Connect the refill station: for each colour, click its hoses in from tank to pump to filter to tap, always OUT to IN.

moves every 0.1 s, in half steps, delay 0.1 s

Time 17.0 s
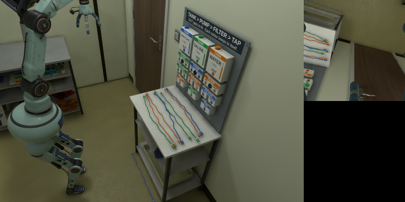C540 R401634600500600500482500598142t500418647i571541647m429541647e353603534

hold
R500506500
R500520500e502520501
R500534500e503542504
R497546501e502552501
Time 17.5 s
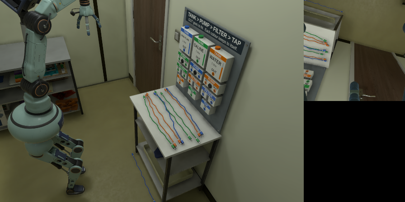C540 R402639600500600500482500598142t500418647i571541647m429541647e354607534

R497550501500500500500e499546497
R500548500e499542497
R503540499e500540500
R500538500e500540500
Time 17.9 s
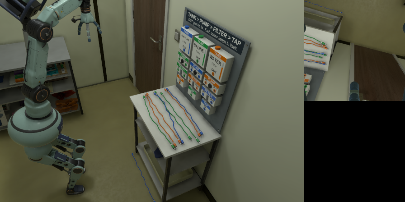C540 R402649600500600500482500598142t500418647i571541647m429541647e354617534

R500538500e501538498
R500532500e502538501
R500518500e503534504
R500504500
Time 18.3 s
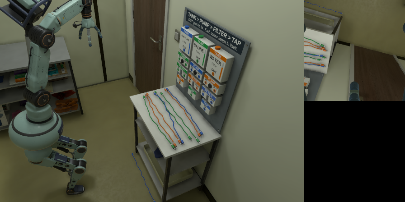C540 R401655600500600500482500598142t500418647i571541647m429541647e354625534

hold
hold
hold
hold
B502498501
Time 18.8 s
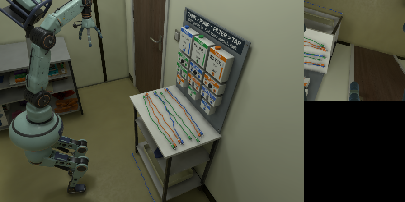C540 R401655600500600500482500598142t500418647i571541647m429541647e354625535

B509494504
B518489507
B527484510
B535479514
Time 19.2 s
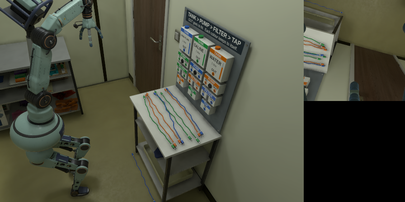C540 R405655598500600500481500598142t500418647i571541647m429541647e361625532

B541475517
B547471519
B552469520
B554467522
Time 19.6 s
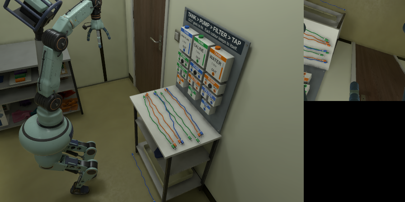C540 R422655594500600500476500597142t500418647i571541647m429541647e383625525

B557466523
B557466523
B556467522
B553468521
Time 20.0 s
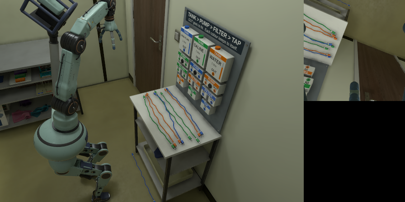C540 R444655590500600500469500595142t500418647i571541647m429541647e410625519

B549470520
B544473518
B538477516
B530481512
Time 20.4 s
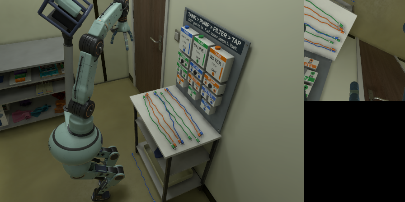C540 R463655588500600500463500593142t500418647i571541647m429541647e431625515

B523486509
B514491506
B505497502
hold
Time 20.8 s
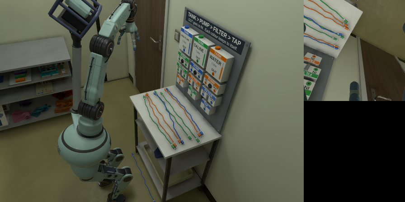C540 R471655587500600500461500592142t500418647i571541647m429541647e439625514

hold
hold
hold
hold
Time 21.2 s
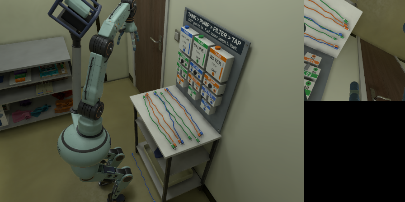C540 R470655587500600500461500592142t500418647i571541647m429541647e438625514

hold
R518524505505500503500t500505500i495497500m505497500
R537550511511502506500t500512500i490494500m510494500
R550570513513502505500i490494500m510494500
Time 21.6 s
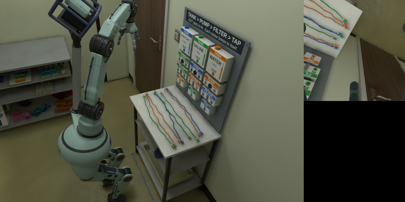C540 R473659588499600503461497592141t500421647i568539647m432539647e439625512

R557580517515502506500t500509499i491495499m509495499
R558584518515504506500t500506500i491495500m509495500
R557586520513504505500t500506500i490495500m510495500
R559588521516502504500t500506500i490494500m510494500
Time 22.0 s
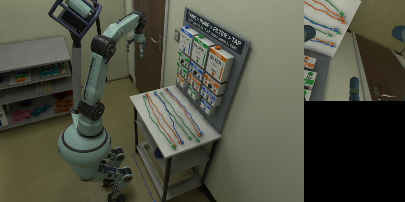C540 R485677592494599513464486592113t500433647i555532647m445532647e443626512

R558586518516502504500t500507500i490494500m510494500
R558588518513504505500t500507500i490494500m510494500
R558590518513504505500t500508500i490494500m510494500
R556586519514502503500t500508500i490494500m510494500
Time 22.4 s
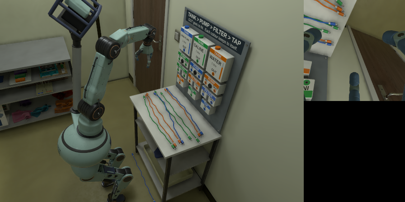C540 R498696596490597524467474591089t500442647i543525647m457525647e450630516

R557586517514502503500t500509500i490494500m510494500
R558586518516502504500t500509500i489494500m511494500
R557586520516502504500t500511500i489494500m511494500
R557586520513504505500t500512500i489494500m511494500
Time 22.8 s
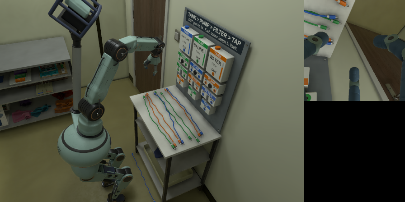C540 R511715601487593534469463588064t500453647i531518647m469518647e460637521

R560586519513504505500t500512500i490494500m510494500
R562586520516502504500t500512500i495497500m505497500
R560584519516502504500t500512500i496498500m504498500
R558586518514504503500t500504500i498499499m502499499
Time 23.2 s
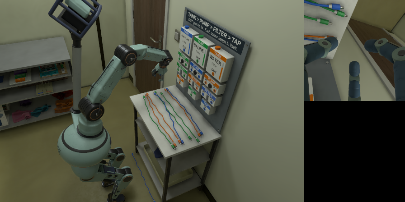C540 R525735605484588544472453584038t500468647i521512647m479512647e473649527

R557586517514504503500t500508497i487492494m513492494
R552590517514502503500t500505500i499499500m501499500
R546588516512502502500t500510497i490494496m510494496
R533574511508502502500t500517493i482490489m518490489
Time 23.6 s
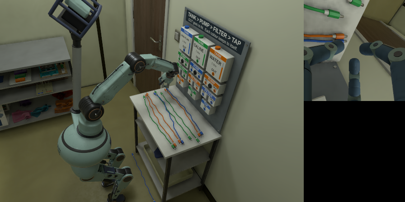C540 R537754609483583553475444579023t500477646i515509645m485509645e485666532

R518554505504502500500t500499501i505503502m495503502
R508532502
hold
R500500500
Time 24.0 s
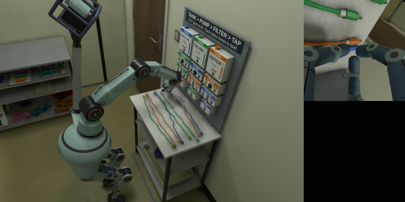C540 R541764610483581556476442578023t500479646i516509646m484509646e488671533

hold
R500500500502500501500t500510500
Rt500523493
R500500500500500500500t500529483
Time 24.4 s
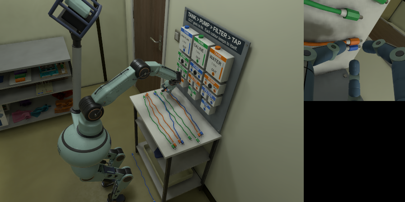C540 R541764610483581556476441577026t500482647i520511647m480511647e488671533

Rt500530476
Rt500525474
Rt500519479
Rt500513484
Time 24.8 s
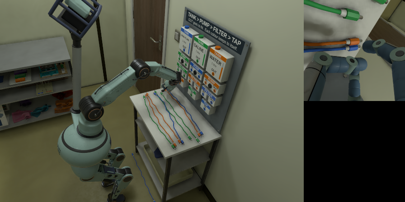C540 R541764610483581556476441577027t500519619i520511647m480511647e488671533

Rt500506487
Rt500503491
Rt500500495
Rt500499495
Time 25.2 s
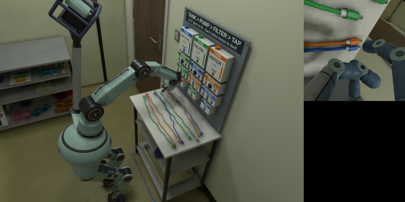C540 R541764610483581556476441577033t500528604i520511647m480511647e488671533

Rt500499496
hold
R500502500
R502514501498500499500
R503528504498502499500t500500501
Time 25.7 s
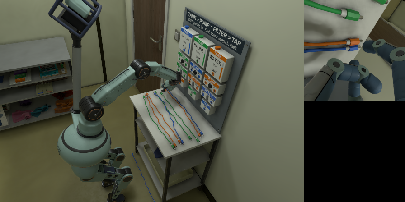C540 R541765610483581556476442578032t500527599i520511647m480511647e488672533

R503536504498502499500
R502538501498502499500
R500532500t500501501
R499526502t500501502
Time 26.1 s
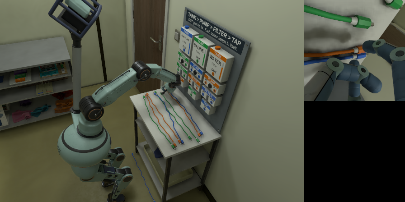C540 R541773610484582555477443579033t500528600i520511647m480511647e490676534

R503516506
R505506512
R506502515t500500501
R507500513
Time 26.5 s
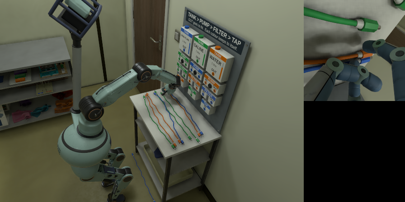C540 R542775612484582555477443579033t500529602i520511647m480511647e490680536

R504498509
R501500503
hold
hold
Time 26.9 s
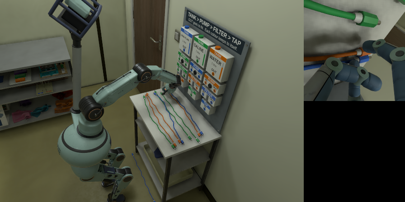C540 R543775613484582555477443579033t500529603i520511647m480511647e490681536

hold
hold
R500502500
hold
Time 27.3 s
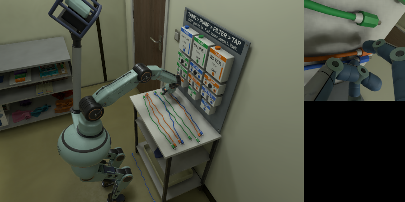C540 R543775613484582555477443579033t500529603i520511647m480512647e490681536

hold
hold
hold
Ri491495500m508495500
Ri482490490m517490491
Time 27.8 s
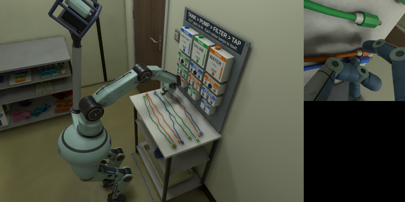C540 R543775613484582555477443579033t500528603i520511647m480512647e491681536

Ri482489490m518489490
Ri482490489m518489489
Ri487493492m514492491
hold
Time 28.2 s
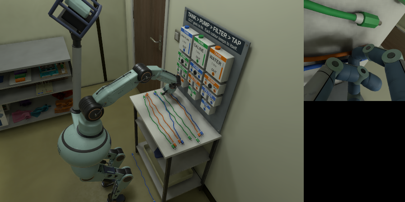C540 R543775613484582555477443579010t500528603i505500640m494501640e491681536

hold
hold
hold
Ri514513507m486513507
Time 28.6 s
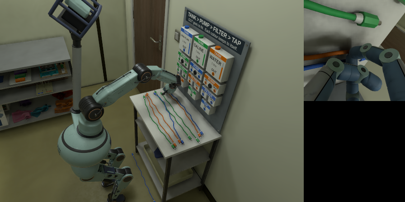C540 R543775613484582555477443579010t500529603i505498639m494498640e490681536

hold
Ri514512507
Rt500500499i508506503
Rt500500498
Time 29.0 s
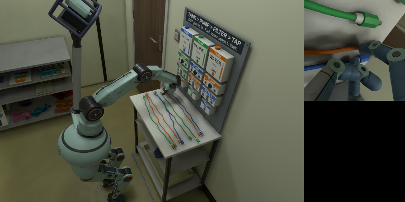C540 R543775613484582555477443579030t500528603i517510646m482510646e491681536

hold
Ri501500500
Rt500500501
hold
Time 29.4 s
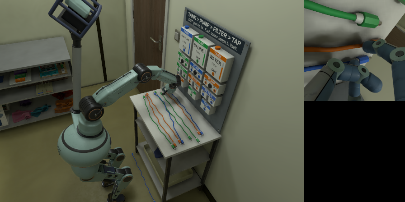C540 R543775613484582555477443579033t500528601i519511647m481511647e491681536

hold
R500480500t500500501
R497462501500498500500
R486464504500490500500
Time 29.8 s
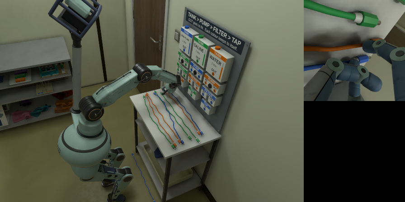C540 R543772613484582555477443578033t500529602i520511647m481511647e490678536

R478474506502482501500
R478488506504484502500
R481494506502488501500
R489498503501492503500
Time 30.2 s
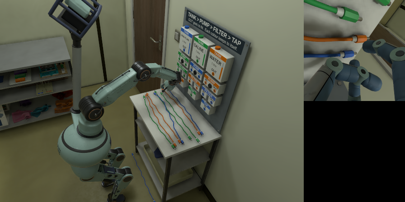C540 R538768615478581554469441575033t500529603i520511647m481511647e489677536

R497500501
R501502498500500500500
hold
hold
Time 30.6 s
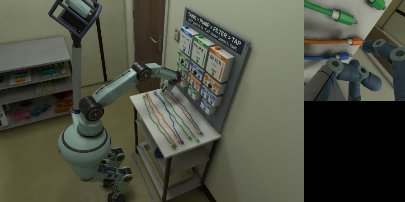C540 R538768615476581554467441574033t500529603i520511647m481511647e489678536

R501512503500498500500
R502526505
R500530504
R500528504
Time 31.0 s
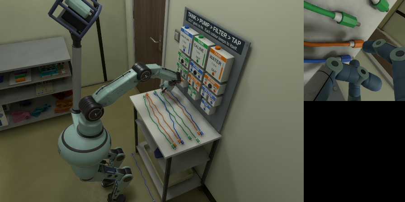C540 R538771615476581554467441574033t500529603i520511647m481511647e490681537

R499526502
R500520500
hold
R500504500
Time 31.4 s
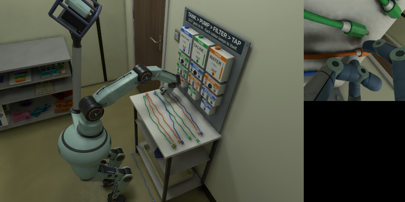C540 R538776616476581554467441574033t500529603i520511647m481511647e491684538

hold
R500500500
Ri491495500m508495500
Ri482490490m518489490
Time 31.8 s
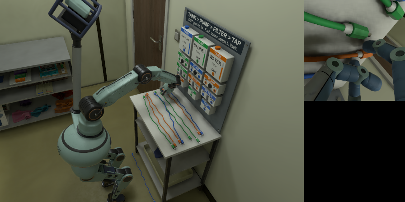C540 R538776616476581554467441574033t500528603i520511647m481511647e491684538

Ri482490490m518489490
Ri482490488m518490488
Ri482493487m518493487
Rm519496488
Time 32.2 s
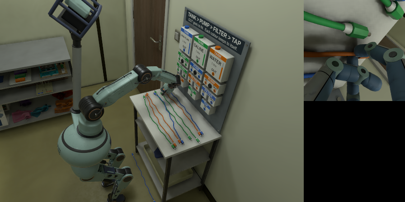C540 R538776616476581554467441574015t500529603i509501642m491500642e491684538

Ri482498489m518498489
Rt500500499
Rm517499490
hold
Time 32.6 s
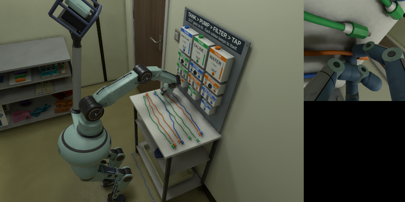C540 R538776616476581554467441574015t500529602i509500641m491499641e491684538

hold
R492476493498506499500
R483452486496514498500
R483446486495524497500
R490456490492532498500
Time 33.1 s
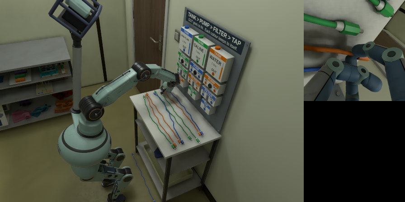C540 R535770614481582554472443577015t500528602i509500641m491499641e486672536

R497464494489534499500
R500470496489534499500
R502476496491534500500
R504478497491534500500
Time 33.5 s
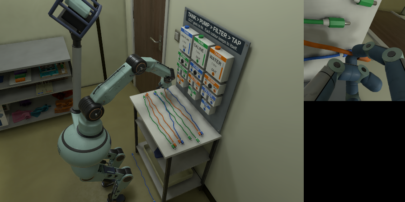C540 R535762612496586551493448585014t500529602i509500641m491499641e480661534

R505480496491534500500
R507482495491536500500
R506484494493536501500
R506482494495534502500
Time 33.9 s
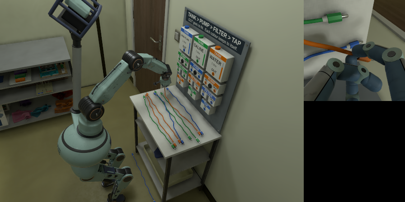C540 R537758611509589546516454587014t500529602i509500641m491499641e476656534

R507482492495536502500
R507482490496536500500
R508482486497536501500
R507482483497536501500
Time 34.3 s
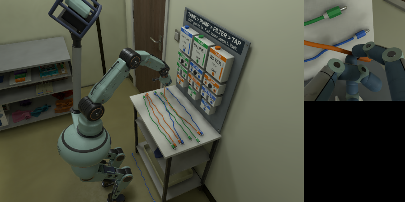C540 R538754609519590539539457581014t500528602i509500641m492499641e472652533

R508482481500536500500
R509480480501536498500
R511478476502536496500
R511478472504536497500
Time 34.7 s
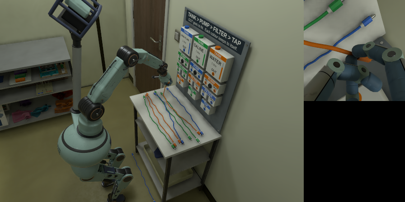C540 R541750605530590533560456567014t500529602i509500641m492499641e469648531

R513478468506536494500
R516478466507536492500
R520478468507534490500
R525482470506532489500
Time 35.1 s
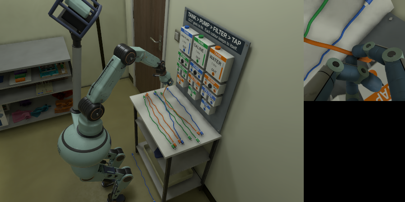C540 R544745597542587527573450547014t500528602i509500641m492499641e466644528

R532494483505524491500
R535504494504518493500
R522506498
hold
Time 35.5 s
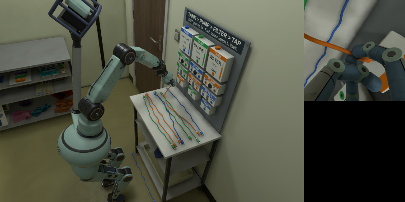C540 R551744594551583522576444533014t500529602i509500641m492499641e467645529

R500498500500502500500
R500500500
hold
hold
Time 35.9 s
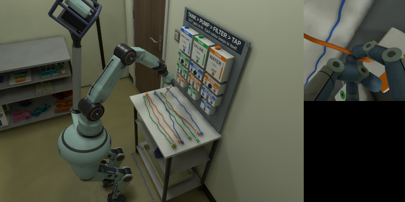C540 R551744594551583522576444532014t500529602i509500641m492499641e467645529

hold
R504504509
R511508517
R515510519
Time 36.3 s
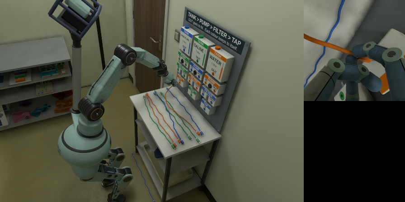C540 R552745596551583522576444532014t500528602i509500641m492499641e468647530

R516506516
R513500509
R510498503
R504496500
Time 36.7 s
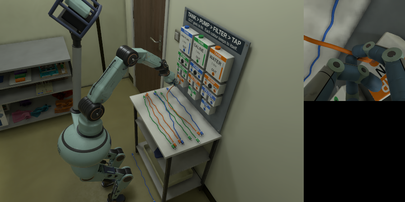C540 R555745598551583522577444532014t500529602i509500641m492499641e470649532

R502492501
R502490501
R504488500
R504488500
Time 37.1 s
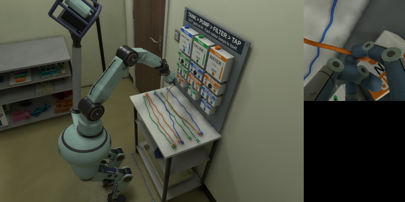C540 R555744597551583522577444532015t500528602i509498640m491497640e469648531

R506488501
R509492505
R512494507
R515496506
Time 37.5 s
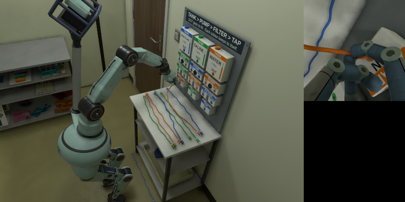C540 R556743598551583522577445533016t500529602i509496640m491495639e470649531

R515498506
R511498506
Rt500500501
hold
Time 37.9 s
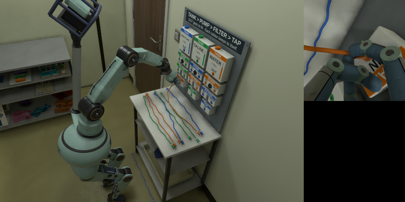C540 R557742598551583522577445532017t500529602i509495639m491494639e470650532

Ri482504492
Rm517505493
R511498504t500500499
R515496506
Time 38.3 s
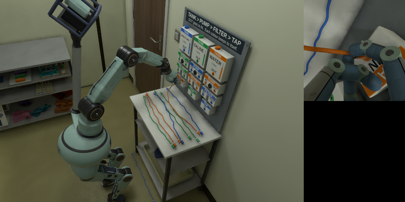C540 R557742598551583522577445533017t500529602i509494639m491494639e470650532

hold
hold
R511498504
hold
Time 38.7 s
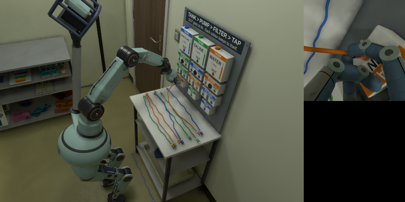C540 R558742599551583521577445533018t500529602i509493639m491492638e471650532

R511498506
R514498508
R519498508
hold
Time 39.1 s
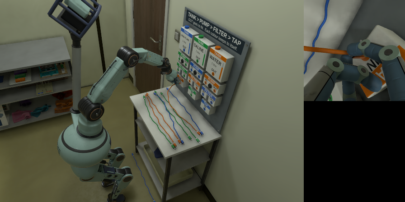C540 R559742599551583521577445533020t500528602i509491638m491491638e471651532

hold
hold
R519496508
R522494510
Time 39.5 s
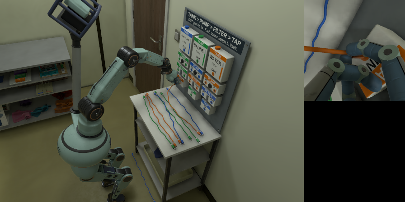C540 R559742599551584521577445533021t500529602i509489637m491490637e471651532

hold
hold
hold
R513498505
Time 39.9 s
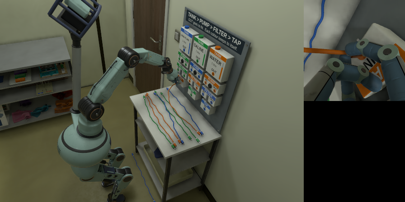C540 R560742600551583521577445533022t500529602i509489637m491489637e472651533

R510498503
R498500499
R489500494
R486500492
R486500492
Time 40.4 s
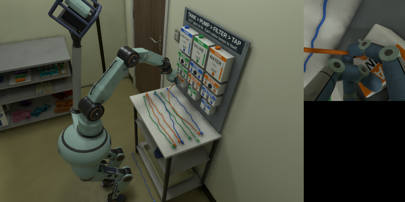C540 R558742599551583522577444532016t500528602i509495640m491496640e470649532

hold
R496498498
hold
hold
Rt500500501i509505499m491505500
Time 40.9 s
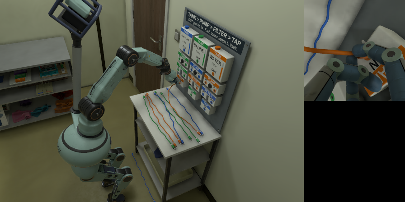C540 R557742598551583522576444532015t500529602i509500642m491500642e470649531

Rm491505499
Ri509505499
Rt500500499i512508502m488508502
Rt500500498i506507504m494507504
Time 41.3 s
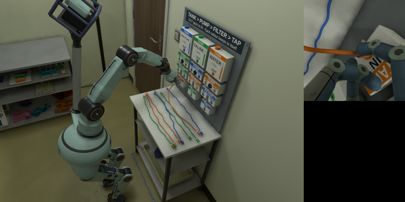C540 R557742598551583522576444532026t500528603i517505640m483505641e469649531

Ri502505505m497505505
Ri498502504m501502504
Rt500500501
Ri498500501
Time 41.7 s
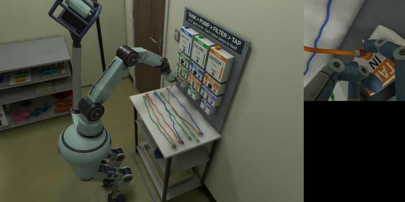C540 R557742598551583522576444532035t500529601i521511646m479511646e469649531

Rt500500502
Rt500500501
Rm501501500
R496496498500502500500
R486480492500508500500
R477462480500514500500
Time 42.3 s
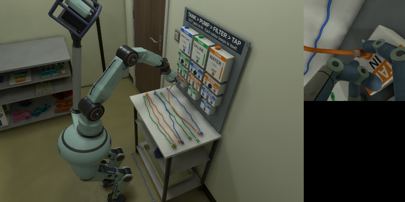C540 R556741598552583521577444531034t500529602i520511646m480512646e468647531

R484460455500522500500
R499466431500530500500
R512478420500536500500
R518490417498536499500
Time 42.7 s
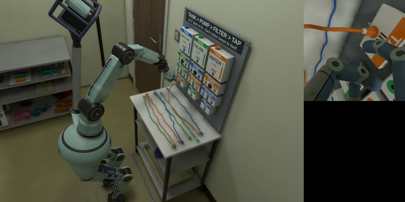C540 R554733586555583512581444516033t500529603i520511646m480512646e464640525

R522502414498534499500
R525512411498536499500
R527520412498536499500
R528528415500536500500
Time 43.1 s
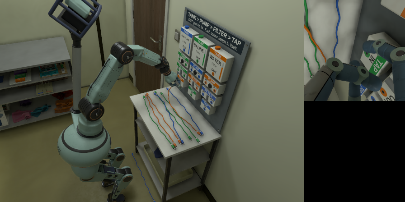C540 R558734566557582496582443494034t500529602i520511646m480512646e465639521

R528536415500536500500
R529542418498536499500
R528544420498534499500
R528544420498534499500
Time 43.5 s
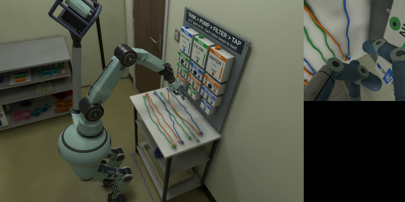C540 R564742547554582481577443472033t500529603i520511646m480512646e471643519

R528544420498536499500
R528544420498536499500
R525540420498534499500
R525536420498534499500
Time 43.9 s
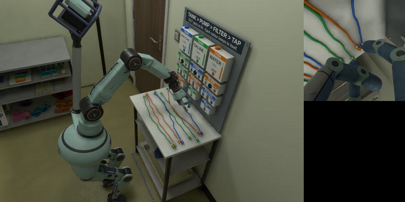C540 R570752528547582467567443452034t500529602i520511646m480512646e479650518

R527534421498534499500
R529534425499534497500
R533538431499534497500
R536542438498532499500
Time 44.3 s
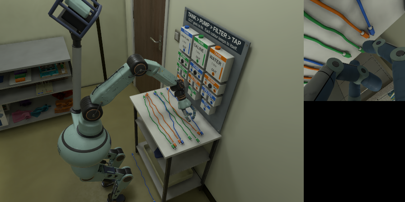C540 R575760511537581455552442437033t500529602i520511646m480512646e488658515

R538542459498524499500
R532534483498514499500
R518520496
hold
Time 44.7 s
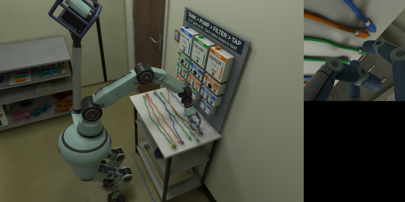C540 R582768503529581449541441430033t500529603i520511646m480512646e495669514

hold
hold
R505514507500500500500
R511530513
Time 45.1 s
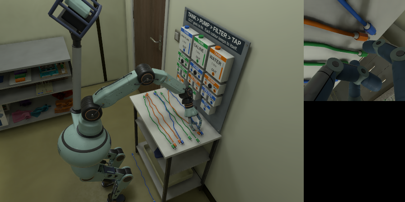C540 R583769503530581449541441430034t500529602i520511646m480512646e496670515

R509536509
R505528503
R509516496
R515506492
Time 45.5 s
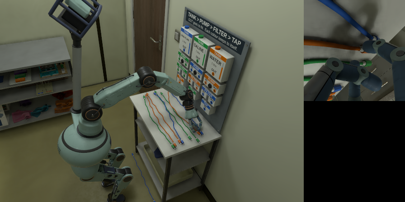C540 R585775504529581449541441430033t500529603i520511646m480512646e498676515

hold
hold
hold
hold
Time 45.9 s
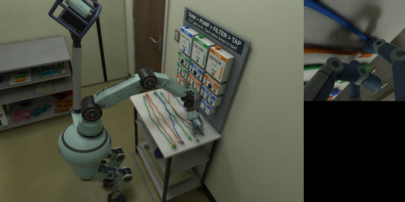C540 R586776503529581449541441430034t500529602i520511646m480512646e499676515

hold
hold
hold
Ri490494500m510494500
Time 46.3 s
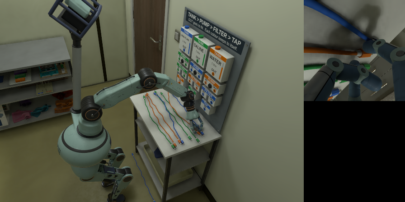C540 R586776503530581449541441430033t500529602i520511646m480512646e499676515

Ri482490491m517490491
Ri482489490m518489490
Ri482490488m517490488
Ri482492487m517492487
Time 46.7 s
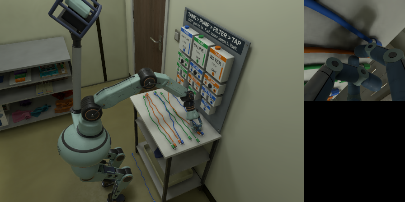C540 R586776503530581449541441430015t500529603i509502642m491502641e499676515

Ri481495487m518494487
R503502499i482495487m517495488
Rt500500499i485496491m516496491
Ri487497493m514497493
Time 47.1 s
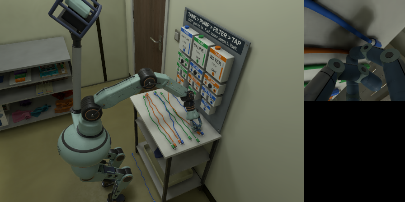C540 R586776503530581449541441430010t500529602i505498639m494498639e499677515

Ri488498493m513497493
hold
Rt500500501
Ri505508507m495508507
Ri513513507m486513507
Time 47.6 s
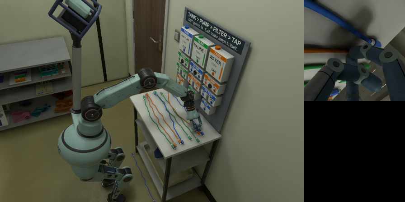C540 R586775504530581449541441430011t500529602i506498641m494499640e499676515

hold
Rt500500499i511508502
Rt500499498
Rm497501501
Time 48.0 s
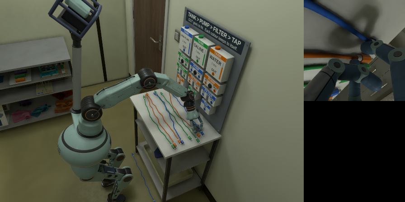C540 R586776504530581449541441430031t500528602i519511646m482511646e499677515

hold
hold
Rt500500501
Rt500501502
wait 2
R500482500498506499500
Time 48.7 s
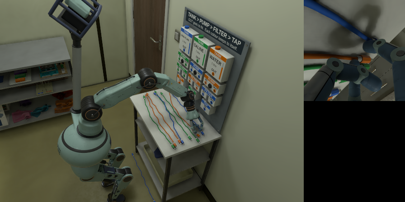C540 R586776504530581449541441430033t500529603i520511646m481511646e499677515

R497468501496510498500
R491480500
R488502498498504499500
R490522497
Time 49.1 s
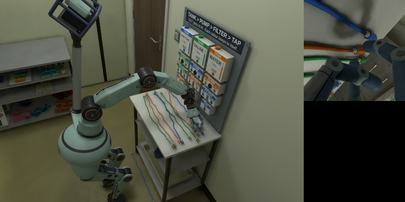C540 R585772503528580446537440429033t500529602i520511646m481511647e498675516

R496528498
R500520491
R502508483
R504502480
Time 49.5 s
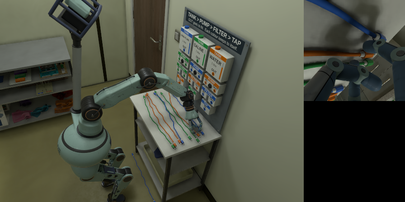C540 R584776502528579446536439429033t500529603i520511646m481511647e499677515

R504500480
hold
hold
hold
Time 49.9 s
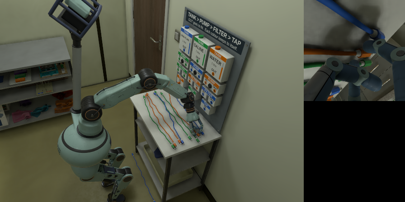C540 R585776499528579446536439429033t500529603i520511646m481511647e499676514

R501500498
hold
R500500500
R501500503
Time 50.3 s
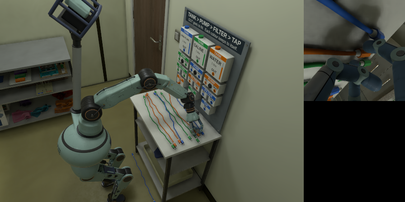C540 R585776498528579446536439429033t500529602i520511646m481511647e499677514

R501500507
R501500507
hold
hold
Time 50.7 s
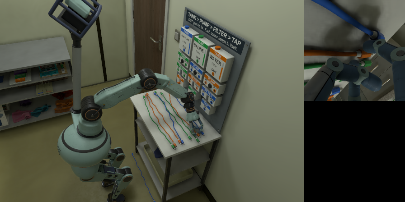C540 R585776500528579446536439429033t500529603i520511646m481511647e499677514

Ri492495500m509495500
Ri490494500
Ri491495500
hold
Ri496498499m504498499
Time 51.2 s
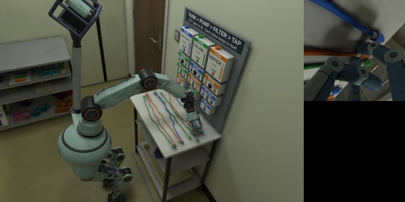C540 R585776500528579446536439429022t500529602i513507647m488507647e499677514

Ri494498499m506497499
Ri493497498m508496498
Ri492498497m508496497
Ri492498496m508497496
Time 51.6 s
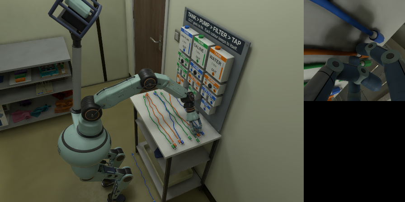C540 R585776500528579446536439429019t500529603i511505648m489505648e499677514

R500502500i491499495m509498495
hold
hold
Rt500499499i485492491m514493491
Ri484492489m515492490
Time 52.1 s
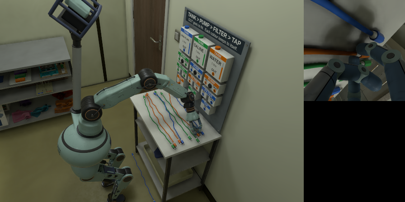C540 R585776500528579446536439429019t500529602i511505647m489505647e499677514

Ri484492490
Rt500500501i484495491m515495492
Ri484497492m515497492
hold
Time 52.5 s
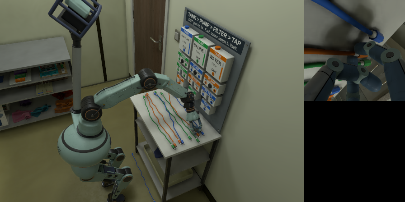C540 R585776500528579446536439429018t500528603i511502646m489502646e499677514

hold
hold
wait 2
R485480499502494501500
R469456499502486501500
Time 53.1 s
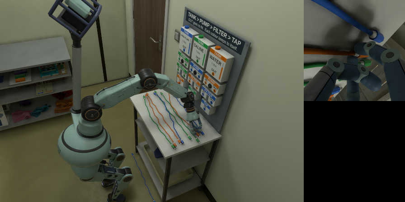C540 R584775500528580447538440430017t500528603i511502646m489502646e498674514

R469440503502476501500
R476442510503470504500
R487448516504466505500
R492456519504466505500
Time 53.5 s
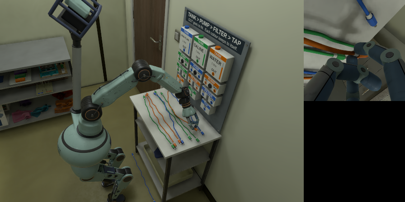C540 R579762502538581456553442439017t500528603i511502646m489502646e489658511

R496460520503466504500
R499462522503464504500
R502462526503464504500
R501464528503466504500
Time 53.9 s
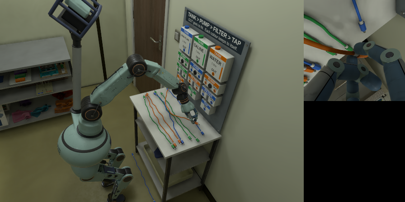C540 R579753508546583469569444454017t500528603i511502646m489502646e483650509

R500462530503466504500
R496460532503464504500
R493456537503464504500
R490454543501464503500
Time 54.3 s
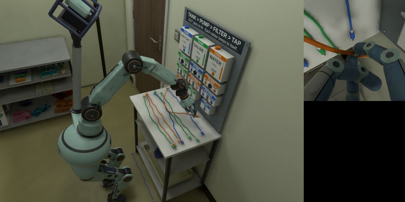C540 R579744515551584483580446474017t500528603i511502646m489502646e477644507

R484452546502464501500
R480450549502464501500
R477448551500464500500
R476448553500464500500
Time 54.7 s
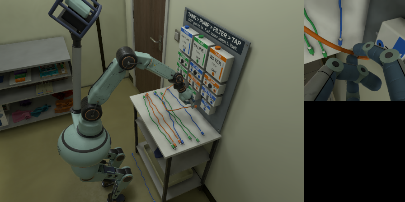C540 R575733527553585498584447497016t500528603i509501645m490501645e469637506

R474450552501464498500t500500499
R475452550501464498500t500500498
R481456551501464498500
R488464551501466498500
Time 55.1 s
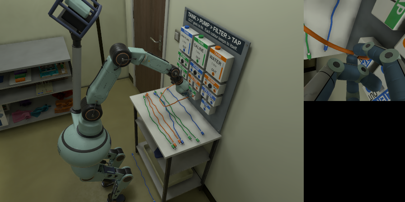C540 R570723538553584512581445519016t500528601i509501645m490501645e462633505

R504480543501472498500
R517494532501480498500
R515502519
hold
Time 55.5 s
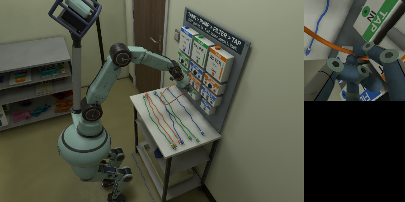C540 R572720546552583520577444531016t500528601i509501645m490501645e464634506

hold
hold
hold
hold
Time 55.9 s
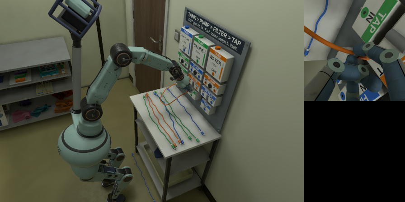C540 R572720546552583520577444531016t500528601i509501645m490501645e464634506

hold
hold
R508498502
R516498504
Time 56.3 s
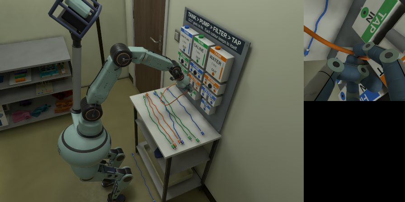C540 R572720546552583521577444531016t500528601i509501645m490501645e464634507

R518500505
R518500505
R513500505
R509496505
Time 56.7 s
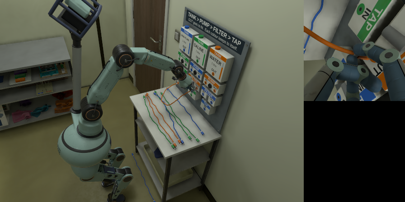C540 R576720547552583520577444531016t500528601i509501645m490501645e467636508

R504494502
R504492502
R504490500
R506490501
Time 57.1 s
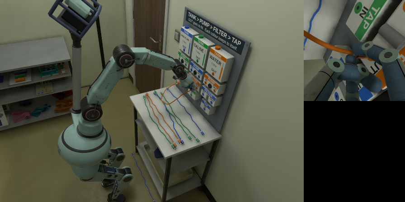C540 R576719547552583520577445531016t500528601i509499644m490499645e467637508

R510492503
R514496508t500500501
R518496510t500500502i487503495m514503495
R520496509m513504495
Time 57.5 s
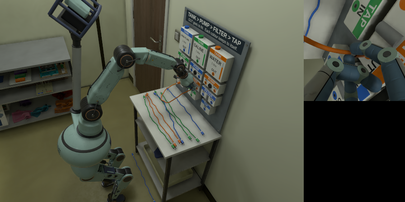C540 R578718548551583520577445531017t500528602i509495643m490496644e469638508

R520498509i488505496m513505496
R522496510i488507497
R524496511t500500499i490510499m512509498
R526496512
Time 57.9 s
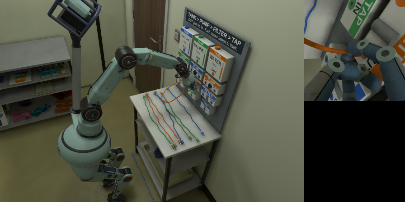C540 R580717549551584520578445531021t500528603i509489641m489491642e471639509

hold
hold
R515498506
hold
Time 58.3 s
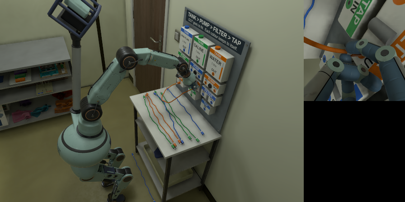C540 R581717550551584520578446531022t500528602i509489641m489490642e472640509

R513498505
R504500502
R491500495
R484500491501498498500
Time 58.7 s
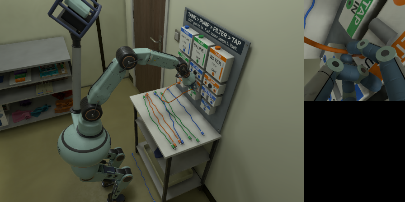C540 R580717549551584520578445531017t500528602i509494643m490495644e470639509

R484500491
R489500494t500500499i489504496
R495498497i488500494m511500494
Ri487497493m512497494
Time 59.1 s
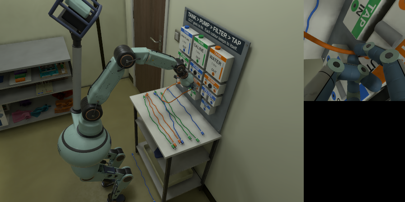C540 R578718548551583521577445531016t500528601i510502646m491503646e468637508

hold
Rt500500501i507504500m493504500
Rt500500502i509505499m491505499
Ri509505499m491505499
Ri510507500m490507500
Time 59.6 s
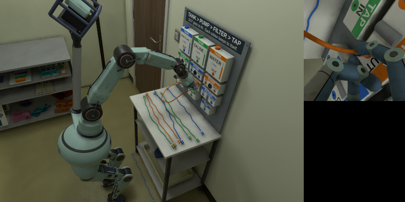C540 R578717548552583521577444531025t500528602i516506645m484507645e468637508

Ri505505501m494505501
Rt500500499i502504502m498503502
Rt500500498
Ri499500501
hold
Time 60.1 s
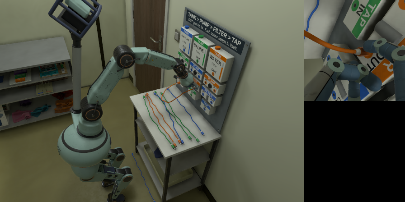C540 R578717548551583521577444531033t500528601i520511646m480511647e468637508

Ri499500500
Rt500500501
Rt500500502
hold
R496498498500502500500
R478486490500506500500
R462474477500512500500
R465480456500522500500
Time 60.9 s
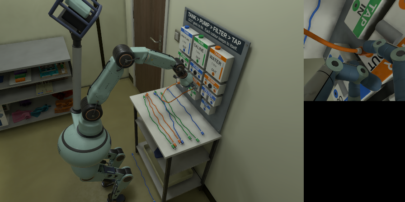C540 R575715546552583519578444529033t500528603i520512646m480511647e463634506

R476496439500532500500
R494514431500536500500
R509526430498536499500
R517538427498536499500
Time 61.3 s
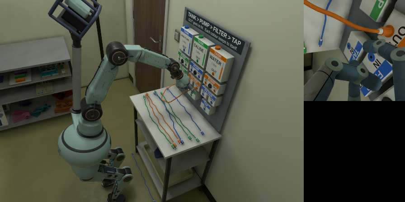C540 R571716533556583507582444510033t500528603i520512646m480511647e459631504

R521546425498538499500
R524550427498536499500
R526558428500536500500
R527564433501538498500
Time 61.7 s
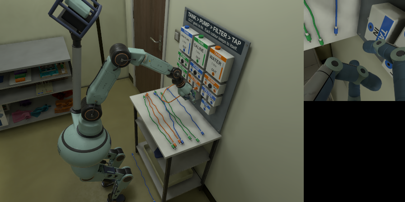C540 R575726516556583491582444487033t500528603i520512646m480511647e467635503

R524564443499536497500
R520566451498536499500
R515566460498536499500
R511564472499536497500
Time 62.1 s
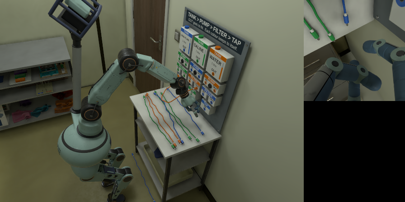C540 R580741503552582476575443465033t500528603i520512646m480511647e477643504

R506564481499538497500
R506562489498538499500
R511564497498536499500
R519566506498534499500
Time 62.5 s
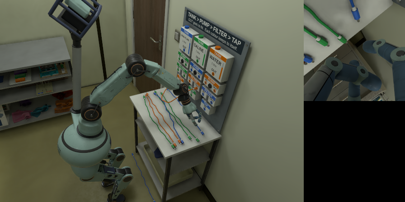C540 R581755499543582462561442446033t500528603i520512646m480511647e487654508

R529564514498532499500
R536552517498524499500
R539536517498512499500
R524518511501504498500
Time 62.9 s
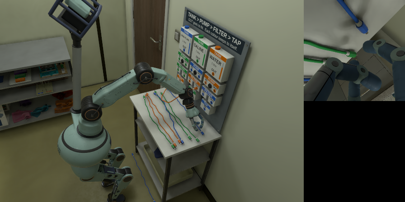C540 R588767501535581453549441435033t500528603i520512646m480511647e496670513

R507504504
hold
hold
R511508506
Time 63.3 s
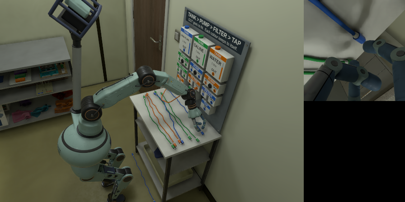C540 R590769502535581453548441435033t500528603i520512646m480511647e497671513

R519516508
R517524507
R511524504
R505524503
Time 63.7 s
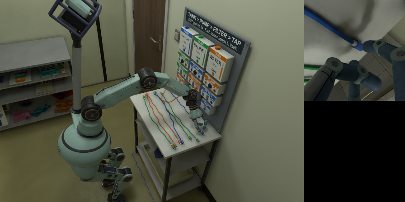C540 R593772503535581453548441435033t500528603i520512646m480511647e500677514

R502520501
R500512500
hold
hold
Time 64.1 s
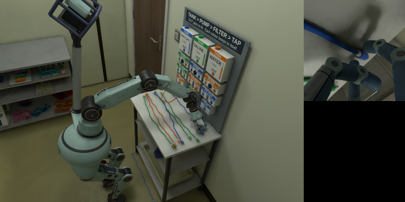C540 R593776503535581453548441435033t500528603i520512646m480511647e500679514

Ri492495500m508496500
Ri483490492m517490492
Ri482489490m518490490
Ri482490489m518490489
Ri482492488m518493488
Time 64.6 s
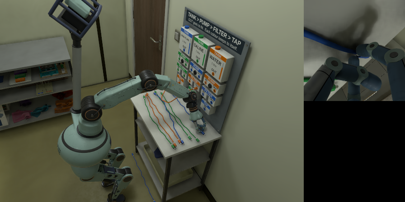C540 R593776503535581453548441435016t500528603i510503642m490503642e500679514

Ri481495487m520496487
Rm519499488
Rm518501489
Ri485493489m514504493
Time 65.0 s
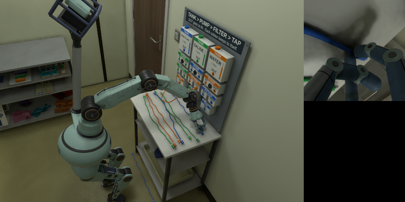C540 R593776503535581453548441435013t500528603i507503641m493497639e500679514

Rm513504494
hold
hold
R482482488500496500500
R465462476502490501500
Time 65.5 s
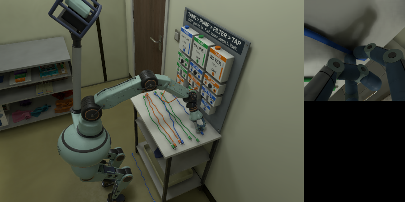C540 R593775503535581453548441435013t500528603i507503641m493497639e499676513

R462450477503480504500
R470450484504474505500
R482468490503482504500
R495490497501494503500
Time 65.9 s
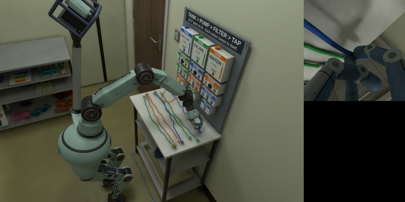C540 R586765499540582460558443442013t500528603i507503641m493497639e492661509

hold
R500500500
Rt500500498i502502499m494504503
Ri509505499m490506501
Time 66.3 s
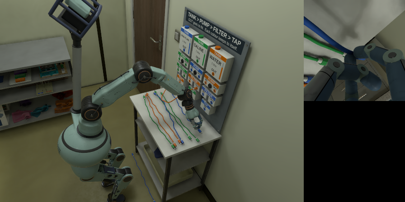C540 R585765499540583461560444443013t500528603i507503641m493497639e492661509

Rm491505499
Ri511506501m490507501
Ri509505504m490509505
Rt500500501i505503505m495508506
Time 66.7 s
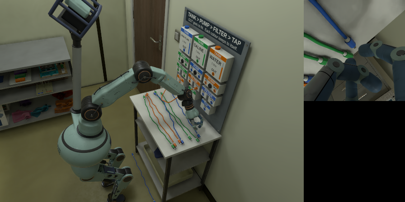C540 R585765499540583461560444443027t500528601i517509641m483503640e492661509

Rt500500502i501501504m499505505
Ri499501503m501503503
hold
Ri499500501m501501501
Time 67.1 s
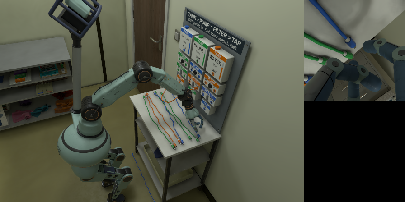C540 R585765499540583461560444443033t500528603i520512646m480511646e492661509

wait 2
R503508499498514499500
R504518497498528499500
R504524500498534499500
R505522498496536498500
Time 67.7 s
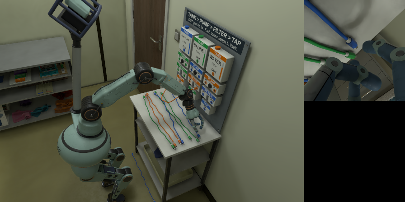C540 R586767499535582455551443435033t500528603i520511646m480511647e495667511

R504524497496536498500
R503530499496532498500
R503532499498520499500
R500528500
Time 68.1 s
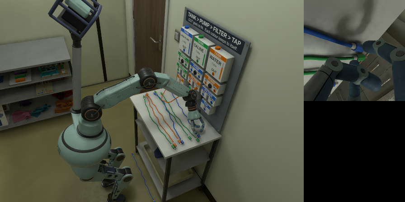C540 R586773498523581446533442426033t500528603i520511646m480511647e500678513

R500516500
R500506500498500499500
hold
R500500500
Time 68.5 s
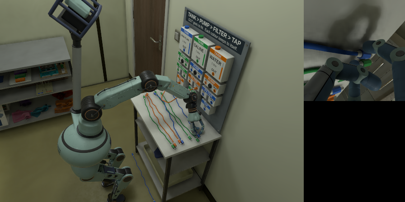C540 R586776498522581445531441426033t500528603i520511646m480511647e501680513

Ri492495500m508495500
Ri491495500m510494500
Ri492495500
hold
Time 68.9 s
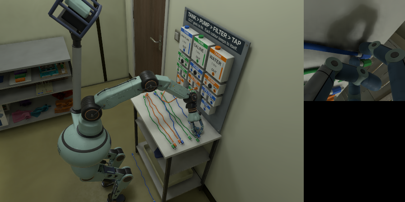C540 R586776498522581445531441426022t500528603i513507647m487507647e501680513

Ri496498500m504498499
Ri494497498m505498498
Ri492497497m507497497
Ri491496497m507497497
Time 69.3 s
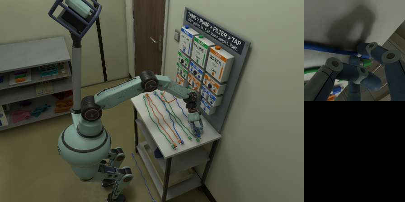C540 R586776498523581445531441426019t500528603i511506647m489506647e501680513

Ri491496496m508498497
Ri491495495m508498496
Ri491496493m509499495
Rm510500495
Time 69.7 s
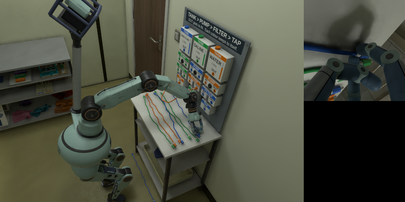C540 R586776498523581445531441426019t500528603i510505647m489505647e501680513

Rm511500495
Ri490498494m511501495
Ri483492489m517494490
Ri481491488m519492488
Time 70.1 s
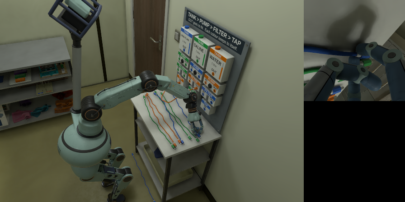C540 R586776498522581445531441426018t500528603i511505646m490505646e501680513

Rt500500498i481492488
Ri481494489m518495490
hold
hold
hold
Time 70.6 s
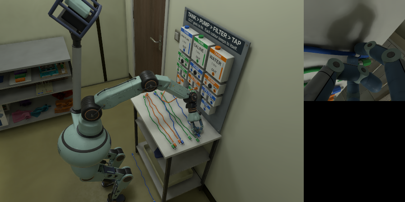C540 R586776498523581445531441426017t500528601i511503645m490503645e501680513

hold
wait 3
R487478491502494501500
R474454481504484502500
R475440484504474500500
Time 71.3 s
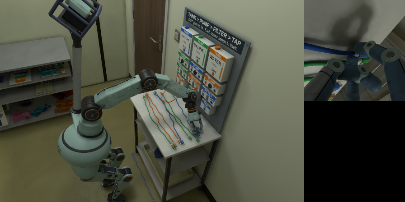C540 R584771496525581447536442427017t500528601i511501645m490501645e498672512

R482442490505466503500
R492452498506464506500
R498458504504464505500
R500460509504464505500
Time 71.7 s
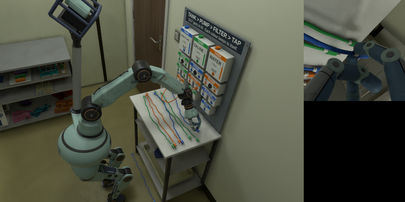C540 R582760496536584459555445437017t500528601i511501645m490501645e490657507

R500462512504464505500
R502462513504464505500
R503462515504464505500
R501460519503462506500
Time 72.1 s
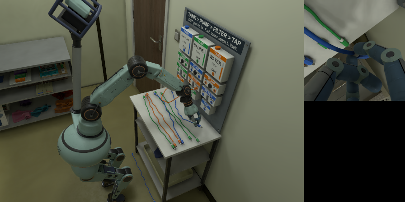C540 R582752499543586472572449454017t500528601i511501645m490501645e484650504

R499458522503462506500
R496452528503462504500
R492448532501462503500
R487446536501464503500
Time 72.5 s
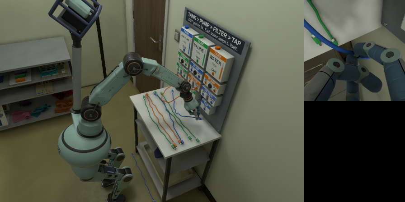C540 R581741505546588487584452476016t500528601i510501644m490501645e478643503

R485444540500462500500
R484444542499462497500
R483446543500462496500
R484450542501462494500
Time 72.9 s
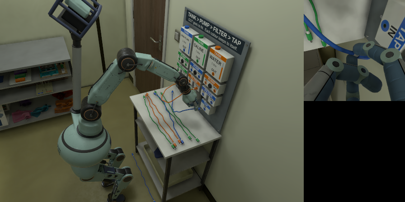C540 R578729515550587500587450501016t500528601i510501644m491501645e470637502

R486454538502464492500
R492462539502464492500
R501470539503464495500
R516484534502472496500
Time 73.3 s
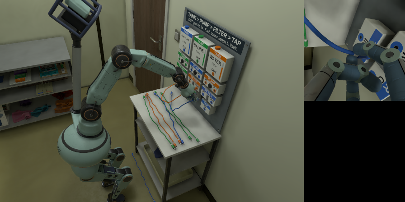C540 R577720525552584517580445525016t500528601i510501644m491501645e465634501

R524498527502480496500
R516502516501488498500
hold
hold
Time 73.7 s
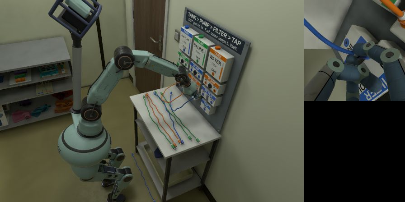C540 R580720528552583521577444531016t500528601i510501644m491501645e468636502

hold
R507500504
R512500507
R514500508
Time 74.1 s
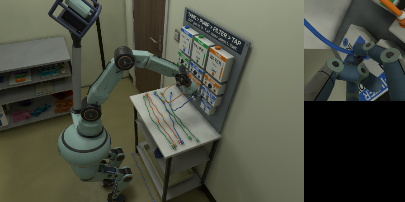C540 R581720529552583521577444531015t500528601i510501644m491501645e469636502

R514500508
R512498507
R508498502
R506494501
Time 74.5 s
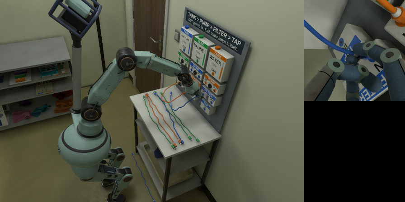C540 R584719530552583521577444531016t500528601i510500644m491500645e471638502

R508490502
R511492504
R515496506
R519496508
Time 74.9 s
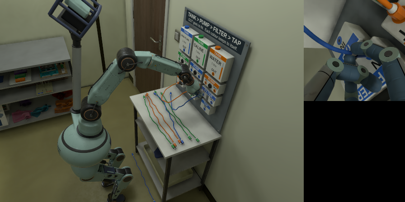C540 R585718530551583520577445531017t500528601i510495643m491496643e472639503

R520496509
R520498509
R522498510
R524498511
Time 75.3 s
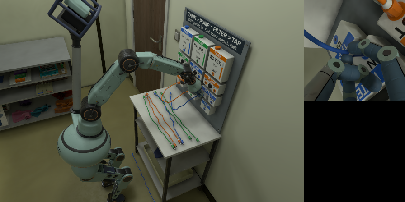C540 R588718531551584520577445531020t500528601i510490641m490491641e475641503

R524498511
R522498510
hold
Rt500500501
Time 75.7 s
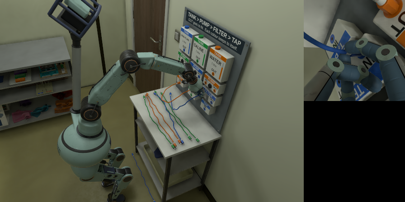C540 R589717532551584520578445531023t500528601i510488640m490489640e476642504

Rt500500502
hold
R509500505
R498500499
R489502494
R483502493
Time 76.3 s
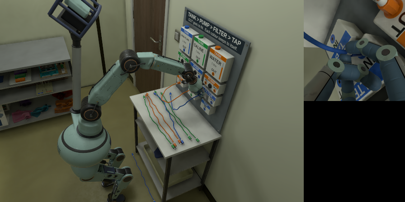C540 R588718532551583520577445531019t500528603i510492641m491492642e474640503

R483502493
R489500494
Rt500500499i483498490m518498490
Ri482496489
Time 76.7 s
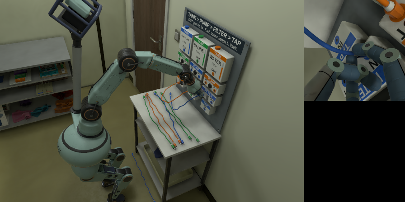C540 R586718531552583521577444531015t500528603i510500644m491501645e472639503

hold
Ri509505499m491505499
Rt500500501
Ri509505499m491505499
Rt500500499i511508501m489507501
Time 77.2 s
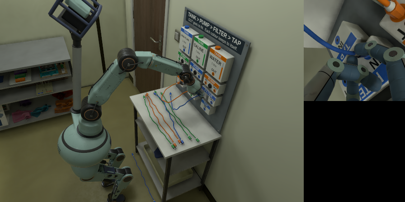C540 R586718530552583521577444531025t500528603i517504643m484505644e472639503

Rt500500498i505506502m494506502
Ri502505503m498505502
Ri498502503m501502502
Rt500500501i498501502m502501501
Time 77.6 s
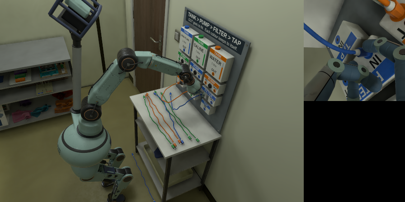C540 R586718531552583521577444531035t500528601i522511645m478511645e472639503

hold
hold
R480478498500494500500t500500501
R458458502500486500500
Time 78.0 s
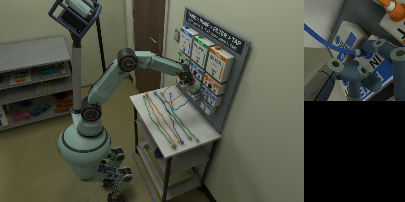C540 R584716531551583522576444532034t500528602i520511647m480511646e470637502

R436460522501478498500
R425474546501470498500
R424496564501466498500
R433520573503464499500
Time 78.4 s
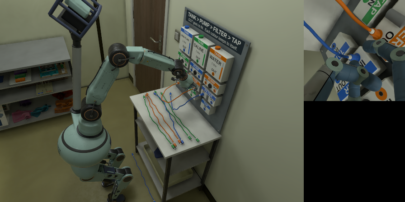C540 R569711540548582532567443547034t500528602i520511647m480511646e459631501

R444542574503462499500
R455560571502464501500
R466576566502466501500
R474584561503466499500
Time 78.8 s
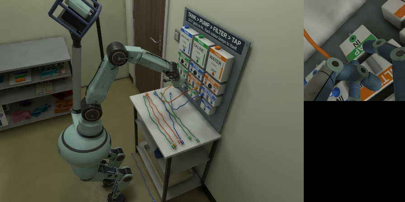C540 R558723556537581545552442563033t500528602i520511647m480511646e462632505

R480588557501468498500
R483590557500468500500
R484588555502468501500
R482588558502468501500
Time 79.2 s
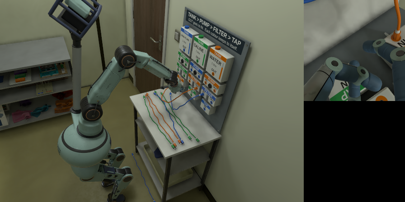C540 R554743569525581553535441573033t500528602i520511647m480511646e472641511

R480584562501466498500
R477580563501466498500
R474574568502468501500
R478564570500472500500
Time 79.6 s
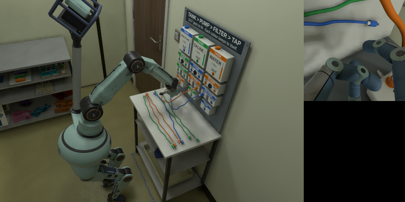C540 R549761584511581558515441579033t500528602i520511647m480511646e482654519

R482548563500480500500
R487534550500488500500
R492518527
hold
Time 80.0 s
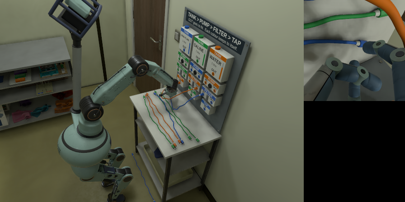C540 R547769594505581558507441581033t500528602i518512646m480511646e486661525

R500500500501500498500
hold
R500500500
hold
R502502505
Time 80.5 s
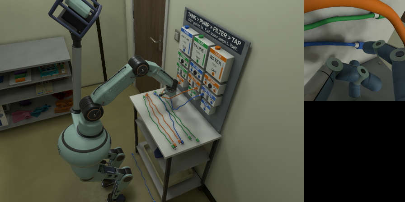C540 R547768594505581559507441580033t500528602i519512646m480511646e486661525

R507510517500498500500
R509518525
R511526526499498497500
R506528522499498497500
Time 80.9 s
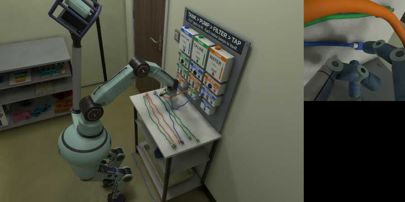C540 R548771598504581559507441581033t500528602i519512646m480511646e488666528

R502528513
R499526506
hold
hold
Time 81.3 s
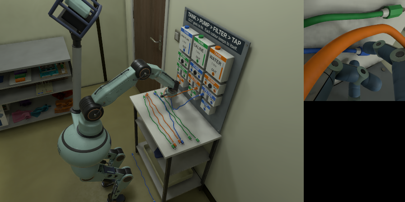C540 R549776600503581559506441581033t500528602i518513646m480511646e489670529

hold
R500500500
R501500498500500500500
hold
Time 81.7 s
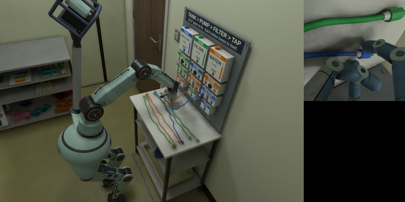C540 R549776600504581559505441581033t500528602i520511647m480511646e489670529

hold
Ri498499500m502499500
Ri490495500m510495500
hold
hold
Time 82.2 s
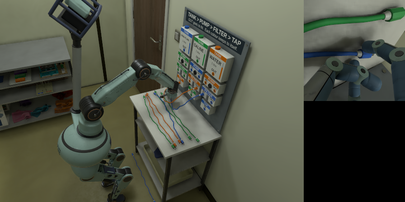C540 R549776600504581559505441581027t500528602i515509647m484509647e489670529

Ri496497499m504497500
Ri494496498m506496499
Ri492495497m508495498
Ri490495496m510495497
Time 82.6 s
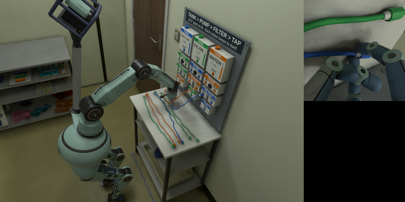C540 R549776600504581559505441581021t500528602i512506647m488506648e489670529

Ri490496496m511495496
Ri489498495m512496494
Ri489499495m512497493
hold
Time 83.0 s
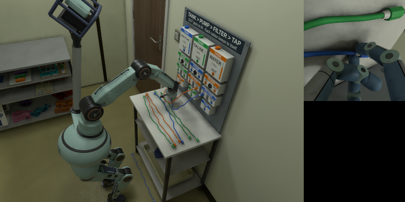C540 R549776600504581559505441580018t500528602i511504647m490505648e489670529

Ri499502499m500501498
Ri491497495m508497495
Rt500500499i485493491m515493491
Rt500500498m515493491
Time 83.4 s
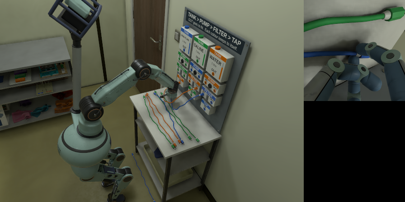C540 R549776600504581559506441581019t500528602i511505647m489505647e489670529

Ri486494491
R500504500i486496492m514496492
Rt500500501
hold
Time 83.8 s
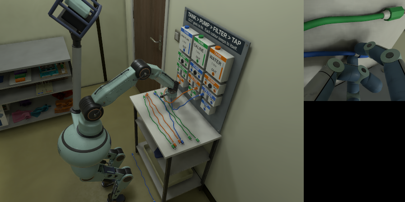C540 R549776600504581559505441580018t500528601i511503646m489503646e489670529

Rt500500502
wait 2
R518492480
R535480460498502499500
R541460441497504501500
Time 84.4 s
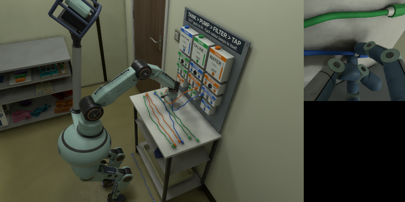C540 R553774596505581558506441581018t500528603i511502646m489502646e490669527

R536446431496506500500
R518434430493510501500
R494430435492512502500
R472426444490514501500
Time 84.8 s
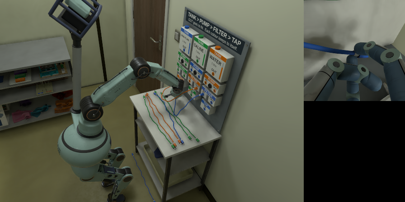C540 R556760581508583555512445583018t500528603i511502646m489502645e486658519

R454422450487516502500
R448420458486520504500
R452420463486524504500i487497493
R469418465489530503500i487496492
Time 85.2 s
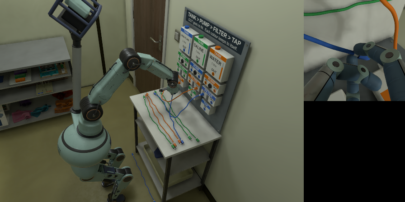C540 R546743571514588545526453584016t500528603i510502645m490501645e471641513

R490418465492534502500t500500499
R511426467494534503500t500500498
R526430469496536503500
R537434470500536500500
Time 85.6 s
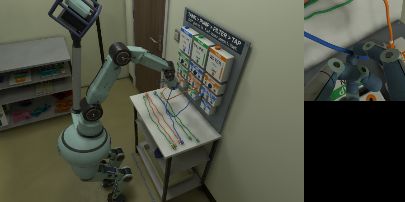C540 R548726563524590537548456576016t500528601i510501644m490501645e461633508

R541438470504536497500
R544436469504536497500
R541436470505534496500
R540434469504536493500
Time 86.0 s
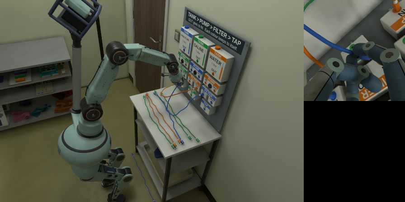C540 R557712556535588532566453559016t500528601i509501644m490501645e458631505

R539436466505536491500
R541442467505534491500
R544448469505530491500
R545466476504526493500
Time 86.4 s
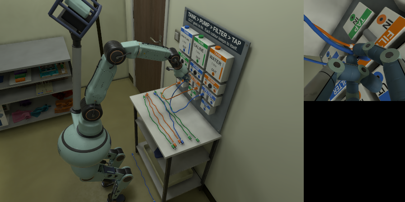C540 R566699548547585524575447539016t500528601i509501644m490501645e456630504

R539486483503518495500
R525496491502510496500
hold
hold
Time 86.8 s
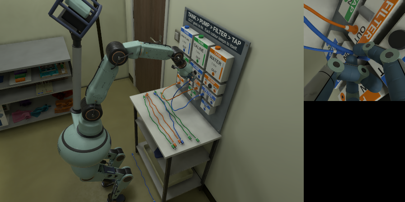C540 R572697546551583521577444531016t500528601i509501644m490501645e459631504

hold
hold
R507502504
R514502508
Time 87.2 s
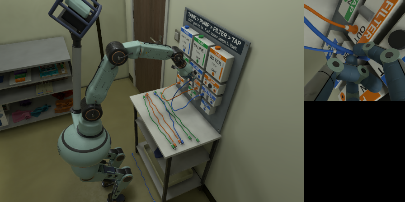C540 R573697546552583521577444531016t500528601i509501644m490501645e459631505

R518500510
R516500509
R512500507
R507496504
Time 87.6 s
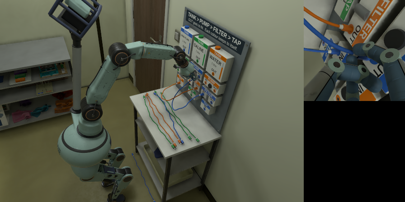C540 R576697548551583521577444531016t500528601i509501644m490501645e462633506

R504492502
R503490499
R503490499
R504490500
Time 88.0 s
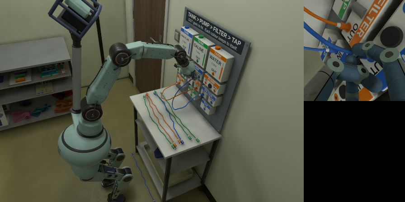C540 R576695548551583521577444531016t500528601i510499644m490499644e463633506

R510490503
R515494506t500500502
R519496508t500499500i488502495m512504496
R520496509t500500499m511505497
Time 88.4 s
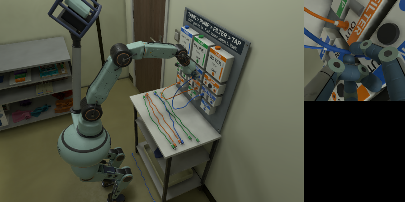C540 R578694548551583521577445531017t500528602i510495642m490495643e465635507

R520498509t500500499i488504496m511506497
R522496510i489506497m510508498
R524498511i490508498m509510499
R526498512
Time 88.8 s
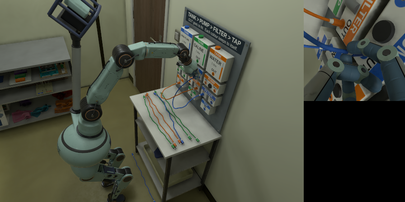C540 R580694549551584521578445531022t500528601i510490640m490490640e468637508

hold
hold
hold
hold
R502500501
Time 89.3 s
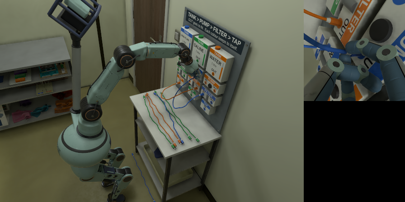C540 R582694550551584521578445531022t500528601i510489640m490489640e469638508

R490500497
R485502494
R483500493
R489500494t500500501i489500495m512503496
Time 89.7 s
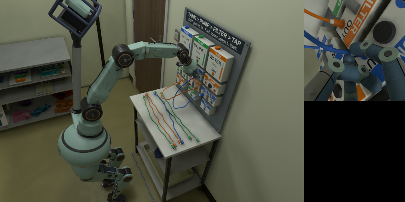C540 R579694549551583521577444531016t500528601i509499643m490499644e465635506

R495498497i487495491m513499493
R496498498t500500502i486492490m513497493
Rt500500501i486492489
Ri505504499m492505499
Ri508506499m491505499
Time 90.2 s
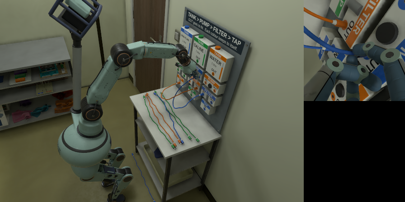C540 R578694548552583521577444531015t500528603i509500643m490501645e464634506

Rt500500499i508506499m491505499
Rt500500498i510507500m489507500
Ri507506503m495506502
Ri504505504m498504503
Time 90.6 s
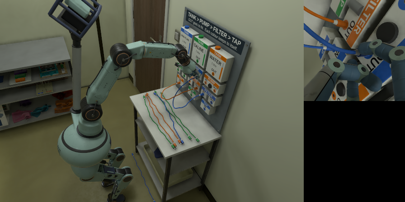C540 R578694548552583521577444531031t500528601i518508642m479508643e464634506

Rt500500501i500503504m502502503
hold
Rt500500502
hold
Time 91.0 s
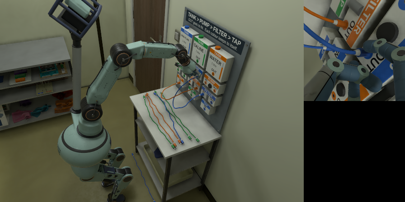C540 R578694548552583521577444531034t500528602i520512647m480511647e464634506

hold
R477488488499506502500
R454478472498512504500
R451488453497522505500
R462508436498532508500
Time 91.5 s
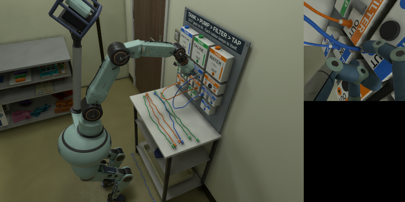C540 R571691544552584517580445526033t500528603i520512647m480511647e456630504

R482526429497536510500
R495536425496538511500
R507544424497538510500
R515550422500536509500
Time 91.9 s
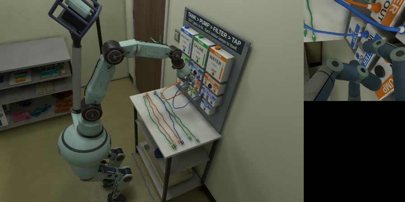C540 R567697528548588502588452504033t500528603i520512647m480511647e456629502

R523554419500536509500
R528556420499536506500
R531560421500536504500
R535560423502536505500
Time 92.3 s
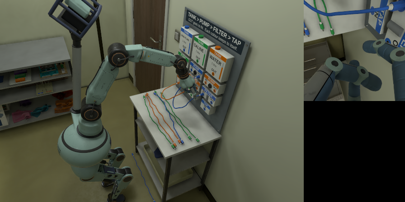C540 R572710509542590490588457479033t500528603i520512647m480511647e464633500

R536564426500538504500
R536570431500538504500
R533572440501536503500
R529572452500536500500
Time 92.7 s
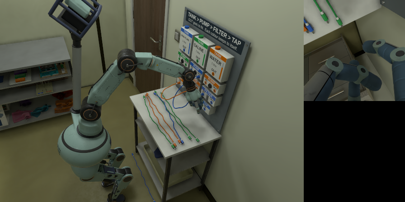C540 R579725493534592481580461454033t500528603i520512647m480511647e477642498

R522576464498538499500
R514578478498538499500
R506584489498538499500
R500588500498536499500
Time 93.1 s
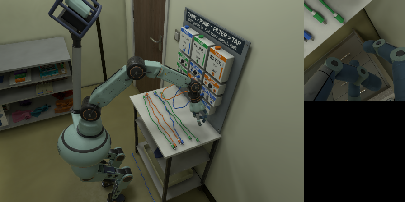C540 R583742485527592471563461433033t500528603i520512647m480511647e487653499

R495594509498534499500
R494594515498530499500
R495582513499522497500
R498560508501514498500
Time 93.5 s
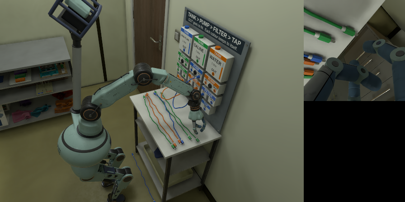C540 R582762487519592465545460421033t500528603i520512647m480511647e495664502

R498530504
R499510502
hold
hold
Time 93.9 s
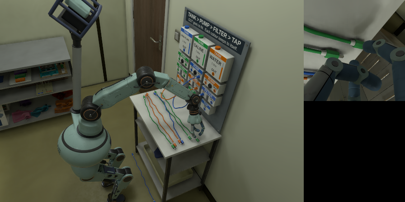C540 R582768488518592464542460419033t500528603i520512647m480511647e497666502

R501518498
R501534498
R500538500498500499500
R500530500
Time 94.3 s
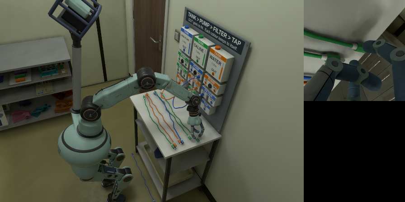C540 R582773488518592464542460419033t500528603i520512647m480511647e498669503

R500518500
hold
hold
hold
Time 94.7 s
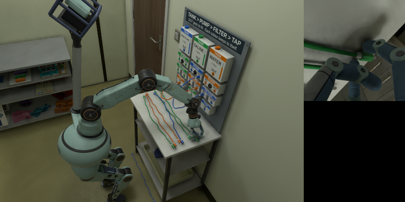C540 R582776488519591464542459419033t500528603i520512647m480511647e499671503

R500498500
hold
R500498500
hold
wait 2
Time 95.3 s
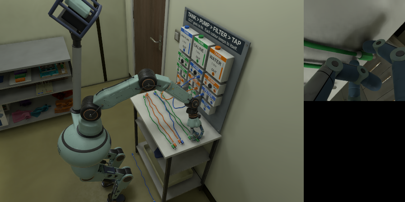C540 R582776488519591464542459419033t500528603i520512647m480511647e499670503

Ri490494500m510495500
hold
hold
Rm504497499
Ri494497498m506496498
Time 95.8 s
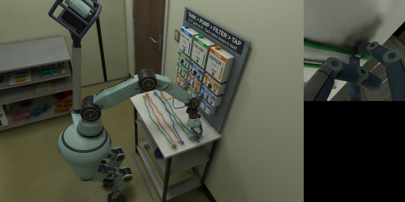C540 R582776488519591464542459419022t500528603i513507648m487507648e499670503

Ri492496497m509495497
Ri490495496m511495496
Ri489495495m512496496
Ri489496494m512497495
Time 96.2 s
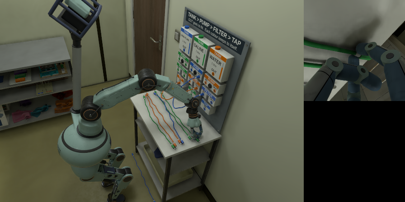C540 R582775488519591464542459419018t500528603i511505647m489505647e499670503

Ri489498494m512498494
Rt500500499i488499493m511500493
Rt500500498i488501493m510502494
Ri484496490m514497491
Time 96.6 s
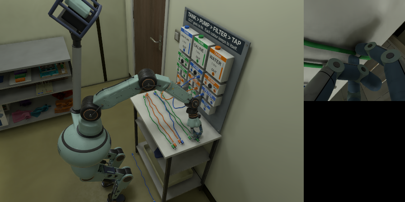C540 R582776488519591464542459419018t500528602i511505646m490505646e499670503

Ri480493488m519493488
Rt500500501i480493488
hold
Ri482497489m519497489
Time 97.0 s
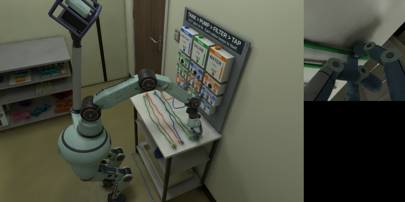C540 R582776488519591464542459419017t500528602i510502645m489502645e499670503

Rm519498490
Rm518498490
hold
hold
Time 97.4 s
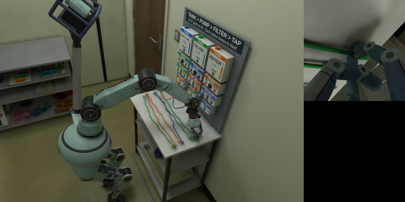C540 R582776488519591464542459419016t500528602i510502645m490502645e499670503

hold
R491476491500496500500
R478454477502490501500
R451450464502484501500
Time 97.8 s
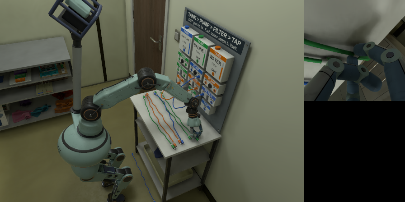C540 R580771486520591465545460420016t500528602i510502644m490502645e496665501

R429458459502482501500
R416462461501480503500
R410466465501478503500
R406468472501476503500
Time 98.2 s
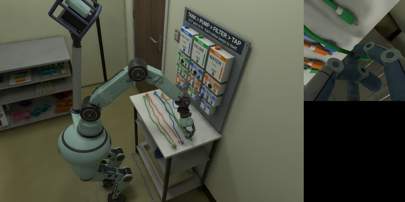C540 R563762478525592469557460428016t500528602i509502644m490502645e482647497

R402468479501474503500
R404466493501474503500
R408462507501474503500
R414456524501472503500
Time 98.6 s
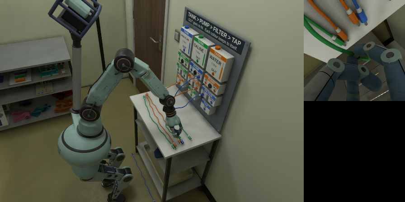C540 R542754476530592475571461441016t500528602i509502644m490502645e464633495

R422450539501470503500
R435448556501470503500
R447450569499472502500
R459450580500472500500
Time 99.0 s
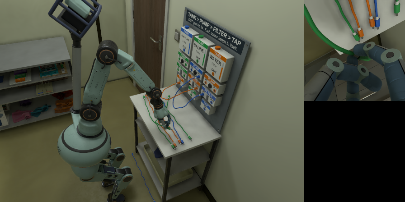C540 R527743488535592482582461459016t500528602i509502644m490502645e444624496

R471452587502472501500
R483456589502472501500
R493458592500474500500
R500460596500474500500
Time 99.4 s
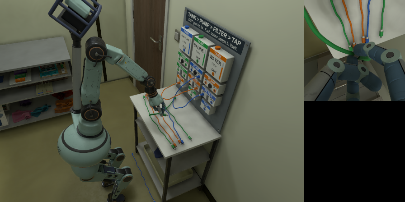C540 R523733508538592489589460477016t500528602i509502644m490502645e434621496

R506466597500474500500
R514468596501474498500
R520472597501474498500
R526476598503474499500
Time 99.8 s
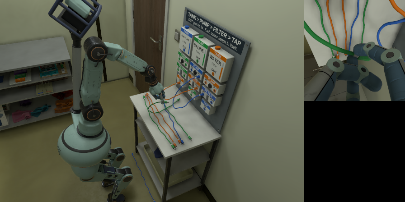C540 R526726529541591497591459495016t500528602i509502644m490502645e436622497

R531480594503476499500
R533482593502476496500
R536484593502476496500
R540486590502476496500
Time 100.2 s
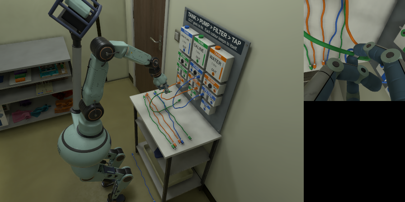C540 R533722550542591505590458512016t500528602i509502644m490502645e444625503

R543488589502478496500
R546490591502478496500
R550494589502476496500
R553498583504478497500
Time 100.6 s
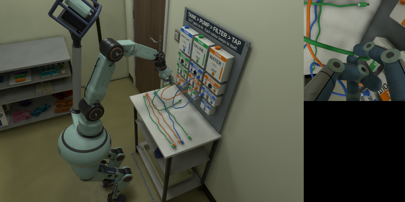C540 R544719570542590512586456527016t500528602i509502644m490502645e454631513

R552500576504482497500
R545504559501486498500
R536508542501488498500
R520506522
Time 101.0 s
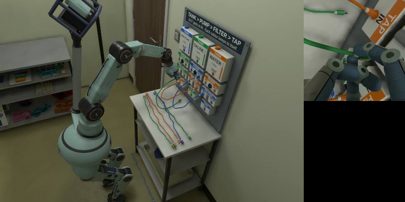C540 R554720584541590518582456536016t500528602i509502644m490502645e464639521

hold
hold
R501500498501500498500
hold
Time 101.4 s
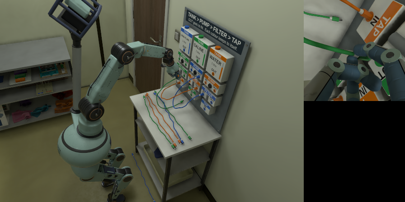C540 R555720585541589519581455537016t500528602i509502644m490502645e464639521

hold
hold
hold
hold
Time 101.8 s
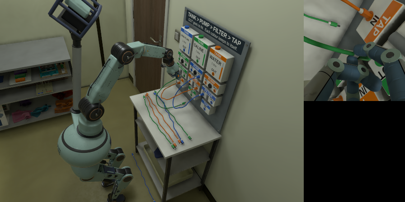C540 R555720585542589519581454537016t500528602i509502644m490502645e464639521

hold
R506496501
R513494505
R515496506
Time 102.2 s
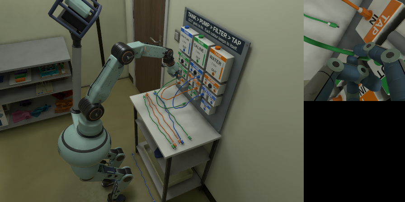C540 R557720585542589519581454537016t500528602i509502644m490502645e465640522

R515498506
R513498505
R509498505
R504494505
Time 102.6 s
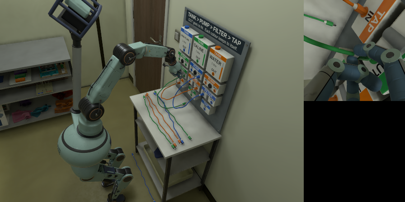C540 R559719586541589519581455537016t500528602i509501644m490502644e467642523

R505492507
R510494507
R514498508
R519498508
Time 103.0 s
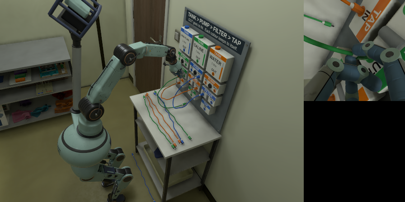C540 R560718587541589519581455537016t500528602i509498643m490498643e468643524

R520498509
R520498509
R522498510
R524498511
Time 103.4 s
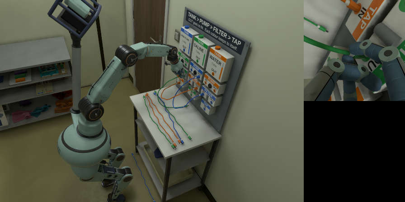C540 R563718588541589518581455537019t500528602i510493641m490493641e470645525

R525498513t500500499
R521500511
hold
Rt500500501
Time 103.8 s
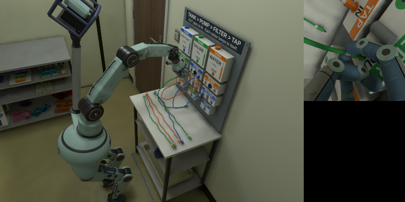C540 R565718589541590518582455537023t500528601i509489639m490489640e471647526

hold
hold
R500500500
R489500494
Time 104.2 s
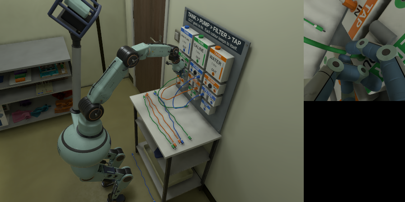C540 R564718589541589518581455537021t500528602i510491640m490491641e471646526

R483502493
R483502493
R489500496
hold
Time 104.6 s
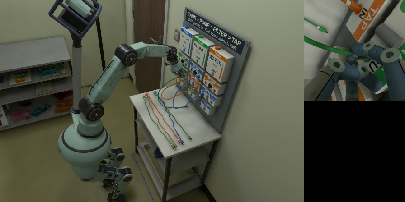C540 R561718588542589519581454537016t500528602i509502644m490501644e468643524

hold
Ri502503498m499503498
Ri509505499m491505499
hold
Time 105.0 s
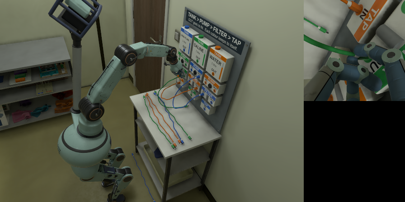C540 R561718588541589519581454537019t500528602i511504643m487503643e468643524

Ri509504498m491504498
Ri508506502m492506501
Rt500500499i504505503m497505503
Rt500500498i501503504m500504504
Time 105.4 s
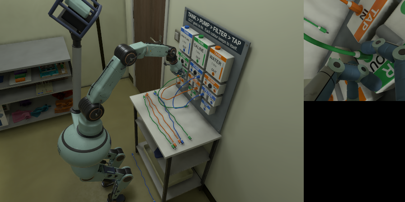C540 R561718588542589519581454537034t500528602i521510644m478510644e468643524

Rt500500499i499501503
Rm502500501
Rt500500501
Rt500500501
Rt500500501
R497496496t500500501
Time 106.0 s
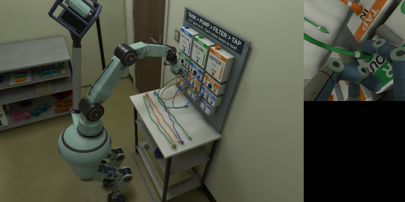C540 R561718587542589519581454537034t500528602i520511647m480511646e468643524

R487480486498500504500
R473460474496500507500
R455446466492500514500
R445444463489500524500
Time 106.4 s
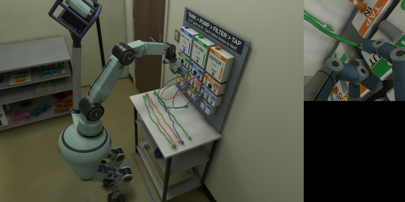C540 R555710582536592516584460538034t500529602i520511647m480511646e464639520

R448454465486500531500
R460474465485500533500
R483510461486500531500
R506542455486500529500
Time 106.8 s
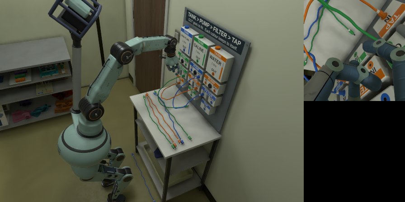C540 R546707573513599506590486541033t500528603i520511647m480511646e465639520

R530566457489502519500
R544578460494502511500
R548582467498502504500
R550584470502504496500
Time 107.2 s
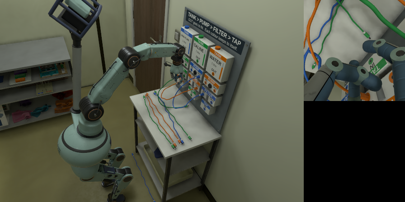C540 R553722565505600502591494540034t500529602i520511647m480511646e476648521

R550586475505506491500
R546584477505508487500
R542584482506510481500
R537582486510514473500
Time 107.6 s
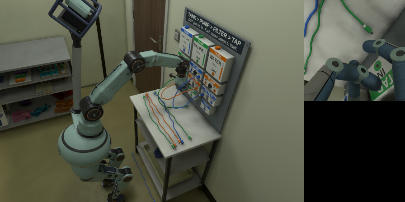C540 R564741560514599505593485534033t500528602i520511647m480511646e481652520

R526572494509516471500
R514562499508516468500
R507554504508516468500
R502550508508518468500
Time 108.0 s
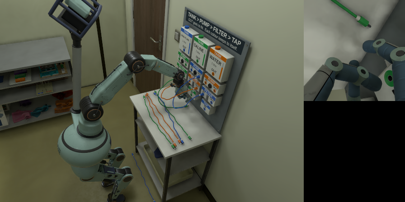C540 R569755559537593508590462521033t500528602i520511647m480511646e480652520

R500544513506516472500
R495542518505514473500
R493542521503510477500
R493544526504508484500
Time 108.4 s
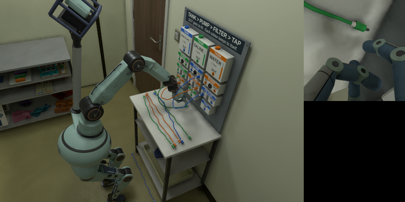C540 R569765562555583506583445511033t500529602i520511647m480511646e480654525

R497534523503506490500
R499516511
hold
hold
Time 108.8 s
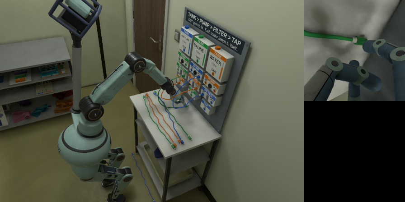C540 R569769565558581506581441508033t500528603i520511647m480511646e481657527

hold
R505514507499494497500
R509530512500490496500
R506534510500492496500
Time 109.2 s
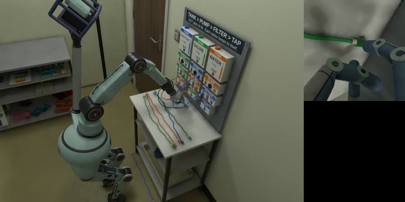C540 R570772567560580508579440511033t500529602i520511647m480511646e482660528

R503528504501496498500
R500516500
hold
hold
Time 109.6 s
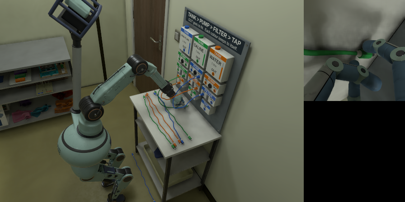C540 R570776567560580509579439512033t500528603i520511647m480511646e484662529

hold
Ri490495500m510495500
hold
hold
hold
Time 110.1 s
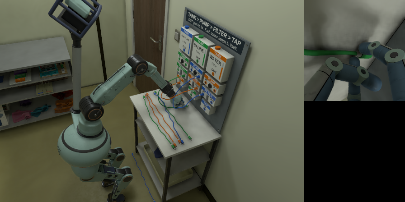C540 R570776567560580509579439512021t500528603i512507647m488507647e484662529

Rm502499500
Ri497498499m503498500
Ri496498499m504498500
Ri496497499m505498499
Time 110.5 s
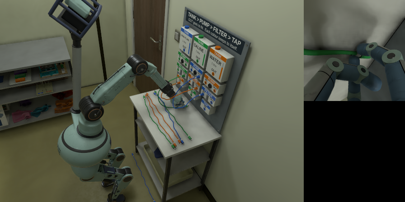C540 R570776567560579509579439512020t500528603i511506647m489506648e484662529

Rt500500499i495497498m506498498
Ri494498497m507498496
Rm507499495
hold
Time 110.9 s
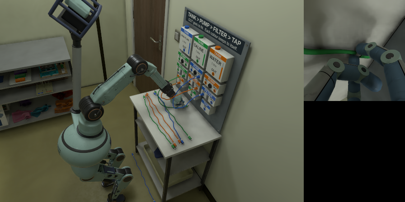C540 R570776567560579509579439512019t500528602i511505647m489505647e484662529

Ri491496496m509496496
Rt500500501i484492490m518490488
Rm519491488
R500502500m518493488
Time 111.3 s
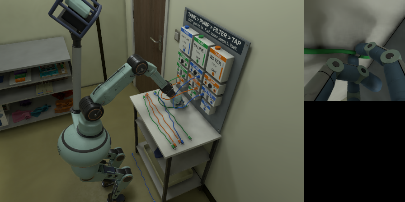C540 R570776567560579509578439512016t500529602i510502646m491501645e484662529

Ri486496492m515497492
Rm513499493
Rt500500499m513500494
hold
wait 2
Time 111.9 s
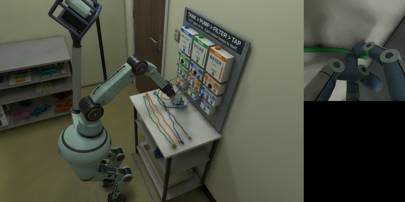C540 R570776567560579509578439512015t500528602i510502646m491501644e484662529

R502476488497498501500
R504448475496496500500
R489422474488490498500
R470412479480484498500t500500501
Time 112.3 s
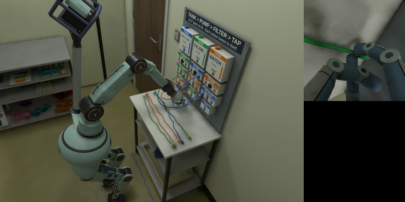C540 R569766563560579508578439518015t500528602i510502646m491501644e480654525

R458418489474480497500
R460430494471478498500
R475432487471478498500t500500499
R495436477472478496500t500500498
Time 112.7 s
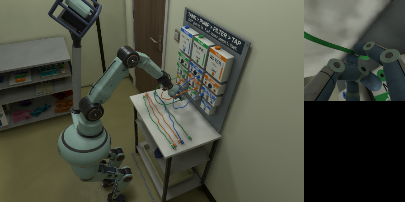C540 R562749560561579502572444542015t500528602i510502646m491501644e470643521

R521462477480486498500
R538488484487492500500
R530500491
R511500497
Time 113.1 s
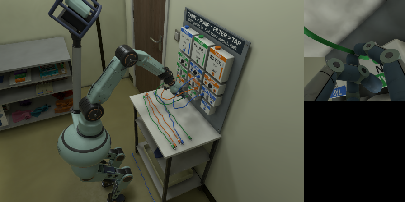C540 R567744556561579498568449553015t500528601i510502646m491501644e470643520

hold
hold
hold
hold
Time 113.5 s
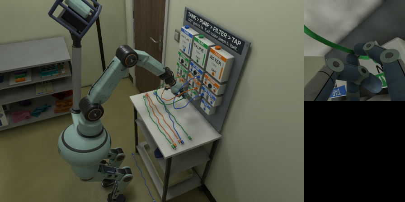C540 R567744556562579498567449553015t500528601i510502646m491501644e470643520

R499500502
R501498507
R500496512
R505498512
R510498507
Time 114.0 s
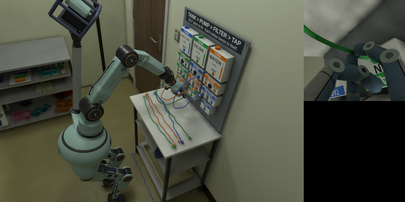C540 R568743558562579498567449553015t500528601i510502646m491501644e471643520

R511498506
R508500502
R504500500
hold
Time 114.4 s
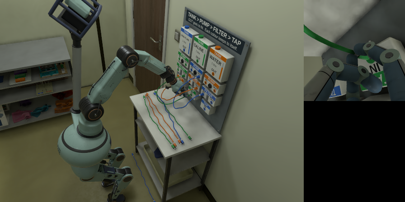C540 R570743559562579498567449553015t500528601i510502646m491501644e471644521

hold
hold
R489500496
R480500491
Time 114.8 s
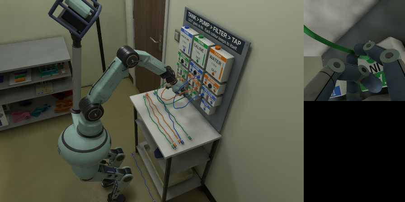C540 R569743559562579498567449553015t500528601i510502646m491501644e471644521

R483500493
hold
hold
hold
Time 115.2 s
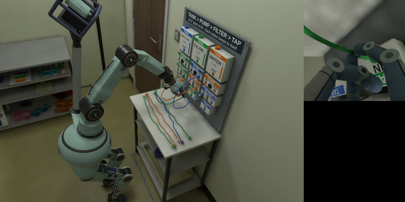C540 R567743558562579498567449553015t500528601i510502646m491501644e470643520

hold
hold
R505502498
R513504498
R514504499
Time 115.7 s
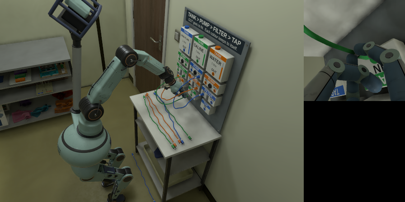C540 R568744557562579498567449553015t500528601i510502646m491501644e471643520

R512502502
R509500505
R507500504
R505500503
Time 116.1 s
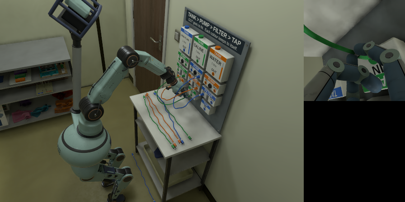C540 R570744558562579498567449553015t500528601i510502646m491501644e472645521

hold
hold
hold
R502492501
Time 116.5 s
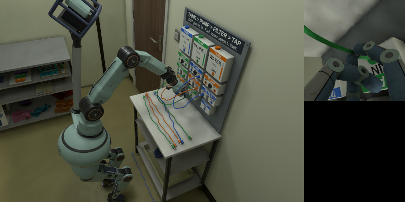C540 R571744558562579498567449553015t500528601i510502646m491501644e472645521

R504488502
R507490504
R512496507
R516498509
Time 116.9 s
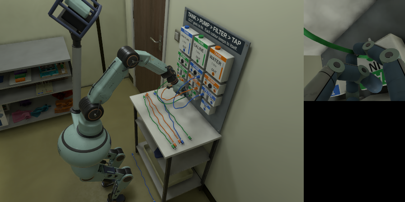C540 R572742559561579497568449553016t500528601i511499645m492498644e472645521

R518496510
R519496511
R519500511t500500502
R521498511i486504495
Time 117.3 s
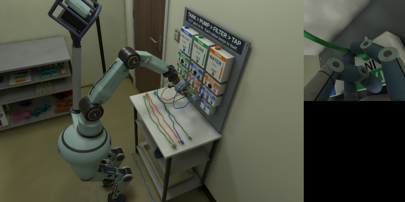C540 R574742560561579497568449553018t500528601i511494643m492493642e474647522

R521498511i487506496m511509498
R519498511i488508497m510511499
Rt500500499i485507496m512510498
R514500508t500500498
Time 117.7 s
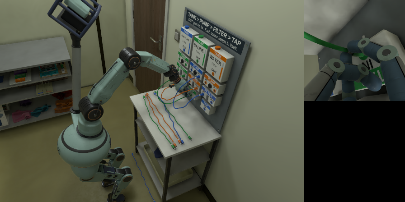C540 R576741561561579497568450553021t500528602i511491642m492490640e475648522

hold
hold
R496504498
R484506491
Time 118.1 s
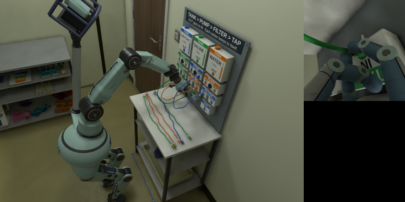C540 R575741560561579497568449553018t500528601i511494643m492493642e474647522

R488504493
Rt500500502i486500493m513503495
Ri485497492m514500493
R500502500
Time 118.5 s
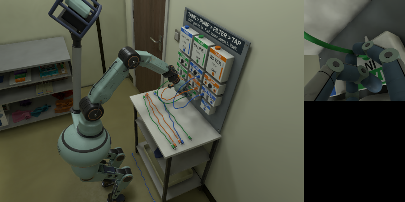C540 R574742560562579498567449553015t500528602i510500645m492499644e473646522

Rt500500499
hold
Ri509505499m491505499
hold
Ri509505499m491505499
Rt500500501i510507500m489507501
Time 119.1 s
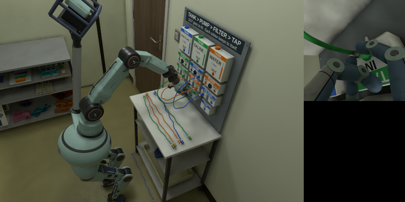C540 R574742560562579498567449553025t500528601i517504644m485503643e473646522

Ri505506502m493507503
Rt500500501i502505502m497506503
Ri499503503m501504503
Ri498502501
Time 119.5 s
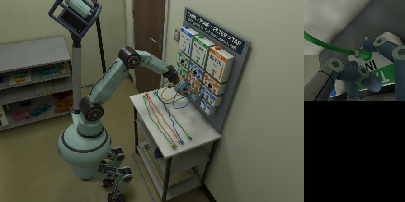C540 R574742560562579498567449553035t500529602i522511646m479511646e473646522

hold
hold
R481476492500502500500i499500500
R462452486499504502500
R448428495499506502500
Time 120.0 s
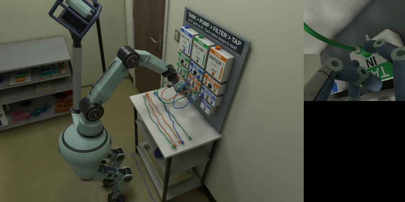C540 R570737558561579497568449552034t500528602i520511646m480511647e469642520

R445416504500508504500
R441412509499512506500
R438414505500516509500
R436426488502524508500
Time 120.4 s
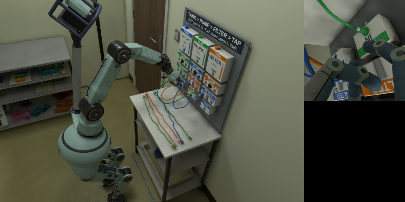C540 R556718559558581492574452546034t500529602i520511646m480511647e458633515

R437444466505532507500
R444470440505536507500
R453496424506538506500
R461514413507538504500
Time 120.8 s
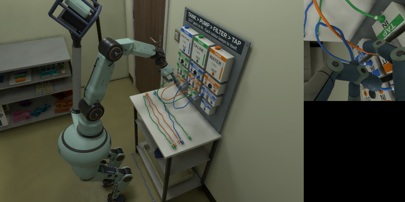C540 R544711547551584482585453523033t500528602i520511646m480511647e449627508

R467524409506538501500
R472532405506538501500
R477538403507538499500
R482540404508538498500
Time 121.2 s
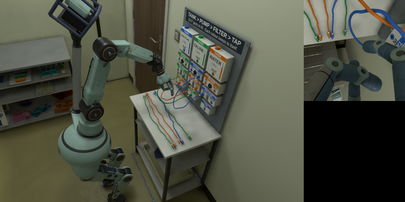C540 R537718527545585474588453496034t500529602i520511646m480511647e444624502

R485544403505538498500
R489546407505536496500
R493550408506538494500
R499550410506538494500
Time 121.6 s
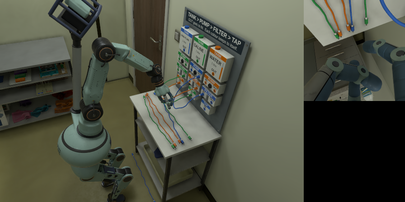C540 R533730503538586465580451465033t500529602i520511646m480511647e444624500

R504552413505536496500
R513556418504536493500
R520558422502538492500
R527558433500536491500
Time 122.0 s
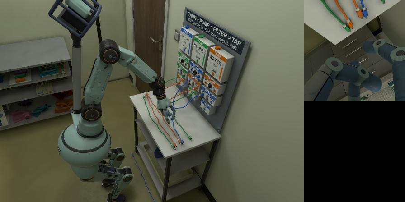C540 R535741486532585459566449445033t500529602i520511646m480511647e453628500

R537560440500536488500
R545562454500536488500
R550568470499534490500
R551574498497532489500
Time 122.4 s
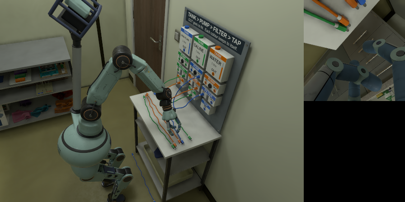C540 R544755475526583451545445430034t500529602i520511646m480511647e471638501

R547574526496528491500
R530560541497520494500
R510538544498510495500
R500518530
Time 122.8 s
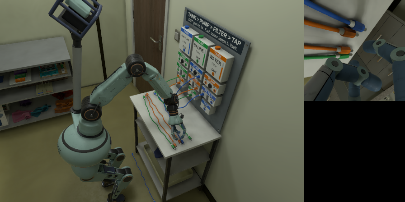C540 R551768482521581445530441425033t500528602i520511646m480511647e484650506

hold
hold
hold
R495518504
R491534509
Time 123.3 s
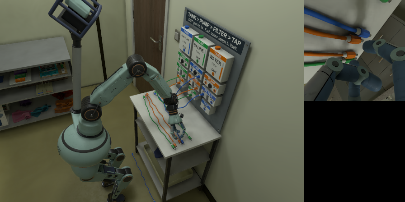C540 R551769483522581445530441425034t500529602i520511646m480511647e484651507

R494538506
R499532502
R507518504
R512506507
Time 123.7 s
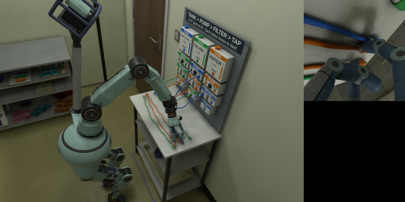C540 R550776485522581445530441425033t500528602i519512646m480511647e487655509

R510504503i501498501
Ri503497501
Ri505496502
Ri508495502
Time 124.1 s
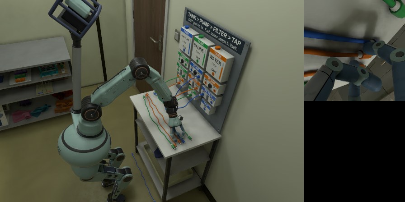C540 R552776486522581445530441425033t500529602i518512646m480511647e488656509

R503502499i509494502
Ri509494502
Ri507495501
Ri505496500
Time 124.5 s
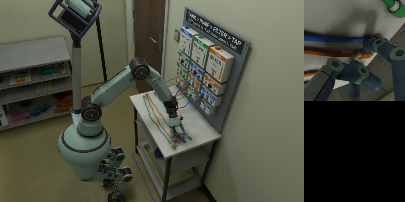C540 R552776485522580445530441425035t500529602i522510648m480511647e488656509

Ri501498499
Ri498499498
R500502500i495500497
R500500500i494500497
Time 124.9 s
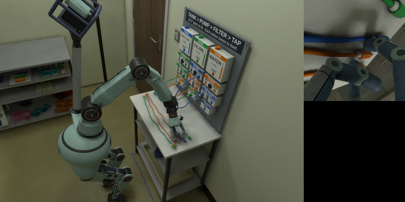C540 R552776486522581445530441425035t500529602i522511647m480511647e488656509

Ri497499499
Ri500499501
Ri502499502
Ri503499502
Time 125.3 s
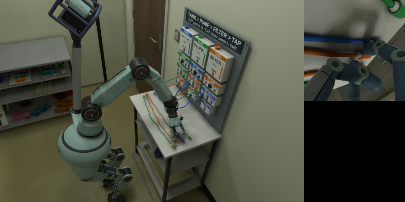C540 R552776486522581445530441425032t500529602i517512645m480511647e488656509

Ri502498502m510495500
Ri493492501
Ri493492501
Ri493491501
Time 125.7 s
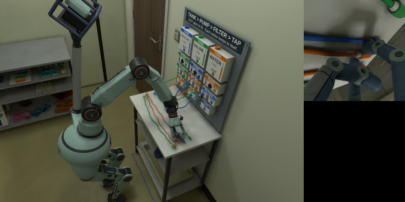C540 R552776486522581445530441425025t500528602i515510647m487508647e488656509

Ri494490500
Ri491489497m502498499
Ri489488494m503498499
Ri490489492m505497498
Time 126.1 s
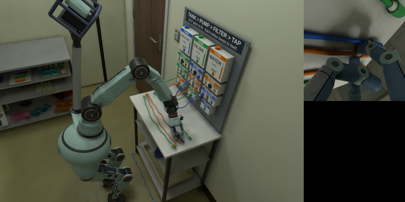C540 R552776486522581445530441425020t500528602i511506650m488506647e488655509

Ri496492494m508498497
Ri501495496m510498496
Ri503498497m512499495
Ri502499497m513501495
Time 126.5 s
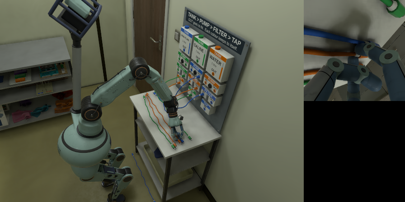C540 R552776485522581445530441425019t500529602i512504647m489504647e488656509

Ri498500497m511502495
Rt500500499i493501498m508502497
Ri483494493m514492490
Ri480492489m516490488
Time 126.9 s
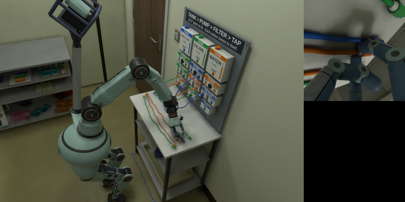C540 R552776486522581445530441425021t500529602i516506646m493507646e488656509

Ri482492489
Ri485494490m516496490
Rt500500501m515499492
Ri485494491m514500493
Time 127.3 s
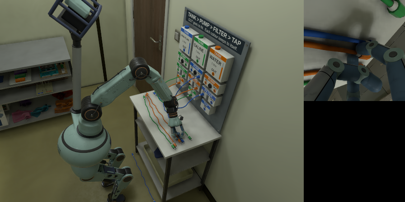C540 R552776485522581445530441425016t500529602i513504645m494501643e488656509

Rm513501494
hold
hold
hold
R517488482502498501500
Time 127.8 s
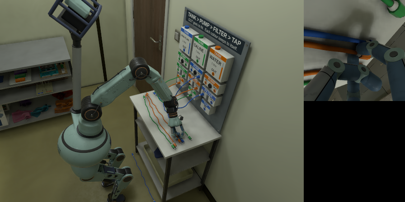C540 R552776485522581445530441425016t500528602i513505645m494501643e488656509

R536470463502494501500
R545448451502488501500
R545432451502482501500
R540418460504474502500
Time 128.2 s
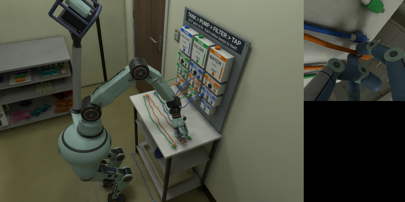C540 R559768477525581448535442426016t500529602i513504645m494501643e485651502

R530416473504466502500
R519416490504464502500
R511420504503464504500
R507426517503462504500
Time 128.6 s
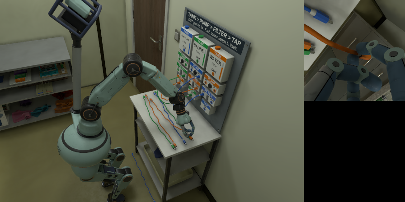C540 R565749473535583458553445436016t500528602i513504645m494501643e475640497

R505430528503462504500
R507432538503464504500
R508436548503464504500
R511440556502464501500
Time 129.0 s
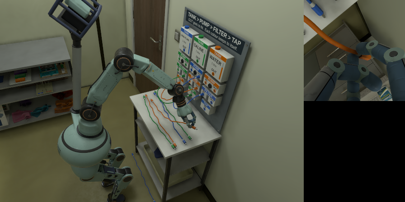C540 R567734480544585470571447453016t500529602i513504645m494501643e466634497

R509440562502464501500
R509446564501462503500
R509448567500462500500
R509450562501464498500
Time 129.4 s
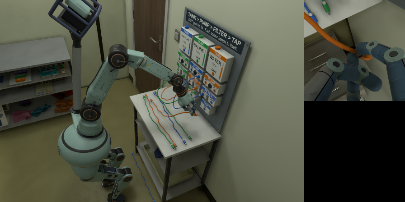C540 R570721495549586484582448474016t500529602i513504645m494501643e460630498

R509452559501462498500
R507456554501462498500
R506456551501464498500
R507458549501462498500
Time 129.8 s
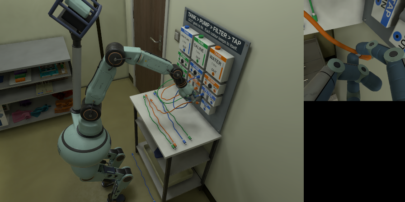C540 R572710508553585499585447498016t500528602i513504645m494501643e457629498

R507460545501462498500
R509460541501464498500
R510464540501464498500
R515468540502462496500
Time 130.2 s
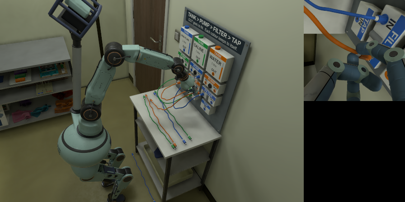C540 R574701518552584514581446521016t500529602i513504645m494501643e457629498

R520474538502466496500
R528484531501472498500
R530496525501480498500
R520500513501488498500
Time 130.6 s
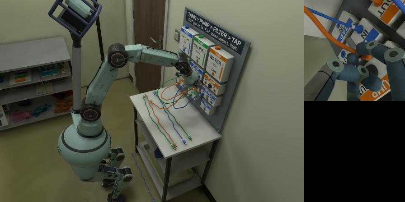C540 R579697526549583526573444539016t500528602i513504645m494501643e464633499

hold
hold
hold
hold
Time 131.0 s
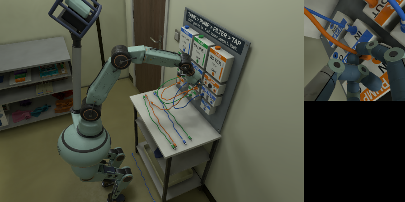C540 R580697527549583528572444542016t500529602i513504645m494501643e464633499

R507500504
R511498508
R514500508
R512500507
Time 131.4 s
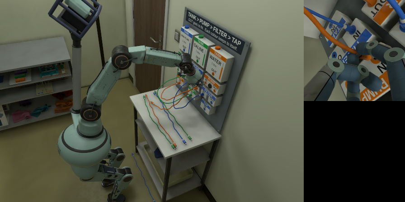C540 R582697528549583528572444542016t500529602i513504645m494501643e466634499

R511498506
R507498504
R506494501
R508490502
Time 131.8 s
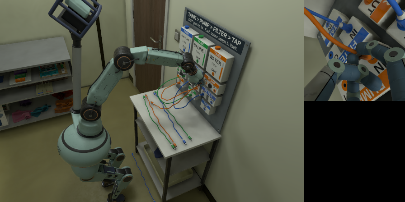C540 R584696529549583528572444542016t500528602i513503644m494500643e468636500

R511492504
R514494508
R518498510
R520498509
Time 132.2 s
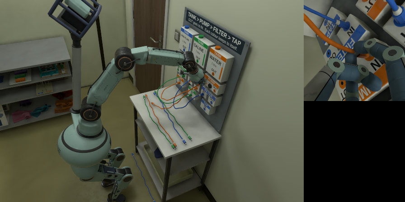C540 R586695530548583528572444542017t500529602i514499643m495496642e470637500

R520498509
R522498510
R524500511
R523500512i484506495m510511499
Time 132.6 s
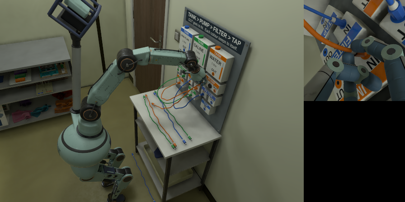C540 R588694530548583528572445542021t500528602i515493641m495491639e473639501

R518500512t500500499i483506495m511512499
R514502508
hold
hold
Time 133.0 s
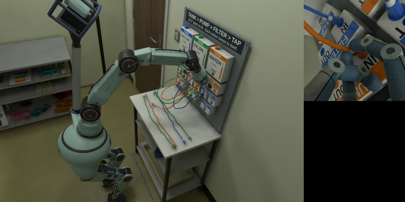C540 R589694531548583528572444542022t500529601i515492641m496489639e474640501

R502502501
R489504496
R481504492
R478502490
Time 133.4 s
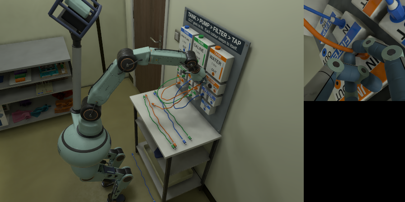C540 R587695530549583528572444542016t500529601i514500644m495498642e471637500

R483500493t500500501i484497491m513503495
Ri484493490m514498492
Rt500500499i485491489m515495490
Ri485491490
Ri503502499m493504501
Ri508505498m491505499
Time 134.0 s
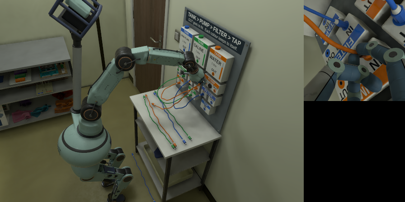C540 R586695530549583528572444541017t500528601i513505645m493503644e469636500

Ri509505498m491505499
R498500499t500500502i510507500m490506500
Ri505504502m491506502
Ri500502503m495504503
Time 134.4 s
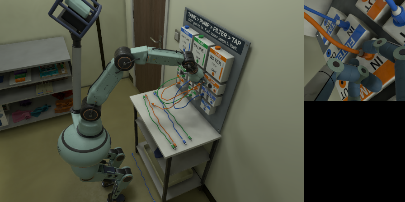C540 R585695529549583528572444541034t500529602i522511644m482510644e469636500

hold
hold
Ri498499501
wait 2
R475486491500496500500
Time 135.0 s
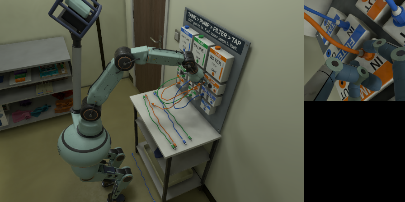C540 R585695529549583528572444542034t500529603i520511647m480512646e469636500

R449474486501490498500
R422478496502482496500
R408498514502474496500
R408522527502470496500
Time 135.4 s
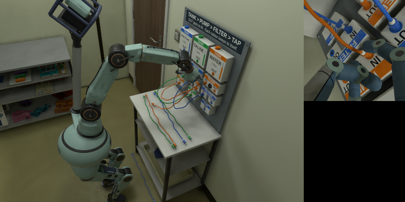C540 R572691529547581533566442548034t500529603i520511647m480512646e455628498

R412544532503468499500
R416558529503468499500
R420564525503468499500
R423568520502470501500
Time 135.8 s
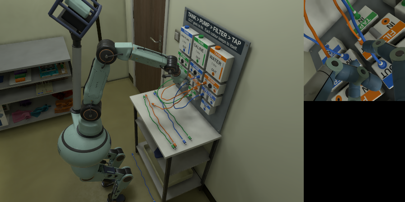C540 R553701536540580545551440561034t500528603i520511647m480512646e445624497

R425570516502472501500
R428572515500470500500
R430574516500470500500
R429578518499470502500
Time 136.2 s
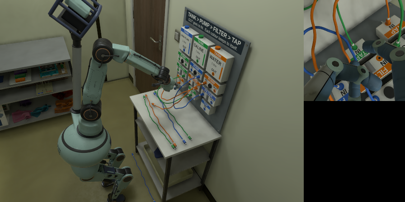C540 R536717540529579553536439570034t500529603i520511647m480512646e443624497

R430578519499472502500
R436578522500470500500
R437578527500468500500
R441580534499466502500
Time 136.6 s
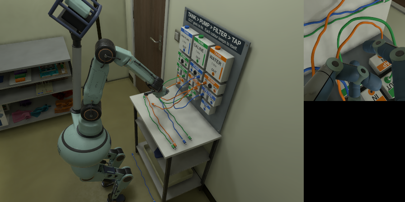C540 R521735546517579559520439577034t500528603i520511647m480512646e449626499

R445578538497466501500
R450582546497466501500
R459582550497464501500
R477580556497464501500
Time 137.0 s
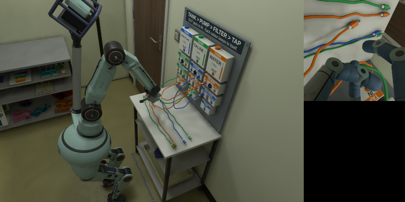C540 R509753555501580559500441580034t500529603i520511647m480512646e462633505

R495576554498468499500
R516560543500478500500
R529540527500488500500
R523520512500494500500
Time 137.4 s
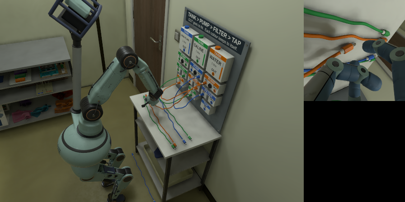C540 R509767566488581557483442579034t500528603i520511647m480512646e475644513

hold
R500498500
hold
hold
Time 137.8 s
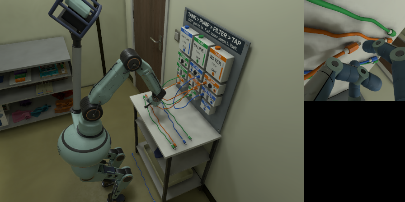C540 R511769567487581557482442579034t500529603i520511647m480512646e476645513

hold
R508504502490506493500
R513508505481512485500
R515512506477512483500
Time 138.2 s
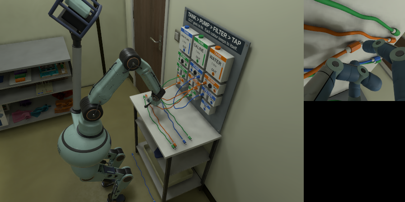C540 R513770567494586551482448584034t500529603i520511647m480512646e474643515

R513516505479512484500
R510522503486508488500
R504524500
R498516499
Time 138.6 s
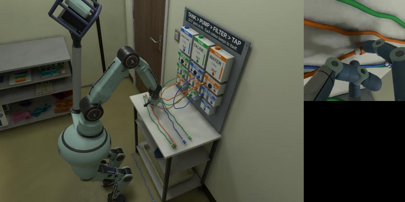C540 R515774567504591542483459590034t500528603i520511647m480512646e473644518

R496506498
R496500498
hold
hold
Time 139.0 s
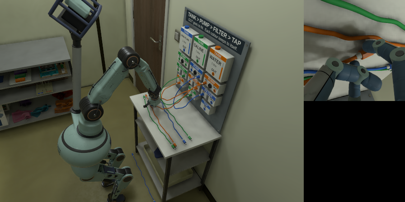C540 R514775567504591542483459590034t500529603i520511647m480512646e473644518

hold
Ri491495500m509495500
Ri490495500m510494501
Rm509495500
Ri495497499m506496499
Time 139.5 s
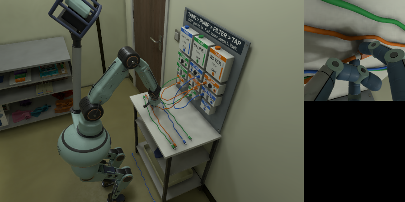C540 R514775567504591542483459590024t500529603i514507648m486507648e473644518

Ri492497498m508496498
Ri489496496m511496496
Ri487496494m513496495
Ri485496492m515498493
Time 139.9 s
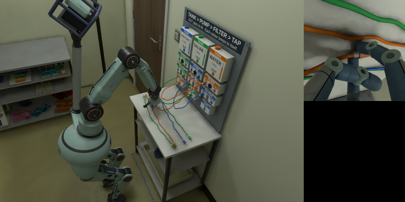C540 R514775567504591542483459590021t500529603i513506648m488504648e473644518

Ri483497491m516500492
Ri482498491m517502492
hold
hold
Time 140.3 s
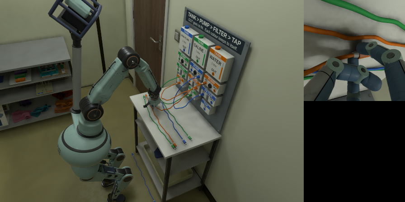C540 R514775567504591542483459590020t500528603i512506648m488505647e473644518

Ri492496497m510496496
Rt500500498i484492490m517492489
hold
Rm516496491
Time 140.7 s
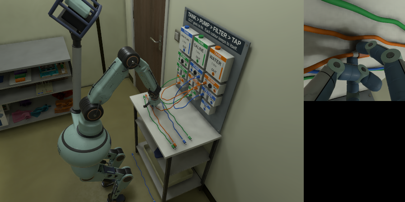C540 R514775567504591542483459590019t500528601i513502647m489500645e473644518

Ri484497492m514500493
Rt500500501m514501494
hold
hold
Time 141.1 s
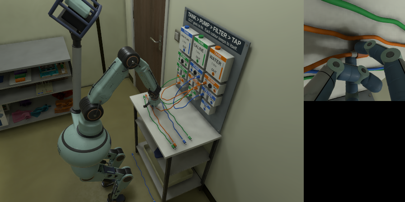C540 R514775567504591542483459590019t500529602i513502646m489500645e473644518

hold
Rt500500501i509505499m491505499
hold
Rt500500499i509505499m491505499
Ri508505500m490507500
Ri502504501m496506502
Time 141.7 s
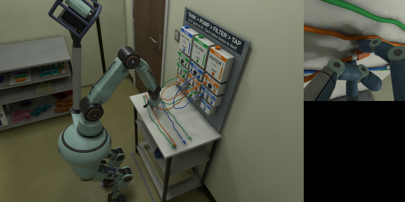C540 R514775567504591542483459590031t500529602i521507645m480505644e473644518

Ri499503502m500505503
Ri497502501
Rt500500501m503501501
hold
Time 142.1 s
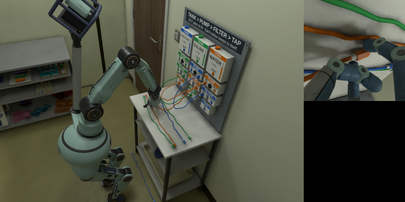C540 R514775567504591542483459590034t500529601i521511646m479511647e473644518

Rt500500501
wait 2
R504500493502506501500
R509500487504510502500
R507500490
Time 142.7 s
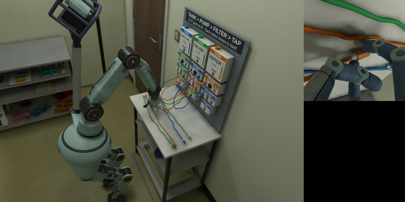C540 R515775566505590543486458590033t500529602i520511646m480511647e473644517

hold
hold
hold
Ri490495500m510495500
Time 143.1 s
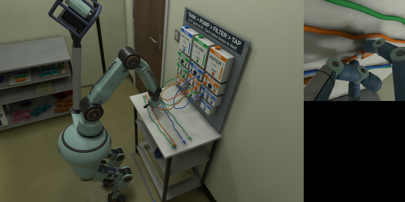C540 R516775565505590543488457590033t500529602i520511646m480511647e473644517

hold
hold
Ri494497499m505497499
Ri491496498m508497498
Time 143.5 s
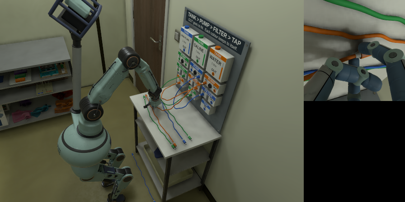C540 R516775565505590543488457590023t500529602i514507648m487506648e473644517

Ri488496497m510497497
Ri486495495m513497496
Ri485496493m514499494
Ri484496491m516500492
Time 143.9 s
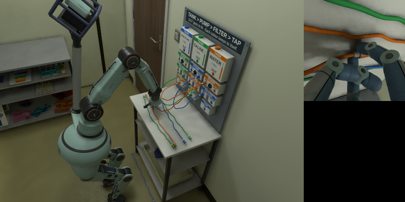C540 R516775565505590543488457590020t500529602i512505649m488504648e473644517

Ri485498492m516503492
hold
hold
hold
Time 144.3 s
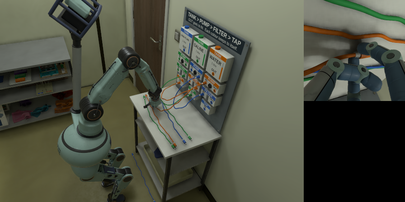C540 R516775565505590543488457590021t500529602i512507648m489506647e473644517

Ri487493492m514493491
Ri485491490m516491489
Ri485492491
Ri485496492m515498492
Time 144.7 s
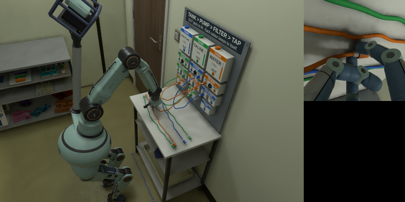C540 R516775565505590543488457590019t500529602i513502646m489499644e473644517

Ri486498494m515501494
Rt500500499m514502494
Ri485498493
hold
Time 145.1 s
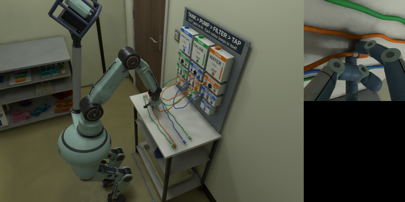C540 R516775565505590543488457590019t500529601i513503647m489500644e473644517

hold
Ri504503499m495504499
Rt500500501i509505499m491505499
Rm491505499
Ri511506500m491505498
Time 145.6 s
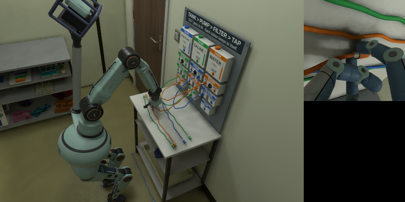C540 R516775565505590543488457590026t500529602i517506646m485503643e473644517

Ri503504501m493506502
Ri499503501m498505503
Rt500500499m501504504
hold
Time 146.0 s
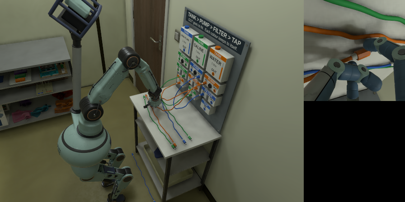C540 R516775565505590543488457590035t500529602i522511647m478510645e473644517

Rm502501501
hold
hold
R505500498500486504500t500500501
R512500495501472507500
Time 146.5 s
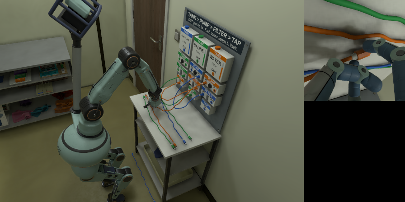C540 R516775565504590543486457589034t500529601i520511647m480511647e474645517

R513502493500468509500
R510502494499472506500
R505502496498484504500
R501500498
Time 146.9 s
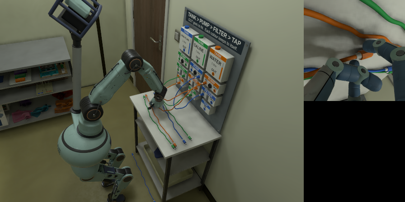C540 R518775564490590542470457585034t500529602i520511647m480511647e478648516

hold
hold
Ri491496500m509495500
Ri490495500m510495500
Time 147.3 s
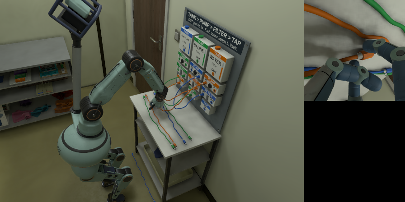C540 R518775564489590542469457585033t500529602i520511647m480511647e478648516

hold
hold
Ri494498499m504498499
Ri492497498m506497498
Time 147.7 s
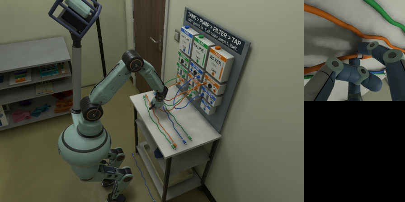C540 R518775564489590542469457585022t500529602i513507647m488507647e478648516

Ri490497497m507497498
Ri489497495m508497497
Ri489498494m509499496
Rm510500495
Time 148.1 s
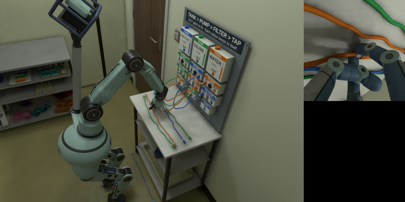C540 R518775564489590542469457585019t500529602i510505647m489504647e478648516

hold
hold
hold
Rt500499498i487493491m514494491
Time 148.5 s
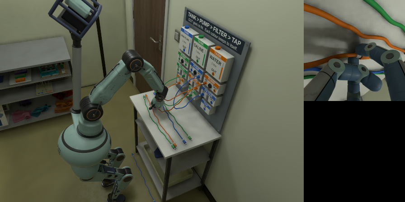C540 R518775564489590542469457585018t500529602i510505647m489504647e478648516

Ri484492489m517492489
Rt500500499i484493490m517493490
Ri485497492m515497492
Rt500500501m514499493
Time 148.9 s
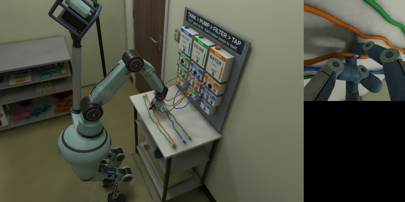C540 R518775564489590542469457585016t500528601i510500645m490500645e478648516

Rt500500501i486499493
Rm514500493
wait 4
R482478490502504501500
R467454477502508501500
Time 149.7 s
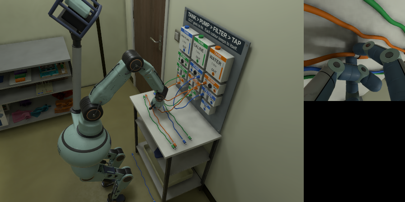C540 R517775564489590542470457585016t500528602i510501645m490500645e477646516

R469430465502516501500
R484416459502524501500
R505410457502530501500
R525408459503534504500
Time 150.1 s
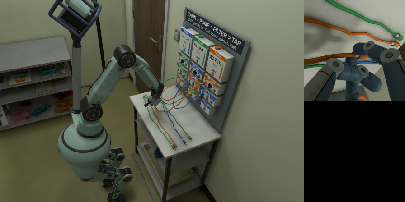C540 R512759556496589545482455588016t500528602i510501645m490500645e462633507

R540410460504534502500
R550414463504534502500
R555418466504536502500
R559422466504534502500
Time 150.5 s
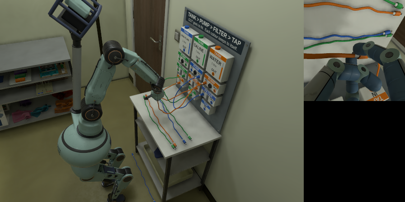C540 R521739547507588547507452588016t500528602i510501645m490500645e452627500

R561422467503534499500
R563424468503534499500
R565424469503532499500
R566426467503532499500
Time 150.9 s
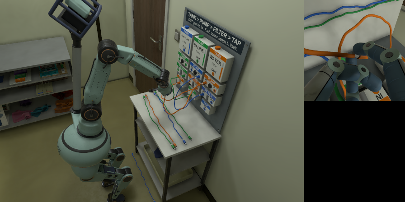C540 R535722540519587546529450582016t500528602i510501645m490500645e448625498

R566426467503532499500
R566426467503532499500
R566426467503534499500
R566426467504534497500
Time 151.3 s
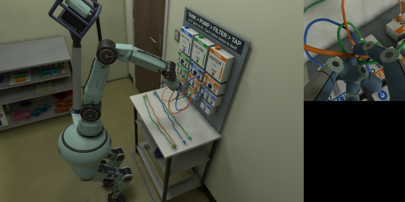C540 R550705532530586542548449571016t500528602i510501645m490500645e449625497

R565424469502534496500
R563424468501534498500
R563424468504534497500
R566426467504534497500
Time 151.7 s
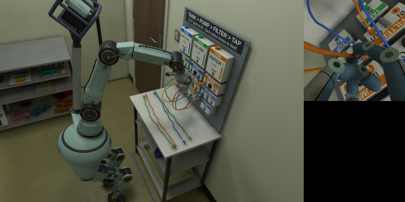C540 R564688524541585534564447555016t500528602i510500645m490501645e453627496

R568432471502534496500
R571440477502534496500
R565464490501526498500
R553486499501516498500
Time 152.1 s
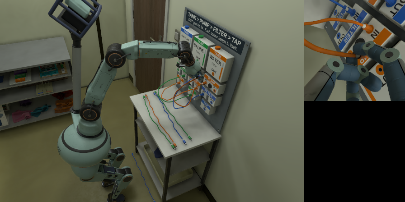C540 R579674518550583524575445536016t500528602i510500645m490501645e464632497

R531496501499508497500
hold
hold
R499500502501500498500
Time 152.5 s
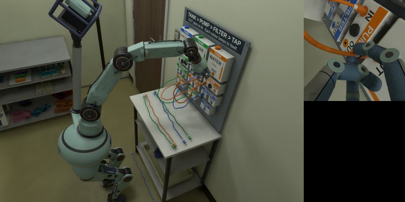C540 R585672518552583521576444532016t500528602i510500645m490501645e467635497

hold
R500500500
hold
hold
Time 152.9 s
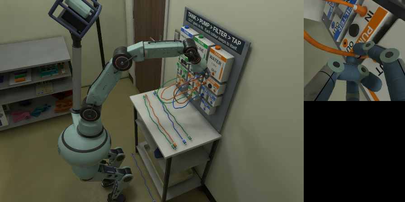C540 R585673518552583521576444532016t500528602i510500645m490501645e467634497

hold
hold
R505496503
R511490504
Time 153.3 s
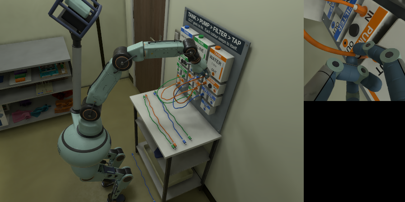C540 R585672518552583521576444532016t500528602i510500645m490501645e467635497

R513492505
R512496507
R511498506
R509502505
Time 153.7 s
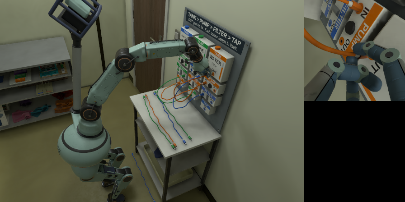C540 R588671519552583521576444532016t500528602i510500645m490501645e471637498

R508502502
R508502502
R513502505
R516500509
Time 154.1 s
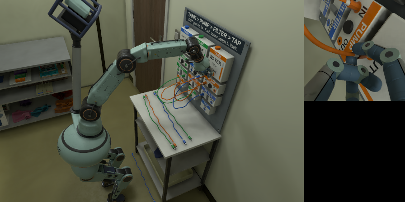C540 R589671519552583521576444532016t500528602i510499644m490499644e473639498

R519502511
R522502510
R522500510t500500499i487504495m513504495
R524502511i488506497m512506497
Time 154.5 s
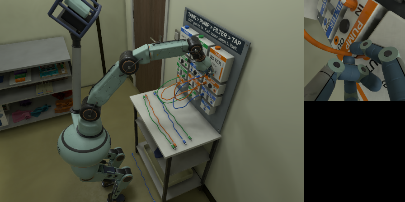C540 R591670520552583521576444532018t500528602i510494642m490494642e477642498

R526504512i488508498m512508498
R527506513i486508497m514508497
hold
hold
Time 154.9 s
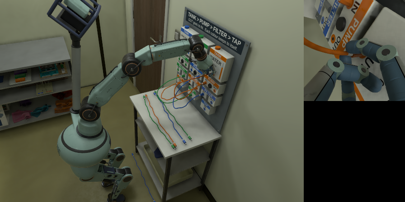C540 R593670521552583521576444532023t500528601i510488640m491488640e480645499

hold
R520508509
R524510511
R527510513
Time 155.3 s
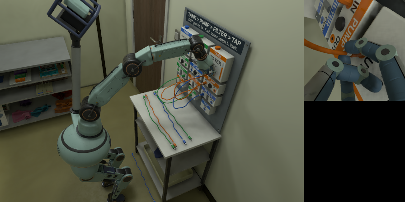C540 R593670521552583521576444532024t500528601i510487639m491487639e480645499

hold
R523510512
R518506510
hold
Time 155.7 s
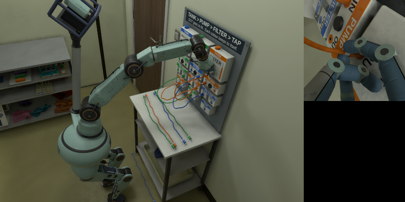C540 R595670522552583521577444532025t500528601i510486639m491487639e482646499

hold
R504506502
R490508497
R483508493
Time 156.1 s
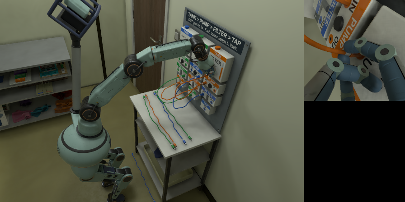C540 R594670521552583521576444532021t500528601i510490641m490490641e478643499

R481508492
R487506495t500500501
Rt500500499i485498492m515498492
R498500499i485495491m516495491
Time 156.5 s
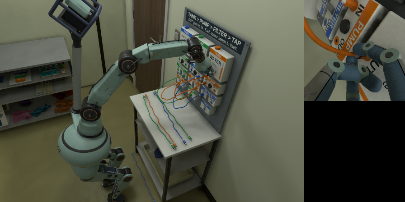C540 R591672520552583521576444532016t500528601i510502645m490502645e473639498

hold
Rt500500501
Rm516494491
hold
Rt500500501i509505499m491505499
Rt500500501
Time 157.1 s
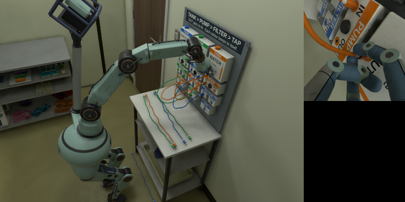C540 R591671520552583521576444532016t500528601i510501645m490502645e474639498

Ri509505499m491505499
Ri510507500m490507500
Rt500500499i505506502m495505502
Ri502504503m498504503
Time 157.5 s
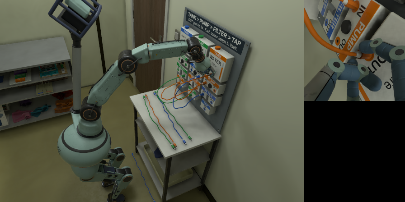C540 R590672520552583521576444532032t500528602i521508643m480508644e473639498

Rt500500499i499502503m501502503
Ri498501501
Rm502500500
Rt500500501i499500500
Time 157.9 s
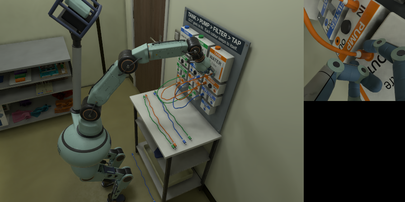C540 R590671520552583521576444532034t500528602i520511646m480511647e473639498

hold
Rt500500501
hold
R490494497500502500500
R470482488500506500500
R446472478500514500500
R426472464501522498500
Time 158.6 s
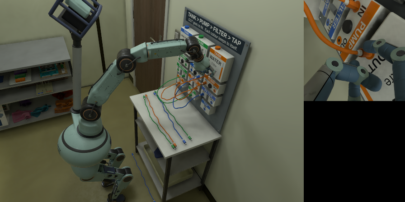C540 R586669518553582520577443529034t500528602i520511646m480511646e466634497

R415480456501528498500
R411490449499534497500
R416500450499536497500
R419510449500536500500
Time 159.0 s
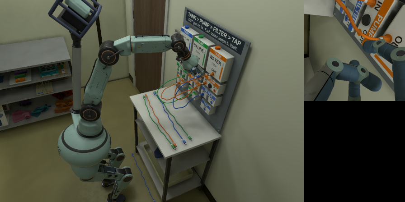C540 R567665508558581508580441511033t500528602i520511646m480511646e442623496

R421518448500536500500
R426530448498536499500
R432542449498536499500
R440556451498536499500
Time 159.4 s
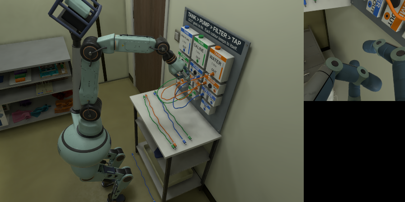C540 R550671497560580492579440489034t500528602i520511646m480511646e425620495

R447570455498534499500
R460582460498532499500
R473588465500528500500
R482594470499524502500
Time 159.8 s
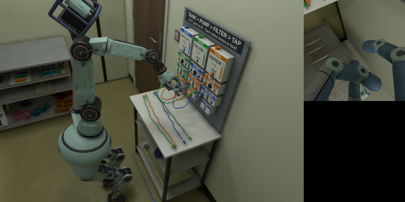C540 R540687487557579477573438470034t500528602i520511646m480511646e420619494

R488598475499522502500
R497600480500522500500
R502602483500522500500
R506600485500520500500
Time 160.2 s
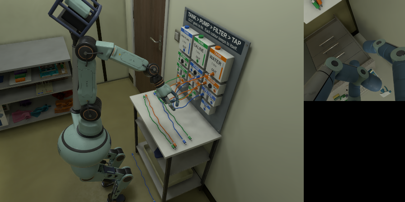C540 R538709481552579467567438458033t500528602i520511646m480511646e430620495

R508600489502518501500
R512602491502520501500
R517600493502522501500
R521600495502524501500
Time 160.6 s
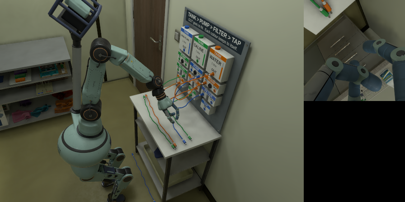C540 R540731479546580460561439449034t500528602i520511646m480511646e448625497

R523600499502524501500
R529594502502524501500
R533592507502526501500
R540586515502526501500
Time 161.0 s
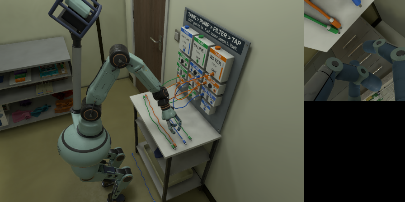C540 R545753478536581454551441437033t500528602i520511646m480511646e470637501

R543576521502522501500
R539554524503514499500
R530532521503508499500
R515514510
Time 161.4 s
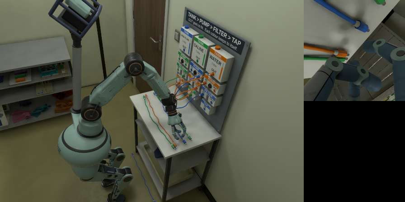C540 R554768482529582450541442430034t500528602i520511646m480511646e483649505

R505504503
hold
hold
R510506503498500499500
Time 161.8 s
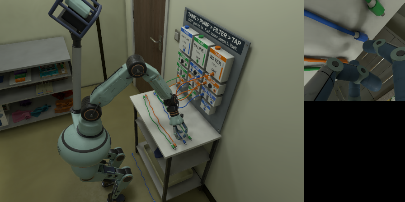C540 R555769483529582450541442429034t500528602i520511646m480511646e484650506

R521514507
R520522509498502499500
R515526506
R508524502
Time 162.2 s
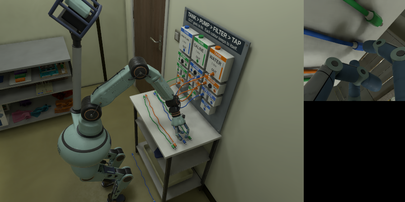C540 R559773485528581449539441429034t500528602i520511646m480511646e488655507

R502520501
R500512500
hold
hold
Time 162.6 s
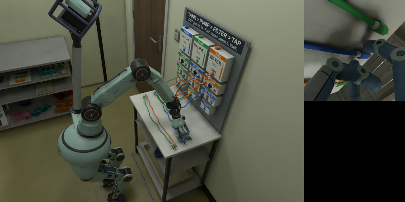C540 R560776485529581449539441429034t500528602i520511646m480511646e489657507

hold
Ri492495500m508495500
Ri490495500m510494500
Ri491495500
hold
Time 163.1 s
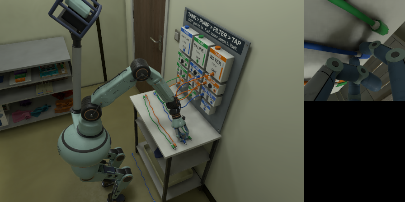C540 R560776485529581449540441429022t500528602i513507647m487507647e489657507

Ri496498499m504498499
Ri495498498m506498498
Ri493497498m508497497
Ri491496497m509497497
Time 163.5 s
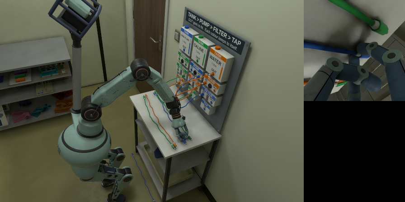C540 R560776485529581449539441429020t500528602i512506647m489506647e489657507

Ri490496496m510497496
Ri489497495
hold
hold
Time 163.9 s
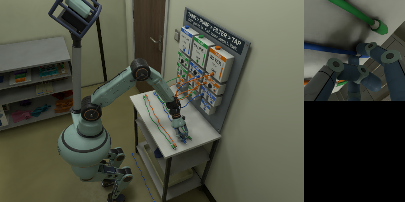C540 R560776485529581449539441429019t500528602i511506648m489505647e489657507

Ri486493491m514493491
Ri485492490m515493490
hold
Rt500500499i485496492m514496492
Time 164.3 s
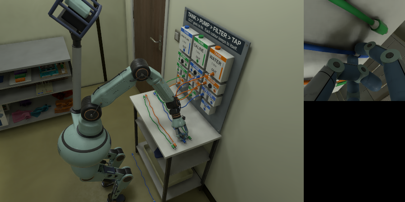C540 R560776485529581449539441429017t500528602i511502646m489502646e489657507

hold
hold
Ri486497493
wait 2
R479484489502498501500
R458462473504494500500
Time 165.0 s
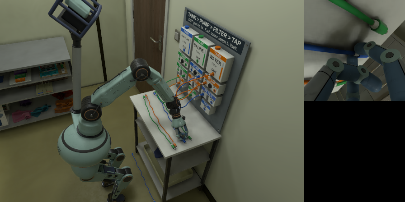C540 R558775484529581449540442429017t500528601i511502646m489501646e488655507

R443442458512490500500
R440438451520486502500
R445438450525482504500
R455444453527480508500
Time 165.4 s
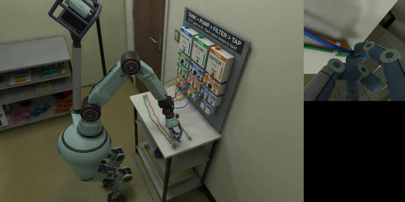C540 R544760473533588467550454427017t500528601i511502646m489501645e472638498

R472456464524480506500
R487466474520482504500
R492472482518482505500
R498472487519480503500
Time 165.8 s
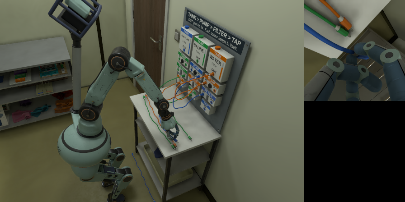C540 R541754469534593483560465428017t500528601i511502646m489501645e462631491

R505474496520476502500
R513476505521472500500
R524478515522470498500
R534480525521468495500
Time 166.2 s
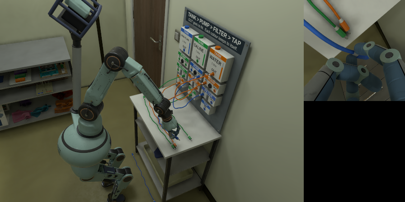C540 R543748470535594504573475437017t500528601i511502646m489501645e461630488

R542484532520466493500
R543490537518466492500t500500499m511500495
R548490542517468489500
R550492546518470487500
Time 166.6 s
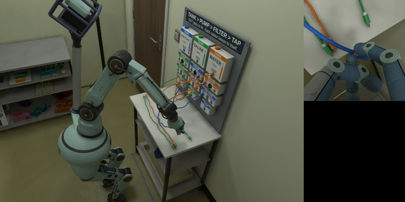C540 R553745478537589526586478453015t500528601i510502646m491500644e467634485

R550494546519470485500t500500501m510500496
R550496546519470485500
R549496545520472484500t500500502m510501496
R548496546522472485500
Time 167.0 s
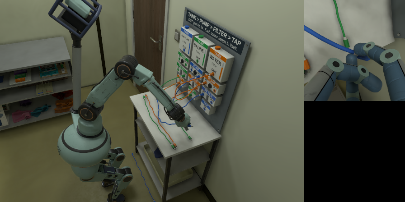C540 R565744489539580546592473470016t500528602i510502646m491500645e476640482

R546496545524472486500
R548498549526474485500
R547498551526476487500
R548500558526476489500
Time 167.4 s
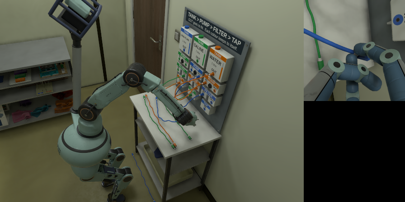C540 R575742500535566567593467484015t500528603i510502646m491500645e486651480

R549502565527476492500
R542504566523482495500
R528506561515488497500
R516504543507494499500
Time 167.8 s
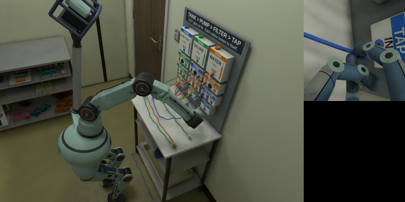C540 R584743514526553581593465492016t500528603i510502646m491500645e496664481

R506502519504498500500
hold
hold
hold
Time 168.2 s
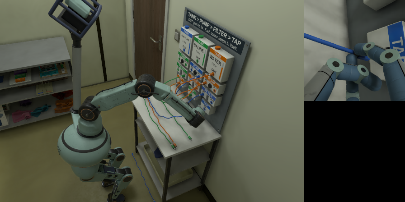C540 R585743517526551582594465492015t500528603i510502646m491500645e497665481

hold
R503506506
R508510514
R512510516
R513506514
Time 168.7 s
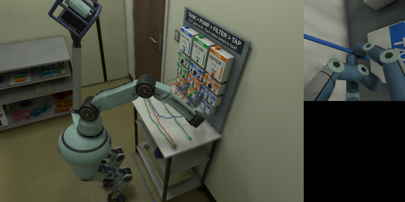C540 R587745519526551582594466492016t500528603i510502646m491500645e498667482

R511502508
R510500503
hold
hold
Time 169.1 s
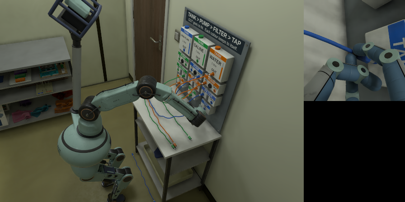C540 R588745520526551582594466492015t500528603i509501645m491499645e499669482

hold
hold
R490498497
R481500492
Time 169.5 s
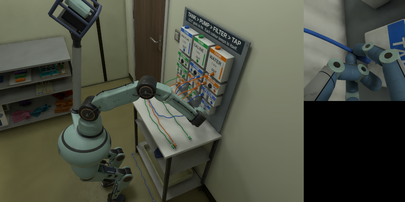C540 R588745520526551582593465492015t500528603i509502645m491500645e499668482

R485500494
R495500497
hold
R500500500
hold
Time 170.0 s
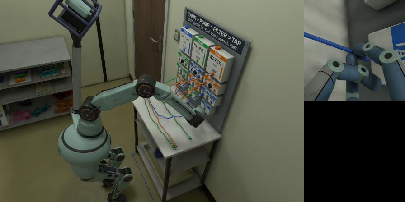C540 R586745519526551582594465492015t500528603i509502645m491500645e498666482

R506496506
R513492509
R513494509
R510498503
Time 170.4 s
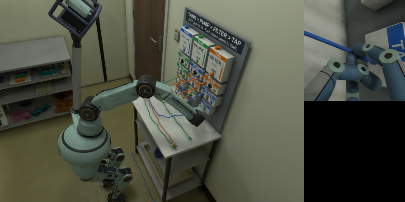C540 R588744521526551582594465492015t500528603i509502645m491500645e498667483

hold
hold
hold
R490500497
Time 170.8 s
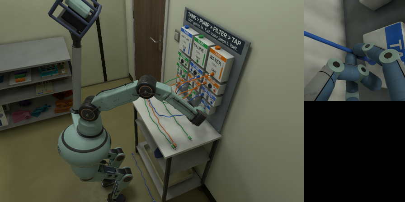C540 R588744520525551582594466492015t500528603i509501645m491499644e499668483

R481498492
R483498493
hold
hold
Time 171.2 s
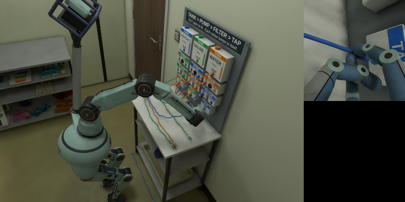C540 R585743519526551582593465492015t500528603i509502645m491500645e497665482

hold
hold
R509502505
R516502509
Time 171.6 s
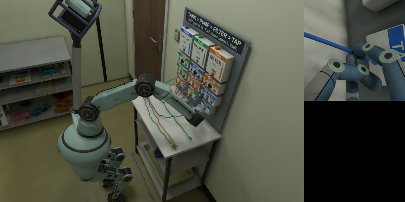C540 R586744520526551582594466492015t500528603i509502645m491500645e498666483

R515500506
R510498503
hold
hold
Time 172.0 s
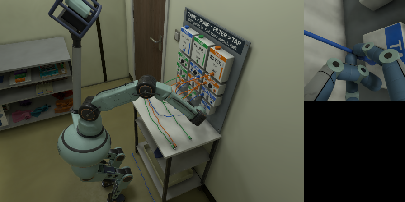C540 R588744521525551582594466492015t500528603i509501645m491499644e499668483

R503500499
hold
hold
R504498497
R504496493
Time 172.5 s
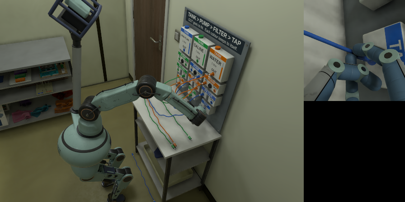C540 R588744521525551582594466492015t500528603i509501645m491499644e499668483

R506496489
R507496490
R507496490
R509494491
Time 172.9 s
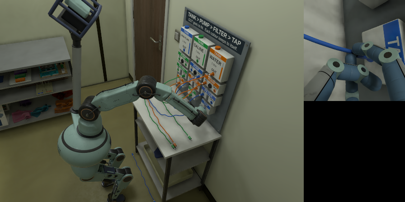C540 R589743519525551582594466493015t500528603i509499645m491498644e499669482

R513496498i488501495
R519498503
R521498507i489504496m510504497
R521498507t500500499
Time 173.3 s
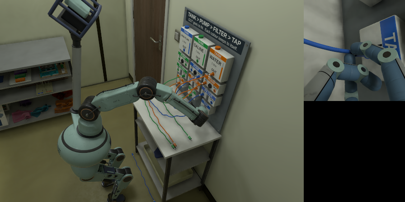C540 R591742518525551582594466493016t500528603i509496644m490496644e500671481

R523498508501502498500
R527500510
hold
hold
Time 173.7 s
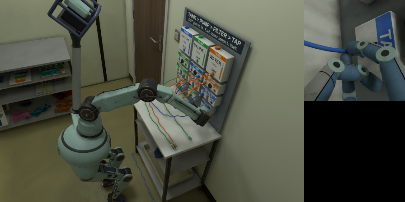C540 R594742519525551582594466493020t500528602i509491641m491491642e501673481

R511500506
Rt500500501
R509500505
R501500503
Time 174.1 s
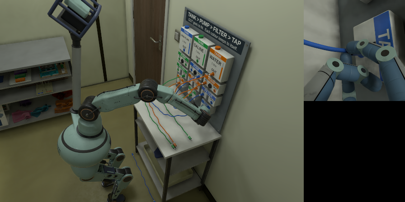C540 R594742519525551582594466493020t500528602i509491641m491491642e501673482

R494502499
R488502498
R487500495
R493500496
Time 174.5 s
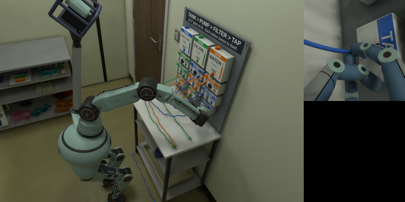C540 R591742519526551582593465492015t500528603i509500645m490500645e500670482

Rt500500499i489501495
Rm510499495
Ri489499494
Rt500500501i507504500m493504500
Ri509505499m491505499
Ri509505499m491505499
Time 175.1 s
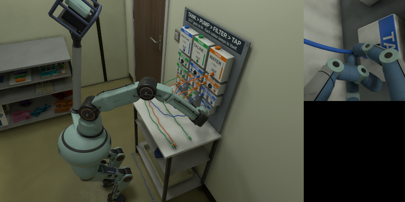C540 R591742518526551582593465492017t500528602i510502644m489502644e500670481

Ri509506499m491506500
Rt500500499i507507502m494506502
Rt500500498i503505503m497505502
Rm500503502
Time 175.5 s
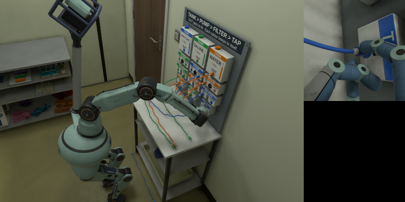C540 R591742518526551582593465492033t500528602i521509644m479509645e499670481

Ri499501501
Rt500500501
hold
Ri499500500
Rt500500501
hold
R497498496
R489492474498496499500
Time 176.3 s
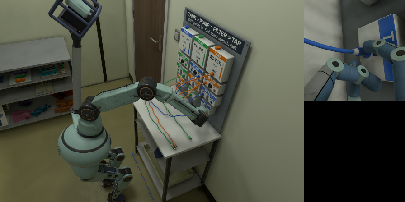C540 R591742518526551582593465492034t500529603i520511646m480511646e499669481

R476486448495490497500
R451488435491482495500
R429496438488476493500
R416504459487470491500
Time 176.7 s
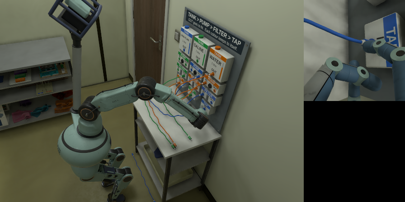C540 R583740507520554582593462502033t500529603i520511646m480511646e496664476

R406512476485466490500
R404518493485466490500
R402518508486466488500
R403520520486466488500
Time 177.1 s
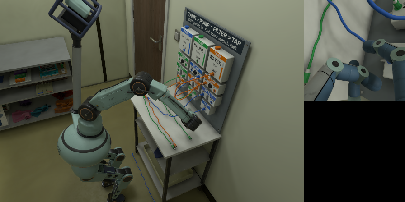C540 R562743503506561579585456528034t500529603i520511646m480511646e489655478

R401522528486464488500
R401522535486464488500
R402522542486464488500
R405520549488466489500
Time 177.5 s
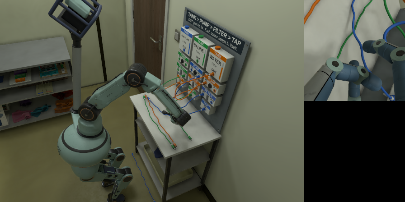C540 R540748510493569572570452553033t500528603i520511646m480511646e482646484

R405520553488466489500
R410520556489466487500
R415520561490466485500
R419520565490466485500
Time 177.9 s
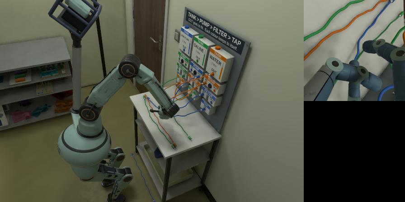C540 R520753522484576562550452572034t500529603i520511646m480511646e473638493

R424518568490466485500
R433516573490468485500
R439514578490468485500
R452512581492468485500
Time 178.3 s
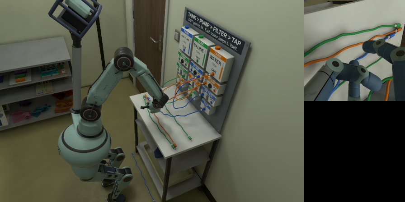C540 R504757538479583551524454586033t500529603i520511646m480511646e466634502

R459512587493466483500
R473510592492468482500
R485508594492470482500
R498508599493468483500
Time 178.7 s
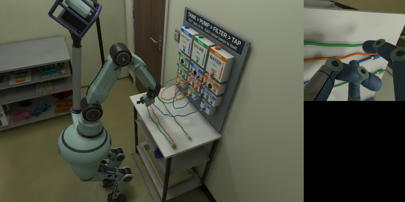C540 R497760557479590539495459591034t500529603i520511646m480511646e463635511

R511510602494468481500
R525516596496470482500
R536522585496472482500
R540530556499478486500
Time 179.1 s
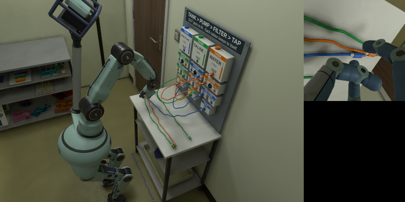C540 R501763578483594530469466589033t500529603i520511646m480511646e467642523

R537532525501486489500
R522520505501494494500
hold
hold
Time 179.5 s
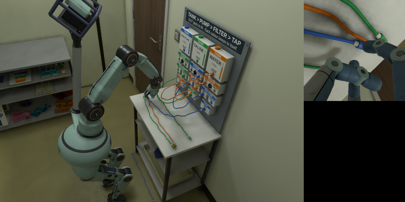C540 R507768584486595528458469585033t500529603i520511646m480511646e470646527

hold
hold
R510508499
R519518494500498500500
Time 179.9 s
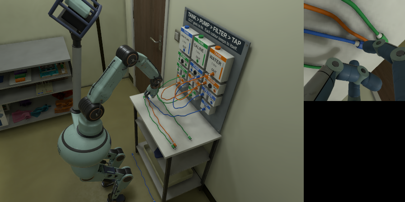C540 R507768584486595528458469586034t500529603i520511646m480511646e471647527

R517524493
R512526495
R505524498
R500520500
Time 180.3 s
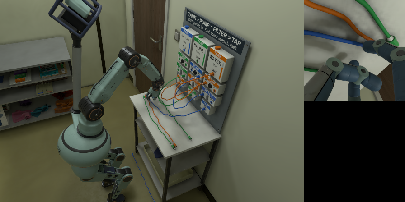C540 R510773583486595528458469585033t500528603i520511646m480511646e474650528

R494512503
R487504507
R486500508
R486500508
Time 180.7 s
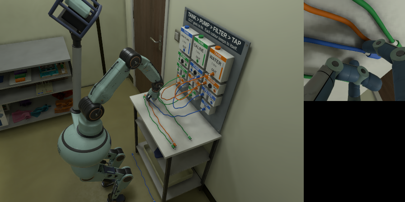C540 R509776584486595528458469585033t500529603i520511646m480511646e474651529

R485500508
R485500506
hold
hold
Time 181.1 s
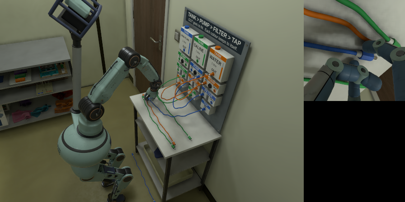C540 R506776585486595528458469585033t500529603i520511646m480511646e472650530

hold
hold
R499500502
hold
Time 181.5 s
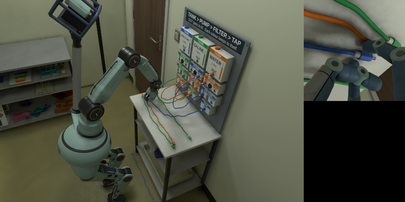C540 R506776585486595528458469585033t500529603i520511646m480511646e473650530

hold
hold
R503502499
R504502497
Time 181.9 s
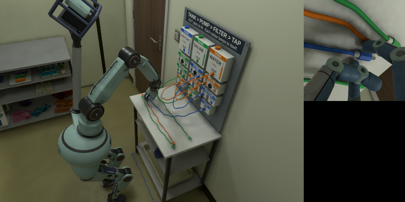C540 R506776585486595528458469585033t500529603i520511646m480511646e473650530

R504502497
hold
hold
hold
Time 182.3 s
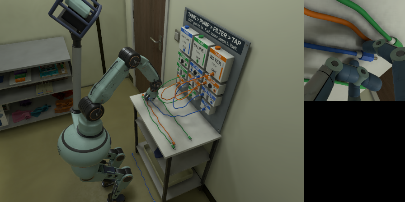C540 R506776585486595528458469585033t500529603i520511646m480511646e473651530

Ri491495500m509496500
Rm510495500
hold
Ri495497500m507496500
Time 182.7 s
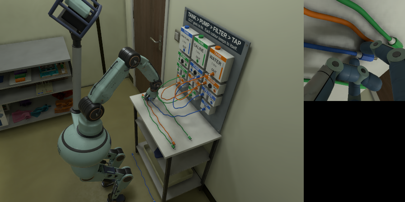C540 R506776585486595528458469585024t500529603i514508647m486508647e473650530

Ri493496499m510494498
Ri490495498m512493497
Ri487495496m514492494
Ri485495494m514492492
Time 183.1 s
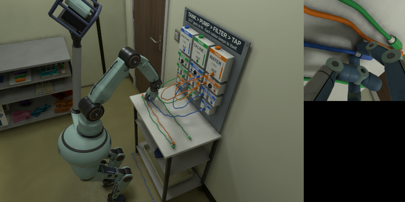C540 R507775585486595528458469585020t500528603i512505649m489506649e473650529

Ri484497491m512494492
Ri487499493m510499494
Ri489502494m508504495
Rt500500499i490503494m508507495
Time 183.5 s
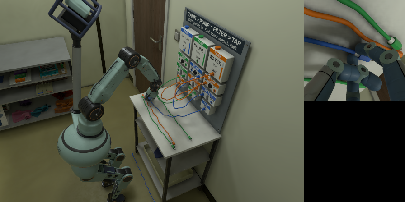C540 R506776585486595528458469585017t500528603i510505647m490502646e473650530

Ri486497492m514500492
Ri482490488m520494488
Rm520493488
Rm520495487
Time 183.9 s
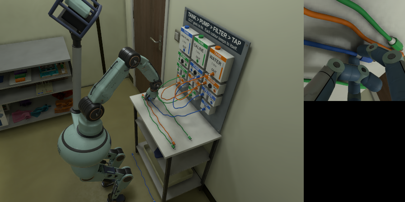C540 R506776585486595528458469585017t500529602i510505646m491503644e473650530

Rt500500501m522498487
Rm521499488
Rm519500489
hold
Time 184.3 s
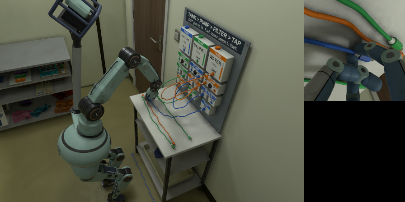C540 R506776585486595528458469585015t500528603i511503646m493500642e473650530

hold
hold
R486478492502504501500
R469454481503510504500
R462446457503518506500
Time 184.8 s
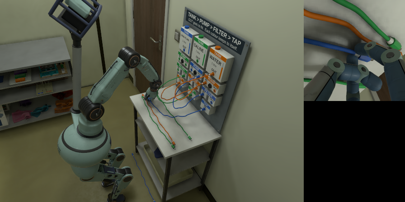C540 R504773584486595529460468586015t500529603i511503646m493500642e470646527

R464448433506526510500
R474456413508530511500
R485464406508530511500
R498468403506528510500
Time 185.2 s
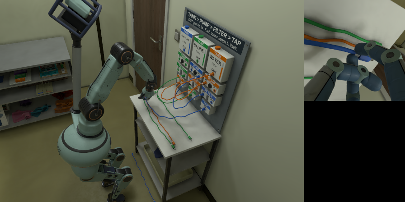C540 R497762568487592536480461590015t500529603i511503646m493500642e461635513

R508470402506528510500
R518470405505526507500
R526470407505524507500
R532468408503524506500
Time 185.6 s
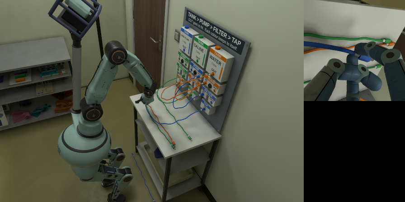C540 R499755547490589544501456590015t500529603i511503646m493500642e456629502

R539468412503524506500
R545466413503524506500
R550466416503524506500
R555466420502524505500
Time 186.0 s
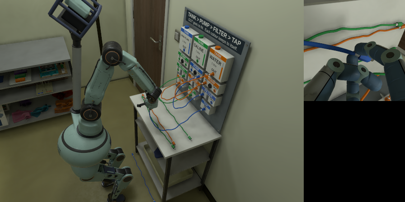C540 R508747528494587549520453586015t500529603i511503646m493500642e454627496

R561466426502524505500
R568464430503526506500
R569466435503526506500
R575466441502528505500
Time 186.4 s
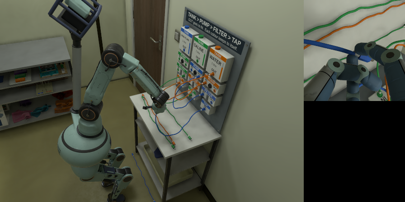C540 R521739511500585552538452579015t500528603i511503646m493500642e458629491

R580466450503528504500
R586466460504528505500
R591466467504530505500
R593468475504530505500
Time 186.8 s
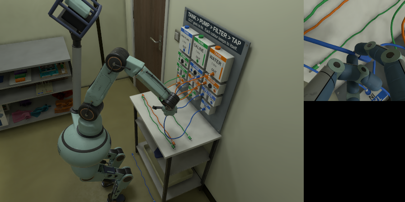C540 R539732500507584553556452568015t500529603i511503646m493500642e465633487

R595470484504530505500
R595472493504528505500
R598474501504528505500
R598478508504530505500
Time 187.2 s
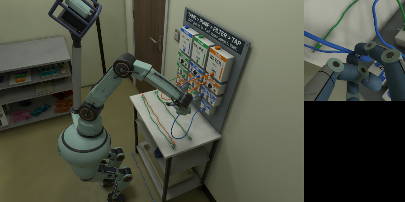C540 R561725497515583554571453552015t500529603i511503646m493500642e475640484

R595480518505528503500
R591484529504524502500
R585490537504522502500
R567498541504518500500
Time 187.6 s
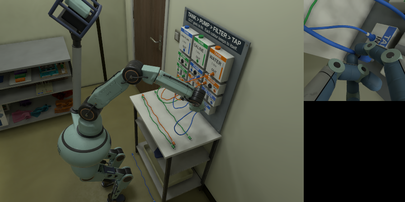C540 R582721501523582552582455536015t500529603i511503646m493500642e486650484

R542504539503510499500
R519504524501504498500
hold
R500500500
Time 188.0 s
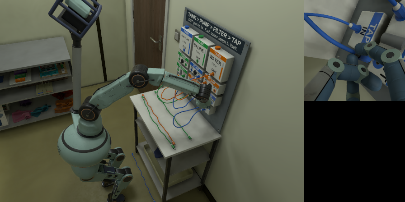C540 R590721507526581552584454530015t500529603i511503646m493500642e489653486

hold
hold
hold
hold
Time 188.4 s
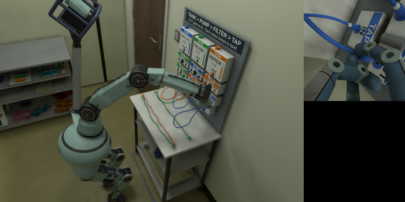C540 R590721507526581552584454529015t500528603i511503646m493500642e489653486

hold
R506498501
R512496502
R514498503
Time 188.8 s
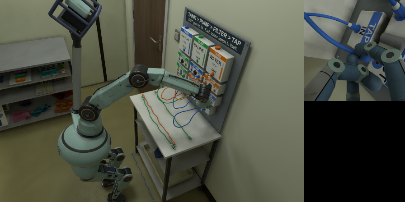C540 R591721507526581552584454529015t500529603i511503646m493500642e490655486

R513498505
R511498506
R507498504
R504496500
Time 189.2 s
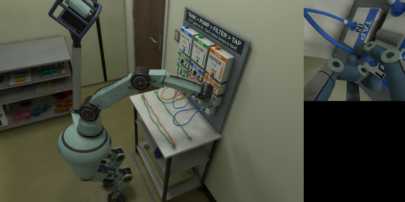C540 R593720508526581552584454529015t500529603i511503646m493500642e492657486

R504494500
R505492498
R507492499
R510496503
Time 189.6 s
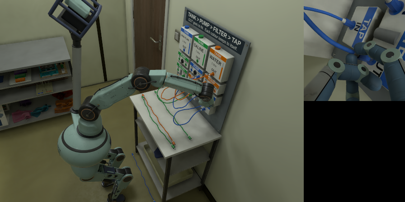C540 R594719508526581552584454530015t500529603i511501645m493498642e492658486

R515498506
R519498508
R522500510
R520500509
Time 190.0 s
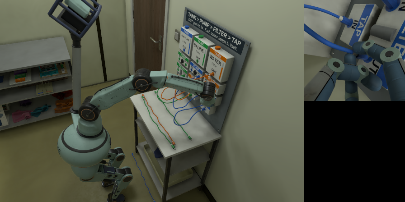C540 R596718509526582552584454530017t500529603i512497644m493495640e495661486

R521500511i481502492
R525500513i481504493m517509494
R525502513i480504493m518510493
R521504511t500500499
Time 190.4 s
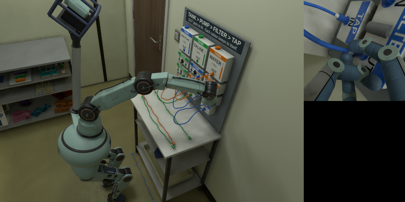C540 R598718509526582552584455530022t500528603i513491641m494488637e497665485

Rt500500498
hold
hold
hold
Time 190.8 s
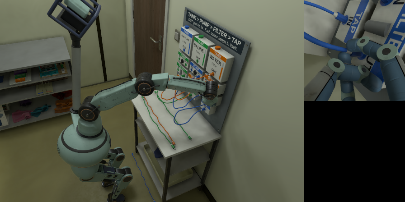C540 R599718509526582552584455530024t500529601i513489641m494486637e497665485

hold
R520506513
R524508515
R524508515
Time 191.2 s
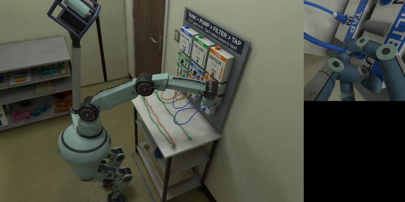C540 R600718510525582552584455530026t500528601i513487640m495484636e498667485

hold
hold
Rt500498496
Rt500496499
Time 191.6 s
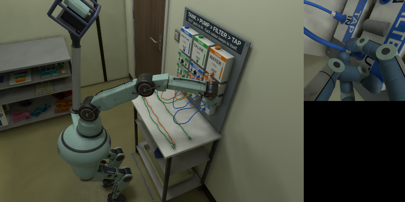C540 R600718510526581552584454530025t500528599i513487641m494485636e498667486

R510504507
R493504501t500500501
R481506494t500503502
R471506491t500503503i479505493m519511493
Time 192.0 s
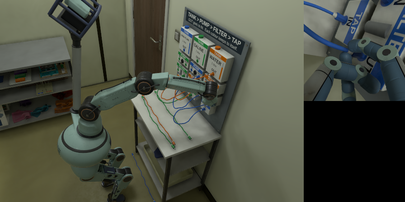C540 R598718509526581552584454529016t500526599i512496644m493493640e495662486

R473504490
R485502494
hold
hold
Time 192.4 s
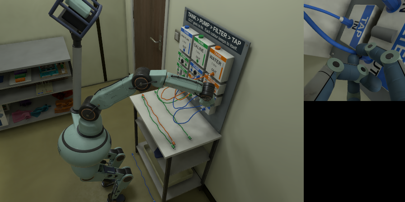C540 R595719508527581552584454529015t500527601i510506647m492503644e492658486

hold
Rt500500499i510505500m491505499
Ri509505499
Rt500501500i509504499m491504499
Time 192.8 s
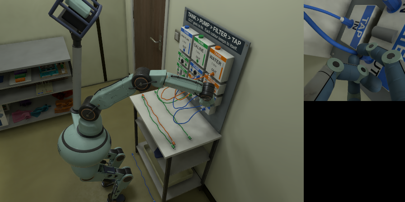C540 R594719508526581552584454529022t500528600i515508646m488506642e492658486

Rt500501501i508505500m489506501
Rt500501502i503502501m493505503
Rm497503503
Rt500500501i499500500m500501503
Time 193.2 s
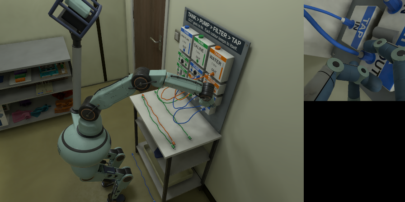C540 R594719508526581552584454529035t500529602i521512647m479511645e492657486

hold
hold
R482484483
R464468467498496499500
R442452464499492497500
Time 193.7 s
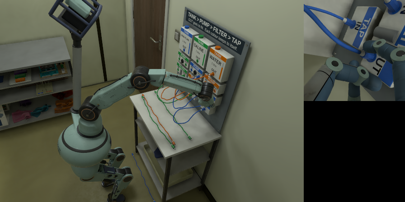C540 R589714504526581552583454531034t500529603i520512647m480511646e489653485

R426446473498490499500
R418444487498490499500
R413448501498488499500
R412452511496486498500
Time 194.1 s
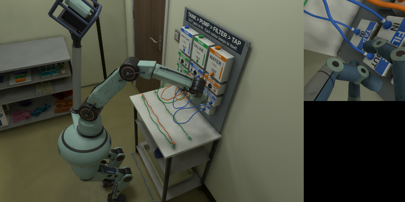C540 R572704502524581553580452537034t500529603i520512647m480511646e474639486

R412456523496484498500
R413462535496482498500
R413468543496480498500
R414476553496478498500
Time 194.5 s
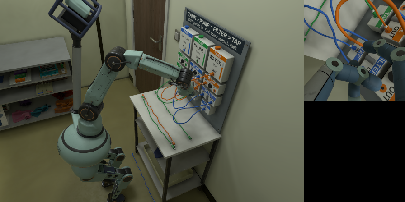C540 R553695509519582554573451548034t500529603i520512647m480511646e457628491

R419486561496478498500
R425496566494476499500
R431504572494474499500
R437512577495472497500
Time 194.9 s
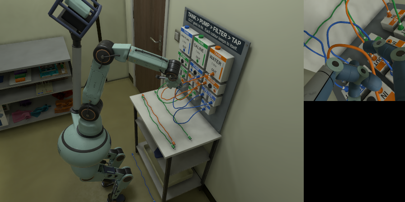C540 R536694524512584553562452562034t500529602i520512647m480511646e444624495

R440518581495472497500
R449524581493472496500
R454530584493472496500
R458540586495472497500
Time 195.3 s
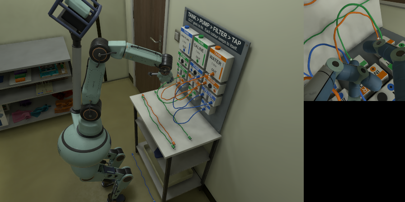C540 R524700542503587550546455576034t500528603i520512647m480511646e440623497

R464544587496472495500
R469548586494470494500
R476552582494472494500
R480558583494472494500
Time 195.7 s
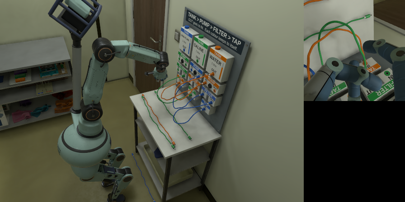C540 R518711561496589545526457587034t500529602i520512647m480511646e445625501

R486560581497472494500
R489564578497474494500
R493568576495474493500
R499568572495474493500
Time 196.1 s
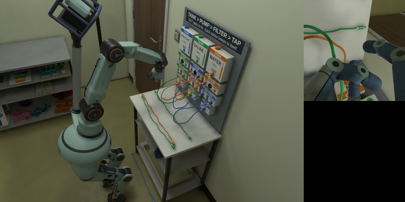C540 R515725579491591540505461592034t500529603i520512647m480511646e455631510

R502574572497474494500
R504576568497476494500
R507580567496476491500
R509580562498478492500
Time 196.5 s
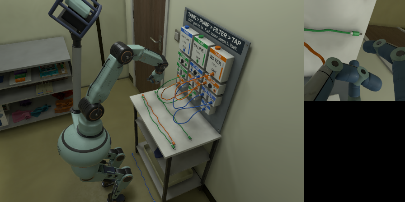C540 R516742594489593534485465592034t500529603i520512647m480511646e466641524

R511582556497478494500
R513584548498480492500
R513584539499482493500
R512572525500486496500
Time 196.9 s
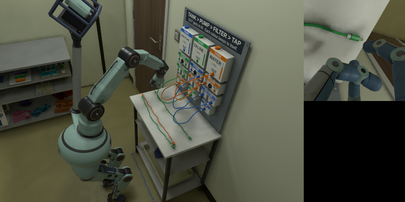C540 R519760605488595530469468590034t500529603i520512647m480511646e474655535

R509556509500492496500
R504530500499496497500
hold
hold
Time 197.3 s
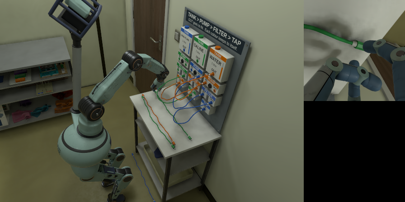C540 R521768606488595529464469588034t500528603i520512647m480511646e476660538

hold
R501518503
R501534503
R499538502500502500500
R500530500
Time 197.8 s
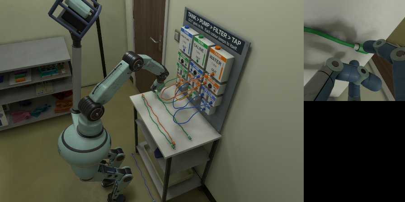C540 R521773607488595529465469588034t500529602i520512647m480511646e477663539

R500518500
hold
hold
hold
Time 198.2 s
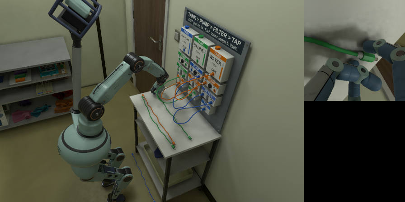C540 R521776607489595529465469589034t500529603i520512647m480511646e478664540

Ri490494500m510495500
hold
hold
Ri490494499m507496500
Ri490493498
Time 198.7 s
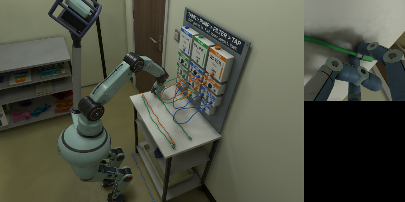C540 R521776607489595529465469589021t500529603i512507648m488507647e478664540

Ri489492497m507496499
Ri489492495m508496497
Ri491494493m509497495
Ri496497496m508499495
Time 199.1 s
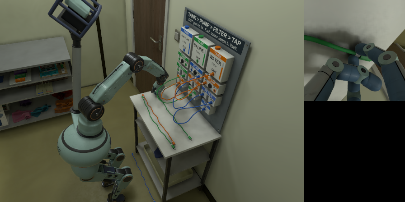C540 R521775607489595529465469588018t500528603i509504648m489504648e478664540

Rt500500499i500501497m507502495
Ri500504497m507504495
Ri500505497m507505495
Ri497505498m506504497
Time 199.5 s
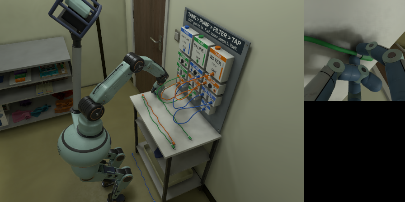C540 R521776606489595529465469589021t500529602i513507646m492508644e478664540

Ri484493491m515492489
Rt500500501i482490489m516488488
Ri483491489m516489488
Ri486497492m515496491
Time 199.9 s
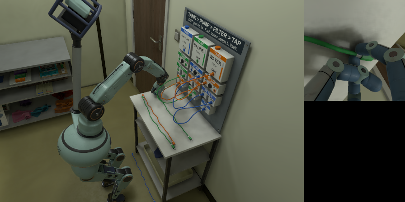C540 R521776607489595529465469589016t500529602i512502643m492502642e478664540

Ri486501493m514499492
Ri487501494m514499493
Rt500500499
hold
hold
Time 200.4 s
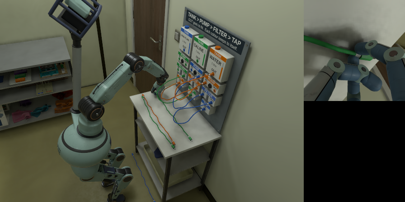C540 R521776607489595529465469589017t500529602i513502644m493502642e478664540

hold
R499472502502508501500
R500446504502516501500
R504438505502526501500
R506446506504532502500
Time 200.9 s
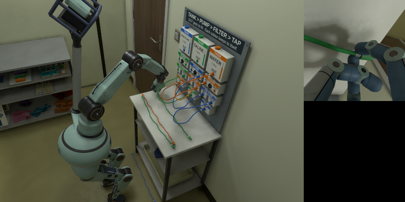C540 R521767607492595531476468592017t500529602i513502644m493503642e475659537

R511450506504534500500
R511456504504536500500
R513460505504536500500
R514462503503536499500
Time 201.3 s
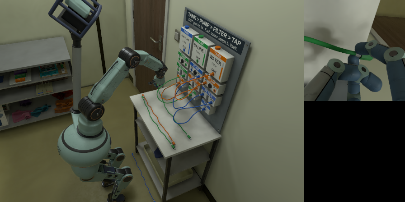C540 R524757609501593536501464593017t500528602i513502644m493503642e471652534

R517460502503536499500
R517460502504536500500
R519456499504536500500
R522450498503536499500
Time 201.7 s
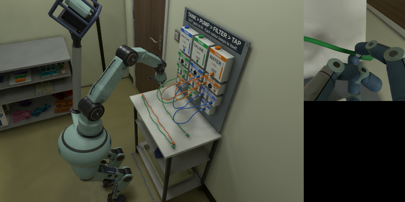C540 R528748609511592537527462588017t500529602i513502644m493503642e468647531

R523448496503536499500
R523446495504536497500
R523448492504536497500
R521448491503536499500
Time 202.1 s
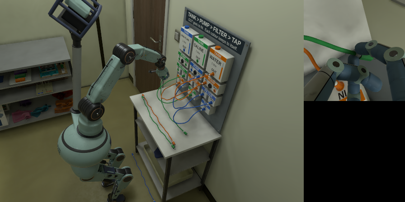C540 R533736607522591535549459577016t500528602i513502644m493503642e464643529

R521454491501538498500
R520458493502536496500
R517462493502536496500
R519466494502536496500
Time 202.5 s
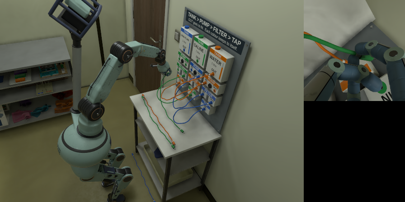C540 R538726605532590529568457560017t500529602i513502644m493503642e462641527

R523470496502536496500
R527478501501534498500
R531490506501528498500
R534500509501520498500
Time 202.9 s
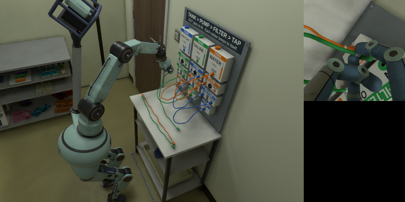C540 R544721605540589521579455541017t500529602i513502644m493503642e463643530

R521502507
hold
hold
R500500500
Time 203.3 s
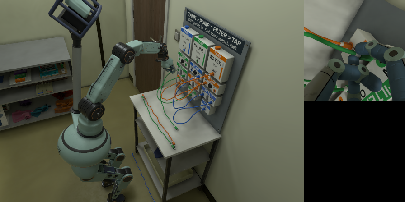C540 R547722606541589519581454537016t500528602i513502644m493503642e464645531

hold
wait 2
R506498501
R511496504
R513496505
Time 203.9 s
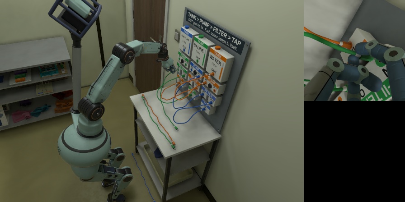C540 R548721606541589519581454537017t500529602i513502644m493503642e465645532

R511498504
R510498503
R507498504
R504496505
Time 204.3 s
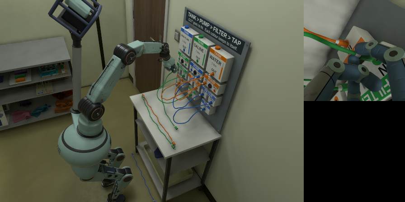C540 R550721607541589519581454537016t500528602i513502644m493503642e466647533

R503494504
R503492504
R503492506
R508494507
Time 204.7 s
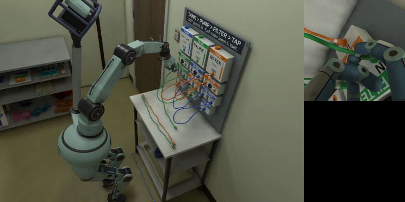C540 R550719607541589519581455537016t500529602i513501643m493501642e466647533

R514496508
R520498509
R522498510
R522500510
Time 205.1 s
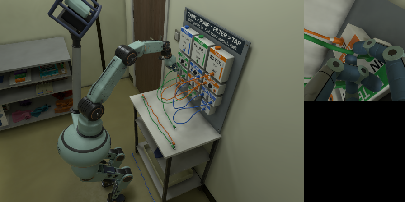C540 R553718608541589519581455537017t500528602i513497642m493496640e468650535

R524502511i487506496
R526502512t500499499i488509498m512508497
R527502513i486509497m513508497
Rm513510497
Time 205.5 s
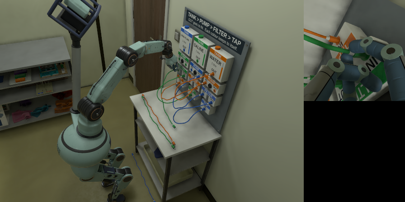C540 R555718610541589519581455538021t500528601i513491640m494490637e470653536

hold
hold
hold
hold
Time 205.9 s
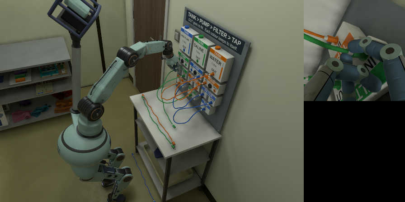C540 R556718610541589519581455538021t500528601i513491639m494490637e470653537

R504502502501502498500
R491504495
R483504493
R481504492t500500499
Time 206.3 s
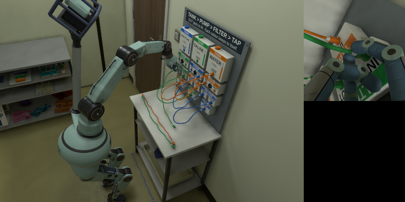C540 R553719609542589519581454537015t500527601i513499643m494498641e468650535

R488502493i485501493m514501492
R495500497i484497491m515496490
Rt500501501i484495491
Rt500501502
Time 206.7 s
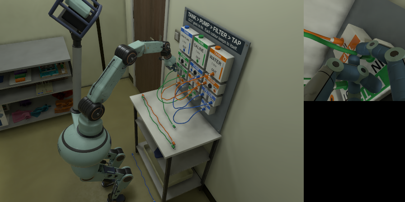C540 R552719608542589519581454537016t500528601i513504644m494503642e467649534

Ri505504499m494504501
Ri509505498m491505499
Rt500500501m491505499
Ri511507500m490505499
Rt500500499i503504503m491506504
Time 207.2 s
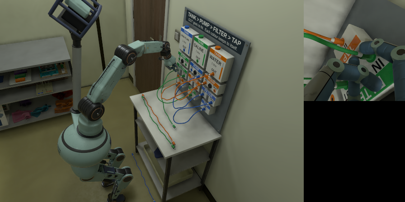C540 R552719608542589519581454537028t500528602i520508642m486507641e467648534

Ri499502504m495504505
Ri496500503
Ri497500502
Ri498500501m501500501
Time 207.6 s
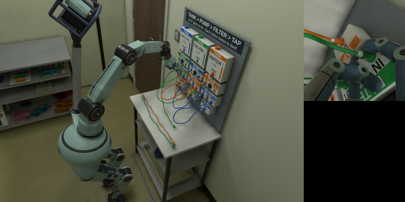C540 R552719608542589519581454537035t500528601i521511646m480512646e467648534

Rt500500501
hold
Rt500500501
hold
R498496499
R486478492500506500500
R471458482501512498500
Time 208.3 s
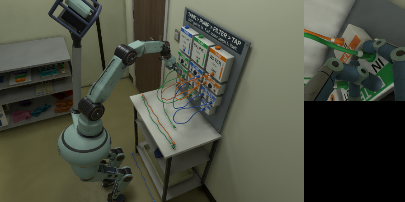C540 R551718608542589519581454536034t500529602i520511646m480512646e466647533

R468448455501520498500
R474448431501530498500
R481460414499534497500
R483476409499534497500
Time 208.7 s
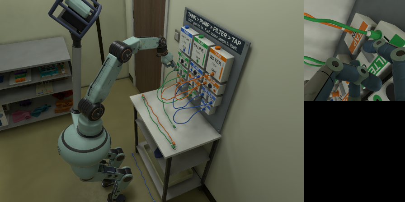C540 R545707596546588512585452521034t500528602i520511646m480512646e458637524

R485492406499536497500
R486504401499538497500
R484520405499534497500
R482532408498532499500
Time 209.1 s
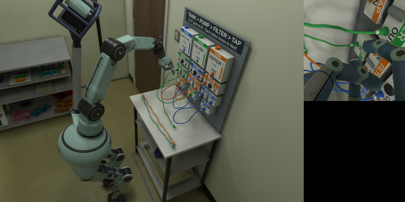C540 R541706575550587499587450497034t500529602i520511646m480512646e451630514

R480544412498532499500
R479552418498530499500
R478558420498528499500
R477560426498526499500
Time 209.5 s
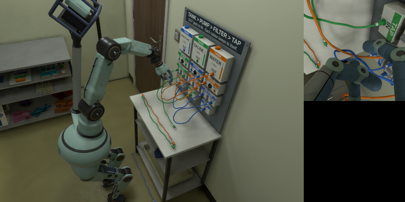C540 R536716555549586488583449478034t500528602i520511646m480512646e447627509

R477562426498526499500
R476566428498526499500
R478568431498526499500
R478572431498526499500
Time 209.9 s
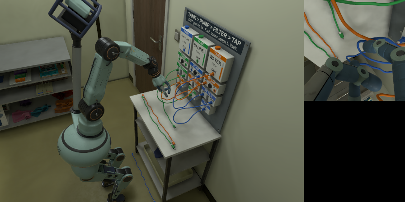C540 R531731539547585477577448462034t500529602i520511646m480512646e448627508

R479572434500524500500
R479574434499524502500
R483572436499524502500
R486574438500526500500
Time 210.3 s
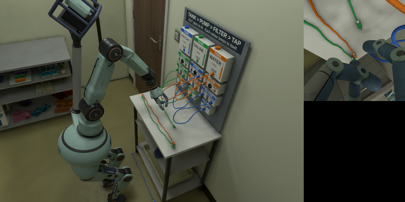C540 R526747524541585469568448449034t500529602i520511646m480512646e454630510

R489576437500528500500
R499572438500530500500
R522560451500532500500
R546540470502532501500
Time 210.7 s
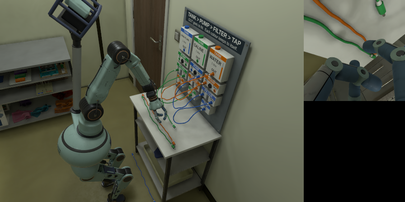C540 R525763510534586461555448435034t500528602i520511646m480512646e465637513

R566522504502526501500
R574506536502518501500
R562506545502512501500
R541508538500506500500
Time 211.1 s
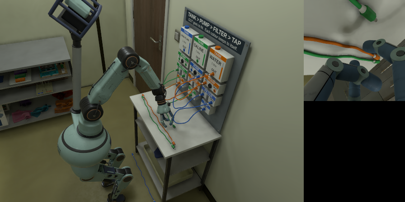C540 R539767512525587456543450425034t500529602i520511646m480512646e476646517

R520506522
hold
hold
hold
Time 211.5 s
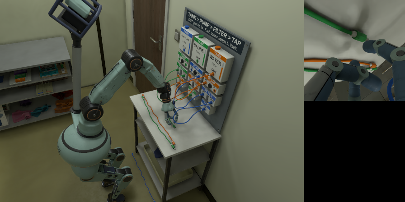C540 R542769516524586456542450424034t500528602i520511646m480512646e477648518

hold
R510508507
R516516516
R515522515
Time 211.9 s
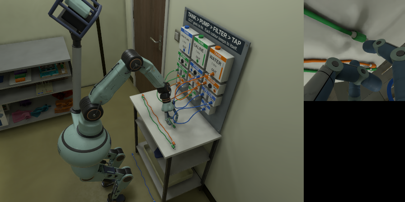C540 R544770517524586456542450424034t500529602i520511646m480512646e479650519

R510524510
R506524506
R502522501
R500512500
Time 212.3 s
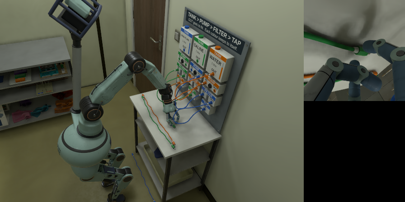C540 R546775519524586456542450425034t500528602i520511646m480512646e482654521

R500504500
hold
hold
hold
Ri492495500m509495500
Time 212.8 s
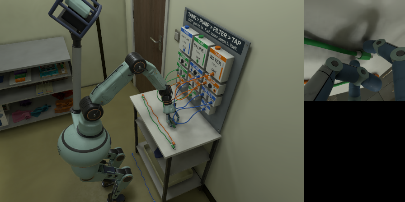C540 R546776519524586456542450424034t500528602i520511646m480512646e482655521

Ri490494500m510494500
Ri491495500
Rm504497500
Ri494498499m506497499
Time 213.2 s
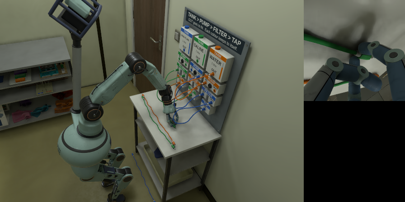C540 R546776519524586456542450424023t500529602i513507648m487507647e482654521

Ri491497497m509496497
Ri489496496m511495496
Ri487496494m513495494
Ri486496493m514495493
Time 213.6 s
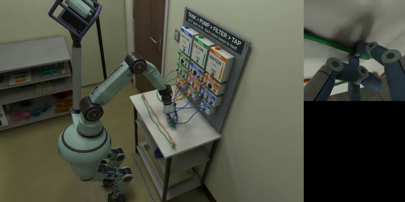C540 R546776519524586456542449424020t500528602i512506648m488506648e482654521

Ri486497492m516496491
hold
R500502500
Rt500500499i491496496m509497496
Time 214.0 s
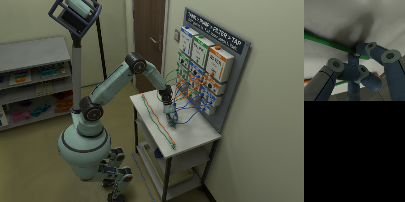C540 R546776519524586456542450424019t500528602i511505647m489505647e482654521

Ri483492489m517492489
hold
Ri483493490
Rt500500501i484496492m516496492
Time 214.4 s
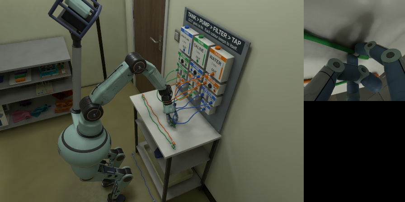C540 R546776519524586456542449424018t500528601i511502645m489501645e482654521

Ri485497492m515497492
hold
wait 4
Rt500500499i509505499m491505499
hold
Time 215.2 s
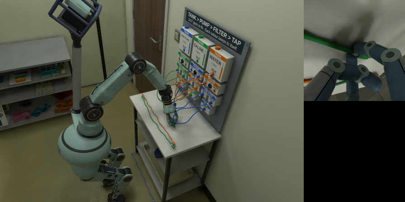C540 R546776519524586456542449424018t500529602i512502645m489501645e482654521

Ri509505499m491505499
Rt500500501i509506501m490507501
Ri503505502m496505502
Ri500503502m500504502
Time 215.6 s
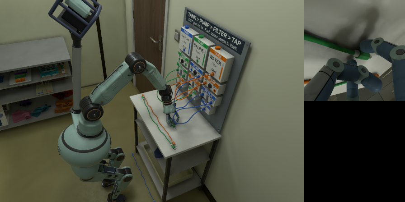C540 R546776519524586456542450424034t500529602i522508645m478508644e482654521

Ri498502501
Ri498501501
hold
hold
R499498506500504500500i499500500m501501501
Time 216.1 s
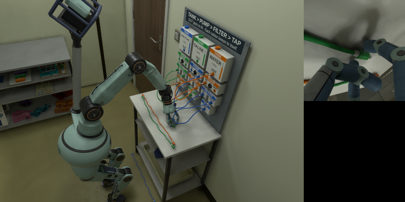C540 R546776519524586456542450424034t500529602i521512647m479511646e482654521

R497498510500506500500
R498500508500504500500
R499500502
hold
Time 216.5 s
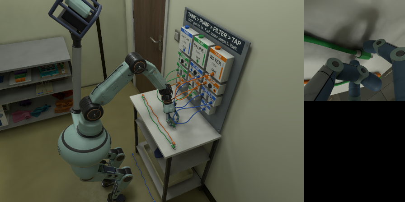C540 R545776520523586455539450423034t500529602i520512647m480512647e482655522

hold
Ri490494500m510494500
hold
hold
Rm504497499
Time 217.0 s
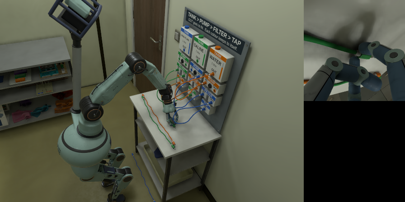C540 R545776520523586455539450423023t500529603i513507648m487507648e482655522

Ri494497498m506497497
Ri492497497m508496496
Ri491497496m510496495
Ri490497495m512496494
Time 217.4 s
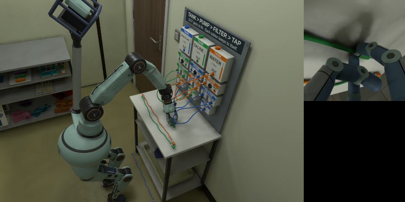C540 R545776520523586455540450423020t500529602i511506647m488506647e482655522

Ri489497495m513496494
Ri488498494m514497494
hold
hold
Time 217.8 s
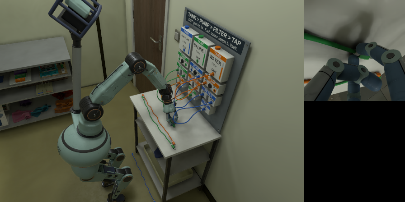C540 R545776520523586455540450423019t500529602i511505647m489505647e482655522

Ri485492490m515493490
Ri483492490m516492490
Rm516493490
Rt500500499i484496492m515497492
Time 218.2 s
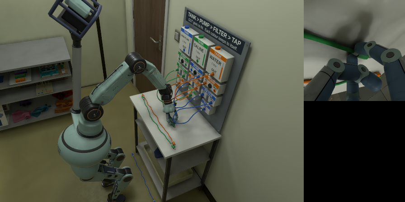C540 R545775520523586455539450423018t500528603i511502646m489501645e482655522

Rt500499498
Ri485497492
hold
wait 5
R487488477500498500500
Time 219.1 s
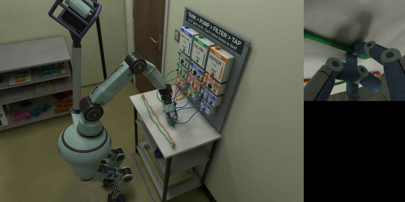C540 R545775520523586455539450423017t500527601i511502646m489501645e482655522

R472476455500496500500
R455466441500488500500
R444464440498480499500
R446466461496472498500
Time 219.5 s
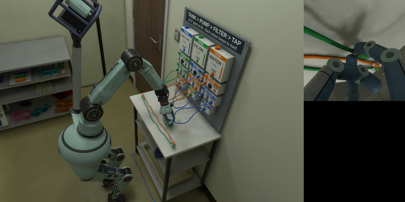C540 R536769509528586457546449427017t500528600i512502646m489501645e474644515

R450468487496466498500
R463466514496464498500
R474456531496466498500
R481440547496466498500
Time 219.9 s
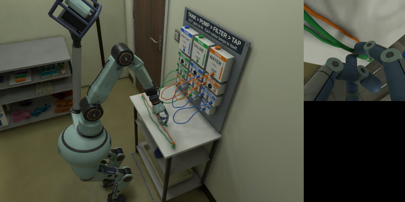C540 R528761511540584464562446443017t500528600i512502646m489500645e462634511

R488428555498466499500
R494422558498468499500
R499420561498470499500
R504420564500472500500
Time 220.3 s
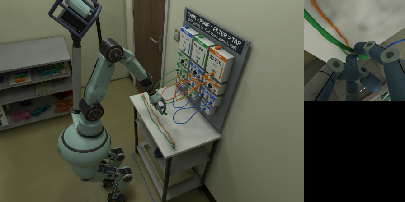C540 R527744524549583474574445462017t500527601i512502646m489501645e449627506

R509422562501472498500
R511424563501472498500
R513426564500472500500
R516426568500472500500
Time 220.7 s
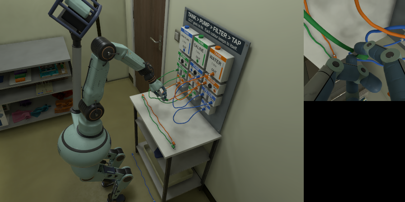C540 R529726539554583485580444478017t500528600i512502646m489501645e442624502

R519428570500472500500
R524432570500470500500
R528434574501468498500
R531440576501466498500
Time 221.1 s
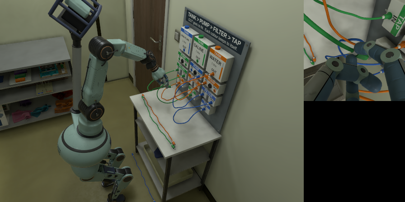C540 R534711555556583497583444496017t500527601i512502646m489501645e441624503

R534446575500466500500
R540450577502464501500
R546456579502464501500
R552466576500464500500
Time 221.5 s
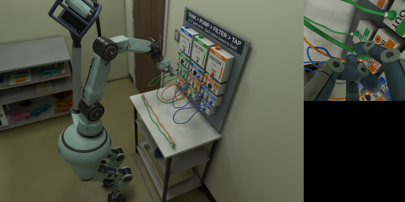C540 R543700572554583512581444518017t500528600i512502646m489501645e447627508

R553476570501466498500
R553490554501474498500
R543502535501484498500
R525504516
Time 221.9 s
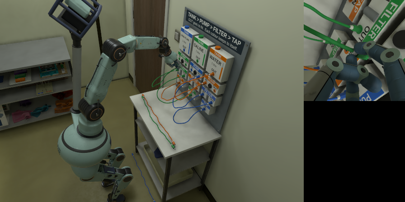C540 R554697584551583522576444534017t500528600i512501646m489501645e456632515

hold
hold
hold
hold
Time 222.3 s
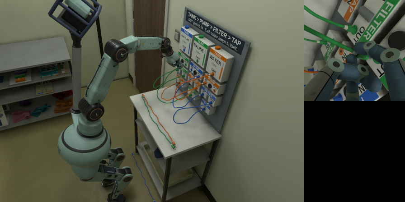C540 R555697585551583523575444534017t500527601i512501646m489501645e457633516

hold
hold
hold
hold
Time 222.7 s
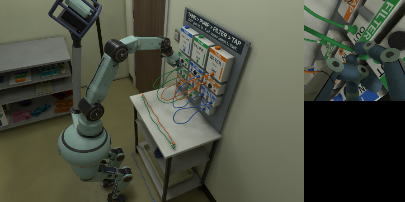C540 R555697585551583523575444534017t500528600i512501646m489501645e457633516

R504496505
R509494509
R512496511
R511500508
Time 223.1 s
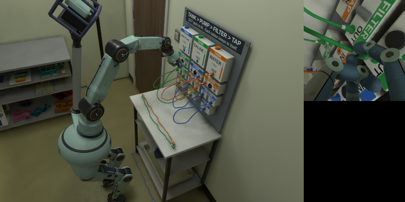C540 R557696586551583523575444534017t500527601i512501646m490501645e458634517

R511498504
R508498502
R504494500
R504492497
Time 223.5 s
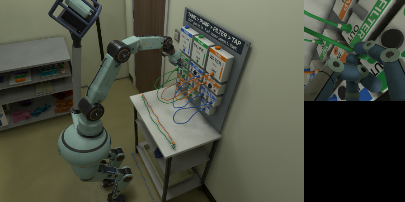C540 R559696587551583523575444534017t500528600i512501646m490501645e459635518

R505490496
R506490497
R511492501
R515496506
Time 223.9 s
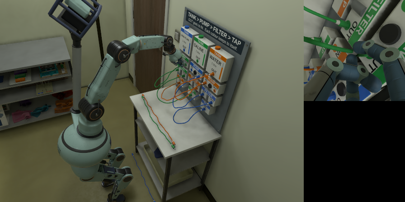C540 R560694586551583523576444534017t500528600i512498645m490500645e460636518

R519500511
R522500510
R524500511
R526500512
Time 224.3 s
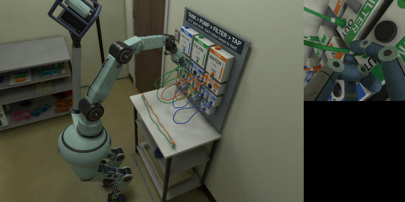C540 R563693587551583523576444534020t500527601i512492643m489495643e463638520

R527502513i485508496m514505495
R527504513i484509496m515506495
R524504511
Rt500501501
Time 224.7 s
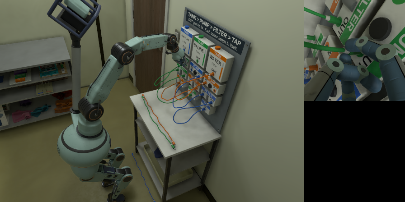C540 R565693589551583522576444534024t500528600i512487641m489490641e465640522

Rt500501502
hold
hold
R504504500
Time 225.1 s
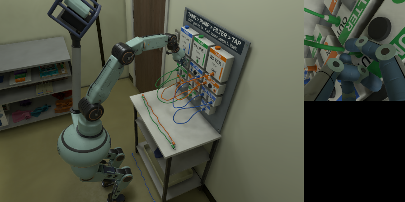C540 R566693589551583522576444534024t500528603i512487641m489490641e465640522

R493506496
R486506492
R486504492
R491504495
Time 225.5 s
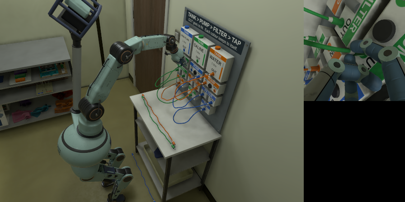C540 R563694587551583523575444534018t500529602i512498645m490501644e462637520

hold
R498500499i483500492
Rm515497492
Ri483499492
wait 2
Rt500500499i509505499m491505499
Rt500499498
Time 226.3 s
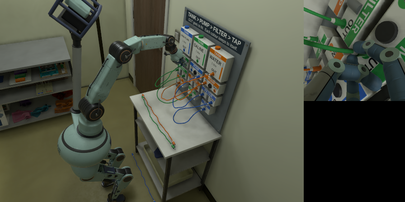C540 R562694587551583523575444534018t500529603i512499645m490502645e462637519

Ri509505499m491505499
Ri510507500m490507500
Rt500500501i504506502m495505502
Ri500506502m498504503
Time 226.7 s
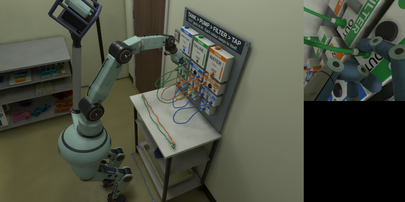C540 R562694587551583523575444534033t500528601i523506644m479508643e462637519

Rt500501502i497504502m501502503
hold
hold
Ri499500500m501500500
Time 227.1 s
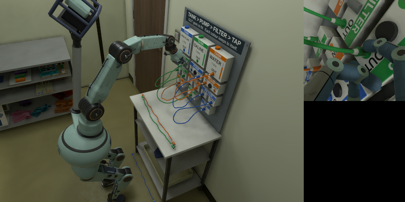C540 R562694587551583523575444534034t500529603i521511646m479511647e462637519

Ri499500500m501500500
hold
R496498498
R478484490500494500500
R455470482501486498500
R439472483501476498500
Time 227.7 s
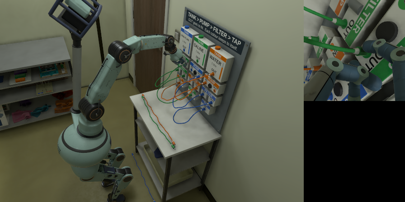C540 R559692586551582525574443536034t500529603i520511646m480511647e457633516

R435488490500466500500
R440506497500462500500
R442520502501462498500
R440532506503464499500
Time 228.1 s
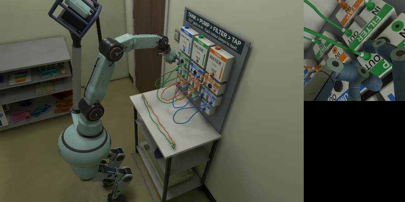C540 R545690585545582537562442553034t500529603i520511646m480511647e448627508

R436542509502462501500
R432554511502462501500
R430562512500462500500
R426572514500462500500
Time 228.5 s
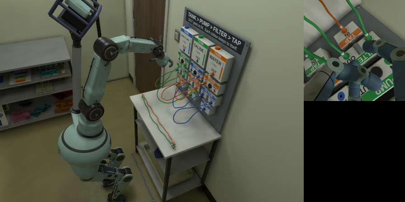C540 R530701587533581549544441568034t500529603i520511646m480511647e444625505

R428574515502464501500
R432576516502466501500
R435578515500466500500
R435582515499466502500
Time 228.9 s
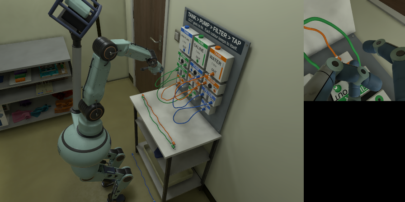C540 R514718591519580556525441577034t500529603i520511646m480511647e445626506

R440584515500466500500
R444586515500464500500
R448588515500464500500
R455594512502464501500
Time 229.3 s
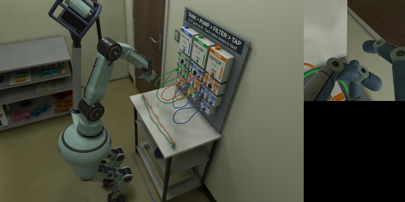C540 R501737595504581559504441581034t500529603i520511646m480511647e452630513

R465598510500462500500
R482598504500466500500
R495596497500470500500
R507578492500480500500
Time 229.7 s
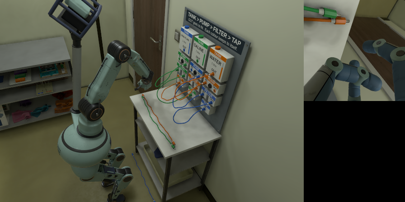C540 R494758597488581558483441579034t500529603i520511646m480511647e465641524

R512558491500488500500
R510530494
R504510497
hold
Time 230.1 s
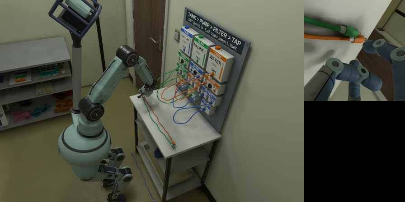C540 R496769595483581557477441577034t500529603i520511646m480511647e470647527

hold
R504516502
R506532506500502500500
R504534505
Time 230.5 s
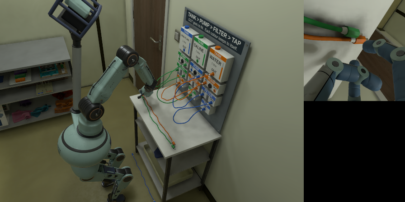C540 R496771595483581557477441577034t500529603i520511646m480511647e472649528

R502528501500502500500
R495516497
R489510496i504494502
R487508495i509488503
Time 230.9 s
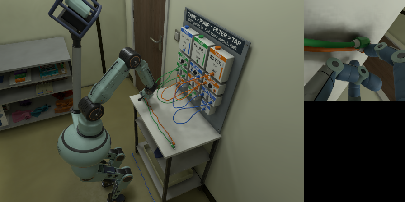C540 R496776596484580557478441577034t500529603i516517645m480511647e473651529

R485508494i511487503
Ri513488504
Ri513488503
Ri511487502
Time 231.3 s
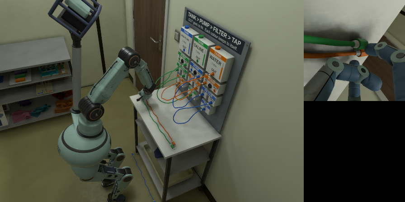C540 R494775595484580558478440577036t500529603i520517648m480511647e473650529

Ri505484498
Ri498480495
Ri494480494
Ri494488495
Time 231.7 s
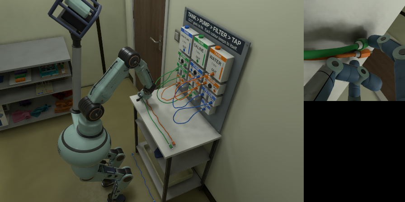C540 R494776595483580557478440577037t500529603i528505648m480511647e473650529

Ri496489495
Ri497488495
R502502501i498487495
R504500505i498488495
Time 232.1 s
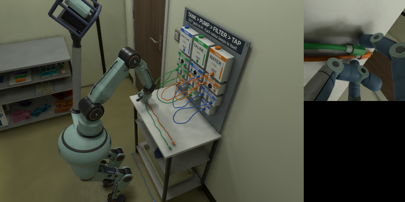C540 R494776595483580557478441577035t500529603i525500644m480511647e473650530

R506500506
hold
hold
hold
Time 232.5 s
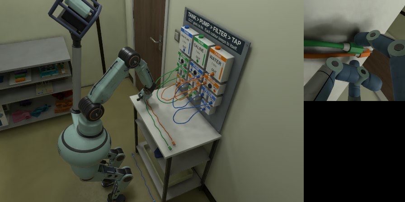C540 R494776596484581557478441578036t500529603i526494642m480511647e473650530

hold
Ri484508503m510494500
Ri483508503
Ri483509502
Ri483509500m513493497
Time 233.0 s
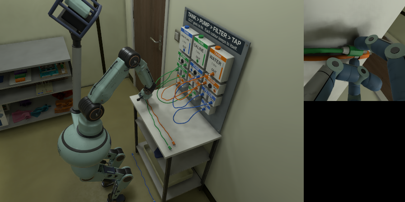C540 R495776596484581557478441578024t500529603i514501645m485509648e473650530

Ri489510501m513493496
Ri491511501m515492494
Ri493510501m517491491
Ri494506498m517492490
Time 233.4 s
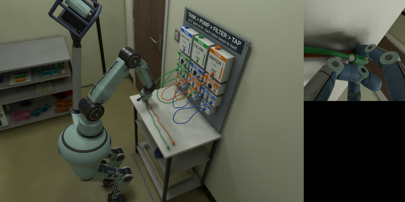C540 R494776596484581557478441578021t500529603i509510649m488506649e473650530

Ri496499496m513495492
Rt500500499i502494497m509500494
Rt500499498i504488496m504504496
Ri502484495m499509499
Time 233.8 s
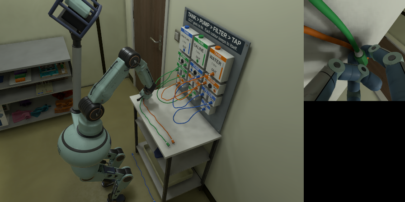C540 R494776596484581557478441578017t500529602i513511648m496501643e473650530

Ri496483493m493513503
Rt500500501i486491493m510496491
Ri479496488m514490488
Ri476502487m513490489
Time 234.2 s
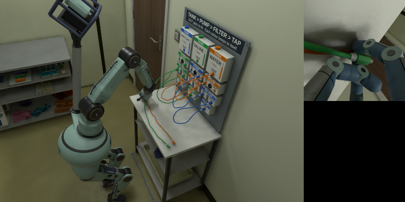C540 R494776596484581557478441578015t500528601i510497643m496507641e473650530

Ri476503487m511493492
Ri477503486
Ri478503485
Rt500498496i478503485
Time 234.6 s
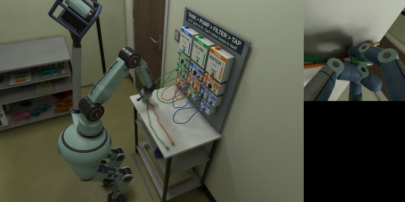C540 R494776596484581557478441578011t500528602i504496639m495506641e473650530

Rt500496499
Rt500495501
Rt500495500
Rt500497498
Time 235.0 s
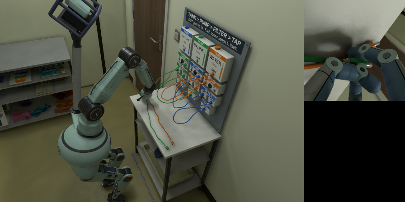C540 R494776596484581557478441578009t500524599i503496639m494506641e473650530

hold
Rt500506502
Rt500510501i483502489m510495494
Rt500512500i513507505m491505499
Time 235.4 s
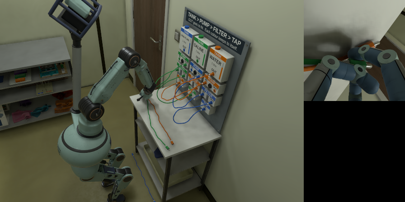C540 R494776596484581557478441578009t500525599i502497639m494506641e473650530

Rt500505503
Rt500499504i514506505m491504499
Rt500495503i514508505m488506503
Rt500496500i511507503m493504503
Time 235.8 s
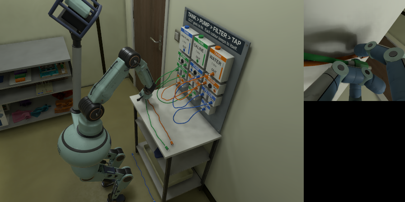C540 R494776596484581557478441578026t500532602i514503643m486510640e473650530

Ri507506502m496502503
Ri502504501m500499503
Ri499502501m500498503
Rt500500501i498501501
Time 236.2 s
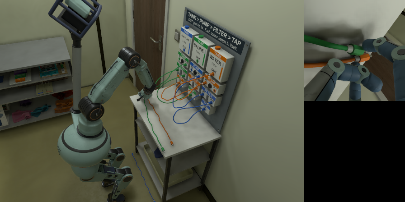C540 R494776596484581557478441578035t500529601i522510646m480513644e473650530

Rm501498502
Rm501497502
Rm502496502
Rm503495501
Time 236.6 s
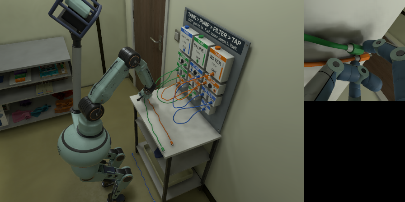C540 R495776596484581557478441577034t500529602i520511647m479512647e473650530

R497502501m503495500
R497492501497502501500m503495498
R499478502497504501500m503496496
R505474507m500500496
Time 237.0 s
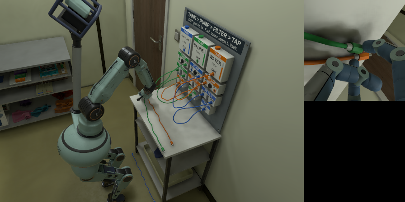C540 R494774596485581557479441578031t500529602i520511647m482508647e471648529

R513482514500502500500m498503499
R516502516m497504502
R512520511i500501500
R508528507
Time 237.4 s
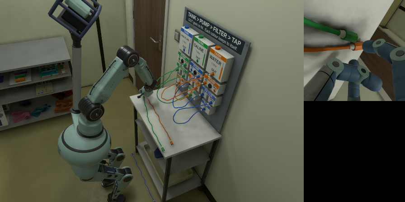C540 R497772598485581557480441579033t500529602i520511647m481510646e472650530

R504526502500502500500
R498516499
R495508497i500497500
Ri500495500
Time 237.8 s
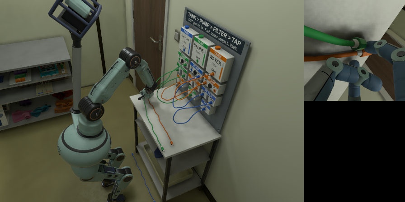C540 R497777599486581557481441579034t500529602i520514647m480511647e473652531

R498502499i500492500
Ri500490499
Ri500488499
Ri501488498
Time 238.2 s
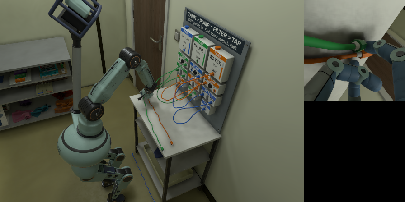C540 R497777599486581557481441579034t500529602i520512647m480511647e473652531

hold
Ri501494499
Ri501497499
Ri501500499
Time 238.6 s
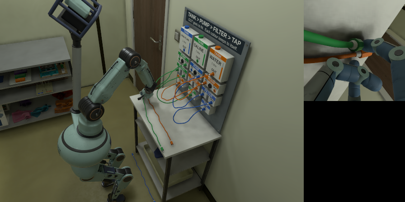C540 R497776599486581557481441579033t500529602i520508646m480511647e473652531

Ri501503500
Ri500504501
R498498499i499505502
R500498500i499504502
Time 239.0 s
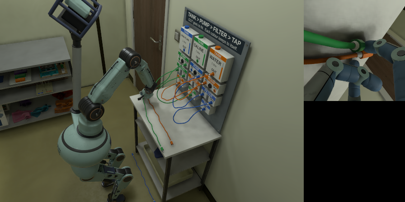C540 R497777598486581557481441579034t500529602i520513647m480511647e473652531

Ri499501502
Ri500497501
Ri500493500
Ri501490498
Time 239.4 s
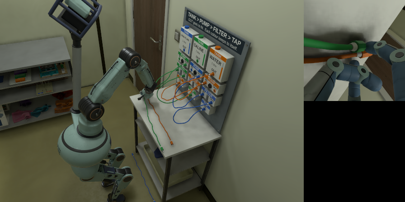C540 R497776598486581557481441579034t500529602i519514648m480511647e473652531

Ri496492498m510495500
Ri490491499
Ri492495501
hold
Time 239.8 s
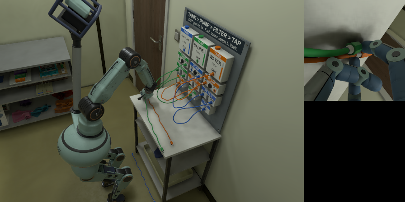C540 R497776598486581557481441579023t500529602i514508648m488507647e473652531

hold
Rm503498499
Rm504497499
Rm504497498
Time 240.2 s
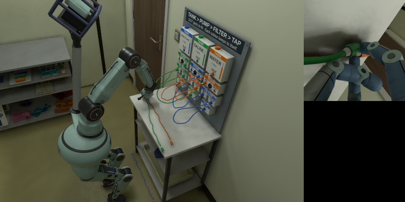C540 R497776598485581557481441579022t500529602i514508649m489506647e473651531

Rm505497498
Rm505497497
Ri497496499
Rm505498497
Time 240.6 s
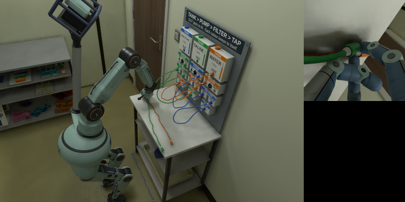C540 R497776598485581557481441579022t500529602i514508649m490505647e473651531

hold
Ri488492496m510496495
Ri481489489m517491489
Ri482489489
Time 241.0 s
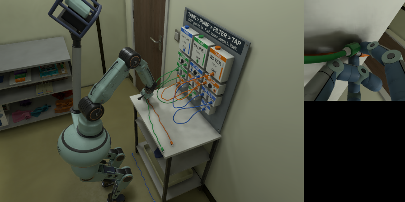C540 R497776598485581557481441578021t500529602i513507649m489504647e473651531

Rm518493488
Ri486492492
Ri487493493m519496489
hold
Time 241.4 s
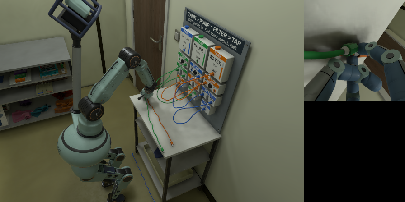C540 R497776599486581557481441578019t500529602i512505647m489502646e473651531

hold
hold
hold
Ri507504500m491505499
Ri509505499
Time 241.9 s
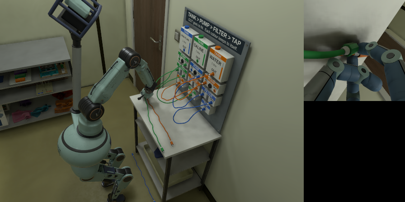C540 R497776599486581557481441578020t500529602i512506647m489503646e473652531

Ri509504499m491505499
Rt500499499i511504499m490505501
Rt500499498i510503501m496502501
Ri507502503m499500501
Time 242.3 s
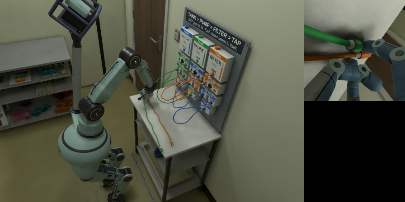C540 R497776598486581557481441579035t500528602i522511646m478509645e473652531

Ri498499503
Rt500500501i494498501m502501501
Ri493499498
Rt500500502m501502501
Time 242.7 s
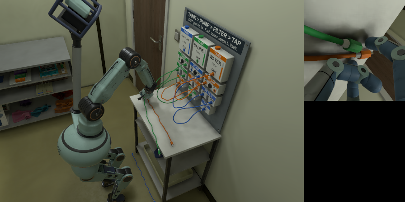C540 R497777598486581557481441579035t500528601i523511649m479509646e473652531

Rm501502500
hold
hold
hold
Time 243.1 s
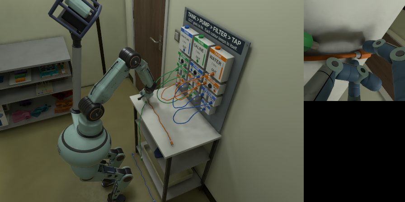C540 R497777598486581557481441579033t500528603i520511647m480511647e473652531

hold
hold
hold
hold
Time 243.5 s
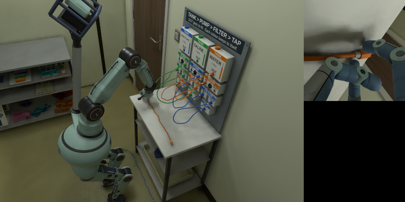C540 R497777598486581557481441579033t500528603i520511647m480511647e473652531

hold
hold
hold
hold
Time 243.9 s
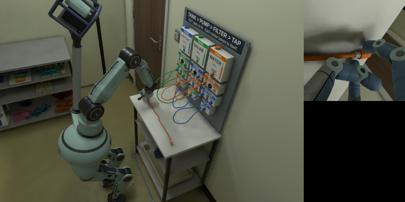C540 R497777598486581557481441579033t500528603i520511647m480511647e473652531

hold
hold
hold
hold
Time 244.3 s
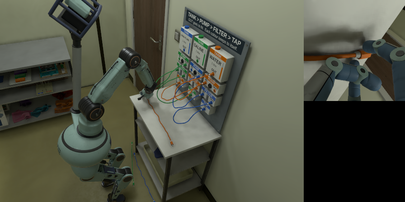C540 R497777598486581557481441579033t500528603i520511647m480511647e473652531

R501500498500502500500
R501500494500504500500
hold
hold
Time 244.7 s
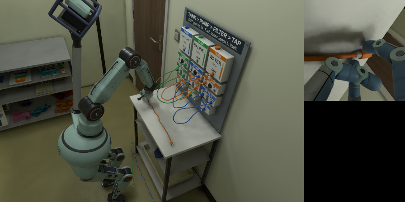C540 R497777598487581557482441579033t500528603i520511647m480511647e473651531

hold
Ri490495500m510495500
hold
Rm508495500
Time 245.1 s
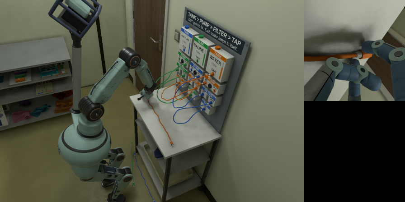C540 R497777598487581557482441579022t500528603i513508647m487508647e473651531

hold
Ri497498499m503497499
Ri496497499m505496498
Ri495497498m507495497
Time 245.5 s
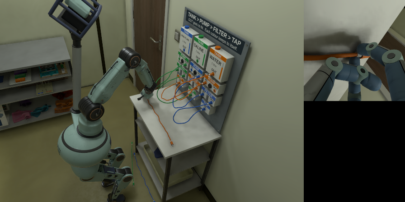C540 R497776598487581557482441579020t500528603i511506647m489507647e473651531

Ri495497498m508495496
Ri494497498m508495496
Ri493498497
Rm509496495
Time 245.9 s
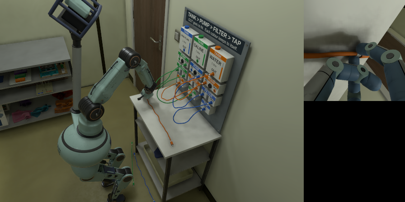C540 R497776598487581557482441579018t500528603i511505647m489505647e473651531

Ri492499496m509497495
Ri487495493m513494492
Rt500500498i483492489m517492489
hold
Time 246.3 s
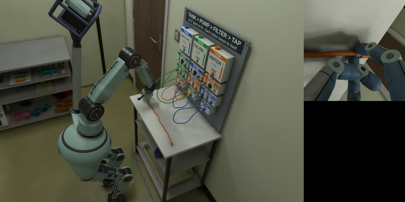C540 R497776598487581557482441579017t500528602i511504647m490504646e473651531

Ri484494490
Rm517495491
Ri484496492
Rt500500501
hold
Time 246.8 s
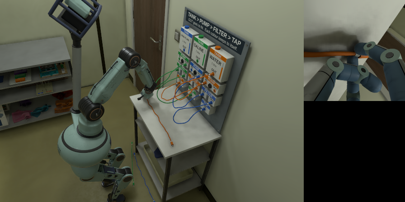C540 R497776598487581557482441579017t500528601i511503646m490503646e473651531

hold
hold
R489476496499506502500
R478446490498512504500
R470424479500520504500
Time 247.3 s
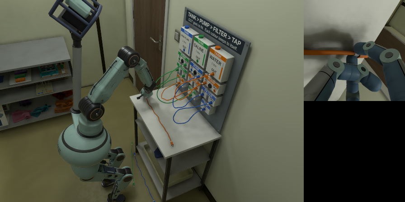C540 R495770597488581557486441580016t500528602i510501646m490501646e469646528

R471414470501530507500
R481410460500534509500
R496408452500534509500
R512412449500532509500
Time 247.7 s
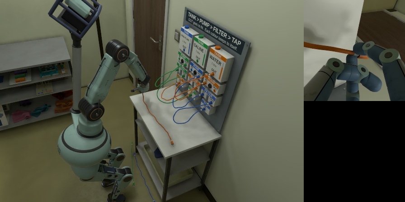C540 R491751588498580560509441580016t500528602i510501646m491501645e454631514

R523412449500528509500
R532416449501526507500
R538414448501526507500
R543418450501524507500
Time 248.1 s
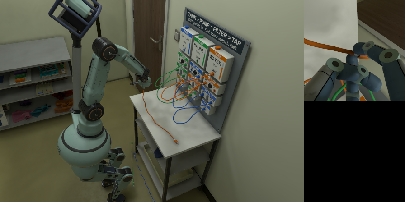C540 R497731577507580560529441575015t500528602i510501646m491501645e441623501

R548422453501524507500
R554424454501526507500
R560426457501526507500
R569432460502528505500
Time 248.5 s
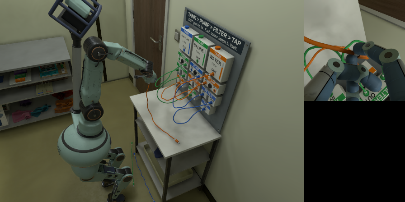C540 R509714566513580559546443567016t500528602i510501646m491501645e433621495

R578440465502530505500
R587452474503532506500
R593466484505534507500
R598488499505534507500
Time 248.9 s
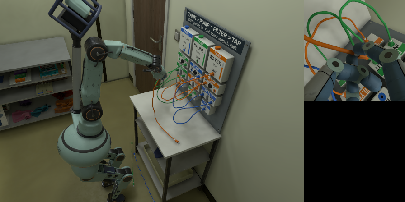C540 R528703560523579557564444552016t500528602i510501646m491501645e437622497

R602510513503534506500
R597528523503534506500
R593540530506532506500
R583552532507530504500
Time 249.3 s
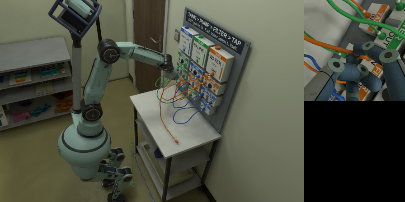C540 R550708563532579552578447533015t500528602i510501646m491501645e453628503

R572558530505528503500
R549554520504524502500
R527546508504518500500
R512528502503510499500
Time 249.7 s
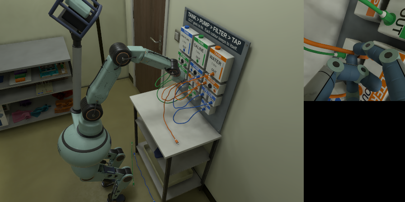C540 R562719567539578549584448516016t500528602i510501646m491501645e464634508

hold
hold
hold
R505498503
R512496507
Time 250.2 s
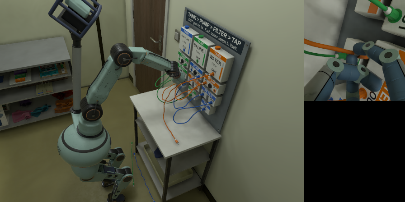C540 R563720567540578548584448515015t500528602i510501646m491501645e465635508

R516498509
R516498509
R512498507
R507496504
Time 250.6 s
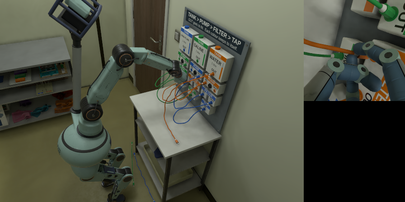C540 R566720569540578548584448515016t500528602i510501646m491501645e467637509

R506494501
R510490499
R513494500
R518496505
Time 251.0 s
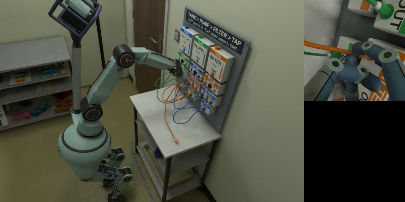C540 R568718569540578548584448515016t500528602i510498645m491498644e468637509

R520498509
R523498508
R525498509
R527498510
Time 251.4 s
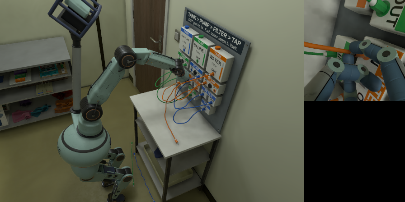C540 R570718570539578548584448515019t500528602i510492643m491492643e470640510

R527498513
R528500511
R524502511
Rt500500501
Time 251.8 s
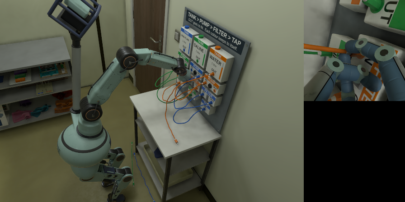C540 R573717571539578548584449516024t500528602i510487641m491487640e472641511

hold
hold
R504504502
R490504497t500500499
R481506494t500500498
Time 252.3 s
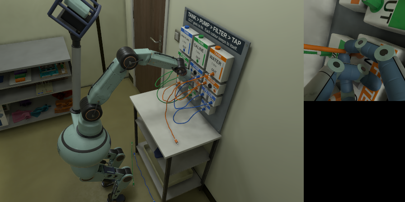C540 R572718570539578548584448515021t500528603i510490642m491490642e471640510

R479504493
R487502495
hold
hold
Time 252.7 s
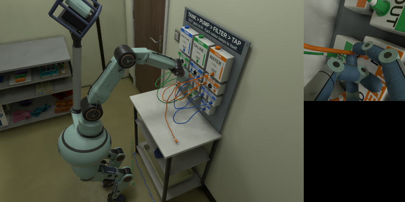C540 R569718569540578548584447515015t500528601i510501646m491501645e468638509

R496500498
Rt500500502i504503500m497503499
Ri509505499m491505499
Ri509504499m491504499
Rt500500499i509505499m491504499
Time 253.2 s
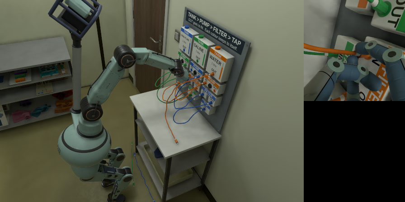C540 R569718569540578548584448515024t500528603i516504645m485504644e468638509

Rt500500498i506506501m492506501
Ri502505501m496506502
Ri500504502m499504503
hold
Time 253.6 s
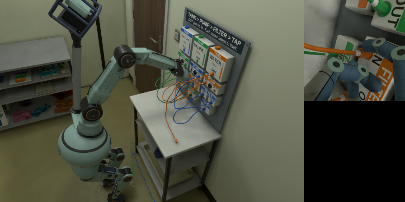C540 R569718569540578548584448515034t500528601i521511646m479511646e468638509

Rt500500502i499501501m502501501
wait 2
R480478496499504502500
R457456488496510503500
R434444475493516505500
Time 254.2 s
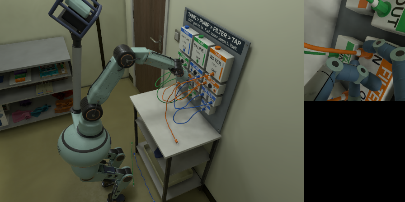C540 R566715568541578547585448513033t500528603i520511647m480512647e463634508

R422446467492520507500
R418452453491524509500
R420468443489528512500
R424484431489532512500
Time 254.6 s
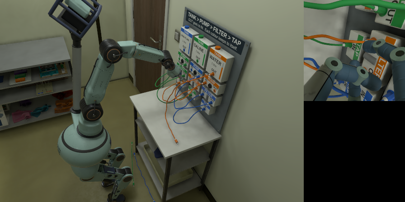C540 R549704560543583535588453502033t500528603i520511647m480512647e445625501

R433502422491534513500
R442518414491536513500
R455530412491536513500
R463542409492536514500
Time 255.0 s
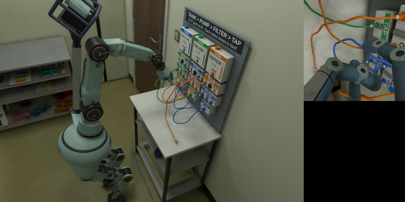C540 R534706542543588519590460481033t500528603i520511647m480512647e433621495

R470550409492534514500
R480554412493534512500
R484558412494534511500
R489560412494534511500
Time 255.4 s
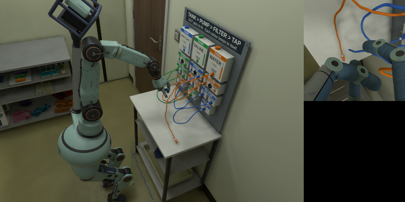C540 R528717522537593505585468459033t500528603i520511647m480512647e431621495

R493562412494532511500
R500562416496532511500
R506564417497534510500
R512566415497534510500
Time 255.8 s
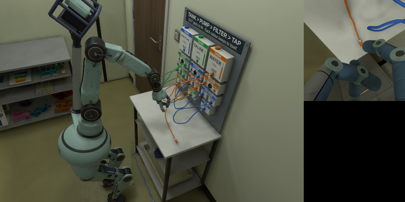C540 R527731503529595494575473440033t500528603i520511647m480512647e439622496

R519566419497534510500
R532566424497534510500
R543566430497534510500
R555566441498536508500
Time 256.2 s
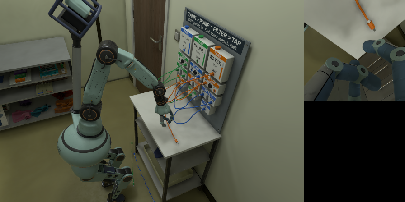C540 R531746485519597487559478422033t500528603i520511647m480512647e457629495

R562568457496536507500
R566570488497534505500
R558568518497528505500
R537554536498518504500
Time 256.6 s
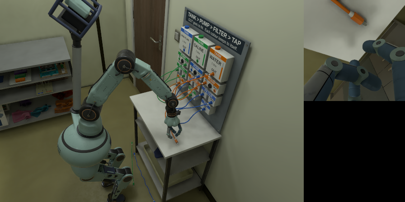C540 R544761478509598482538480410033t500528603i520511647m480512647e477642494

R514538542500510500500
R501518528
R499506511
hold
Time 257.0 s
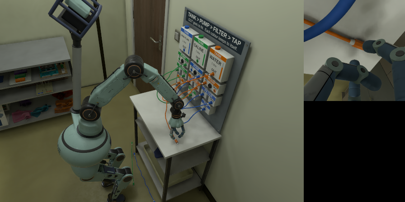C540 R547768484506598481532480407033t500528603i520511647m480512647e481646497

hold
R500516504
R498532508
R499536506
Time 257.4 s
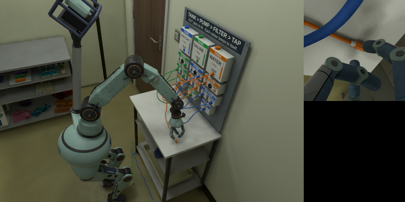C540 R547770485507598481532480407033t500528603i520511647m480512647e483647497

R499528502
R500516500498500499500
hold
hold
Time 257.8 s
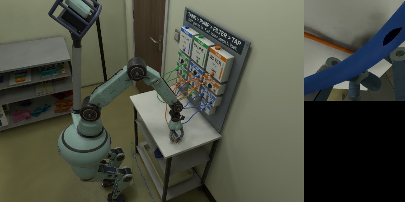C540 R547775486507598480532479408033t500528603i520511647m480512647e485650498

hold
Ri492495500m508495500
Ri490495500m509494500
hold
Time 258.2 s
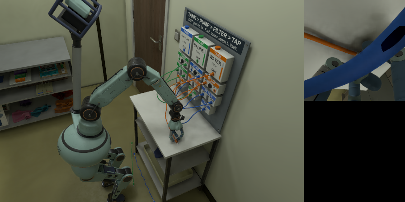C540 R547775486507598480532479408025t500528603i515508647m485509647e485649498

Rm505497499
Ri495497499m506497498
Ri493496498m509497497
Ri491496496m511496496
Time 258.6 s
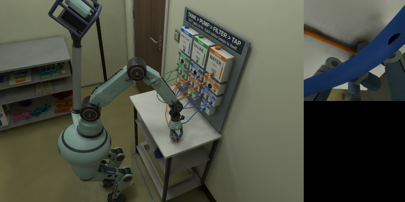C540 R547775486507598480532479408021t500528603i512506648m488506647e485649498

Ri489496495m512496495
Ri488497493m512497494
Ri487499493m512499494
hold
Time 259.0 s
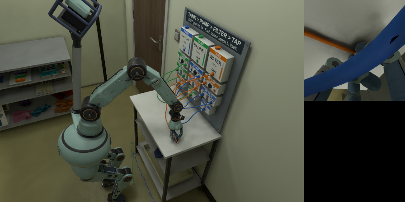C540 R547775486507598480532479408018t500528603i511504646m490504647e485649498

hold
Rt500500499i490496495m509496495
Rt500500498i482492489m516492490
hold
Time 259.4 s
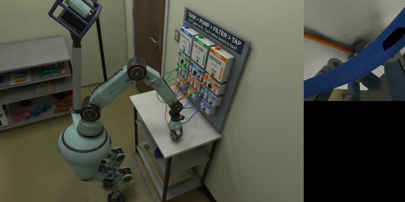C540 R547775486507598480532479408017t500528602i511502646m490502646e485649498

Ri484495490m516495490
Rt500500501i485498492m515498492
Ri486500493m514499493
Rm514500493
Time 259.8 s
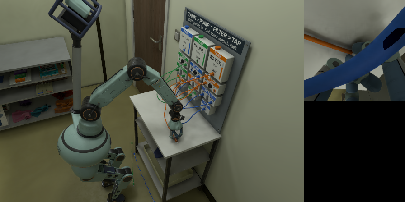C540 R547775486507598480532479408016t500528602i510500645m489500645e485649498

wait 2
R500476487500494500500
R502452476501486498500
R501442473499476497500
R498444474499468497500
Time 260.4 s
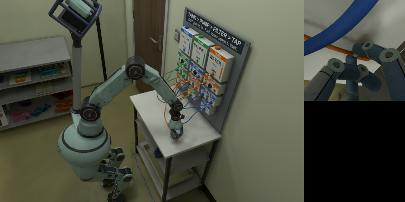C540 R548769482509598481538479410016t500528602i510500645m489500645e480644496

R496450477500464496500
R498454483500464496500
R497456489500466496500
R498452492500464496500
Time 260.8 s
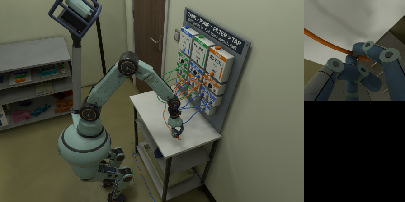C540 R547757478517597484560477424016t500528602i510500645m489500645e471637493

R497446494500464496500
R498440499500464496500
R502432505500464496500
R508424511501466494500
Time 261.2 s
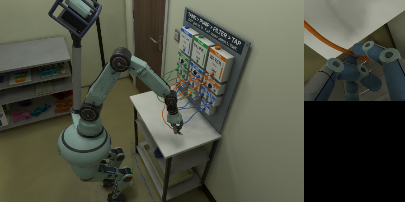C540 R547745477525596490578474443016t500528602i510500645m489500645e462631493

R515416518501464494500
R522414523501464494500
R529414530503466495500
R536416533503466495500
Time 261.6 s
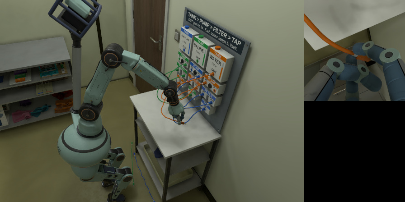C540 R551726482531595498589470465016t500528602i510500645m489500645e454627493

R546426537502464492500
R554434539503466490500
R559440541505466491500
R564446542505464491500
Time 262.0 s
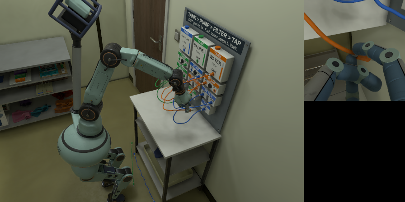C540 R562710490536593509593465489016t500528602i510500645m489500645e457629493

R568454542505464491500
R572462544507466492500
R574470545507468492500
R575476543507468492500
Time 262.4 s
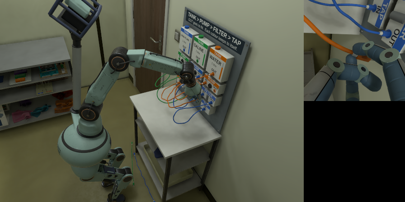C540 R577700500537591522591460513016t500528602i510500645m489500645e470636492

R564488537506474494500
R548500529505484496500
R525502516502492496500
hold
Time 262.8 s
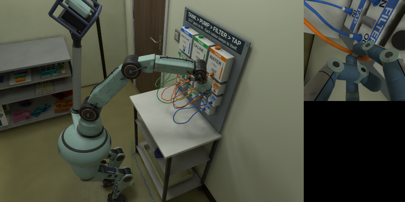C540 R590698507535589530586457527016t500528602i510500645m489500645e481645492

R500500500501500498500
R500500500
hold
hold
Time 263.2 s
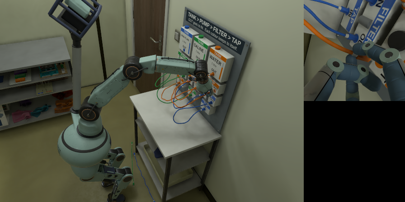C540 R590698508536588531586456527016t500528602i510500645m489500645e481645492

hold
hold
R506496501
R511492504
R513494505
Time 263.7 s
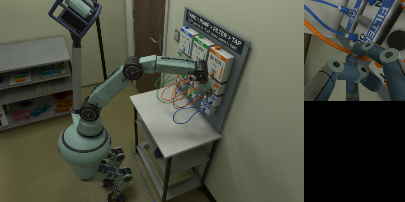C540 R591697508536588531586456527016t500528602i510500645m489500645e482646492

R512496507
R511496506
R510498503
hold
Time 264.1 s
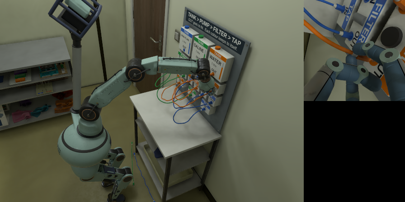C540 R593696509536588531586456527016t500528602i510500645m489500645e485649492

hold
hold
hold
R503498499
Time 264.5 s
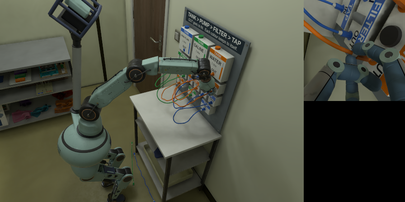C540 R594696509536588531586456527016t500528602i510500644m489500645e485649492

R504494497503500499500
R504492497
R507492499
R511496504
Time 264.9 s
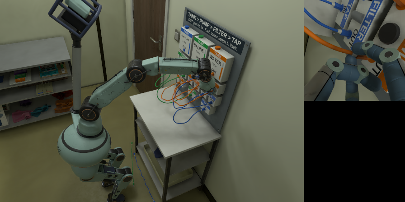C540 R594695508536588532586455526016t500528602i510498644m490499644e485649491

R517498507
R522498510
R524500511
R524502511t500500499
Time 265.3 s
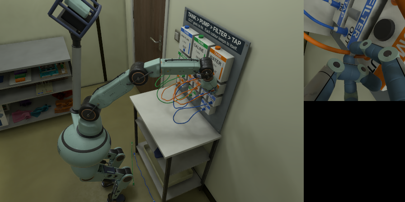C540 R597694509536588532586456526019t500528602i510493642m490494642e489654491

R525502513i487507496m513506496
R528502515i486508496m514507496
R528504515
R525506513t500500501
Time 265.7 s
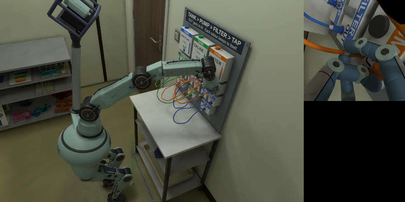C540 R599693510535588531586456526026t500528601i510485638m490486639e494661491

hold
R518506512
hold
hold
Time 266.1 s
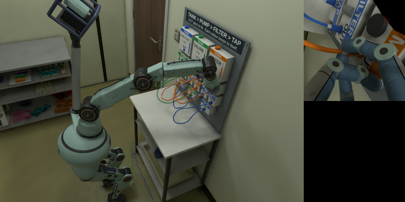C540 R600693510535588531586456526027t500528602i510483638m490485638e495661491

R511508508t500499495
R504508505t500497497
R498508504t500498496
R496510503t500501500
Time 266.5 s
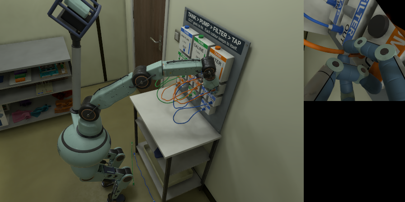C540 R598694510536588532586456526021t500526598i510488640m489489640e492657491

R499512502t500502501m515510497
R504512505
R514508508
R521506511
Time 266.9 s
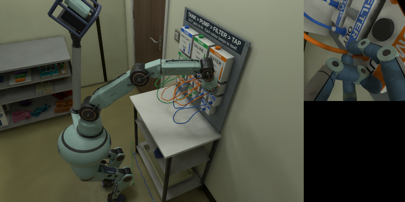C540 R598695510536588532586456526020t500528599i510491641m490492641e490655491

R526504514
R530504516
hold
Rt500500501
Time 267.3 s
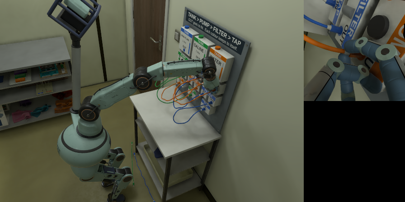C540 R600694511536588531586456526025t500527599i511486639m490487639e494661491

Rt500499498
Rt500499499
hold
R511508506t500501502
R497510501t500501503
R484510496t500501504
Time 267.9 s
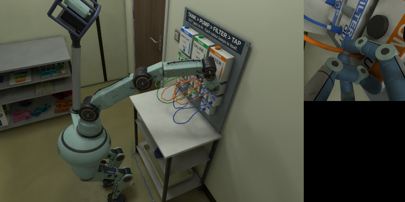C540 R600694510536588532586456526023t500527599i511487639m491488640e492657491

R477512492
R480510491
Rt500500499
Rt500500498i485496492m515496492
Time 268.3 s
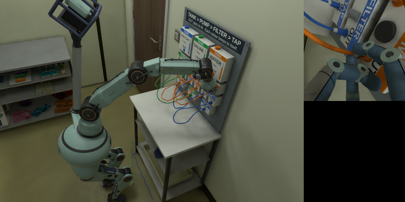C540 R595695509537587532585455526016t500528602i510502645m491503645e486650491

hold
Ri484494491m515494491
Rt500500501i509505499m491505499
hold
Rt500500502i509505499m491505499
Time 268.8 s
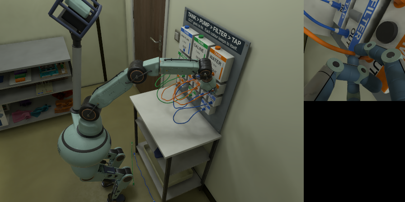C540 R595696509536588532585455526019t500528601i513504644m489504643e486650491

R498500499i510506499m490506499
Ri505505502m494505502
Ri501503503m498503503
Rt500500498i498502503
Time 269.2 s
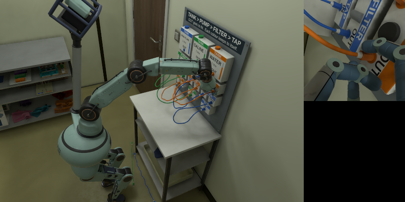C540 R595696509536588532585455526035t500528603i522510644m478511644e486650491

Rm502500502
hold
hold
R479490489497496501500t500500501
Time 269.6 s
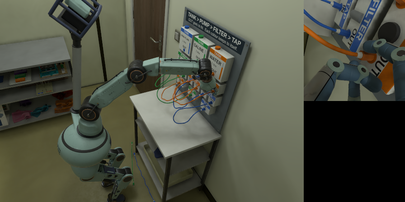C540 R595696509536588532585455526034t500528601i520511646m480511647e486650491

R454482475497492501500
R430484469497486501500t500500502
R415492468497480501500
R406504476496474503500
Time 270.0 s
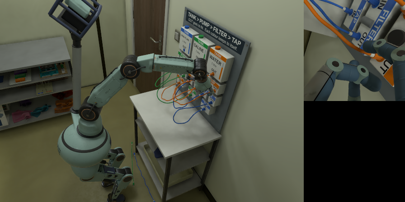C540 R581693503533588534582456536033t500528602i520511646m480511647e474639490

R406514485495470502500
R407520495493466501500i500500501
R405524498493466501500
R409528505492466502500
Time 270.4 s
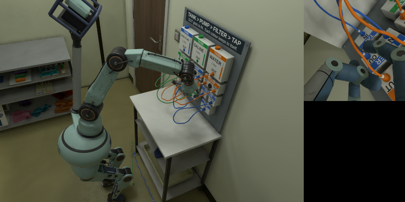C540 R560697502525590536571458556034t500528603i520512647m480511647e459629491

R409530512492466502500
R410528519492466502500
R410526526493464501500
R415522536493466501500
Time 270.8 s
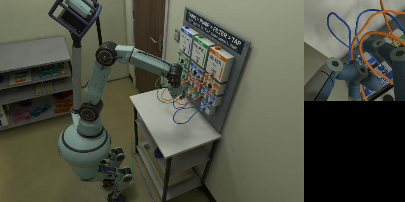C540 R539704506515592536553462575033t500528603i520512647m480511647e446624494

R419518545492468502500
R423516554490468501500
R426514560488466500500
R428512566488466500500
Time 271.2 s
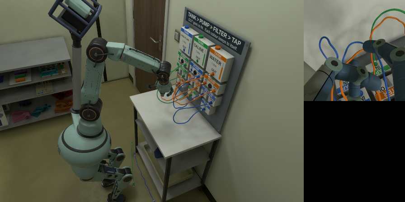C540 R522708518506595531533468589033t500528603i520512647m480511647e435621495

R430510569489468499500
R436510568489468499500
R443510562489470499500
R454506550492476498500
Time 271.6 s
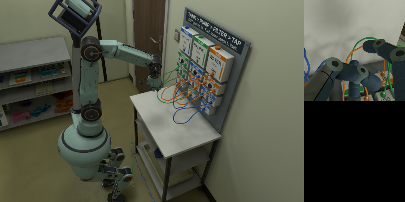C540 R508710533501597523509477597033t500528603i520512647m480511647e429620494

R467504535496482500500
R483502518
R495500504500498500500
hold
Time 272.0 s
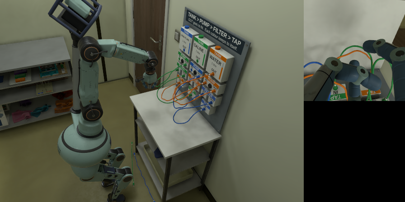C540 R503711538500598521501479598033t500528603i520512647m480511647e428620493

hold
hold
B500502500
B500505500
B500508500
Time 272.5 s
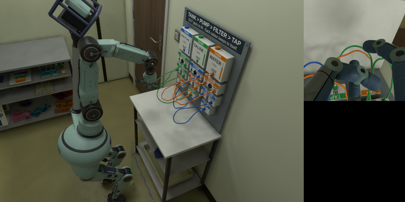C540 R503711538500598521501479598033t500528603i520512647m480511647e427620494

B500510500
B500513500
B500516500
B500520500
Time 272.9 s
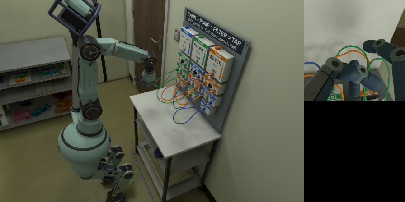C540 R501711542500598521501479598033t500528603i520512647m480511647e425620499

B500522500
B501524500
B501527500
B500529501
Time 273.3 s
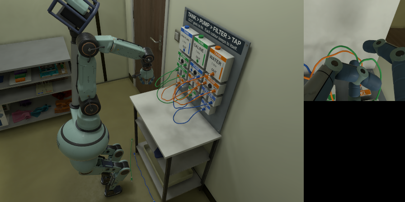C540 R497711552500598521501479598033t500528603i520512647m480511647e421620509

B500531501
B501532500
B501534500
B500536500
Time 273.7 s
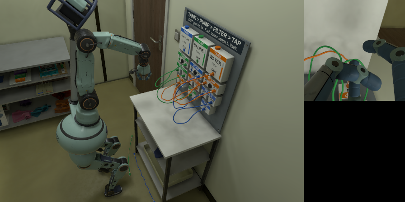C540 R492711565500598521501479598033t500528603i520512647m480511647e415620523

R499500502 B500536500
B501537500
B501539501
B501539501
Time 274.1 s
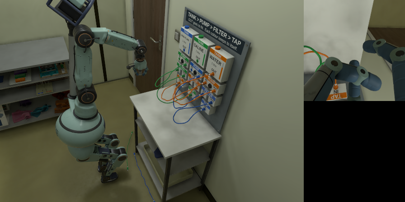C540 R486711580500598521501479598033t500528603i520512647m480511647e409620538

B500539500
B500539500
B501538500
B501537500
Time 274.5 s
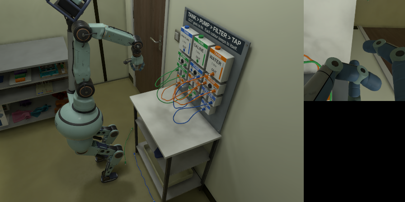C540 R479711596500598521501479598033t500528603i520512647m480511647e403620554

B501537500
B500536500
B500534500
B500532501
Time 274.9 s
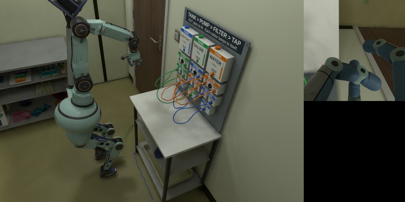C540 R472711612500598521501479598033t500528603i520512647m480511647e396620568

B501531501
B501529500
B501527500
B500525500
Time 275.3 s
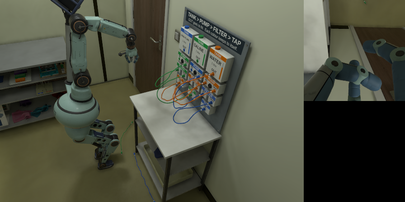C540 R467711624500598521501479598033t500528603i520512647m480511647e392620580

B500522500
B500519500
B500517500
B500514500
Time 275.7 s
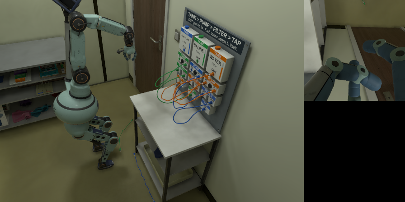C540 R464711633500598521501479598033t500528603i520512647m480511647e388620589

B500510500
B500507500
B500505500
hold
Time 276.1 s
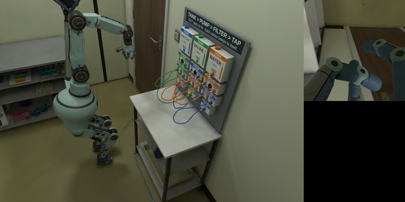C540 R462711636500598521501479598033t500528603i520512647m480511647e387620592

hold
hold
R493526508497500501500
R485554519495502502500
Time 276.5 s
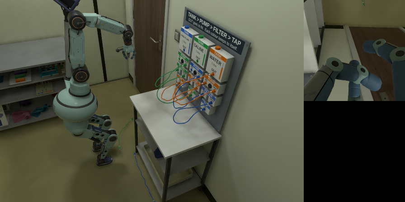C540 R462711637500598521501479598033t500528603i520512647m480511647e388620592

R478574527493504501500
R475586530493504501500
R473594533493504501500
R473594533493504501500
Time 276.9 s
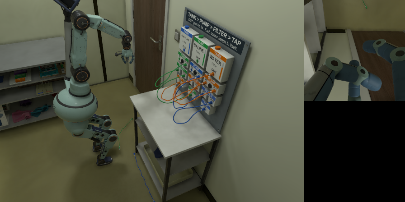C540 R457729643499599516504485599033t500528603i520512647m480511647e395622596

R473594533493504501500
R473596533492504502500
R473596533492502502500
R474594531493502501500
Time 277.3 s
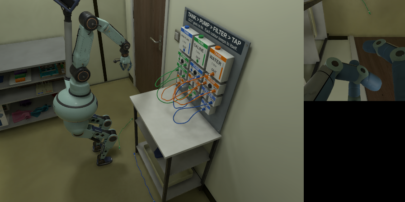C540 R451750650498600509507491599033t500528603i520512647m480511647e407627607

R472598530493504501500
R474598531493504501500
R475596530493504501500
R477596526493504501500
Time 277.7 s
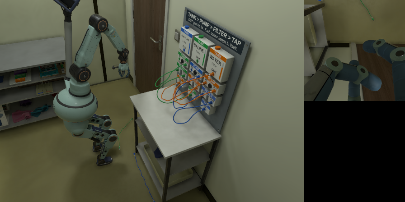C540 R445772657497600503509498600033t500528603i520512647m480511647e419638622

R479596523493502501500
R478600520495502502500
R479600518495504502500
R480600516496502500500
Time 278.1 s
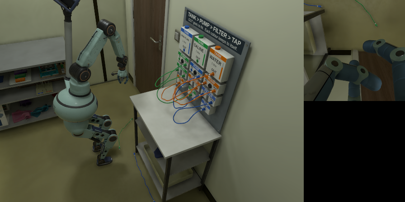C540 R441794662496600497512503599033t500528603i520512647m480511647e427653638

R482600515496502500500
R485600510496502500500
R485602508497502501500
R485602506497500501500
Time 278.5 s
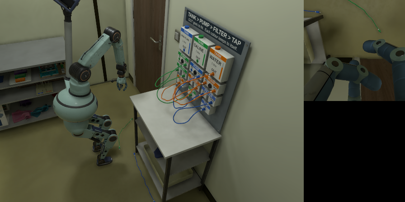C540 R437817665495600493513508599033t500528603i520512647m480511647e432673650

R487602502497500501500
R488602498497502501500
R489604496
R491604495497500501500
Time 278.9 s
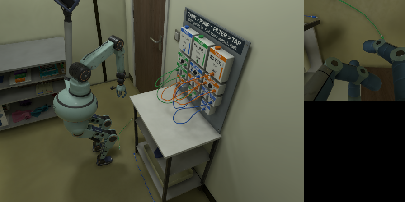C540 R434840665494599490514511598033t500528603i520512647m480511647e435695657

R493602492
R494604490
R494604490500500500500
R494602490
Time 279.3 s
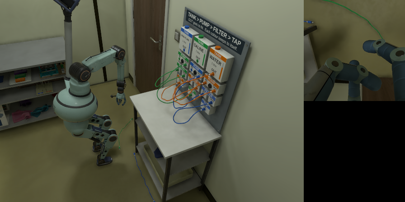C540 R432863663493599489514512598033t500528603i520512647m480511647e436718659

R494604490500500500500
R496604491
R496598491500500500500
R496592491497500501500
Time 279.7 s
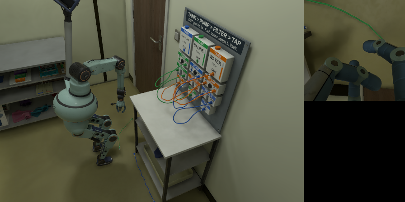C540 R430886661492599488514513598033t500528603i520512647m480511647e433741656

R495576493
R496554495
R499528497
R501510498
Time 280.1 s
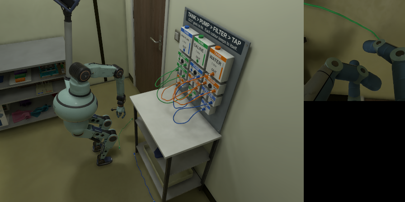C540 R429901659491599486514515598033t500528603i520512647m480511647e430754652

hold
hold
hold
R499506502e500506500
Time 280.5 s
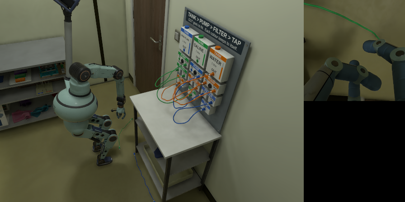C540 R429902659492599487514514598033t500528603i520512647m480511647e430754652

R499518502e500518500
R498530499e501530498
R498540499e501542498
R500552500e498552495
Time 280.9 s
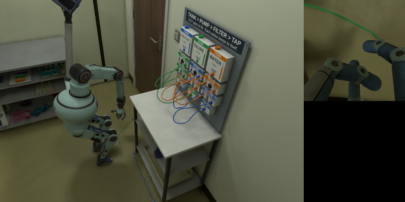C540 R429907659492599487514514598033t500528603i520512647m480511647e429761652

R500548500e501550498
R502542501e504542500
R500542500e506542501
R500542500e505540503
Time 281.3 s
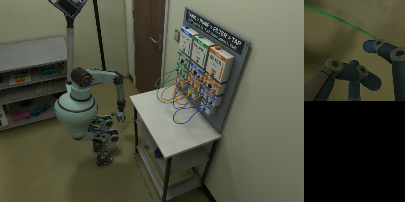C540 R429917659492599487514514598033t500528603i520512647m480511647e430771652

R502538501e509538505
R502538501e511536506
R502542501e509542505
R500540500e511538506
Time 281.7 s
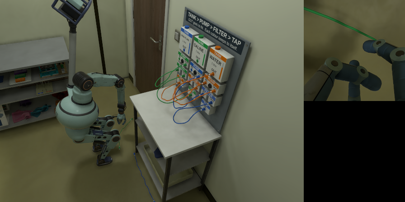C540 R429927659492599487514514598033t500528603i520512647m480511647e431780653

R502536501e511534508
R502540501e511538506
R500540500e509538505
R500536500e508534507
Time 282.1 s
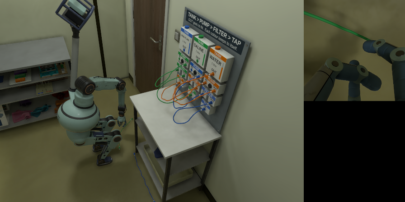C540 R429935659492599487514514598033t500528603i520512647m480511647e434789654

R500532500e510530507
R500522500e510522507
R500512500e506512506
hold
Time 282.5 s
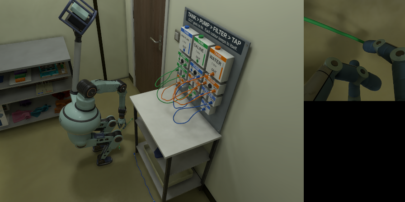C540 R429941659492599487514514598033t500528603i520512647m480511647e435793656

hold
hold
hold
R494516499
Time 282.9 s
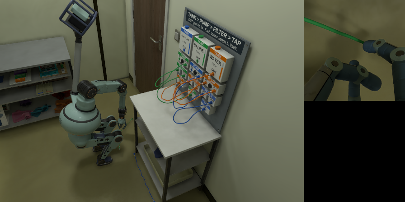C540 R429941659492599487514514598033t500528603i520512647m480511647e435793656

R490530497
R490536497
R495536497
R498532499
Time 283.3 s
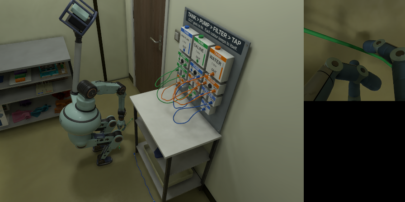C540 R427949658492599486514515598033t500528603i520512647m480511647e432801653

R500526500
R500516500
hold
hold
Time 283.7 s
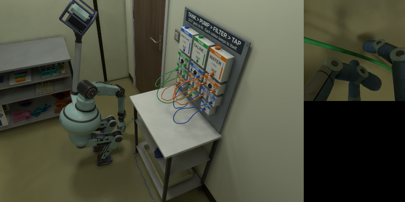C540 R427952658492599487514514598033t500528603i520512647m480511647e430805652

hold
Ri492495500m508495500
Ri482490491m517490491
Ri482489490m518490490
Ri482490489m518490489
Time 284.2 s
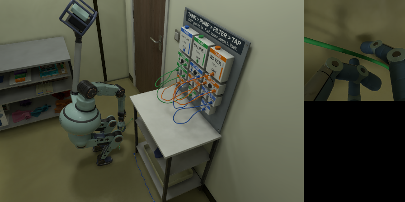C540 R427952658492599487514514598017t500528603i510505643m490505643e430805652

Ri484492490m516493491
Rm516494491
hold
Rt500500499
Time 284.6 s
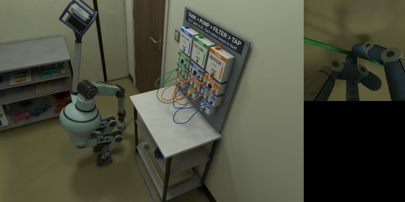C540 R427952658492599487514514598014t500528603i509498641m492499641e430805652

Rt500500498
hold
hold
hold
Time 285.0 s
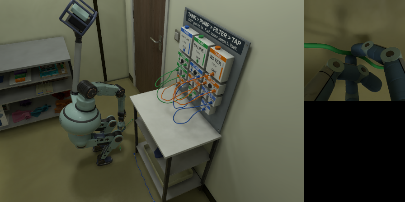C540 R427952658492599487514514598014t500528601i509498641m492498641e430805652

Rt500500501
hold
Rt500500501
Ri504510505m495509506
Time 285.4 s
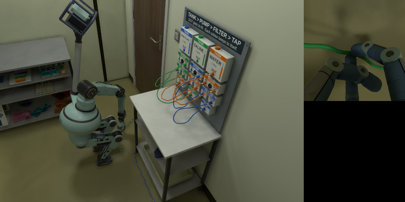C540 R427952658492599487514514598014t500528602i509498641m492498641e430805652

hold
Rt500500499m495508505
hold
Rt500500499
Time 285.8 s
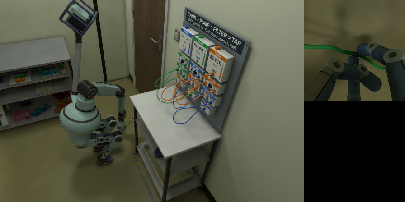C540 R427952658492599487514514598022t500528602i512507646m487507647e430805652

hold
hold
Rt500500501
hold
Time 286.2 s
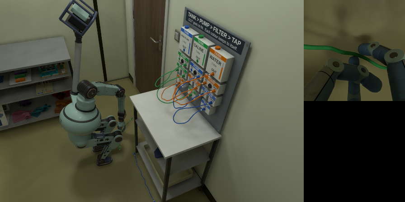C540 R427952658492599487514514598023t500528602i513508646m487507647e430805652

hold
R498506499t500500501
R498512499
hold
R500502500
hold
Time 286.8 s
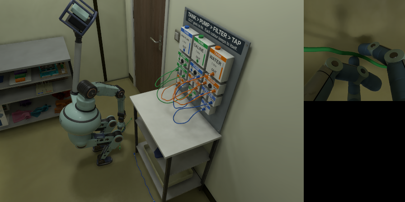C540 R427954658492599487514514598023t500528603i513508646m487507647e430806651

hold
Ri491494498m510495497
Ri482489489m518490489
Rm517490489
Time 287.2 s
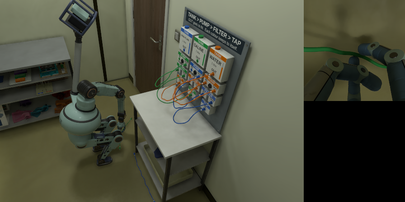C540 R427954658492599487514514598017t500528603i509505646m490505646e430806651

hold
Ri486496490m515496490
Rt500500499i485497490m515497490
Rt500500498i485497490
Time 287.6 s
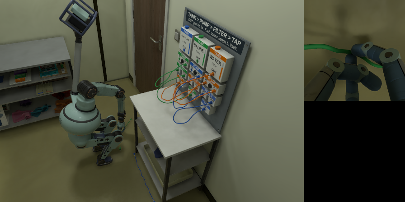C540 R427954658492599487514514598014t500528603i508499643m492498643e430806651

Rt500500499i485498490m515498490
hold
hold
Rt500500501
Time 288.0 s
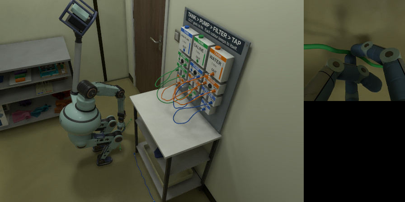C540 R427954658492599487514514598014t500528601i508498642m491498642e430806651

hold
hold
hold
hold
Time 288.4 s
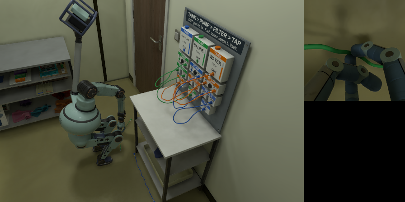C540 R427954658492599487514514598014t500528602i508498641m491498642e430806651

R500496500t500500499e499496497
R500484500t500500498e497486496
R500472500t500500499e497472496
R500460500e498460499
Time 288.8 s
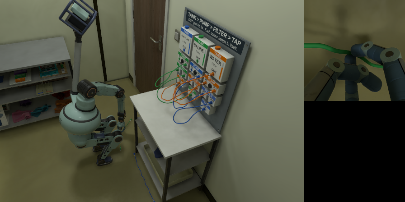C540 R427951658492599487514514598014t500528601i508498641m491498642e429803651

R500448500e501448503
R502450501t500500501e496450498
R502456501e492458493
R501458498t500500501e490460493
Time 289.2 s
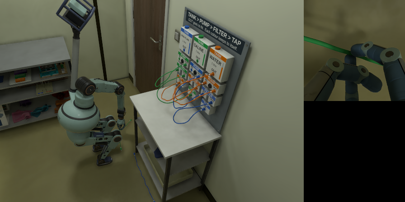C540 R427941658492599487514514598014t500528601i508498641m491498642e429792651

R502458501e490460493
R500458500e490460493
R500460500t500500499e490462493
R500462500e490464493
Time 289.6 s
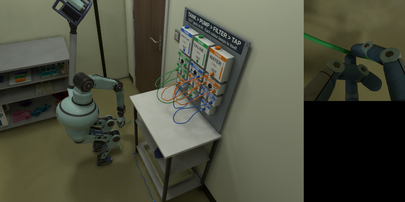C540 R427931658492599487514514598014t500528602i508498641m491498642e427783649

R500462500e492464493
R500464500e494466494
R500464500e495464497
R498464499t500500501e495464497
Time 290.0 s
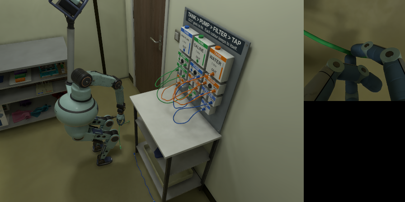C540 R428923658492599487514514598014t500528601i508498641m491498642e425775648

R498462499e495464497
R500464500e494466494
R500474500e492476493
R498486499e496486495
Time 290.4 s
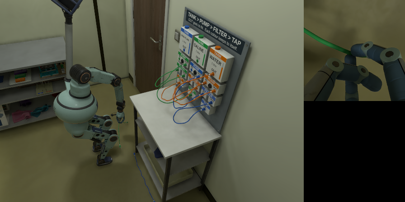C540 R428915658492599487514514598014t500528602i508498641m491498642e424768647

Rt500500499
hold
Rt500500499
hold
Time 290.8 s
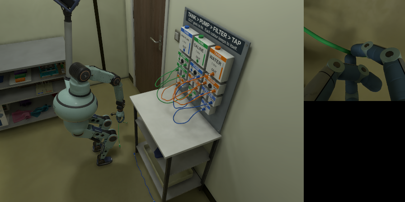C540 R427914658492599487514514598014t500528601i508498641m491498642e423768647

hold
R500494500t500500501
R502484501e500484500
R504468502t500500501e500470500
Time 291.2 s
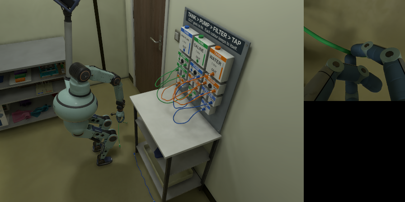C540 R427913658492599487514514598014t500528601i508498641m491498642e424766647

R504456502e503454504
R502448501e509444509
R500450500t500500499e509448509
R500458500e504456505
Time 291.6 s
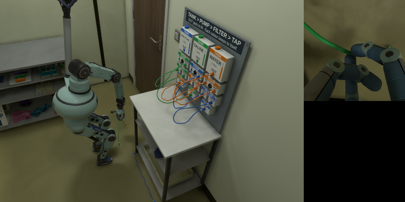C540 R428903659492599487514514598014t500528602i508498641m491498642e425755649

R500462500e503462504
R500464500e503462504
R496472498e497472501
R493488496t500500501e493488496
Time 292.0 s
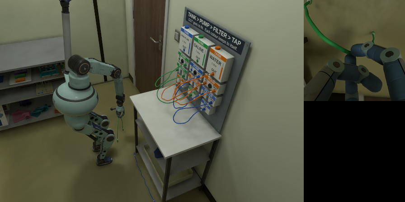C540 R428895658492599487514514598014t500528601i508498641m491498642e425747650

R496498498
Rt500500501
hold
hold
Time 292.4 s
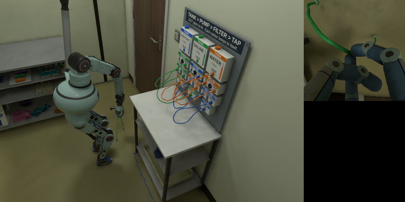C540 R427894658492599487514514598014t500528602i508498641m491498642e424747649

Rt500500499
R502494501t500500498
R504472505500496500500
R507448508502492501500
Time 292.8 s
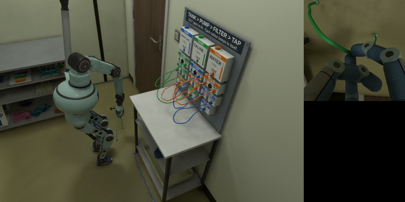C540 R427893658492599487513514598014t500528601i508498641m491498642e426744650

R508426514502490501500t500500501
R510412515502488501500
R508408514502488501500t500500502
R510404515502488501500
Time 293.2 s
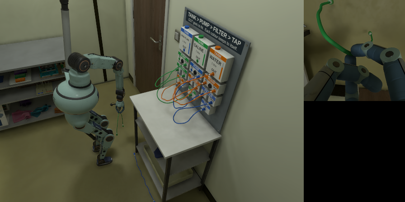C540 R429876661493599488505512599014t500528601i508498641m491498642e432725658

R510404515502486501500
R511406513502486501500
R511404513502488501500t500500499
R509404512502488501500t500500498
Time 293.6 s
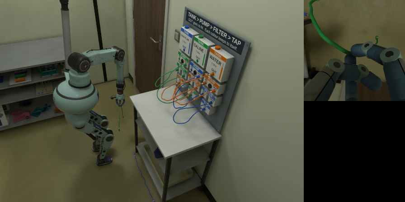C540 R432855665494599490495510599014t500528603i508498641m491498642e435704661

R508404511502488501500
R509404509503488499500
R508406507503490499500t500500501
R509406505502492501500
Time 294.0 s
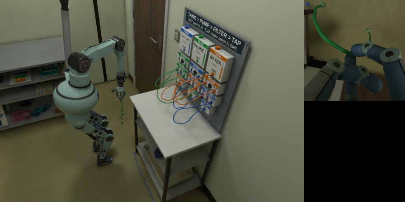C540 R434834667495600492486507599014t500528601i508498641m491498642e436683661

R509404505500492500500
R508404502500490500500t500500501
R506402501502492501500
R509406500502494501500
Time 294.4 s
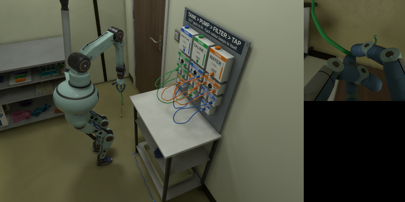C540 R436812668496600493479506598014t500528602i508498641m491498642e434662656

R509406500502492501500t500500499
R507406499500492500500t500500498
R507404499501494498500
R510404499503494499500
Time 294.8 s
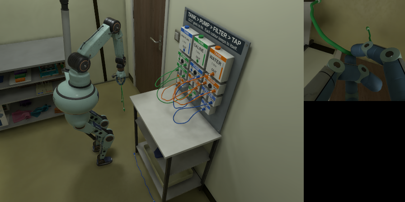C540 R438791668497600494474505596014t500529601i508498641m491498642e429643648

R509404496t500500501
R507406495500496500500
R507406495500494500500t500500502
R510406494502494501500
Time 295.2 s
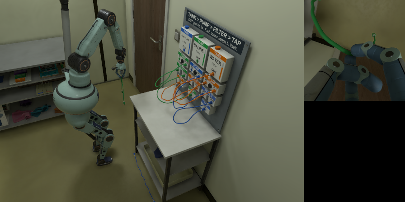C540 R440769667498600496470503595015t500529602i508498641m491498641e422626636

R511404492503496499500
R510406490501496498500
R513408489500496500500t500500499
R516408488500496500500t500500498
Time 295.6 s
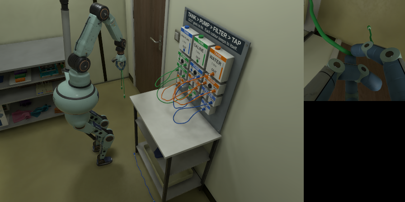C540 R442748665499600498467502594014t500528603i508498641m491498641e413614623

R519406483501496498500
R520410479501496498500
R527410476500496500500t500500501
R531416472502496501500
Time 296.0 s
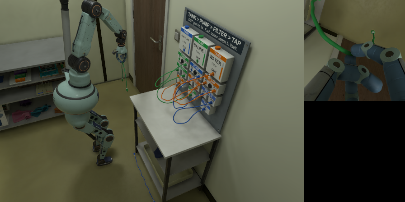C540 R446727661500600499464501593015t500529601i508498641m491498641e405606610

R537422465
R544428458500498500500
R551442448
R558456440498498499500
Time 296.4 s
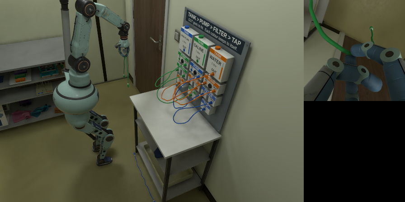C540 R455710652499600500462499593015t500529602i508498641m492498641e400603601

R562468436t500500499
R566476433
R564482437
R557484442
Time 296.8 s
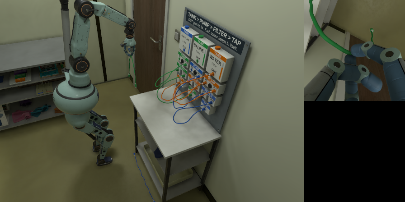C540 R468704637499600500461500592015t500529601i508498641m492498641e401603599

R543488455
R531492469t500500501
R516496484
hold
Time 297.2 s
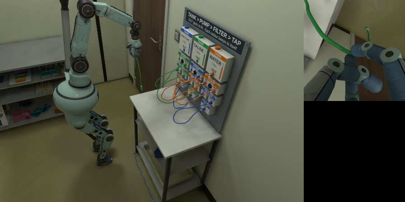C540 R477701628499600500461500592015t500529602i508498641m492498641e403604599

R500500500500500500500
hold
Rt500500499
hold
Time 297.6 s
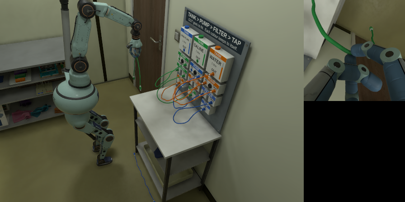C540 R477701628499600500461500592014t500529602i508498641m492498641e403604599

hold
B500499500
B500496500
Rt500500501 B499492500
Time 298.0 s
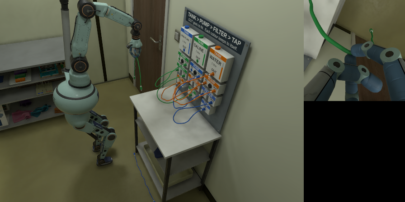C540 R477701628499600500461500592015t500529601i508498641m492498641e403604598

B499487500
B499483500
B498479499
B498477499
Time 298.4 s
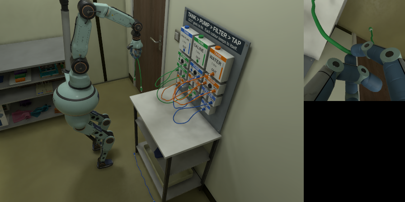C540 R479701622499600500461500592015t500529602i508498641m492498641e406604591

Rt500500499 B498473499
B498471500
B497468500
B497466499
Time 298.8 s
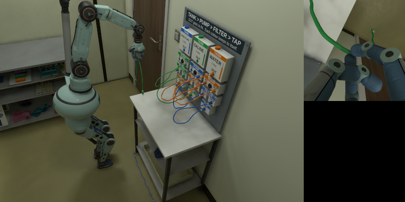C540 R484701609499600500462500592015t500529601i508498641m492498641e410604579

B497465499
Rt500500501 B497464499
B497463499
B497463499
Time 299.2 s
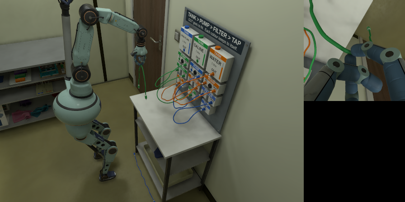C540 R489701593499600500462500592015t500529602i508498641m492498641e415604564

B497462500
B497463500
Rt500500499 B497464499
Rt500499499 B497466499
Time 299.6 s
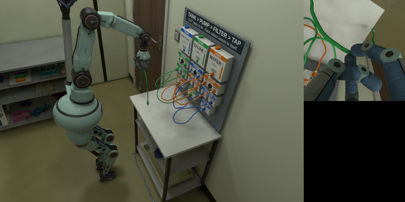C540 R493701579499600500462500593014t500529602i508498641m492498641e420604548

B498467499
B498469500
B498472500
Rt500501501 B498476499
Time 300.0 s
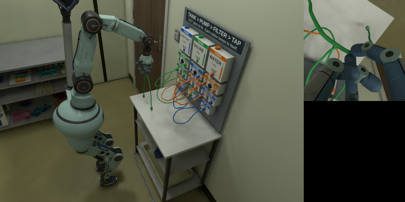C540 R498701565499600500462500593014t500528601i508498641m492498641e425604535

B498478499
B498482500
B499485500
B499489500
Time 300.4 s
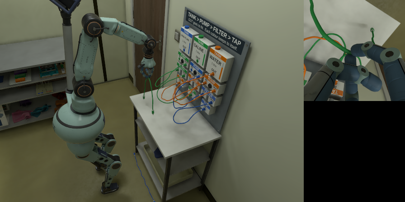C540 R501701556499600500462500593015t500529602i508498641m492498641e427604527

Rt500500499 B500494500
Rt500499499 B500498500
hold
hold
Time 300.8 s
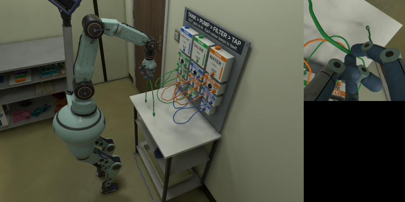C540 R502701554499600500462500593014t500528601i508498641m492498641e428604526

hold
Rt500500501
Rt500501501
hold
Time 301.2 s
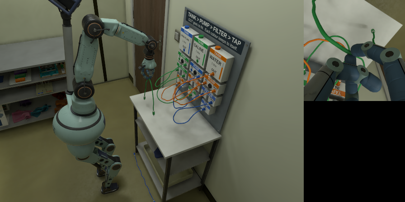C540 R502701554499600500462500593014t500528602i508498641m492498641e428604526

hold
hold
Rt500500499
Rt500499499
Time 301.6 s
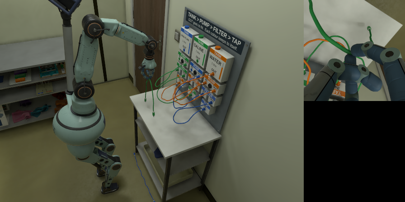C540 R502701554499600500462500593015t500529602i508498641m492498641e428604526

hold
hold
hold
Rt500500501
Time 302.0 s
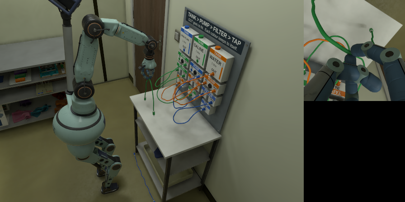C540 R502701554499600500462500593014t500528601i508498641m492498641e428604526

Rt500501501
hold
hold
hold
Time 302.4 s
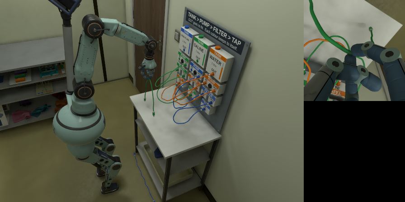C540 R502701554499600500462500593014t500529602i508498641m492498641e428604526

Rt500500499
Rt500499499
hold
hold
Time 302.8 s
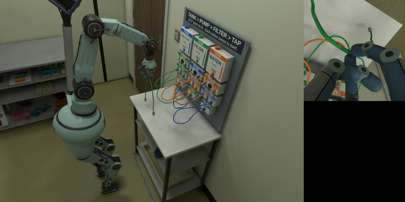C540 R502701554499600500462500593014t500528601i508498641m492498641e428604526

hold
Rt500500501
Rt500501501
hold
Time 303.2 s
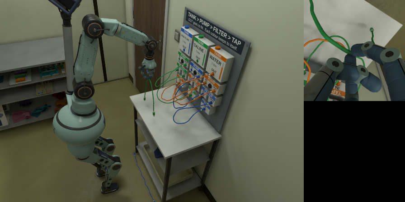C540 R502701554499600500462500593014t500528602i508498641m492498641e428604526

hold
hold
Rt500500499
Rt500499499
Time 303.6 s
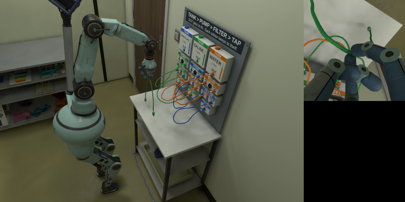C540 R502701554499600500462500593015t500529602i508498641m492498641e428604526

hold
hold
hold
Rt500500501
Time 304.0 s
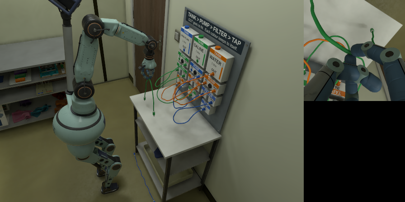C540 R502701554499600500462500593014t500528601i508498641m492498641e428604526

Rt500501501
hold
hold
hold
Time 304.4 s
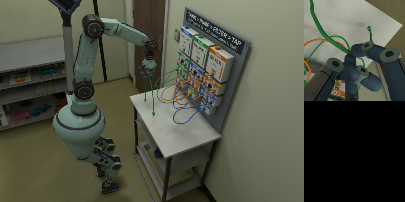C540 R502701554499600500462500593015t500529602i508498641m492498641e428604526

Rt500500499
Rt500499499
R506504501
R522512505496502498500
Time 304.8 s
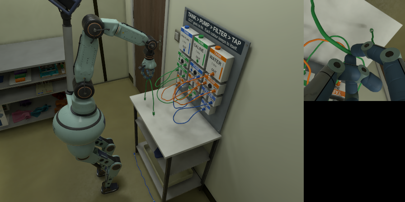C540 R502701554499600500462500593014t500528601i508498641m492498641e428604526

R533520502493502496500
R539526487491500495500t500500501
R537526470489498494500t500501501
R532526458489498494500
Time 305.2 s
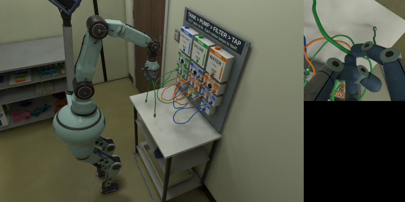C540 R509706552502600494463506593014t500528602i508498641m492498641e435607528

R527524455490496493500
R526524453489496494500
R524522452491494495500t500499499
R522522451491494495500
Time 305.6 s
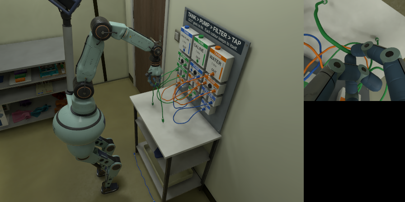C540 R515711542506599487461514591015t500529602i508498641m492498641e439608528

R521524450491496495500
R521524452491496495500
R520528454491494495500
R519532456493496496500t500501501
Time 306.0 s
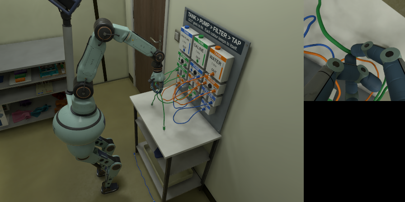C540 R520717531509598481458521588014t500528601i508498641m492498641e443610527

R519536460493496496500
R516542466495496497500
R512550474
R508554486500498500500
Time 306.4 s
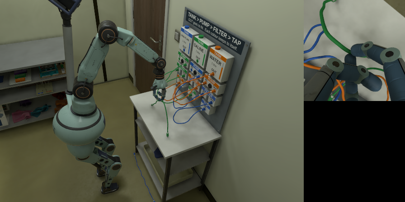C540 R524726522511597478456525586015t500529602i508498641m492498641e449613526

R504556500504500502500t500499499
R498556512505502503500
R494554519507502504500
R493554521509502505500
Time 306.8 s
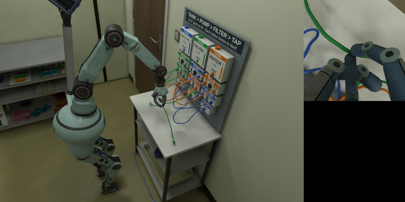C540 R524738523510598481455522587014t500528601i508498641m492498641e456618527

R495554522510502503500
R496554520510504503500t500501501
R497556519509504505500
R499556518509502505500
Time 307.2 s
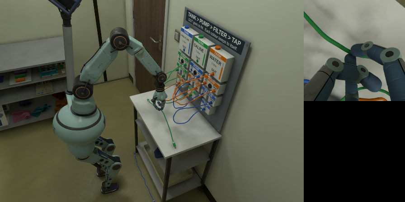C540 R523750528506599487457514589014t500528602i508498641m492498641e464624528

R501556514510502503500
R504556509510504503500
R505558507509504505500t500499499
R506558506509504505500
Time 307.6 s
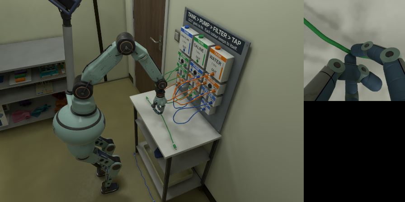C540 R523763531503600494459507591015t500529602i508498641m492498641e472632529

R507554504508504502500
R506546501506504501500
R504532500504502500500
R502516501t500501501
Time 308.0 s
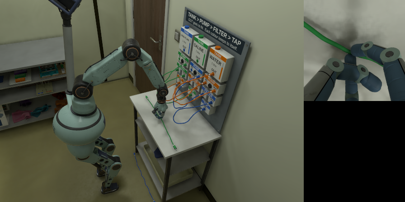C540 R525774531500600499461501592014t500528601i508498641m492498641e478639528

R499504502502500501500
hold
hold
hold
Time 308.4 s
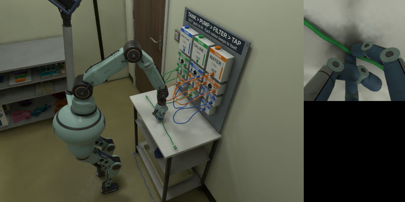C540 R525776532500600500461500592014t500529602i508498641m492498641e478640528

Rt500500499i500507504m500507504
Rt500499498i512513505m489514505
Rt500499499
hold
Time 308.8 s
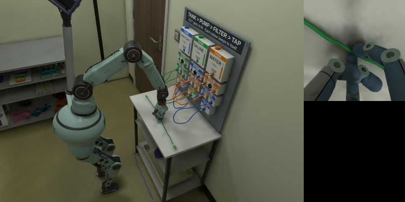C540 R525775532500600500461500592022t500528601i513506645m487506645e478640528

hold
Rt500500501
hold
Ri500501500
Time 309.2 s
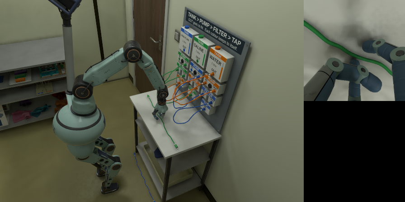C540 R525775532500600500461500592033t500528602i520511646m481511646e478640528

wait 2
R487474500504502502500
R470452504509504505500
R446454520517508507500
R423468540523510508500
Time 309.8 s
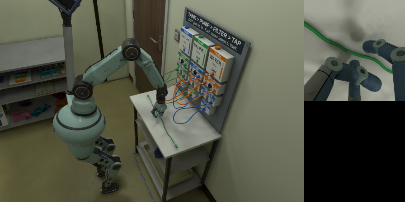C540 R520769533498600505463495593033t500528602i520512646m481512646e473633527

R418482555527510510500
R423494565527510510500
R432500575527512510500
R442502585527512510500
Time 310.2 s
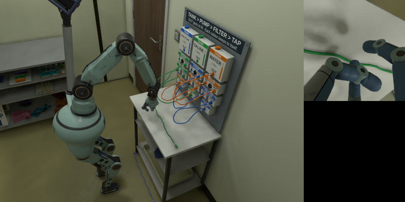C540 R503766547493597524472475593033t500528602i520512646m481512646e467627529

R460498594523512508500
R477494601519512506500
R489490603518512505500
R499488602516512504500
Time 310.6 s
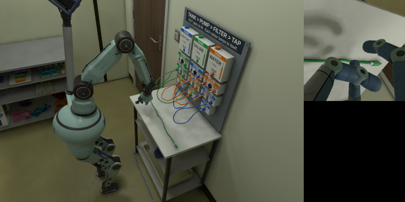C540 R496765568492592539482460590033t500528602i520512646m481512646e466628536

R513496598515512501500
R525510589511512501500
R535524562508508502500
R535532537504504500500
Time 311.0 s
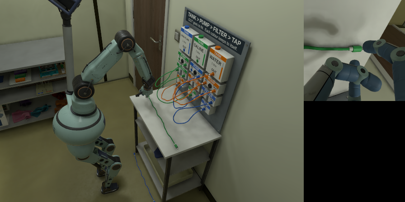C540 R499765588494588548490452587033t500528602i520512646m481512646e468633544

R522522514503502499500
hold
hold
hold
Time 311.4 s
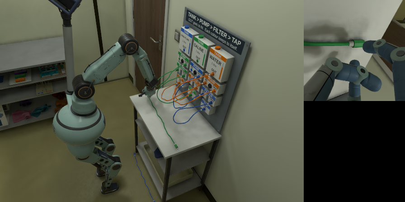C540 R503769591495587549491450586033t500528602i520512646m481512646e470637545

R502516501
R503532504
R503536504
R502530501
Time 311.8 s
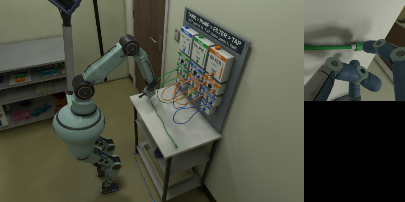C540 R504773592495587550491450586033t500528602i520512646m481512646e473641546

R500516500
hold
hold
R500502500
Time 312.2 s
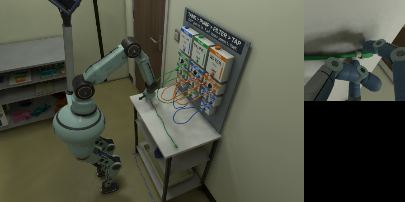C540 R504776592495587549491450586033t500528602i520512646m481512646e474642547

hold
hold
hold
Ri492495500m508495500
Ri490494500m509494500
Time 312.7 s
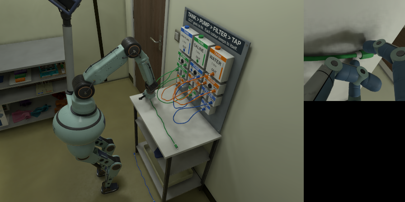C540 R504776592495587549491450586031t500528602i519511647m482511647e474643547

hold
hold
Ri496498499m504498499
Ri494498499m507497499
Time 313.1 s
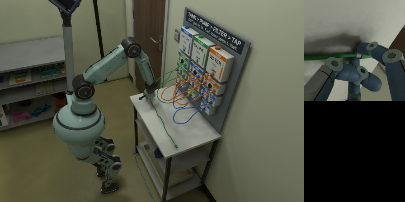C540 R504776592495587550491450586021t500528602i512507647m488507647e474642547

Ri493497498m509496498
Ri491497497m510496497
Ri491497496m510496495
Ri491498495m509496494
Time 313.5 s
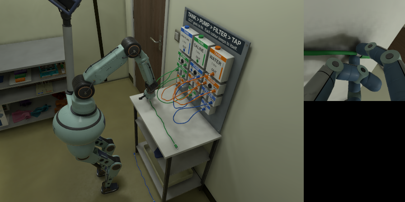C540 R504776592495587550491450586018t500528602i511505648m490506648e474642547

Ri490498494m508497494
Ri490499494m507499495
Rt500500499i490500494m507500495
Ri484494490m515494490
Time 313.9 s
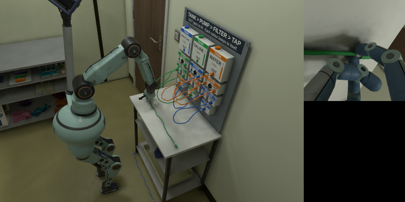C540 R504776592495587550491450586018t500528602i510505646m489505646e474643547

Ri481492488m519491488
Ri481493488
Ri480495487
Rt500500501i480497488m518496491
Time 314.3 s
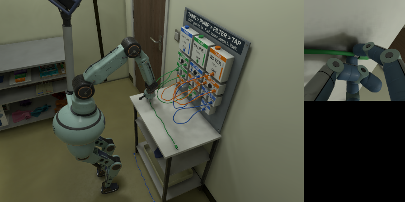C540 R504776592495587550491450586015t500528601i509501644m490501644e474642547

hold
Ri481498489
hold
hold
hold
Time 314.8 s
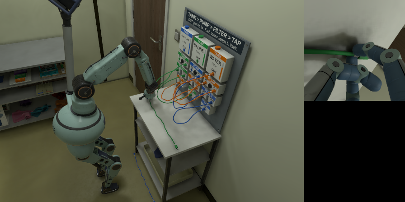C540 R504776592495587550491450586015t500528602i509501644m490501645e474642547

R485478506500502500500
R470450513500508500500
R470424522497518501500
R482410529496526500500
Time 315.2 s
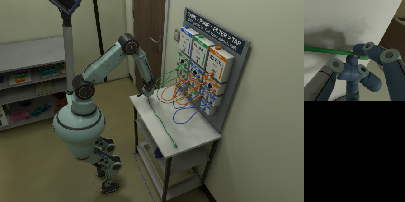C540 R499766594499587549498451587015t500528602i509501644m490501645e467633547

R498406533496530500500
R513402534495534502500
R528406529495536502500
R540406526495536502500
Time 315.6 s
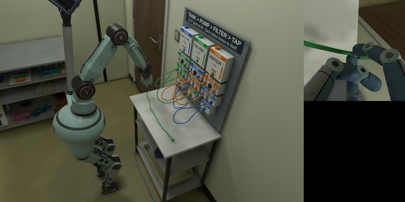C540 R502745601511589544520454587015t500528602i509501644m490501645e452620544

R546412520496534503500
R553414515497534501500
R559416509500534500500
R563418502503534499500
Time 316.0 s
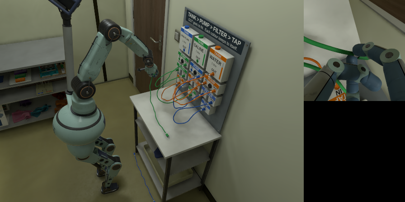C540 R514725605521590539541456580015t500528602i509501644m490501645e445614541

R562426499503536499500
R559430500504538497500
R553440499506536494500
R547446498506536494500
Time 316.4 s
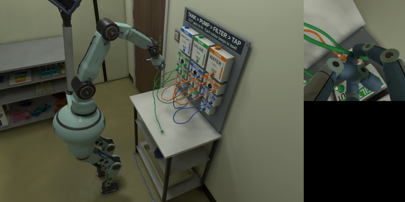C540 R527709604533588535560452564015t500528602i509501644m490501645e443613540

R544450499506536494500
R546454503506538494500
R547462505504536493500
R551468507504534493500
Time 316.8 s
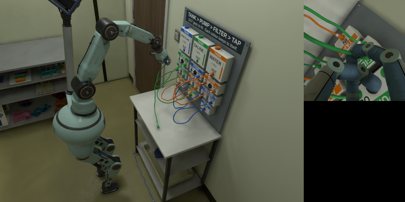C540 R538699604545585527573447544015t500528602i509501644m490501645e444613541

R549484511503528495500
R545496513503520495500
R527502510
hold
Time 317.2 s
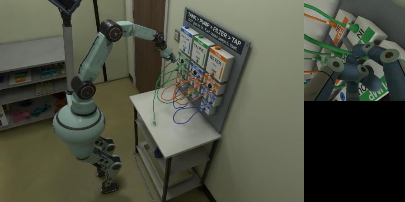C540 R547697606551583521577444532015t500528602i509501644m490501645e448617544

hold
hold
R500500500500502500500
R502500501
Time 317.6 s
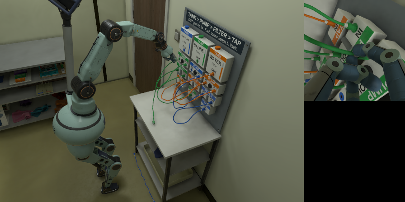C540 R547697606552583521577444531015t500528602i509501644m490501645e448617544

R503496506500498500500
R507494508
R510496507
R511500506
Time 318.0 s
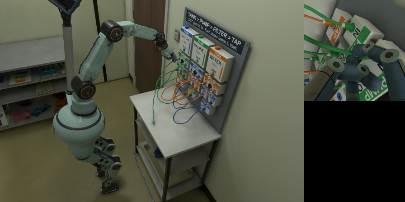C540 R548696607552583522577444532015t500528602i509501644m490501645e449618545

R509500505
R507498504
R505492503
R507488504
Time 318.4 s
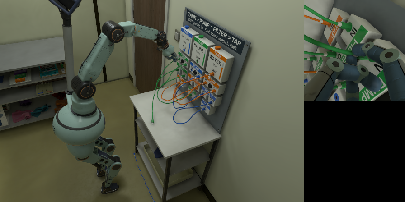C540 R550695608552583521577444532015t500528602i509499644m490500644e450619546

R512492507
R519496508
R522498510
R524498511
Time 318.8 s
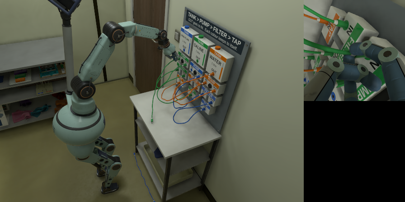C540 R552695609551583521577445532017t500528602i509495642m490495643e452621547

R524498511t500500498
R528500511t500500499i482507493m517505494
R530502512i481508493m518506494
R529500514
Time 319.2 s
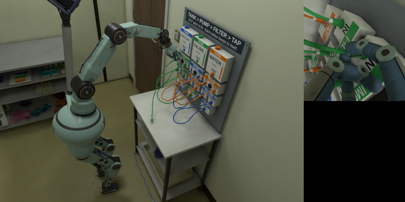C540 R555694610551583521577445532023t500528601i509488639m490488640e454623549

R524504511t500500501
hold
hold
hold
R506506501
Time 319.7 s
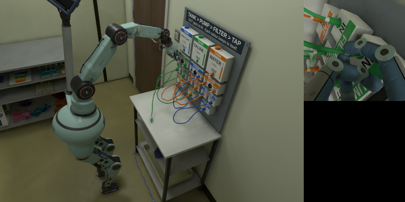C540 R556694610551583521577445532024t500528602i509487638m490487640e455624549

R491508495
R484508491
R481508489
R488504493
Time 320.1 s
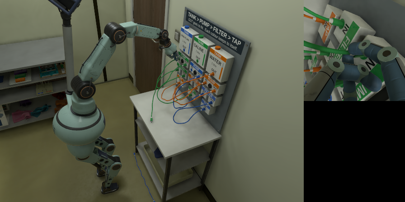C540 R553694609552583522577444532016t500528602i509497643m491497644e451620547

Ri480499489m518497490
R496502498i480497488m518495489
Rt500500501
Ri500503498m499502498
Ri509505499m491505499
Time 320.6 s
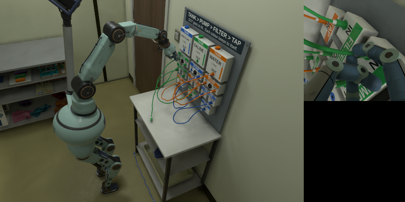C540 R552695609552583522576444532016t500528602i509501644m490501645e451620547

Rm491505499
Rt500500498i510504498m491504498
Ri509506502m492506501
Ri504506503m496505502
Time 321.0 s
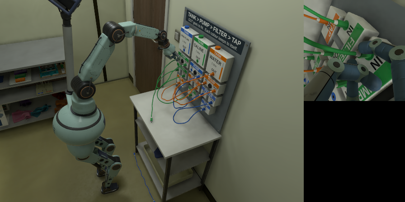C540 R551695608552583522577444532030t500528601i520506642m480507643e451620547

Rm499504503
Ri498502502m501502502
Rt500500501m502501501
Rt500500502
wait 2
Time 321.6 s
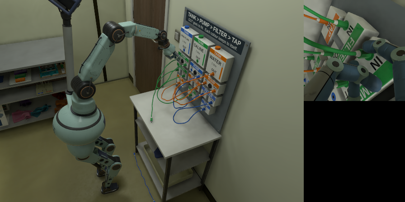C540 R551695608552583522577444532033t500528602i520511646m480511646e451620547

R476486489499506502500
R453474477498514504500i500501501
R442472464497524505500
R447482455497532510500
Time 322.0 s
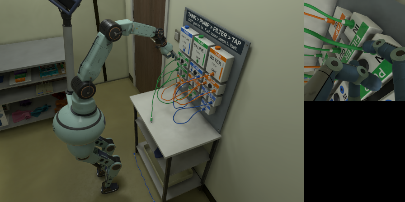C540 R543691604552584515581446524033t500528603i520512647m480511646e444615543

R455494453499536511500
R462504452499536511500
R467510452499536511500
R469516452499536511500
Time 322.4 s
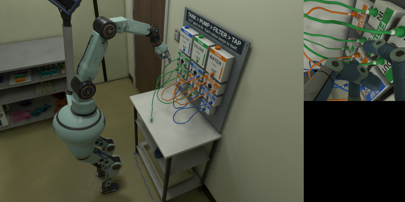C540 R533692592546589500589454498033t500528603i520512647m480511646e439611540

R470522447499536511500
R471528445500536512500
R472534444501536510500
R469540440501536510500
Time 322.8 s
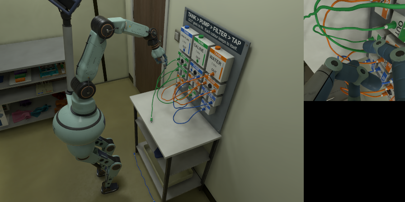C540 R527697581539592491588460476033t500528603i520512647m480511646e437609537

R466546436503536511500
R466554433504536509500
R466558433502536508500
R466560433503536506500
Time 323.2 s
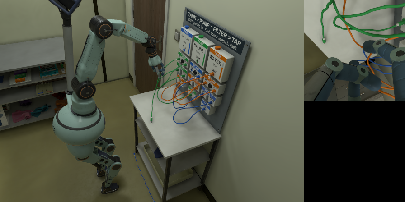C540 R519709566530594484581466451033t500528603i520512647m480511646e436608535

R466568433505536507500
R469568435505536507500
R473568440506536506500
R476570444504536505500
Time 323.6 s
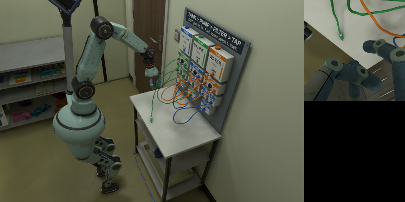C540 R511724552520596482565473429033t500528603i520512647m480511646e439609533

R479568450504536505500
R484566455504536505500
R490562460505536503500
R494562465506536501500
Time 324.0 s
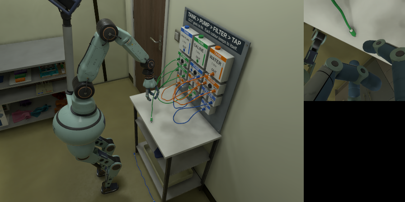C540 R507739542512597481544478413033t500528603i520512647m480511646e446613533

R496564470506536501500
R497564476506536501500
R502570480506536501500
R506574485506532501500
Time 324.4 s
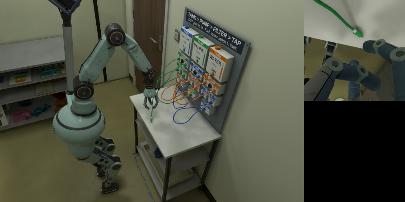C540 R506754536506598483517483403033t500528603i520512647m480511646e457620533

R507568490504524500500
R508556498503516499500
R504530500
R500510500
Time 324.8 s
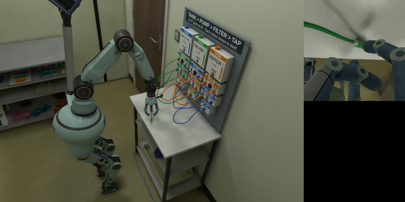C540 R508766535503599485505485401033t500528603i520512647m480511646e466628535

R500500500500500500500
hold
hold
R498518499511496501500
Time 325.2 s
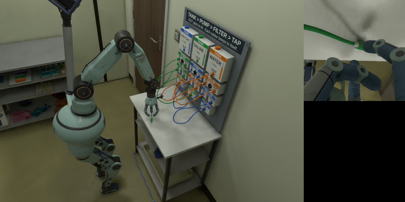C540 R508766535503599485504485401033t500528603i520512647m480511646e466628535

R497534496520494502500
R500536496513496500500
R502528496
R500518500
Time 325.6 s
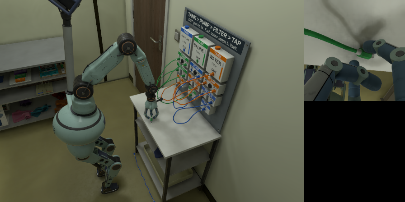C540 R508773534503600494508494400033t500528603i520512647m480511646e470632532

hold
hold
hold
R502498501
R501496503
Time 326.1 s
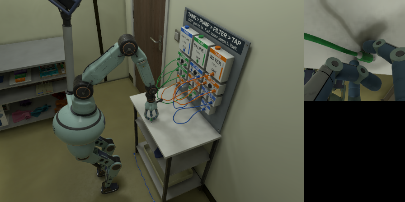C540 R508774534503600494508494400033t500528603i520512647m480511646e471632533

R501498503
hold
R500500500502500501500
hold
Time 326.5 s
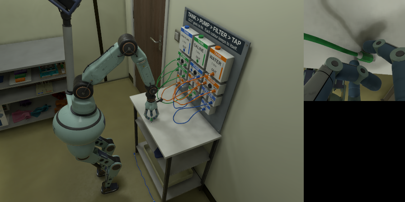C540 R508774535503600494508494400033t500528603i520512647m480511646e471632533

hold
Ri492495500m509495501
Ri490494500m510495501
hold
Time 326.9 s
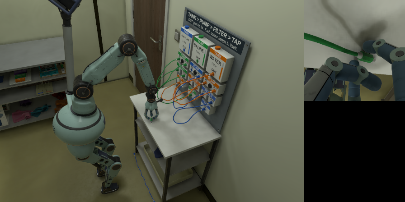C540 R508774535503600495508495400028t500528603i517510647m483509647e471632532

Rm505498499
Ri493497498m506497498
Ri491496496m509497496
Ri488496494m511496494
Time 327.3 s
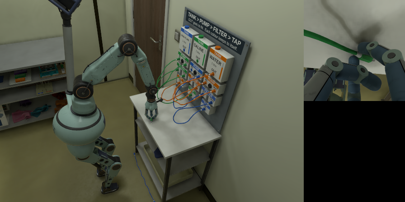C540 R508774535503600495508495400021t500528603i513506648m487506648e471632532

Ri487496493m513497493
Ri486497492m514498492
Ri485499492m515500493
hold
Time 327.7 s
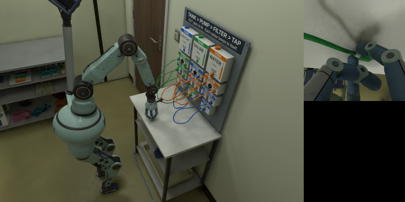C540 R508774535503600495508495400018t500528603i511504646m489504646e471632532

hold
Ri496500501m504499501
Ri482492488m518491488
hold
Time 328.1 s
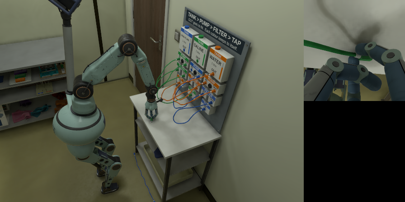C540 R508774535503600495508495400019t500528603i511504647m488505648e471632532

Ri482493488m518492488
Ri485498492m516498492
Rt500500499i486500494m515500493
Rt500500498i486501494
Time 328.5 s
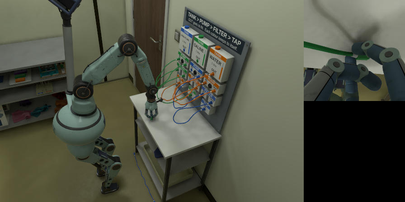C540 R508774535503600495508495400016t500528603i510499644m489499645e471632532

hold
hold
hold
R501472498498492499500
R505444496496484498500
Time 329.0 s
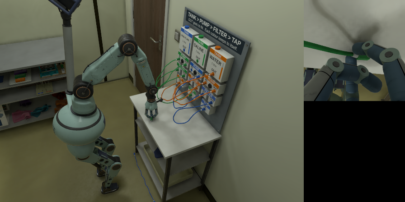C540 R508773535503600495508495401016t500528601i510499644m489500645e469630532

R509432496496476500500
R517432498494468499500
R523434499492464498500
R523440499493466501500
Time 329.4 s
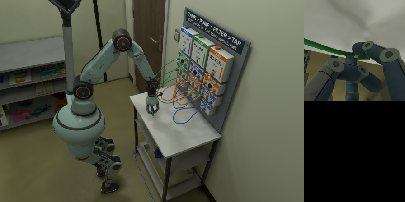C540 R511758534506599492528490405016t500528601i510499644m489500645e460622531

R526442503494466499500
R527444505493466496500
R528444506493466496500
R530442507495464497500
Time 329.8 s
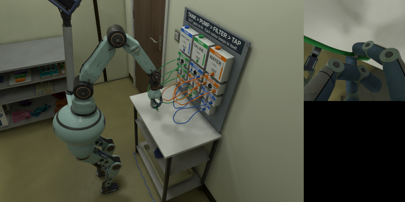C540 R516745534510599488552485416016t500528601i510499644m489500645e454617530

R532442508495464497500
R536438513493466496500
R539432517494466494500
R541428518496466495500
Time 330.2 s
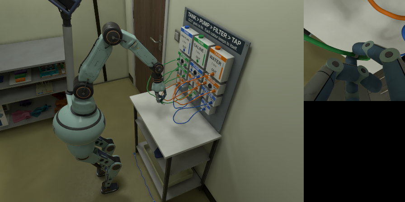C540 R524732536516598487572480434016t500528601i510499644m489500645e449614529

R544422519497466494500
R547420523495466493500
R547422526495466493500
R549420527497464494500
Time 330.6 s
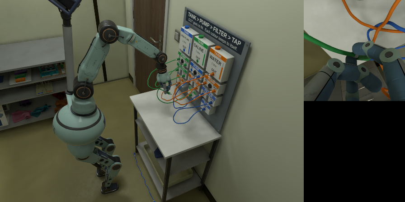C540 R534714541524596489586474456016t500528601i510499644m489500645e446612529

R547422526498466492500
R544428524498466492500
R542432523498466492500
R544434519499466490500
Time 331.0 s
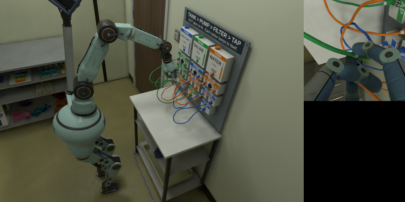C540 R545697547531595494593468481016t500528601i510499644m489500645e445611529

R542438518500466491500
R541440518500464491500
R541444518500464491500
R542448518500466491500
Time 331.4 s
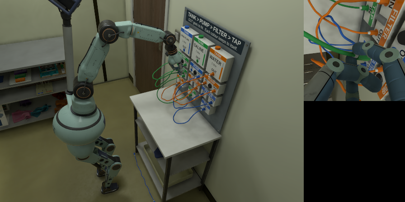C540 R554683551538592503592462506016t500528601i510499644m489500645e447612528

R545454518500468491500
R547462519502468492500
R545476518502474492500
R540490515503482495500
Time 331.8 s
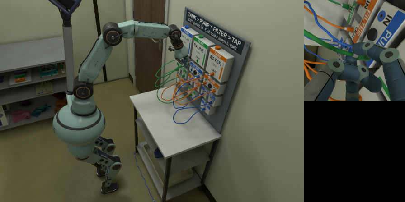C540 R564674555542590513586456528016t500528601i510500644m489500645e454617529

R523498508501490498500
R508500502
R500500500501500498500
hold
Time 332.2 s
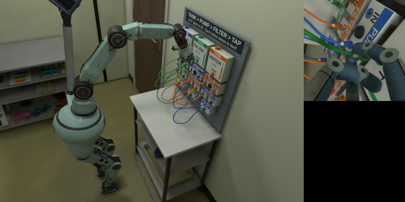C540 R569673556542589516583455533016t500528601i510500644m489500645e457619529

hold
hold
R504496505
R510494507
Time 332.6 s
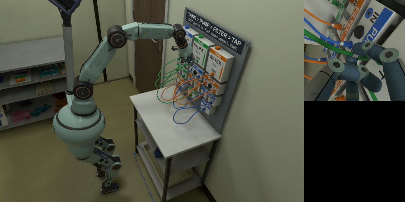C540 R569673556543589516583454532016t500528601i510500644m489500645e457619529

R514496508
R515498506
R511500504
R507498504
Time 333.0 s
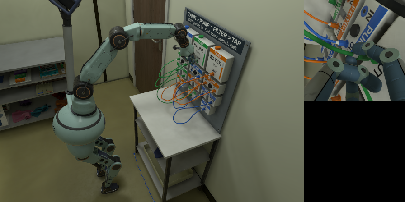C540 R572672558542589516583455532016t500528601i510500644m489500645e460621530

R505494503
R507492504
R513496505
R519500508
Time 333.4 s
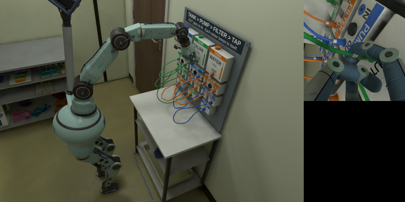C540 R572671558542589516583455532016t500528601i510498644m489499645e462623530

R520500509
R522502510
R524500511
R526502512
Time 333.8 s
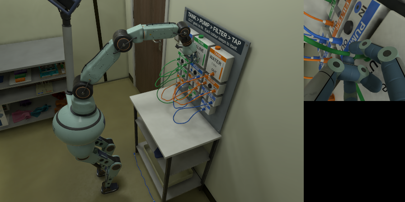C540 R575671559542589516583455533019t500528601i510492642m489493643e466627531

R529504514t500500501
R531506514t500500502
hold
hold
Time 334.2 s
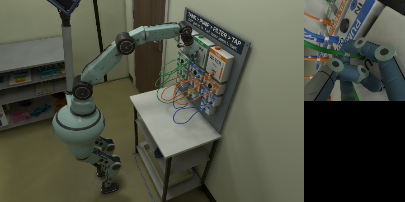C540 R578670560542589516583455533027t500528602i510485638m489486639e469630532

Rt500500499
hold
hold
Rt500500499
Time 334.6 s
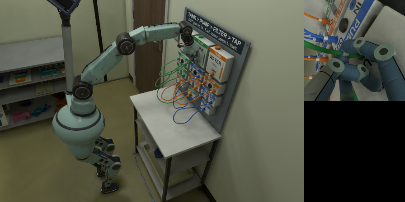C540 R578670560542589516583455533027t500528601i510484638m489486639e469630532

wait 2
R525506513t500500501
R528508515t500500502
Rt500500501
R525506513
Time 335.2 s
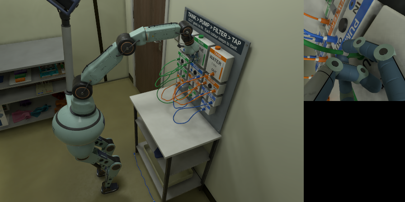C540 R578670561543589516583454532026t500527599i510485639m489486640e470631532

hold
hold
hold
R512506507
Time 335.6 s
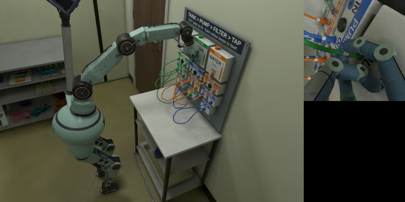C540 R578670561543589516583454532026t500526600i510485639m489486639e470631532

R497508501
R487508495t500501499
R480506491t500501499m516510496
R478506490t500501501i484505494m517504493
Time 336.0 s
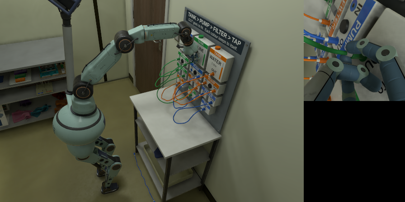C540 R576671560543589516583454532018t500528600i510494643m489495643e464625531

R476506489i483499491m518498490
R483504493t500500502i482496490m519494489
Ri483493489m518492489
R491500495
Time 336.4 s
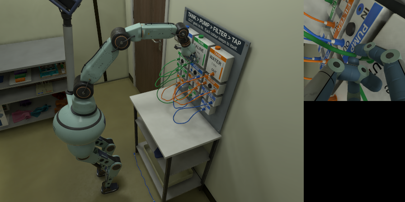C540 R573672559543589516583454532017t500528602i509503645m490505646e461622530

hold
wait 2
Rt500500499i509505499m492505499
Rm491505499
Rt500500501i509505499m491504499
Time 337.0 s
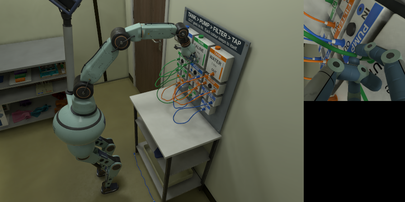C540 R572672559543589516583454532021t500528602i512506644m488507645e461622530

Rt500500501i511506500m490505500
Ri505504501m496503501
Ri501502502m499501502
hold
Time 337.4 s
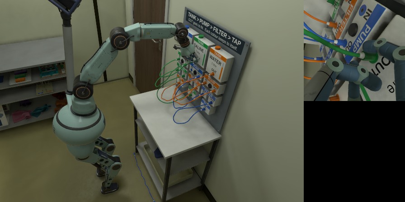C540 R572672558542589516583455532036t500529603i522511645m479512645e460622530

hold
Rm501500500
hold
hold
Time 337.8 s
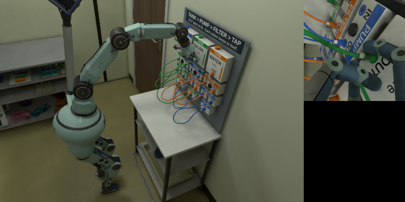C540 R572672558542589516583455532034t500528603i520511646m480511647e460622530

hold
R476484489
R449468481500498500500
R424464486499492502500
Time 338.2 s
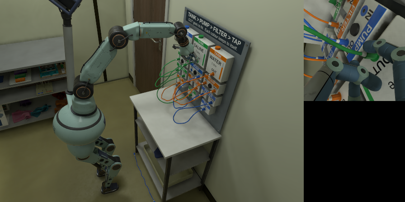C540 R567669556543589517583454533034t500529603i520511646m480511646e455617528

R406472497495486504500
R398488511494480506500
R397502521493474508500
R399508527491470509500
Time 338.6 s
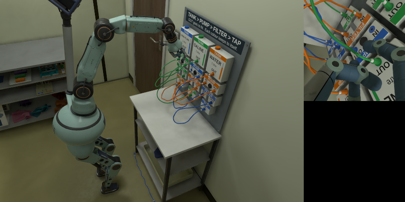C540 R545665558537591519578458547034t500528603i520511646m480511646e437607526

R400510530491470509500
R398514533493470510500
R399516534493470510500
R401516535493470510500
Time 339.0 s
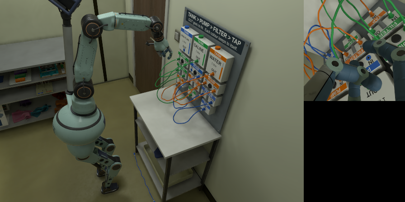C540 R522668566528594520567466566034t500529603i520511646m480511646e424603524

R401518535493468510500
R403522536493468510500
R405528537491470509500
R406534538491470509500
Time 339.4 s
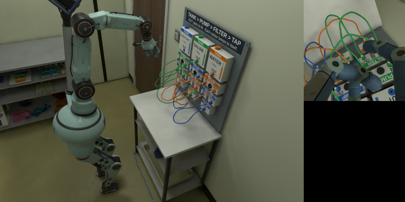C540 R500674574517597520552474582034t500528603i520511646m480511646e414601520

R409536537492470507500
R410542540492470507500
R413548539492472507500
R417556539492472507500
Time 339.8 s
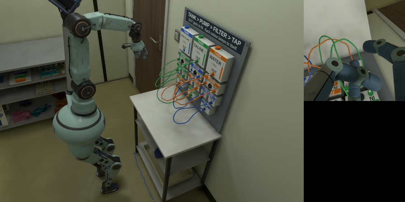C540 R480683583509598516533482593034t500529603i520511646m480511646e412600518

R424558539492472507500
R426566539492474507500
R431570540491476504500
R433576539491476504500
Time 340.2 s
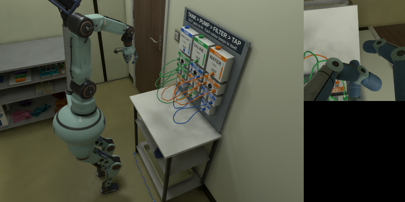C540 R464697592503599510514490598034t500529603i520511646m480511646e415601521

R440580538492478502500
R447584535494480503500
R451590532494480503500
R455594528495482502500
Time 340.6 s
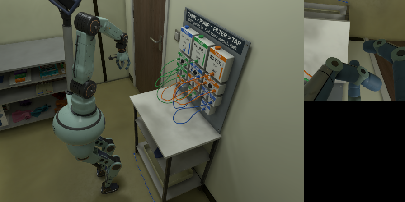C540 R451716600500600503498497600034t500528603i520511646m480511646e422604534

R462594525495486502500
R464598519495488502500
R468602517495488502500
R472600514497490501500
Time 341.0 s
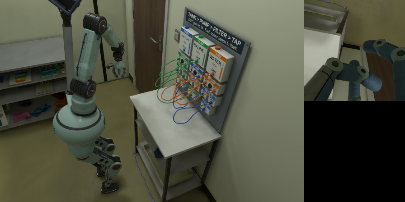C540 R444738605499600498488502599034t500529603i520511646m480511646e427611551

R474602511497492501500
R477604508497494501500
R480606507497494501500
R481606506497494501500
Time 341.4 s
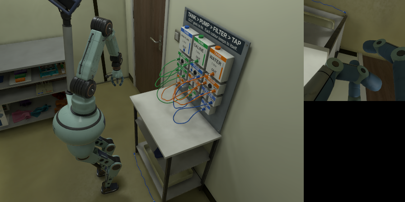C540 R438762607498600495482505598034t500528603i520511646m480511646e432623569

R485604503500494500500
R487604500500496500500
R487604500
R488606500500498500500
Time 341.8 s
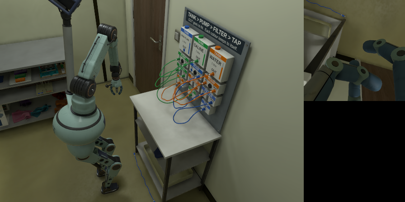C540 R435785607498600494479506598034t500529603i520511646m480511646e435640585

R492604498498498499500
R493606496
R493608496500498500500
R494606494
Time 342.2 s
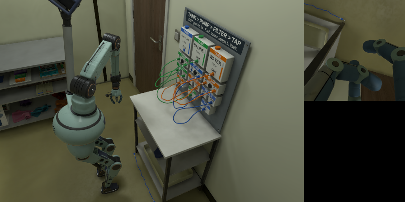C540 R433809607498600492478507597034t500528603i520511646m480511646e438661596

R496604495500500500500
R496606495
R497606496
R496606498500500500500
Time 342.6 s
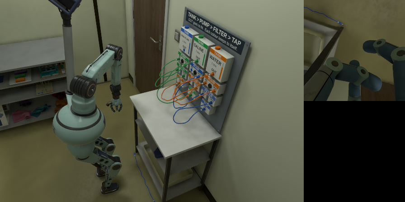C540 R432833605498600491478508597034t500529603i520511646m480511646e439684601

R496606498
R496606498
R497608496500500500500
R496604498
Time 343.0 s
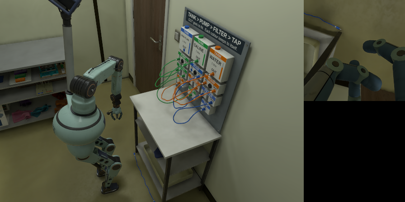C540 R431857604497600490478509597034t500529603i520511646m480511646e438708601

R496606498
R496604498500500500500
R496600498
R496584498
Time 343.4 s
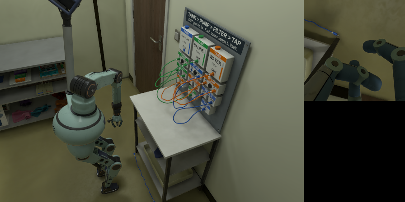C540 R430880602497599490478510597034t500528603i520511646m480511646e434732595

R498562499
R500534500
hold
R501500503
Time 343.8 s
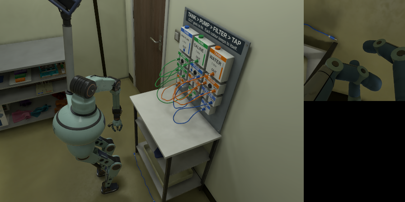C540 R429888602497599490478509597034t500529603i520511646m480511646e432741591

hold
hold
R498506499
R496514498e498516499
R496524498e498526499
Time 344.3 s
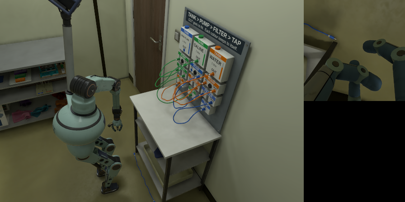C540 R429889602497599490478509597034t500528603i520511646m480511646e431742590

R498534499e499534497
R501540503e500542496
R502546501e499550493
R504546502e498548492
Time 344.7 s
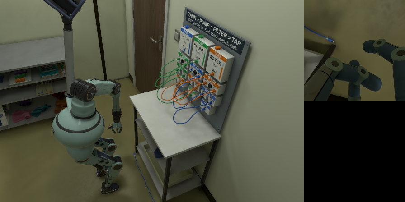C540 R428898602497599490478509597034t500529603i520511646m480511646e431752589

R502546501e498548492
R500544500e498546495
R500540500e499542497
R502536501e501538498
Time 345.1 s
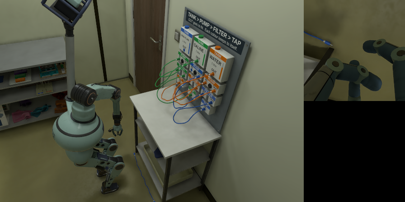C540 R429908602497599490478509597034t500529603i520511646m480511646e431762588

R502536501e501536498
R500536500e500538500
R500536500e502536501
R500538500e504538502
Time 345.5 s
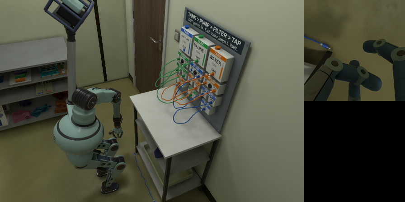C540 R429916602497599490478509597034t500528603i520511646m480511646e431770587

R500542500e504542502
R502544501e504544502
R502544501e504546502
R501540503e504540505
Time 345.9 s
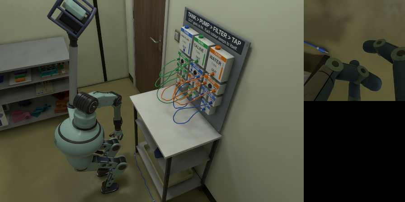C540 R429925602497599490478509597034t500529603i520511646m480511646e432780587

R499534502e507534508
R500538500e508536507
R502538501e508538507
R502536501e510536507
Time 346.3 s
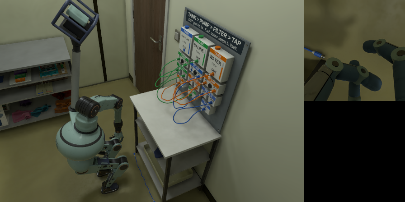C540 R429934602497599490478509597034t500528603i520511646m480511646e434788589

R500536500e509536509
R500538500e508538507
R500536500e508536507
R500536500e508536507
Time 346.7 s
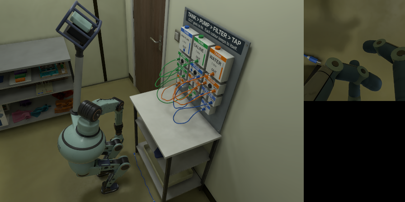C540 R429942602497599490478509597034t500529603i520511646m480511646e436796590

R502532501e507532508
R502524501e508522511
R500514500e503514506
R500506500
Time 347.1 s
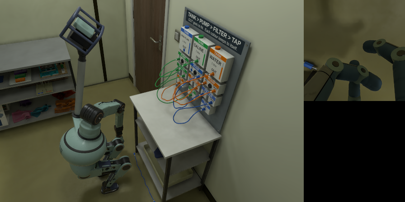C540 R429948602497599490478509597034t500528603i520511646m480511646e437801592

hold
hold
hold
hold
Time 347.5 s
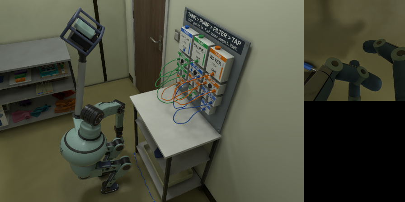C540 R429948602497599490478509597034t500529603i520511646m480511646e437801592

R517510489
R535520478503500499500
R544524474504500500500
R548524474504500500500
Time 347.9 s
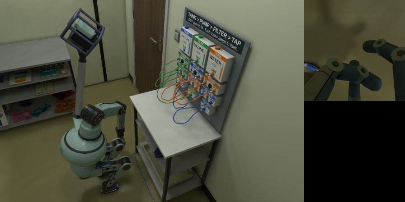C540 R436952598497600492478507597034t500529603i520511646m480511646e442804588

R548524469504500500500
R549522465505500498500
R545518463505500498500
R545516459504500497500
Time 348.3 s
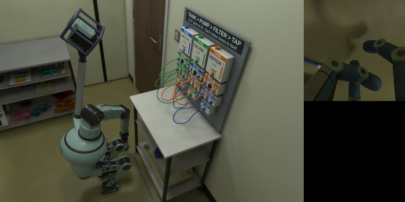C540 R446956591498600495478504597034t500528603i520511646m480511646e449808580

R542512457504500497500
R539508453504500497500
R540508451504500497500
R538506455504500497500
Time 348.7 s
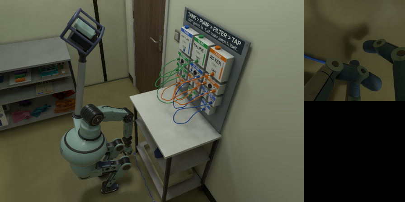C540 R455958580499600498478502598034t500529603i520511646m480511646e457809573

R530504462504500497500
R522502471
R511502483
hold
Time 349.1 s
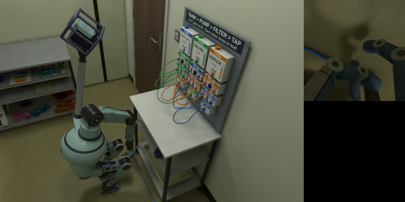C540 R460959574500600499478500598034t500528603i520511646m480511646e462810568

hold
R500500500
Rm489506500
Rm484509502
Rm483510502
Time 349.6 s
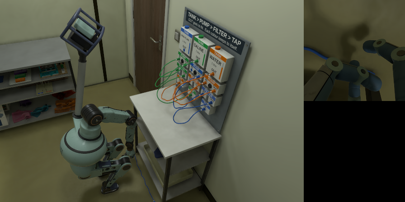C540 R460959574500600499478501598037t500529603i520511646m476514647e462810568

Rm483510501
Rm485509499
Rm487507498
hold
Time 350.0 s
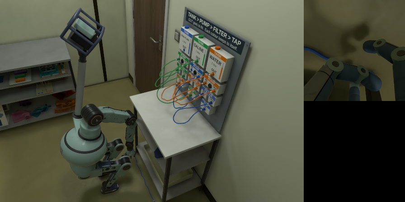C540 R460959574500600499478501598053t500529603i520511646m456526648e462810568

hold
hold
hold
R505506503501500498500
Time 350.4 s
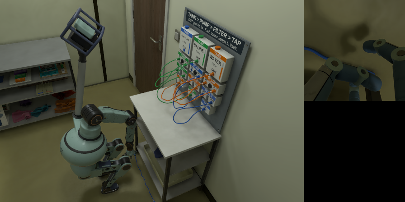C540 R460959574500600499478501598057t500528603i520511646m450529647e462810568

R510512507
R512514507501500498500
R512516507
R507518504
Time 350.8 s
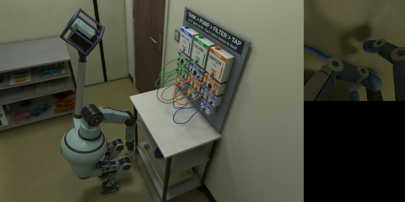C540 R462962575501600500478500598057t500529603i520511646m450529647e460813566

R501516503
R494510499
R489504496
R493502496
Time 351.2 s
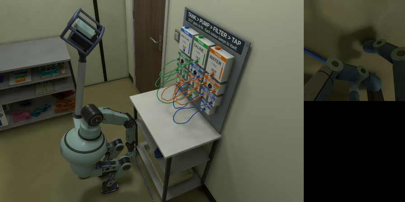C540 R462964575501600500478500598057t500528603i520511646m450529647e458815565

R496500498
hold
hold
hold
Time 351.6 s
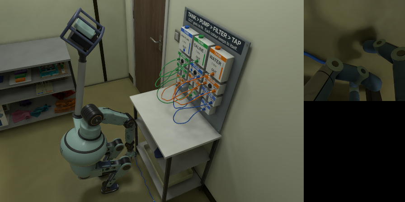C540 R461964574501600500478500598057t500529603i520511646m450529647e458815565

Rm515492500
Rm516491502
Rm515492501
Rm514492501
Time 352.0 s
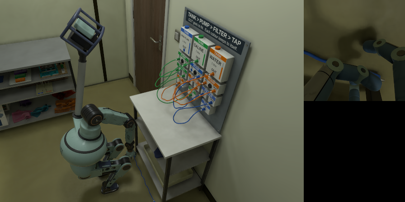C540 R461964574501600500478500598048t500528603i520511646m462522648e458815565

Rm515492499
Rm514492499
hold
hold
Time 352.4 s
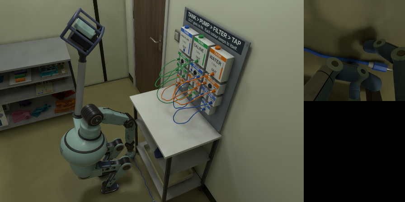C540 R461964574501600500478500598036t500529603i520511646m477513647e458815565

hold
hold
hold
R499500506500494500500
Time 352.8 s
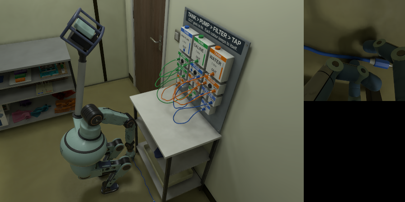C540 R461964574501600500478500598034t500529603i520511646m480512647e458815565

R500502513500486500500
R499502518500484500500
R498502517499484502500
R499502518499484502500
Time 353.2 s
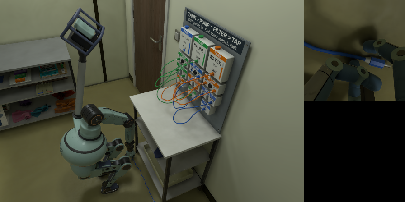C540 R461965578501600500467500595034t500528603i520511646m480512647e456816566

R499502518499484502500
R499502515499484502500
R499502515499484502500
hold
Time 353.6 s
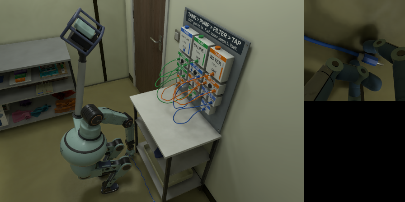C540 R460965581501600501456500590034t500529603i520511646m480512647e454816567

hold
R502500501499500502500
hold
hold
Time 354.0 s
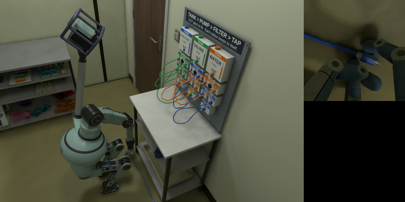C540 R460965582500600500455500590034t500528603i520511646m480512647e454817567

hold
Ri491495501m508495500
hold
hold
hold
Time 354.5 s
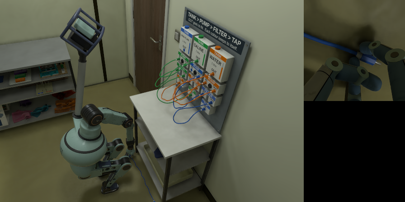C540 R460965582500600500455500590023t500529603i513507647m487507647e454817567

hold
hold
hold
hold
hold
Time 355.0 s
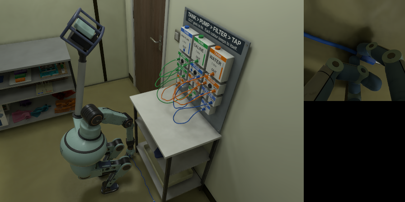C540 R460965582500600500456500590021t500528603i512506647m488507647e454817567

hold
Rt500500499
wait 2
R500502500t500500501
R500504500t500500501
hold
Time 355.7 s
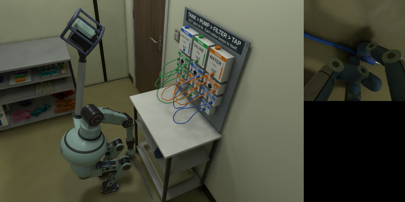C540 R460965582500600500456500590021t500529602i512506647m488507647e454817567

Ri500501499m500500499
hold
Rt500500499
Rm501500500
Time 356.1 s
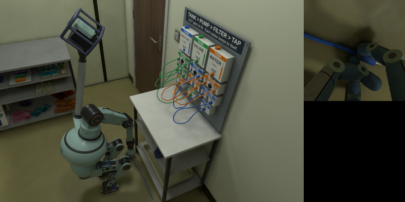C540 R460965582500600500455500590021t500528603i512507646m488507646e454817567

Ri486492492m514492492
Ri483490489m518490489
Ri482490488m518490488
Rt500500501i481493487m519494487
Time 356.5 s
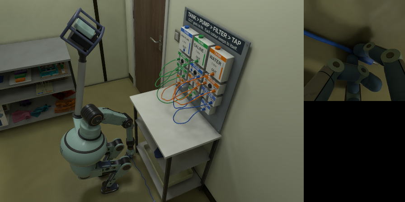C540 R460965582500600500455500590015t500529602i509500643m491500644e454817567

Ri481497489m518497489
Ri482498489
hold
Rt500500499i482498490
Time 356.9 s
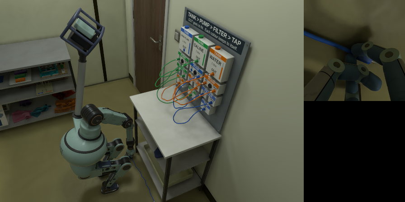C540 R460965582500600500455500590015t500528602i509499643m491499643e454817567

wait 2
R490488501499500502500
R479474505496502503500
R469472515
R461474526497502501500
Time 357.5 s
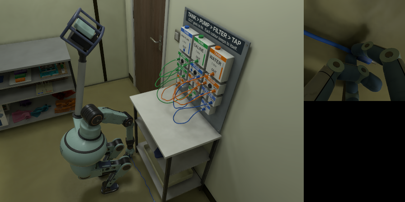C540 R458962583499600498456501590015t500529602i509499643m491499643e455813572

R456476535497504501500
R457480538496504503500
R456482535496502503500
R454480534496502500500
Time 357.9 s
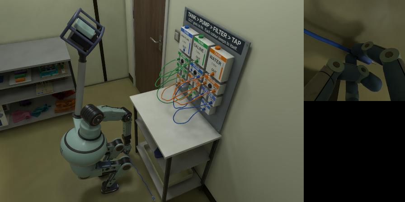C540 R448957591498600496458503591014t500528602i509499643m491499643e449808580

R452478533496502500500
R452478531495502502500
R451478528495502502500
R453478524496502500500
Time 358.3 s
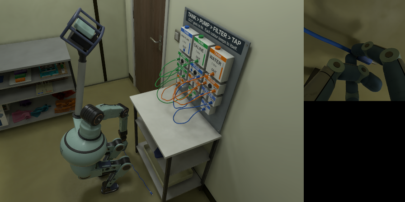C540 R438953598498600493460506591015t500529602i509499643m491499643e442804588

R457482520496504500500
R465484518
R479490509
hold
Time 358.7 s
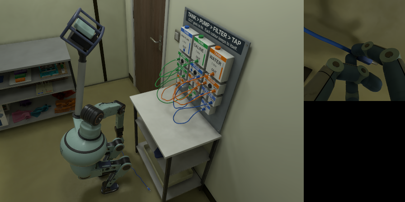C540 R429949603498599490461508592015t500529602i509499643m491499643e436801592

R500500500
hold
hold
hold
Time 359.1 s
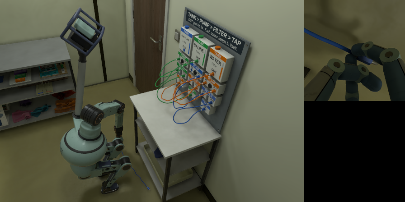C540 R429949603497599490461508592015t500528602i509499643m491499643e437801592

R500496500498500499500
R500488500e497488501
R500476500e496476498
R500466500e497466496
R500458500e496458498
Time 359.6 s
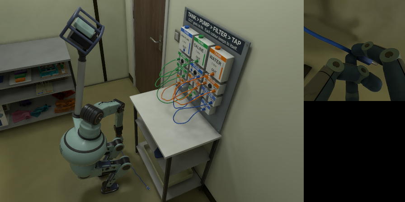C540 R429945603498599490461509592015t500529602i509499643m491499643e436796592

R500452500e497450501
R500450500e496450498
R500454500e494456494
R502454501e494454494
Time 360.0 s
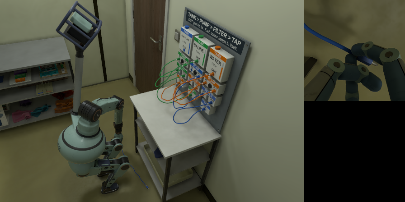C540 R429934603498599490461509592014t500528602i509499643m491499643e435786592

R501462498e492462493
R500462500e492462493
R500462500e492464493
R500460500e494462494
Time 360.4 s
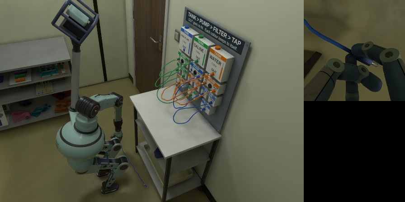C540 R429925603498599490461509592015t500529602i509499643m491499643e433777590

R500462500e494464494
R502462501e496462495
R501462498e497462496
R501460498e496460498
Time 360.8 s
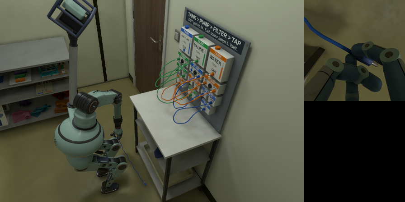C540 R430916603498599490461509592014t500528602i509499643m491499643e432768589

R500458500e496458498
R500460500e498460499
R500460500e499460502
R500462500e499460502
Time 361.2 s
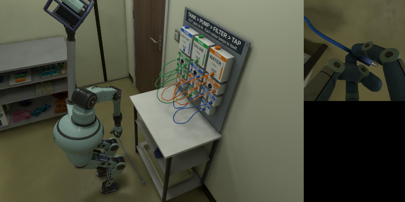C540 R430906603498599490461509592015t500529602i509499643m491499643e432759589

R500460500e501458503
R500462500e501460503
R501462503e501462503
R500462500e500460504
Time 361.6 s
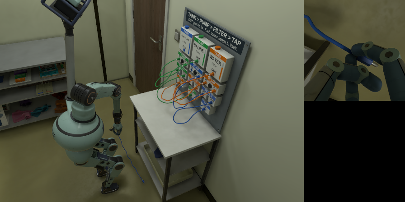C540 R430899603498599490461509592015t500529602i509499643m491499643e432751590

R500460500e500460504
R498464499e499464502
R498470499e496470498
R496482498e496482498
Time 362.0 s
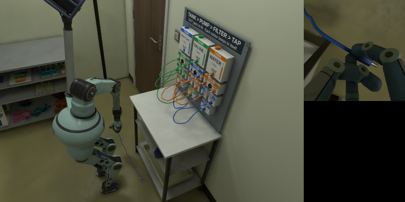C540 R430890603498599490461509592014t500528602i509499643m491499643e431743591

R496492498e498492499
hold
hold
hold
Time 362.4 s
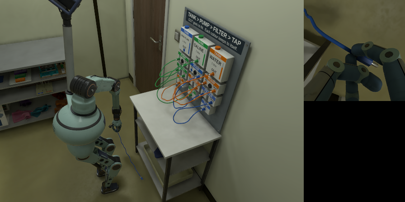C540 R429889602498599490461509592015t500529602i509499643m491499643e431742590

hold
R502494501
R501474503
R503450506
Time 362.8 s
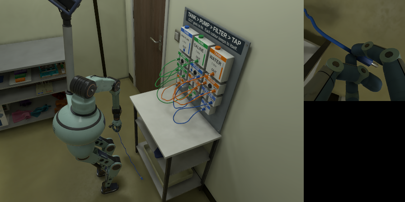C540 R429888602498599490462509592014t500528602i509499643m491499643e432739592

R504426509
R504410509500502500500
R506398510
R504396509
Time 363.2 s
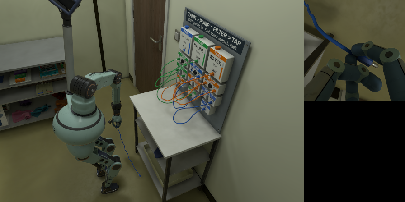C540 R430871605498600490462508592014t500528602i509499643m491499643e435720599

R504392509500500500500
R505392507
R505394507500502500500
R504394509
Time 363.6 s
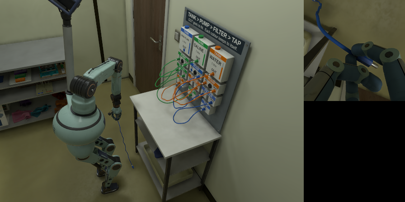C540 R431847607498600491462507592015t500529602i509499643m491499643e437696602

R504396509
R505398507500500500500
R505396507
R504396509500502500500
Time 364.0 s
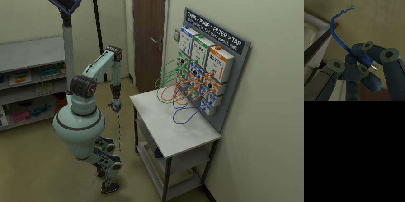C540 R432824610498600492463507593014t500528602i509499643m491499643e437673600

R504394509
R503394506
R503396506500500500500
R505396507
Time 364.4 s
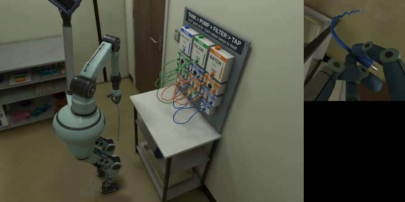C540 R433801612498600493464506593014t500529602i509499643m491499643e435652592

R505394507500500500500
R503396506
R503394506501502498500
R504396505
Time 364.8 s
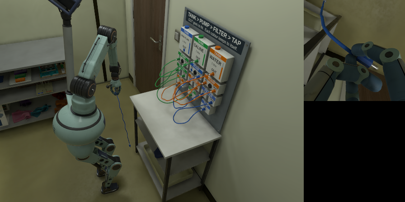C540 R434777613499600494464505593014t500528602i509499643m491499643e431633580

R504396505501500498500
R505396503501500498500
R505394503501500498500
R505396503501500498500
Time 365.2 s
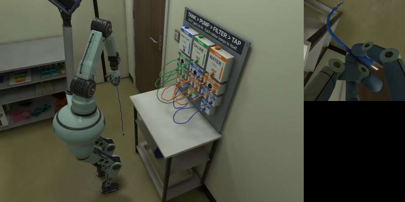C540 R435753614501600496465504593014t500528602i509499643m491499643e427618565

R504396502502500496500
R504398502
R504396500501500498500
R504394500502500496500
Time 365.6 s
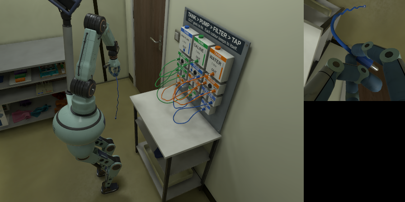C540 R436730614503600497465503593014t500529602i509499643m491499643e422609550

R503394499502500496500
R503396499502500496500
R505394498502500496500
R506398497502500496500
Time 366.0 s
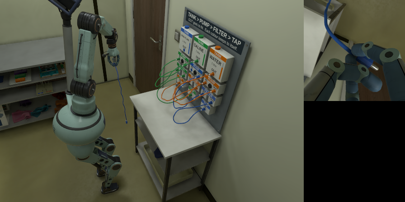C540 R437706614505600500465502594014t500528602i509499643m491499643e419604537

R504396497502500496500
R504394497502500496500
R507398495502500496500
R509396496502500496500
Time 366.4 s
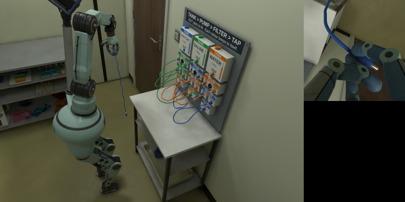C540 R438683613508600502465501594014t500529602i509499643m491499643e416602528

R510396494502500496500
R512396495503500495500
R515398492501500494500
R519396490501498494500
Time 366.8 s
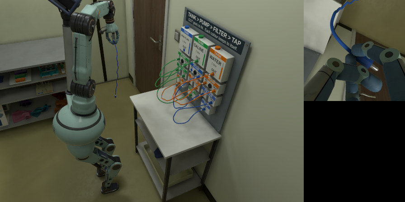C540 R440660612511599504465500594014t500528602i509499643m491499643e416601524

R526400487503498495500
R535408482503498495500
R547426476501498494500
R556446473502498492500
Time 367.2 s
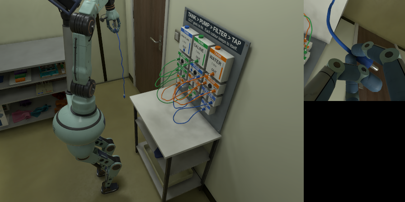C540 R447638608515599507463500593014t500529602i509499643m491499643e416601523

R546466477501498494500
R534476484502498496500
R517488493
R505498498499500497500
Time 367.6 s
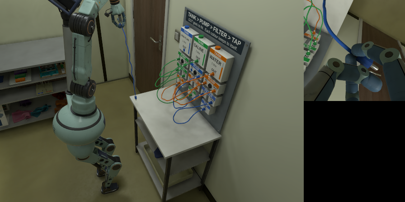C540 R456631603518598509462499592014t500529602i509499643m491499643e416601522

R500502500
hold
hold
hold
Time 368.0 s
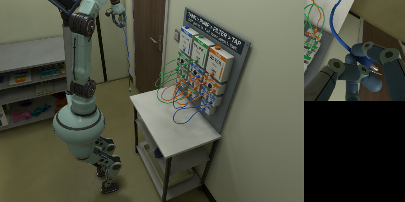C540 R456631603519598508462500592014t500528602i509499643m491499643e416601522

hold
hold
hold
hold
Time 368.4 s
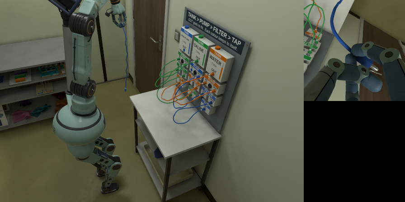C540 R456631603519598508462500592014t500529602i509499643m491499643e416601522

hold
hold
hold
hold
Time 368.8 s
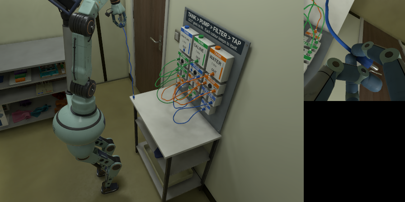C540 R456631603519598508462500592014t500528602i509499643m491499643e416601522

hold
hold
hold
hold
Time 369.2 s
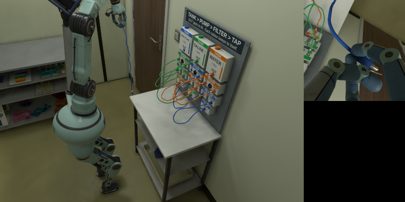C540 R456631603519598508462500592014t500528602i509499643m491499643e416601522

hold
hold
hold
hold
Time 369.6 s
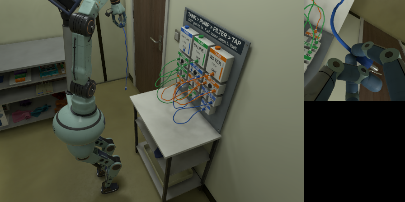C540 R456631603519598508462500592014t500529602i509499643m491499643e416601522

hold
hold
hold
hold
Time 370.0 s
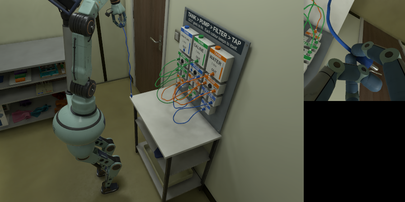C540 R456631603519598508462500592014t500528602i509499643m491499643e416601522

hold
hold
hold
hold
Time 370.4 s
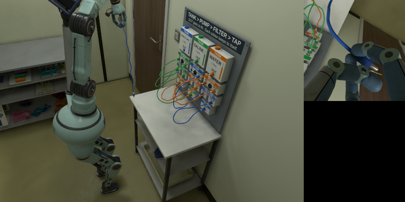C540 R456631603519598508462500592014t500529602i509499643m491499643e416601522

hold
hold
hold
hold
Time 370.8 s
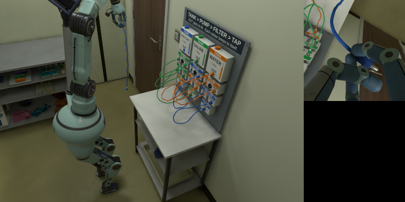C540 R456631603519598508462500592014t500528602i509499643m491499643e416601522

hold
hold
hold
hold
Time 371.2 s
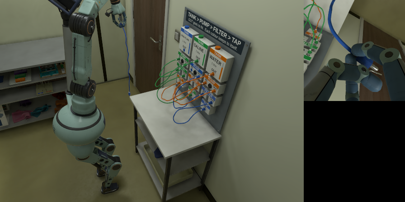C540 R456631603519598508462500592014t500528602i509499643m491499643e416601522

hold
hold
hold
hold
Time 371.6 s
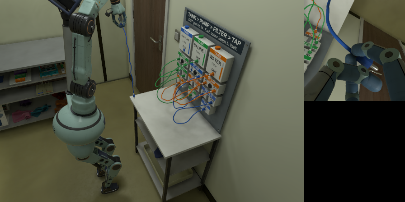C540 R456631603519598508462500592014t500529602i509499643m491499643e416601522

hold
hold
hold
hold
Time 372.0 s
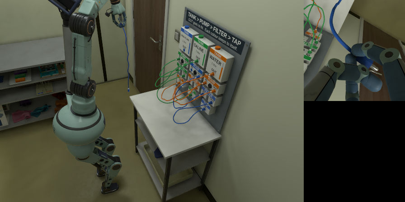C540 R456631603519598508462500592014t500528602i509499643m491499643e416601522

hold
hold
hold
hold
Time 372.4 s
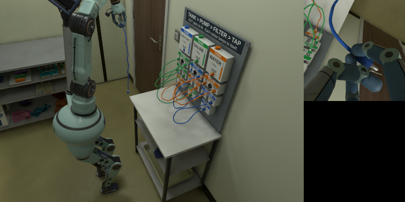C540 R456631603519598508462500592014t500529602i509499643m491499643e416601522

hold
hold
hold
hold
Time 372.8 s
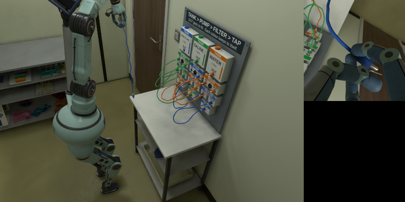C540 R456631603519598508462500592014t500528602i509499643m491499643e416601522

hold
hold
hold
hold
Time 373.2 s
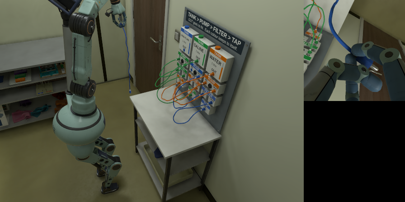C540 R456631603519598508462500592014t500528602i509499643m491499643e416601522

hold
hold
hold
hold
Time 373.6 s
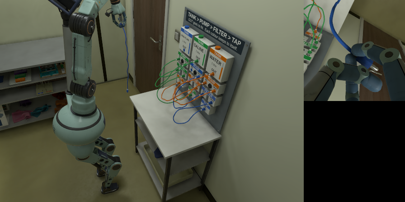C540 R456631603519598508462500592014t500529602i509499643m491499643e416601522

hold
hold
hold
hold
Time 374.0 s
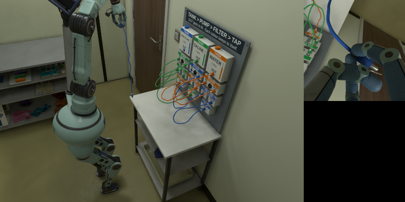C540 R456631603519598508462500592014t500528602i509499643m491499643e416601522

hold
hold
hold
hold
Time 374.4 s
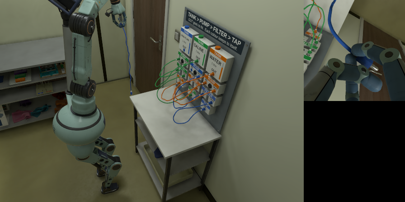C540 R456631603519598508462500592014t500529602i509499643m491499643e416601522

hold
hold
hold
hold
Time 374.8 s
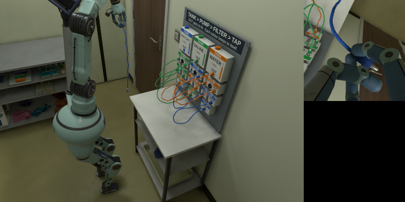C540 R456631603519598508462500592014t500528602i509499643m491499643e416601522

hold
hold
hold
hold
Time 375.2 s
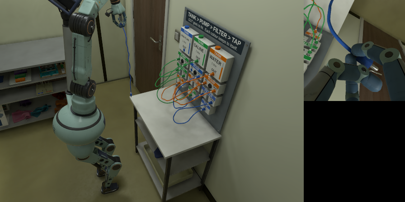C540 R456631603519598508462500592014t500528602i509499643m491499643e416601522

hold
hold
hold
hold
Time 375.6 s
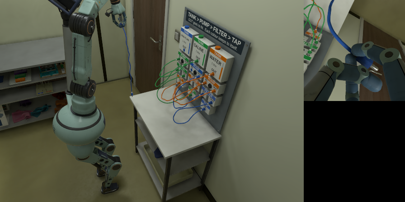C540 R456631603519598508462500592014t500529602i509499643m491499643e416601522

hold
hold
hold
hold
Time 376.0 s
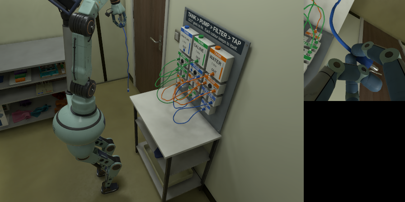C540 R456631603519598508462500592014t500528602i509499643m491499643e416601522

hold
hold
hold
hold
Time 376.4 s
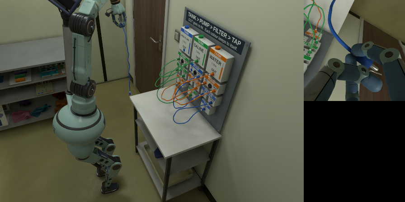C540 R456631603519598508462500592014t500529602i509499643m491499643e416601522

hold
hold
hold
hold
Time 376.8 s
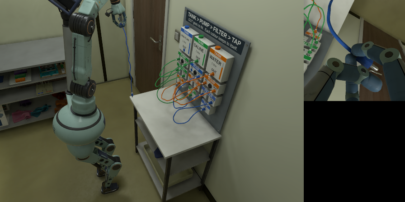C540 R456631603519598508462500592014t500528602i509499643m491499643e416601522

hold
hold
hold
hold
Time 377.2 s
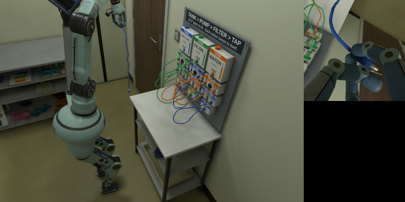C540 R456631603519598508462500592014t500528602i509499643m491499643e416601522

hold
hold
hold
hold
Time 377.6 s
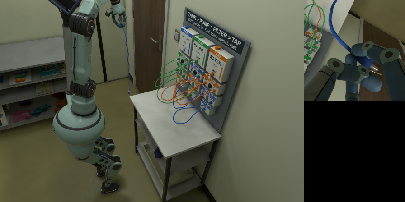C540 R456631603519598508462500592014t500529602i509499643m491499643e416601522

hold
hold
hold
hold
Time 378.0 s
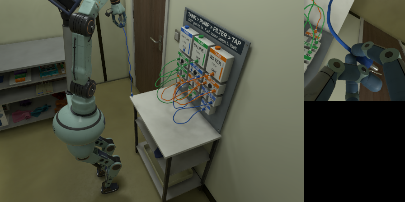C540 R456631603519598508462500592014t500528602i509499643m491499643e416601522

hold
hold
hold
hold
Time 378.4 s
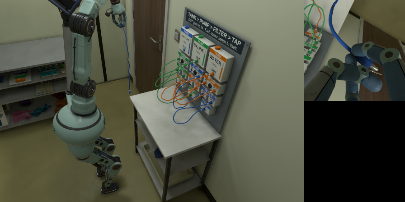C540 R456631603519598508462500592014t500529602i509499643m491499643e416601522

hold
hold
hold
hold
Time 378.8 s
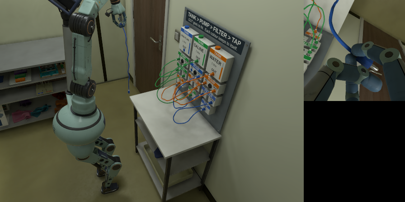C540 R456631603519598508462500592014t500528602i509499643m491499643e416601522

hold
hold
hold
hold
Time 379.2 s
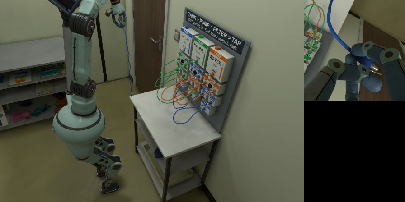C540 R456631603519598508462500592014t500528602i509499643m491499643e416601522

hold
hold
hold
hold
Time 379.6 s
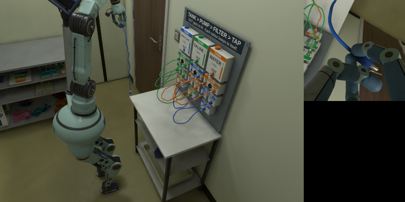C540 R456631603519598508462500592014t500529602i509499643m491499643e416601522

hold
hold
hold
hold
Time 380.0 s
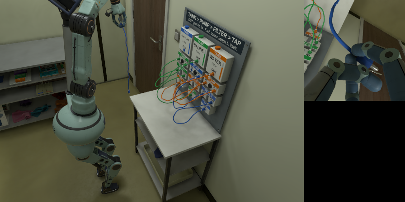C540 R456631603519598508462500592014t500528602i509499643m491499643e416601522

hold
hold
hold
hold
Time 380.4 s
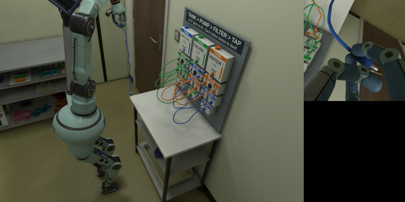C540 R456631603519598508462500592014t500529602i509499643m491499643e416601522

hold
R507500492
R511500483
R515500476
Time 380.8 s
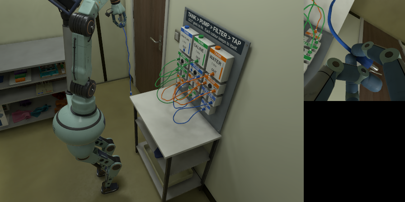C540 R457631602519598508462500592014t500528602i509499643m491499643e415601521

R517500473
R523500467
R528500461
R532500454
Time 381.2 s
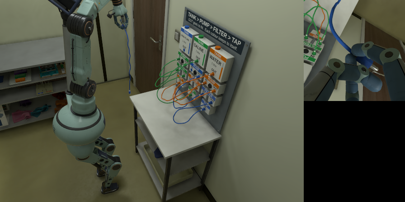C540 R462631595519598508462500592014t500528602i509499643m491499643e413600516

R535502448
R539502441
R542502439
R546500432
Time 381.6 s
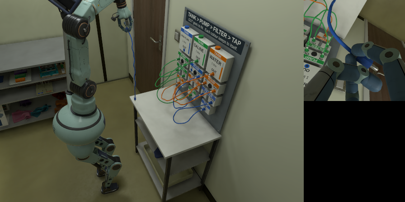C540 R470632583519598508462500592014t500529602i509499643m491499643e409600512

R552502426
R554502422
R556502419
R556502419
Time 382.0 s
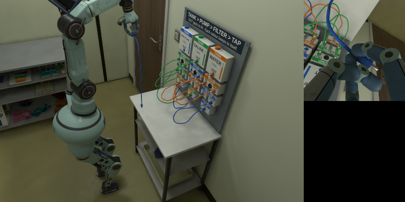C540 R481632566519598508462499592014t500528602i509499643m491499643e403600512

R556502419
R555504420
R557504420
R557502420
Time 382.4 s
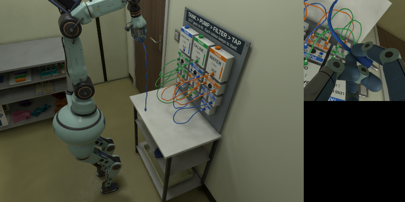C540 R493633548519598508462500592014t500529602i509499643m491499643e403600517

R557502420
R556504419
R557504417500500500500
R557502420
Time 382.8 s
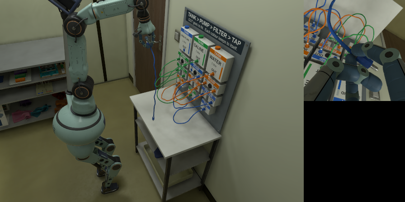C540 R504634529519598508461500592014t500528602i509499643m491499643e412600521

R556502421498500499500
R552504426
R546504432
R542502439
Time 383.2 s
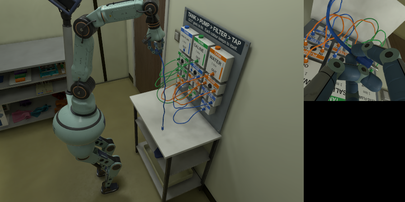C540 R516634512519598509461499592014t500528602i509499643m491499643e425603518

R540502444
R535502448
R532502454
R528500461
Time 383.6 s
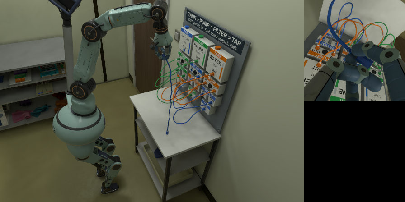C540 R525635498519598508461500592014t500529602i509499643m491499643e435606514

R523500467
R517502473
R514502478
R508500489
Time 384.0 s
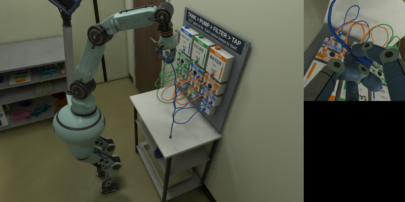C540 R529635493519598508461500592014t500528602i509499643m491499643e441609510

hold
hold
hold
hold
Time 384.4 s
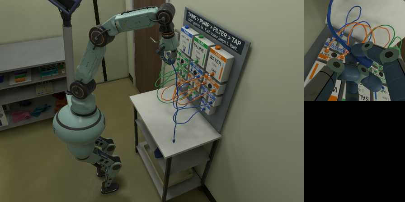C540 R529635492519598508461500592014t500529602i509499643m491499643e442609510

R500510504
R499524511
R497534519
R493540526
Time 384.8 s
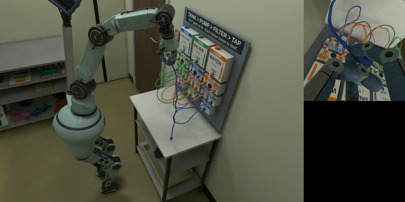C540 R529638493519598508461500592014t500528602i509499643m491499643e439607512

R488544539497500501500
R482546549
R476548560497500501500
R474550565495502502500
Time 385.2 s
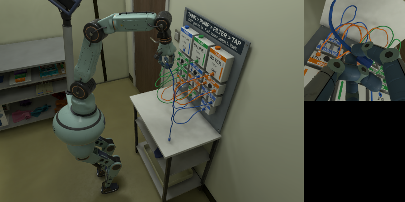C540 R526649503518598507461501592014t500528602i509499643m491499643e430604517

R474550568495502502500
R473548567496500503500
R473550567496500503500
R473552567496500503500
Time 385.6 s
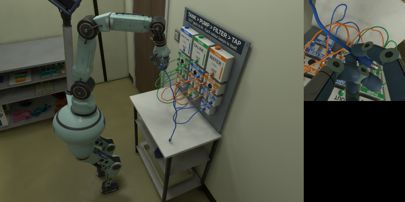C540 R521660518517598503462504592014t500529602i509499643m491499643e423602520

R472554564496500503500
R473556563496502503500
R473556563498502504500
R473558563498500504500
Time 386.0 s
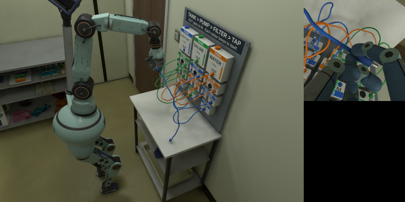C540 R515672532515599499463506593014t500528602i509499643m491499643e420602521

R475560559498500504500
R475562559498500504500
R474562556500502504500
R474562556500502504500
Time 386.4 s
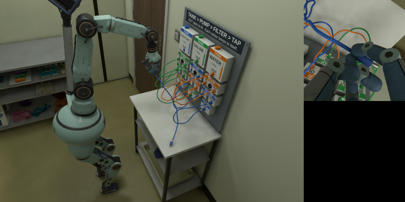C540 R509686545512599497463507593014t500529602i509499643m491499643e422602523

R475562555498500504500
R474566556498500504500
R475564555500502504500
R476566553500502504500
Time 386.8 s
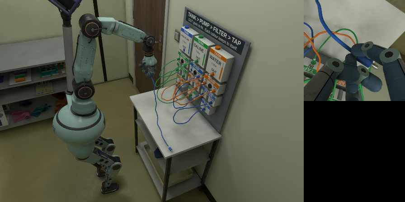C540 R504700558510599496464508593014t500528602i509499643m491499643e427604527

R476568553500500504500
R476568553500500504500
R477568551500502504500
R478570549500502504500
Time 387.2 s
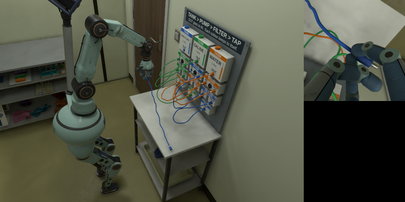C540 R499715570506600495464507593014t500528602i509499643m491499643e434607534

R480572549
R482574545501500503500
R484576542503502504500
R488580539503502504500
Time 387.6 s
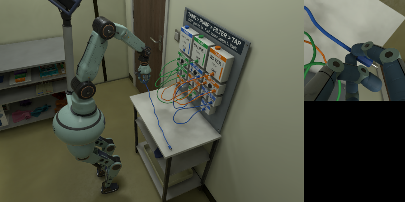C540 R495732580503600494465506593014t500529602i509499643m491499643e443614543

R493582533504502502500
R496582528504502502500
R498584520505502503500
R502584517506502501500
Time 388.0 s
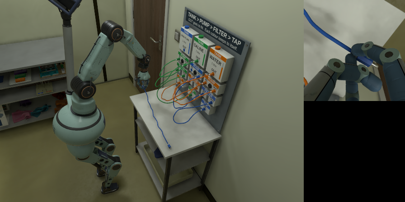C540 R493750587501600496466504594014t500528602i509499643m491499643e452623552

R506580515504502500500
R507572513504502500500
R509560509
R511552508503504499500
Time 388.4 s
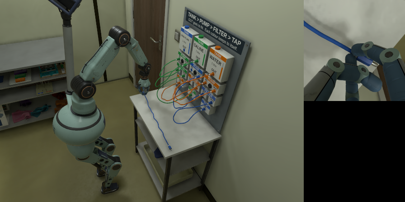C540 R494767590500600499468501595014t500529602i509499643m491499643e459634559

R510540507
R507528504
R505514503500500500500
R502504501
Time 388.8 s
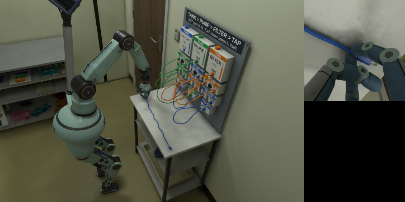C540 R497775592500600500470500595014t500528602i509499643m491499643e463639561

hold
hold
R496470495503506499500
R490440490504512500500
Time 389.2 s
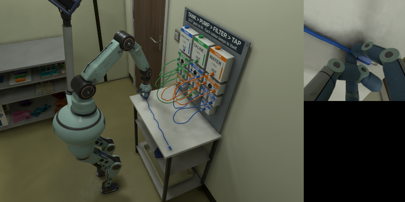C540 R496773592500600501471499596014t500528602i509499643m491499643e462637560

R483420481507520499500
R479410475508530498500
R480404469510534499500
R487406466510534499500
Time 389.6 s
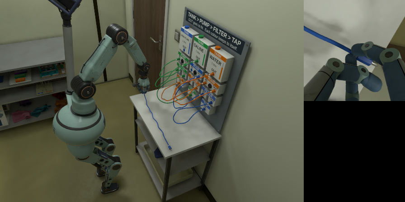C540 R492753587503600507491493599014t500529602i509499643m491499643e451621549

R495406463510534499500
R502402462510532499500
R510404465509530496500
R518406467507530495500
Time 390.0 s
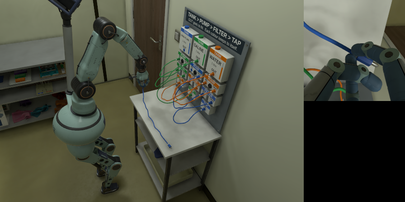C540 R493732579508599514516485598014t500528602i509499643m491499643e436609535

R526408469507530495500
R535408469507530495500
R546410470507530495500
R557418474508532493500
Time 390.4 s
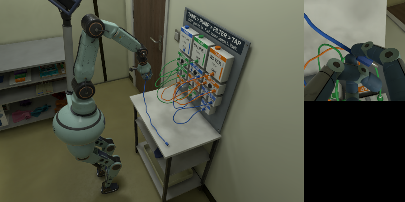C540 R500711572516597518537478590014t500529602i509499643m491499643e426603526

R568430480507534490500
R577442485507534490500
R587454491506534489500
R593468496506534489500
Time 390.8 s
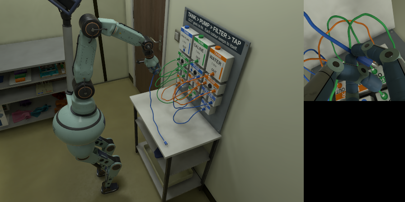C540 R517698568528595517557469576014t500528602i508499643m491499643e427604526

R600480500506534489500
R603490504504534489500
R602498505502530488500
R602504505502528488500
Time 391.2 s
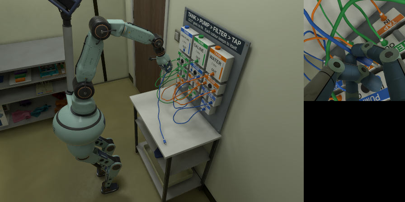C540 R540695567538592512571462559014t500529602i508499643m491499643e439609530

R600510504502524488500
R597514505501522489500
R579516502502516492500
R559514500501510494500
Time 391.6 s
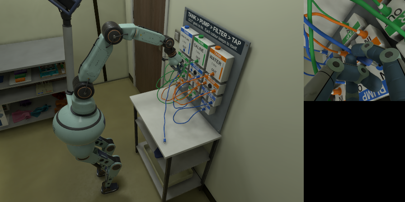C540 R560697567546589506578457546014t500529602i509499643m491499643e453618535

R530508498
hold
R500500500
hold
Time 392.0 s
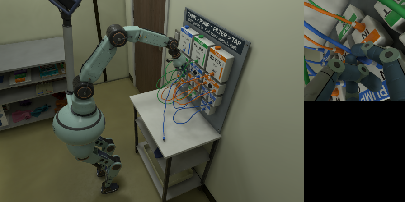C540 R564698567547588505578456545014t500528602i508499643m491499643e456620535

hold
R505504503
R511506506
R512504507
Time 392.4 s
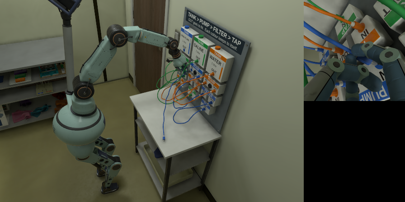C540 R566699568547588505578456545014t500529602i508499643m491499643e457621536

R512502507
R511498506
R507496504
R504498502
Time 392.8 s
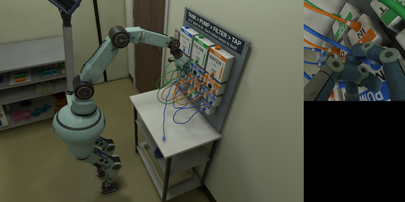C540 R568698569547588505578456545014t500528602i508499643m491499643e459622537

hold
hold
R498496499
R496492498
R496490500
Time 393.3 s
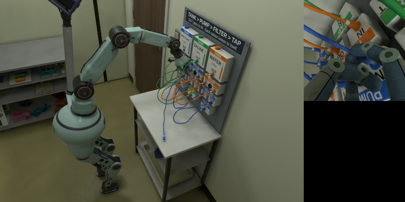C540 R568698569547588505578455545014t500529602i508499643m491499643e459622536

R497490501
R499488502
R499488502
R501488503
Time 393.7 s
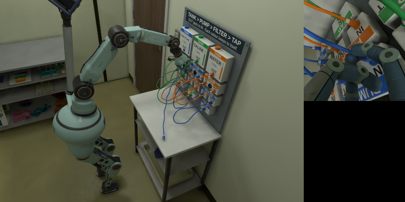C540 R567696569547588505578456545014t500529602i508498643m491498643e458621536

R503488504
R509492505
R512498507
R516500509
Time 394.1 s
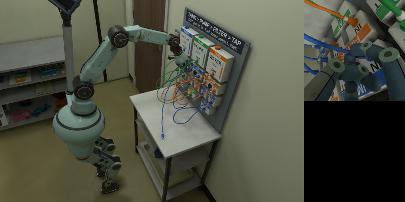C540 R568694569547588505578456545016t500528602i509496642m491496642e459622537

R519498511
R522500510
R520500509
R522500510t500500501
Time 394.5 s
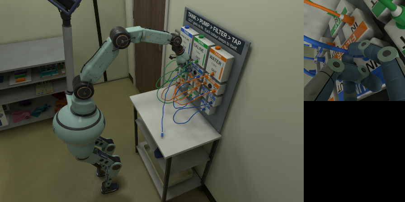C540 R570694570547588505578456545019t500529602i509491640m491492640e461625538

R526502512i482507493
R527502513i482508493
R526502514
R525504513t500500499i482511495
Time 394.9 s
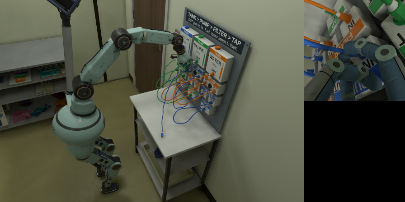C540 R572693571546588505578457545025t500528603i509485638m491486638e464627539

Rt500500498
hold
hold
Rt500499497
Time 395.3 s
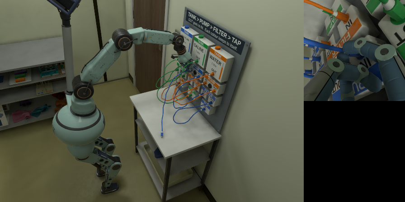C540 R573694572547588505578456545025t500528601i509486638m492486638e464627539

R513502505t500498496
R502504501t500498497
R491506495t500501503
R484506491t500502505m518509493
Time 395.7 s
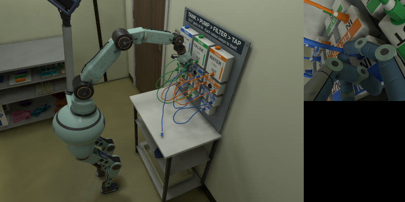C540 R572694571547588505578456545020t500526597i509489639m491489639e462625538

R484504491i481504491m519504491
R491504495
hold
hold
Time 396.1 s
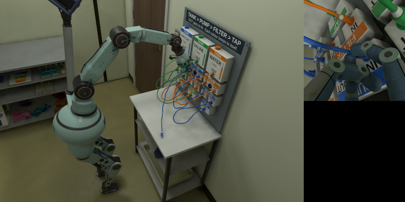C540 R570694570547588506578455545015t500529602i509497642m491497642e460623537

Ri509505500m491505500
Ri509505499m491505499
Ri509505499
Rt500500501i511507501m489507501
Ri507508504m493508504
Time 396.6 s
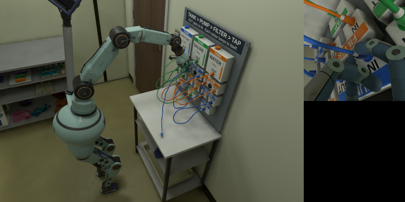C540 R569694570547588505578455545025t500529602i517502641m484502641e460623537

Ri503507504m497508504
Ri499505504m500505504
Rt500500499m502502502
Rt500499498
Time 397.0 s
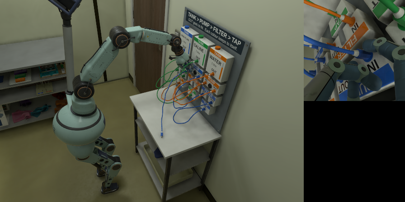C540 R569695570547588505578455545035t500529603i521511646m479511646e460623537

Rm501501500
hold
hold
R476480503500508500500t500501501
R451462505501516503500t500501502
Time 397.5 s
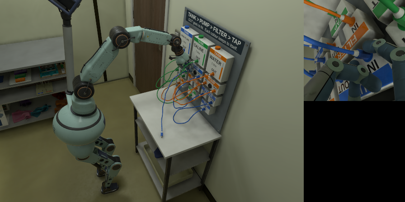C540 R568693570547588504579455543033t500528601i520511647m480512646e458622537

R436460504501524503500
R431468501501532503500
R432480495502536505500
R439492487502538505500
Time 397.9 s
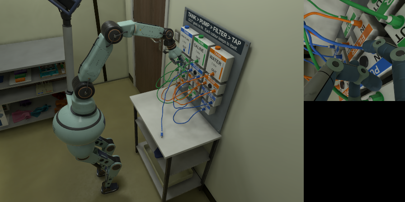C540 R553686570545589495587457523034t500529603i520511647m480512646e447614536

R445504479502538505500
R448514474502538505500
R450522466503538504500
R454530459503536504500
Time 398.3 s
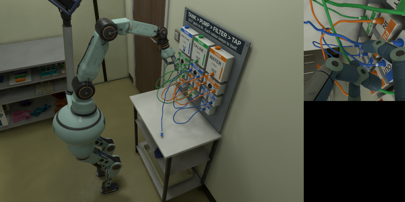C540 R541689564540590485591459497034t500529603i520511647m480512646e441611535

R455538453504536505500
R456544447504538505500
R458552439503538504500
R460556435503538504500
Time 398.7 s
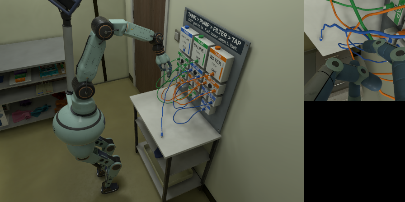C540 R531699552532592477587462470034t500529603i520511647m480512646e438609532

R463558434504536505500
R464562433504536505500
R467566432505536503500
R468568433504536502500
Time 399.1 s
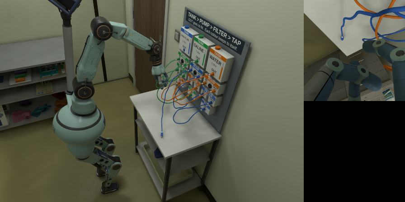C540 R522712538523594473576465445034t500529603i520511647m480512646e438608529

R471570432504538502500
R474572431505538503500
R477572433506536501500
R481572439506536501500
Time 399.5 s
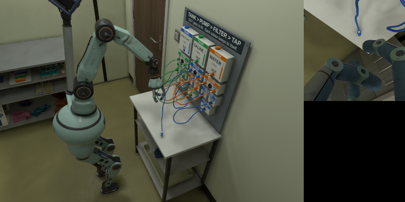C540 R516728523514595472558469424034t500529603i520511647m480512646e444611527

R485570444506536501500
R488572448504536500500
R493568455505536498500
R496568457507536499500
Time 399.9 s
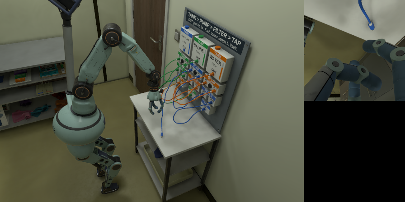C540 R512744511506596474534473410034t500529603i520511647m480512646e454616524

R502566462507536499500
R508568468505536498500
R519566474506536497500
R527562476506534497500
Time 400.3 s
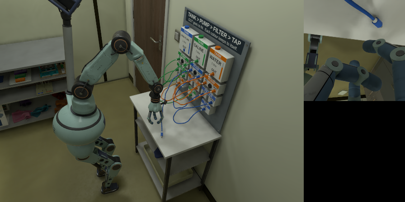C540 R514759504500598478507478403034t500529603i520511647m480512646e466626521

R534552480504526497500
R534540484502518496500
R521520491
R505506498500502500500
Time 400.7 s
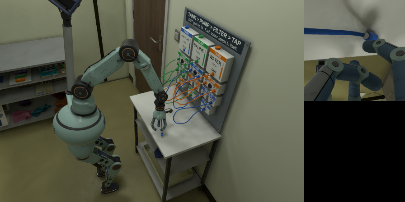C540 R520768500498598480493480402034t500529603i520511647m480512646e474634518

hold
hold
R514500499499490497500
R524504497498482495500
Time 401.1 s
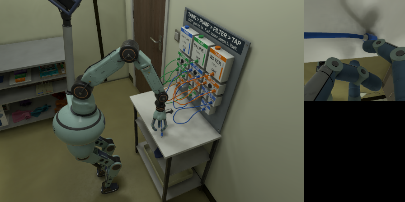C540 R522768500500598480495480402034t500529603i520511647m480512646e475634518

R523512496498482495500
R517520498500486496500
R510520499
R503518499
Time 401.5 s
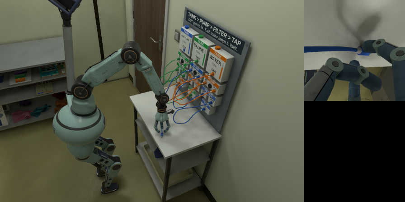C540 R526772499504598480504479402034t500529603i520511647m480512646e477637518

R500512500498500499500
hold
R499500502500500500500
hold
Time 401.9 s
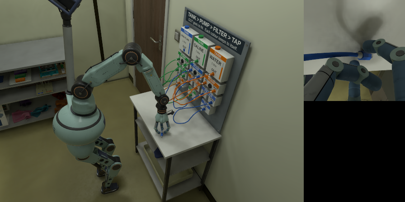C540 R525773500504598479504479402034t500529603i520511647m480512646e478638518

hold
Ri492496500m508495500
Ri490495500m510494500
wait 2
Ri496498499m504498500
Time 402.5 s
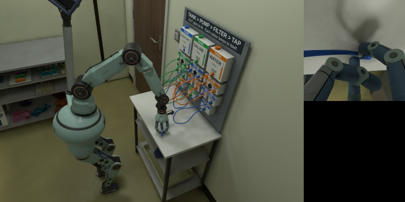C540 R525773500504598479504479402022t500529603i513507647m487507647e478638518

Ri494497498m506498499
Ri492497498m508498498
Ri491497497m509498497
Ri490499496m510498495
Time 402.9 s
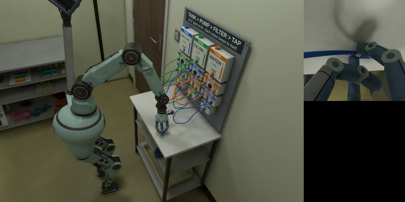C540 R525773500504598479504479402019t500529603i511505648m489505648e478638518

Ri489500495m510499494
hold
hold
hold
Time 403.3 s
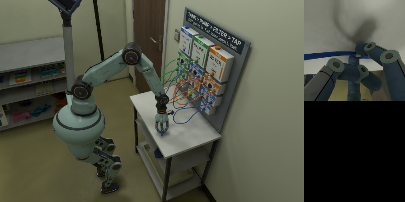C540 R525773500504598479504479402019t500529603i510505647m489506647e478638518

Ri488494492m514493491
Ri485492490m517491489
Ri485493491
Rt500500499i486498493m515496492
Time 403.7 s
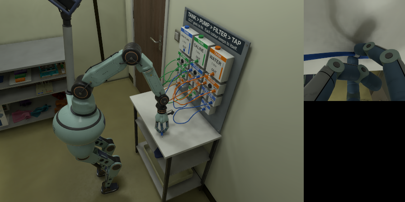C540 R525773500504598479504479402017t500529603i510500645m489501645e478638518

Rt500499498i487500494m514499493
hold
Ri487501494
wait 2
R490474506500494500500
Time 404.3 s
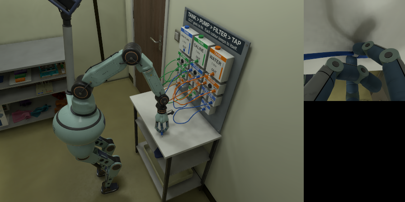C540 R525773500504598479504479402016t500528601i510500645m489501645e478638518

R477444513497488501500
R466424520496480500500
R463418526494472499500
R466414529494466499500
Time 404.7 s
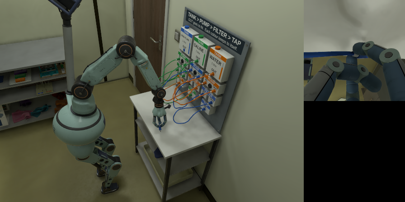C540 R519758504509597477519476405016t500527601i510500645m489501645e466625521

R470418534493464501500
R474418540493464501500
R478418545494464499500
R480418549494464499500
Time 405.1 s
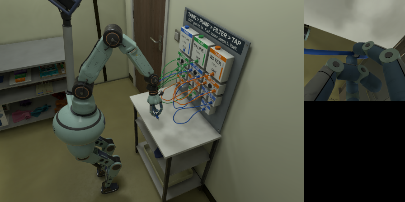C540 R514740513517595475544470415016t500528601i510500645m489501645e448613524

R485416553494464499500
R491416559495466497500
R494416561496466495500
R498420563496466495500
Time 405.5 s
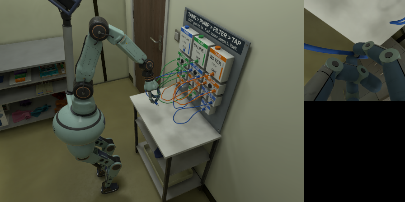C540 R512720525526594476564465432016t500528601i510500645m489501645e431605525

R503422565496466495500
R510424569496464495500
R515428569496464495500
R519430570496464495500
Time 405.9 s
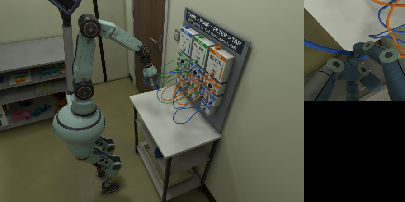C540 R514703541535592481579460453016t500528601i510500645m489501645e422602524

R523436571497464494500
R530440575497464494500
R535446574498464495500
R540448577499464493500
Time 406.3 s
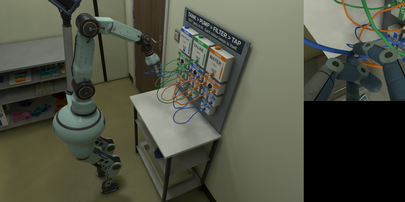C540 R520690557543590489587455477016t500528601i510500645m489501645e422602525

R544452578499464493500
R548456579499464493500
R552460576500464491500
R555462578502462492500
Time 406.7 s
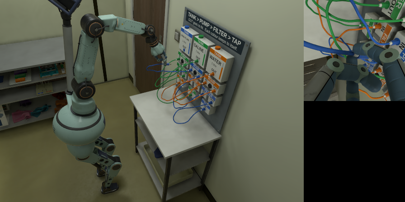C540 R531679574550587501587450502016t500527601i510500645m489501645e429605529

R556466576502464492500
R562472575502466492500
R563480568502468492500
R555492553503474495500
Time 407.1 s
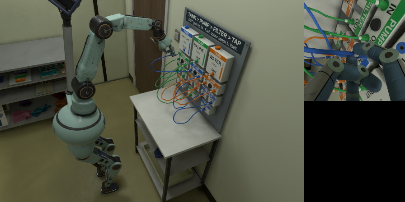C540 R545673591552584515581446524016t500528601i510500645m489501645e439610536

R546500537503480495500
R526502519
hold
hold
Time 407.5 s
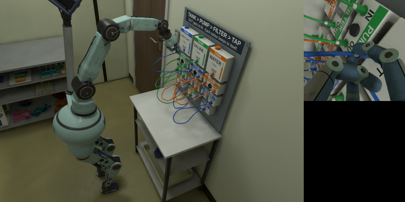C540 R551673596552583520577444530016t500528601i510500645m489501645e445613539

hold
hold
hold
R504494502500498500500
R507490504
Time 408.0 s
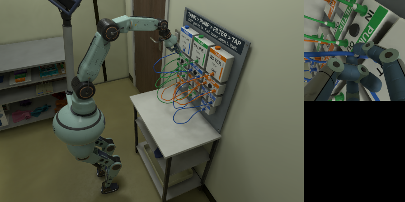C540 R551673596552583520577444530016t500528601i510500645m489501645e445613539

R511492504
R513496505
R511498504
R510498503
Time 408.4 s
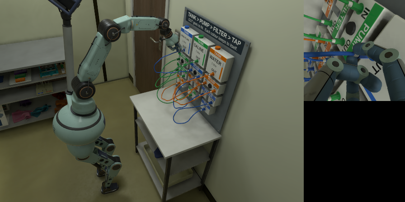C540 R554671597552583521577444531016t500528601i510500645m489501645e447615540

R507496504
R507494504
R513496505
R519500508
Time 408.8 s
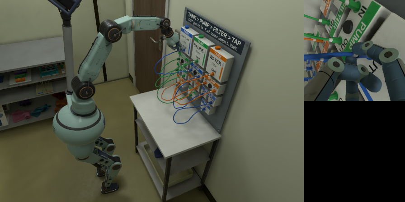C540 R555671597552583520577444531016t500527601i510498644m489499644e448616541

R522500510
R522502510
R525500509i488506496m513504495
R528502511t500501501i488508498m513506497
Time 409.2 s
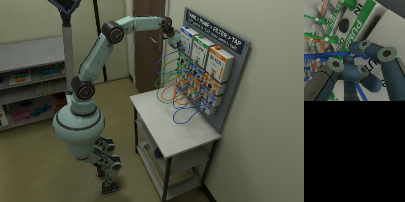C540 R558670599551583520577445531019t500528601i510493642m489494642e451619542

R531504514i487509498m514506496
R531506514t500501501
R526506512t500500501
hold
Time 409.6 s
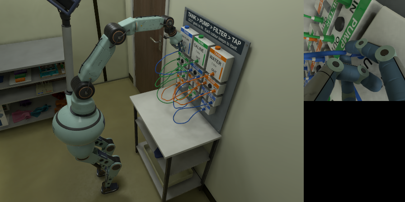C540 R560670600551584520578445531024t500529602i509487640m489489640e454621544

hold
hold
R508504502
R496506498
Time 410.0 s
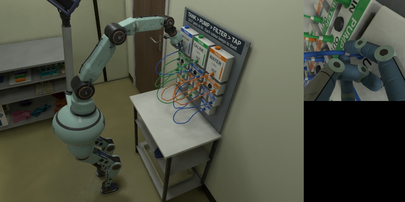C540 R560670600551583520578445531024t500528603i509487640m489489640e453620543

R488506493
R486506492500500500500
R491504495
hold
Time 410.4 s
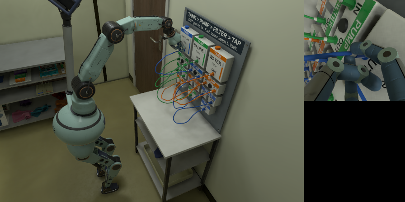C540 R557671598552583520577444531016t500528603i510498644m490500644e450617542

R500502500
Rm514498493
Rt500500499i506504500m496503499
Rt500500498i509505499m491505499
Ri509505499
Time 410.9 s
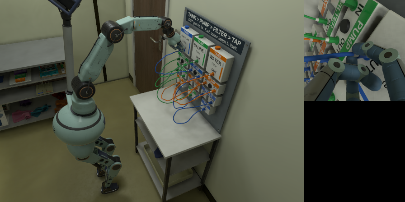C540 R557671598552583520577445531018t500528602i511500644m489502644e450617541

Ri509505498m491504498
Rt500500501i508507501m492506501
Ri503506503m497505503
Ri500505503m500504503
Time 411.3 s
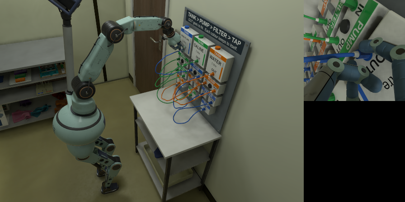C540 R557671598552583520577444531035t500528602i522509644m478509644e450617542

Rt500500501i498502502m502502502
Ri498501501m502501501
hold
hold
hold
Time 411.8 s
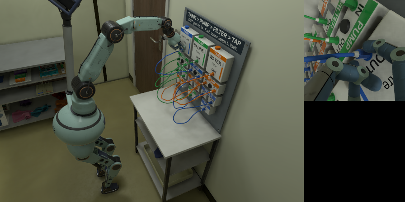C540 R557671598552583520577444531034t500529602i520511647m480511646e450617542

R481482492
R463464484
R444454477
R434454471501500498500
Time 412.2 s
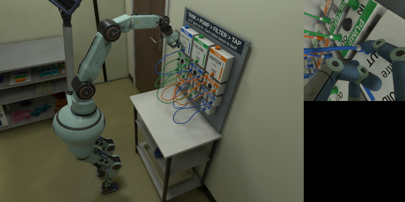C540 R550665595552583521577444531033t500528603i520511647m480511646e443612538

R427456467502498496500
R430466469501496498500
R442474473501498498500
R457482479501498498500
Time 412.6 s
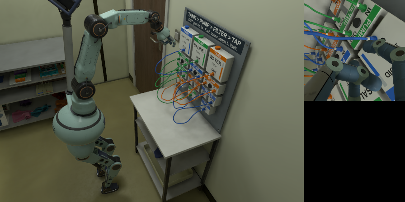C540 R535657589554581523575441531034t500529602i520511647m480511646e427604529

R479490489
R495498497
hold
hold
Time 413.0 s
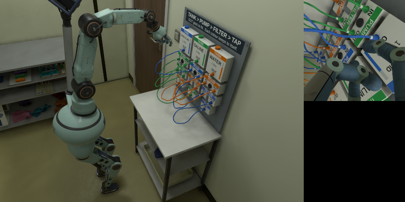C540 R532656588554581523575441532034t500528603i520511647m480511646e425603527

hold
hold
hold
hold
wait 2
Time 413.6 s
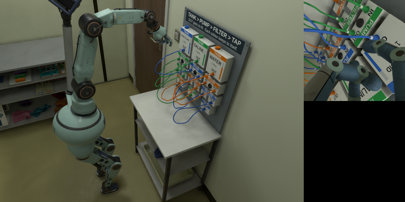C540 R532656588554581523575441532033t500528603i520511647m480511646e425603527

hold
hold
hold
hold
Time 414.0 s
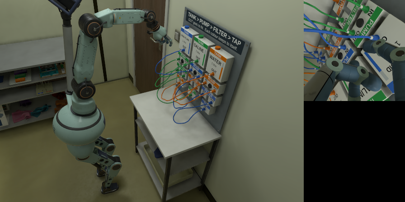C540 R532656588554581523575441532034t500529603i520511647m480511646e425603527

hold
hold
hold
hold
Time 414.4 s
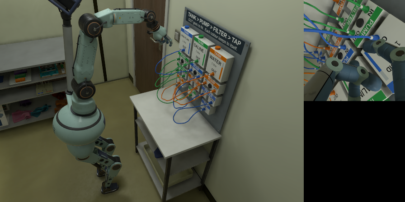C540 R532655588554581523575441532033t500528603i520511647m480511646e425603527

done
